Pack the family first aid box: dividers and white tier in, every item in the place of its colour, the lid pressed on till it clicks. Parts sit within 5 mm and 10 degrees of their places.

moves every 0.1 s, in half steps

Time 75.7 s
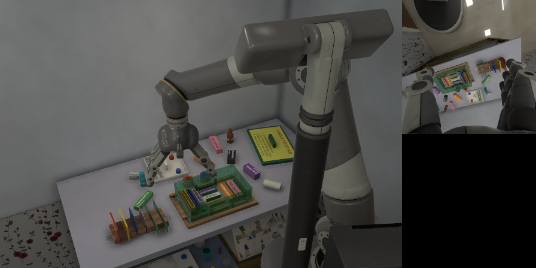C535 R478713498500600500400500495152t500408676i530590678m500590678r470590678e556606449

hold
B500500506
B500500521
R499500498 B500500539
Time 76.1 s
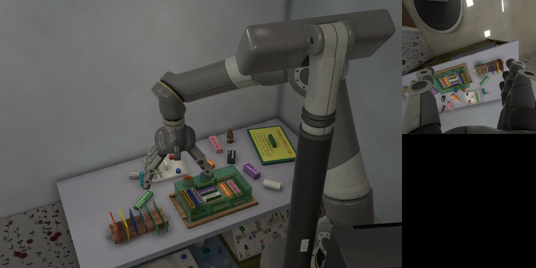C535 R475713494500600500400500491152t500408676i530590678m500590678r470590678e555606449

B500500551
B500500553
B500500546
B500500530
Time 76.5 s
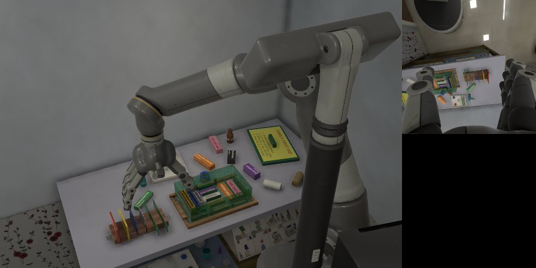C535 R462713477500600500403500477152t500408676i530590678m500590678r470590678e549606445

B502500511
R503500503 B510500500
B523500498
B536500499
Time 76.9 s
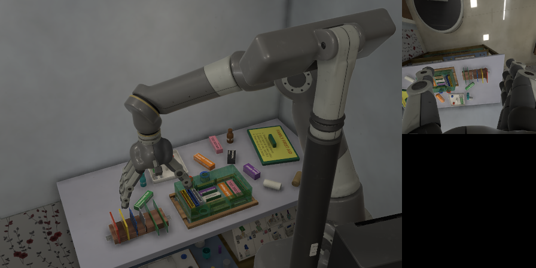C535 R461712482500600500403500476152t500408676i530590678m500590678r470590678e547606449

B547500499
B555500500
B559500500
B558500500
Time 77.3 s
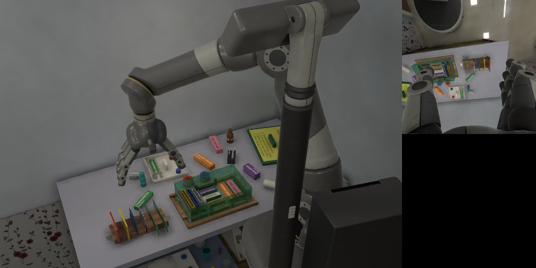C535 R455713507500600500403500476152t500408676i530590678m500590678r470590678e541606471

B554500500
B547500500
B536500500
B523500500
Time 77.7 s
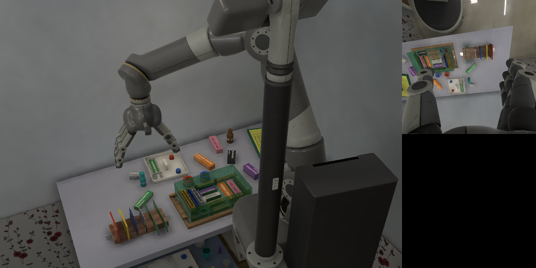C535 R450713526500600500403500476152t500408676i530590678m500590678r470590678e536606492

B510500500
hold
hold
hold
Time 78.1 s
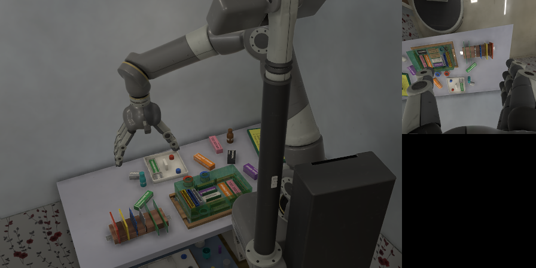C535 R450713526500600500403500476152t500408676i530590678m500590678r470590678e536606494

hold
hold
hold
hold
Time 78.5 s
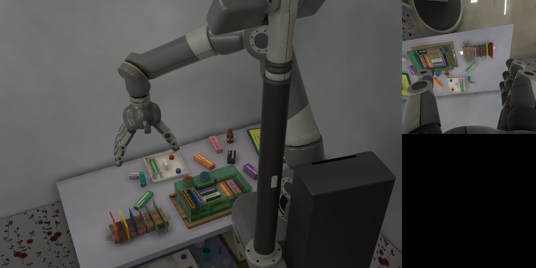C535 R450713526500600500403500476152t500408676i530590678m500590678r470590678e536606494

R500510500e500510500
R500524500e500524500
R500540500e499536502
R500550500e497542503
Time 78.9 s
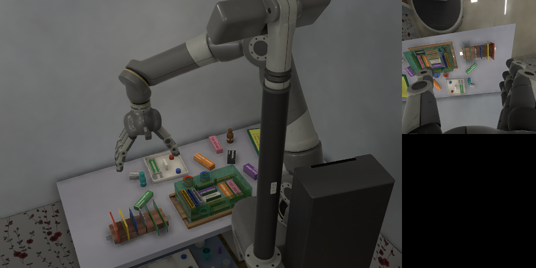C535 R450719526500600500403500476152t500408676i530590678m500590678r470590678e535611494

R502548501e499542502
R500540500e500540500
R500536500e501540498
R500540500e500540500
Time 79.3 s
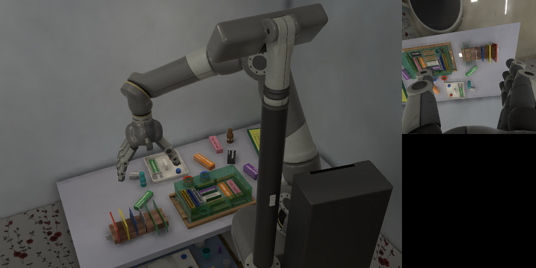C535 R450729526500600500403500476152t500408676i530590678m500590678r470590678e535620494

R500538500e500540500
R500528500e503538497
Re504524495
hold
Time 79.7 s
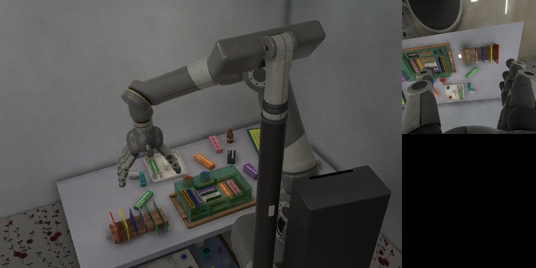C535 R450734526500600500403500476152t500408676i530590678m500590678r470590678e536628494

hold
hold
hold
hold
Ri500506497r500506497
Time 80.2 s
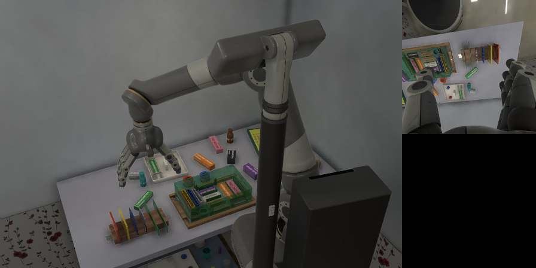C535 R450734526500600500403500476152t500408676i530590678m500590678r470590678e536627494

Ri500517492r500517492
Ri500522488r500522488
Ri500522487r500522487
Ri500517488r500517488
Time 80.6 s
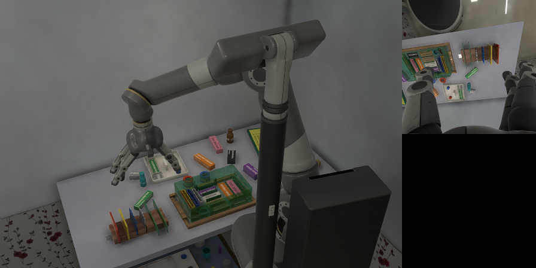C535 R450734526500600500403500476152t500407676i530616665m500590678r470616665e536627494

Ri500513490r500513490
hold
hold
R508500510t500504500m500496500
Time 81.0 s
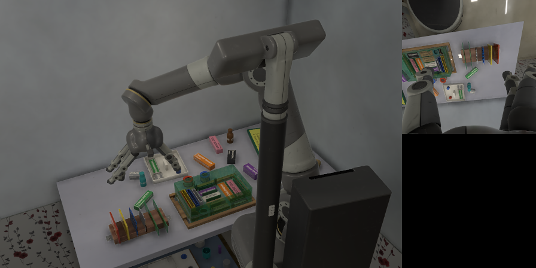C535 R450734526500600500403500476152t500408676i530623658m500590678r470623658e536627494

R517502521500502500500t500512500m500488500
R528506535
R538512548499502502500t500510499m500490499
R547520561499506502500t500508499m500490499
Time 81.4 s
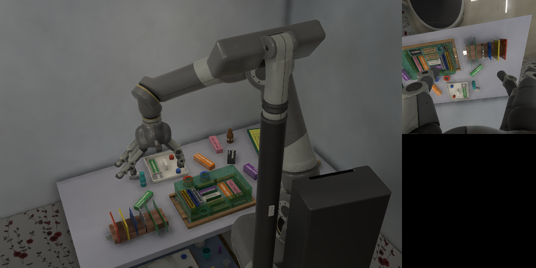C535 R457736535499600500402499478132t500421676i530624658m500576678r470624658e538627495

R555528567497508501500t500507500m500489500
R557532572497506501500t500507500m500488500
R557534572497506501500t500507500m500487500
R557534572498508504500t500507500m500488500
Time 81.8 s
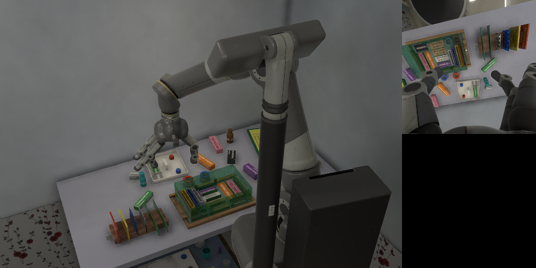C535 R469743551498600497401498483108t500429676i530624658m500560678r470624658e541628500

R557536572498508504500t500508500m500488500
R557536572499510502500t500508499m500488500
R556536571497510501500t500509499m500488500
R556538569497508501500t500509500m500488500
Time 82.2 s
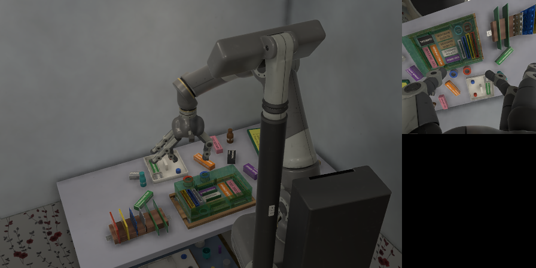C535 R480750565496600496401496489088t500437676i530624658m500548678r470624658e543630507

R558538570499508502500t500510500m500488500
R556538569499510502500t500510500m500490500
R556538569497510503500t500510500m500495500
R556540571497508503500t500512500m500496500
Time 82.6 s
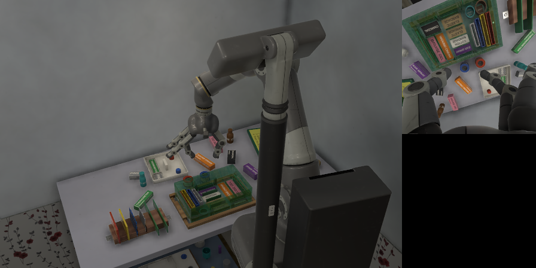C535 R494760582494600493400494497064t500449676i530624658m500536678r470624658e545635518

R557540572499508502500t500512500m500498500
R555540569499508502500t500512500
R555542569499508502500t500502500i500501499m500495499r500501499
R556544571499508502500t500510498i500498501m500482495r500498501
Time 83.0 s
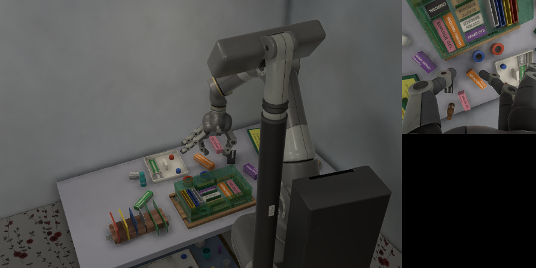C535 R507769598492599492400492503050t500459676i530623658m500532677r470623658e549642530

R555542569499508502500t500502500i500501499m500499500r500501499
R550542564499506502500t500511498i500500499m500491498r500500499
R548540559500504500500t500501501i500503497m500510503r500503497
R540538551500504500500i500505496m500508502r500505496
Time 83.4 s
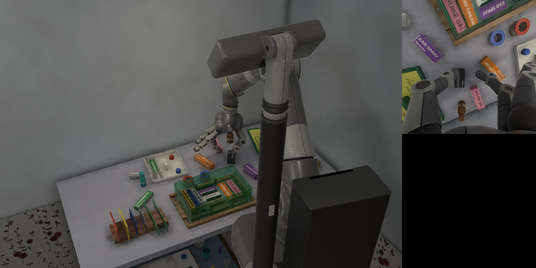C535 R518778612491599491401492508039t500465675i530619662m500528677r470619662e552652541

R532532541i500505496r500505496
R524524529500502500500
R516518518i500503497r500503497
R508512510i500502498r500502498
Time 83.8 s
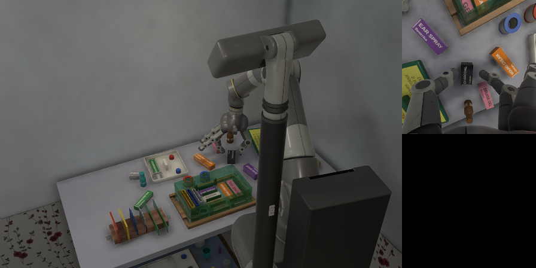C535 R522783617491599490401492509047t500464676i530623658m500534678r470623658e554659547

R504506506502500501500
hold
hold
R500500500
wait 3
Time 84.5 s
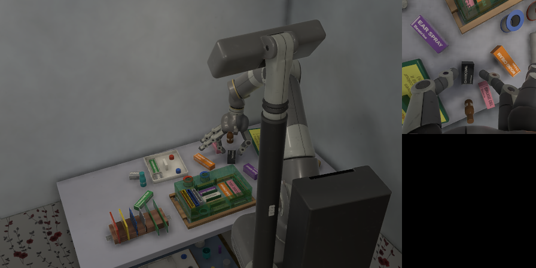C535 R523784618490599491401491509047t500464676i530624657m500534678r470624657e555659547

hold
R500512504
R503524508
R502532505
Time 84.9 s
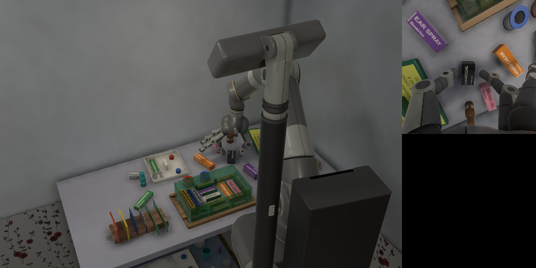C535 R523787619490599491401491509047t500464676i530625657m500534678r470624657e555661548

R501530503t500505500m500495500
R500522500t500508500m500493500
R500514500t500504499i500498501m500494499r500498501
Rt500503500i500500499m500497500r500500499
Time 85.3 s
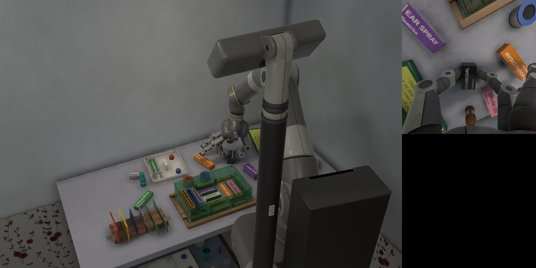C535 R523792619490599491401491509035t500469676i530623658m500528678r470623658e554664550

R501502498t500505500i500501499m500495500r500501499
Ri500502499r500502499
Rt500501500m500499500
R500498500t500502499i500497502m500495498r500497502
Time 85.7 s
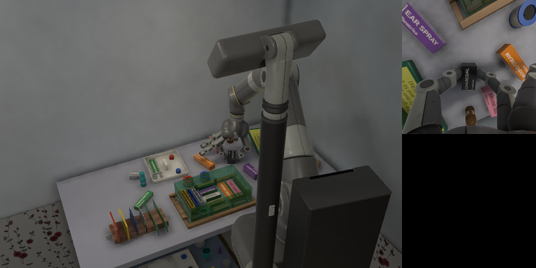C535 R523792619490599491401491509032t500471676i530625656m500526679r470625656e555664550

R500486500t500505498i500494505m500490496r500494505
R500472500501502498500t500507498i500493506m500488496r500493506
R500452496499506497500t500507498i500492506m500490497r500492506
R499438488495514496500t500508498i500492506m500489497r500492506
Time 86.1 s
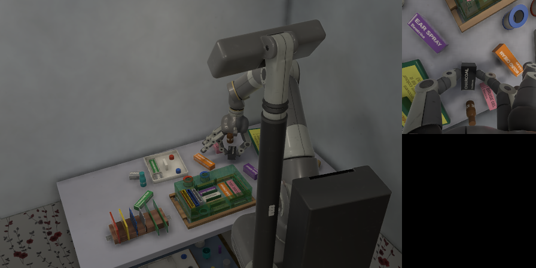C535 R523784618491599491401493513029t500472676i530616664m500524677r470616664e554661548

R501432474491536491500i500492506r500492506
R503436460489560486500i500492505r500492505
R503440455487572481500i500492505r500492505
R503444455486578478500i500492505r500492505
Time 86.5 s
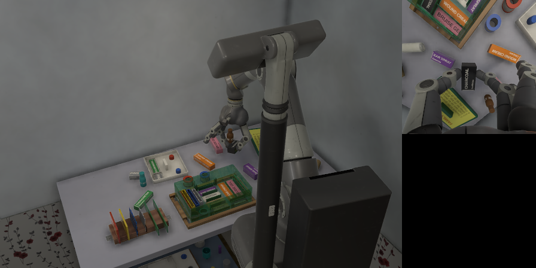C535 R524770610497599485417506556029t500472676i530607670m500524677r470607670e549651540

R503452460487580476500i500492505r500492505
R502460461487580475500i500492505r500492505
R500468465488578473500
R500474465491578472500
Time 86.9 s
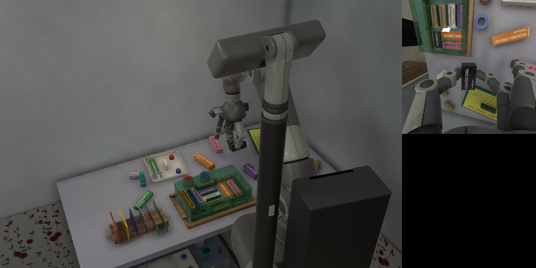C535 R524762601504597477467523591029t500472676i530598675m500524677r470598675e542647534

R501478468494578469500
R501482468495576467500
R501488468495576467500
R501492468496576465500
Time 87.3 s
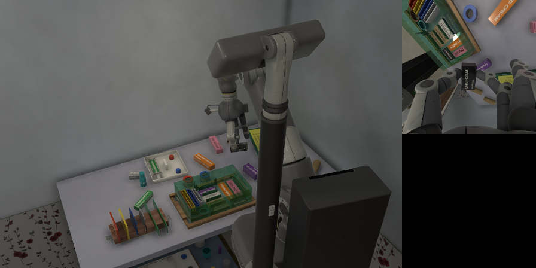C535 R525758594512594469530527592029t500472676i530598676m500524677r470598676e535647530

R503492469499576464500
R501494470502574461500
R501496470503572460500
R501498470504572458500
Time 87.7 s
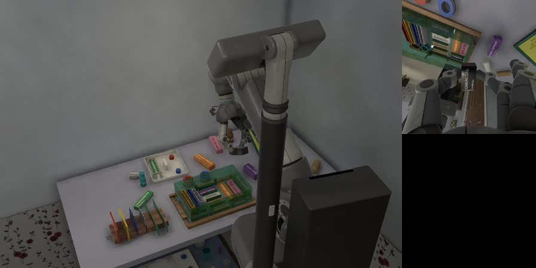C535 R525757587519590461580508559029t500472676i530598676m500524677r470598676e527648527

R503500469504572458500e454516490
R501502468506570457500
R500502467508568453500
R502504466511568452500
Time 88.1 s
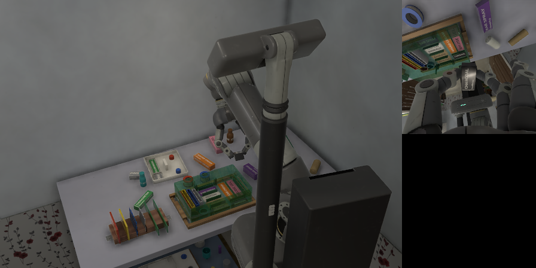C535 R526757579526585454596475508029t500472676i530598676m500524677r470598676e517651525

R503506464511568452500
R503506464512566450500
R504512462512564449500
R503518460514560449500
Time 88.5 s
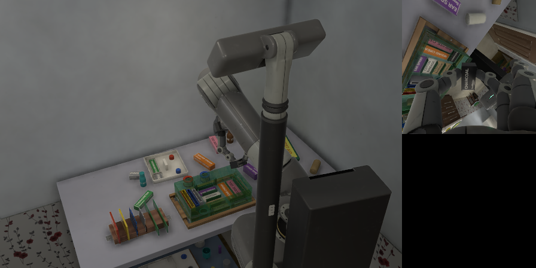C535 R527759571532579447572443460029t500472676i530598676m500524677r470598676e507656521

R503526460514554454500
R502534461513546457500
R503552469509536465500
R503568475507526475500
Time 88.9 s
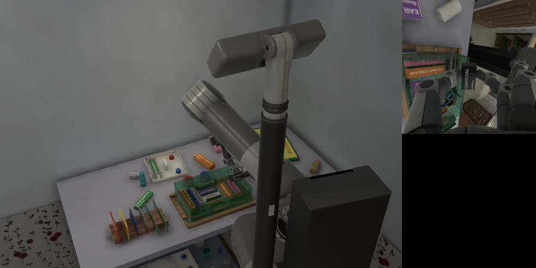C535 R527768563537573443536432436029t500472676i530598676m500524677r470598676e496665518

R502566486504514486500
R502554495502506495500
R501534498
R500518500
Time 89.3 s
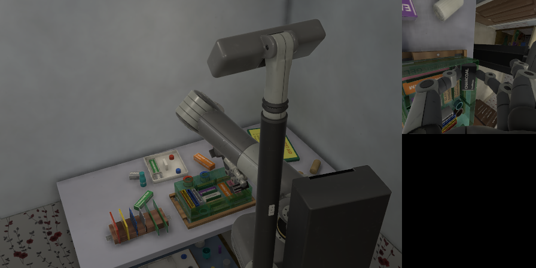C535 R528779562538572442529431433029t500472676i530598676m500524677r470598676e492674520

R500506500
R500504500
hold
hold
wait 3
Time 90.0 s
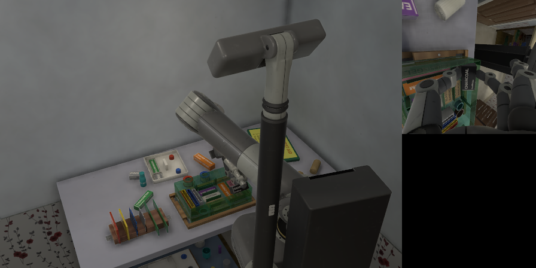C535 R528779562537573442529432433029t500472676i530598676m500524677r470598676e491675520

R503512499501500503500
R503526499502502505500
R502532501
R502530501i500501499m500490498r500501499
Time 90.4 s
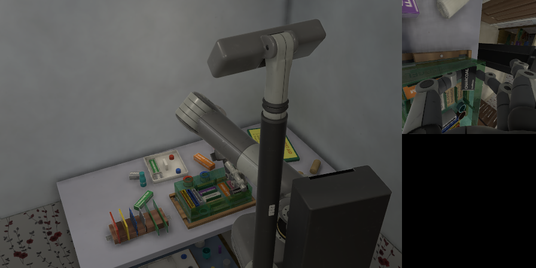C535 R528783561535574442530433433029t500472676i530598676m500524677r470598676e491677521

R500524500
R500516500t500506498m500492498
R500508500t500502499i500500501m500497499r500500501
Rt500499500i500499501m500500499r500499501
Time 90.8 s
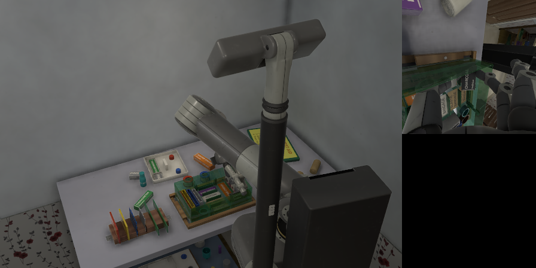C535 R528788562535574442530433433030t500472676i530599675m500525678r470599675e490679522

Rt500498500m500502499
hold
hold
R500498500t500496500m500503500
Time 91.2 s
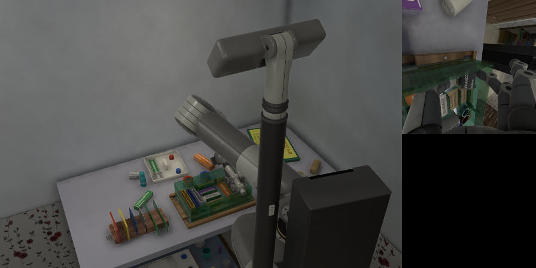C535 R528788562535574443530433432034t500470676i530597676m500527677r470597676e490679522

R499496502495500498500
R499492502491500496500i500504498m500503500r500504498
R499490502491500496500i500514492r500514492
R500490500493500497500i500515491m500502501r500515491
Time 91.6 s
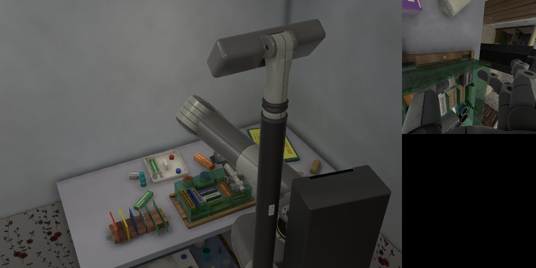C535 R528786562537570439529429436040t500467676i530602674m500530677r470602674e491681524

R500488500i500512492r500512492
R500484500i500509493r500509493
R500484500i500510492r500510492
R500490500i500511491r500511491
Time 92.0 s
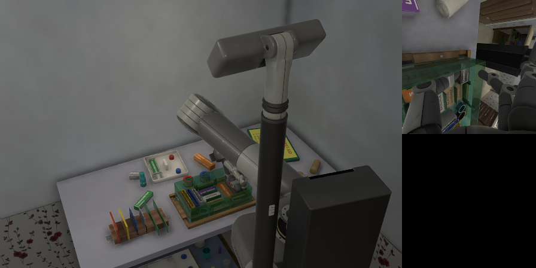C535 R528783562537569438528428437042t500466676i530617664m500532678r470617664e492679524

R500494500
hold
hold
hold
R502498501
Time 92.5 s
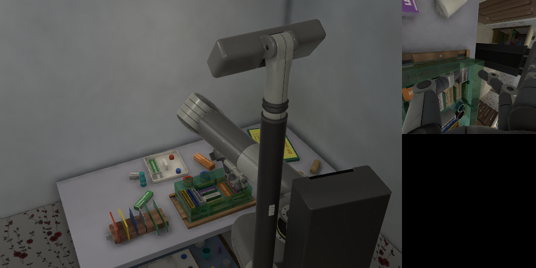C535 R528782562537569438528428437042t500466676i530624657m500532678r470624657e492679524

hold
R500500500
hold
hold
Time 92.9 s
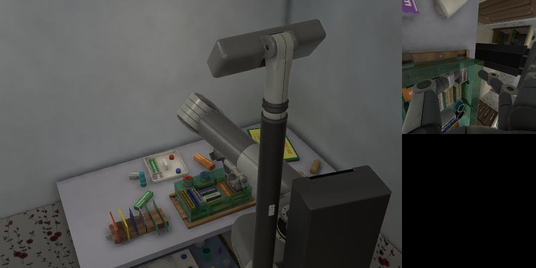C535 R528782562537569438528428437042t500466676i530624657m500532678r470624657e492679524

hold
R500480500t500492500m500508500
R501458503t500483500m500516500
R503434508501500503500t500478500m500521500
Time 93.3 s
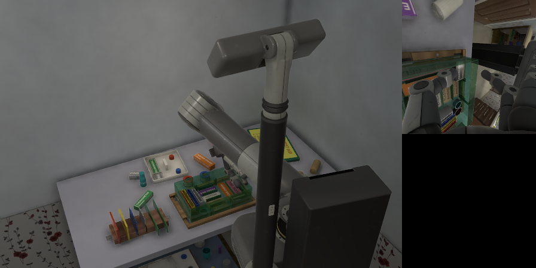C535 R528776562537569438529428437062t500457676i530624657m500542679r470624657e493676523

R508418517505498504500
R515426529511498509500t500490500
R519446540516496514500
R523472550523494517500
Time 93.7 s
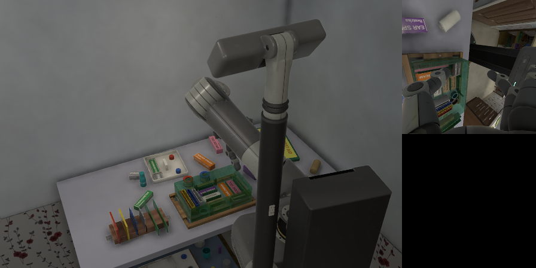C535 R531762570532578447536438431086t500444676i530624657m500553678r470624657e499664520

R525498555529494522500
R530528564540492529500
R535554573547488532500
R535566573546488530500
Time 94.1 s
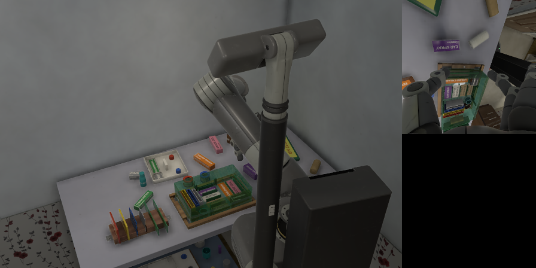C535 R537770585516595474552469420087t500444676i530624657m500554678r470624657e505657519

R531568567541490525500
R525558555532494517500
R519542540522496510500
R508528521
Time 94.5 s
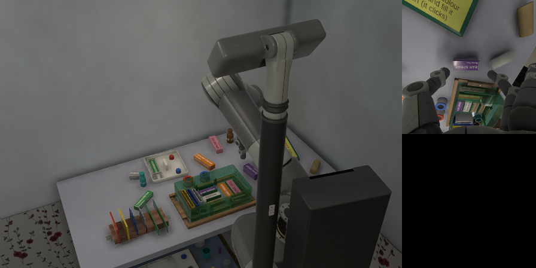C535 R542781596506600492558490419087t500444676i530624657m500554678r470624657e510656524

R501518507505498502500
hold
R501504498
hold
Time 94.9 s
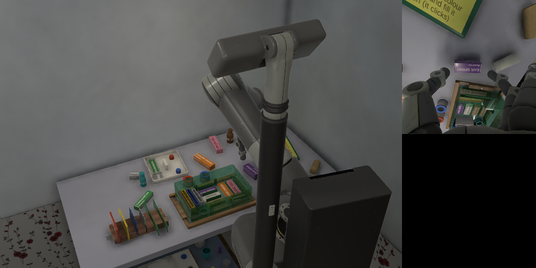C535 R542783597505600495559493419087t500444676i530624657m500554678r470624657e511657525

R500502500
hold
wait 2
R500514500
R500526500
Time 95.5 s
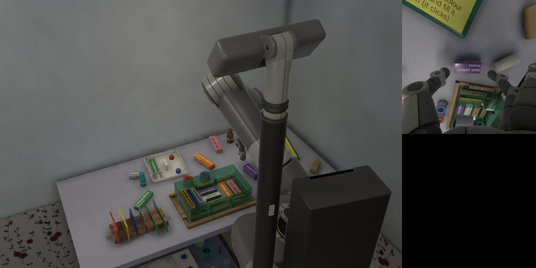C535 R542785597505600495559493419087t500444676i530624657m500554678r470624657e510657526

R501532503
R499530502t500504500m500496500
R500522500t500511500m500490500
R500514500t500503500i500499501m500495500r500499501
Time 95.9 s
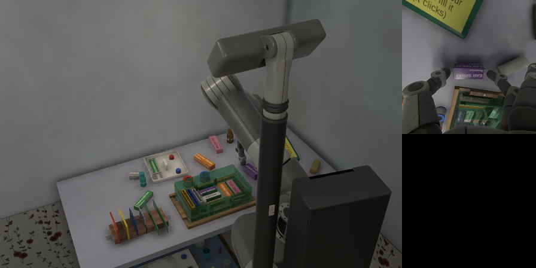C535 R542791597505600495558493419080t500447676i530624657m500550678r470624657e510661528

Rt500502500i500500499r500500499
Rm500499500
Rt500504499i500499500m500494499r500499500
Rt500503500i500501499m500497500r500501499
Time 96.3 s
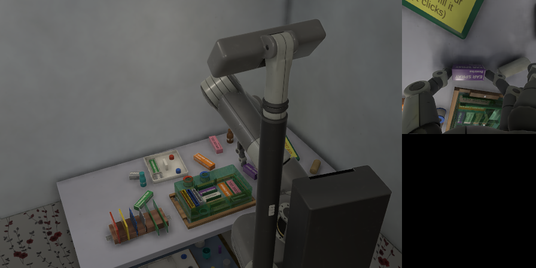C535 R542792597505600495559493419073t500450676i530623657m500546678r470623657e510661529

Rt500501500m500499500
R500498500t500503500i500500501m500496500r500500501
R500488500t500506500i500497503m500490499r500497503
R499474497500498500500t500508499i500493506m500487498r500493506
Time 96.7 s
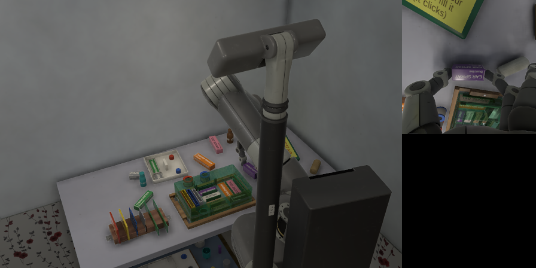C535 R542790597505600495559493419070t500451676i530623659m500544678r470623659e510661528

R494454495499488502500i500493506r500493506
R486436492498474504500t500509499i500492506m500487498r500492506
R479422488498454505500t500509499i500492506r500492506
R473416483496434509500i500492506r500492506
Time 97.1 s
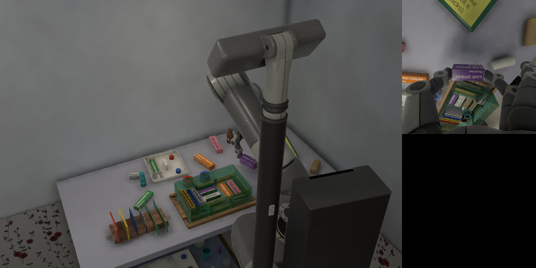C535 R538775595503600495579495438068t500452676i530613666m500543678r470613666e514651521

R471426482495426511500i500492505r500492505
R472446485497424512500i500492505r500492505
R474464486497422512500i500492505r500492505
R475476487497422512500i500492505r500492505
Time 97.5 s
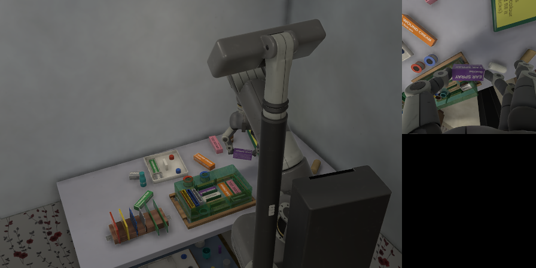C535 R533765591498600494599501486068t500452676i530605672m500543678r470605672e525640515

R477486487499422513500
R477490487500422515500
R477492487502422516500
R480494486504422515500
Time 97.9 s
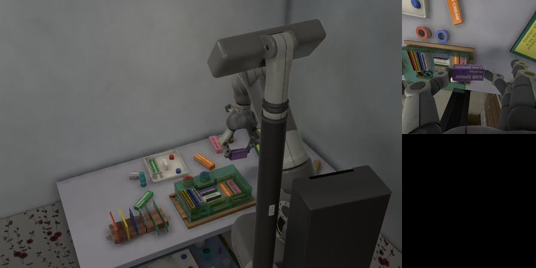C535 R527762588492599491585512552068t500452676i530599675m500543678r470599675e533636514

R480496486504422515500
R479496488504422515500
R479496488506424516500
R479498488508424517500
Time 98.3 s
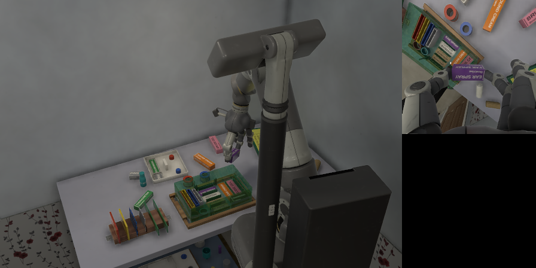C535 R522761585486598489539515591068t500452676i530599675m500543678r470599675e539634514

R482498487510422518500
R481498489510422518500
R479500488510424516500
R479502488512424517500
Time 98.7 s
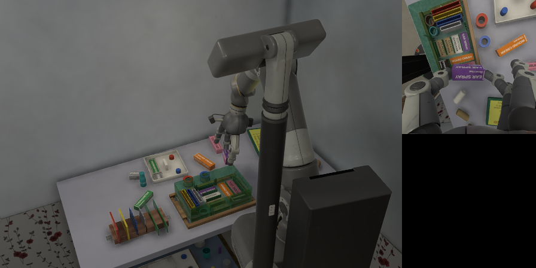C535 R517761583481597487480509597068t500452676i530599675m500543678r470599675e544633515

R479502488514424517500
R482502487513424519500
R480502486513424519500
R477504487516426518500
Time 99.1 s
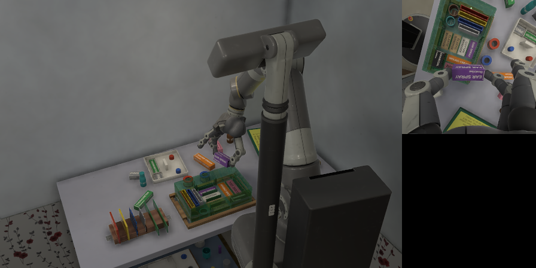C535 R512762580476596485429493570068t500452676i530599675m500543678r470599675e549633516

R477506487518426519500
R477506487520424520500e511502505
R476510485520426520500
R473512483520428520500
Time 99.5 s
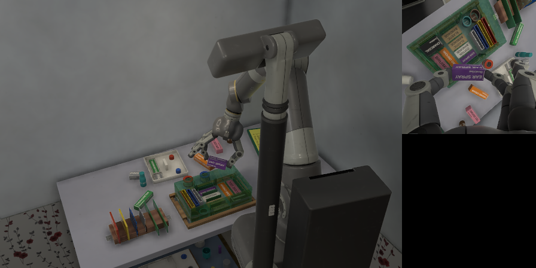C535 R507764577470594484405473518068t500452676i530599675m500543678r470599675e551633517

R474516486520432520500
R475522487519438517500
R477532487518450515500
R479542488512462512500
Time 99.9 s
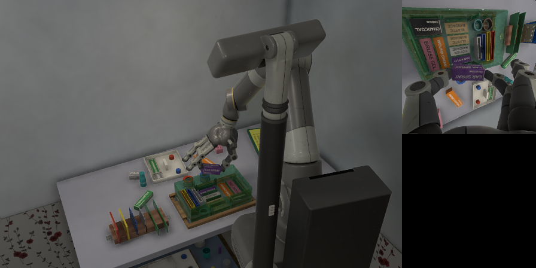C535 R501769574466593483412463472068t500452676i530599675m500543678r470599675e554635521

R486546492509474509500
R492544494506484505500
R497530497504492502500
R500516500
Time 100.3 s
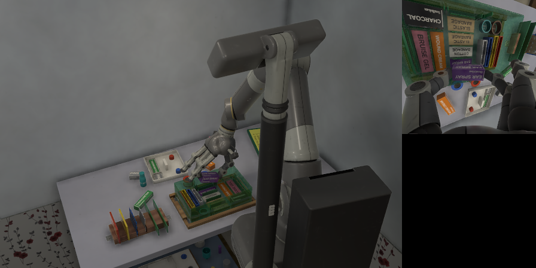C535 R500777573465592482416461461068t500452676i530599675m500543678r470599675e555640527

R500506500
R500502500
hold
R500500500
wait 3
R503510499501500503500
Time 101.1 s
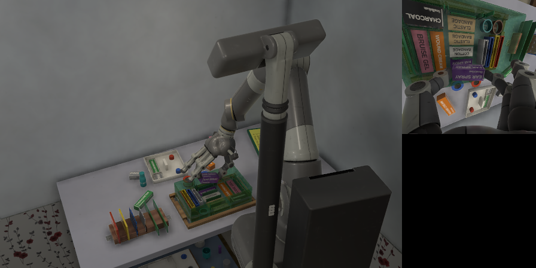C535 R500778573466592482416461461068t500452676i530599675m500543678r470599675e555640528

R503520497501502503500
R503528497
R501530498
R500528500
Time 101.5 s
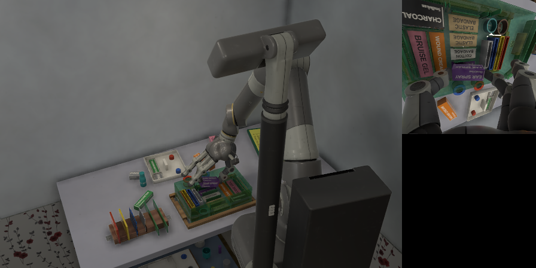C535 R500784572464592483416460462068t500452676i530599675m500543678r470599675e556643531

R500520500
R500514500
R500510500t500506500m500491499
R500508500t500502500m500497500
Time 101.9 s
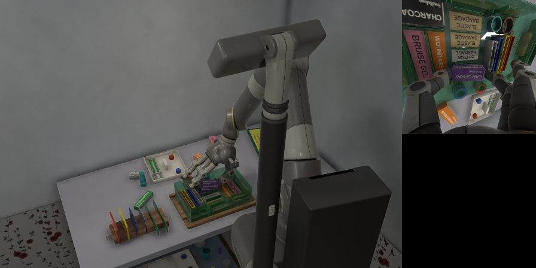C535 R500787572464592483417460462068t500452676i530599675m500543678r470602674e556645534

R500504500t500499500m500501500
Rt500498500m500502500
R501502498501500498500t500497500m500503500
Rt500496500m500504500
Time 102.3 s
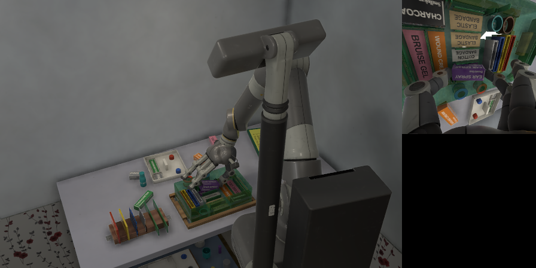C535 R500788572463591483417460462073t500450676i530599675m500546678r470602673e556645534

Rt500495500i500512492m500506500r500510494
Rt500497500i500519488m500504500r500512492
Rt500499500i500519487r500521484
Ri500514490r500512491
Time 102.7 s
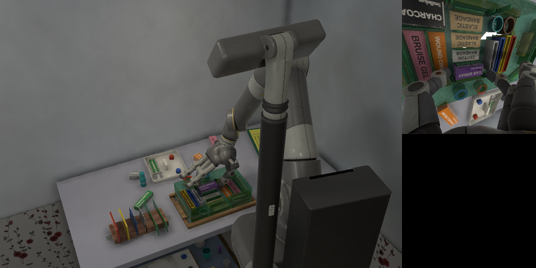C535 R500788572464592483417460462081t500446676i530617664m500551678r470614666e556645534

Rr500510492
Ri500505496r500505496
Ri500504497
hold
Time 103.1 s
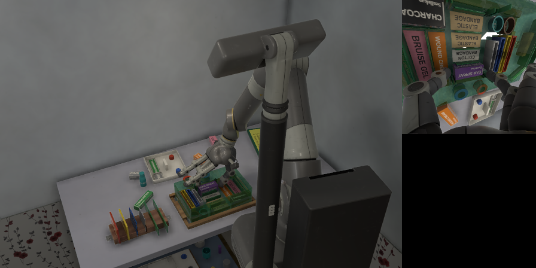C535 R500788572464592483416460462081t500446676i530623658m500551678r470623658e556645534

Rr500502498
R500496500
R500486500
R500472500t500504500m500496500r500502498
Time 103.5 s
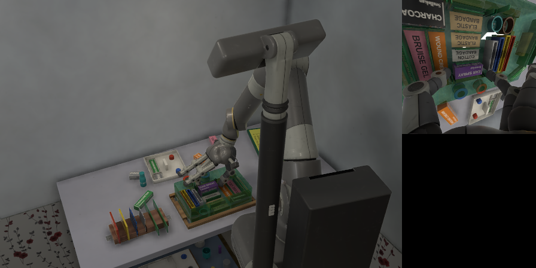C535 R500787572464592483416460462081t500446676i530624657m500551678r470623659e556644533

R497452501t500512500m500488500
R493434501t500512500m500488500
R481422503501498498500t500512500m500488500
R470422504502496496500t500512500m500488500
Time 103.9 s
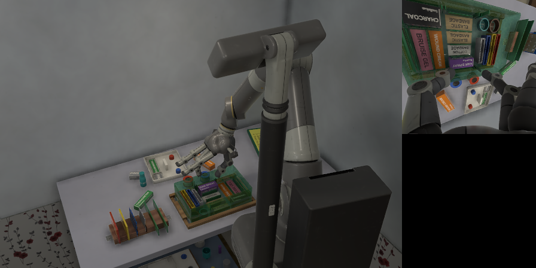C535 R498773573464592484416461461058t500457676i530624657m500539678r470622659e556637525

R453442507504494495500t500512500m500488500
R436464510505492494500t500502499m500497499e462496487
R415486514507488490500t500505499i500497503m500493498r500501499e444510503
R395502514510484487500t500501500i500501500m500499500r500503498e430524514
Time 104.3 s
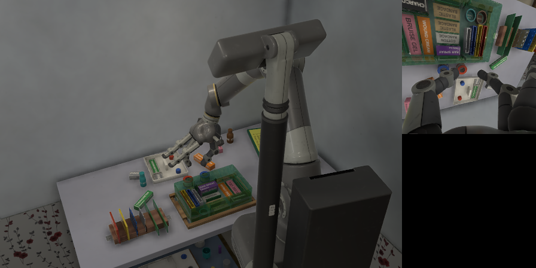C535 R484764575471594486417467454041t500465676i530624657m500529677r470622660e547636521

R382514517513480486500t500505499i500499501m500495499r500502498e417536519
R377518519514478484500t500506499i500496503m500492499r500498502
R375522518515478482500t500500501i500501499m500501500r500502498
R375522518513480482500t500502500i500502498m500498500r500499500
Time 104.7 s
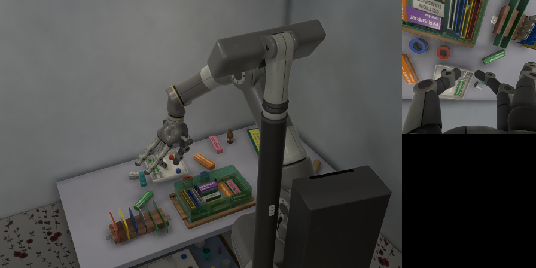C535 R458768579485598491423482439030t500470675i530619662m500523677r470622659e527646526

R384520518512482483500t500501501m500504502r500502498
R399518516510484487500i500505496m500502501
R423518511506490492500
R446518508503494497500
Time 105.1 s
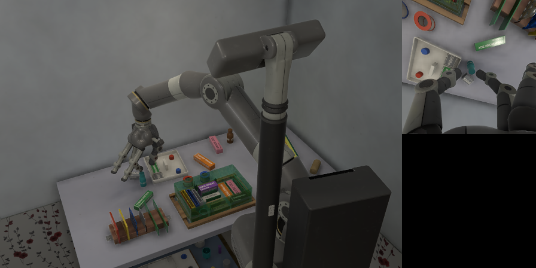C535 R436772582496600495429494430032t500471676i530623658m500526678r470624657e508662528

R473516505
R492512503
R499506502502500501500
R500502500
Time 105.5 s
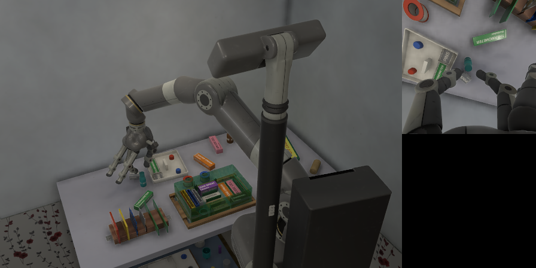C535 R432775583497600496430495429032t500471676i530625657m500527678r470624657e505666529

hold
hold
hold
hold
R500500500
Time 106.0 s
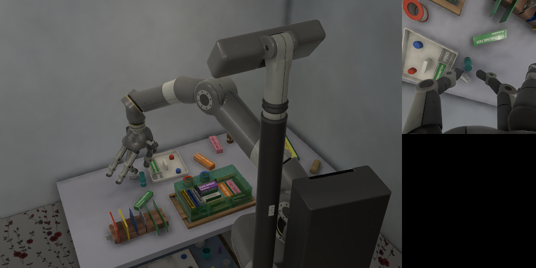C535 R432775583496600497430495429032t500471676i530625657m500527678r470624657e505666529

hold
hold
R502516501
R502530501
R502538501
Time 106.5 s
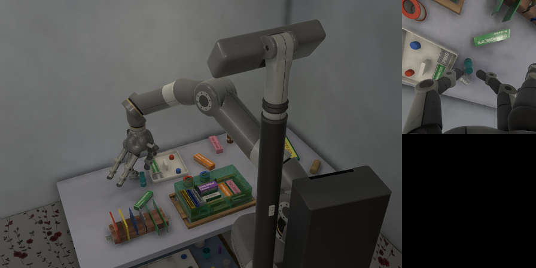C535 R433779583497600497430495429032t500471676i530625657m500527678r470624657e505667529

R500536500t500505500m500496500
R500526500t500508500m500493500
R500514500t500504499i500498502m500495499r500499501
R500506500t500503500i500499500m500498500r500501500
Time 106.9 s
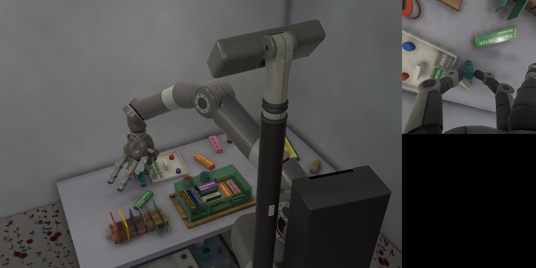C535 R433784583497600497430495429021t500477676i530625657m500521678r470624657e504670531

Rt500505500m500496500
hold
R501500498t500504500m500496500
R501498498t500502499m500497499
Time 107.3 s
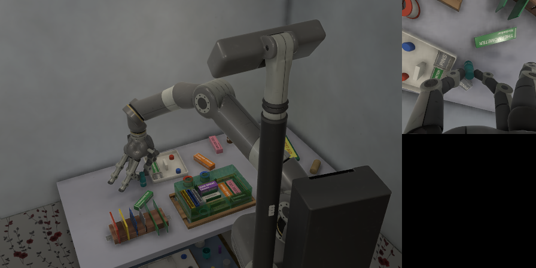C535 R432784583496600497430495429017t500480676i530619662m500520678r470624658e504670531

R503490499t500504498i500502498m500493497r500497502
R506478496t500506497i500498502m500490496r500493506
R522462486i500495504m500490496r500490508
R538450473t500507498i500494504m500489497r500492506
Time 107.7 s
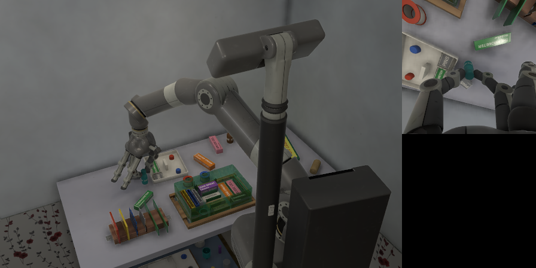C535 R436778581496600497430495429015t500480675i530615665m500518678r470613667e506665529

R558440458498502499500i500494504m500489496r500494504
R574434448498504499500t500507498i500494504
R584432441500506500500i500492505m500489496
R588436437498506499500r500502498
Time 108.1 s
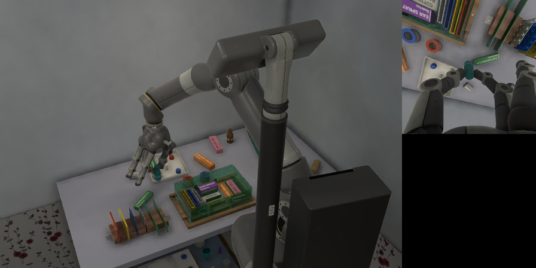C535 R452764569495600497427495431015t500480676i530606671m500518678r470604673e519646520

R588450437499506497500i500495503e560428435
R587466438499506497500i500496502
R588484437498506499500
R590500438496508498500i500497501
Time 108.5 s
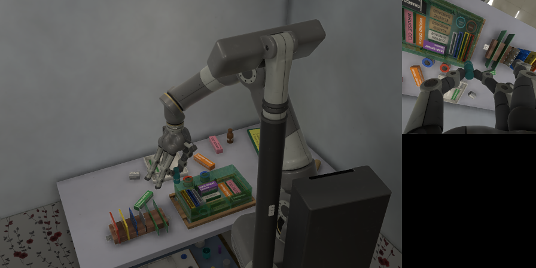C535 R472758555495600497424495435015t500480676i530601674m500518678r470602674e533632506

R584520441i500497501
R572538447499504497500i500496502
R565554455i500496502
R558562460498504499500
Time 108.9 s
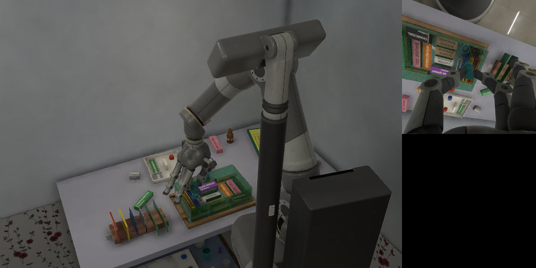C535 R487768544496600497422495437015t500480676i530597676m500518678r470602674e540628499

R543556469
R530544478
R517526486
R510512493
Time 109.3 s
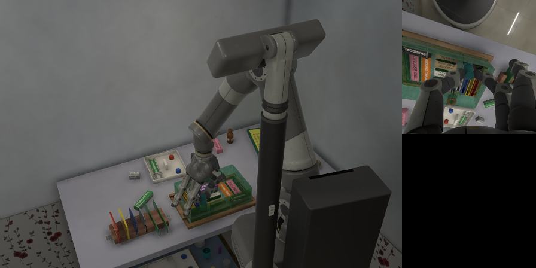C535 R493776540496600496422495438015t500480676i530596676m500518678r470602674e540628501

R503506497
hold
hold
hold
R502500501
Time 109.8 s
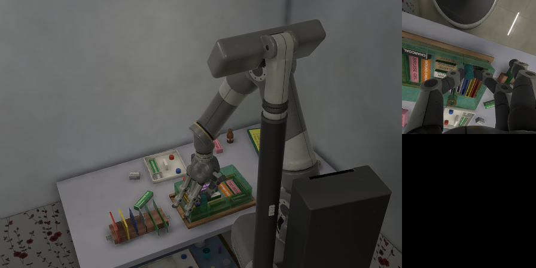C535 R493776540496600496422495438015t500480676i530596676m500518678r470602674e540629501

hold
hold
hold
R499508502500502500500
R499518502
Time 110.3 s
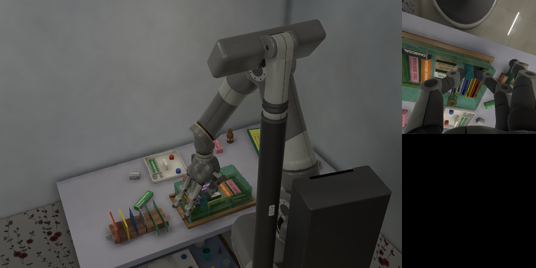C535 R494777540496600496421495438015t500480676i530596676m500518678r470602674e539629502

R499522502500502500500
R500522500
R500518500
R500512500t500506498i500499500m500492497r500505497
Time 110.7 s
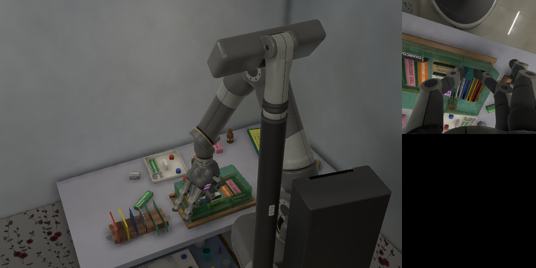C535 R493782540496600496421495439015t500480676i530596676m500518678r470602674e537631505

R500506500t500502499m500497499r500502499
Rt500499500i500501500m500501500r500501500
Rt500498500i500501500m500502500
Rt500496500m500503500
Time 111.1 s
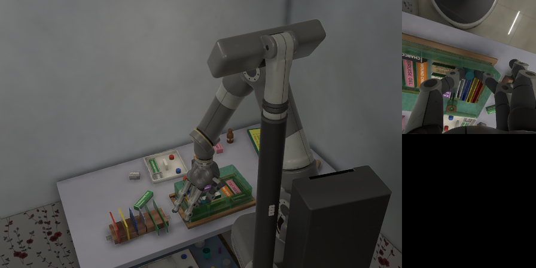C535 R493783540496600497421495439017t500479676i530596676m500520678r470602674e536631506

Rr500498501
Ri500509495r500507496
Rt500498500i500517490m500501500r500514490
Ri500517490r500511492
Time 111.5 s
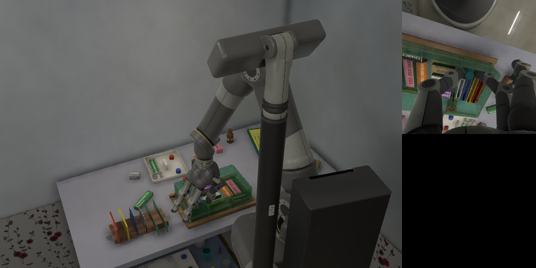C535 R493783540496600497421495439023t500476676i530600674m500522678r470606671e536631506

Ri500516489r500513490
Ri500513490
Rr500510492
Ri500506495r500505496
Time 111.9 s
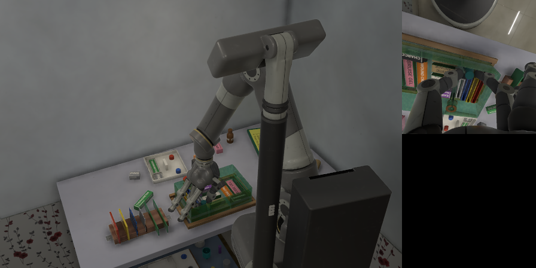C535 R493783540496600497421495439024t500475676i530622660m500522678r470619662e536631506

R502498501r500505496
R502488501
R500474500t500496500m500504500
R499464502r500503497
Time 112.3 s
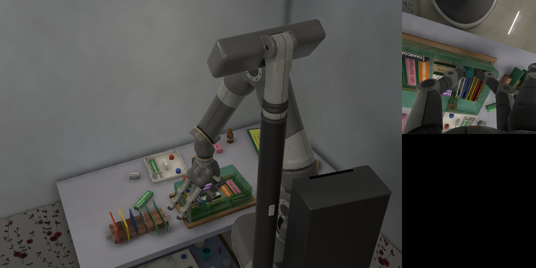C535 R493780540496600497421495439026t500474676i530625657m500523678r470622660e538630504

R503460508m500504500r500503497
R508464530502502501500r500503497
R515472555502504501500r500504496
R522480582502506501500
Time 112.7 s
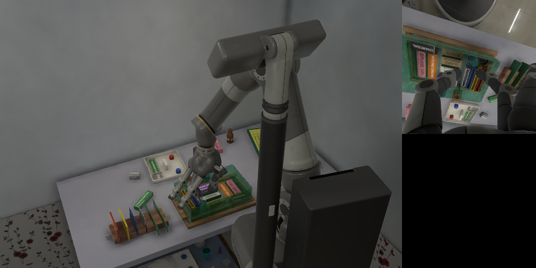C535 R495772547495600498420495440033t500471676i530625657m500527678r470622660e542628501

R527484605502508501500
R531486615504510500500e498516539
R531490615506510501500
R529492614505510502500
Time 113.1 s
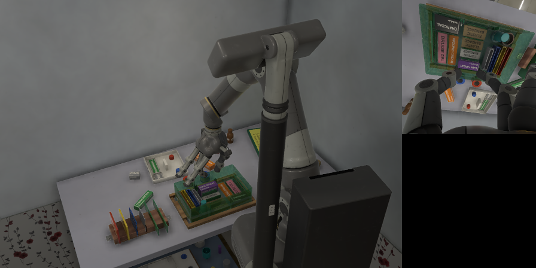C535 R501769571495600501416496446033t500471676i530625657m500527678r470622660e542631510

R533496616505512502500
R533500616507514503500
R529504614507514503500
R530506617507512503500
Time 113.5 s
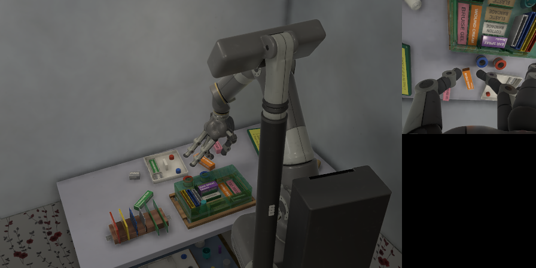C535 R508769597493600505411496454033t500471676i530625657m500527678r470622660e544638523

R533506616507512503500
R531506615507512503500
R529506614507512503500
R529506614507512503500e500556557
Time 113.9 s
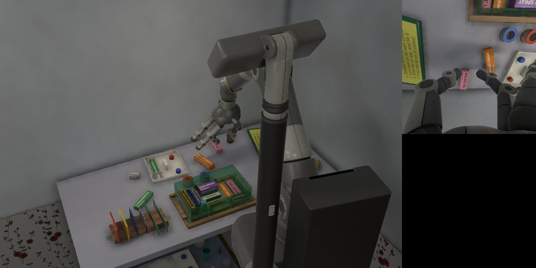C535 R515770623491599509407495462033t500471676i530625657m500527678r470622660e545649536

R529506614507510503500
R527506605505508502500
R524508592505508502500
R519510570
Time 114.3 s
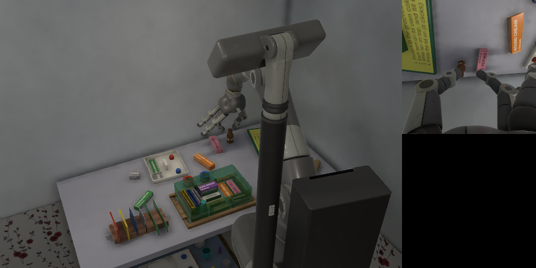C535 R522772646490599513405495469033t500471676i530625657m500527678r470622660e546663549

R512510547504502502500
R506508529
R504506515
R501502507
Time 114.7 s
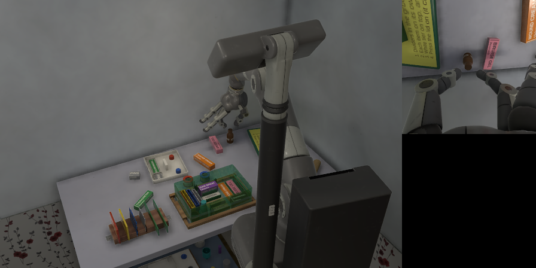C535 R524774653490598514405494470033t500471676i530625657m500527678r470622660e547670553

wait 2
R500500500
hold
R500500500500502500500
hold
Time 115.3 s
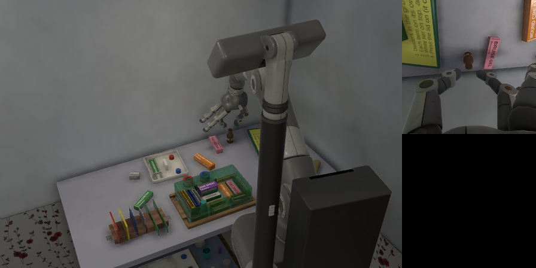C535 R524774654490598514405494470033t500471676i530625657m500527678r470622660e547670553

hold
hold
R500512500
R500526500
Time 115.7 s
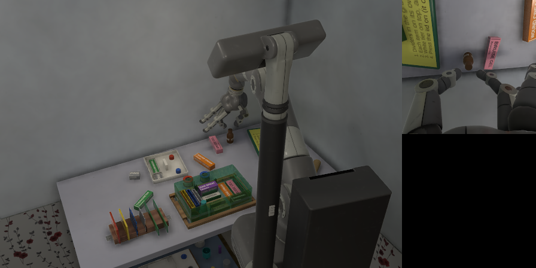C535 R524776654490598514405494471033t500471676i530625657m500527678r470622660e547670553

R500532500
R500528500500498500500t500504500m500496500r500503497
R501520498t500511500m500489500
R500514500t500503499i500499501m500496499r500502498
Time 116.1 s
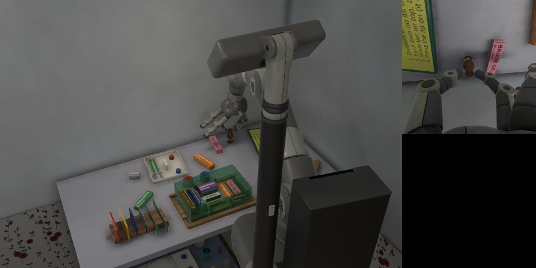C535 R524781654490598514405494470021t500477676i530625657m500521678r470621660e547673555

Rt500502500i500500499m500498500r500503497
R500502500t500501500i500500499m500499500
Rt500505499i500499501m500494499r500503497
Rt500503500i500501499m500497500r500504496
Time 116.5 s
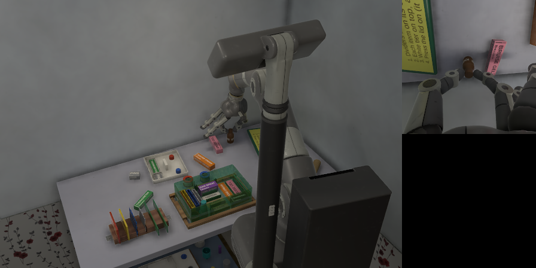C535 R524782654490598514405494470018t500478676i530624657m500519678r470620661e547674555

Rt500501500
R498496499t500503499i500497502m500495498r500503497
R498486499t500506498i500494505m500490496r500499501
R500474500t500507498i500492506m500489496r500495504
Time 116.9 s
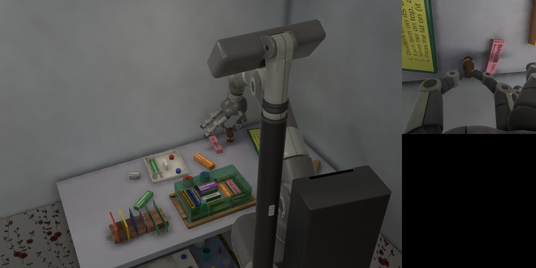C535 R523780654490598514405494470016t500479676i530620660m500518677r470618663e547673555

R500460496500504500500t500507498i500492506r500494505
R496450485497508501500i500492506r500493505
R486446463495522502500i500492505r500494504
R480448438489540504500i500492505
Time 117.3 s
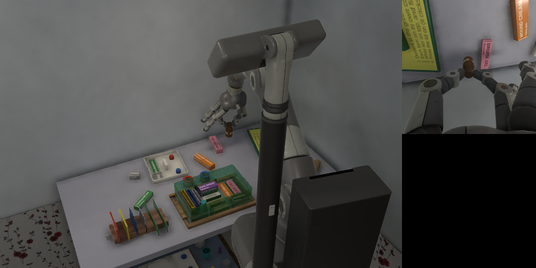C535 R522771650490599513403493478015t500479676i530611667m500518677r470608670e546666550

R472450417487558505500i500492505
R470454407482572505500
R469466409480578506500i500493504r500503498e462448443
R471474414480580504500i500493504
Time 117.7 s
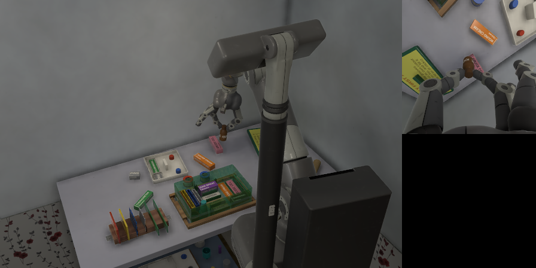C535 R515760628490599506408489537015t500479676i530602672m500518677r470604673e540651537

R473480420481580502500
R476480423479580502500i500494503
R476482428480580500500
R474482431481580498500
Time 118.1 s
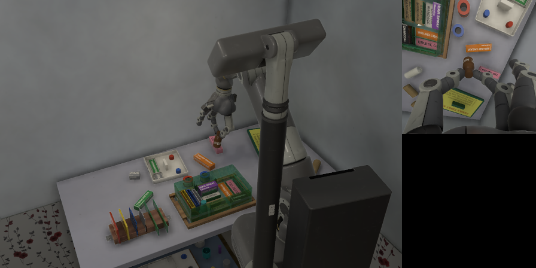C535 R509756611491600499447496585015t500479676i530596675m500518677r470604673e534644527

R474482431482578496500
R477482430480578495500
R478482433481580494500
R478484433482578492500
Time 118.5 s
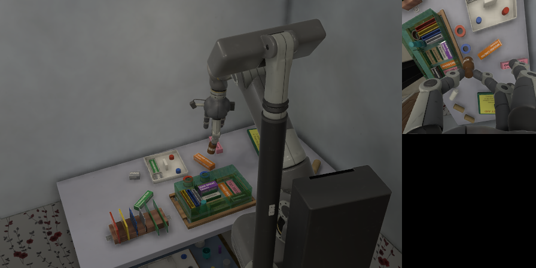C535 R505753598491599491498508600015t500479676i530595676m500518677r470604673e529640517

R478486433483578490500e474490460
R478486433481578489500
R476490432482578487500
R477494430482578485500
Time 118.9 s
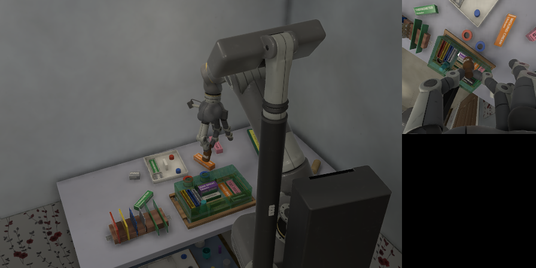C535 R499750581492598483562519576015t500479676i530595676m500518677r470604673e524637508

R475498429483578484500
R474504427483578484500
R474510422482576481500
R473512420483576479500
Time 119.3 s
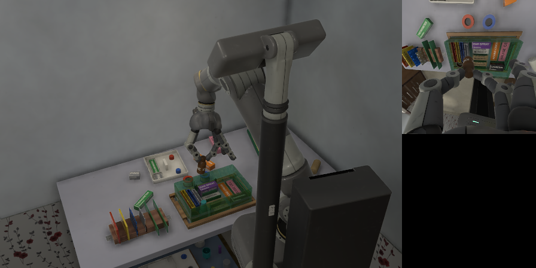C535 R493751564492597475596514526015t500479676i530595676m500518677r470604673e521635499

R472516417483574479500e473500457
R473520415483570479500e473502457
R474530422487558481500
R479540435490544484500
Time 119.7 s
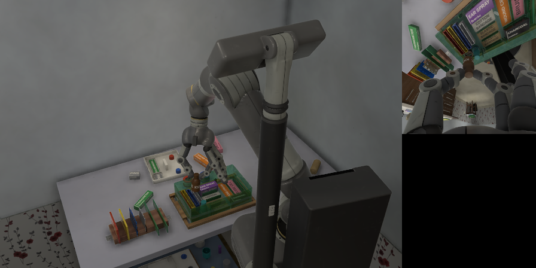C535 R487757546493595469597500476015t500479676i530595676m500518677r470604673e516635490

R485556451494530489500
R491568467496520494500
R495564482497510497500
R499550493
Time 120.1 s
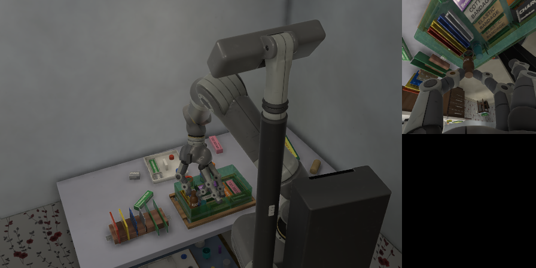C535 R485770539493594467593494464015t500479676i530595676m500518677r470604673e508640489

R499532497500500500500
R501516498
hold
R500502500
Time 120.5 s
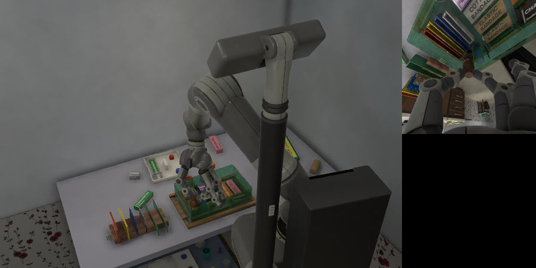C535 R485774539493594467593494464015t500479676i530595676m500518677r470604673e505642491

hold
hold
hold
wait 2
R503506499497500503500
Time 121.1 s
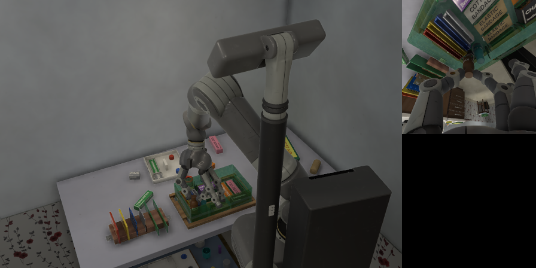C535 R485774539493594467593494464015t500479676i530595676m500518677r470604673e505642491

R506512501495500506500
R505516502
R502514501
R498512499
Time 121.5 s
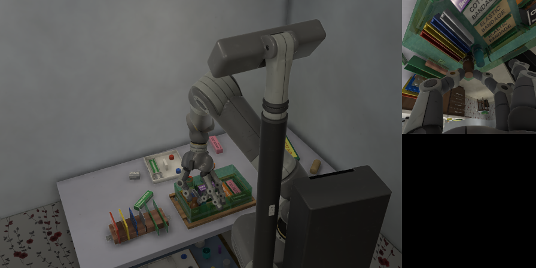C535 R486777539491593465593496464015t500479676i530595676m500518677r470604673e504644494

R500508500t500505498m500493498r500503498
R502504501t500502499m500497499r500501499
Rt500499500m500501500r500501500
Rt500498500m500502500
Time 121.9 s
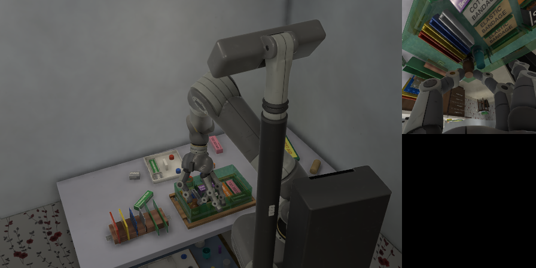C535 R486778539491593465593496464016t500479676i530595676m500518678r470603674e504644494

Rt500497500m500502500r500502499
hold
Ri500508496m500502500r500506496
Rt500499500i500519490r500511493
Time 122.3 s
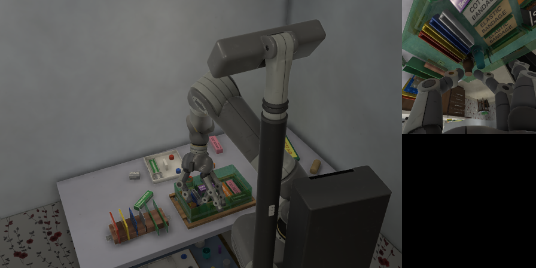C535 R486778539491593465593496464021t500476676i530597675m500521678r470606672e504644494

Rt500499500i500518490r500511492
Rr500508494
hold
hold
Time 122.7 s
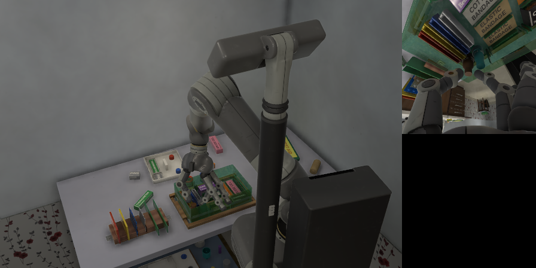C535 R486778539491593465593496464023t500476676i530614665m500522678r470615666e504644494

R500486500
R499474502t500496500i500501499m500504500r500503497
R502470505500498500500t500490500i500505496m500510500r500505495
R504474515t500491500i500508494r500505496
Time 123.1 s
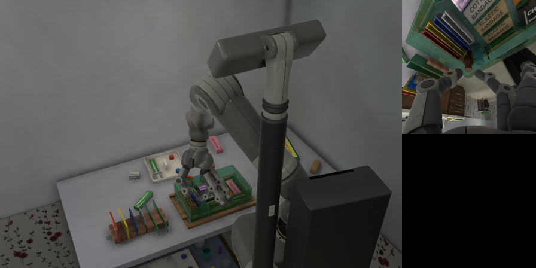C535 R486774540491593465593496464030t500472676i530616664m500526678r470614666e506642493

R509482539504496500500i500508494r500506495
R512488565508492501500i500505496r500505496
R518490592513486501500i500502498r500505496
R522492611519482502500r500505496
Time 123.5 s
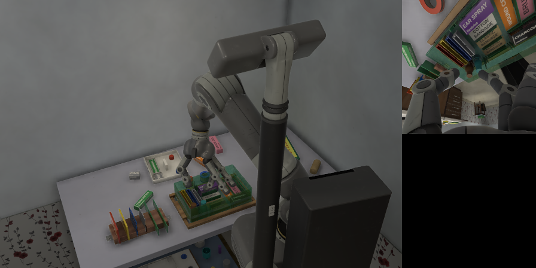C535 R489770553492595470596498470042t500466676i530624658m500532678r470619662e507643498

R523492618522480501500i500501499r500505496
R523494618524478500500i500503497r500504496
R523502618526474501500
R522510616527474499500
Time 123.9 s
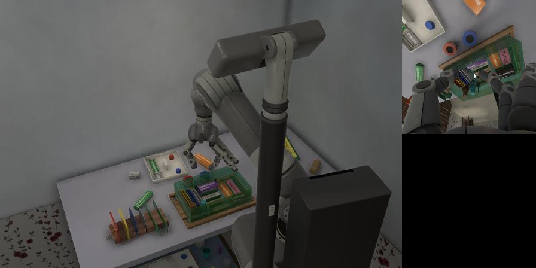C535 R494770580496599485599503488043t500466676i530622659m500532678r470623658e506648508

R521518617528474497500e488532541
R521526617528472497500e489538543
R524530616528474497500
R525530615527476495500
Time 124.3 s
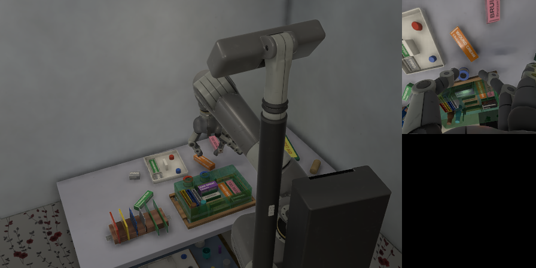C535 R499775606499600503600501509043t500466676i530622659m500532678r470624657e505656518

R522530616525476494500
R519532614523478493500
R520530606520482494500
R518526592517486497500
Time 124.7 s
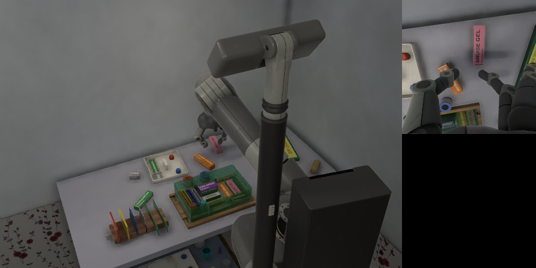C535 R504781631503598518597492525043t500466676i530622659m500532678r470625657e506668531

R513522572512490497500
R509520552510492498500
R504514530
R502508514
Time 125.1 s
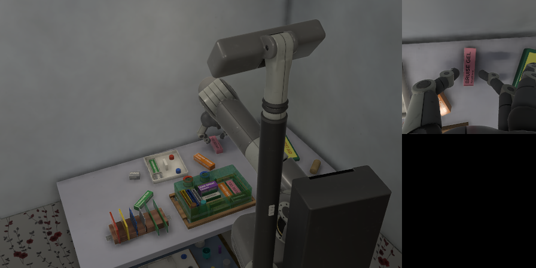C535 R506785643503597524595489530043t500466676i530622659m500532678r470625657e508675538

hold
R499502502
hold
hold
hold
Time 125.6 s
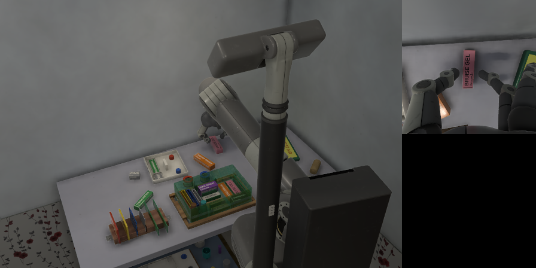C535 R506786644503597525595489530043t500466676i530622659m500532678r470625657e508676538

R500500500
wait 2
R503510497501500498500
R506522496
R503528497
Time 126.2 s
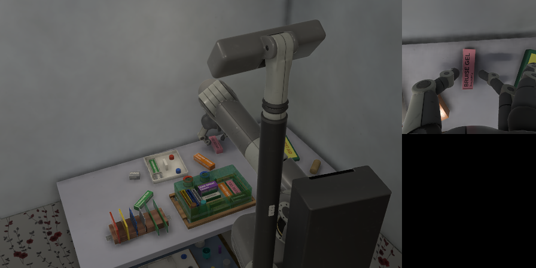C535 R507789644504597525595488530043t500466676i530622659m500532678r470625657e508676538

R502526501t500504500i500502498m500496500
R500520500t500511500m500489500
R500512500t500503499i500502498m500496499r500499501
Rt500502500i500503497m500498500r500501500
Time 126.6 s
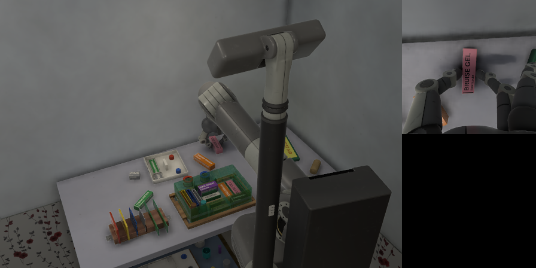C535 R507793644504597525595488530030t500472675i530621660m500525677r470624657e507679540

Rt500504500m500496500
Rt500504501m500497501
Rt500504500m500496500
R501498498t500501499
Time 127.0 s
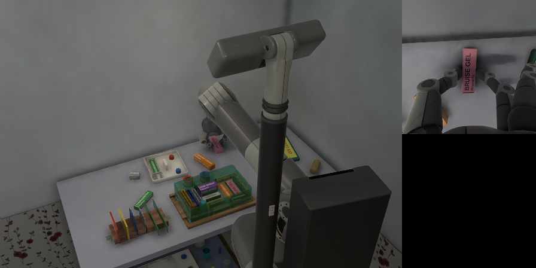C535 R507793644504597525595488530027t500474676i530621661m500524678r470624658e507679540

R501490498t500503498i500502498m500493497r500498501
R501478494t500506498i500497502m500488496r500494505
R503466473503498497500t500507498i500494505r500491507
R508458449506498492500i500493505r500493506
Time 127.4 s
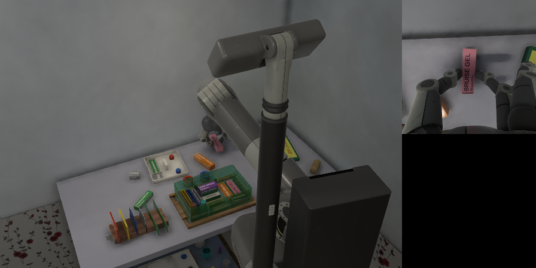C535 R508788640505596527594486530025t500474675i530614666m500522677r470613667e507674536

R511450422507498485500t500508498i500495503r500495504
R515444404508496477500i500496503r500498502
R517440394511496472500i500493504e464432385
R516438391511496470500e480432383
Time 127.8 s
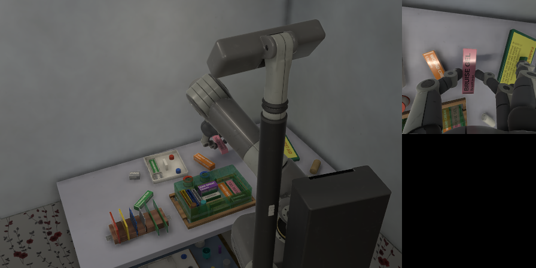C535 R511775619520592535590469531024t500475675i530606671m500522678r470609670e500659515

R516442393512494468500i500497502r500497502e485444383
R516450393512494468500i500495502r500495503e483458382
R515466388511496466500e480474385
R519482386511496466500e477490391
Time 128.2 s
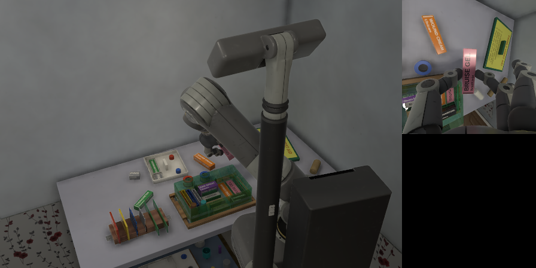C535 R515766598535583543580449532024t500475676i530601674m500522678r470605672e497648490

R518502392510496467500i500495502r500498501e468512396
R516520402508498473500i500495502r500498501
R513526423507500479500
R510524443504500486500r500497501
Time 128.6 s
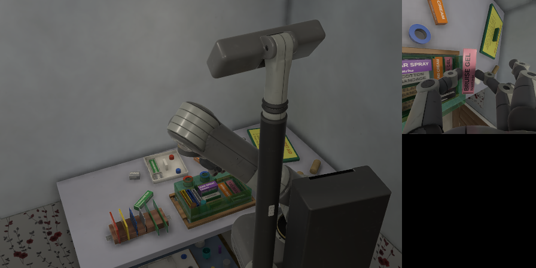C535 R519769575549571551567432529024t500475676i530595676m500522678r470602673e490653469

R507516466501500492500
R506510483r500497501
R501506492r500496502
R500502496
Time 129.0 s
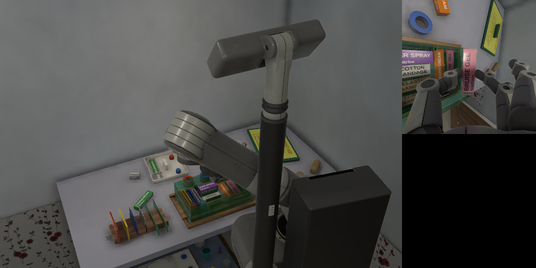C535 R520771572551569551566430529024t500475676i530595676m500522678r470598675e488656464

Rr500496502
hold
hold
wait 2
R500512500
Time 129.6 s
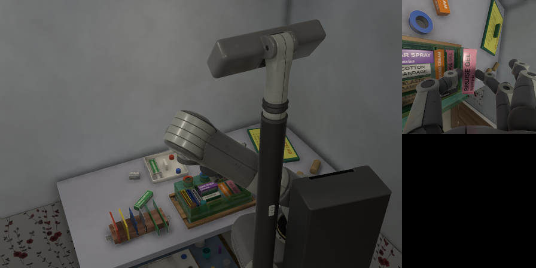C535 R519771571551569551566430529024t500475676i530595676m500522678r470595676e488656464

R500526500
R500538500
R500542500
R501544498
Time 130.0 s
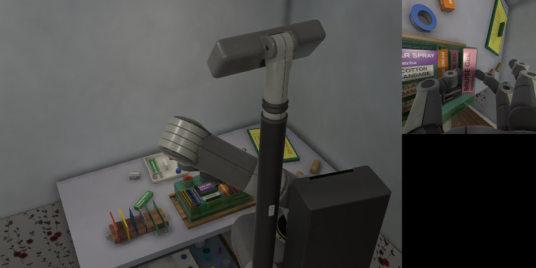C535 R519779571551569551565430529024t500475676i530595676m500522678r470595677e483661466

R500542500
R498536499
R500530500
R500522500
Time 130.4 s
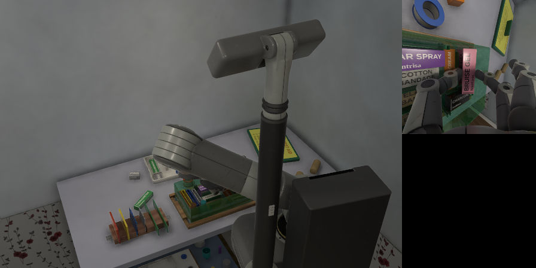C535 R519787571551569551565430529024t500475676i530595676m500522678r470595677e479668468

R500514500t500505499m500492498
R501506498t500502499m500497499
Rt500499500m500501500
Rt500498500m500502500
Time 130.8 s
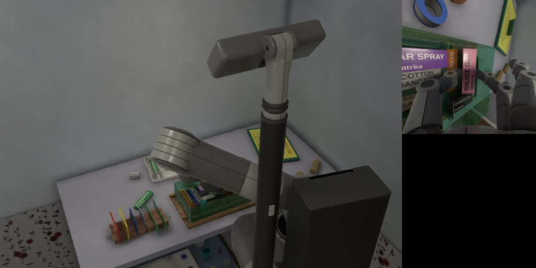C535 R519789571551569551565430529026t500474676i530595676m500523678r470595677e478669468

R500500500499500497500t500500499m500500499
R500496500501500494500t500499500m500501500
R498492499504500491500t500496500m500504500
R498490499507498490500t500495500
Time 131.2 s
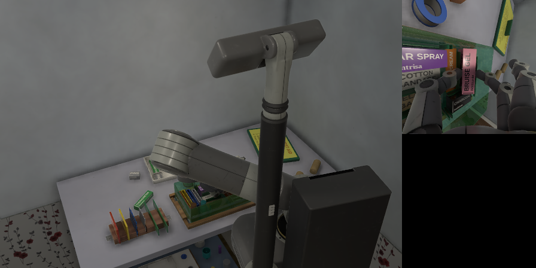C535 R519788571554567551563427528030t500472676i530595676m500525678r470595677e477671466

R498488499504500491500t500497500i500504498r500504498
R497486501502500496500i500515492m500502500r500516491
R499484502i500517491r500522487
R503486499i500516490r500521486
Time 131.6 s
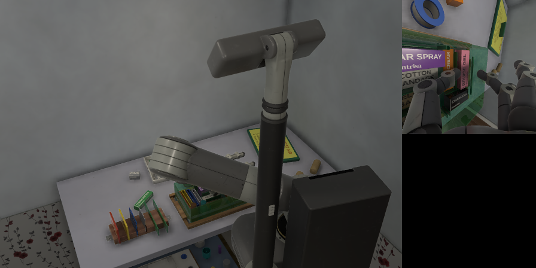C535 R519785571556564553560425527036t500469676i530607670m500528678r470609669e477672463

R500490500i500514490m500501500r500514489
R499494502i500512491r500508493e505492504
Ri500509493r500505496
hold
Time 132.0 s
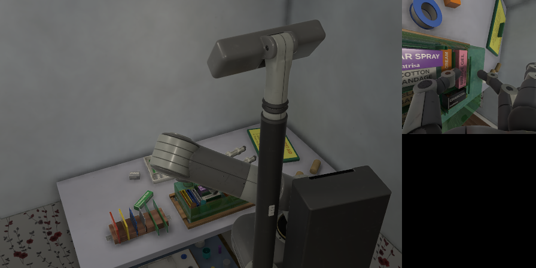C535 R519783571556564553560425527037t500469676i530623658m500529678r470623658e478671464

R501498498r500501499
hold
Rr500501499
Rr500504496
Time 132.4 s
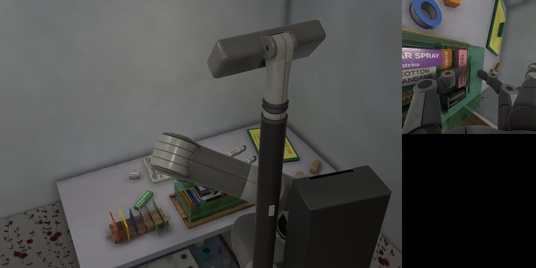C535 R519783571556564553560425527037t500469676i530624657m500529678r470622660e478670464

hold
Rr500503497
Rr500504497
R500498500
R500486500r500502498
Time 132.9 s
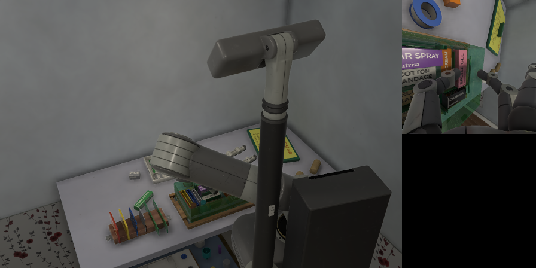C535 R519783571556564553560425527037t500469676i530624657m500529678r470625657e478670464

R502472501
R502458501
R500454500
R500464500
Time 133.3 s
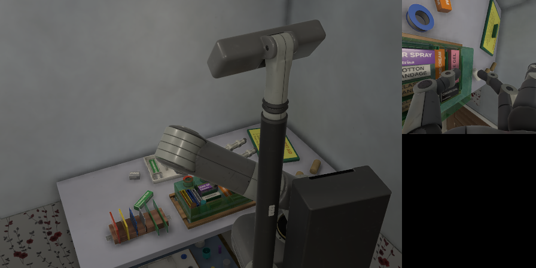C535 R519774571556564553560425527037t500469676i530624657m500529678r470625657e482664462

R500478500
hold
hold
hold
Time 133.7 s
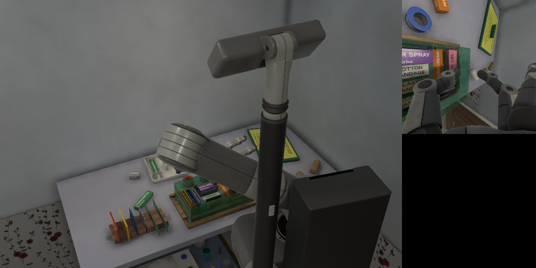C535 R519772571556564553560425527037t500469676i530624657m500529678r470625657e483662461

Rt500499501
Rt500491503i500496503m500509503r500495504
Rt500471506i500485511m500528505r500484512
Rt500452503i500475516m500542503r500474517
Rt500448497i500472516m500550497r500472516
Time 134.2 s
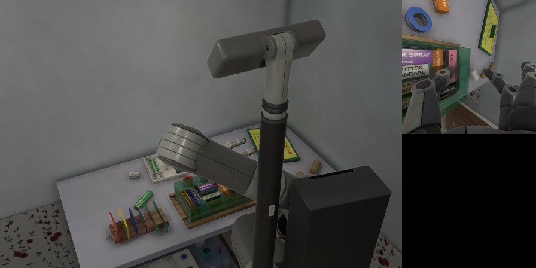C535 R519772571556564553560425527087t500445682i530610667m500555683r470610668e483662461

Rt500465495r500480510
Rr500490505
Rt500490497i500496502m500506498r500496502
hold
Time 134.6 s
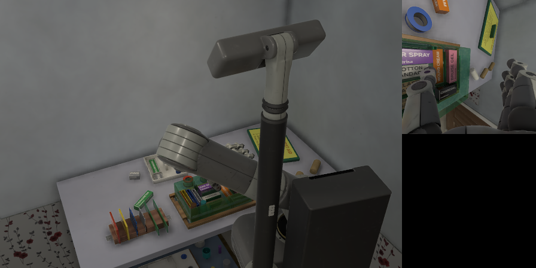C535 R519772571556564553560425527152t500410677i530591677m500589679r470591678e483662461

R501498503498500499500t500502499i500494501m500497500r500494501
R497492507493494497500t500512499i500487500m500489499r500487500
R494488513487488494500i500488500m500489500r500488500
R491486520477480492500t500509498i500489499m500490499r500490499
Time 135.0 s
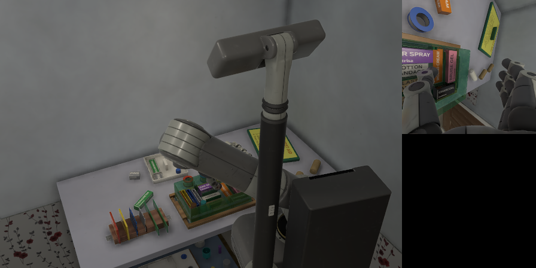C535 R518771573555565552556425534139t500418677i530579678m500579678r470579678e485659463

R486486526468470488500t500508500i500489500m500489500r500489500
R483490532460462486500t500507500i500488500m500489500r500488500
R485496533455456484500t500507500i500488500m500488500r500488500
R485498533455452484500t500507500i500488500m500488500r500488500
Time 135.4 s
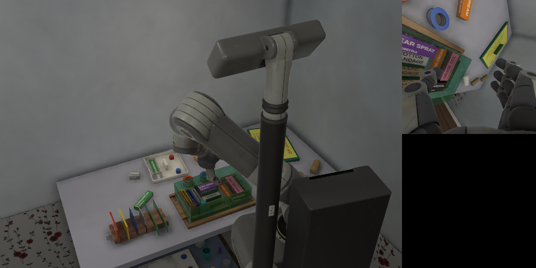C535 R515769579549574546534435568118t500426676i530565678m500566678r470565678e495649478

R487498529456450486500t500508500i500488500m500488500r500488500
R486498526457448489500t500508500i500488500m500488500r500488500
R488498527458446490500t500509500i500488500m500488500r500488500
R488498527460444491500t500510500i500488500m500488500r500488500
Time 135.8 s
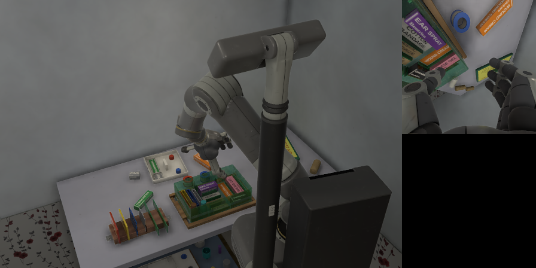C535 R511769585540583538496460592094t500434676i530551678m500552678r470551678e507642493

R488500526462444492500t500511500i500488500m500488500r500488500
R488502526464442492500t500511500i500488500m500488500r500488500
R488504526465440495500t500511500i500488500m500488500r500488500
R489506524464440497500t500511500i500495500m500495500r500495500
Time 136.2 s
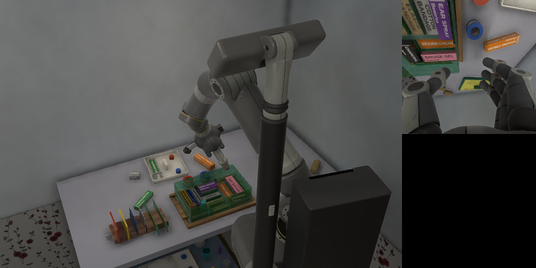C535 R509769590532590531458484590071t500445676i530538678m500539678r470538678e517639504

R489508524466440498500t500511500i500496500m500495500r500495500
R488510526470438499500t500512500i500498500m500497500
R488510526472436503500t500512500
R488512526474436504500t500502499i500498500m500498500r500498500
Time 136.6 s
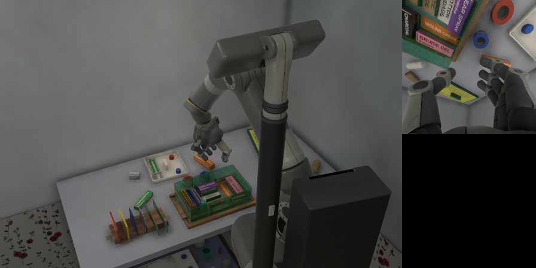C535 R505772596520596519418506557050t500459677i530532678m500533678r470532678e526640516

R488514526474436504500t500504498i500497499m500497499r500497499
R488516526475434506500t500502499i500499500m500499500r500500499
R488518527479434508500t500505500i500499500m500499500r500499500
R489518530482434510500t500507500i500498500m500498500r500498500
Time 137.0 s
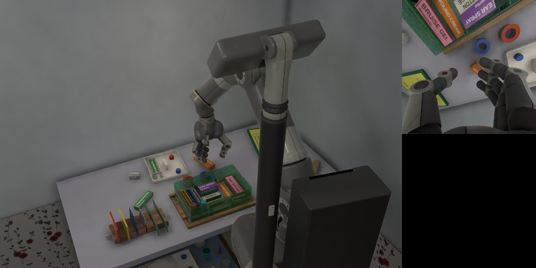C535 R503775601510599509401509509045t500463675i530531678m500531678r470531677e534645528

R487520529482434511500t500508499i500497499m500497499r500497500
R487522529483434514500t500500501i500501500m500501500r500501500
R486522531487438514500t500499500r500503500
R487522529492444514500t500498501i500503501
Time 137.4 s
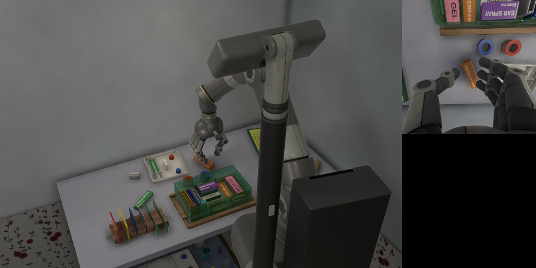C535 R499780608499600498408498460040t500467676i530530678m500530678r470530678e542653540

R486522526492452514500
R490522522495464511500
R492518518497474507500
R493510510498484505500
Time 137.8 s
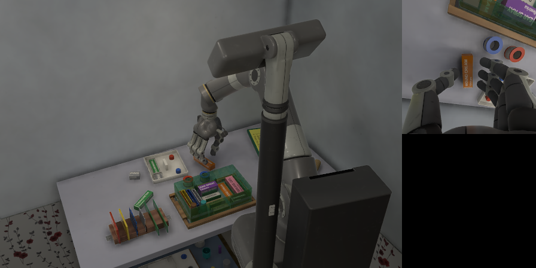C535 R497784613493599492424489436042t500466676i530532678m500531678r470532678e546662548

R496506505
R499504502501498503500
hold
hold
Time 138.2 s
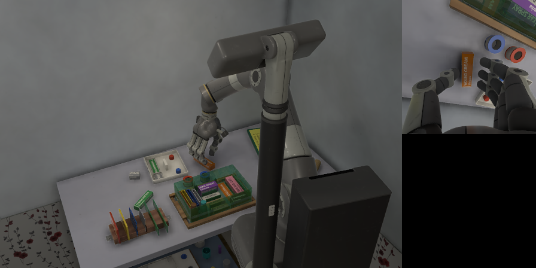C535 R496785613491599492427488433042t500466676i530532678m500531678r470532678e547663549

hold
hold
R500500500500498500500
hold
hold
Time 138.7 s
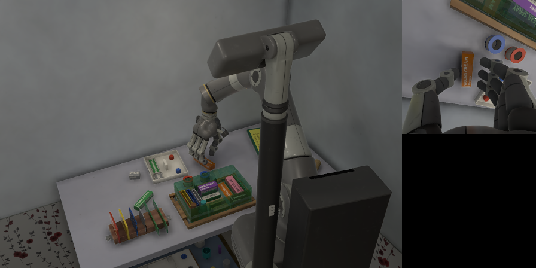C535 R496785613491599492427488433042t500466676i530532678m500531678r470532678e547663549

R501512503
R499524506501500498500
R498530505
R497530501t500505500i500495500m500496500r500497500
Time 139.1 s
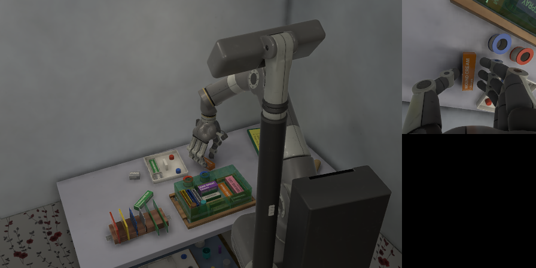C535 R496790614492599492427488432042t500466676i530532678m500531678r470532678e546666550

R500522500t500511500i500489500m500490500r500489500
R503514499t500503499i500498499m500499500r500499500
R500506500t500503500i500497500m500498500r500499500
R500502500t500505500i500496500m500496500r500496500
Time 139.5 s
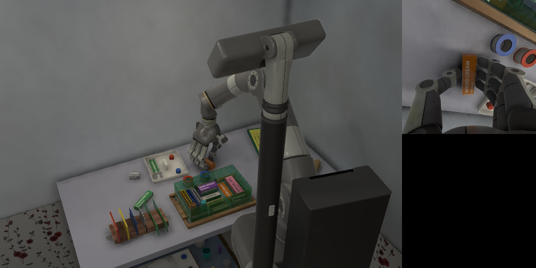C535 R496793614492599492427488433031t500472676i530526678m500526678r470528678e545668552

Rt500505500i500496500m500495500r500496500
Ri500496500m500495500r500496500
R501498498t500502500i500499500m500499500r500501500
R501488498500502500500t500505498i500498499m500498499r500499499
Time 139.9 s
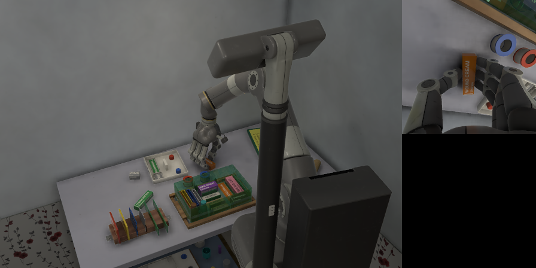C535 R496793614492599492427488433026t500474676i530523679m500524678r470525678e545668551

R502476496498508499500t500508497i500496499m500497499r500497499
R507464485499524497500t500509497r500496499
R511456472499542493500m500496499
R513446462498560490500i500496499
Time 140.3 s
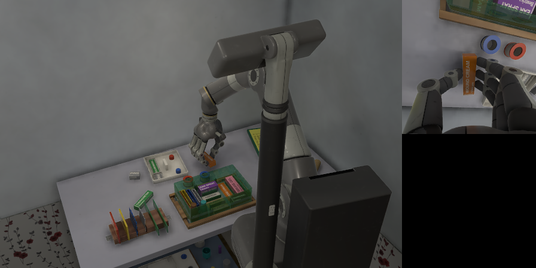C535 R497784610493600493413491452025t500476676i530523678m500524678r470525678e545661547

R516444461499572488500
R515448463501578487500i500495498r500496499
R515454463501582487500
R514462465500582489500
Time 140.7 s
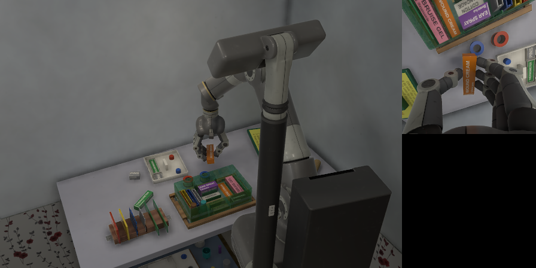C535 R501773601499600497401499511025t500475676i530522678m500523678r470524678e541648534

R512468468502582490500
R511476470504582491500
R511482470504580491500
R511486470506580492500
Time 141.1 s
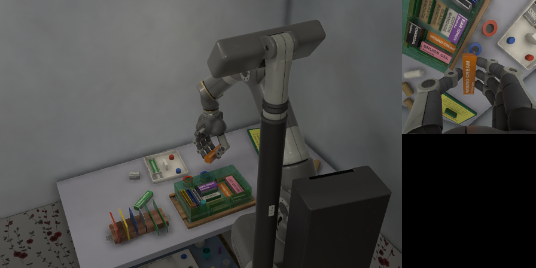C535 R504768595504600499426503567025t500475676i530522678m500523678r470524678e536642524

R511490470508580493500
R511492470508582493500
R511494470510582493500
R511496470511580494500
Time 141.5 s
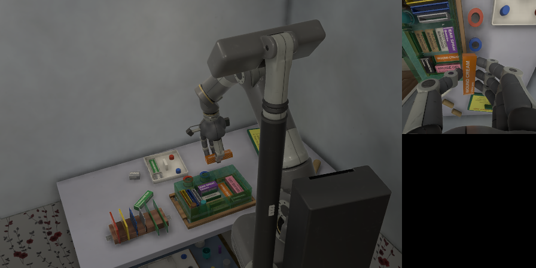C535 R506767588509600503480499598025t500475676i530522678m500523678r470524678e531638516

R512498468513580495500e472488461
R512500468513580495500
R513502466513582495500
R514504465515582496500
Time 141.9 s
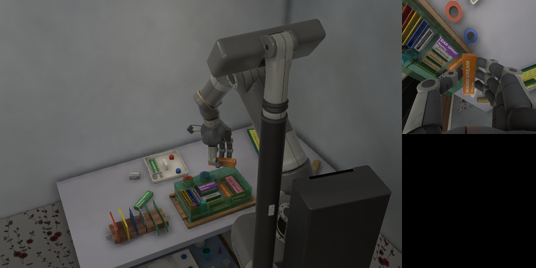C535 R509767581515599505540489591025t500475676i530522678m500523678r470524678e526635507

R514506465517578497500
R514510465518574499500
R513514466516566498500
R512514468513552499500
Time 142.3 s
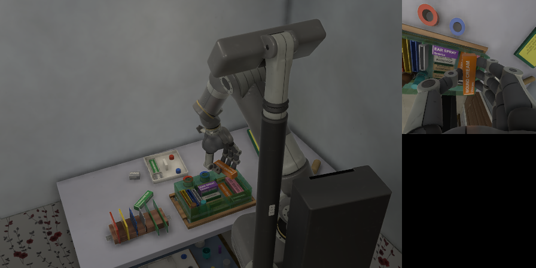C535 R512769574520598509580479556025t500475676i530522678m500523678r470524678e522634500

R509512475509538500500
R507506485504522500500
R503504493503510499500
R502502496501506498500
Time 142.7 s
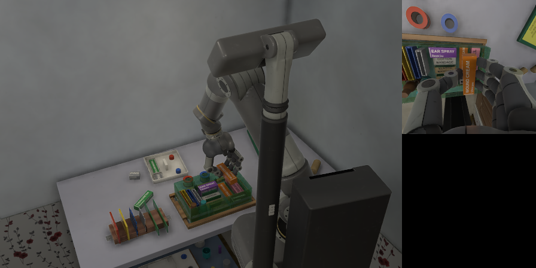C535 R514771570521597509588477542025t500475676i530522678m500523678r470524678e520634497

hold
hold
R501500498502500501500
R501500498
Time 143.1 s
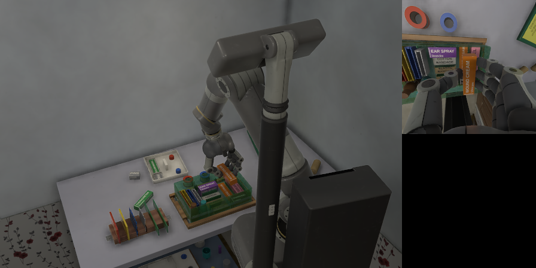C535 R514771570521597510588477541025t500475676i530522678m500523678r470524678e519634496

hold
hold
R499512502499504502500
R500524500498508504500
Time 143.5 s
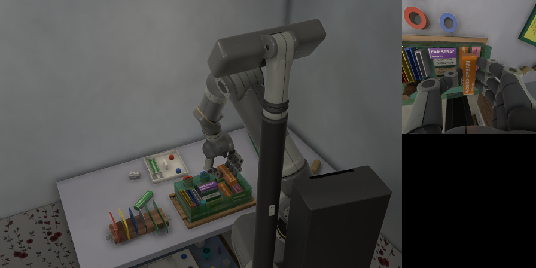C535 R514773570521597509589478539025t500475676i530522678m500523678r470524678e519635497

R500534500
R500540500t500507498i500497499m500495498
R502544501
R500544500
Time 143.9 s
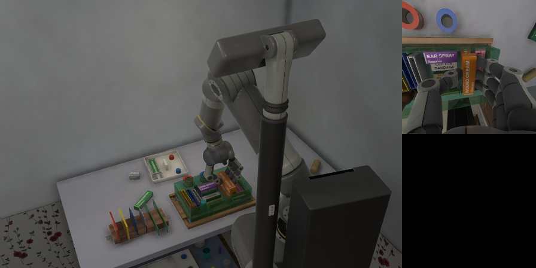C535 R514782570520598508590478538025t500475676i530522678m500523678r470524678e515639502

R501538498
R501530498
R500522500
R500516500t500505498m500497499r500498499
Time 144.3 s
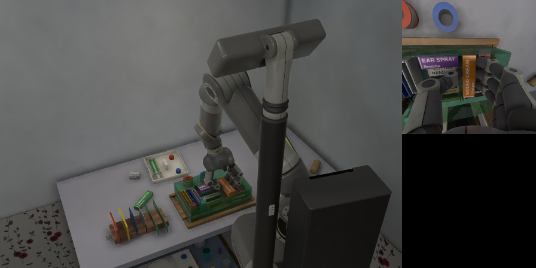C535 R514788570520598508590478538024t500475676i530523678m500523678r470524678e512642505

Rt500502500i500499500m500499500r500499500
Rt500499500i500501500m500501500r500501500
Rt500498500i500502500m500502500r500502500
Rt500497500i500504500m500503500r500504500
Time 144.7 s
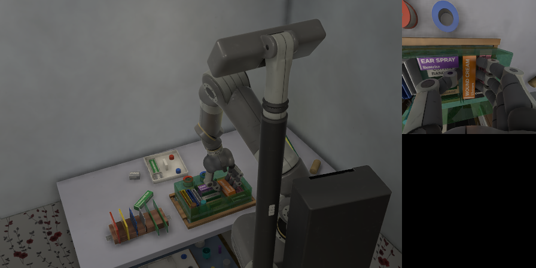C535 R514789570520598508590478538029t500473676i530524678m500525678r470526678e511643505

Rt500496500i500504500m500504500r500504500
Rr500502500
Rt500497500i500502500
hold
Ri500501500
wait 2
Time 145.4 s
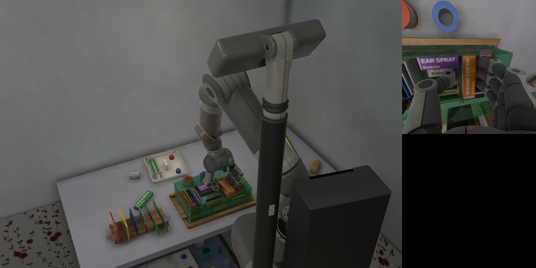C535 R514789570520598508590478538036t500469676i530528678m500529678r470528678e511643505

R500494500
R500488500
R500482500r500500501
R502480501
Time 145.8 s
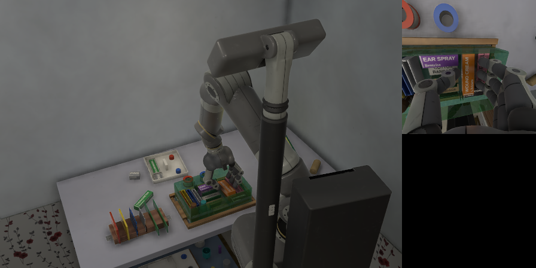C535 R514786570520598508590478538036t500469676i530529678m500529678r470528678e512642504

R500484500
R500492500
R500496500
hold
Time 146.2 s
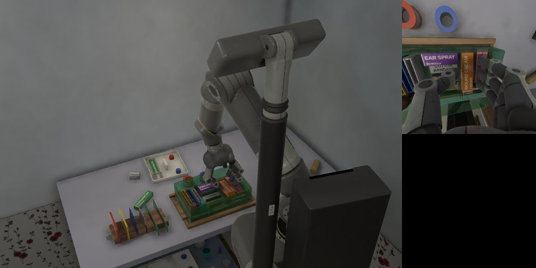C535 R514784570520598508590478538036t500469676i530529678m500529678r470529679e513640503

R500498500
hold
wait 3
R504502491496500500500t500499500i500501500m500501500r500501500
R507504484490500502500
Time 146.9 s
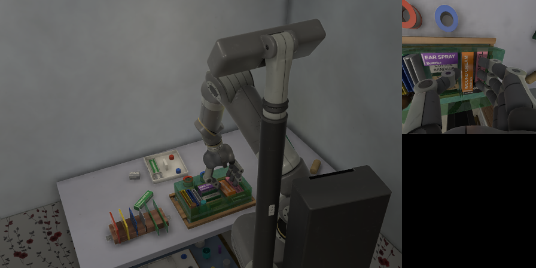C535 R514784569520598507590479538037t500469676i530529678m500529678r470529679e514640503

R511506481489500504500
R511506481489500504500
R508506482489500504500
R507506485491500505500t500505500i500495500m500496500r500495500
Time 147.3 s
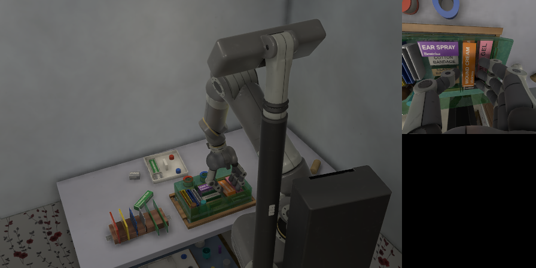C535 R516785565517598499590484540038t500468676i530529678m500529678r470529679e517640506

R504508491t500506500m500495500r500494500
R502508496t500506500i500494500r500494500
R500506500t500505500i500495500m500495500r500495500
Rt500502499i500499499m500499500r500498499
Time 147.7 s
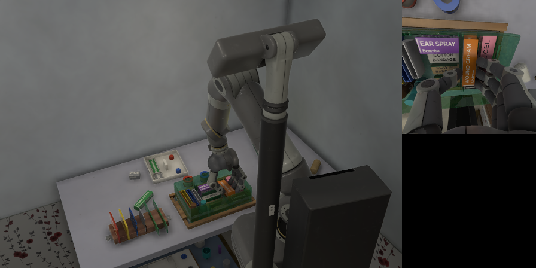C535 R516787564516599497591486540028t500474676i530524678m500525678r470524679e518640507

Rt500504498i500498499m500499499r500497498
Rt500507497i500497499m500498499r500496498
Rt500508497m500497499
Rt500507498
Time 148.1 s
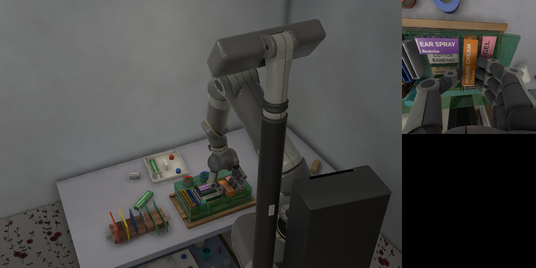C535 R516787564516599497591486540026t500475675i530524678m500524678r470523678e518640507

Ri500496499
R501498503501498498500
R500494504503496499500
R500496509507492499500
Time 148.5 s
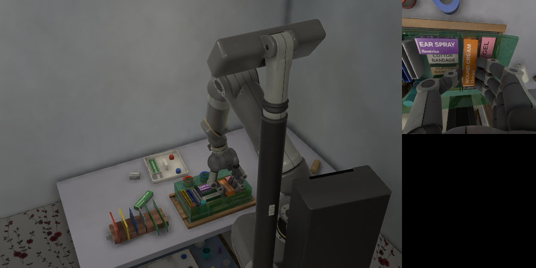C535 R516787564516599498590486541026t500475675i530523678m500524678r470523678e517640507

R500500511512490499500
R500504504516492498500
R499504497520496500500
R500502496515500500500
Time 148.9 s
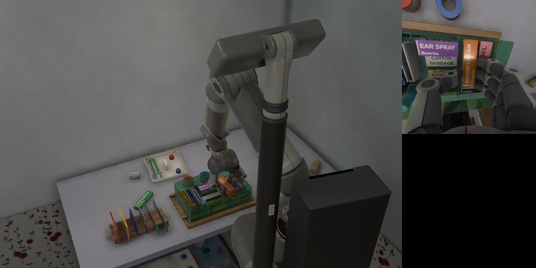C535 R516787566517598511587480544026t500475675i530523678m500524678r470523678e516639502

R499502497508500501500
R500502500506500501500
hold
hold
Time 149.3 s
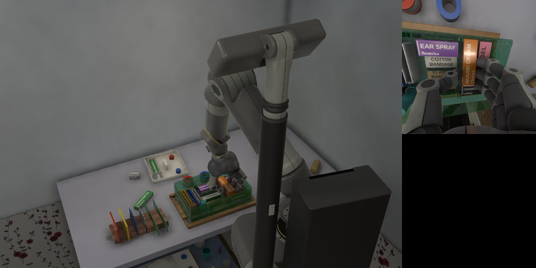C535 R516787566516597515588478543026t500475675i530523678m500524678r470523678e515638500

hold
R502502501502500501500
hold
hold
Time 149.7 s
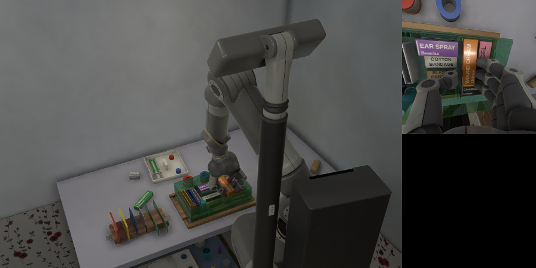C535 R516788566516597516588478543026t500475675i530523678m500524678r470523678e515638500

hold
Rt500503499i500498499m500498499r500498499
Rt500499500i500499500m500499500r500499500
Rt500498500i500502500m500502500r500502500
Rt500498500i500503500m500503500r500503500
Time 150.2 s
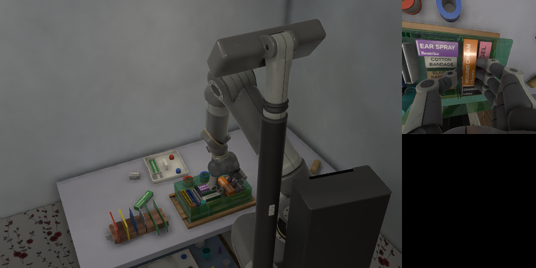C535 R516788566516597516588478543028t500473676i530524678m500524678r470523678e515638500

Rt500497500i500505500m500505500r500504500
Rt500497500m500503500r500504500
Rt500497500r500503500
hold
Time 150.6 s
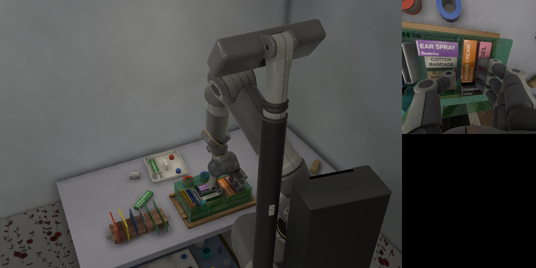C535 R516788566516597516588478543035t500470676i530529678m500528678r470528678e515638500

Rr500501500
Rt500499500
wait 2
R500486500
R500472500t500504500i500496500m500497500r500496500
R498464499498498499500t500511500i500488500m500489500r500489500
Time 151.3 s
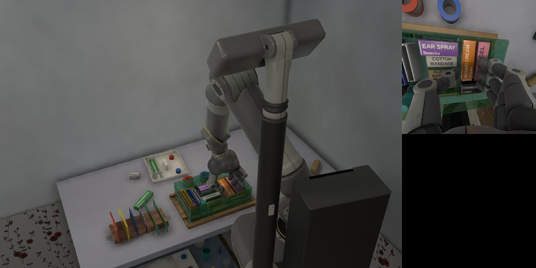C535 R516785566516597516588478543035t500470676i530528678m500528678r470528678e516637498

R491462496498492499500t500511500i500488500r500489500
R474470488495478498500t500501500i500499500m500501500r500499500
R459478479491460496500t500504499i500498499m500499500r500498500
R448482474486442496500t500501500i500499500r500499500
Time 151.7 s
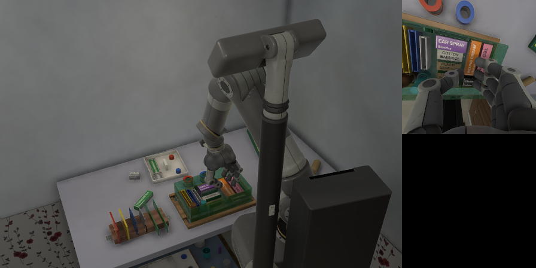C535 R511778563515598515578479558022t500477676i530520678m500522678r470521678e521633494

R441480471485428495500t500504500i500496500m500496500r500497500
R443480472485422495500t500505498i500496499m500496499r500497499
R444482473486420498500t500507498i500496499m500496499r500496499
R448484474486420498500t500499500i500501500m500501500r500501500
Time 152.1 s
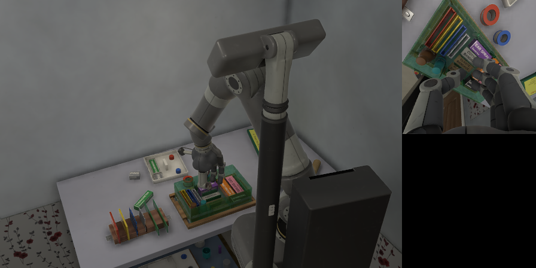C535 R498774557510599512532486594012t500483674i530516677m500517677r470517677e526631494

R452484476486420498500t500500501i500500501m500501500r500500501
R453486477487418501500t500499502m500499501r500499501
R453488477488418501500t500499500m500500501r500499500
R453490477490418502500t500503499i500497499m500498500r500498499
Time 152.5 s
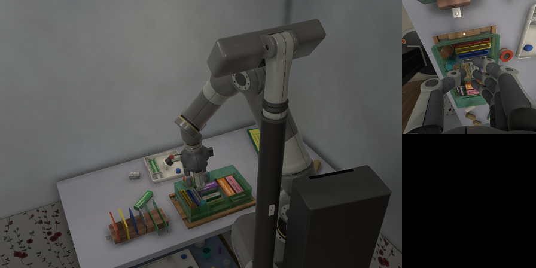C535 R487770551505600507471494595013t500482675i530516678m500518678r470516678e529630496

R453492477490418502500t500501500i500499500m500500499r500499500
R455494478490418502500t500503499i500498499m500498499r500498499
R454496479492420503500t500505499i500498499m500498499r500497499
R452500476494420504500t500506498i500497499m500497499r500497499
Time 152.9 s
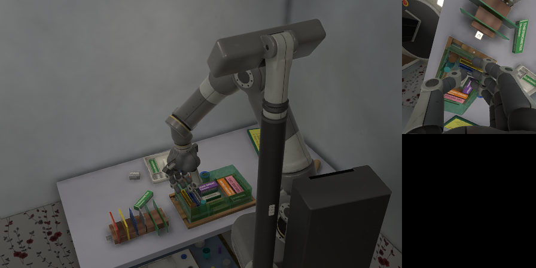C535 R477769546501600503420499560008t500485674i530514677m500516677r470514677e530630499

R450502475495418506500
R448504474497418507500t500496502i500502501m500500501r500502501
R446510473497420507500i500503501
R445526471497426507500i500503501
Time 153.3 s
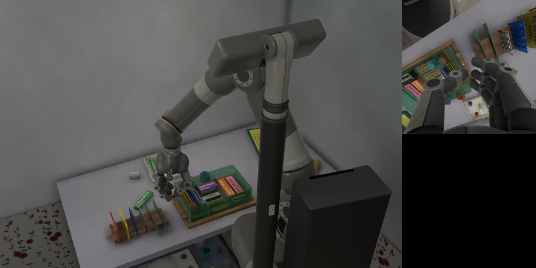C535 R467770541496600500401496510005t500486674i530513677m500515677r470514677e528633503

R448538474499434508500t500497501
R457540478499450506500
R466534482500466504500
R479522488500480504500
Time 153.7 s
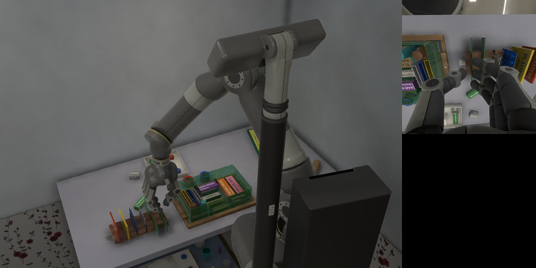C535 R455778535493600496407492463010t500483676i530515678m500516678r470515678e523638510

R489512495501490503500
R496504498
R498502499e495500496
R500502500499500502500e498500495
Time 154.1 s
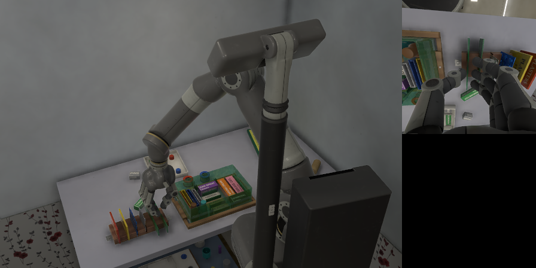C535 R454780534492600496409491459010t500483676i530515678m500516678r470515678e521639511

Re501500498
R500500500500500500500
hold
hold
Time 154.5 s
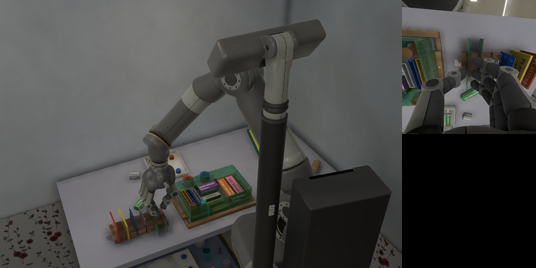C535 R454780534492600496409491459010t500483676i530515678m500516678r470515678e521639510

hold
R503510499
R503522499503498499500
R502528501
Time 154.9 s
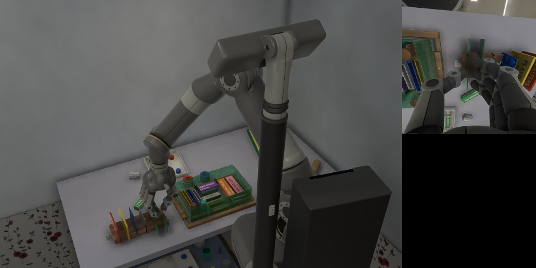C535 R454783534492600496410492458010t500483676i530515678m500516678r470515678e520640511

R502526501t500504500i500496500m500497500r500497500
R502520501t500505500i500495500m500496500r500496500
R500512500t500505500i500495500m500496500r500496500
R500506500t500505500i500495500m500496500r500496500
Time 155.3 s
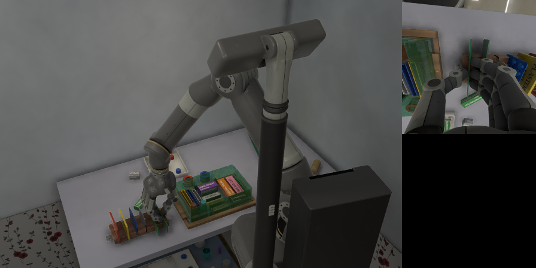C535 R454787535493600497410492458004t500486676i530511678m500512678r470512678e518643512

Rt500501500i500495500m500496500r500496500
Ri500500499m500495500r500496500
Rt500506497i500497498m500499499r500498499
R500500500t500513494i500494497m500496498r500496498
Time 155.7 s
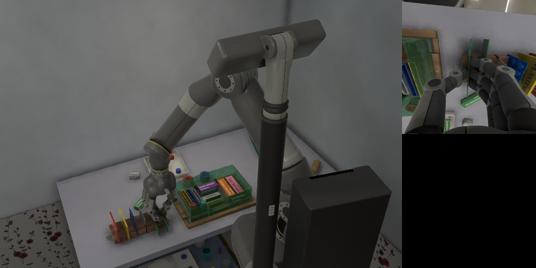C535 R454787535493600497410492458001t500485677i530510678m500510678r470509678e518643512

R500488500t500520491i500490496m500492496r500492496
R498474499t500521490i500489496m500491496r500491496
R503458499t500517492m500491496r500490496
R507450503
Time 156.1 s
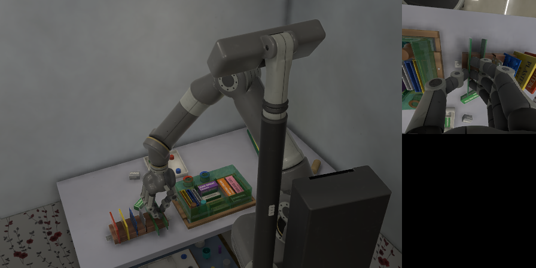C535 R454782534492600497410492458000t500489675i530509678m500510678r470510678e520640510

R525448513
R547446523
R568438535
R579434543
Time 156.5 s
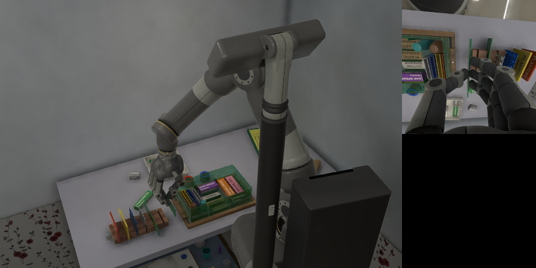C535 R461772538492600497410492458000t500489675i530509678m500510678r470510678e532633506

R581448543
R578470540498502499500
R579494543
R580514541498500499500
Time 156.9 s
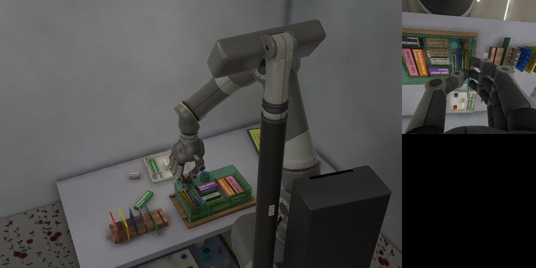C535 R481762549492600497409491459000t500489675i530509678m500510678r470510678e543628503

R569522536
R550522525
R526516514i500489495r500490495
R510512507
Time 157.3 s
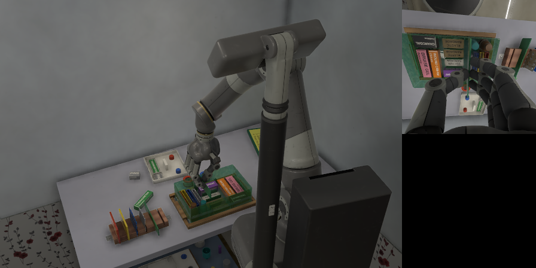C535 R492766554492600496410491458000t500489675i530509678m500510678r470510678e546629506

R502508501
hold
hold
R500500500
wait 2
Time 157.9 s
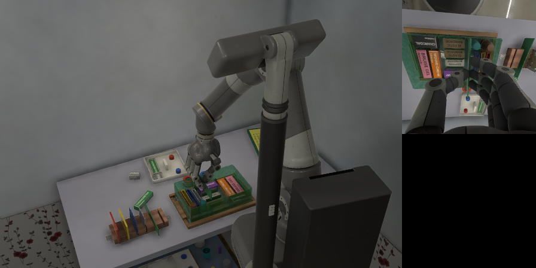C535 R493768555492600496409491459000t500489675i530509678m500510678r470509677e546629506

hold
R503508503498500499500
R504516506
R503524503
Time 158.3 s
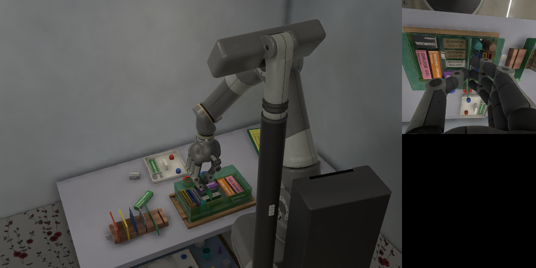C535 R493770555493600495409491459000t500489675i530509678m500510678r470509677e545630508

R500528500
R501530498
R500530500
R500522500
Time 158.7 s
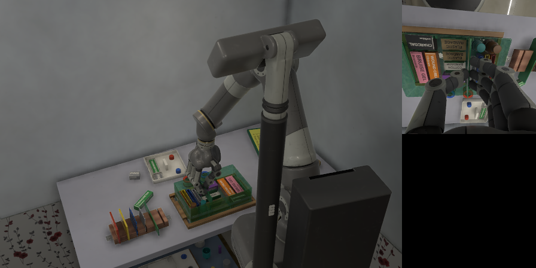C535 R493776555493600495409491459000t500489675i530509678m500509678r470509677e543632512

R500514500
hold
R500504500
Rt500516493i500488495r500490496
hold
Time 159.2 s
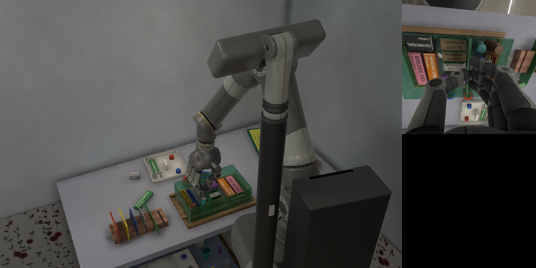C535 R493778555493600495409491459000t500489675i530509678m500509678r470509677e543633513

hold
hold
R500502500
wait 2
R498506499500502500500
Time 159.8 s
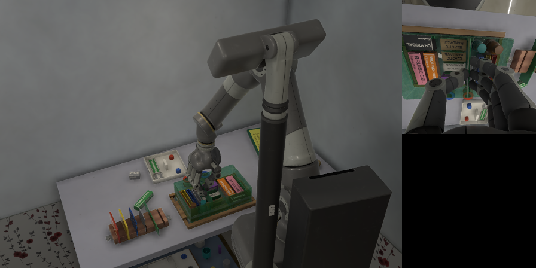C535 R493778555492600495409491459000t500489675i530509678m500509678r470510678e543633513

R498512499
R500516500
R500518500
R500520500
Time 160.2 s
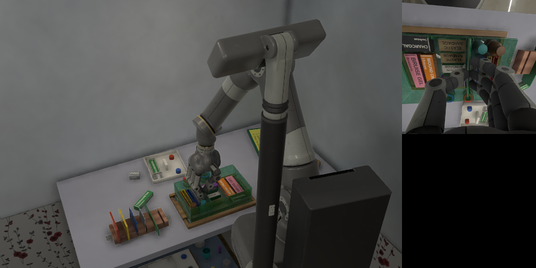C535 R493781555493600495409491459000t500489675i530509678m500509678r470510678e542634515

R500524500
R500522500
R500516500
R500508500
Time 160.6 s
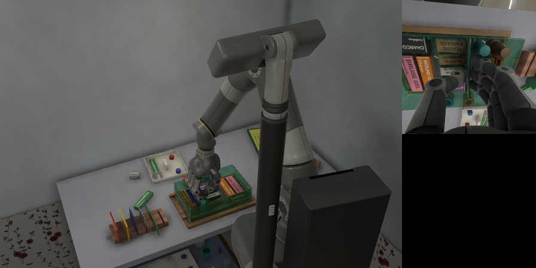C535 R493785555493600495409491459000t500489675i530509678m500509678r470510678e540636518

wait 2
Rt500508497i500494497m500495498r500495498
R500498500t500499500i500499500m500499500r500499500
R500492500t500499500i500501500m500502500r500502500
R502486501t500498500i500503500m500503500r500503500
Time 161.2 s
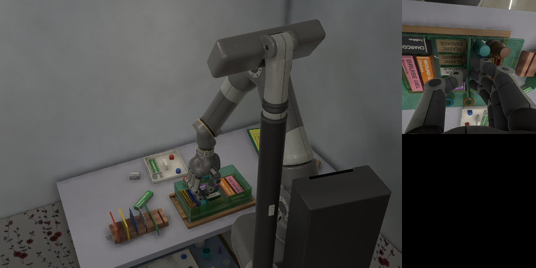C535 R493784555493600495409491459001t500486676i530510678m500511678r470511678e540636518

R504478502t500497500i500504500m500504500r500504500
R505476502501500498500m500503500r500503500
R513484506502500495500i500503500
R517494510506498492500t500498500i500502500m500501500r500501500
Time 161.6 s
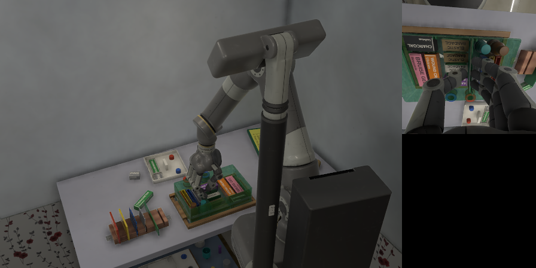C535 R495780556495600497409494459007t500484676i530514678m500514678r470515678e542634514

R515510507m500501500
R506522501i500501500
R502524501t500499500m500501500r500501500
R500522500
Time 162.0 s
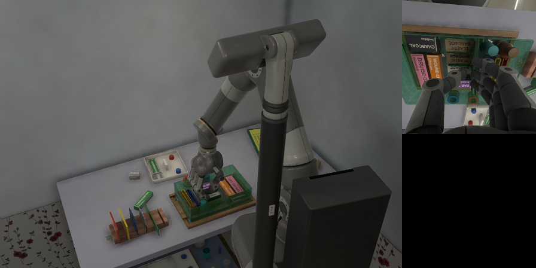C535 R497784557497600498409496458008t500483676i530514678m500514678r470514678e540635516

R498518499
R498512499i500502501m500502501
Ri500503501r500502501
Rr500503501
Rm500503501
Ri500504501
R499504497m500503502r500504502
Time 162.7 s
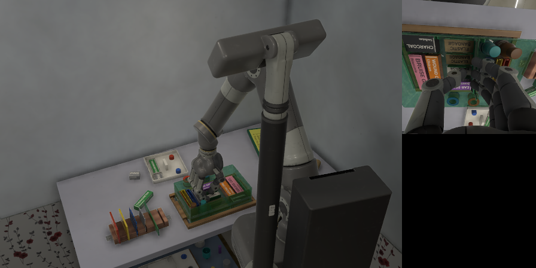C535 R497785557496600498409496459009t500483676i530514677m500514677r470514677e539636517

R499494497
R495480496t500499500i500505502m500505502r500505502
R485462493i500502501
R474450488i500500499m500501499r500500499
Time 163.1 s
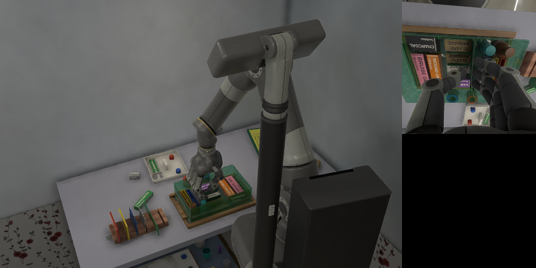C535 R495781556496600498409496458013t500482676i530518679m500518679r470518679e540634514

R451448478t500499500i500499499m500499499
R425454466499500502500
R403464458498500504500r500499500
R392476453496502505500e460506486
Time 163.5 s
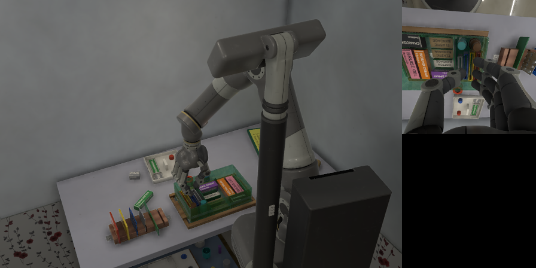C535 R480770549495600498409495459013t500481676i530517678m500518678r470517678e538631507

R389488450496502505500
R385498448498500505500
R387506449498500505500
R389510450498500505500
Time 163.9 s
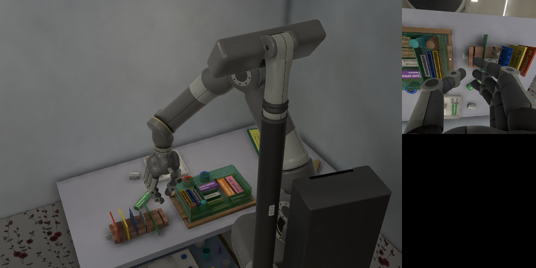C535 R455769538492600495409491460013t500481676i530517678m500518678r470517678e526635507

R396512453498500505500
R407510458498500505500
R429510468
R451510478
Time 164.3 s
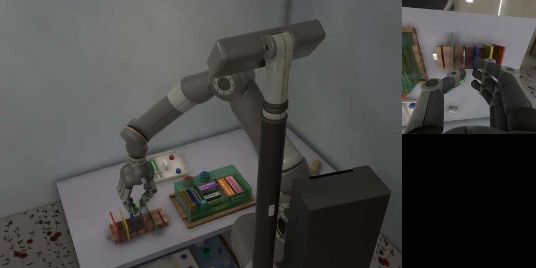C535 R434772529490599494409488460013t500481676i530517678m500518678r470517678e515642507

R471508487
R485504493501500503500
R496502498
R498502499
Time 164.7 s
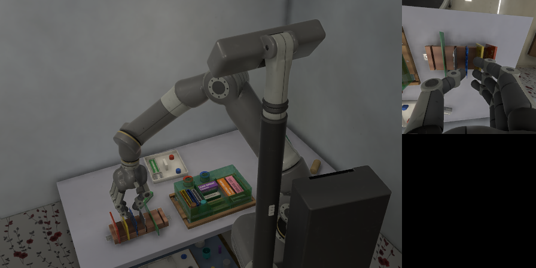C535 R430773527489599494409488460013t500481676i530517678m500518678r470517678e512644507

R500502500499500502500
R500500500
hold
hold
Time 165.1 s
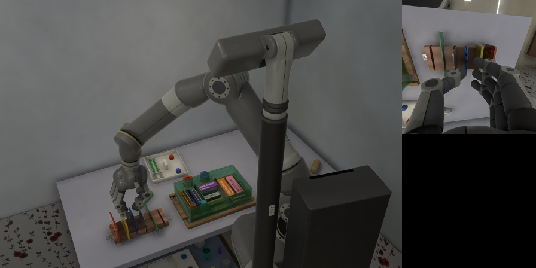C535 R430773527488599494409487460013t500481676i530517678m500518678r470517678e512644507

hold
R504510502
R505520504500498500500
R503526503
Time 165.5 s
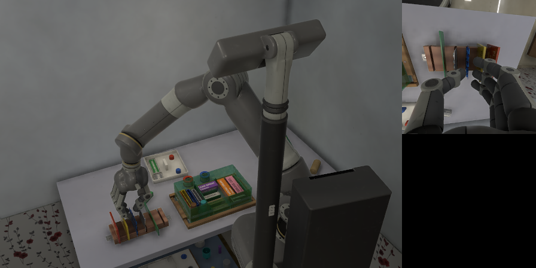C535 R430776527488599494410487459013t500481676i530517678m500518678r470517678e511644508

R502526501t500505500i500496500m500495500r500495500
R500520500i500495500m500494500
R500512500t500505500i500495500m500494500r500494500
Rt500505500i500495500m500494500r500494500
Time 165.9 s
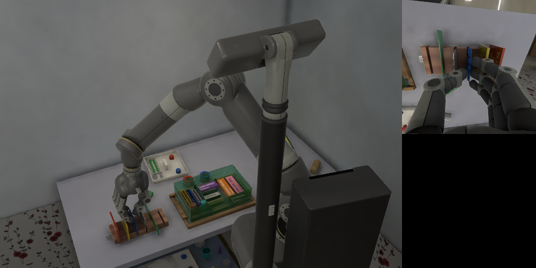C535 R430780527489599494410487459003t500486676i530513678m500512679r470512679e510646510

Rt500503500i500495500m500494500r500494500
Rt500500499i500495500m500499499r500500499
Rt500504498i500499499m500498498r500498498
R500498500t500507497m500497498r500496498
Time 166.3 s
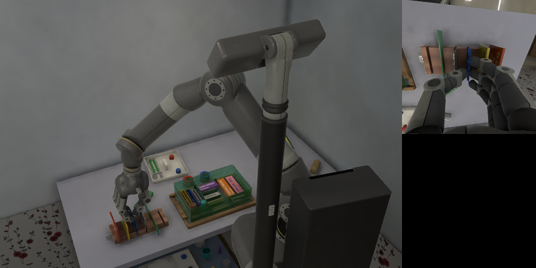C535 R430780527489599494410487459002t500485676i530510678m500510678r470510678e510646510

R500488500t500510496i500498498m500495498r500495498
R500472500
R504456502
R508444506i500496499
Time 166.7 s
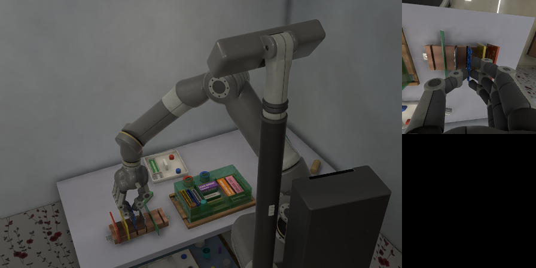C535 R431773527488599494410487459001t500487676i530511678m500510678r470510678e512644508

R521434512
R537430521
R550438531
R560454536
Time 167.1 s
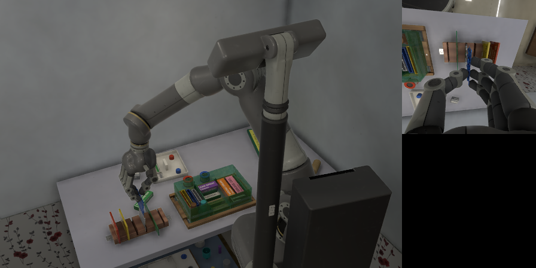C535 R438760532488599494410487459001t500486676i530511678m500510678r470510678e522636505

R574472545499500497500
R589484556502500496500
R599492562502500496500
R604496562500500496500
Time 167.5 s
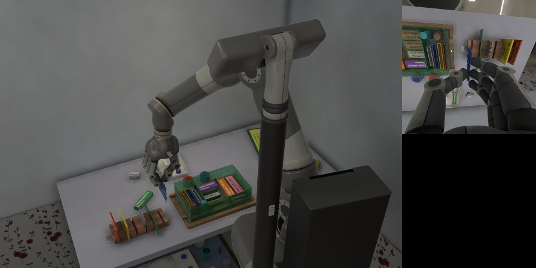C535 R460756545490599495410488459001t500486676i530511678m500510678r470510678e534631504

R594506558
R582518551502500496500
R566540539
R549556529
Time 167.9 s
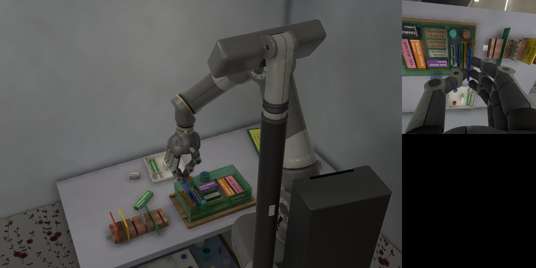C535 R477762555491599495409490459001t500486676i530511678m500510678r470510678e540630506

R536556523e490514526
R525546518
R513530506
R504516502
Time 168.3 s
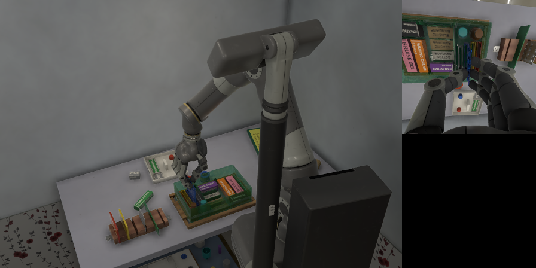C535 R481771558492600495409490459001t500486676i530511678m500510678r470510678e539633512

R500506500
R500502500
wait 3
R500500500
hold
hold
R502506501503498493500
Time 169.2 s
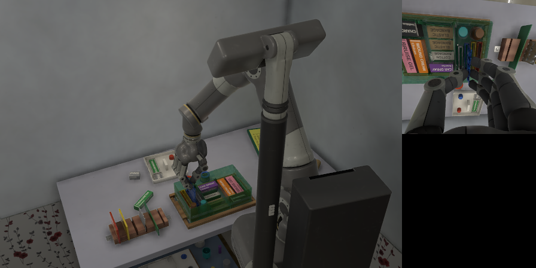C535 R481771558492600495409490459001t500486676i530511678m500510678r470510678e538633512

R501512503505498489500
R499520502504498491500
R500528500
R502530501i500495498r500496499
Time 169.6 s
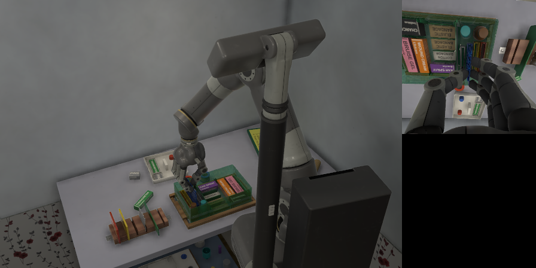C535 R481775559498600498410497457000t500487676i530511678m500510678r470510678e534635513

R502530501
R500524500
R501518498t500506498i500496498m500497499r500496499
R501510498t500502500i500499500m500499500r500499500
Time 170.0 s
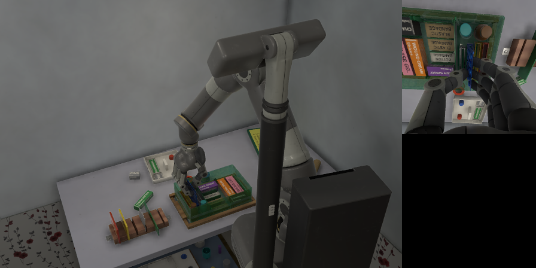C535 R481780559498600498409497458000t500487675i530510678m500511678r470510678e532637516

Rt500499500i500501500m500501500r500501500
Rt500498500i500502500m500502500r500502500
Rt500496500i500504500m500503500r500504500
Rt500496500i500504500m500504500r500504500
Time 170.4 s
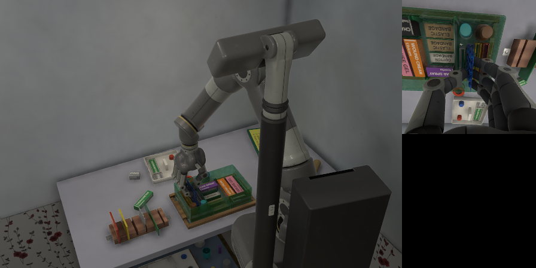C535 R481781559498600498410497458005t500485676i530513678m500513678r470513679e532638516

Rt500497500r500504500
R500500500
hold
hold
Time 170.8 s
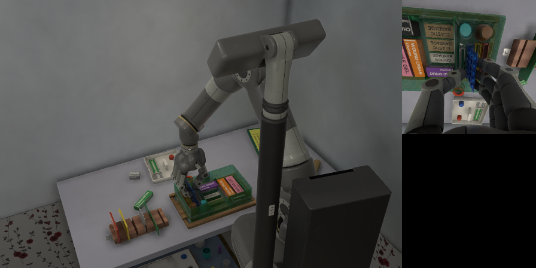C535 R481781559498600498410497457011t500482676i530516678m500516679r470516679e532638516

Rr500500499
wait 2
R498502504
R496504505t500504500i500496500m500495499r500496500
Rt500505500i500495500m500494499
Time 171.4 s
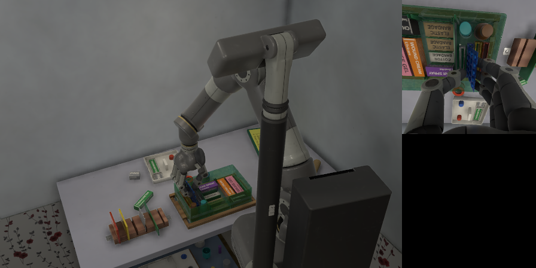C535 R481781559498600498410497457010t500482676i530515678m500515678r470515678e531638517

R499500502t500505500i500495500m500494500r500496500
Rt500505500i500495500m500495500r500495500
Rt500500499i500495500m500501500r500495500
Ri500499500r500495500
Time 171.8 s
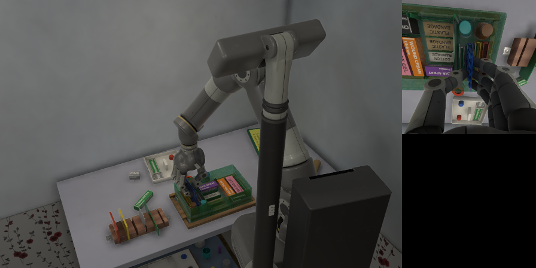C535 R481781559498600498410497457002t500485676i530510679m500511679r470511678e531638517

Rt500504498i500499499m500497499r500500499
Rt500508498i500498499m500495499r500500499
Rt500511496i500496498m500494498r500499498
Rt500509497r500497499
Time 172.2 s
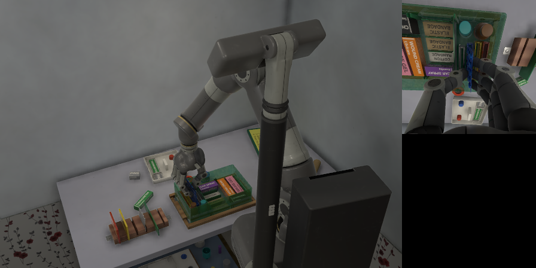C535 R481781559498600498410497457001t500486676i530510678m500510678r470511678e531638517

hold
Rr500496499
hold
hold
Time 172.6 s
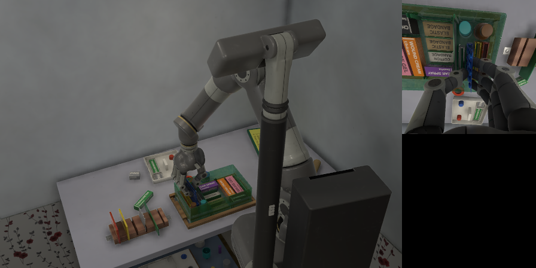C535 R481781559498600498410497457000t500487676i530510678m500510678r470511678e531638517

R500500500498504505500
R502500501497506512500
R504498502497506512500
R502498501497504507500
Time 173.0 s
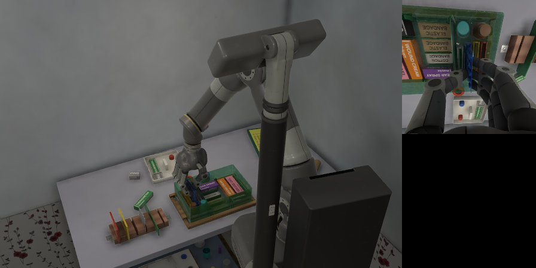C535 R481781559491600496408490461000t500487676i530510678m500510678r470511678e535638518

R499500502498502504500
R499500502498502504500
hold
R500500500
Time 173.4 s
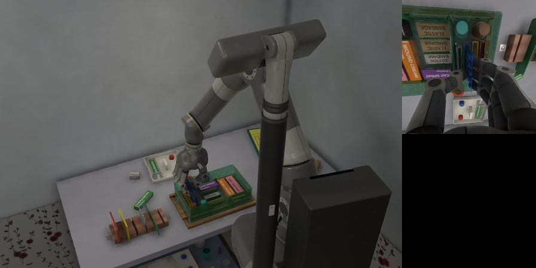C535 R481781559489599495408488462000t500487676i530510678m500510678r470511678e536638519

hold
hold
hold
R500506500
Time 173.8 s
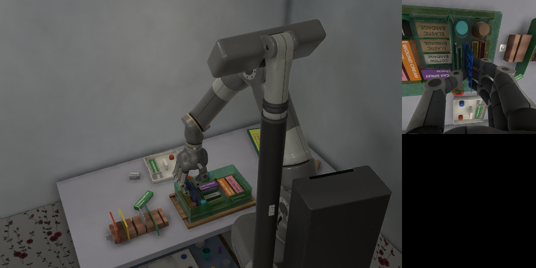C535 R481781559489599495408488462000t500487676i530510678m500510678r470511678e536638519

R500514500
R500516500
R500514500t500506498i500497499r500497499
Rt500502500i500499500m500498500r500499500
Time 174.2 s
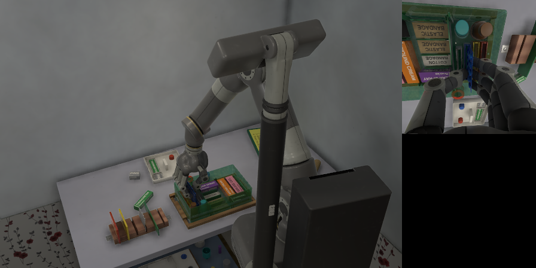C535 R481784559489599495408488462001t500486676i530510678m500510678r470511678e535639521

Rt500499500i500501500m500501500r500501500
Rt500498500i500502500m500502500r500502500
Rt500497500i500504500m500504500r500504500
Rt500496500i500504500m500504500r500505500
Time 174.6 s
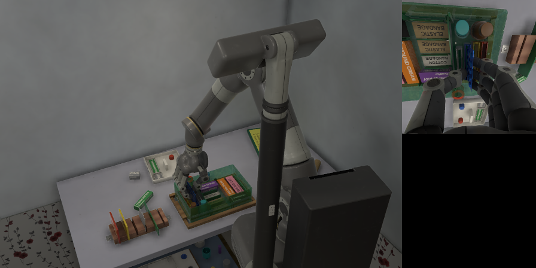C535 R481784559489599495408488462006t500484676i530513678m500513678r470512678e535639521

Rt500497499r500505500
Rr500505501
R499500502
Rr500504501
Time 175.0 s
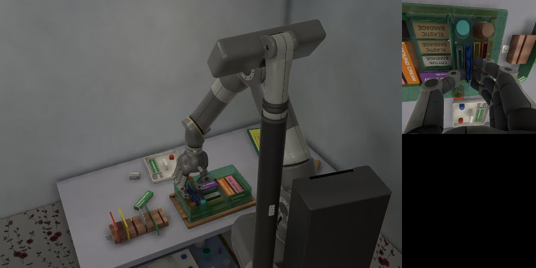C535 R481784559489599495408488462011t500481676i530515678m500515679r470515678e535639521

hold
Rr500503500
Rr500503500
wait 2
R497488501
R497474501
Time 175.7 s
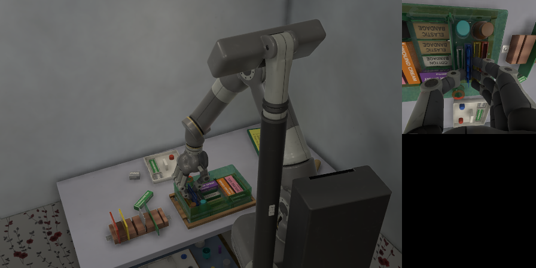C535 R481784559489599495408488462011t500481675i530515678m500515679r470517678e536639520

R499458502
R500450500i500502500m500502500r500501501
R492454494
R479464484r500499500
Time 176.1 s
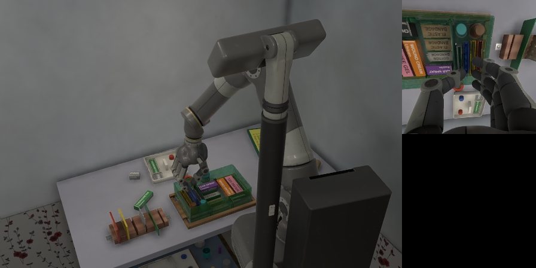C535 R480774559489599495408488462012t500481675i530516678m500517679r470519679e539635515

R457472469r500498500
R437476454499498502500m500500499r500498499
R422488440
R412500432499496502500
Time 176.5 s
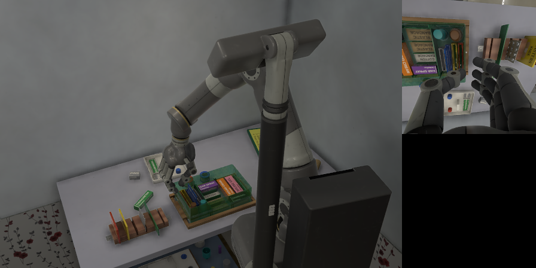C535 R467769549488599495409487461012t500481675i530517678m500517678r470517678e535634510

R409506430499496502500
R410508433499496502500
R420510439498496504500
R429512448
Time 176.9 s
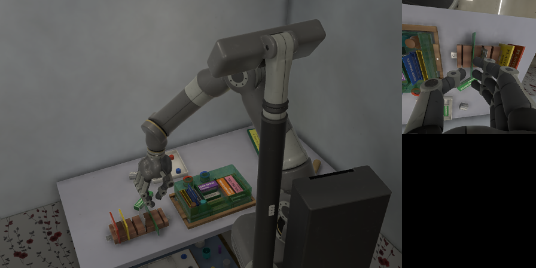C535 R450770536488599494410486459013t500481675i530517678m500517678r470517678e524637509

R447514461
R464514473
R481510485499498502500
R493506492
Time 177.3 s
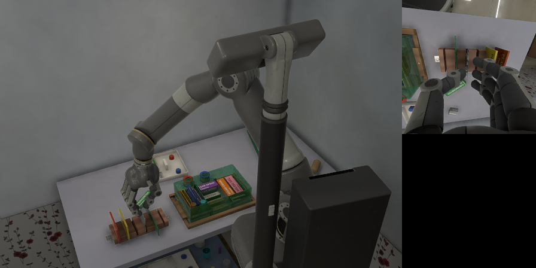C535 R439774528487599494410485458013t500481675i530517678m500517678r470517678e518640508

R497504497
hold
hold
R500500500
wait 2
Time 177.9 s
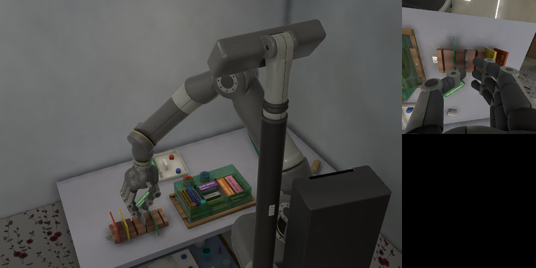C535 R438774528486599493411485458013t500481675i530517678m500517678r470517678e518640508

hold
R504510502
R504522500503500499500
R503530499
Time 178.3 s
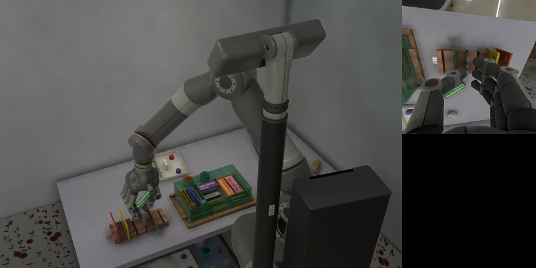C535 R439778528487599494411485458013t500481675i530517678m500517678r470517678e517641509

R501528498t500503500i500495499m500497500r500497500
R502520501t500504500i500494499m500496500r500496500e488508501
R502512501r500496500e492504499
R500506500t500504500i500496500m500496500r500496500e496502498
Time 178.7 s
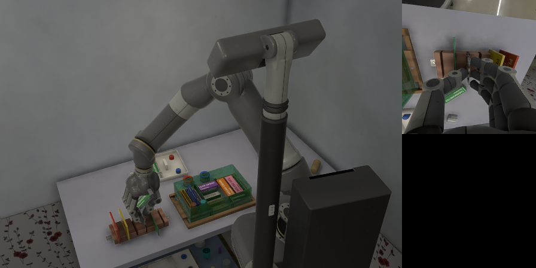C535 R439782528487599494411486458006t500484675i530512678m500513678r470513678e514643509

Rt500504500i500496500m500496500r500496500
Rt500499500i500501500m500496500r500496500
Rm500496500r500499500
R502498501t500502500i500498500m500501500
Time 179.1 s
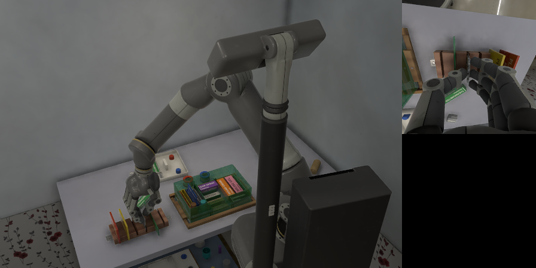C535 R439782528487599494411486458003t500484676i530512678m500510678r470510678e514643509

R502486501t500506498i500496499m500500499r500499499
R500472500t500509497i500495499m500498499r500497499
R500454500m500497499
R504442502r500496498
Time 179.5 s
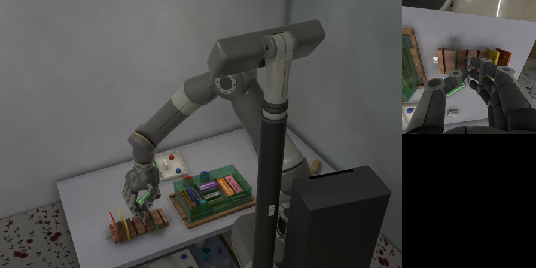C535 R439774528486599495411485458001t500486676i530510678m500511678r470511678e517640507

R521438512t500507497
R541440525i500496498m500497499
R566444543499502497500
R585448554500502496500
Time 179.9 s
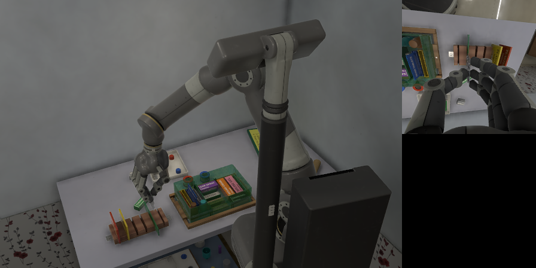C535 R450761535487599495410486458001t500486675i530510678m500511678r470511678e528633504

R596456559
R597464562500500496500
R593476557501500494500
R583490553
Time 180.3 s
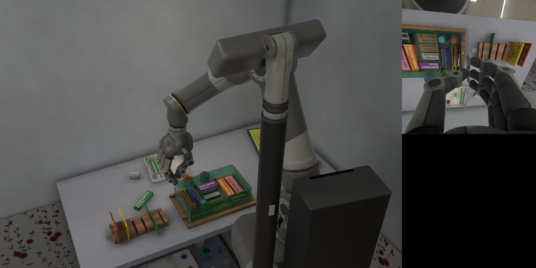C535 R469754546489599495410488458001t500486675i530510678m500511678r470511678e540628501

R575508547502500496500
R567528541
R551550532
R538564524501502498500
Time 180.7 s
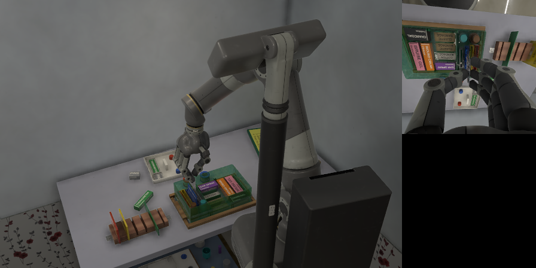C535 R484762556491599496410490459001t500486675i530510678m500511678r470511678e543629504

R524560515
R512548508501500498500
R504532502
R500518500
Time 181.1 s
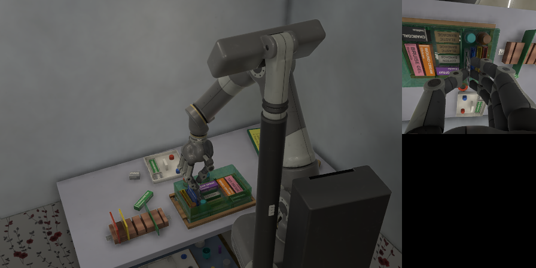C535 R487772558492600496409491459001t500486675i530510678m500511678r470511678e541632511

R501508498
hold
R500500500
hold
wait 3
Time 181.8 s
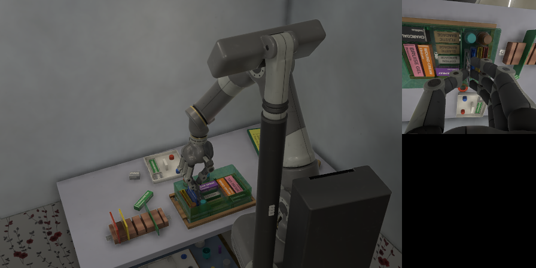C535 R487772558492600496409491459001t500486675i530510678m500511678r470511678e541632511

R499506502499500502500
R500512504497500503500
R501516503
R502516501
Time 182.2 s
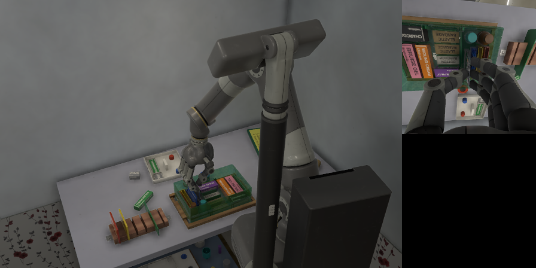C535 R487775558491599495409489459001t500486675i530510678m500511678r470511678e541634514

R501514498
R500510500t500505498i500497499r500497499
Rt500502500i500499500m500499500r500499500
Rt500499500i500501500m500501500r500501500
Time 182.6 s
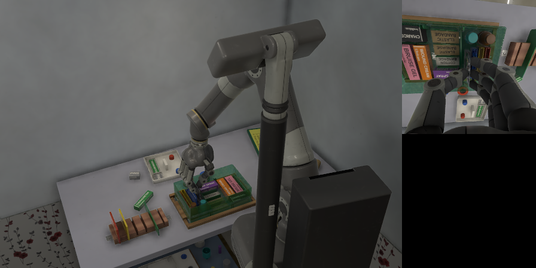C535 R487777558491599495409489459002t500486676i530511678m500511678r470511678e540635515

Rt500498500i500502500m500502500r500502500
Rt500497500i500503500m500504500r500503500
Ri500503500r500503500
Ri500503500m500503500
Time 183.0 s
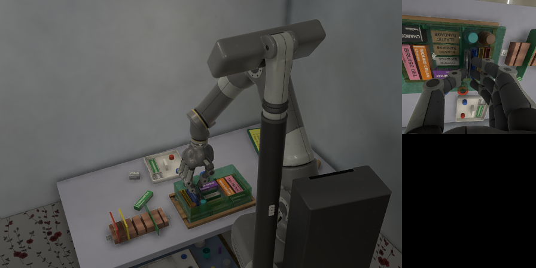C535 R487777558491599495409489459008t500483676i530514678m500515678r470514678e540634515

Rt500499500i500503500r500502500
Rt500499500
Rm500501500
Rr500501500
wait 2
R498490499
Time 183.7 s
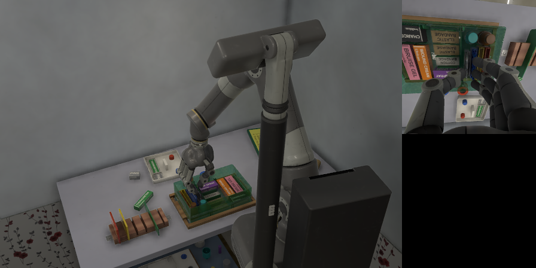C535 R487777558491599495409489459011t500482676i530516678m500516678r470516678e540634515

R494480495t500499500i500501500m500501500r500501500
R476472485
R455470473t500499500
R432476461
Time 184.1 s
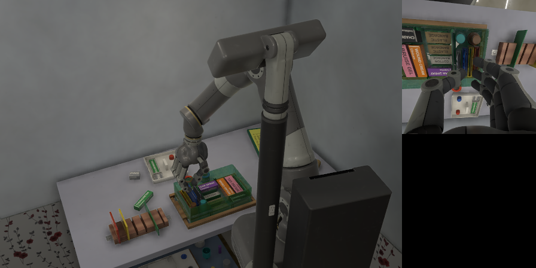C535 R479771554490599495409489459012t500481676i530517678m500517678r470517678e539633511

R415482450501500498500e458502477
R403488443
R397494440501500498500
R399500441
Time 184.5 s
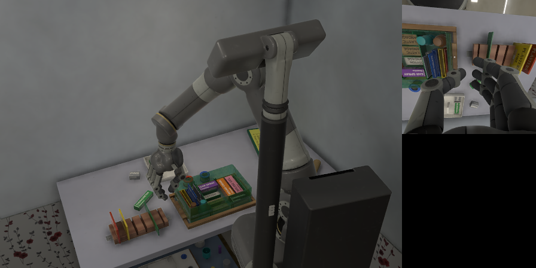C535 R458768541492600495409491459013t500481676i530517678m500517678r470517678e529634507

R399502441
R398502439500498500500
R400502439
R410506446500500500500
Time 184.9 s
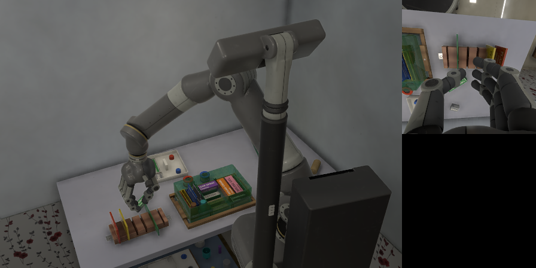C535 R436769528493600495409492458013t500481676i530517678m500517678r470517678e516640505

R424510455
R442512467502500501500
R462512478
R480510486
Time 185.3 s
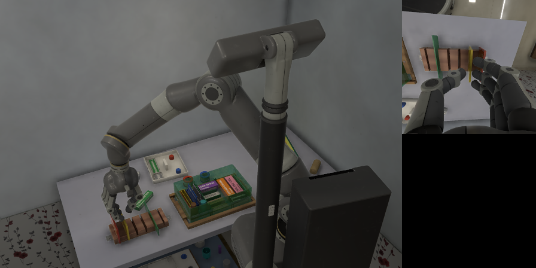C535 R424772521494600496409493459013t500481676i530517678m500517678r470517678e507645503

R490506493
hold
R498502499
hold
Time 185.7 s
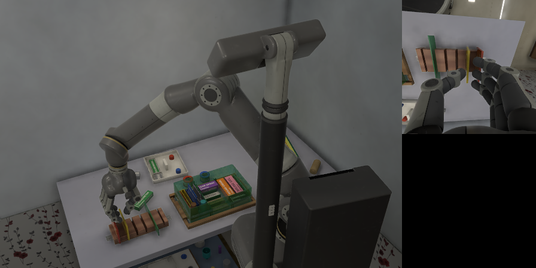C535 R423773521493600496409492459013t500481676i530517678m500517678r470517678e506646503

hold
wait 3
R502510501
R504522502
R504528502
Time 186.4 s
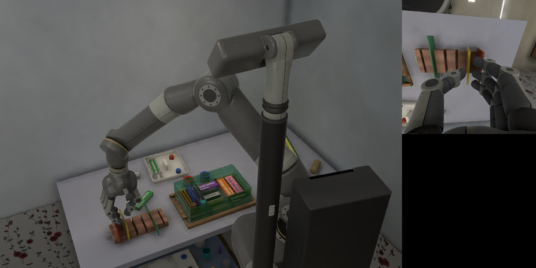C535 R424775521493600496409492458013t500481676i530517678m500517678r470517678e505647504

R502526501t500505500i500495500m500496500r500496500
R500518500500498500500t500506500m500495500r500495500
R500512500i500494500m500495500r500495500
R500504500500500500500t500506500i500494500m500495500r500495500
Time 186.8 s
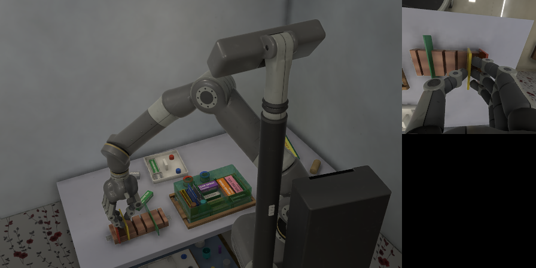C535 R424779521493600496410492458004t500486676i530513678m500513678r470513678e503649505

Rt500501500i500499500m500495500r500495500
Rt500503499i500498499m500499500r500499500
Rt500506497i500497498m500498498r500499498
R500498500t500509496i500496498m500497498r500498498
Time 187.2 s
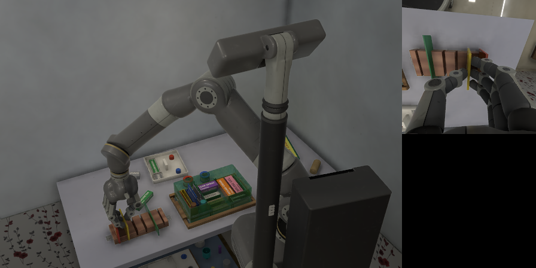C535 R424779521493600496410492458003t500486677i530512679m500512679r470512678e503649505

R500486500t500509496r500497498
R500472500i500495498r500496498
R504462502r500496499
R509458504
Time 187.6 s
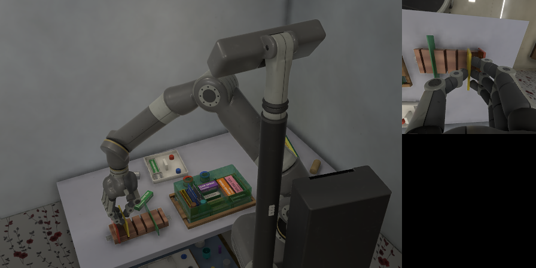C535 R424775521493600496410492458002t500487676i530511678m500512678r470512678e505647504

R526462516
R548468530
R573466546
R593460556
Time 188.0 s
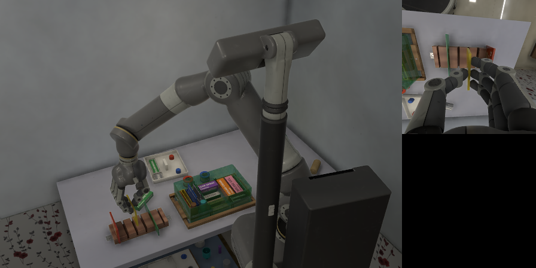C535 R434766527493600496410492458002t500487676i530511678m500512678r470512678e515640504

R602460561e571460495
R604462562e566464490
R602466561
R600472561
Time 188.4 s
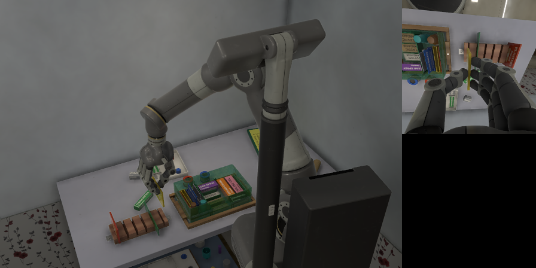C535 R456758541493600496410492458002t500487676i530511678m500512678r470512678e531632502

R589486556
R573504546
R557530535
R545550527
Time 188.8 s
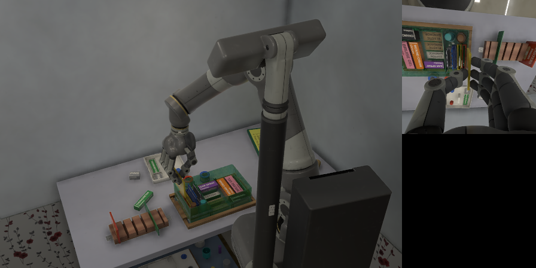C535 R473759551493600496410492458002t500487676i530511678m500512678r470512678e538630503

R531556519
R517550512500502500500
R506534505
R502516501
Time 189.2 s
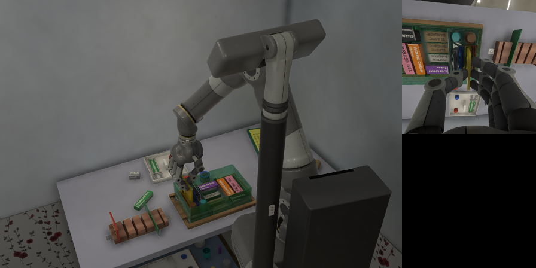C535 R478770554493600495409492459002t500487676i530511678m500512678r470512678e536633509

R500506500
hold
hold
R500500500
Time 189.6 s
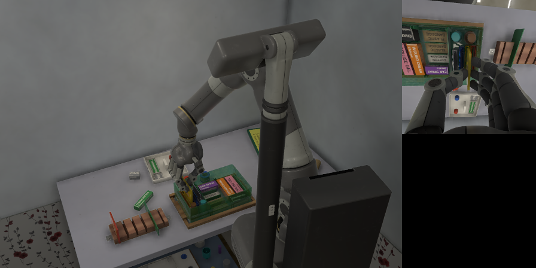C535 R478770554493600496409492459002t500487676i530511678m500512678r470512678e536633510

hold
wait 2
R503508499
R504516500499502502500
R502520501i500496499m500496498r500495498
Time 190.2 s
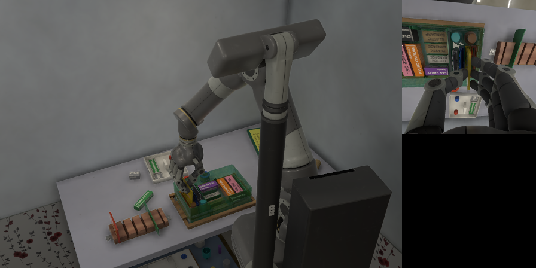C535 R478772554493600495409491459002t500487676i530511678m500512678r470512678e536633511

R500520500
R500516500
R502510501t500506498i500497499m500497499r500496499
Rt500502500i500499500m500499500r500499500
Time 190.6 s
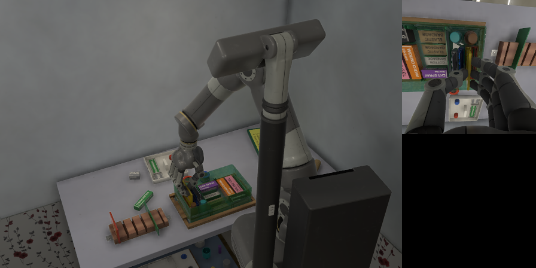C535 R478776554492600495409491460002t500487676i530512678m500512678r470512678e534635513

Rt500499500i500501500m500501500r500501500
Rt500498500i500502500m500502500r500502500
Rt500497500i500503500m500503500r500504500
Rt500497500i500504500m500504500r500504500
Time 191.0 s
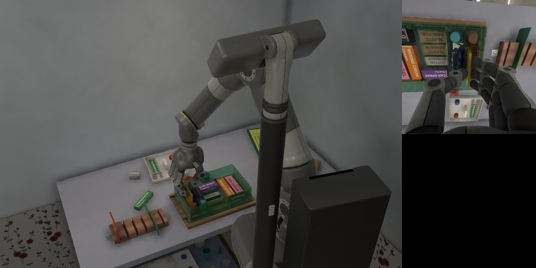C535 R478776554492600495409491460006t500485676i530514679m500514678r470514678e534635513

Rt500497500m500502500r500502500
Rm500501500r500501500
Ri500501499
Rt500499499
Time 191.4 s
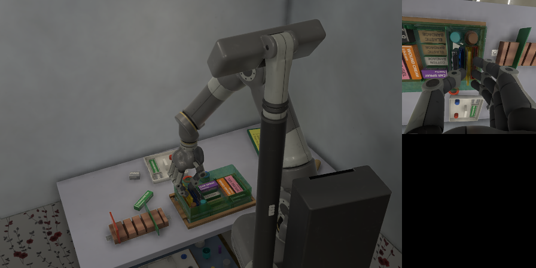C535 R478776554492600495409491460011t500482676i530517679m500516678r470516678e534635513

hold
hold
hold
hold
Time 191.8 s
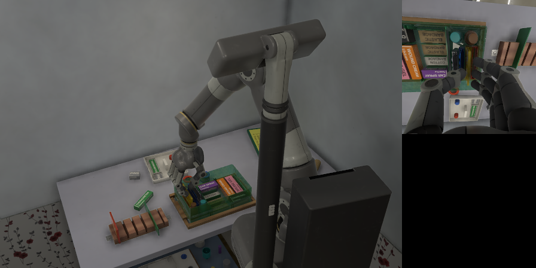C535 R478776554492600495409491460011t500481676i530517678m500516678r470516678e534635513

hold
hold
R497490497
R492480494m500501500r500501500
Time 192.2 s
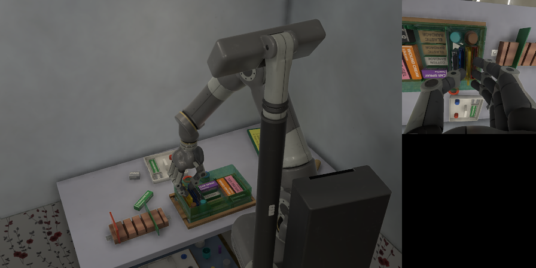C535 R478775554492600495409491460011t500481676i530517678m500516678r470516678e535634512

R476474485
R457474474
R432480461
R416486449501500498500
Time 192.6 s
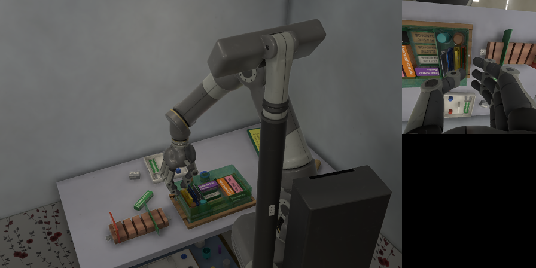C535 R469770548492600495409491460012t500481676i530517678m500517678r470517678e532634508

R405492444
R399494441502498501500
R400498439
R402500440e443522481
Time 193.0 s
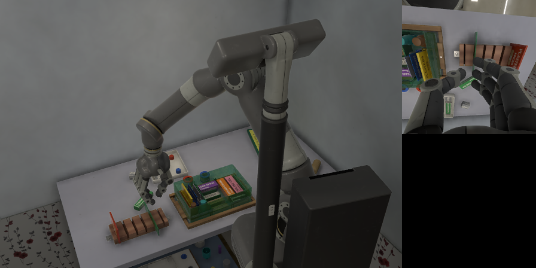C535 R450768537493600496409492459012t500481676i530517678m500517678r470517678e521637505

R400502439
R402504440502498501500
R412508447
R426510455
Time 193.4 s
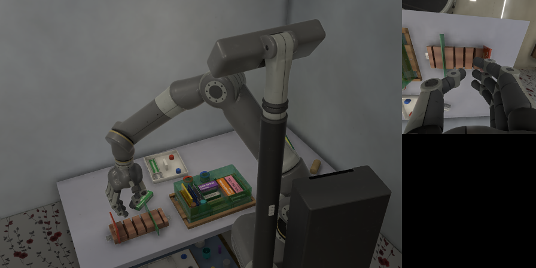C535 R426770523494600497410493458012t500481676i530517678m500517678r470517678e508644501

R444514468
R462514478
R478510486
R490506493
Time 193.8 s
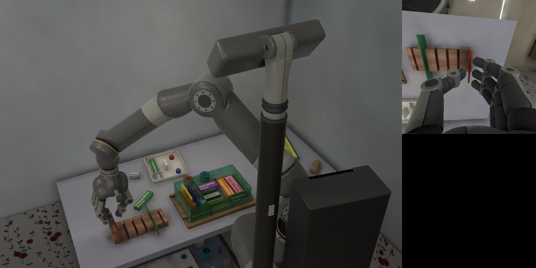C535 R417772517493600497410493458012t500481676i530517678m500517678r470517678e501648500

R496504498500500500500
hold
hold
hold
hold
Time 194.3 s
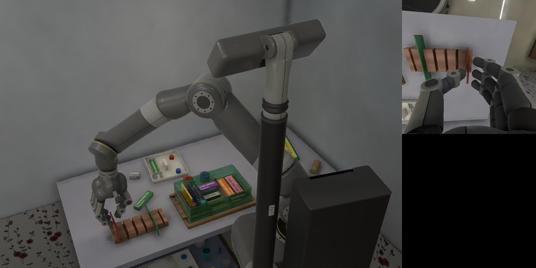C535 R416773517493600497410493458012t500481676i530517678m500517678r470517678e501649500

hold
hold
R500510500
R499522502499500502500
R499526502
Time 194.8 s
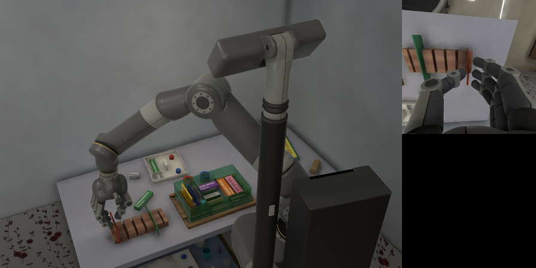C535 R416774517493600497410493458012t500481676i530517678m500517678r470517678e500650501

R501524503t500503500i500496500m500495500r500495500
R502518501t500504500
R500512500t500504500i500496500m500495500r500494500
Rt500504500i500495500m500494500r500494500
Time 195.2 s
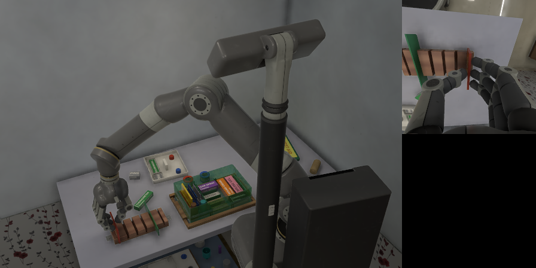C535 R416779517493600497410492458005t500484676i530513678m500512678r470513678e498652502

Rt500504500m500494500r500494500
Rt500499500i500495500m500499499r500499499
Rt500502499i500500499m500498499r500498499
R502498501t500506497i500499499m500497498r500497498
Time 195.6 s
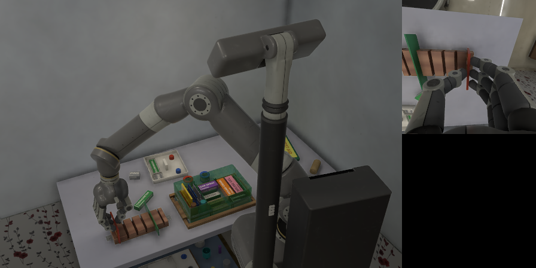C535 R416779517493600497410492458003t500484676i530510678m500510678r470510678e498652502

R502488501t500509497i500499499m500496499r500496499
R500472500t500509497i500497499
R500452500t500508497m500495498r500496498
R502436501r500495498
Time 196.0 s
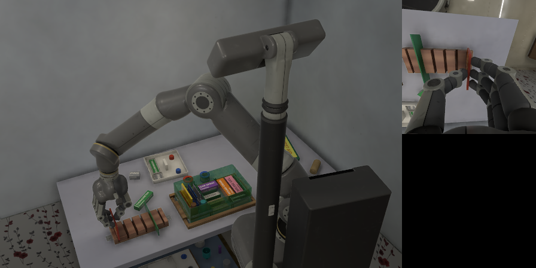C535 R416775517493600497410492458002t500486676i530511678m500510679r470510679e501649501

R511438505
R523446513i500496498
R546456530
R571460543
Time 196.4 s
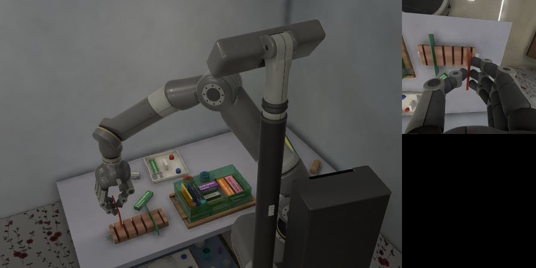C535 R421761520492600497410492458001t500486676i530511678m500510678r470510678e509642500

R590464554
R599468558
R602474561
R604476562
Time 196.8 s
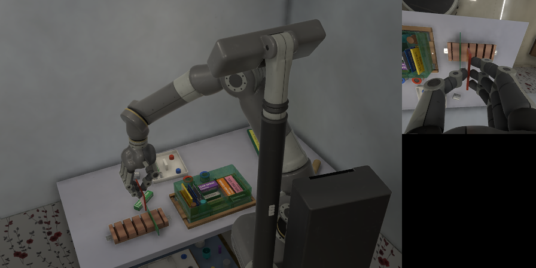C535 R442754533492600497410491458001t500486676i530511678m500510678r470510678e524633500

R602478561
R596482559
R582490551
R568498539
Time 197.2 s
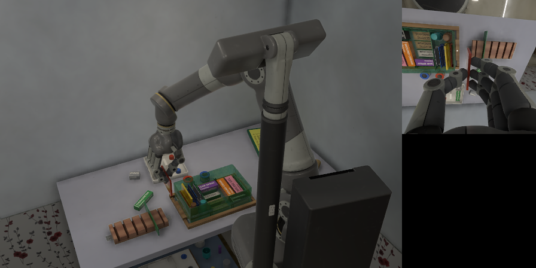C535 R463750546492600497410491458001t500486676i530511678m500510678r470510678e536629499

R552514530
R539530524
R529556518501502498500e485510519
R518570513e475516526
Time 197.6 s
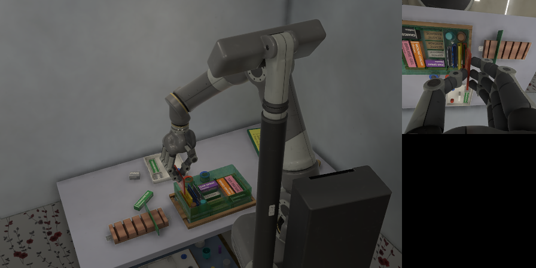C535 R473757551492600497409492458001t500486676i530511678m500510678r470510678e537629502

R509566504
R503550503
R502532501
R501516498
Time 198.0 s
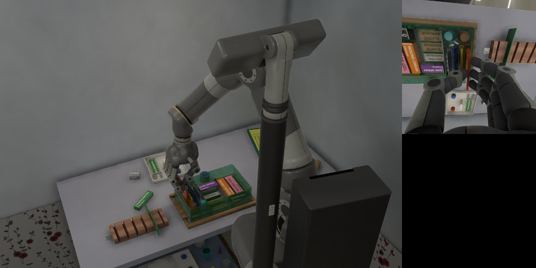C535 R474769552493600497409492459001t500486676i530511678m500510678r470510678e533632507

R500506500
R500502500
hold
hold
hold
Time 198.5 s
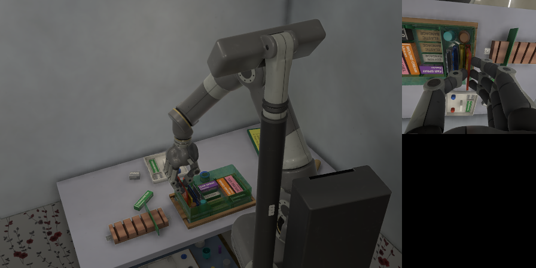C535 R474770552493600497409492459001t500486676i530511678m500510678r470510678e533633507

R500500500
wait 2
R500510500499498502500
R498518499499496502500
R500518500
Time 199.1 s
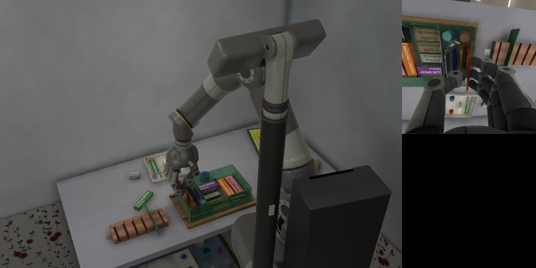C535 R474773552492600496410491457001t500486676i530511678m500510678r470510678e532634509

R500514500500498500500t500506498i500497499m500496499r500497499
Rt500502500i500499500m500499500r500499500
Rt500499500i500501500m500501500r500501500
R500500500t500498500i500502500m500502500r500502500
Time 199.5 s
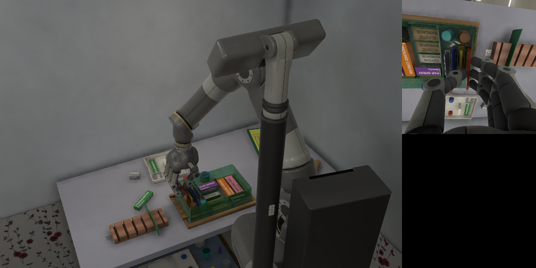C535 R474774552492600496410491456004t500484676i530512678m500511679r470511679e532634510

Rt500497500i500503500m500503500r500503500
Rt500497500i500504500m500503500r500503500
Ri500502500m500504500r500505500
Ri500502500
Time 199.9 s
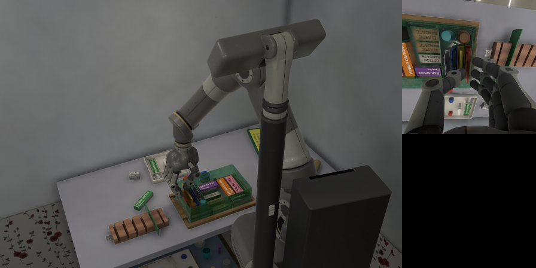C535 R474774552492600496410491456009t500482676i530515678m500514679r470514679e532634510

hold
Rm500501499
Rr500500499
hold
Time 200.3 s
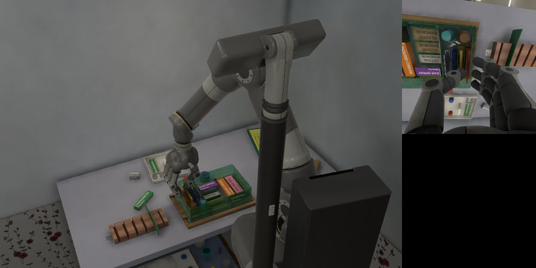C535 R474774552492600496410491457012t500481676i530516678m500516678r470516678e532634510

hold
hold
hold
hold
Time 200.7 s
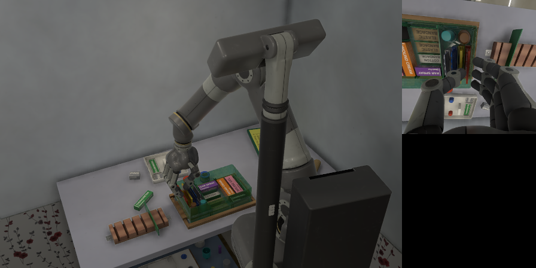C535 R474774552492600496410491457012t500481676i530516678m500516678r470516678e532634510

hold
R505490502500504500500t500496499i500504500m500504500r500504500
R515480505498510499500t500488499i500513500m500512500r500513500
R541478512498526499500t500486500i500514500m500514500r500514500
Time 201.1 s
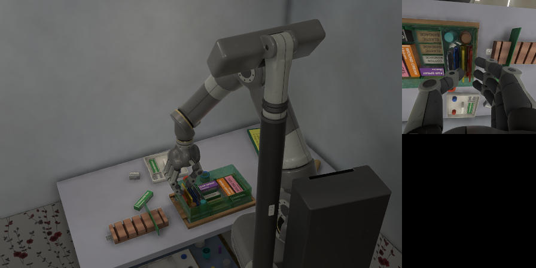C535 R476771553492600496408491462025t500475676i530523678m500523678r470524678e533633509

R564482518496544498500
R580488521495560496500
R590494525495574496500i500502500
R585498525495580496500
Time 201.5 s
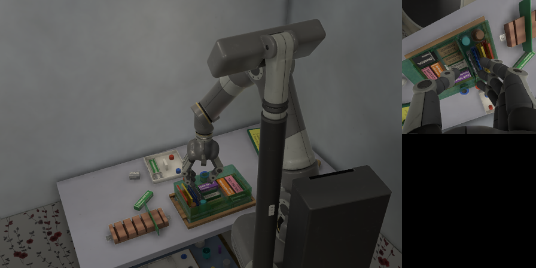C535 R494769558493600497401493511041t500467676i530531678m500531678r470531678e539630505

R581500524494580493500
R576500521494580493500
R572500520496580494500
R570500521498580495500
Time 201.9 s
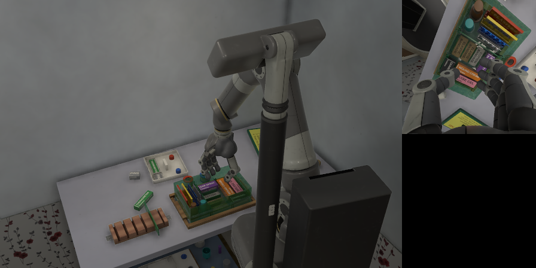C535 R511769563495600497426498567041t500467676i530531678m500531678r470531678e542628503

R568500520498580495500
R566500519495580496500
R566500519495580496500
R566500519498580495500
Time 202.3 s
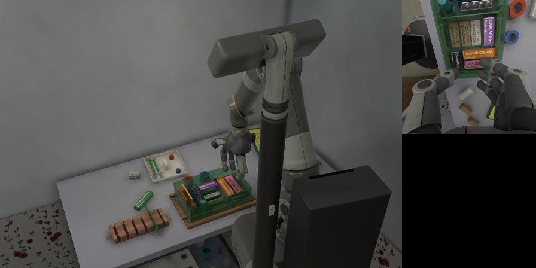C535 R526769567496600497479502598041t500467676i530531678m500531678r470531678e544628503

R564500518498580495500
R564502518498580495500e492504503
R566504519498580495500
R564506518500580496500
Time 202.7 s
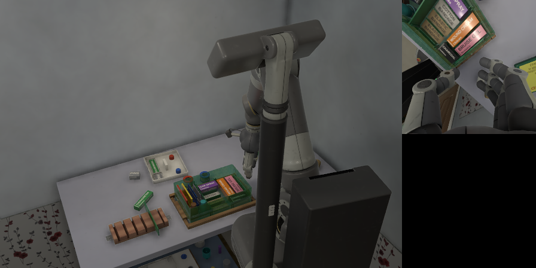C535 R540770571498600497540503592041t500467676i530531678m500531678r470531678e543629504

R566510519500580496500
R566514519500580496500
R568518520500580496500
R572522521501580494500
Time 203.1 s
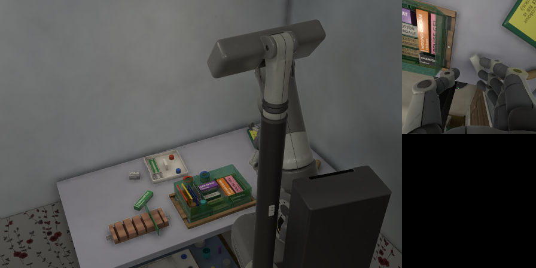C535 R555773575499600498586502551041t500467676i530531678m500531678r470531678e542631510

R575522523501580494500
R578524522502580496500
R582526522503580497500
R584526523502574496500
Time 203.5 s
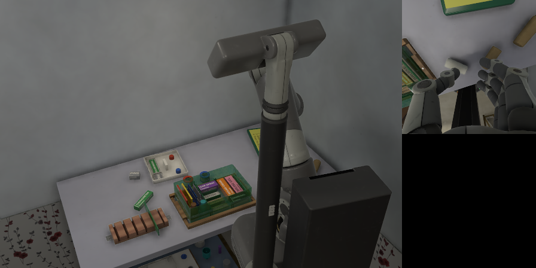C535 R573779580501600498600499491041t500467676i530531678m500531678r470531678e540637520

R580526523502564496500
R564522518502548496500
R547518513502532496500
R529512509503518499500
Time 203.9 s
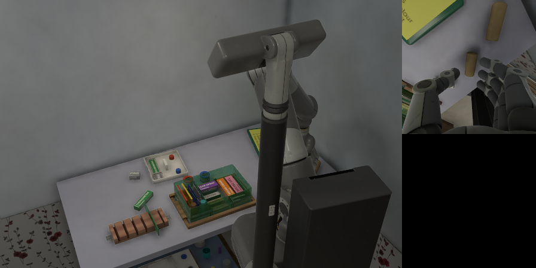C535 R585783584502600498592497461041t500467676i530531678m500531678r470531678e540644530

R515506505503508499500
R506502501
R500502500500500500500
hold
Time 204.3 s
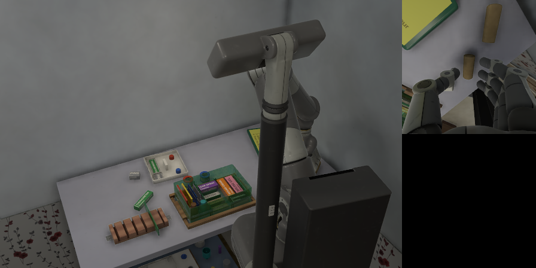C535 R587784584502600499590498457041t500467676i530531678m500531678r470531678e541645531

R502500501
hold
hold
hold
R499516497500504500500
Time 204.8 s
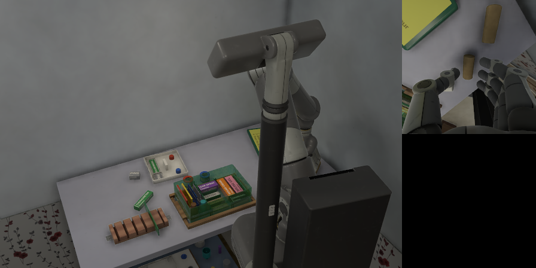C535 R587784585502600499590498457041t500467676i530531678m500531678r470531678e541645531

R497530497498506499500
R499538497
R500536500t500505500i500496500m500496500r500496500
R500526500i500495500m500490500r500490500
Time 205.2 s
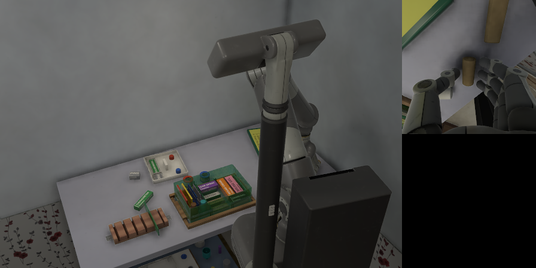C535 R587792584502600498589497455037t500469676i530529678m500529678r470529678e541650536

R501516498t500505500i500495500m500495500r500495500
R500508500t500505500i500495500m500495500r500496500
Rt500505500i500495500m500497500r500497500
Rt500501500i500499500m500499500r500500501
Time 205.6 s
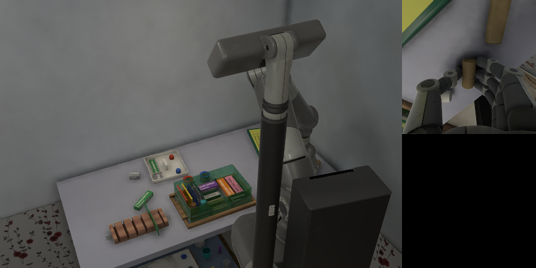C535 R587794584502600498589497455025t500474676i530523678m500523678r470523678e541651537

Rt500504499i500498500m500498500r500498500
Rt500507498i500497499m500496499r500496499
Rt500508498i500496499
Rt500507498i500496499m500496499r500496499
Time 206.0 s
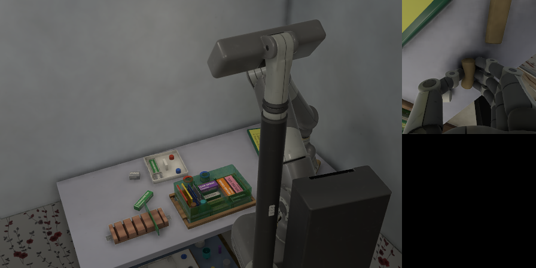C535 R587794584502600498589497455018t500480675i530521677m500520677r470520677e541651537

Rm500496499r500497499
hold
Rt500501500m500498500r500499500
R500498500t500499501i500500501r500500501
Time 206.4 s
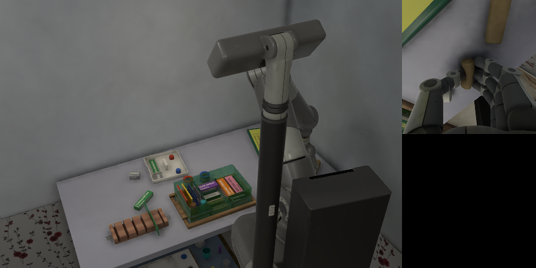C535 R587794584502600498589497455015t500481674i530519677m500519677r470518677e541651537

R500488500t500498501m500500501
R498476499
R485466493500502500500m500499500
R471460487496506498500
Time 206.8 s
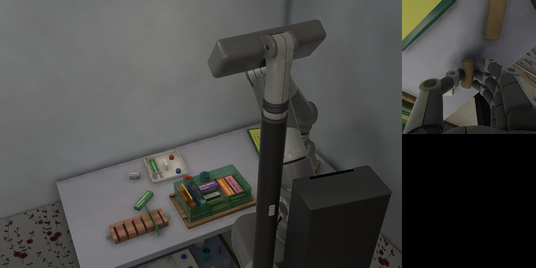C535 R585788583502600498589497454017t500479675i530520678m500519678r470519678e540648534

R447450481491510496500
R426442473488514492500
R408444465484518491500e440478440
R397452460479524488500e440488444
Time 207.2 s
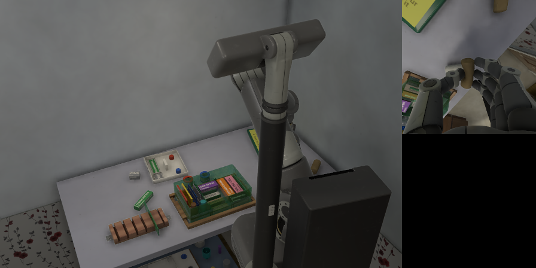C535 R568776576507599488582488444017t500479675i530520678m500519678r470519678e529643522

R395458461476528485500
R390460461475528482500
R390462461476530480500t500499501
R393466460476530480500
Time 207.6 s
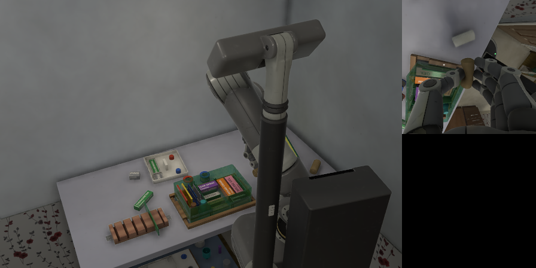C535 R545767567516594469565467431017t500479676i530520678m500519678r470519678e514645511

R397478462478528481500
R404494465479524479500t500501500
R404518465480522480500
R400540464482522481500
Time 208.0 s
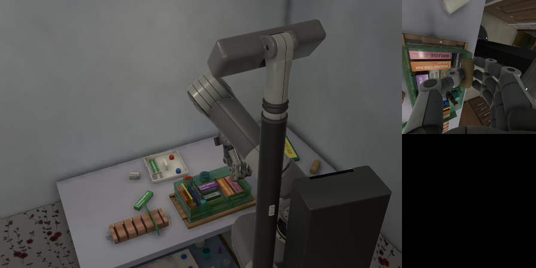C535 R523767559523586453545448427017t500478676i530520678m500519678r470519678e501653508

R406550464485518484500
R419552470488514488500
R442548478493510492500
R465542486495506496500
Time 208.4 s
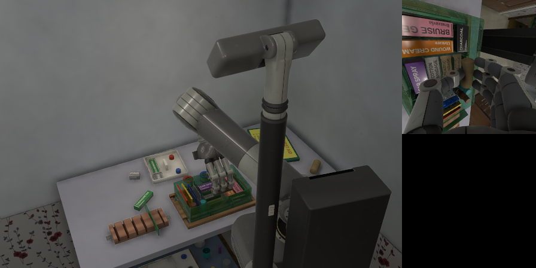C535 R508778553526579445533439428017t500478676i530520678m500519678r470519678e490666509

R482530492
R495516498
R500506500
R502504501
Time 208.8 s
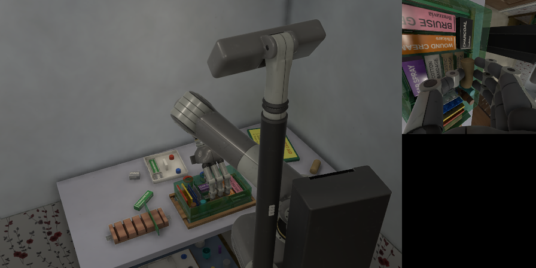C535 R506781552525579444533439428017t500478676i530520678m500519678r470519678e489669510

hold
hold
hold
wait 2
R500510500
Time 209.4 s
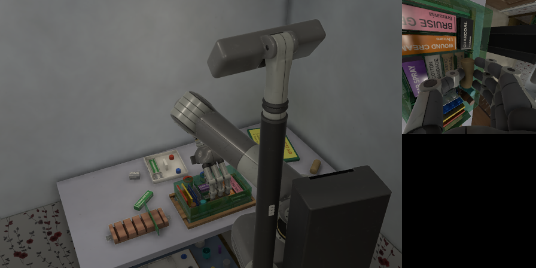C535 R506782552525579444533439428017t500478676i530520678m500519678r470519678e489669510

R499518502
R499522502498500499500
R502520501
R502516501
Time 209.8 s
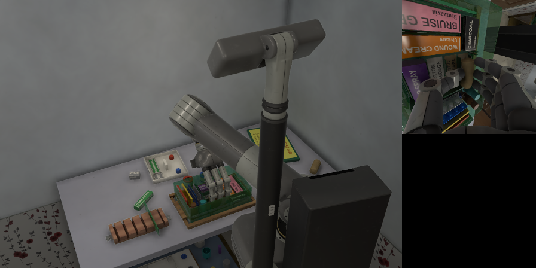C535 R506786552525578443532438429017t500478676i530520678m500519678r470519678e487673512

R500510500
R499500502493500497500t500499500i500502500m500501500r500502500
R498494504484500493500t500495500i500505500m500506500r500506500
R500492504482500492500t500492500i500507500m500508500r500508500
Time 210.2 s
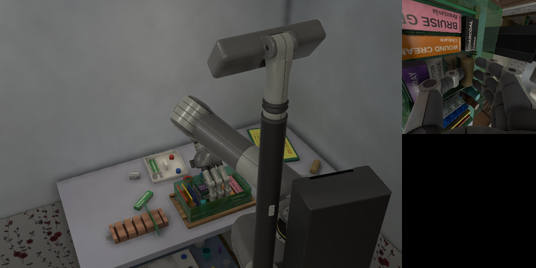C535 R506786553528573438530432434023t500476676i530522678m500522678r470522678e488676516

R499490502485500493500i500506500m500507500r500507500
R500486500
R500484500
R500484500498500499500
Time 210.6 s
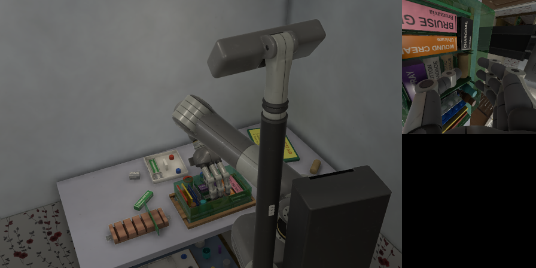C535 R506783553530569434529428437033t500471676i530527678m500527678r470527678e489677518

R500486500
R500492500
hold
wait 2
R502498501
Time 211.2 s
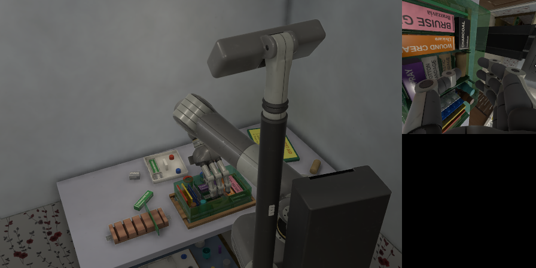C535 R506782553530569434528427437034t500471676i530527678m500527678r470527678e489676518

hold
hold
hold
R509486504499496506500t500496500i500504500m500504500r500504500
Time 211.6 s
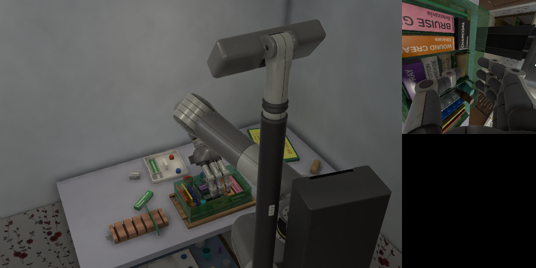C535 R506781553530569434529428438034t500470676i530527678m500527678r470527678e490676518

R522470510499490513500
R544458520496478523500
R563456531496466533500
R578464537495454546500
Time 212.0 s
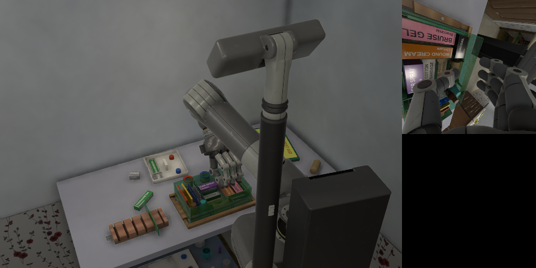C535 R517772558528574438555435448041t500467676i530531678m500531678r470531678e497666520

R584474538494444552500
R582480537495438555500
R576484536496436553500
R572490535497432549500
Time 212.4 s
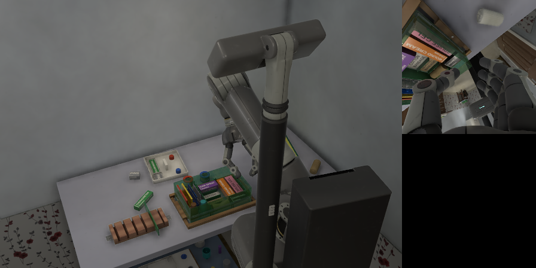C535 R535769567523582447593465487041t500467676i530531678m500531678r470531678e514653524

R569496531497432549500
R566502530498430548500
R566506530502428545500
R563510531503428543500
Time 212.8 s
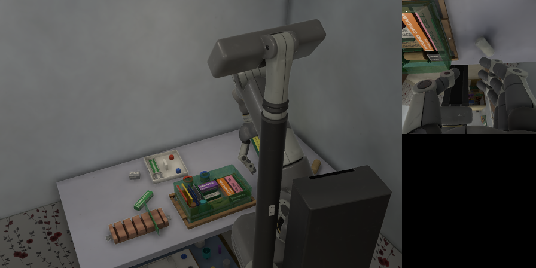C535 R548769573519588457594496533041t500467676i530531678m500531678r470531678e529646526

R564512529502426540500
R564512529502426538500
R562512528506424536500
R564514529507422534500
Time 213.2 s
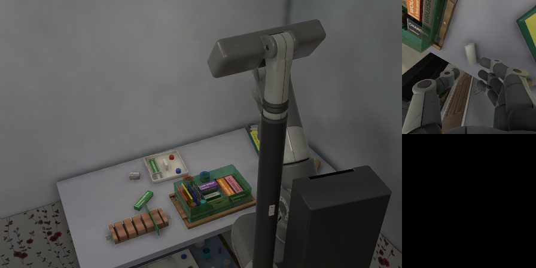C535 R563773580513594469552520583041t500467676i530531678m500531678r470531678e543642528

R564514529507422532500
R566514530507422527500
R567514531508422526500
R569514531511420525500
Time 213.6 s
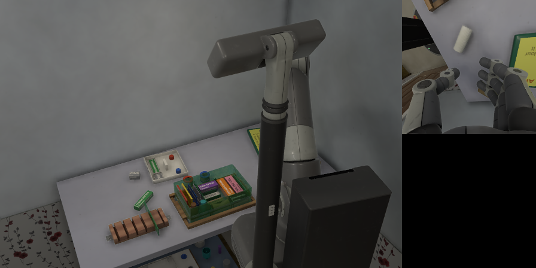C535 R578776588507598481491520598041t500467676i530531678m500531678r470531678e557641530

R571516532512420523500
R575516534513420519500
R578518536515420516500
R580520536514424513500
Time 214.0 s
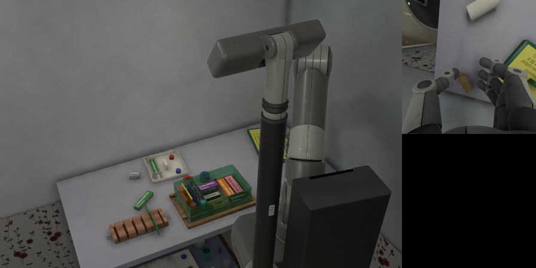C535 R592780594502600491440508579041t500467676i530531678m500531678r470531678e573643531

R578518536513430510500
R566518530512446508500
R549516522509464504500
R529512513505480502500
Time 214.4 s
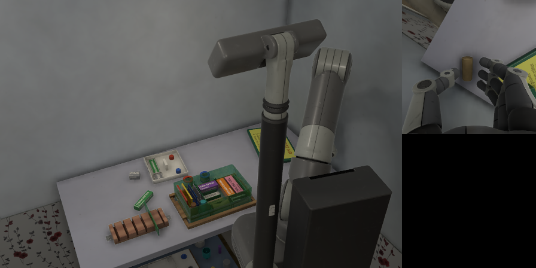C535 R607784602498600500412498547041t500467676i530531678m500531678r470531678e587647532

R515506507504490500500
R505502502503496499500
R502500501
R502502501500500500500
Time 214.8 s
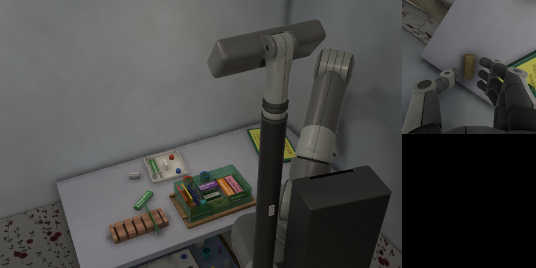C535 R609785602498600501410497544041t500467676i530531678m500531678r470531678e589648533

hold
R500500500
hold
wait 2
R498512499
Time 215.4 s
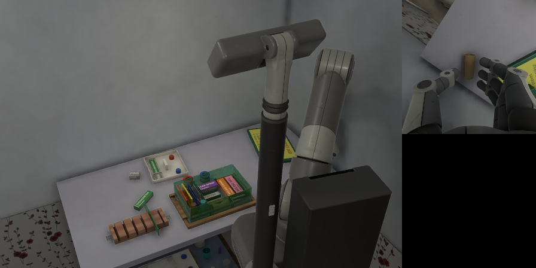C535 R609785602497600501410497544041t500467676i530531678m500531678r470531678e589648533

R497528501501500498500
R497536501
R498534499t500505500i500495500m500495500r500496500
R500524500t500506500i500494500r500490500
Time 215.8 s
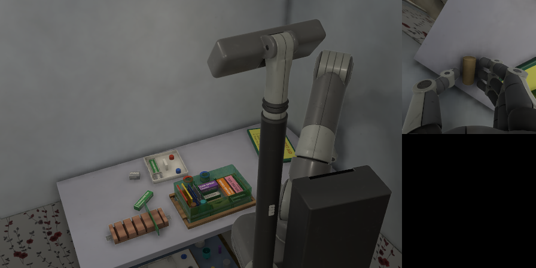C535 R608792602498600501410498544040t500467676i530530678m500530678r470531678e590652536

R500514500m500495500r500494500
R500506500t500506500i500494500m500495500r500495500
Rt500505500i500495500m500495500r500497500
R500500500t500502500i500499500m500499500r500499500
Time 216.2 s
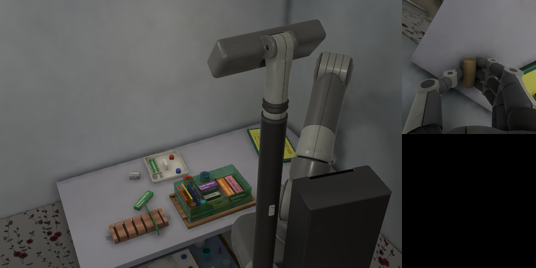C535 R608794603498600501410498544026t500474676i530523678m500524678r470523678e590653537

Rt500505498i500497499m500497499r500497499
Rt500508498i500496499m500496499r500495499
Rt500508498
Rt500506498i500497499
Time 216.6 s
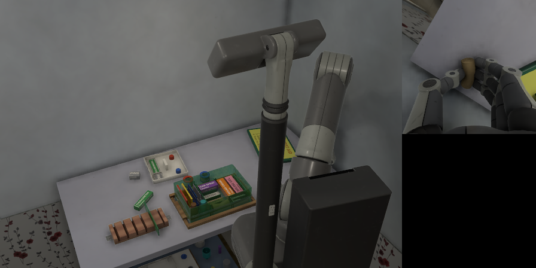C535 R608794603498600501410498544018t500480675i530520678m500521678r470519677e590653537

Rt500504499i500497500m500497500r500497500
Rt500501500i500498500r500499500
Ri500499500
R500494500t500499501m500499500
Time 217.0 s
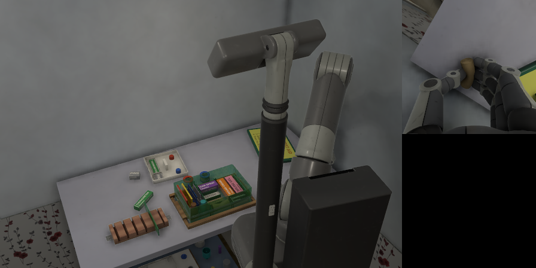C535 R608794603498600501410498544015t500481675i530518678m500520678r470517677e590653537

R498482499500502500500
R484476493498512499500
R461474484498526499500
R436474476496544498500t500499500r500500501
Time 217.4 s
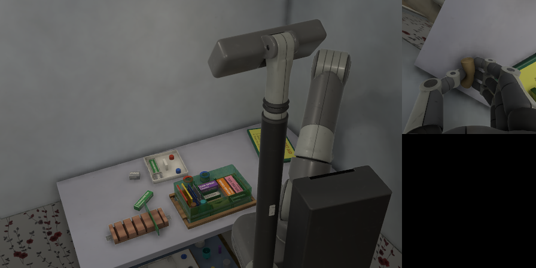C535 R604789601498600501415498553016t500480675i530518677m500520678r470518677e586649534

R421472466495562498500i500501501
R414472463495574498500
R417472465495580496500
R423474467495582496500
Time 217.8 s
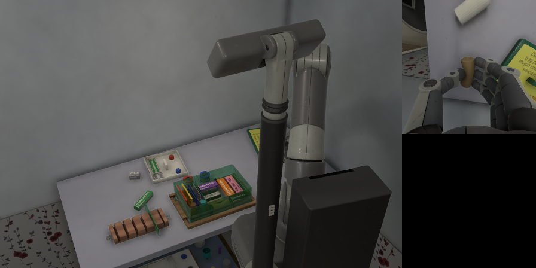C535 R586783593501600498454502589018t500479676i530519678m500520678r470518678e570641530

R426476469494582495500
R430478470494582495500
R431478473496582494500
R434480472497580492500
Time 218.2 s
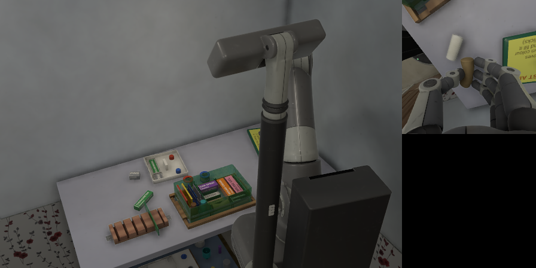C535 R573779587502600494508505600018t500479676i530519678m500520678r470518678e556637524

R435478473497580492500
R435480473497582492500
R437480474498582490500
R437480474496580489500
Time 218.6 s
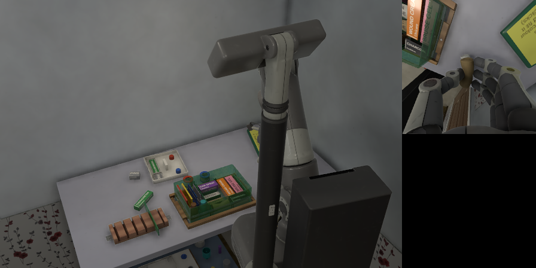C535 R556773581504599491570504571018t500479676i530519678m500520678r470518678e545635518

R437480474498580490500
R437480474499580488500
R435480473499580487500
R433482474499580487500
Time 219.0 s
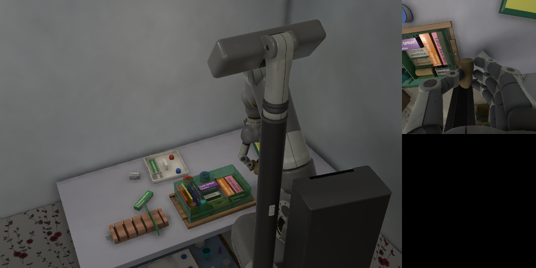C535 R542769574506599487598496517018t500479676i530519678m500520678r470518678e535634511

R432486471499582487500e448506470
R430494470500582485500e443510472
R426502469501580483500
R426516469500576485500
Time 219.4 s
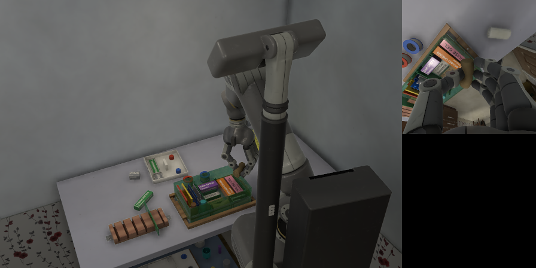C535 R529767569508598484592487464018t500479676i530519678m500520678r470518678e523635504

R426532469500572485500
R428548470502564486500
R432560471501556487500
R445556475501544492500
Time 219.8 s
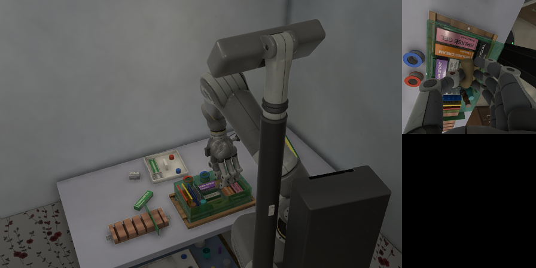C535 R511777561510597480555478420018t500479676i530519678m500520678r470518678e508644502

R460544482501530494500
R474528488502516496500
R485516493500508500500
R495506498500504500500
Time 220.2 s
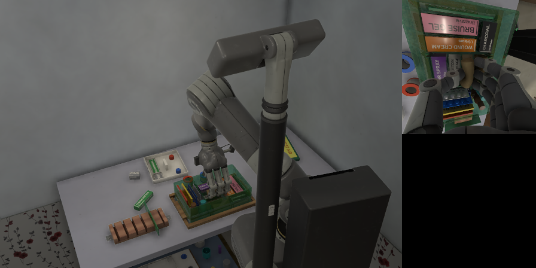C535 R504784558510597479541476412018t500479676i530519678m500520678r470518678e501649501

R497502501
hold
hold
hold
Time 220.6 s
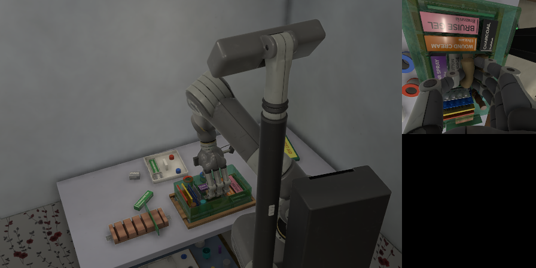C535 R504785558510597479540476412018t500479676i530519678m500520678r470518678e501650501

R501500498
hold
hold
R500500500
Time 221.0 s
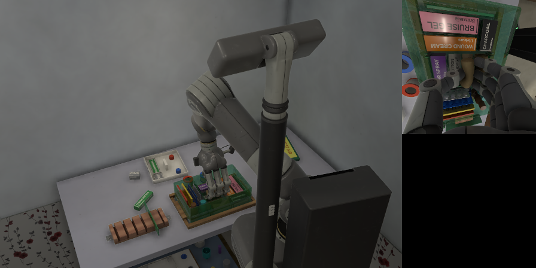C535 R504785558510597479541476412018t500479676i530519678m500520678r470518678e501649501

R498506499501500503500
R497514497
R499518497
R501518498
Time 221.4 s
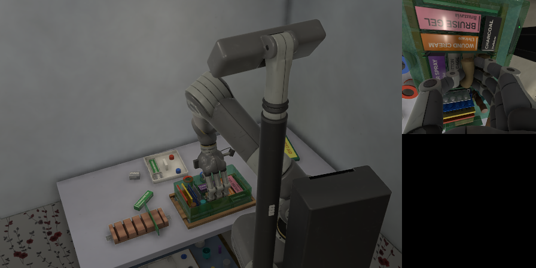C535 R503788557509597479541477412018t500479676i530519678m500520678r470518678e500650502

R502514501
R500510500
Rt500499500i500501500m500501500r500502500
Rt500496500i500504500m500504500r500505500
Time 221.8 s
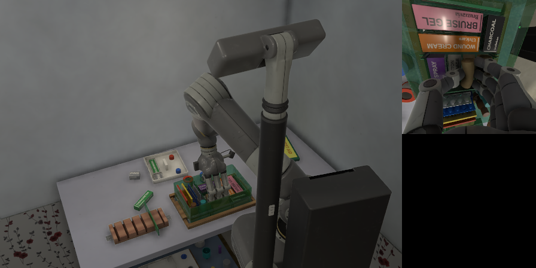C535 R503790557509597479541477412019t500479676i530519678m500520678r470518678e499652503

Rt500494500i500506500m500505500r500507500
Rt500494500m500505500r500507500
Rm500503500r500504500
hold
hold
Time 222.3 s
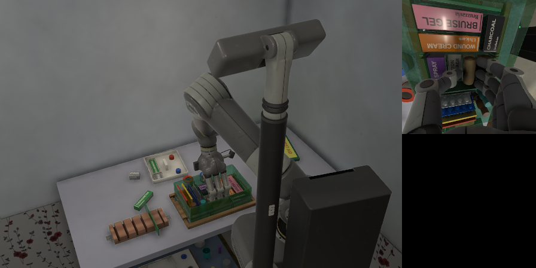C535 R503790557509597479541477412030t500472676i530525678m500525678r470525678e499652503

hold
hold
R500486500
R502472501500498500500t500496500i500505500m500504500r500505500
R510462502501494503500t500494500i500506500m500506500r500507500
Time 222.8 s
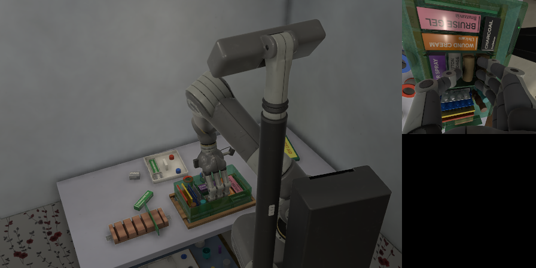C535 R504786557509597480542478412034t500470676i530527679m500527678r470528678e500650501

R522456505501486503500t500495500r500505500
R540446514499468506500
R557440519500450511500
R569450522501434513500
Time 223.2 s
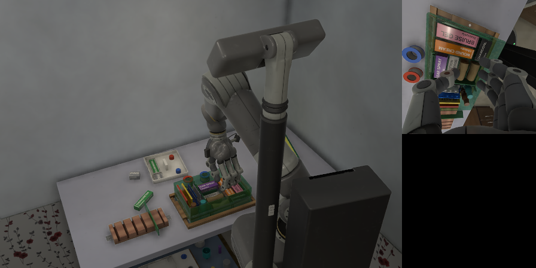C535 R513774561508598483567482428041t500467676i530531679m500531678r470531678e511641500

R572464521502424516500
R567476522502420514500
R564486523503418512500
R561492521503418512500
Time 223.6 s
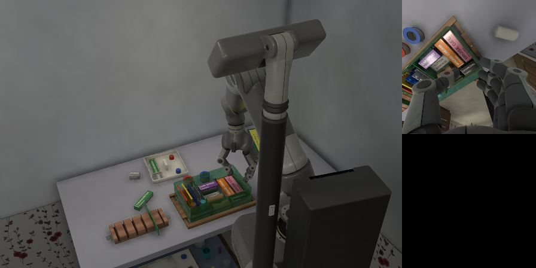C535 R528769566505599489598492481042t500467676i530531679m500531678r470531678e527633502

R560498518504418511500
R562502519505416509500
R562508519505418509500
R563518522506418507500
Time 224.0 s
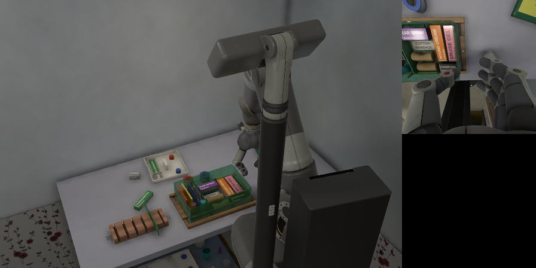C535 R540770570504600494593499536042t500467676i530531679m500531678r470531678e538630505

R565530521506418505500
R565542521505424504500
R565550521505432504500
R555544518505448502500
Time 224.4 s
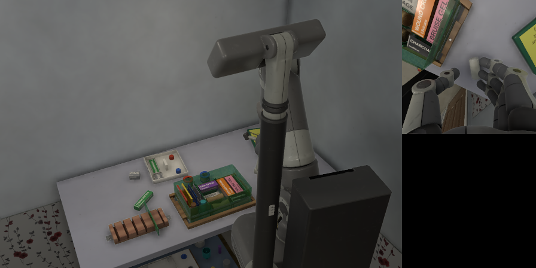C535 R556780575501600500555499584042t500467676i530531679m500531678r470531678e546632514

R543534513504464500500
R524520506503480499500
R512510503502490501500
R505504502
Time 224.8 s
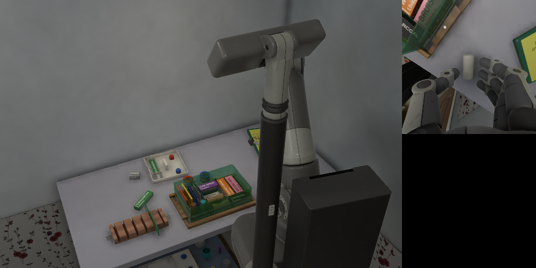C535 R561784577501600502542498591042t500467676i530531679m500531678r470531678e550634519

R504502500
hold
hold
R500500500
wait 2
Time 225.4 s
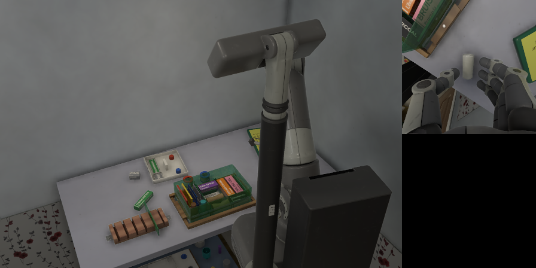C535 R561784577501600502542498591042t500467676i530531679m500531678r470531678e551634519

R501514498
R500530496499502497500
R499538497
R498536499t500504500i500495500m500496500r500495500
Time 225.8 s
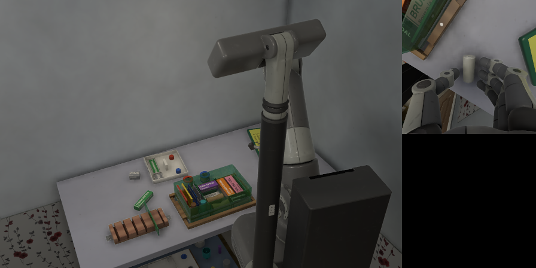C535 R561790576502600501543498590042t500467676i530531679m500531678r470531678e549637523

R501526498t500510500i500494500m500490500
R502516501i500494500m500495500r500495500
Rt500505500i500494500m500495500r500495500
R500502500t500503500m500496500r500495500
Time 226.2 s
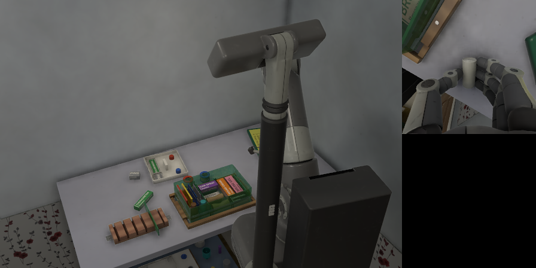C535 R561794576502600501543498590027t500475676i530524679m500525678r470525678e549639526

Ri500498499m500497499r500498499
Rt500506499i500497499m500496499r500498499
Rt500508498i500496499m500496499r500497499
Ri500496499
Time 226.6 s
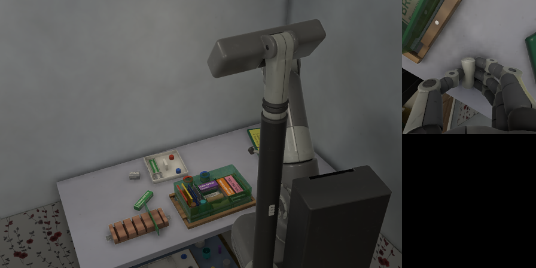C535 R561794576502600501543498590018t500479675i530520678m500521677r470522677e550639526

Rt500505498m500497499r500497499
Rr500498500
Rt500501500m500498500r500499500
R500498500t500498501i500500501m500499501r500501501
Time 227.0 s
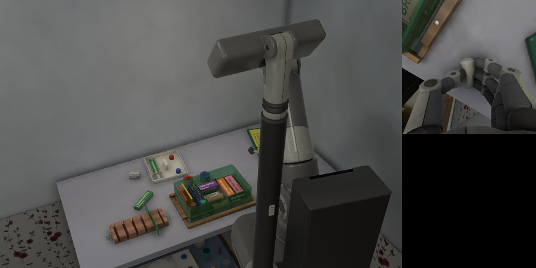C535 R561794576502600501543498590014t500482674i530518677m500519677r470520677e550639526

R498488499i500501501m500500501
R495476498t500498501
R480460495500494500500
R464448492500488500500
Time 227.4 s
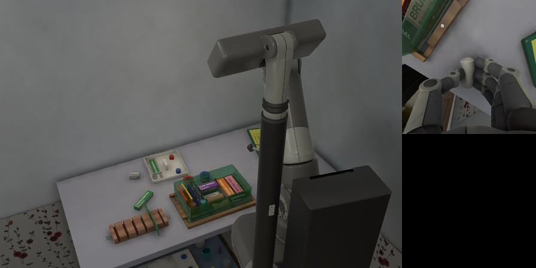C535 R559789576502600502541498591016t500480675i530519678m500520678r470521678e549636522

R443430490502482501500
R430418486502476501500
R422424482500468500500
R416442482500462500500
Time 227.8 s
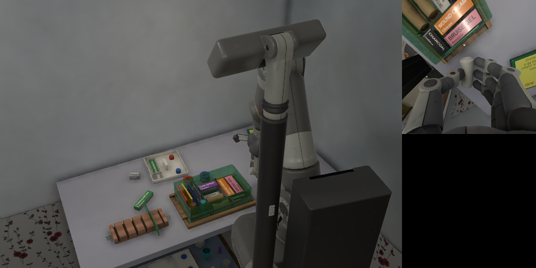C535 R547774573501600504527496596017t500480675i530519678m500520678r470521678e548628506

R404466483502454501500
R395488479502448501500
R394512478502448501500
R397530480502452501500
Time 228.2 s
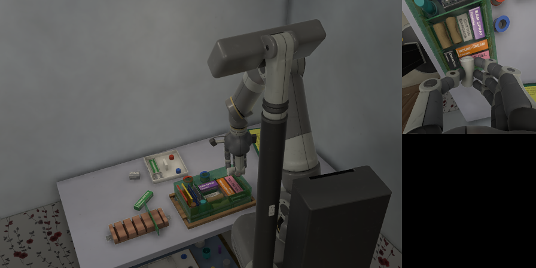C535 R522769568499600505486495599017t500480675i530519678m500520678r470521678e544627501

R407542482502460501500t500499500
R418548483501468503500
R436542486501478503500
R456530491502486501500
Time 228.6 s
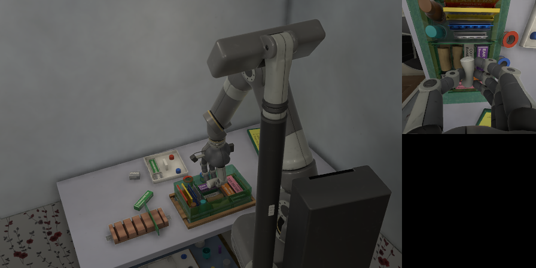C535 R505778565498600505463494593017t500479675i530519678m500520678r470521678e535632507

R474516495
R488508497501498503500
R496504498
hold
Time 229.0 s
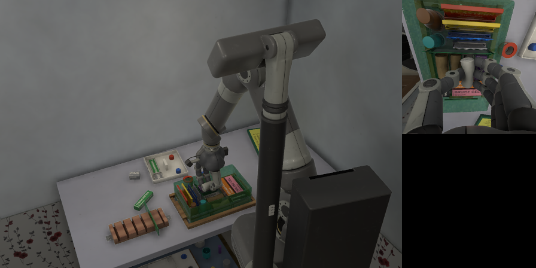C535 R500781564497600506459493591018t500479675i530519678m500520678r470521678e533633508

R498500499
hold
R500500500
hold
hold
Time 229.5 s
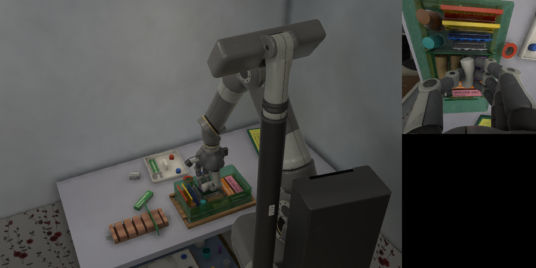C535 R500781564497600506459493591018t500479675i530519678m500520678r470521678e533633508

R500508500501498498500
R502514501500496496500
R500516500
R500516500
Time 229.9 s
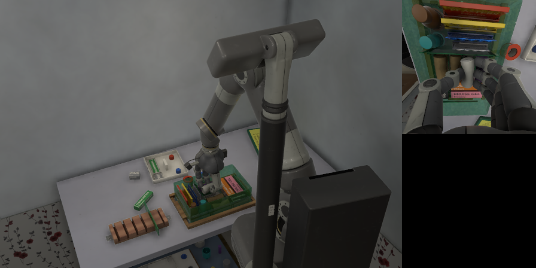C535 R500784564499600506457494590018t500479675i530519678m500520678r470521678e531635510

R502514501
R502510501
Rt500499500i500502500m500501500r500501500
Rt500496500i500504500m500504500r500503500
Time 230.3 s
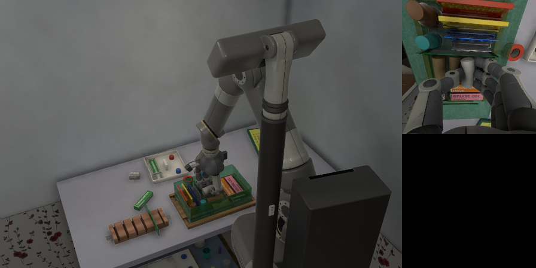C535 R500786564499600506457494590019t500478675i530520678m500520678r470521678e530636511

Rt500494500i500506500m500506500r500505500
hold
hold
hold
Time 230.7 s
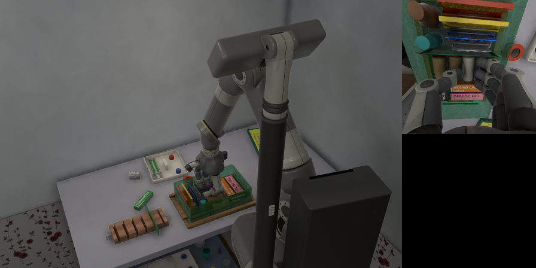C535 R500786564499600506458494590029t500473675i530525678m500525678r470525678e530636511

hold
R500488500
R498474499t500503500i500496500m500496500r500497500
R497464497t500509500i500495500m500495500r500494500
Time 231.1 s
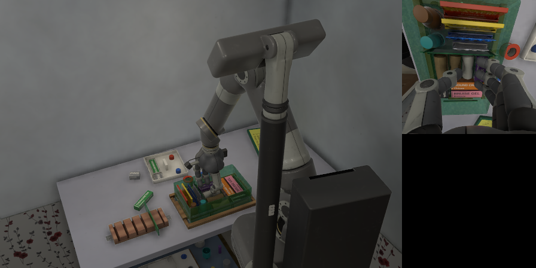C535 R500782563498600506457494590026t500474675i530523678m500524678r470524678e531634509

R492458494500504500500t500506500i500495500m500495500r500496500
R473456483500518500500i500495500m500495500r500496500
R450456471498532499500t500504500i500495500m500495500r500496500
R429464459498550499500m500496500r500496500
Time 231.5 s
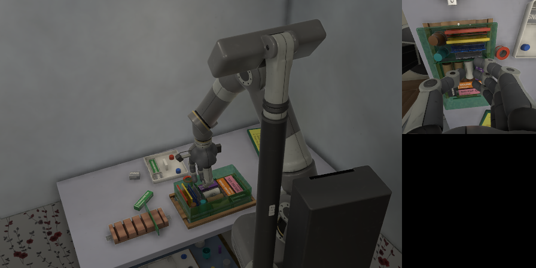C535 R492772559499600506475494597014t500480675i530517678m500517678r470518678e532631502

R419472452498566499500t500502500i500499500m500499500r500499500
R418484449498574499500t500504499i500497499m500497499r500498500
R419492452500576500500t500501500i500499500m500499500r500499500
R420500453503576499500t500503499i500498499m500498499r500498499
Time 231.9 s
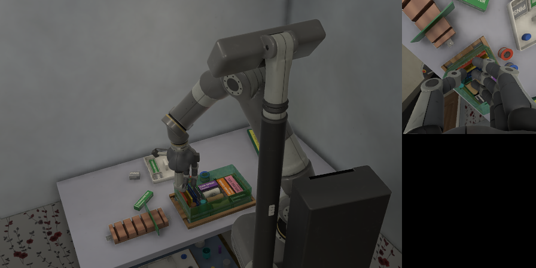C535 R476769549503600505523494597009t500483675i530515678m500515678r470516678e523632494

R423504452503578499500t500499500i500500501m500501500r500499500
R422514454503576499500
R424524455503572499500t500499501m500501501
R428534456503562499500e433538468
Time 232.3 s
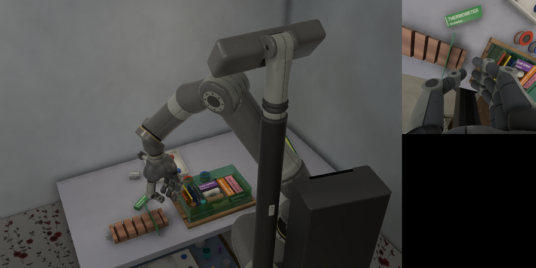C535 R457773538507600504576492564011t500482675i530516679m500516678r470516678e510638487

R435538460502550501500i500500499e439540470
R450534469502536501500
R465524480502524501500
R479514488502512501500
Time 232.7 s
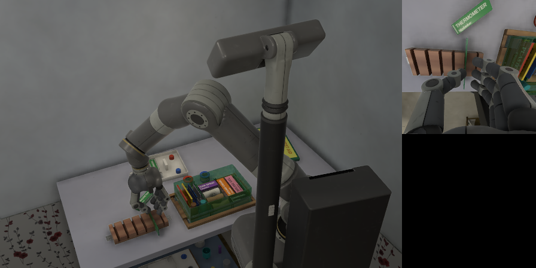C535 R447780531509600504590490543011t500482676i530515678m500516678r470516678e499645482

R490506493
R495502498499502502500
hold
R500500500
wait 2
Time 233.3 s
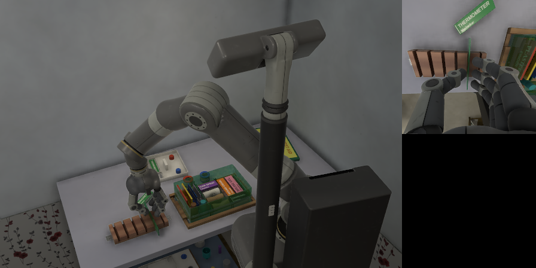C535 R446780531508600503590491542011t500482676i530515678m500516678r470516678e497646481

hold
hold
R500512500
R501524498500502500500
R502530501
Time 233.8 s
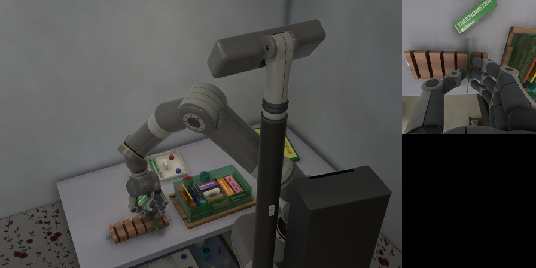C535 R446784531508600503591491541011t500482676i530515678m500516678r470516678e496648482

R502526501t500504500i500497500m500495499r500497500
R502518501t500505500i500496500m500494499r500496500
R500512500t500505500i500496500m500494500r500496500
Rt500505500i500496500m500496500r500496500
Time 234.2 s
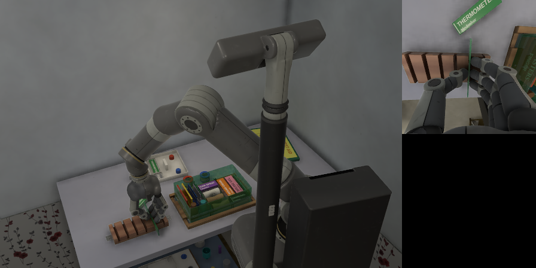C535 R446787531508600503591491541001t500487676i530512678m500511678r470512678e494650482

Rt500504500i500496500m500501500r500496500
R504506502500500500500t500499500i500496500m500501500r500495500
Rt500504498i500499499m500496499r500498499
R502506501t500511495i500495498m500492498r500495498
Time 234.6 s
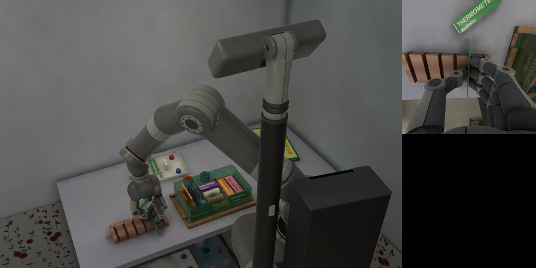C535 R446787531508600503591492541000t500487676i530510678m500510678r470510678e495649483

R502504501t500518491i500493496m500490496r500493496
R502492501t500519491i500492496m500490496r500492496
R500478500i500491496r500492496
R501460498t500517492
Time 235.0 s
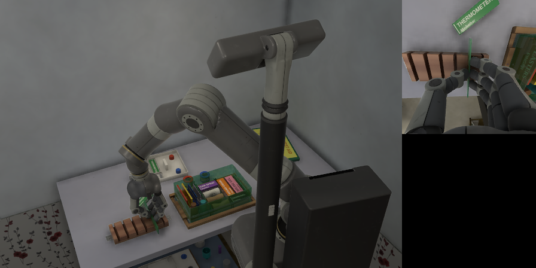C535 R446784531508600503591491541000t500489675i530510677m500510678r470510678e495649482

R504452502r500491496
R522454510
R543458522
R568452533
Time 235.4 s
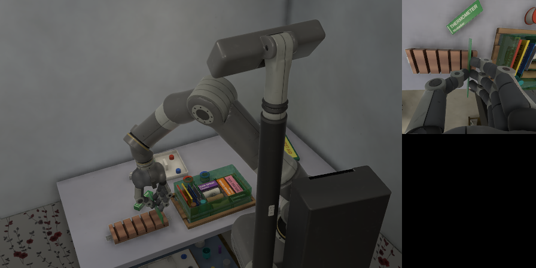C535 R452774534508600504591492541000t500489675i530510677m500510678r470510677e502642481

R586442543
R593440547
R596448550
R600464552
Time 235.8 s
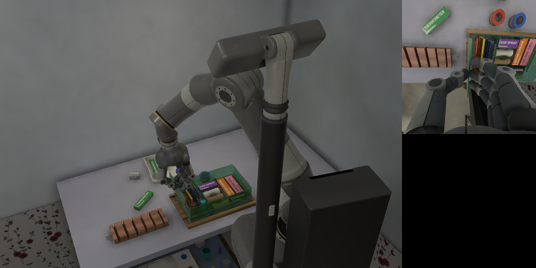C535 R473762545507600503591492541000t500489675i530510677m500510678r470510677e518633484

R605480554
R609494554501500498500
R610502557
R604514552
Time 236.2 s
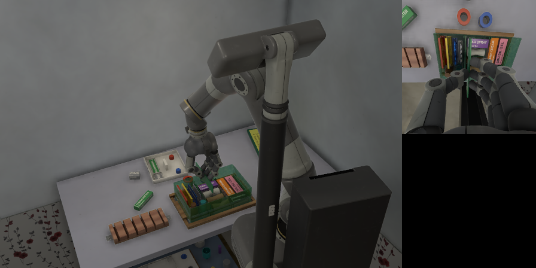C535 R497761557507600504591492541000t500489675i530510677m500510678r470510677e528628488

R593524547
R571524537
R550522525501500498500
R527516512
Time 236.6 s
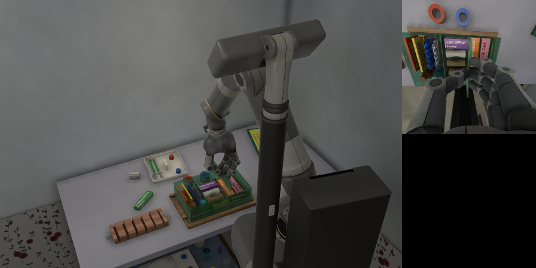C535 R512766564508600503591491541000t500489675i530510677m500510678r470510677e530629493

R508512506
R499506502501500498500
hold
R500500500
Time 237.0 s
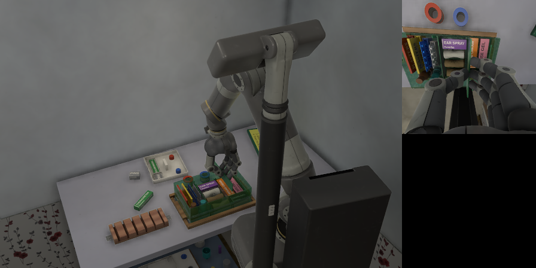C535 R512767564509600504590490542000t500489675i530510677m500510678r470510677e529630494

hold
R500502500
Rm500489495
hold
hold
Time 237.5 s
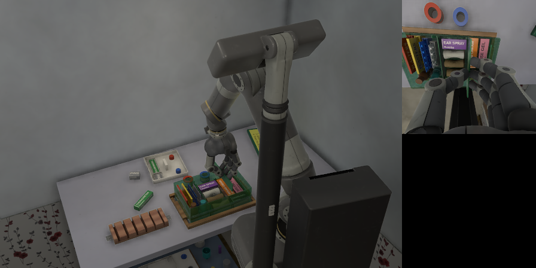C535 R512768564509600504590490541000t500489675i530510677m500509678r470510677e528630494

R501508498
R499518497503500499500
R498526499
R500530500
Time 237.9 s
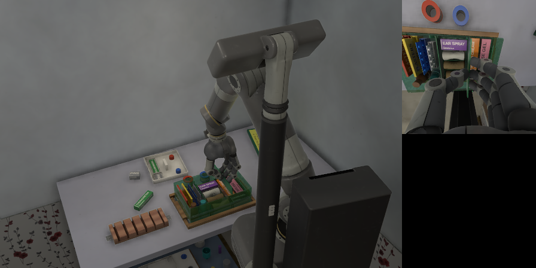C535 R511772564509599505590489541000t500489675i530510677m500509678r470510677e526631495

R502530501
R500528500
R498520499
R500512500
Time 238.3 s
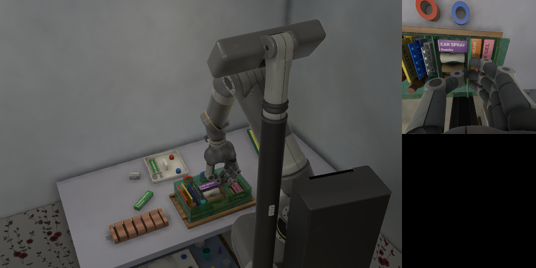C535 R511777564509599505590489541000t500489675i530510677m500509678r470510677e523633498

R502506501
R500504500
R500502500
hold
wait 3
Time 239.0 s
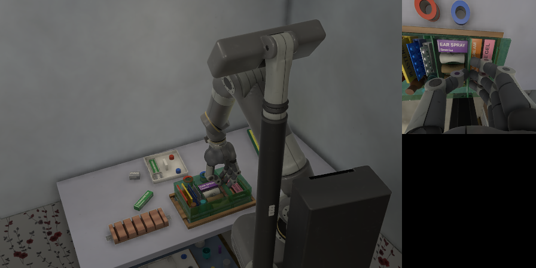C535 R511778564509599505590489541000t500489675i530510677m500509678r470510677e523634499

R502506501
R502512501499500502500
R502518501
R500522500
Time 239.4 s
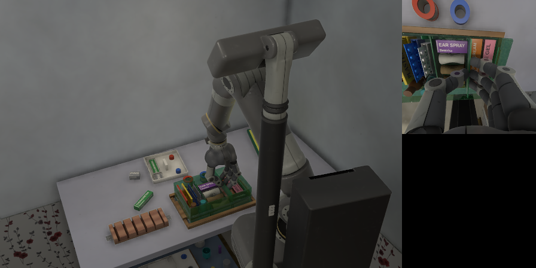C535 R512780564509600505591490541000t500489675i530510677m500509678r470510677e522635501

R498526499
R500528500
R502526501
R500518500
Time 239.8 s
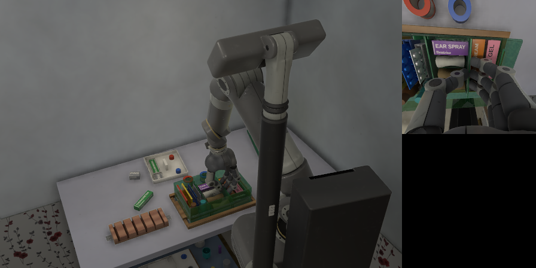C535 R512786564509600504591490541000t500489675i530510677m500509678r470510677e519637504

R500508500t500516493
hold
R500502500
hold
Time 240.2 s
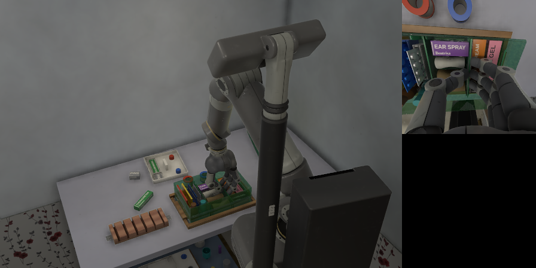C535 R512787564509600505590490541000t500489675i530510677m500509678r470510677e519638504

R500500500t500512495i500493498m500491497r500493498
R500498500t500504498i500498499m500497499r500498499
R500496500t500499500i500501500m500501500r500501500
R500492500t500498500i500502500m500502500r500502500
R500486500t500497500i500503500m500503500r500503500
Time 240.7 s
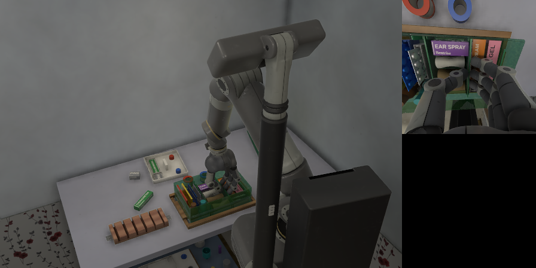C535 R512786564509600505591490541002t500487676i530512678m500512678r470512678e519638504

R500480500m500503499
R498476499497498501500
R489482495496498505500t500498500i500502500m500502500r500502500
R482492492494500508500t500498500
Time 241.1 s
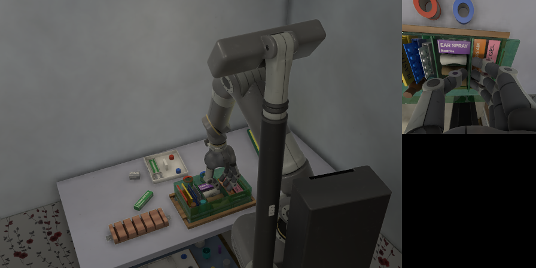C535 R510782563506600503590493542006t500485676i530514678m500514678r470514678e522635502

R484504493495500506500t500498500
R493512497498500504500m500501500r500501500
R496516498
R499514497t500499500
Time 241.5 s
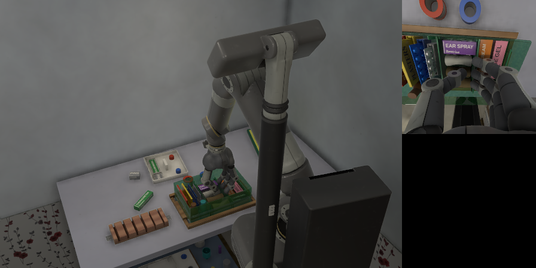C535 R508784562504600501591496542008t500483676i530515678m500515678r470515678e522636504

R501512498
R502510501i500501500
Ri500501501m500501501r500501501
Ri500502501m500502501r500502501
hold
Ri500503501
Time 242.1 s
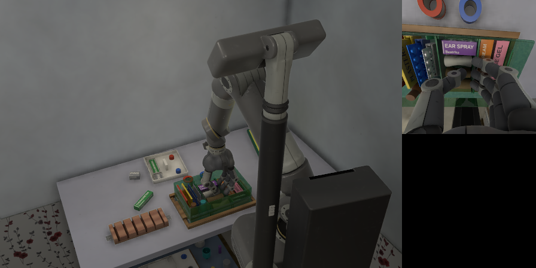C535 R508785562504600501591496542009t500482676i530514678m500514678r470514678e522637505

Rm500503501r500503501
R502494501
R502484501
R500470500
R500462500i500499500m500499500r500499500
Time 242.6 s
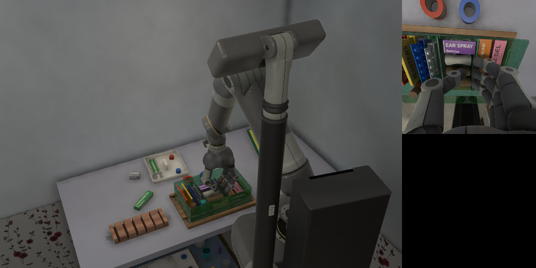C535 R508782562504600501591496542011t500482676i530517678m500517678r470517678e523635503

R500460500
R500464500
R500476500
R500488500
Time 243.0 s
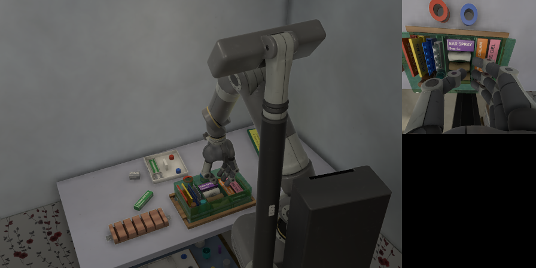C535 R508774562503600501591496542010t500482676i530516678m500516678r470516678e527632498

R499494502
hold
hold
hold
Rt500496502i500506502m500504501r500506502
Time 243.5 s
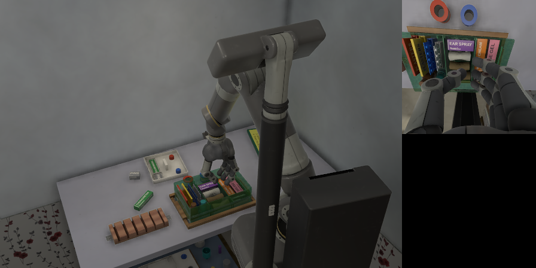C535 R508773562504600501591496542010t500482676i530516678m500516678r470516678e527632498

Rt500479507i500530507m500521506r500530507
Rt500456508i500560503m500548506r500560503
Rt500437501i500583488m500558501r500583488
Rt500443494i500569480m500553494r500569480
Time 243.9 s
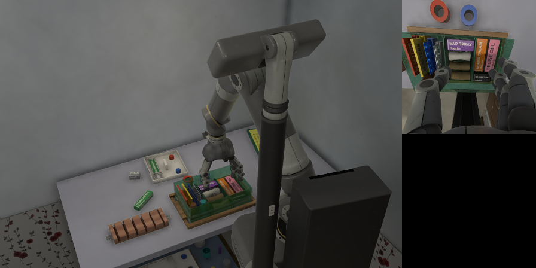C535 R508773563504600501591496542110t500434684i530587679m500567684r470588679e527632498

Rt500464492i500549476r500549476
Rt500481493
Ri500513490m500505498r500513490
Rt500496498i500506495r500506495
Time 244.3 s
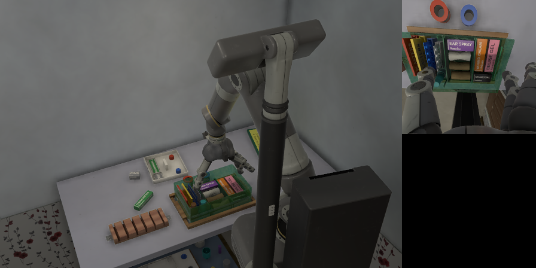C535 R508773562504600501591496542152t500409676i530622659m500590679r470622659e527632498

Rt500506499m500493499
R497498503t500512500m500489500
R492496507t500512500m500489500
R489494510t500510499m500489499
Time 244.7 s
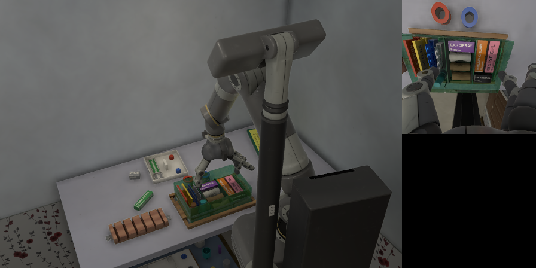C535 R507773564504600501591496542134t500420676i530624657m500578679r470625657e527632498

R485492513t500507499m500489499
R483490514500502500500t500506500m500489500
R477492518t500506500m500488500
R474494523t500507500m500488500
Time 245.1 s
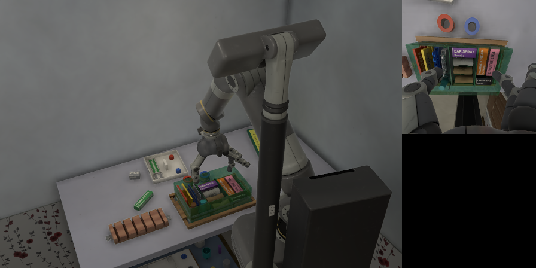C535 R503771567504600501591496541112t500428676i530624657m500563678r470625657e525633499

R471494526t500508500m500488500
R467494529500502500500t500508500m500488500
R464496530t500509500m500488500
R462498531500502500500t500509500m500488500
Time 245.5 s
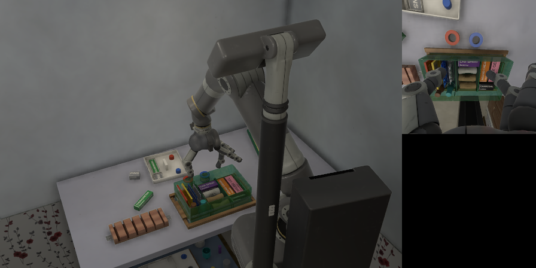C535 R495770574504600501591496540088t500437676i530624657m500548678r470625657e520636502

R464500532t500509500m500488500
R464502532t500510500m500488500
R464504532502502501500t500510500m500488500
R462508531t500509500m500488500
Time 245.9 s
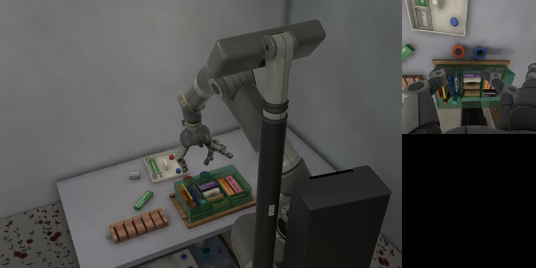C535 R487771581504600501592496539063t500447676i530624657m500534678r470625657e515641507

R462508531500502500500t500511500m500488500
R464510532500502500500t500512500m500489500
R464510532500502500500t500512500m500495500
R464510532503502499500t500513500m500496500
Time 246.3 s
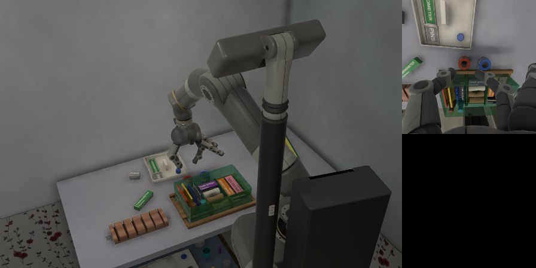C535 R479773588505600501592495538040t500460676i530624657m500523678r470625657e509648511

R464510532503502499500t500513500
R464510530502502501500t500513500
R464510532t500503499m500496499
R464510532500502500500t500507498i500496503m500488496r500497503
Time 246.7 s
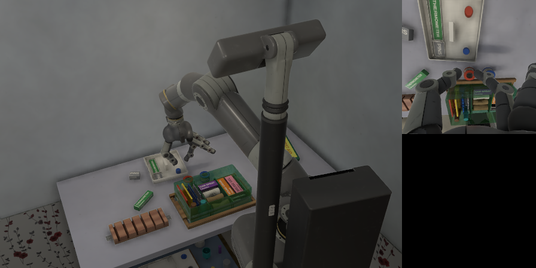C535 R470775595505600501593494536025t500471676i530624657m500520678r470625657e504655516

R464512530t500503499i500500499m500498499r500500499
R464512530502502501500t500509498i500497502m500491497r500498502
R467510529502502501500t500501501i500503498m500507502r500502498
R468510527t500502500i500501500m500499500r500501500
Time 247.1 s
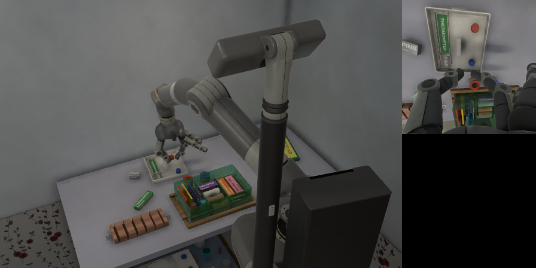C535 R463777601506600502593494535016t500476675i530624657m500516676r470624658e500664521

R471510526500502500500t500500501i500502499m500507502r500500499
R474510523r500501499
R478510521
R479510517
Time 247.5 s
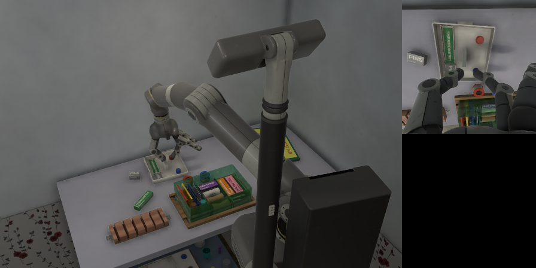C535 R457780606506600501594494534020t500477676i530624658m500520677r470625657e497672525

R483510514i500501499
R488510512
R491508509502502501500
R490506507
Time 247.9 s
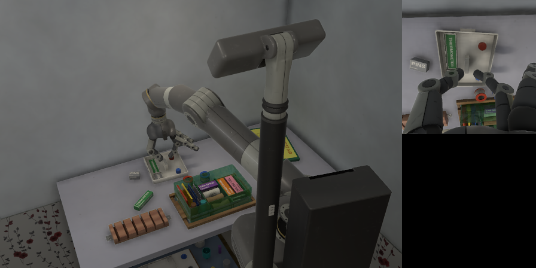C535 R454782609506600502594494533020t500477676i530623658m500520678r470625657e496677527

R494506504i500502498
R497504503
R498502504
R497500501
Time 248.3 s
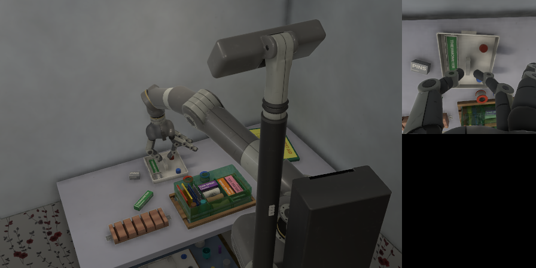C535 R453783609506600502594494533020t500477676i530623659m500520678r470625657e496678528

R497502501
hold
hold
hold
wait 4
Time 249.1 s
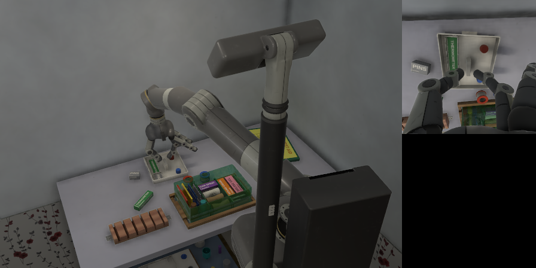C535 R453783609506600502594494533020t500477676i530623659m500520678r470625657e495679528

R500512500
R500526500
R500532500498498499500
R501530498t500504500i500502498m500497500
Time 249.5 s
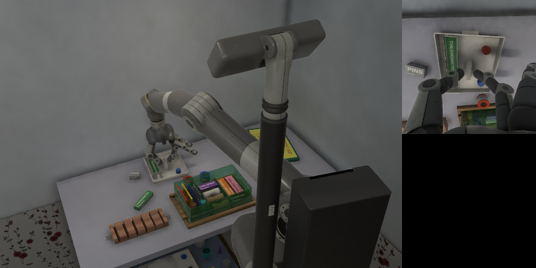C535 R453788609507600501594493534020t500477676i530623659m500520678r470625657e495681529

R500522500t500505500m500496500
R500512500
R500506500t500505500m500496500
Rt500505500m500496500
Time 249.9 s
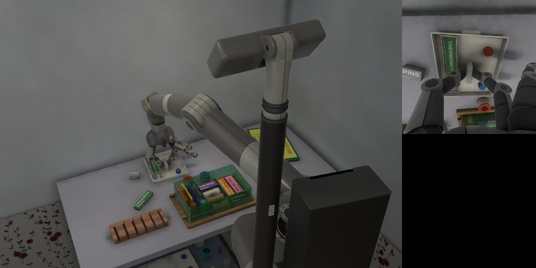C535 R453791609506600501594494534011t500482676i530622659m500516678r470625657e495683530

Rt500505500m500496500
Rt500501499m500498499
R502498501t500506497i500500499m500489495r500496503
R502486501t500511495i500496503m500481492r500493506
R503472499t500513494i500493506m500480491r500493506
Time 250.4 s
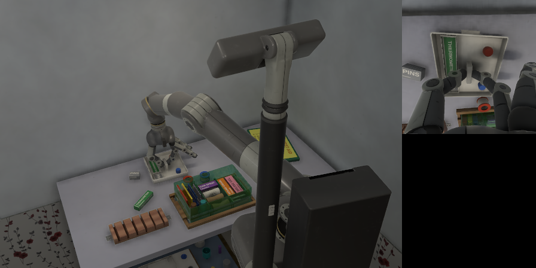C535 R453790609506600501594494534007t500484675i530618663m500514677r470621660e495683530

R511458490500494500500t500513494i500494505r500492506
R524446480500488500500i500495503r500492506
R536430470499480502500t500513495i500496503r500492506
R544420465499472502500i500498502r500492505
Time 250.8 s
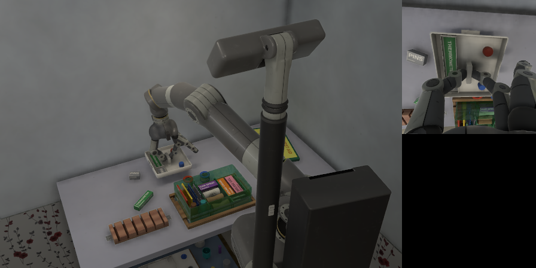C535 R457781606506600502591494540006t500484675i530609670m500513677r470613666e498670525

R548418462500466500500r500492505
R550422461498462499500r500493504
R555436457497456501500i500498501m500481491r500492504
R558452454497450501500i500496502
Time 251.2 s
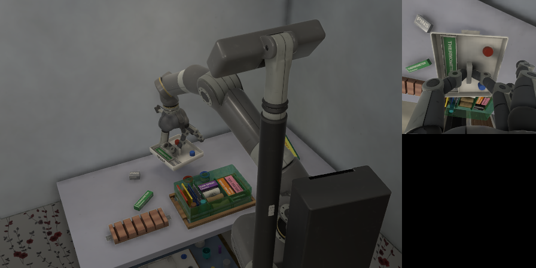C535 R469762597503600503574495567006t500485675i530608670m500513677r470603673e509651516

R568468447498438499500i500496503r500494503
R573480441498428499500i500495502r500495502
R579492437500424500500i500497501
R579502437500424500500i500500499r500497501
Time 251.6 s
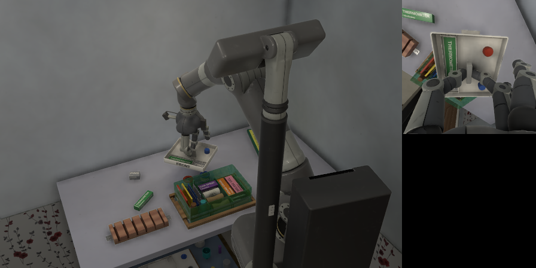C535 R484758584500600505530495595006t500485675i530601674m500513677r470595676e525636508

R576516438501426498500i500496502
R576524440501432498500
R573528441500440500500i500494503
R569528445500450500500
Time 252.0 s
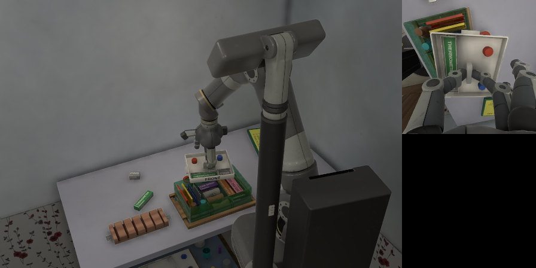C535 R501762571498600506478494597006t500485675i530598675m500513677r470594676e539629501

R556526455501464498500
R539520467501476498500i500498501
R521514483500488500500
R509510495
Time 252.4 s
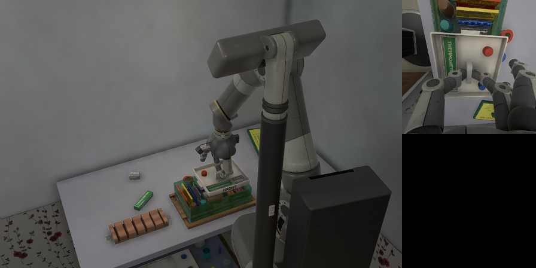C535 R510767563496600507459492591006t500485675i530595676m500513677r470594676e544626498

R502506501
hold
R500500500
hold
hold
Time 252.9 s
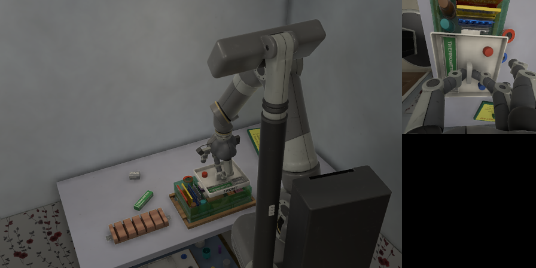C535 R510768563497600506459493591006t500485675i530595677m500513677r470594676e543627499

R500500500
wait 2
R502508501501498498500
R502516501502498496500
R503524499
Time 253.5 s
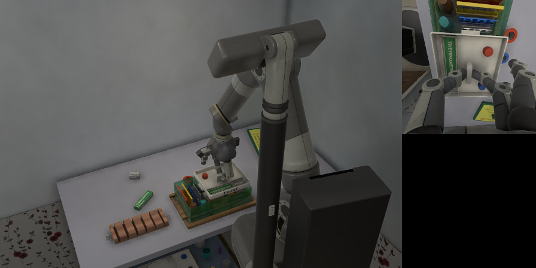C535 R510771563498600507458493590006t500485675i530595677m500513677r470594676e542627500

R503526499501500498500
R502528501
R500528500
R501526498
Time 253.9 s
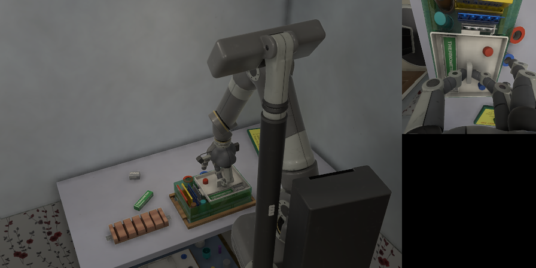C535 R511777563499600507458493591006t500485675i530595677m500513677r470594676e539630504

R501522498
R500516500
R500512500t500510496m500485494
R500506500t500503499m500495498
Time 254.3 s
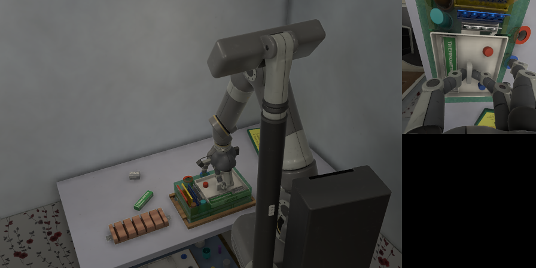C535 R511781563499600507458493591006t500484675i530595677m500514677r470594676e537631507

Rt500499500m500501500
Rt500498500m500502500
Rt500497500m500503500
Rt500497500
hold
Rt500498500i500513493m500501500r500514493
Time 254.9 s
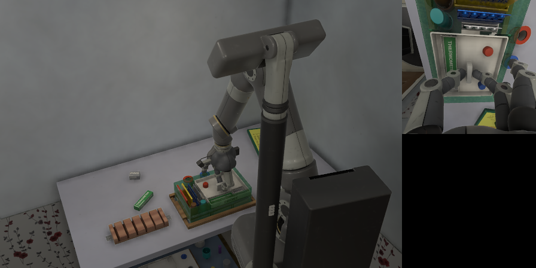C535 R511781563499600507458493590014t500481676i530595677m500518678r470594676e537631507

Rt500498500i500517491m500502500r500520489
Ri500517490r500520488
Ri500515490r500516489
Rt500499500i500511491r500511491
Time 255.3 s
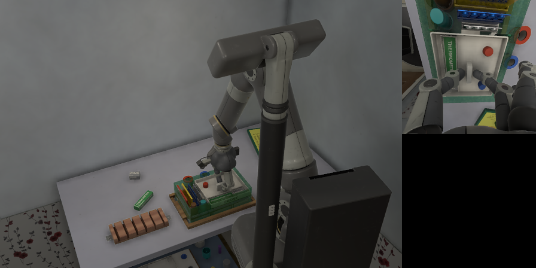C535 R511781563499600507458493590017t500479676i530614666m500519678r470617663e537631507

Ri500510492r500507494
R500498500
R500488500i500504497r500503497
R500476500
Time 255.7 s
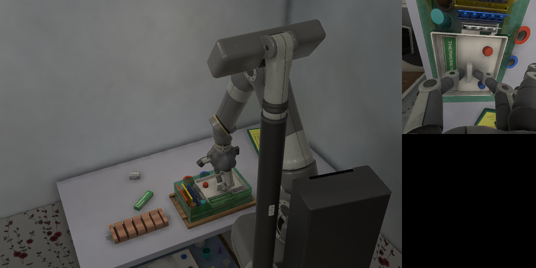C535 R511780563499600507458493590018t500478676i530624657m500519678r470620661e538631506

R500464500
R498458499t500495500m500505500r500503497
R485464500500502500500t500487500i500502498m500513500r500503497
R468476499498508499500t500479500m500521500r500503497
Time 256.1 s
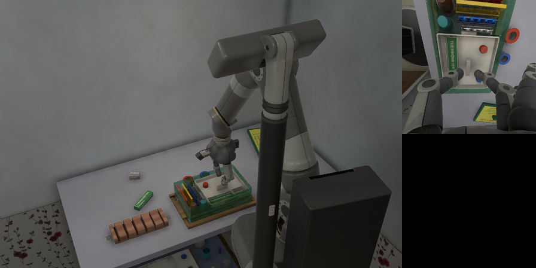C535 R509772563498600507459493591027t500474676i530623658m500524678r470618663e541628501

R438488496498516499500t500474500m500525500r500507494
R414492496497526501500t500472500m500527500
R394494496497534501500t500472500m500527500r500508493
R386496494497540501500r500503497e434524501
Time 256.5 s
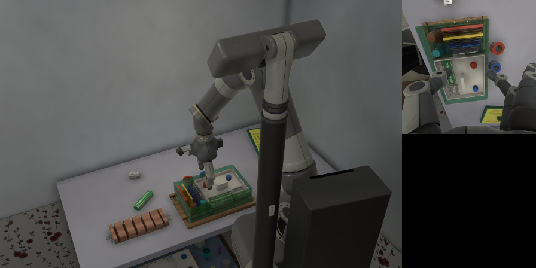C535 R492769562500600506476494597089t500444676i530623659m500556678r470624658e532631501

R382498493497546501500
R384500494499548502500
R392512495499546502500m500501500
R397524495499542502500
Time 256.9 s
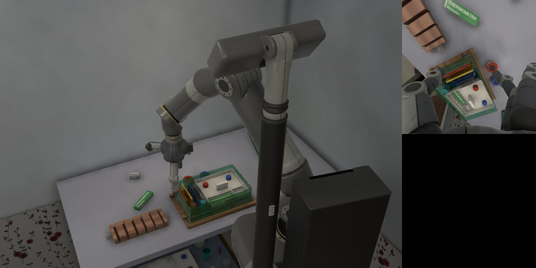C535 R467770561501600504512496599109t500433676i530623659m500565678r470625657e516638501

R399540496499538502500
R401550495499536502500
R412552495499530502500
R425546497499522502500
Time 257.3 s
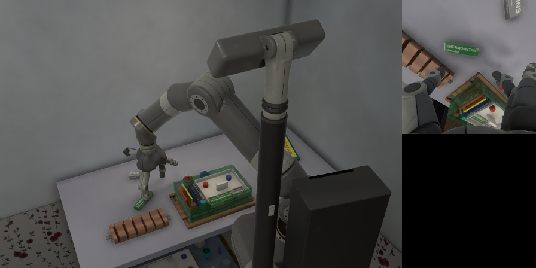C535 R445780560502600502539497592110t500433676i530623659m500566678r470625657e500651503

R443536496499516502500
R460526497501510503500
R478516499501504503500
R491508500
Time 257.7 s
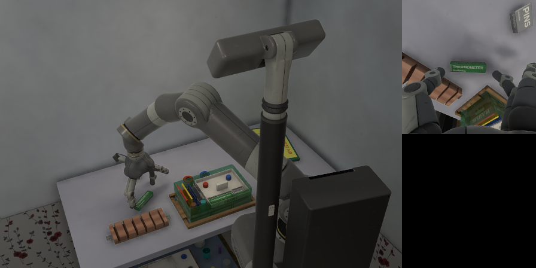C535 R435786559502600501547498588110t500433676i530623659m500566678r470625657e493659504

R496504500
R497502501
hold
R500498500500502500500
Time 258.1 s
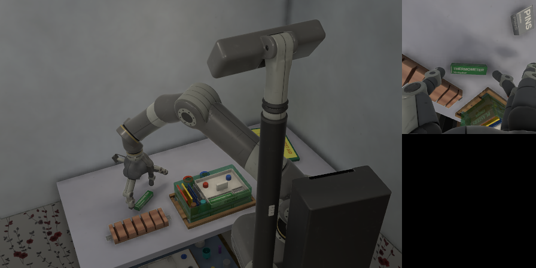C535 R435787559502600502546498589110t500433676i530623659m500566678r470625657e493660504

R500498500
R500500500
hold
hold
hold
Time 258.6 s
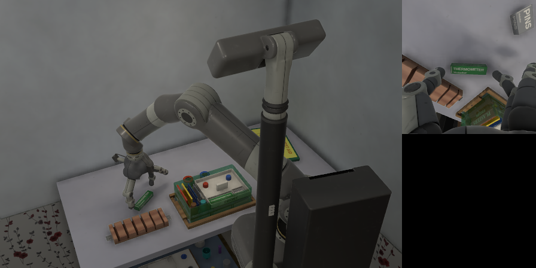C535 R435787559502600501547498588110t500433676i530623659m500566678r470625657e492660504

R500512500
R502522501
R502526501
R500524500t500505500i500502498m500495500
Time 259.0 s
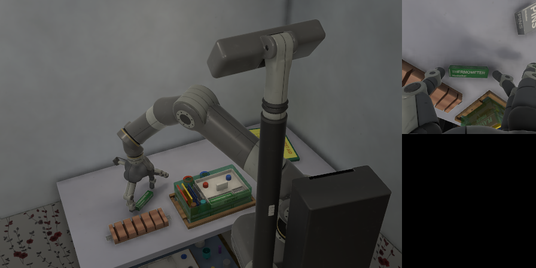C535 R435791559502600501547498588110t500433676i530623659m500566678r470625657e491662505

R500518500t500506500m500489500
R500512500t500509500m500495500
Rt500508500m500495500
Rt500498500i500502498m500497500r500499501
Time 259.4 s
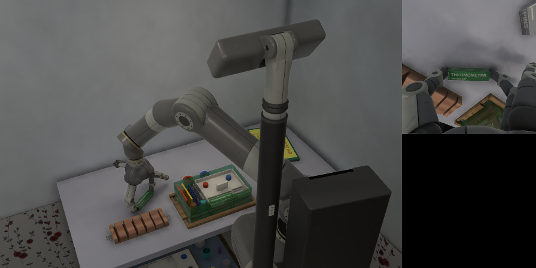C535 R435794559502600501547498588095t500440676i530622659m500558678r470625657e490663505

Rt500499500i500500499m500491500r500496504
Rt500503500i500496503m500487500r500493506
R502498501t500505500i500493506r500493506
R502486501t500510500i500494505m500487499r500492506
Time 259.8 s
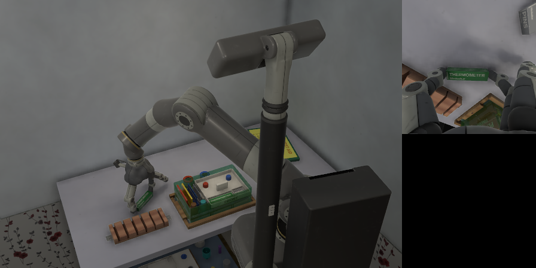C535 R435793559502600501547498588092t500438676i530614666m500553678r470618663e490663505

R503472499t500511500i500495503r500492506
R516456498502502501500i500496503r500492506
R532444497500504500500i500498502m500488499r500492505
R551426494500508500500t500509500r500492505
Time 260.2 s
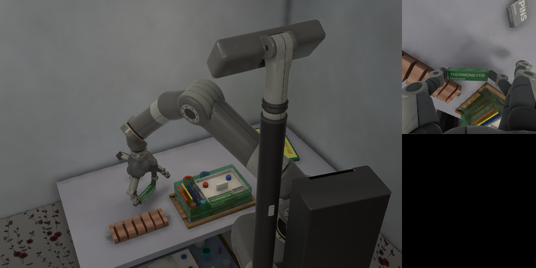C535 R440783559501600502549498587090t500439676i530608670m500553678r470608670e495656503

R564416494500512500500t500508500m500489499
R570422492498516499500t500507500i500498501m500490500r500494504
R571440493499518497500i500496502m500491500r500495503
R582464493500522496500t500506500i500496502r500497501
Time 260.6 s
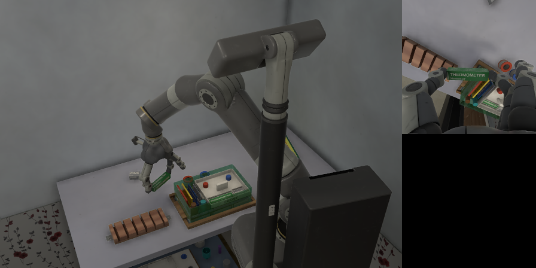C535 R455768557501600502560497580091t500440676i530605672m500554678r470601674e507642497

R596480491501526498500t500507500i500496502m500490499r500500499
R612492489501532498500t500509500i500495502m500487499r500499500
R622498487501536498500i500495502r500496502
R624504488502536496500i500495502r500495502
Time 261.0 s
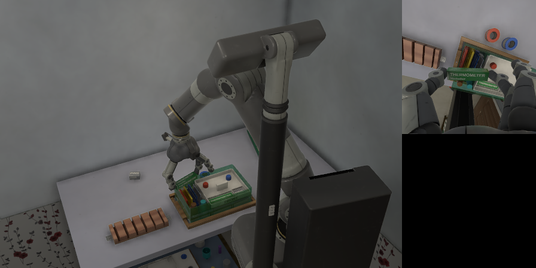C535 R480766555502600503578496563091t500440676i530599674m500553678r470598675e520633492

R624510488502536496500t500508500i500495502m500488499
R615520488501530498500r500497501
R601526491499524497500t500507500m500489499
R577528495499516497500t500508500m500488499
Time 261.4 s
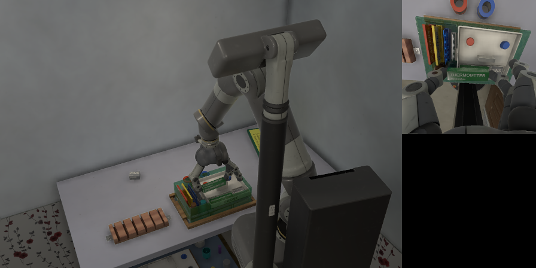C535 R504771552504600502589496545090t500440676i530595676m500554678r470595676e530629491

R551528494501510498500m500486499
R528520497
R509512500t500509500
R502506501
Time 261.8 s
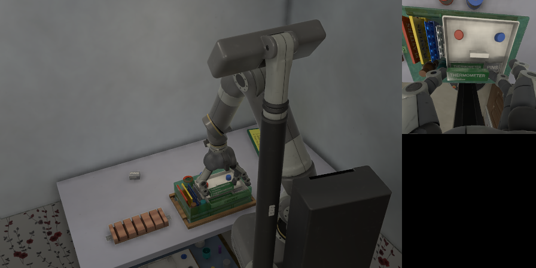C535 R509774552504600503591495542090t500440676i530595676m500553678r470595676e530629492

R500504500
hold
hold
hold
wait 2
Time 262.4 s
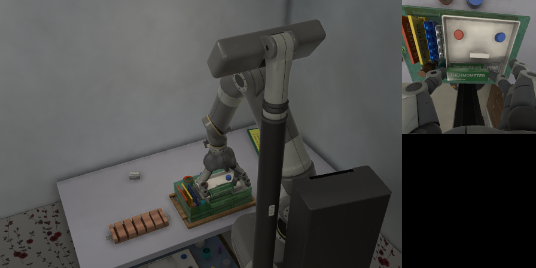C535 R509775552505600503591495542090t500440676i530595676m500553678r470595676e529629492

R499508502501500498500
R500516504502502496500
R499518502
R500514500t500507500m500490499
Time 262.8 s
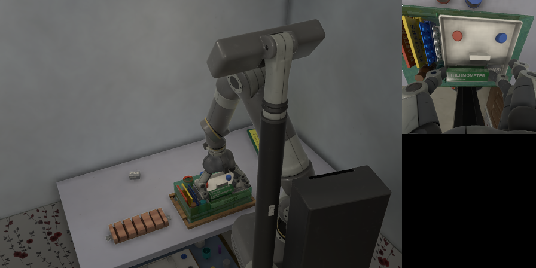C535 R509778552506600503591493541090t500440676i530595676m500553678r470595676e526631494

Rt500502500m500497500
Rt500499500m500501500
hold
Rm500499500
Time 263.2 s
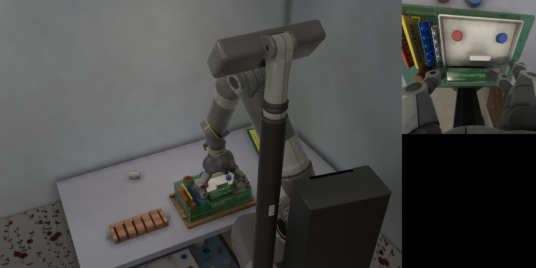C535 R509778552506600503591493541094t500438676i530595676m500556678r470595676e526631494

hold
Rt500489500i500530481r500530481
Rt500492501i500527483m500493500r500528483
Rt500497501i500514491m500496501r500514491
Rt500503501i500494504m500495501r500496503
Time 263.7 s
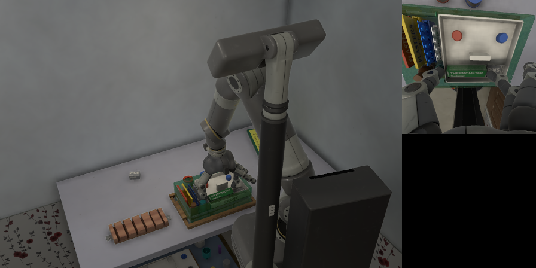C535 R509779552506600503591493541098t500431676i530619662m500552678r470620662e526631494

Rt500504499i500506495m500511500r500505495
Rt500504499
hold
hold
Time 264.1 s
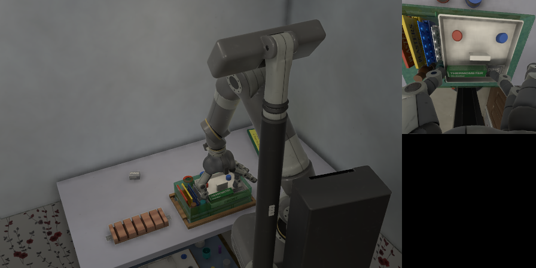C535 R509779552506600503591493541103t500435676i530624658m500561678r470623658e526631494

R500494500
R500488500m500501500
R500482500
R500480500
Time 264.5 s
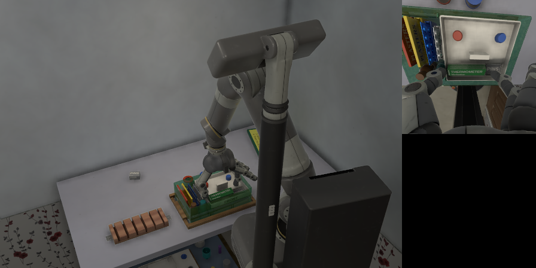C535 R509777552506600503591493541103t500436676i530625657m500562678r470624657e528630493

R500484500
R499492502
R500496500
hold
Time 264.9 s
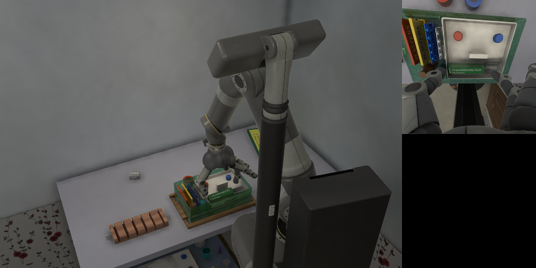C535 R509774553506600503591493541103t500436676i530625657m500562678r470624657e529629492

hold
R500498500
hold
hold
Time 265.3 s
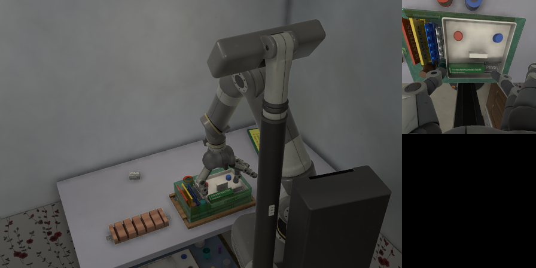C535 R509773552506600503591493541103t500436676i530625657m500562678r470624657e529629491

hold
R503490503495504496500t500505500m500495500
R507480508492512488500
R512480512488522477500e452520505
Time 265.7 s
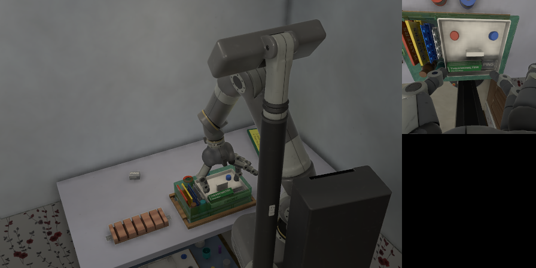C535 R510771553510599500592490538097t500439676i530625657m500559678r470624657e528629491

R513484515483532466500m500496500e424540518
R512490517482538457500
R513494519484538453500t500502500m500498500
R513498515488530459500t500499500m500498500r500500501
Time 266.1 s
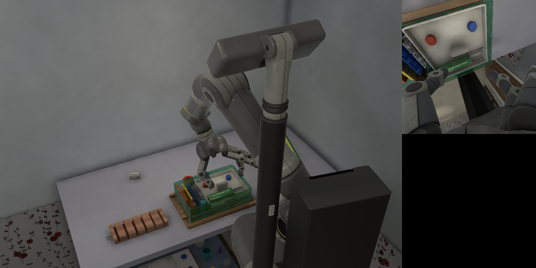C535 R514768557539590480592463513092t500441676i530625657m500555678r470625657e510640497

R510506511492522470500t500503500i500496503m500493500r500498502
R510516507496514480500t500500499i500499500m500499500r500500501
R507524503498506490500t500504500i500499501m500495500r500498502
R504526502t500501500i500503498m500503500r500501499
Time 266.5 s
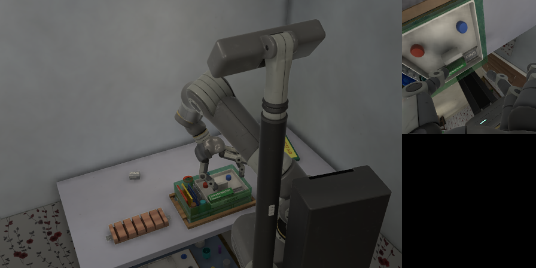C535 R516771558548584474587452506087t500442676i530623658m500552678r470624657e501650502

R502522501m500503500
R500516500500500500500m500504500
R500510500
R502504496
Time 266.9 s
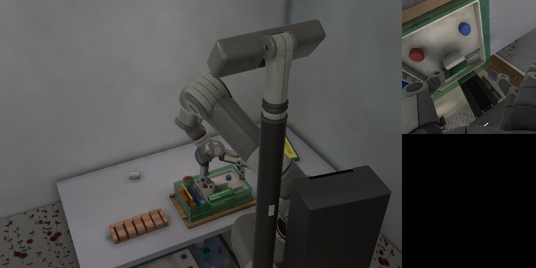C535 R516775558548583474587451506089t500442676i530625657m500555678r470624657e499652504

R505502494
R508500493
R508498493
R505500494
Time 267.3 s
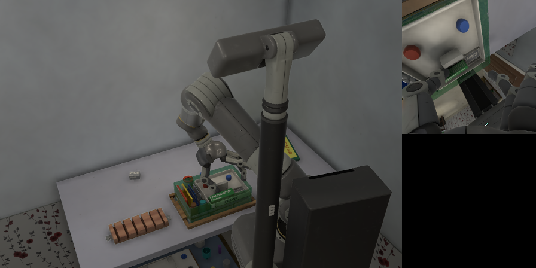C535 R517775556548584474587452506089t500442676i530625657m500555678r470625657e500651503

R502500495
R502494496
R503488499
R502476501
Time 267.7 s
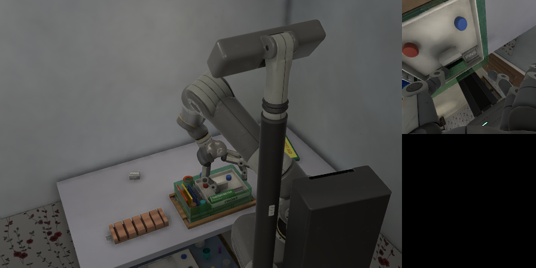C535 R518773556548584474587452506089t500443676i530625657m500555678r470625657e501650502

R500468500
R498472499
R500484500
R500492500
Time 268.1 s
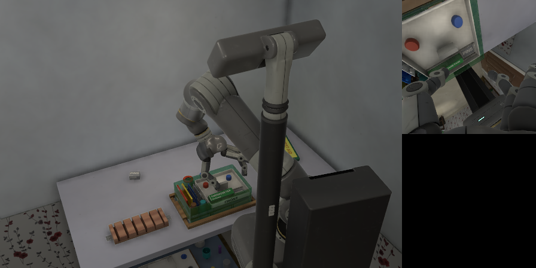C535 R517768556548584474587452506089t500443676i530625657m500555678r470625657e503647500

hold
R502498501
hold
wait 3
R498502495506506507500
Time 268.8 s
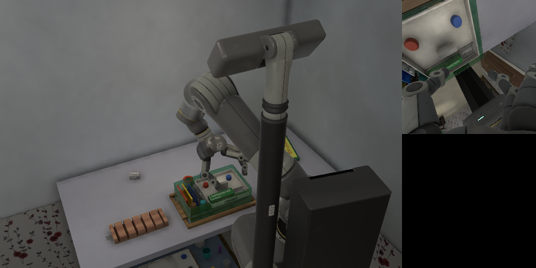C535 R518768556548584474587452506089t500443676i530625657m500555678r470625657e503647500

R498506490515512516500
R500510485524518524500
R499514482531524534500
R497520481533528539500
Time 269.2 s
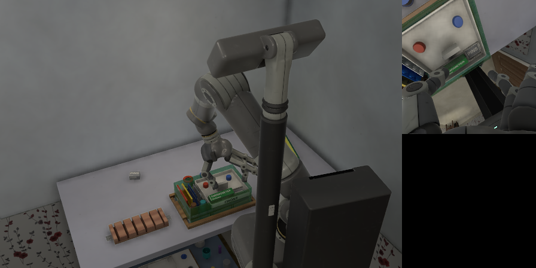C535 R517770553533592481593465491089t500443676i530625657m500555678r470625657e512638494

R497524481528528539500
R498526484523524532500
R499526488515516524500
R498524495508508512500
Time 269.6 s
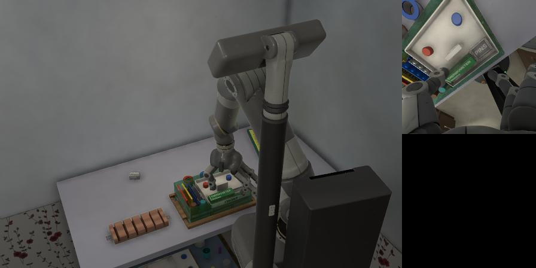C535 R516776550505600496594494468089t500443676i530625657m500555678r470625657e525631491

R501520498503502503500
R500516500
R501512498
R503506497
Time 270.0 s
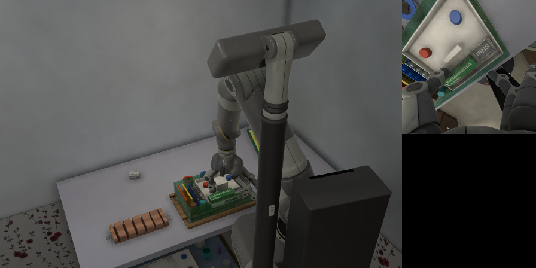C535 R516780550502600498594498466089t500443676i530625657m500555678r470625657e523632493

R504502495
R505498494
R503498493
R502500495
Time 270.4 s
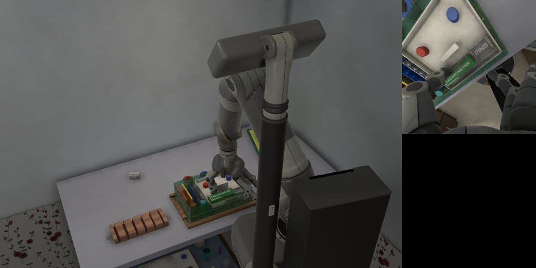C535 R516780548502600498594498466089t500443676i530625657m500555678r470625657e524631492

R503500497
R503494499
R501486498
R500476500
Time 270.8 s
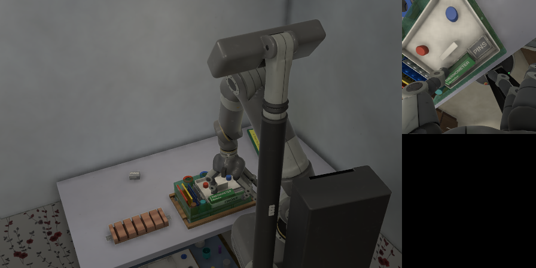C535 R517779548502600498594498466089t500443676i530625657m500555678r470625657e526630491

R500468500
R500474500
R500484500
R499492502
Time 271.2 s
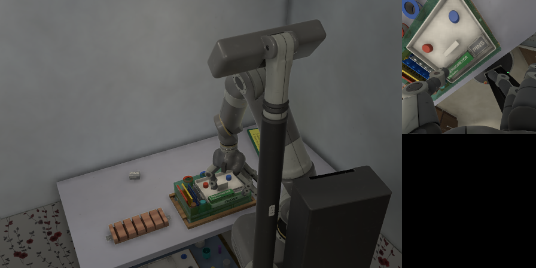C535 R517774548502600498594498466089t500443676i530625657m500555678r470625657e529628488

hold
R500498500
hold
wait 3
R499488502t500508500m500492500
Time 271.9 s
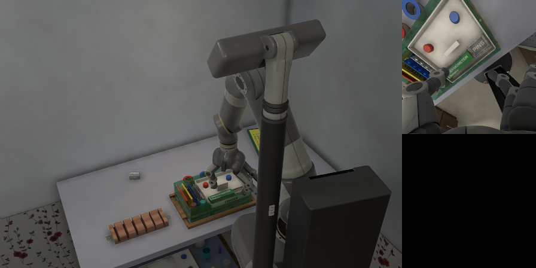C535 R517773548502600498594498466089t500443676i530625657m500555678r470625657e530628488

R495476506500498500500t500512500m500488500
R478472521498486499500t500512500m500488500
R459476536496472498500t500512500m500488500
R439486556495454498500t500501500m500497500
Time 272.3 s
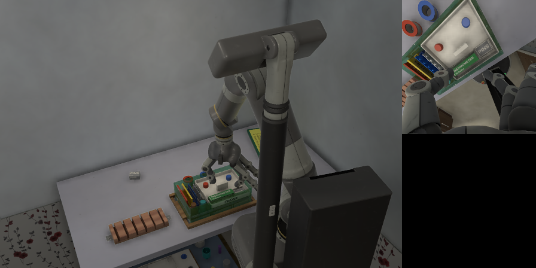C535 R512767552503600497597497476064t500455676i530625657m500542678r470625657e529628488

R428494566493436497500t500505500i500498502m500493499r500497503
R425498569490428498500t500505500i500499500m500496500r500500501
R425500569489424500500t500504499i500499500m500495499r500499501
R427502568489426500500t500503500i500501499m500499500r500501499
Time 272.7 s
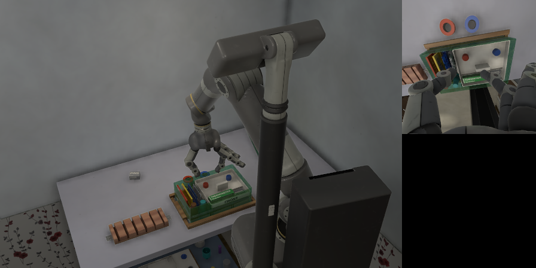C535 R496766567508599493595495530054t500459676i530621660m500536678r470624658e518637499

R431506565488430501500t500502500m500497500
R436518559490442502500t500505499i500502498m500492499r500499500
R447530549493456501500t500501500i500505496m500501500r500503497
R460548535495472502500r500505496
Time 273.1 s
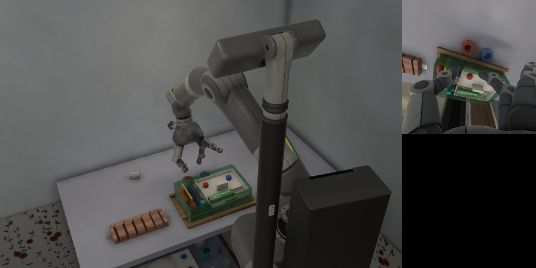C535 R482770580512599489573499568046t500462675i530620661m500532677r470619662e509649513

R473562525498484504500m500505501r500505496
R486558516501492503500i500503497r500504496
R492544507502496501500r500501499
R497528501
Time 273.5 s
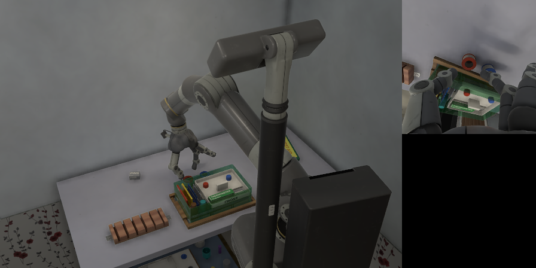C535 R477782584513599489566500575052t500462676i530623659m500536678r470623659e505657519

R500516500i500503497r500503497
R502506501r500503497
hold
R500500500
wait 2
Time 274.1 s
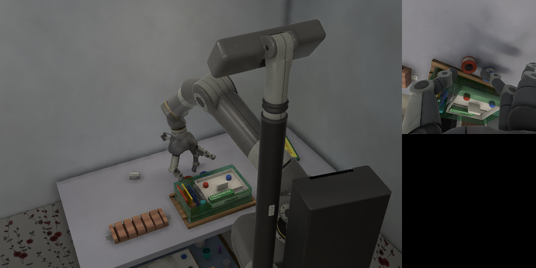C535 R477784584512599489567500575052t500462676i530622659m500536678r470622659e504658520

hold
hold
R501514498
R501528498497498501500
R501536498
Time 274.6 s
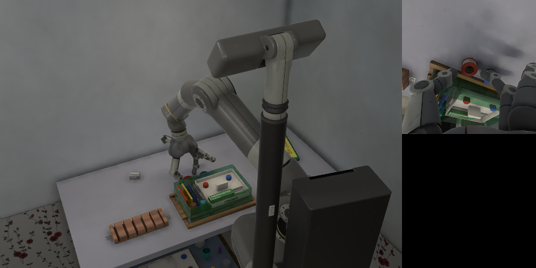C535 R477788584512599488566501575052t500462676i530622659m500536678r470622659e503660521

R503534499t500504500i500503498m500496500r500502498
R501522498t500512500m500488500
R500514500
Rt500503500i500499500m500495499r500502498
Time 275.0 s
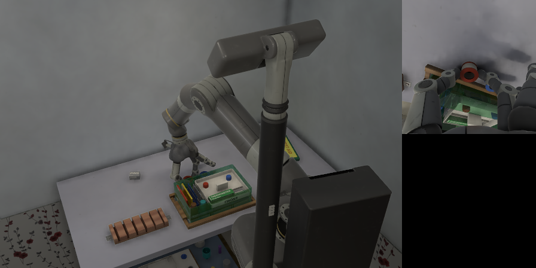C535 R478793584512599488566501575035t500470676i530624657m500528678r470621660e502663523

Rt500504498i500494505m500492497r500499500
Rt500506498i500492506m500489496r500495504
Ri500492506r500493505
R500498500t500507498i500492506r500494504
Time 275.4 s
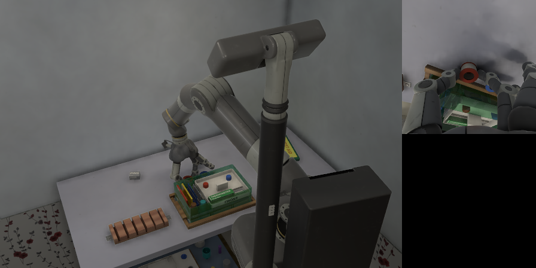C535 R478793584512599488566501575033t500470675i530616664m500526677r470611668e502663523

R500488500i500492505r500496502
R501474498i500492505m500490498
R503452497500502500500i500492505r500502498
R508434493503504499500i500493504
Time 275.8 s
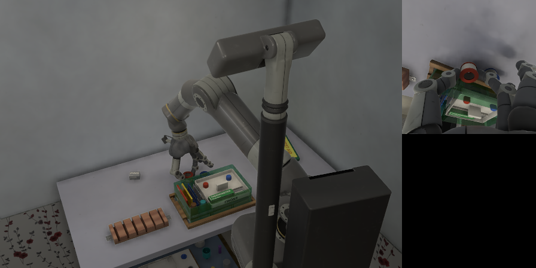C535 R478785583512599489567501574032t500471675i530606670m500526678r470603673e504659521

R516416485504508500500t500506499i500493504m500489497
R521408477504514502500i500493504
R529420474504522502500
R533442471505528502500i500494503
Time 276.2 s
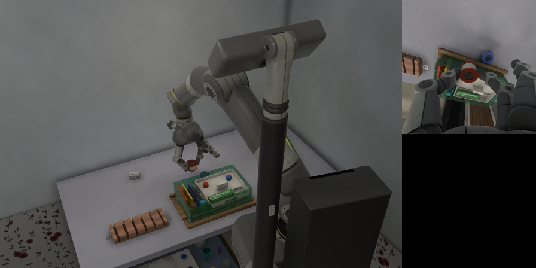C535 R483768578509599491576499565032t500471675i530599674m500526678r470602674e511646511

R538466465509532504500
R542486460508538506500
R544514456506538505500
R542536460506532505500
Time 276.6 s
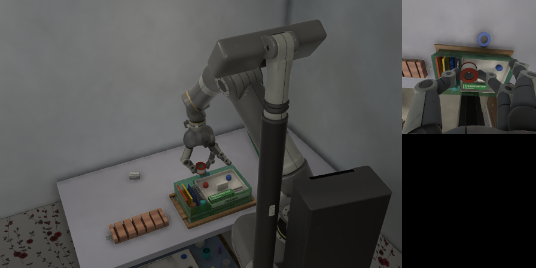C535 R492767569503600496591499542032t500471675i530595676m500526678r470602674e519637502

R528544473505520502500
R515540487502510501500
R504528495500502500500
R503514499
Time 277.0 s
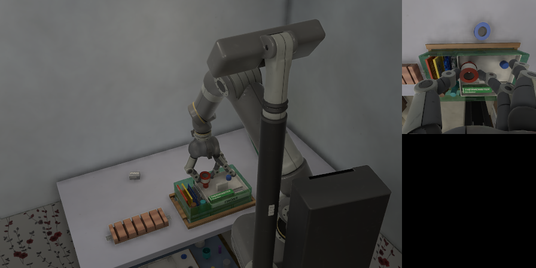C535 R495775567501600498593500536032t500471675i530595676m500526678r470602674e519637501

R503504499
R500502500
R499502502
hold
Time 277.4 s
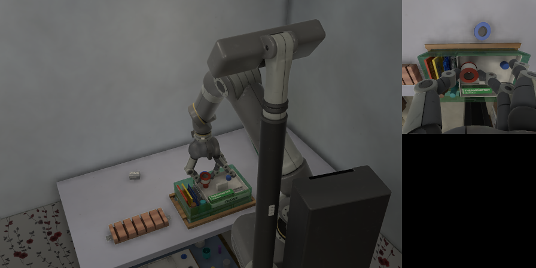C535 R495775567501600498593499536032t500471675i530595676m500526678r470602674e518637502

hold
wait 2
R501510498501500498500
R503518497500500496500
R503520497500500496500
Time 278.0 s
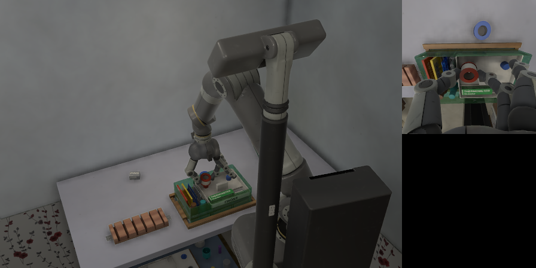C535 R496777567503600498593498536032t500471675i530595676m500526678r470602674e517638502

R500516500t500505499m500492498r500505497
R500508500t500502499m500497499r500502499
Rt500499500m500501500r500501500
Rt500497500m500502500r500499501
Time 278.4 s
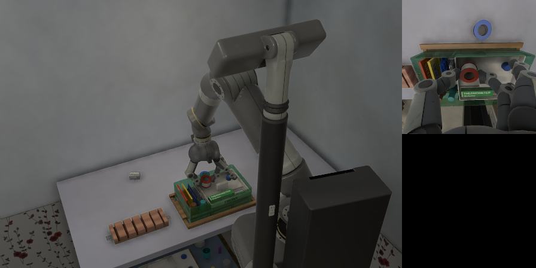C535 R496779566504600498593497536034t500471675i530595676m500528678r470603673e516639503

Rt500496501m500502500
Rt500494501m500503500
Rt500492501i500514493m500505500r500509494
Rt500491501i500517491r500512492
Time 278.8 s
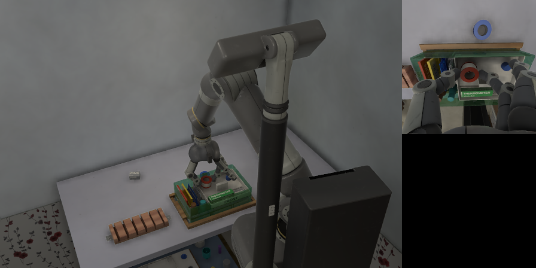C535 R496779567503600498593498536040t500468675i530598674m500532678r470602674e516639503

Ri500516490m500502500r500518487
Rt500498501i500516489r500512491
Rt500501501i500513491
Rt500502500i500509493r500505496
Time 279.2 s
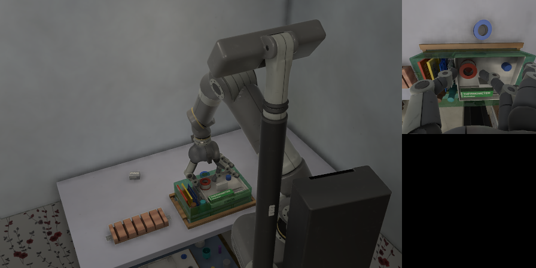C535 R496779567504600498593497536048t500462676i530621660m500534678r470614666e515639503

Rr500505496
Ri500503497r500505496
Rr500505496
R500498500r500505496
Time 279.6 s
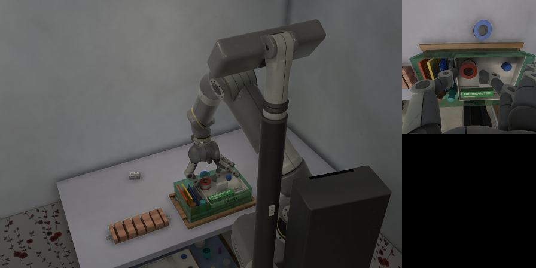C535 R496779567504600498593497536047t500464676i530622659m500534678r470618663e515639503

R500488500i500504496r500505496
R501476503t500498500m500503500r500505495
R500470515504496502500r500504496
R499468530505492502500t500498500r500504496
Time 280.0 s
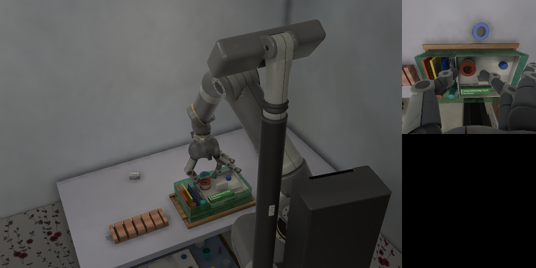C535 R496775568503600499593497537050t500463676i530622659m500536678r470620661e517637501

R498472548508486506500r500503497
R498480558512480508500
R499498556513478506500
R498518552513480506500r500503497
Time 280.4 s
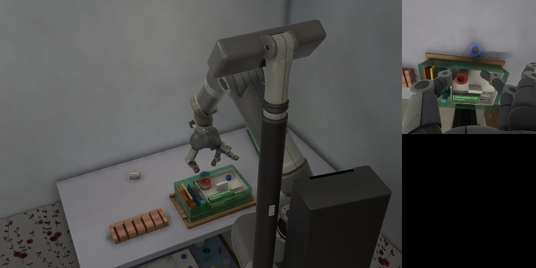C535 R495771578499600506588498547051t500462676i530622659m500537678r470619662e520637504

R497540545509484504500r500503497
R499554537507488503500r500503497
R498550528507492503500r500503497
R500538520505496502500r500503497
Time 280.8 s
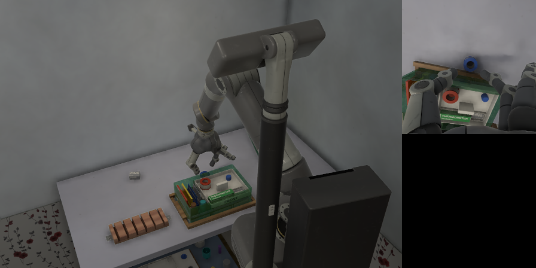C535 R494780587496599512582497557052t500462676i530622659m500537678r470617663e518642513

R500524511504498502500r500504496
R500512504
R501506503r500506495
hold
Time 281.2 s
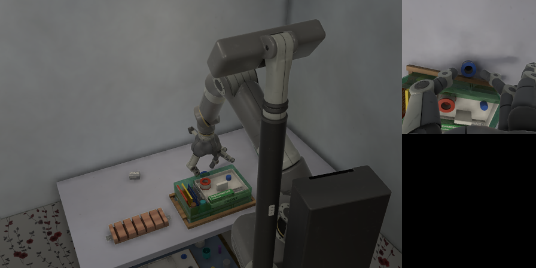C535 R494784590495599514581496558052t500462676i530622659m500537678r470615665e518644515

hold
Rr500505496
Rr500505496
Rr500505496
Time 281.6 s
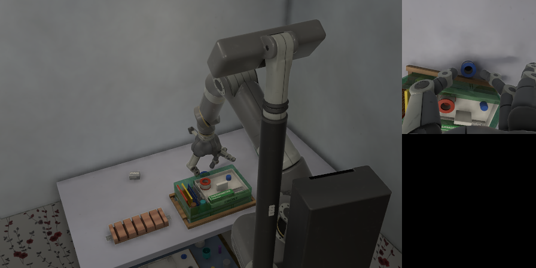C535 R494785590495599514581496558052t500462676i530622659m500537678r470620661e518644515

Rr500504496
hold
hold
R501514498500498500500
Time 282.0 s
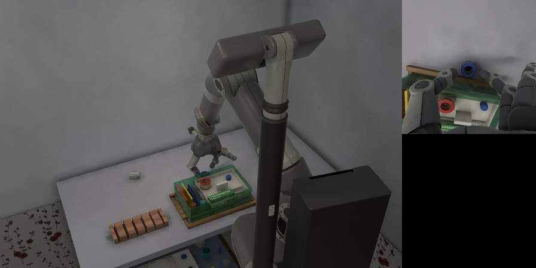C535 R494785590495599514581496558052t500462676i530622659m500537678r470624657e518644515

R501526498
R501532498
R500530500t500504500i500503498m500495500
R500524500t500512500m500487500
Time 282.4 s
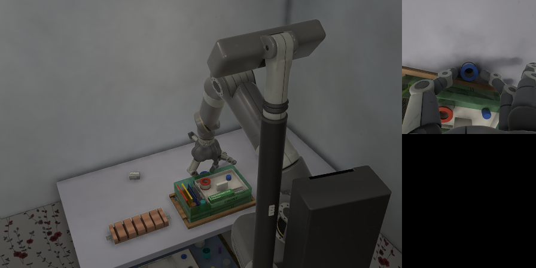C535 R495791590495599514581496559050t500462676i530623659m500536678r470624657e516647519

R500514500t500503500i500501499m500495499r500499501
R501506498t500502500i500501499m500497500r500501500
Rt500501499m500497499
R500500500t500505499i500498502m500492499r500497502
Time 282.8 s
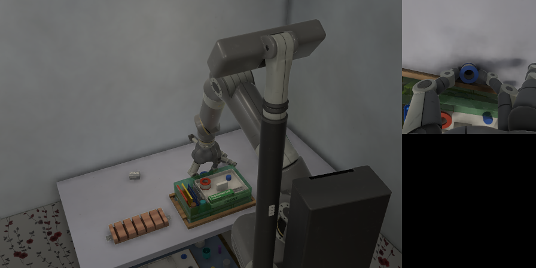C535 R495793590494599514581496559038t500468676i530624657m500529678r470625657e516648520

Rt500508498i500493506m500488497r500494505
R500498500t500508498m500488497r500492507
R500486500t500508498i500492506r500493505
R500472500i500492506r500494504
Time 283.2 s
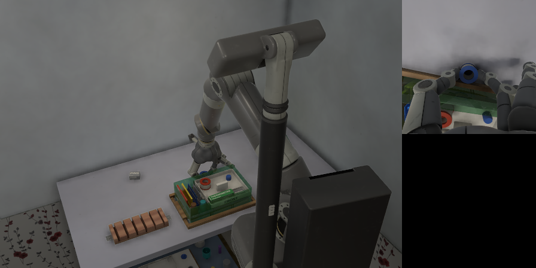C535 R494792590494599514581496559033t500470675i530617663m500525678r470614666e516648519

R503454497498502499500i500492506r500495503
R508436497500506500500i500492505r500492505
R518416490503516499500i500492505r500492505
R526406486503526499500i500493504r500492504
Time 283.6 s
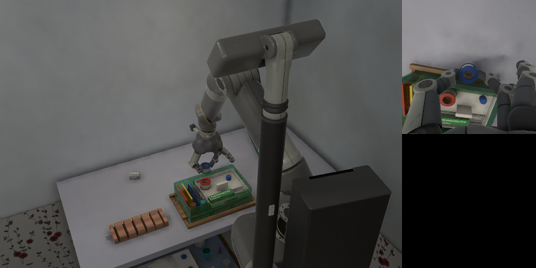C535 R497778589495599515584496554032t500470675i530607670m500526678r470605671e520641511

R531416481503536497500i500492504r500495503
R532434482505542498500r500496502
R532458477508550497500i500494503r500495502
R538478475510558498500i500494503r500497501
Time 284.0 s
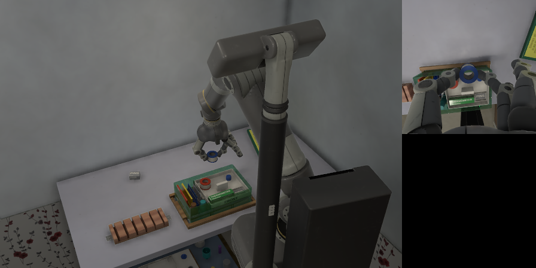C535 R504763584501598520597494524032t500470675i530599674m500526678r470599675e523633497

R543498473513564499500r500497501
R545512472515568500500i500497501r500497501e461506450
R544530471515560500500
R538542475514546502500
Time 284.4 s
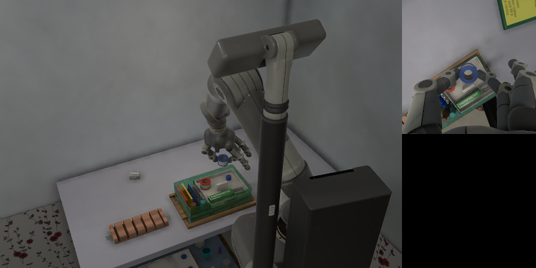C535 R513765578512596527597495476032t500470675i530594676m500526678r470595676e516634487

R527546484509526500500
R514542493503510499500
R503530499
R500516500
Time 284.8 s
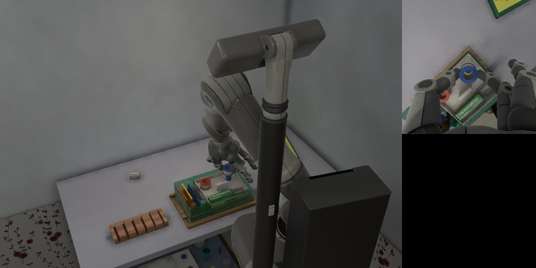C535 R517774576515595529593496464032t500470675i530594676m500526678r470594676e510638488

hold
R501502498
hold
hold
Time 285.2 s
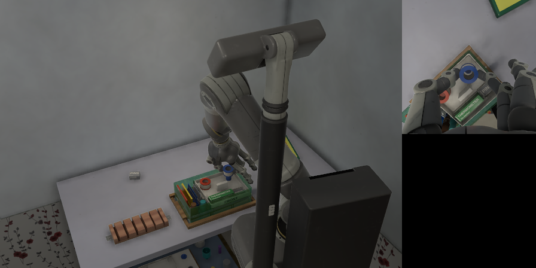C535 R517775576515595529593496464032t500470675i530594676m500526678r470594676e510638488

hold
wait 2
R498510499505500498500
R498518499508500497500
R499520497505502498500
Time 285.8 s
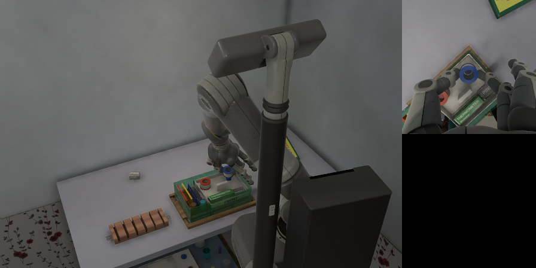C535 R517776576516594531593496465032t500470675i530594676m500526678r470596675e507639488

R498516499t500506499m500491498r500498501
R498510499t500502499m500497499r500497501
Rt500499500m500501500r500497501
Rt500498500m500502500
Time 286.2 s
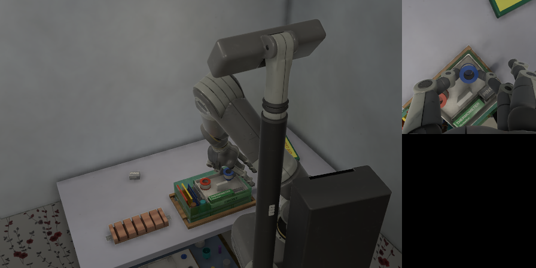C535 R517779576517593531593494465034t500469675i530594676m500527678r470600673e506641488

Rt500496500m500503500
Rt500495500m500504500r500497502
Rt500495500i500514493m500505500r500509496
Ri500520489m500504500r500515491
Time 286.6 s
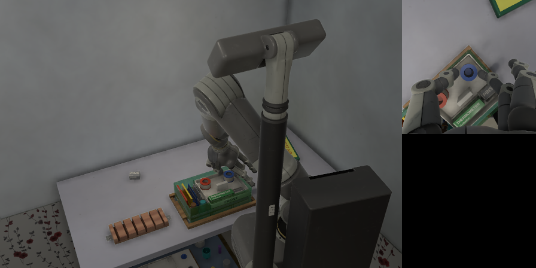C535 R517779576517593532593495465043t500465675i530597675m500531678r470603672e506641488

Rt500499500i500522486r500516489
R500500500i500516489r500517487
Ri500511491r500510492
R500500500500500500500i500506495r500506496
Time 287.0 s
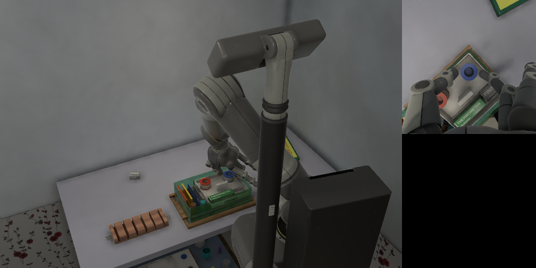C535 R517779576517593532593496464047t500464675i530622659m500534678r470623658e506641488

Ri500502498
hold
Ri500505496
R499498502
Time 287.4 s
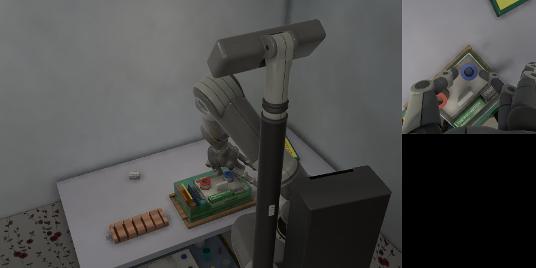C535 R517779576517593532593496464047t500464675i530622660m500534678r470624657e506641488

R499486502i500503497
R499474502500498500500m500499500
R491464500499492497500t500502500i500499501m500494499r500499501
R480462504496482494500t500505499i500493506m500490497r500495504
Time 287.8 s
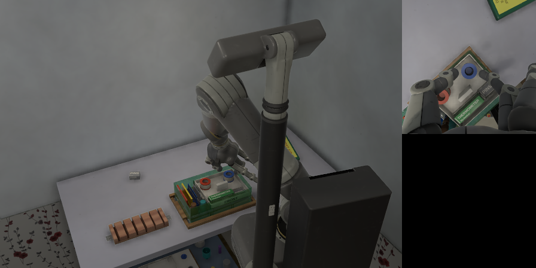C535 R516774576517593532594495466045t500464675i530624657m500532678r470624657e508639485

R461466509490464489500t500508499m500488497r500493506
R449474512486446483500t500500501i500502498m500504501r500502498
R443482514484432482500
R441488513482426481500m500508502
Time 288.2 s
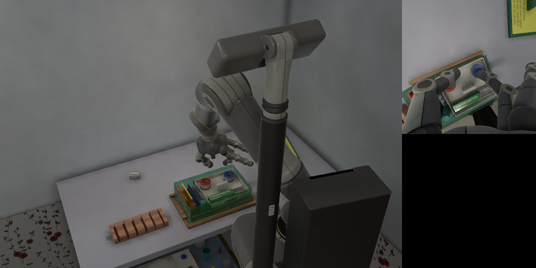C535 R506768578515594529598482505039t500468676i530623659m500529678r470623659e511637486

R446494513482424481500t500498500
R446498513482422481500
R449500512482422481500
R454500510483424484500
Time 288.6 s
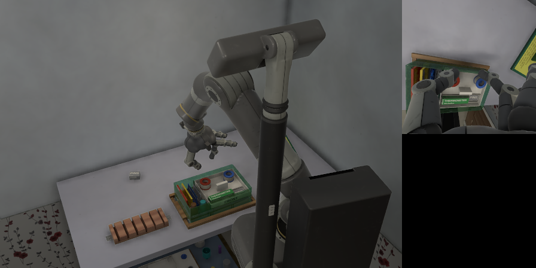C535 R494767581514596525574473562043t500466676i530625657m500532678r470625657e513638493

R456502511484424486500
R456504511484422486500
R456506511484420486500
R456508509484422486500
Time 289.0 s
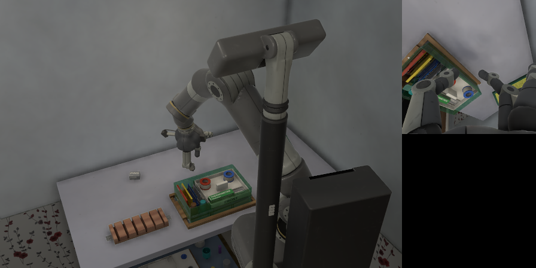C535 R485768583512597521530476592043t500466676i530625657m500532678r470625657e514639501

R458508510486422487500
R458510510487422490500
R458510510487422490500
R460512510487420490500
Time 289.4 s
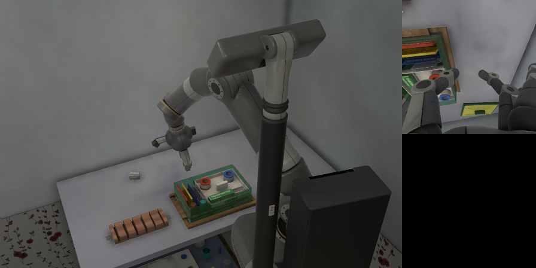C535 R474770585510598517462488592043t500466676i530625657m500532678r470625657e514643510

R458512510486420492500
R461512509486422492500
R461512509488420492500
R458514510489420495500
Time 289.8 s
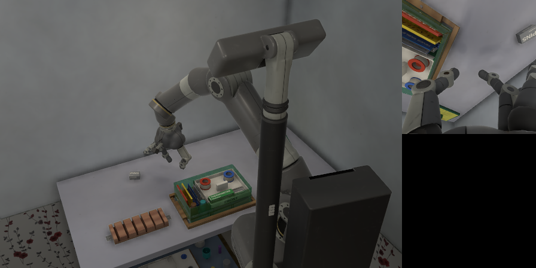C535 R465773587508599512415500553043t500466676i530625657m500532678r470625657e514649518

R456514509489420495500
R458512510489420495500
R457512511490420498500
R456512511490420498500
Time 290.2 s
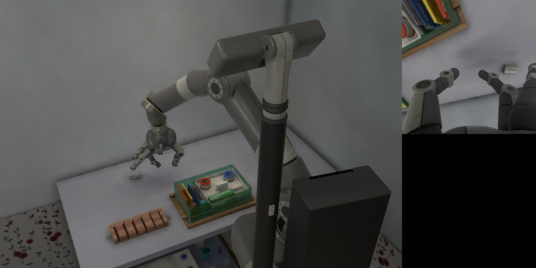C535 R455776589505600508400506494043t500466676i530625657m500532678r470625657e514656527

R456514511492420499500
R454516510491420500500
R453514512491420500500
R449514510493420501500
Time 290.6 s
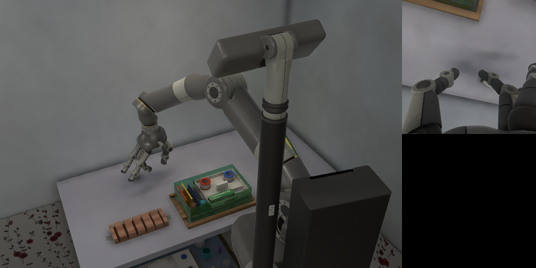C535 R445779591503600503423504437043t500466676i530625657m500532678r470625657e512666535

R447516511493420501500
R444518512495420502500
R444518512494426504500
R449518512496436505500
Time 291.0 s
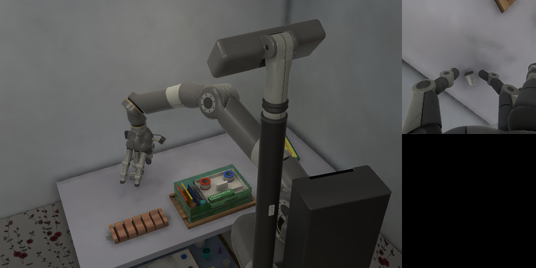C535 R433783594501600499472499404043t500466676i530625657m500532678r470625657e507680540

R457518511498450504500
R466516507498464504500
R477512503499478502500
R488506503500490500500
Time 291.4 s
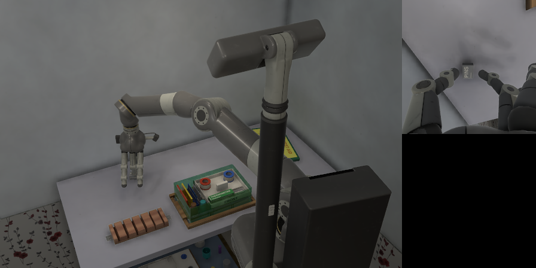C535 R426786595500600497500497400043t500466676i530625657m500532678r470625657e502691541

R495502502500496500500
hold
R500500500
hold
hold
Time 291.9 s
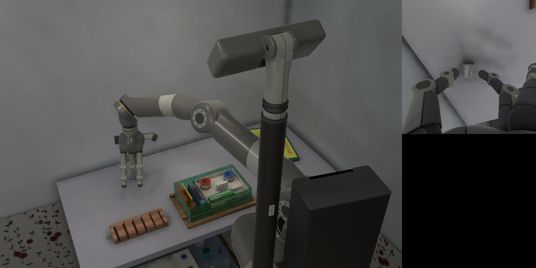C535 R424787596500600497503497400043t500466676i530625657m500532678r470625657e501693541

R500500500500498500500
hold
hold
hold
R499512502501500503500
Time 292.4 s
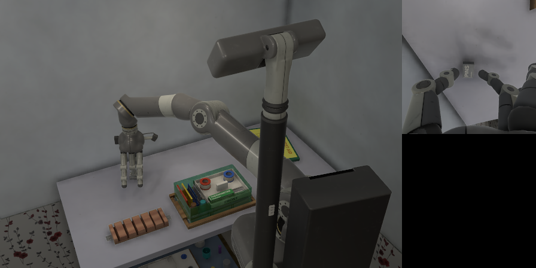C535 R424787596500600497504497400043t500466676i530625657m500532678r470625657e501693540

R499524502
R502528501
R500526500t500504500m500496500
R500520500t500511500m500489500
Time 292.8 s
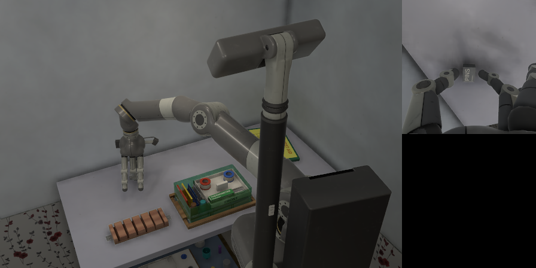C535 R424792596499600497504497400042t500466676i530625657m500531678r470625657e501695541

R500512500t500503499i500499501m500495499r500498501
R500504500t500502500i500501500m500498500r500499500
R500500500500502500500t500501500m500499500r500501500
Rt500504500i500498502m500494499r500500501
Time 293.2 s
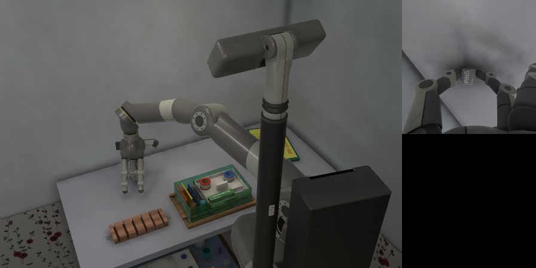C535 R424794596499600497504497400031t500471676i530626656m500526678r470624657e501696541

Rt500502500i500499501m500497500r500501500
R502498501t500499500m500500501
R502486501t500502499m500496499r500499501
R503476499500502500500t500505499i500496503m500491497r500496504
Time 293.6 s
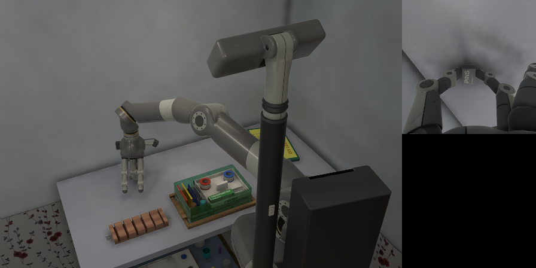C535 R424793596499600497503497400029t500472676i530624657m500524678r470625657e501695541

R516470494500514500500t500508498i500492507m500488496r500491507
R531472490498530499500i500492506m500490497r500491507
R546470486497550497500t500508498i500492506m500489497r500492506
R557472480496566494500i500492506r500492506
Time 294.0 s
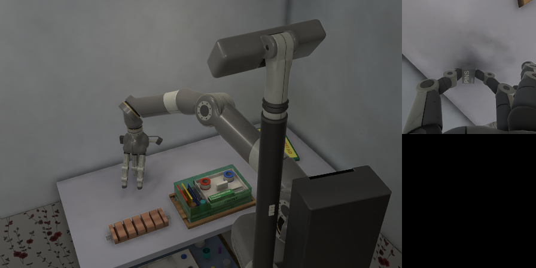C535 R430787594499600497481497402025t500474675i530615665m500522678r470615665e506684541

R562474480496576494500i500492505r500492505
R561474482494580493500i500492505r500492505
R557476482494582493500i500492505r500492505
R552478482495582491500i500492505r500492505
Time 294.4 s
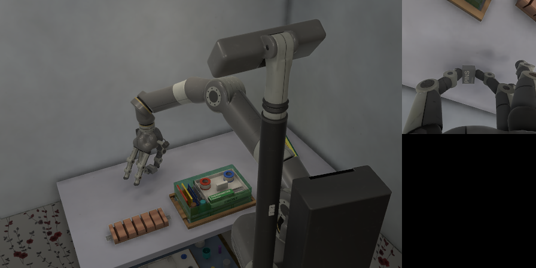C535 R443781590501600494428496431025t500474675i530606671m500522678r470605671e513670539

R550478481496582489500
R549478485498582490500
R546480486498582490500
R546480486496582489500
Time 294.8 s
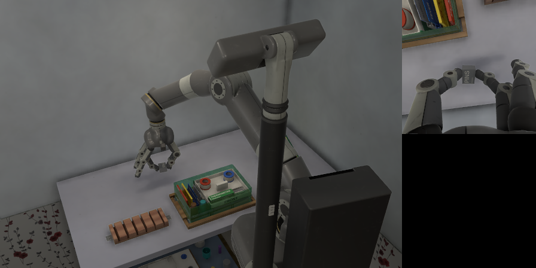C535 R454776586502600491401501487025t500474675i530600675m500522678r470600675e516660534

R544482485497582488500
R544482485498580486500
R542482484498580486500
R543482487499582487500
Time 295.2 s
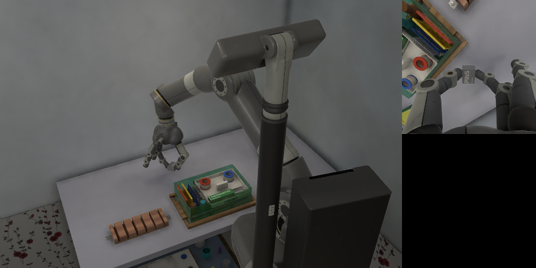C535 R464772582505599487413510548025t500474675i530600675m500522678r470600675e518654528

R543482487499580487500
R542482486500580485500
R541486488500580485500
R539488487500580485500
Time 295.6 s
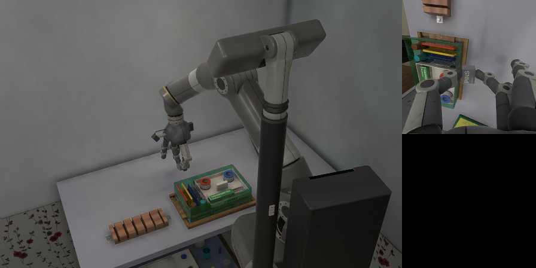C535 R473769579506599484459517589025t500474675i530599675m500522678r470599675e519649523

R541486488501580483500e492486474
R542488486499580482500
R540490485502580481500
R542492486502580481500
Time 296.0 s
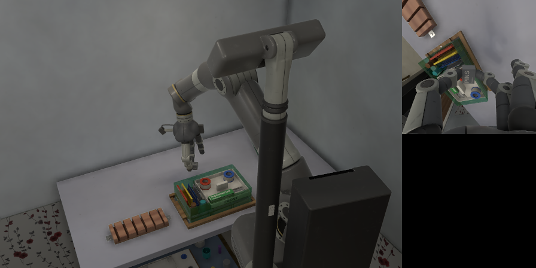C535 R482766577508598481521517596025t500474675i530599675m500522678r470599675e518645517

R542494486502580481500
R543494487503578479500
R543496487503578479500
R543498487503578479500
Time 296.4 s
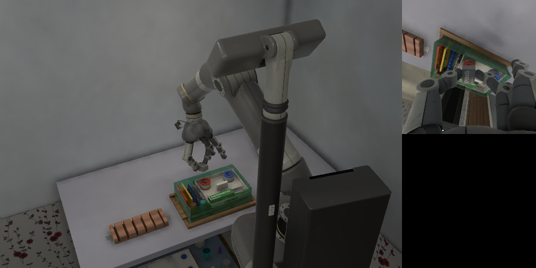C535 R492765573509597478575508566025t500474675i530599675m500522678r470599675e517643513

R544500485504580477500
R544500485504580476500
R545502483504578476500
R549502485504578476500
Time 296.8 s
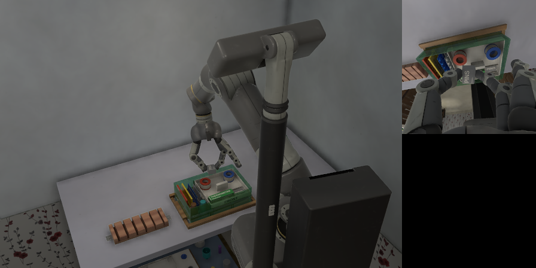C535 R502765570511596474599491510025t500474675i530599675m500522678r470599675e515642509

R550504486504578476500
R551506484504576476500e479506484
R555508481505576474500
R557510480506576472500
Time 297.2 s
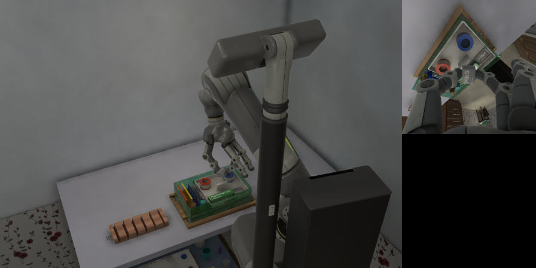C535 R513766566512595471584475453025t500474675i530599675m500522678r470599675e511643506

R558520483505572474500
R554532483505564478500
R547538484504548482500
R536534488502532486500
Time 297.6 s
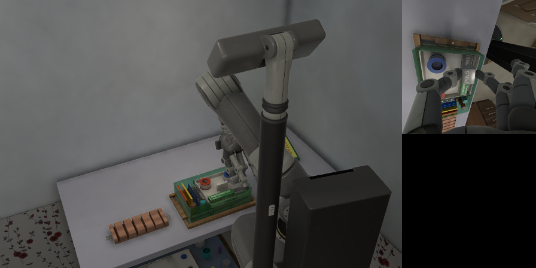C535 R525773562513594468547466419025t500474675i530599675m500522678r470599675e506647506

R520524494501518492500
R508514497
R503506499
R500504500
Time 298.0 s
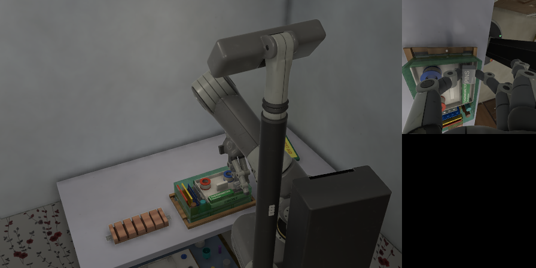C535 R528776561514594468539465415025t500474675i530599675m500522678r470599675e504650508

hold
hold
hold
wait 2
R499506502496504505500
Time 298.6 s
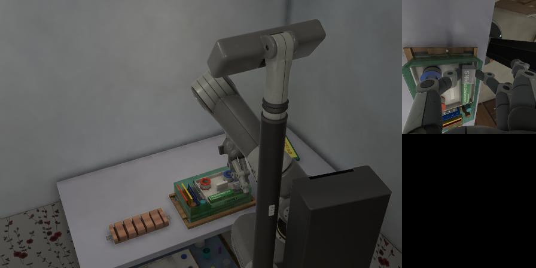C535 R528777561514594468539465415025t500474675i530599675m500522678r470599675e504650508

R498512504492506507500
R500514504
R500512500t500505498m500492497
R501508498t500502499m500497499
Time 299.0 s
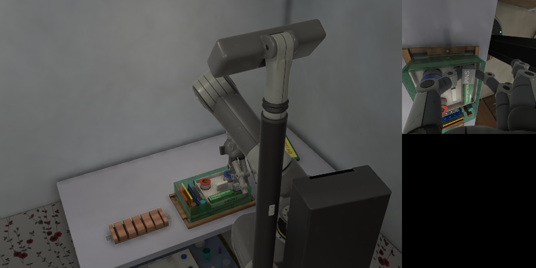C535 R528779562510593464538463415025t500474675i530599675m500522678r470599675e504652512

Rt500499500m500501500
R500500500t500498500m500502500
R500498500497502501500t500499500m500501500
R499496502493502497500t500498500m500501500
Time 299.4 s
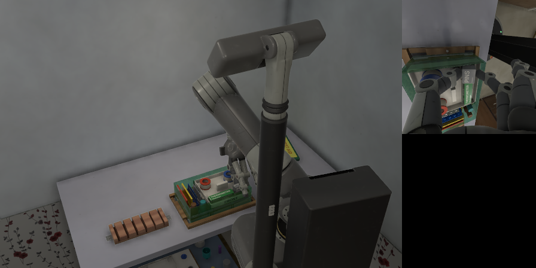C535 R528780561510593464538463415030t500472675i530599675m500525678r470599675e504653513

R498494504485500493500t500497500m500503500
R498492504485500493500
R499490502489500495500t500499500i500508495m500503500r500508495
R500486500493500497500i500514491r500514491
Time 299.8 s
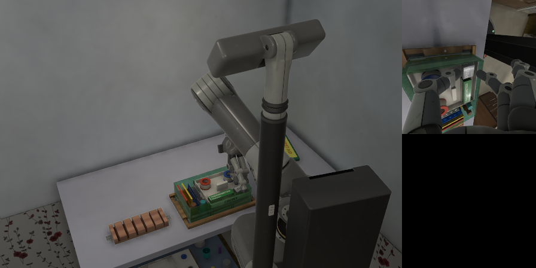C535 R528778562514588455536453419035t500470676i530601674m500527678r470601674e503656516

R500484500i500518487r500515490
R500486500i500515490r500515489
R502488501t500499500i500512491r500512491
R502492501i500507494r500509493
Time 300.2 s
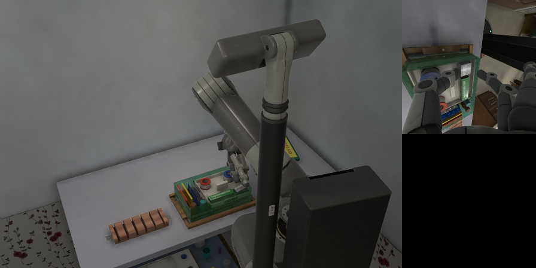C535 R528775562514588454536452420036t500470676i530621660m500528678r470620661e504655516

R500496500i500504497
hold
Ri500504496
Ri500503497
Ri500503497
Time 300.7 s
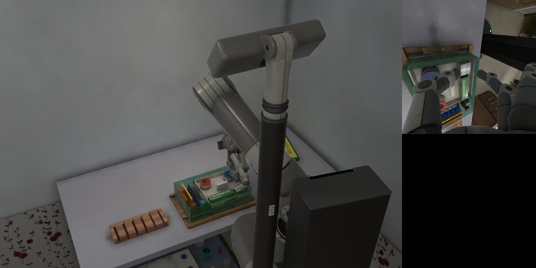C535 R528774562515588454536452420036t500469676i530622660m500528678r470624657e504655516

Ri500504496r500500499
hold
Rr500501499
Rr500503497
R500498500r500503497
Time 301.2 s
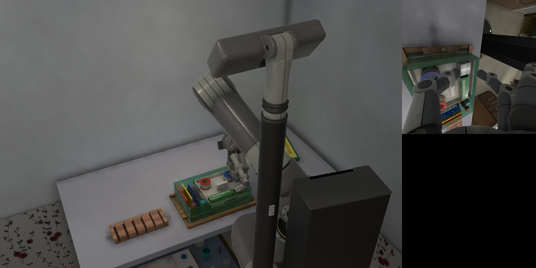C535 R528774562515588454536452420036t500469676i530622659m500528678r470621660e504655516

R503490499500496504500r500505496
R506482501502492510500t500496500m500505500
R515484500508482521500t500488500m500513500
R522490501514472533500t500486500m500514500
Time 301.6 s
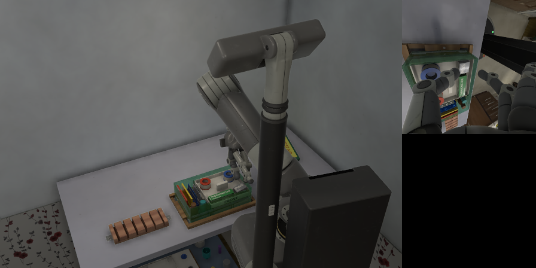C535 R528772562512589456542455421041t500467676i530622659m500531678r470623659e509650514

R524496500518460543500r500502498
R526500501522452547500
R526504501529448548500
R524508500531448547500m500501500
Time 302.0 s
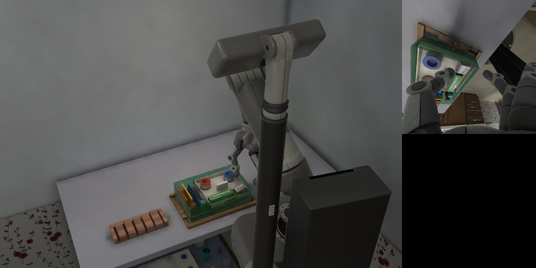C535 R534772563490596473580492440065t500455676i530622659m500543678r470623659e526637511

R522510499532452541500
R520512500533456535500
R520514500532460530500r500503497
R522518501531462527500
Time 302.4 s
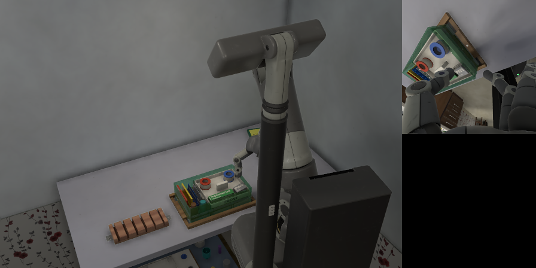C535 R538775563469595489593527473065t500455676i530622659m500543678r470623659e542632511

R520522500529466522500
R518522499525474518500
R513520499517484512500
R506520501508492506500
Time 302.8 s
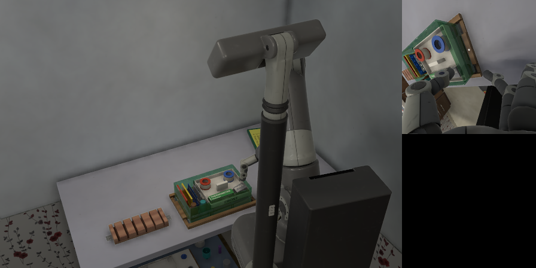C535 R541779563458591498591542497065t500455676i530622659m500543678r470622659e551633516

R500520500
R498516499
R501510498
R498506495
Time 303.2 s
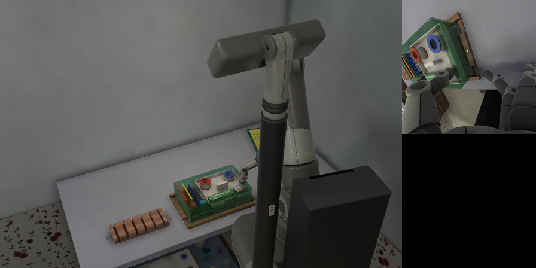C535 R542783563457590499590543500066t500454676i530622659m500543678r470622659e551635519

R493506492
R492506494
R494504495
R494502493
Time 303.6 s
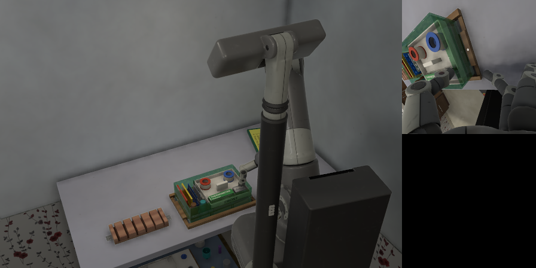C535 R540784562457590499590543500066t500454676i530622659m500543678r470622659e550635519

hold
R497496497
R498488499
R500480500
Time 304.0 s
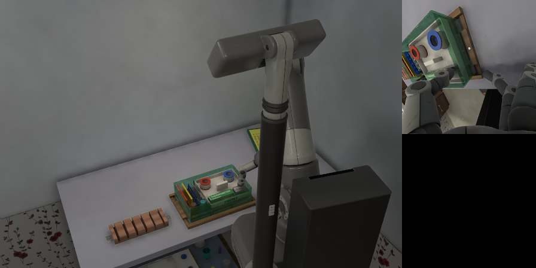C535 R540783561457590499590543500066t500454676i530622659m500543678r470622659e550634518

R500478500
R500484500
R500490500
R502494501
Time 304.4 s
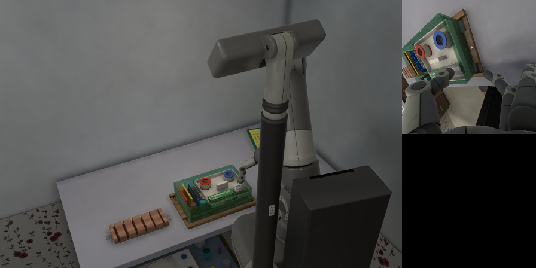C535 R539779561457590499590543500066t500454676i530622659m500543678r470622659e551632515

hold
hold
hold
R498498499
hold
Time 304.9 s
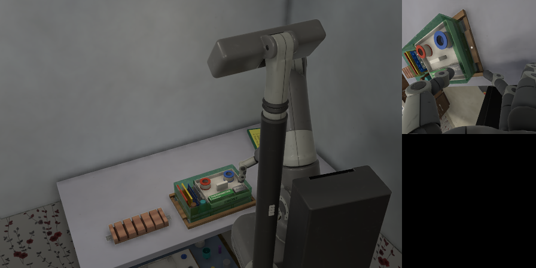C535 R540779561457590499590543500066t500454676i530622659m500543678r470622659e551632514

R500500500
hold
hold
Ri500503497
Rt500495502i500499500m500505501r500500499
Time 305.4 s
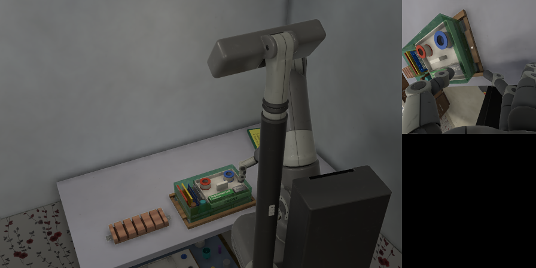C535 R540779561457590499590543500066t500454676i530622660m500543678r470622659e551632514

Rt500481504i500490507m500519503r500490507
Rt500467504i500479514m500529503r500484512
Rt500460499i500481511m500538499r500479513
Rt500471497i500489506m500526498r500485508
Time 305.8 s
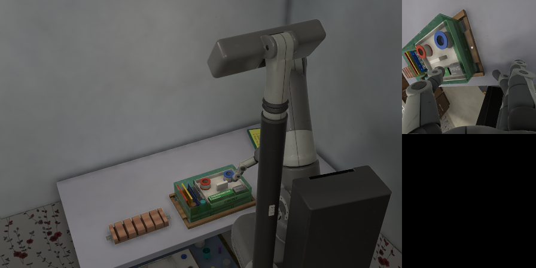C535 R540779561457590499590543500125t500425680i530598676m500573682r470603673e551632514

Ri500498500m500517496r500492503
Rt500491497r500500499
Rt500495498r500504496
Rt500500499i500498498m500498500r500499498
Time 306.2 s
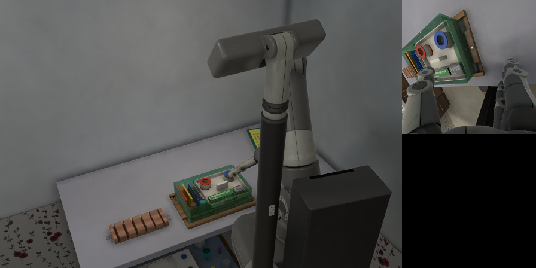C535 R540779561457590499590543500152t500408677i530590680m500589678r470589681e551632514

R500494500t500511500i500490498m500489500r500489498
R500488500t500511500i500488498m500488500r500488499
R501486503t500510499m500489500r500491499
R503486508501500498500t500508499i500492498m500489499r500490499
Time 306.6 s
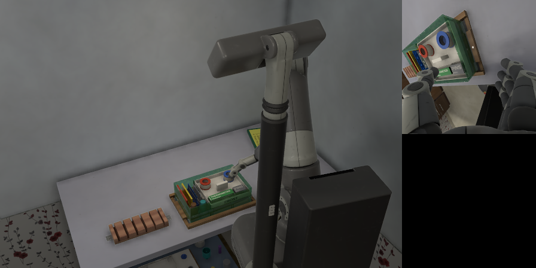C535 R540777561457590499590543500135t500419676i530578679m500577678r470578678e551631512

R505486518t500507500i500490500m500489500r500489500
R508486526499500497500t500507500i500489500m500489500r500489500
R512488536500498496500t500507500i500488500m500488500r500488500
R515490544501498494500t500507500i500489500m500488500r500488500
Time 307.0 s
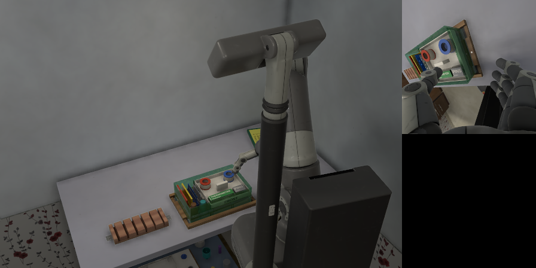C535 R541774567459591499591541500112t500427677i530566678m500563678r470565678e551631512

R518494552501498492500t500508499i500488500m500488500r500488500
R520500557501498492500t500509499i500488500m500488500r500488500
R522502563502496490500t500509499i500488500m500488500r500488500
R522504563503496488500t500510500i500488500m500488500r500488500
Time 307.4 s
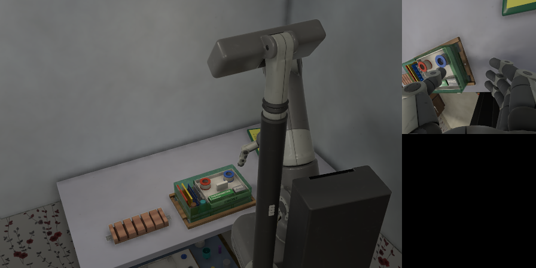C535 R546774580465594499594535503088t500436676i530551678m500548678r470550678e548634518

R521504560503496488500t500511500i500488500m500488500r500488500
R520504562503496488500t500511500i500488500m500488500r500488500
R522504563501496487500t500510500i500488500m500488500r500488500
R522504563501496487500t500512500i500488500m500489500r500488500
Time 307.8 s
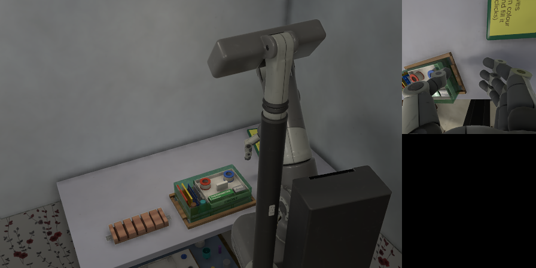C535 R550774592473596500596527506065t500447676i530539678m500535678r470537678e545640526

R520504562504496486500t500512500i500489500m500495500r500495500
R520504562504496486500t500512500i500495500m500496500r500495500
R520504562501496487500t500512500i500497500r500497500
R520504562501496487500t500512500
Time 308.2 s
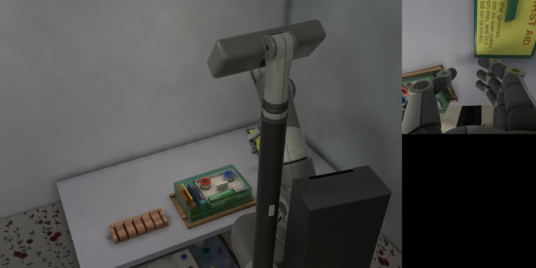C535 R556775607483599500598517510042t500461676i530528678m500527678r470528678e542647533

R522504563502496486500t500501500i500498500m500498500
R520504562502496486500t500503499i500497499m500497499r500497499
R520506562503496488500t500505500i500499500m500500499r500499500
R520506562503496488500t500504500i500499500m500499500r500499500
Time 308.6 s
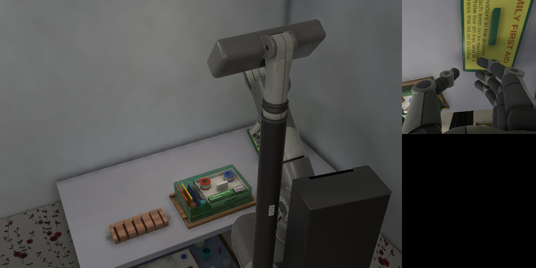C535 R561777621493600500599507513034t500467676i530525678m500525677r470525678e539656541

R521506560500496489500t500506499i500498500m500499500r500498500
R519508559500496489500t500499500i500501500m500501501r500501500
R521508556502498490500t500502500r500501500
R519508550503498493500
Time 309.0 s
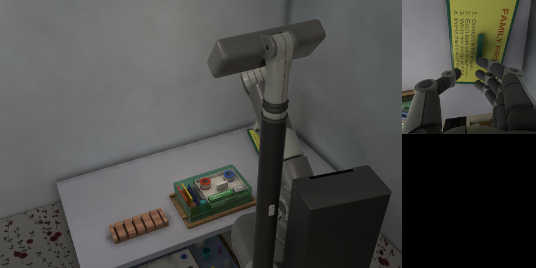C535 R565778634501600500599499516032t500470675i530526678m500525678r470526678e539666549

R514508542502498495500m500501500
R512510536502498496500
R511510529502498496500
R508510521
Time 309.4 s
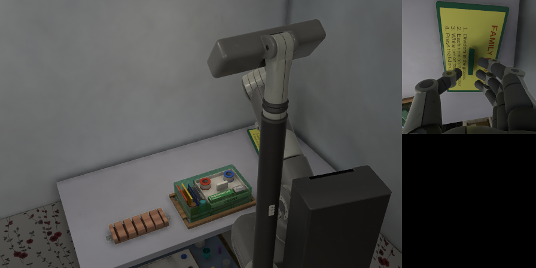C535 R568780642505600501598495517031t500472676i530526678m500526678r470526678e541673554

R506506516501500498500
R504506511
R502504505
R501502503
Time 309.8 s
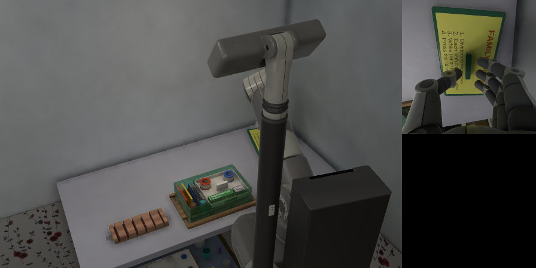C535 R569782645506600501598494517031t500472676i530526678m500526678r470526678e542676555

R501500503
hold
hold
R500500500
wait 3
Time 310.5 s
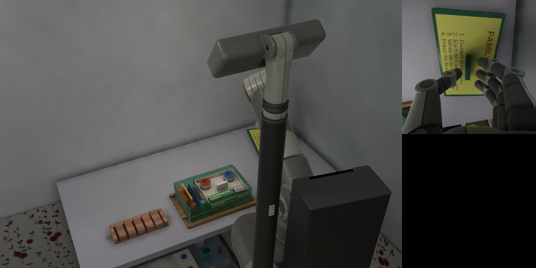C535 R570782645506600501598494517031t500472676i530526678m500526678r470526678e542677556

R498514499
R496530498
R498536499
R499532502t500503500i500496500m500496500r500496500
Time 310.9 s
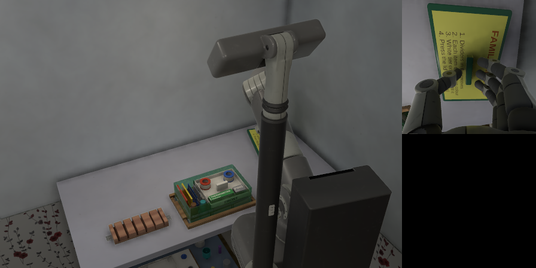C535 R569788645506600501598494517031t500472676i530526678m500526678r470526678e542679557

R500524500t500511500i500488500m500488500r500488500
R500516500t500511500i500488500m500488500
R500506500t500502500i500499500m500498500r500499500
Rt500506497i500498498m500497498r500498498
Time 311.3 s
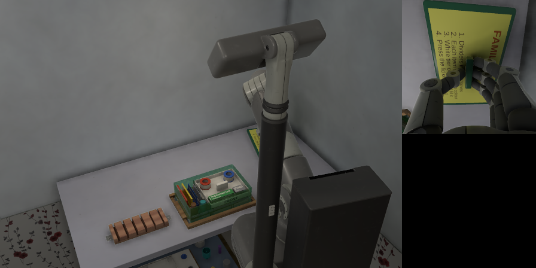C535 R569790645505600501598495517014t500480675i530518678m500518678r470518678e542681558

Rt500512495i500495497m500494497r500495497
Rt500518493i500490497m500490497r500489497
Rt500516494m500490497
hold
R500500500
R500490500
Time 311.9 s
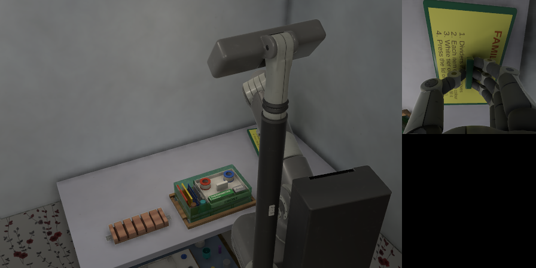C535 R569791645506600501598494517010t500483674i530516677m500516678r470516678e542681558

R499478497498498499500r500492497
R491468487500494500500
R480464476500490500500e478462477
R464458457500482500500
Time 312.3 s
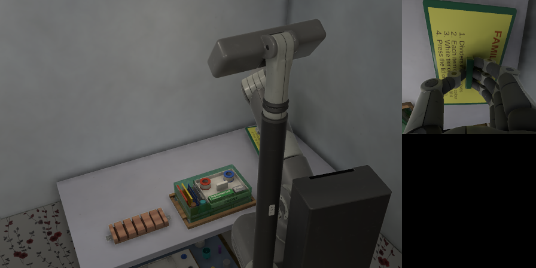C535 R567785642506600501598494521010t500483674i530516678m500516678r470516678e540676555

R454452442498474499500
R449448433497468501500
R449450433497464501500
R449450433497460501500
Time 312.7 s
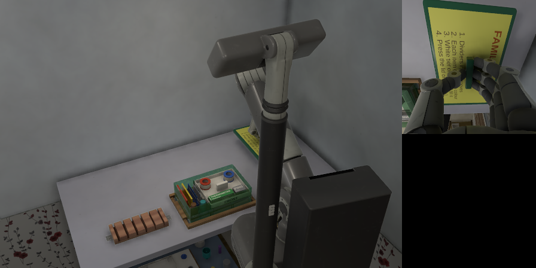C535 R556775629505600502590495544010t500483674i530516678m500516678r470516678e534659542

R445450431497458501500
R445448431497456501500
R447450432497452501500
R445456431497450501500
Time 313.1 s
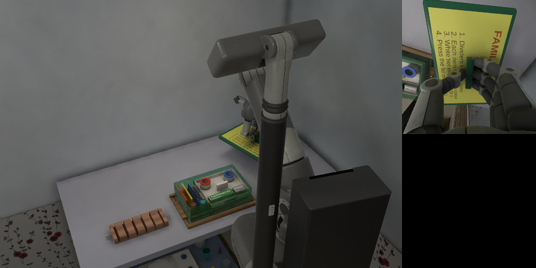C535 R544764614504600503570496571010t500483674i530516678m500516678r470516678e534644527

R443464428497448501500
R442476425497444501500
R441486423499442502500
R441494423499444502500
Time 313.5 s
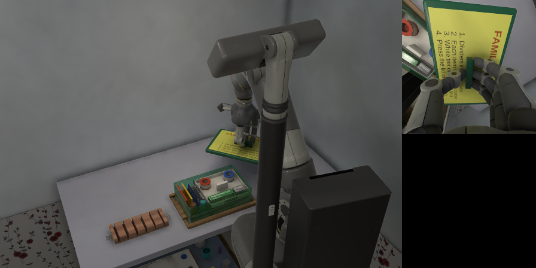C535 R532759597502600504534496594010t500483674i530516678m500516678r470516678e537634513

R439498422499446502500
R441502423500446500500
R441504423500448500500
R441512423498454499500
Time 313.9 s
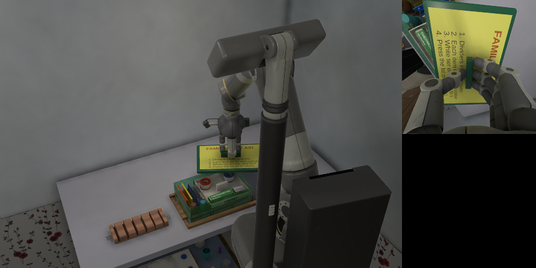C535 R518759580500600505493495600010t500483674i530516678m500516678r470516678e540629502

R442520425500458500500
R444526431500462500500
R451528434500468500500
R462524448499478502500
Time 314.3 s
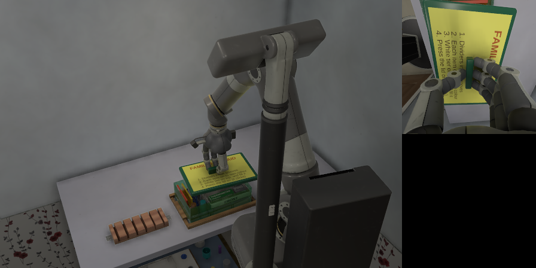C535 R506765564499600505465495593010t500483674i530516678m500516678r470516678e539627497

R471518463499486502500
R485512480500492500500
R494510493
hold
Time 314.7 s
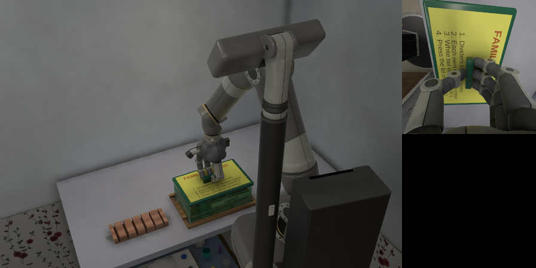C535 R502768559499600505458495591010t500483674i530516678m500516678r470516678e537627497

R502502501
hold
hold
hold
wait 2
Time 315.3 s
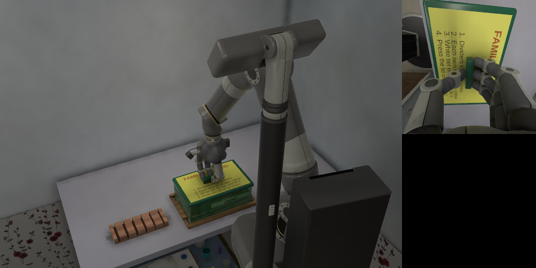C535 R502769559498600505458495591010t500483674i530516678m500516678r470516678e537628497

R500506500501500503500
R497512501503500503500
R500516500
R500516500
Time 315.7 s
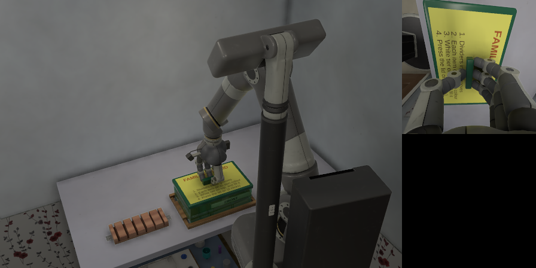C535 R502771559497600506458493591010t500483674i530516678m500516678r470516678e536628498

R500512500
R500508500
hold
hold
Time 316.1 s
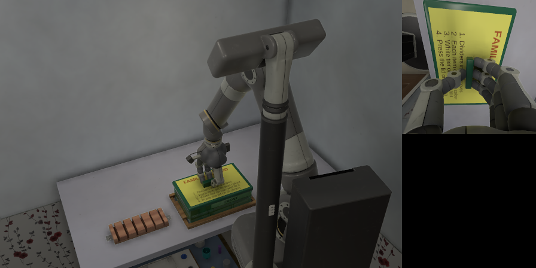C535 R502773559497600506458493591010t500483674i530516678m500516678r470516678e535629499

hold
R500504500
R500510500
R500516500
R500520500t500514494i500491496r500491496
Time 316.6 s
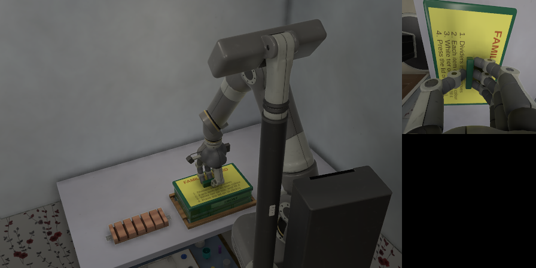C535 R502774559497600506458493591010t500483674i530517678m500516678r470516678e535629500

R500526500
R500530500
R500532500
R500534500
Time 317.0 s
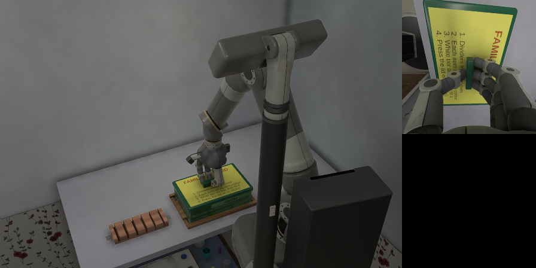C535 R502774559497600506458494591010t500483673i530516677m500516677r470516677e535629501

R500532500
R500528500
R500518500
R500510500
R500504500
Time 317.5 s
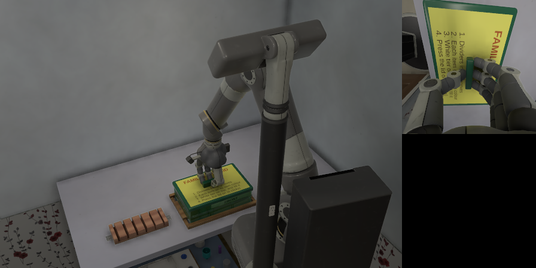C535 R502774559497600506458494591010t500483673i530516677m500516677r470516677e535629500

R500498500
R500494500
R500492500
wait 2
R500498500
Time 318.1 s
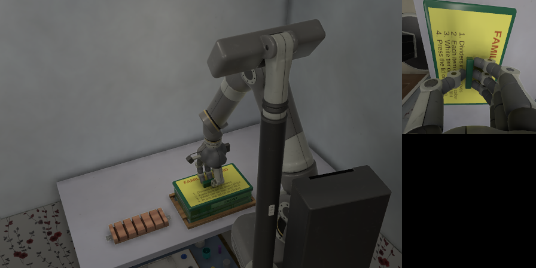C535 R502774559497600506458493591010t500483674i530516677m500516678r470516677e535629500

R500502500t500512495i500494498m500493497r500494498
Rt500504498i500498499m500498499r500498499
Rt500499500i500501500m500501500r500501500
Rt500498500i500502500m500502500r500502500
Rt500497500i500503500m500503500r500503500
Rt500497500
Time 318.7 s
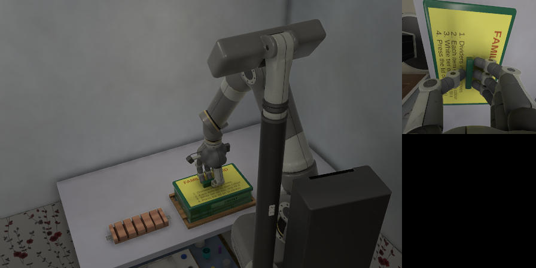C535 R502774559497600506458493591014t500481674i530519677m500518678r470518677e535629500

Rm500502500r500502500
Rt500497501
R501500498t500494501i500504500m500505500r500504500
R501488498t500486501i500510500m500510500r500510500
R500476500t500483502
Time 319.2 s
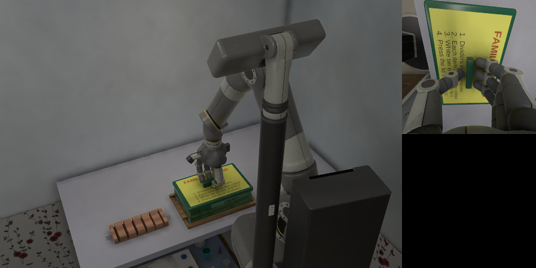C535 R502773559497600506458493591022t500477674i530522677m500522678r470522677e536629499

R500464500t500491501m500507500
R498456499t500498501i500503501m500503500r500503501
R500444500
R500434500
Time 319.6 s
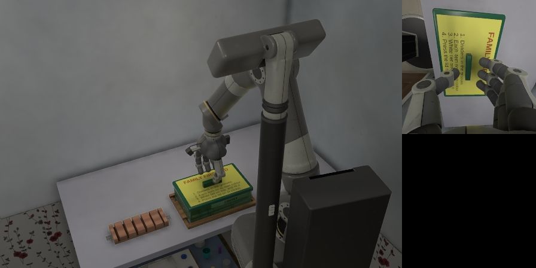C535 R501763559497600506458493591041t500467676i530530678m500530678r470530678e541626494

R500428500
R500428500
R500440500
R500454500
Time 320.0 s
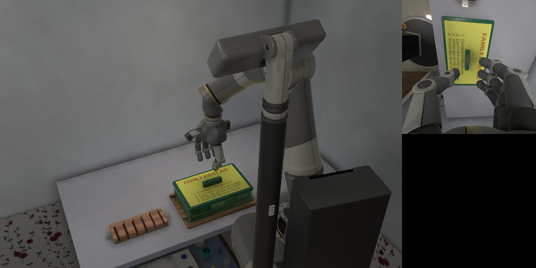C535 R502748559497600506458493591040t500467676i530531678m500530678r470530678e548623486

R499472502
R499486502
R500494500
R500498500
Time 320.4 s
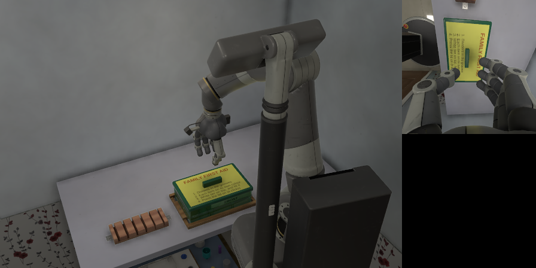C535 R501743559497600506458493591040t500467676i530531678m500530678r470530678e550622485

hold
hold
hold
hold
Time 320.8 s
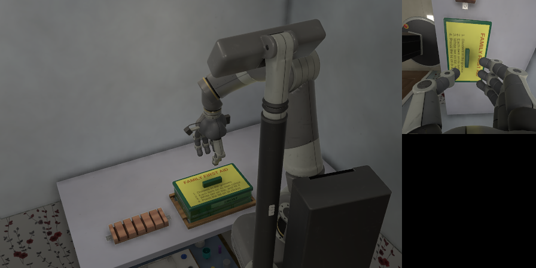C535 R501743559497600506458493591040t500467676i530531678m500530678r470530678e550622485

hold
hold
hold
hold
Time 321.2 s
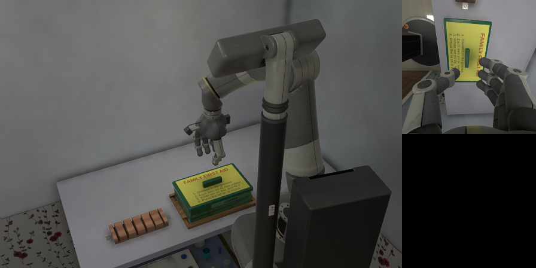C535 R501743559497600506458493591040t500467676i530531678m500530678r470530678e550622485

done
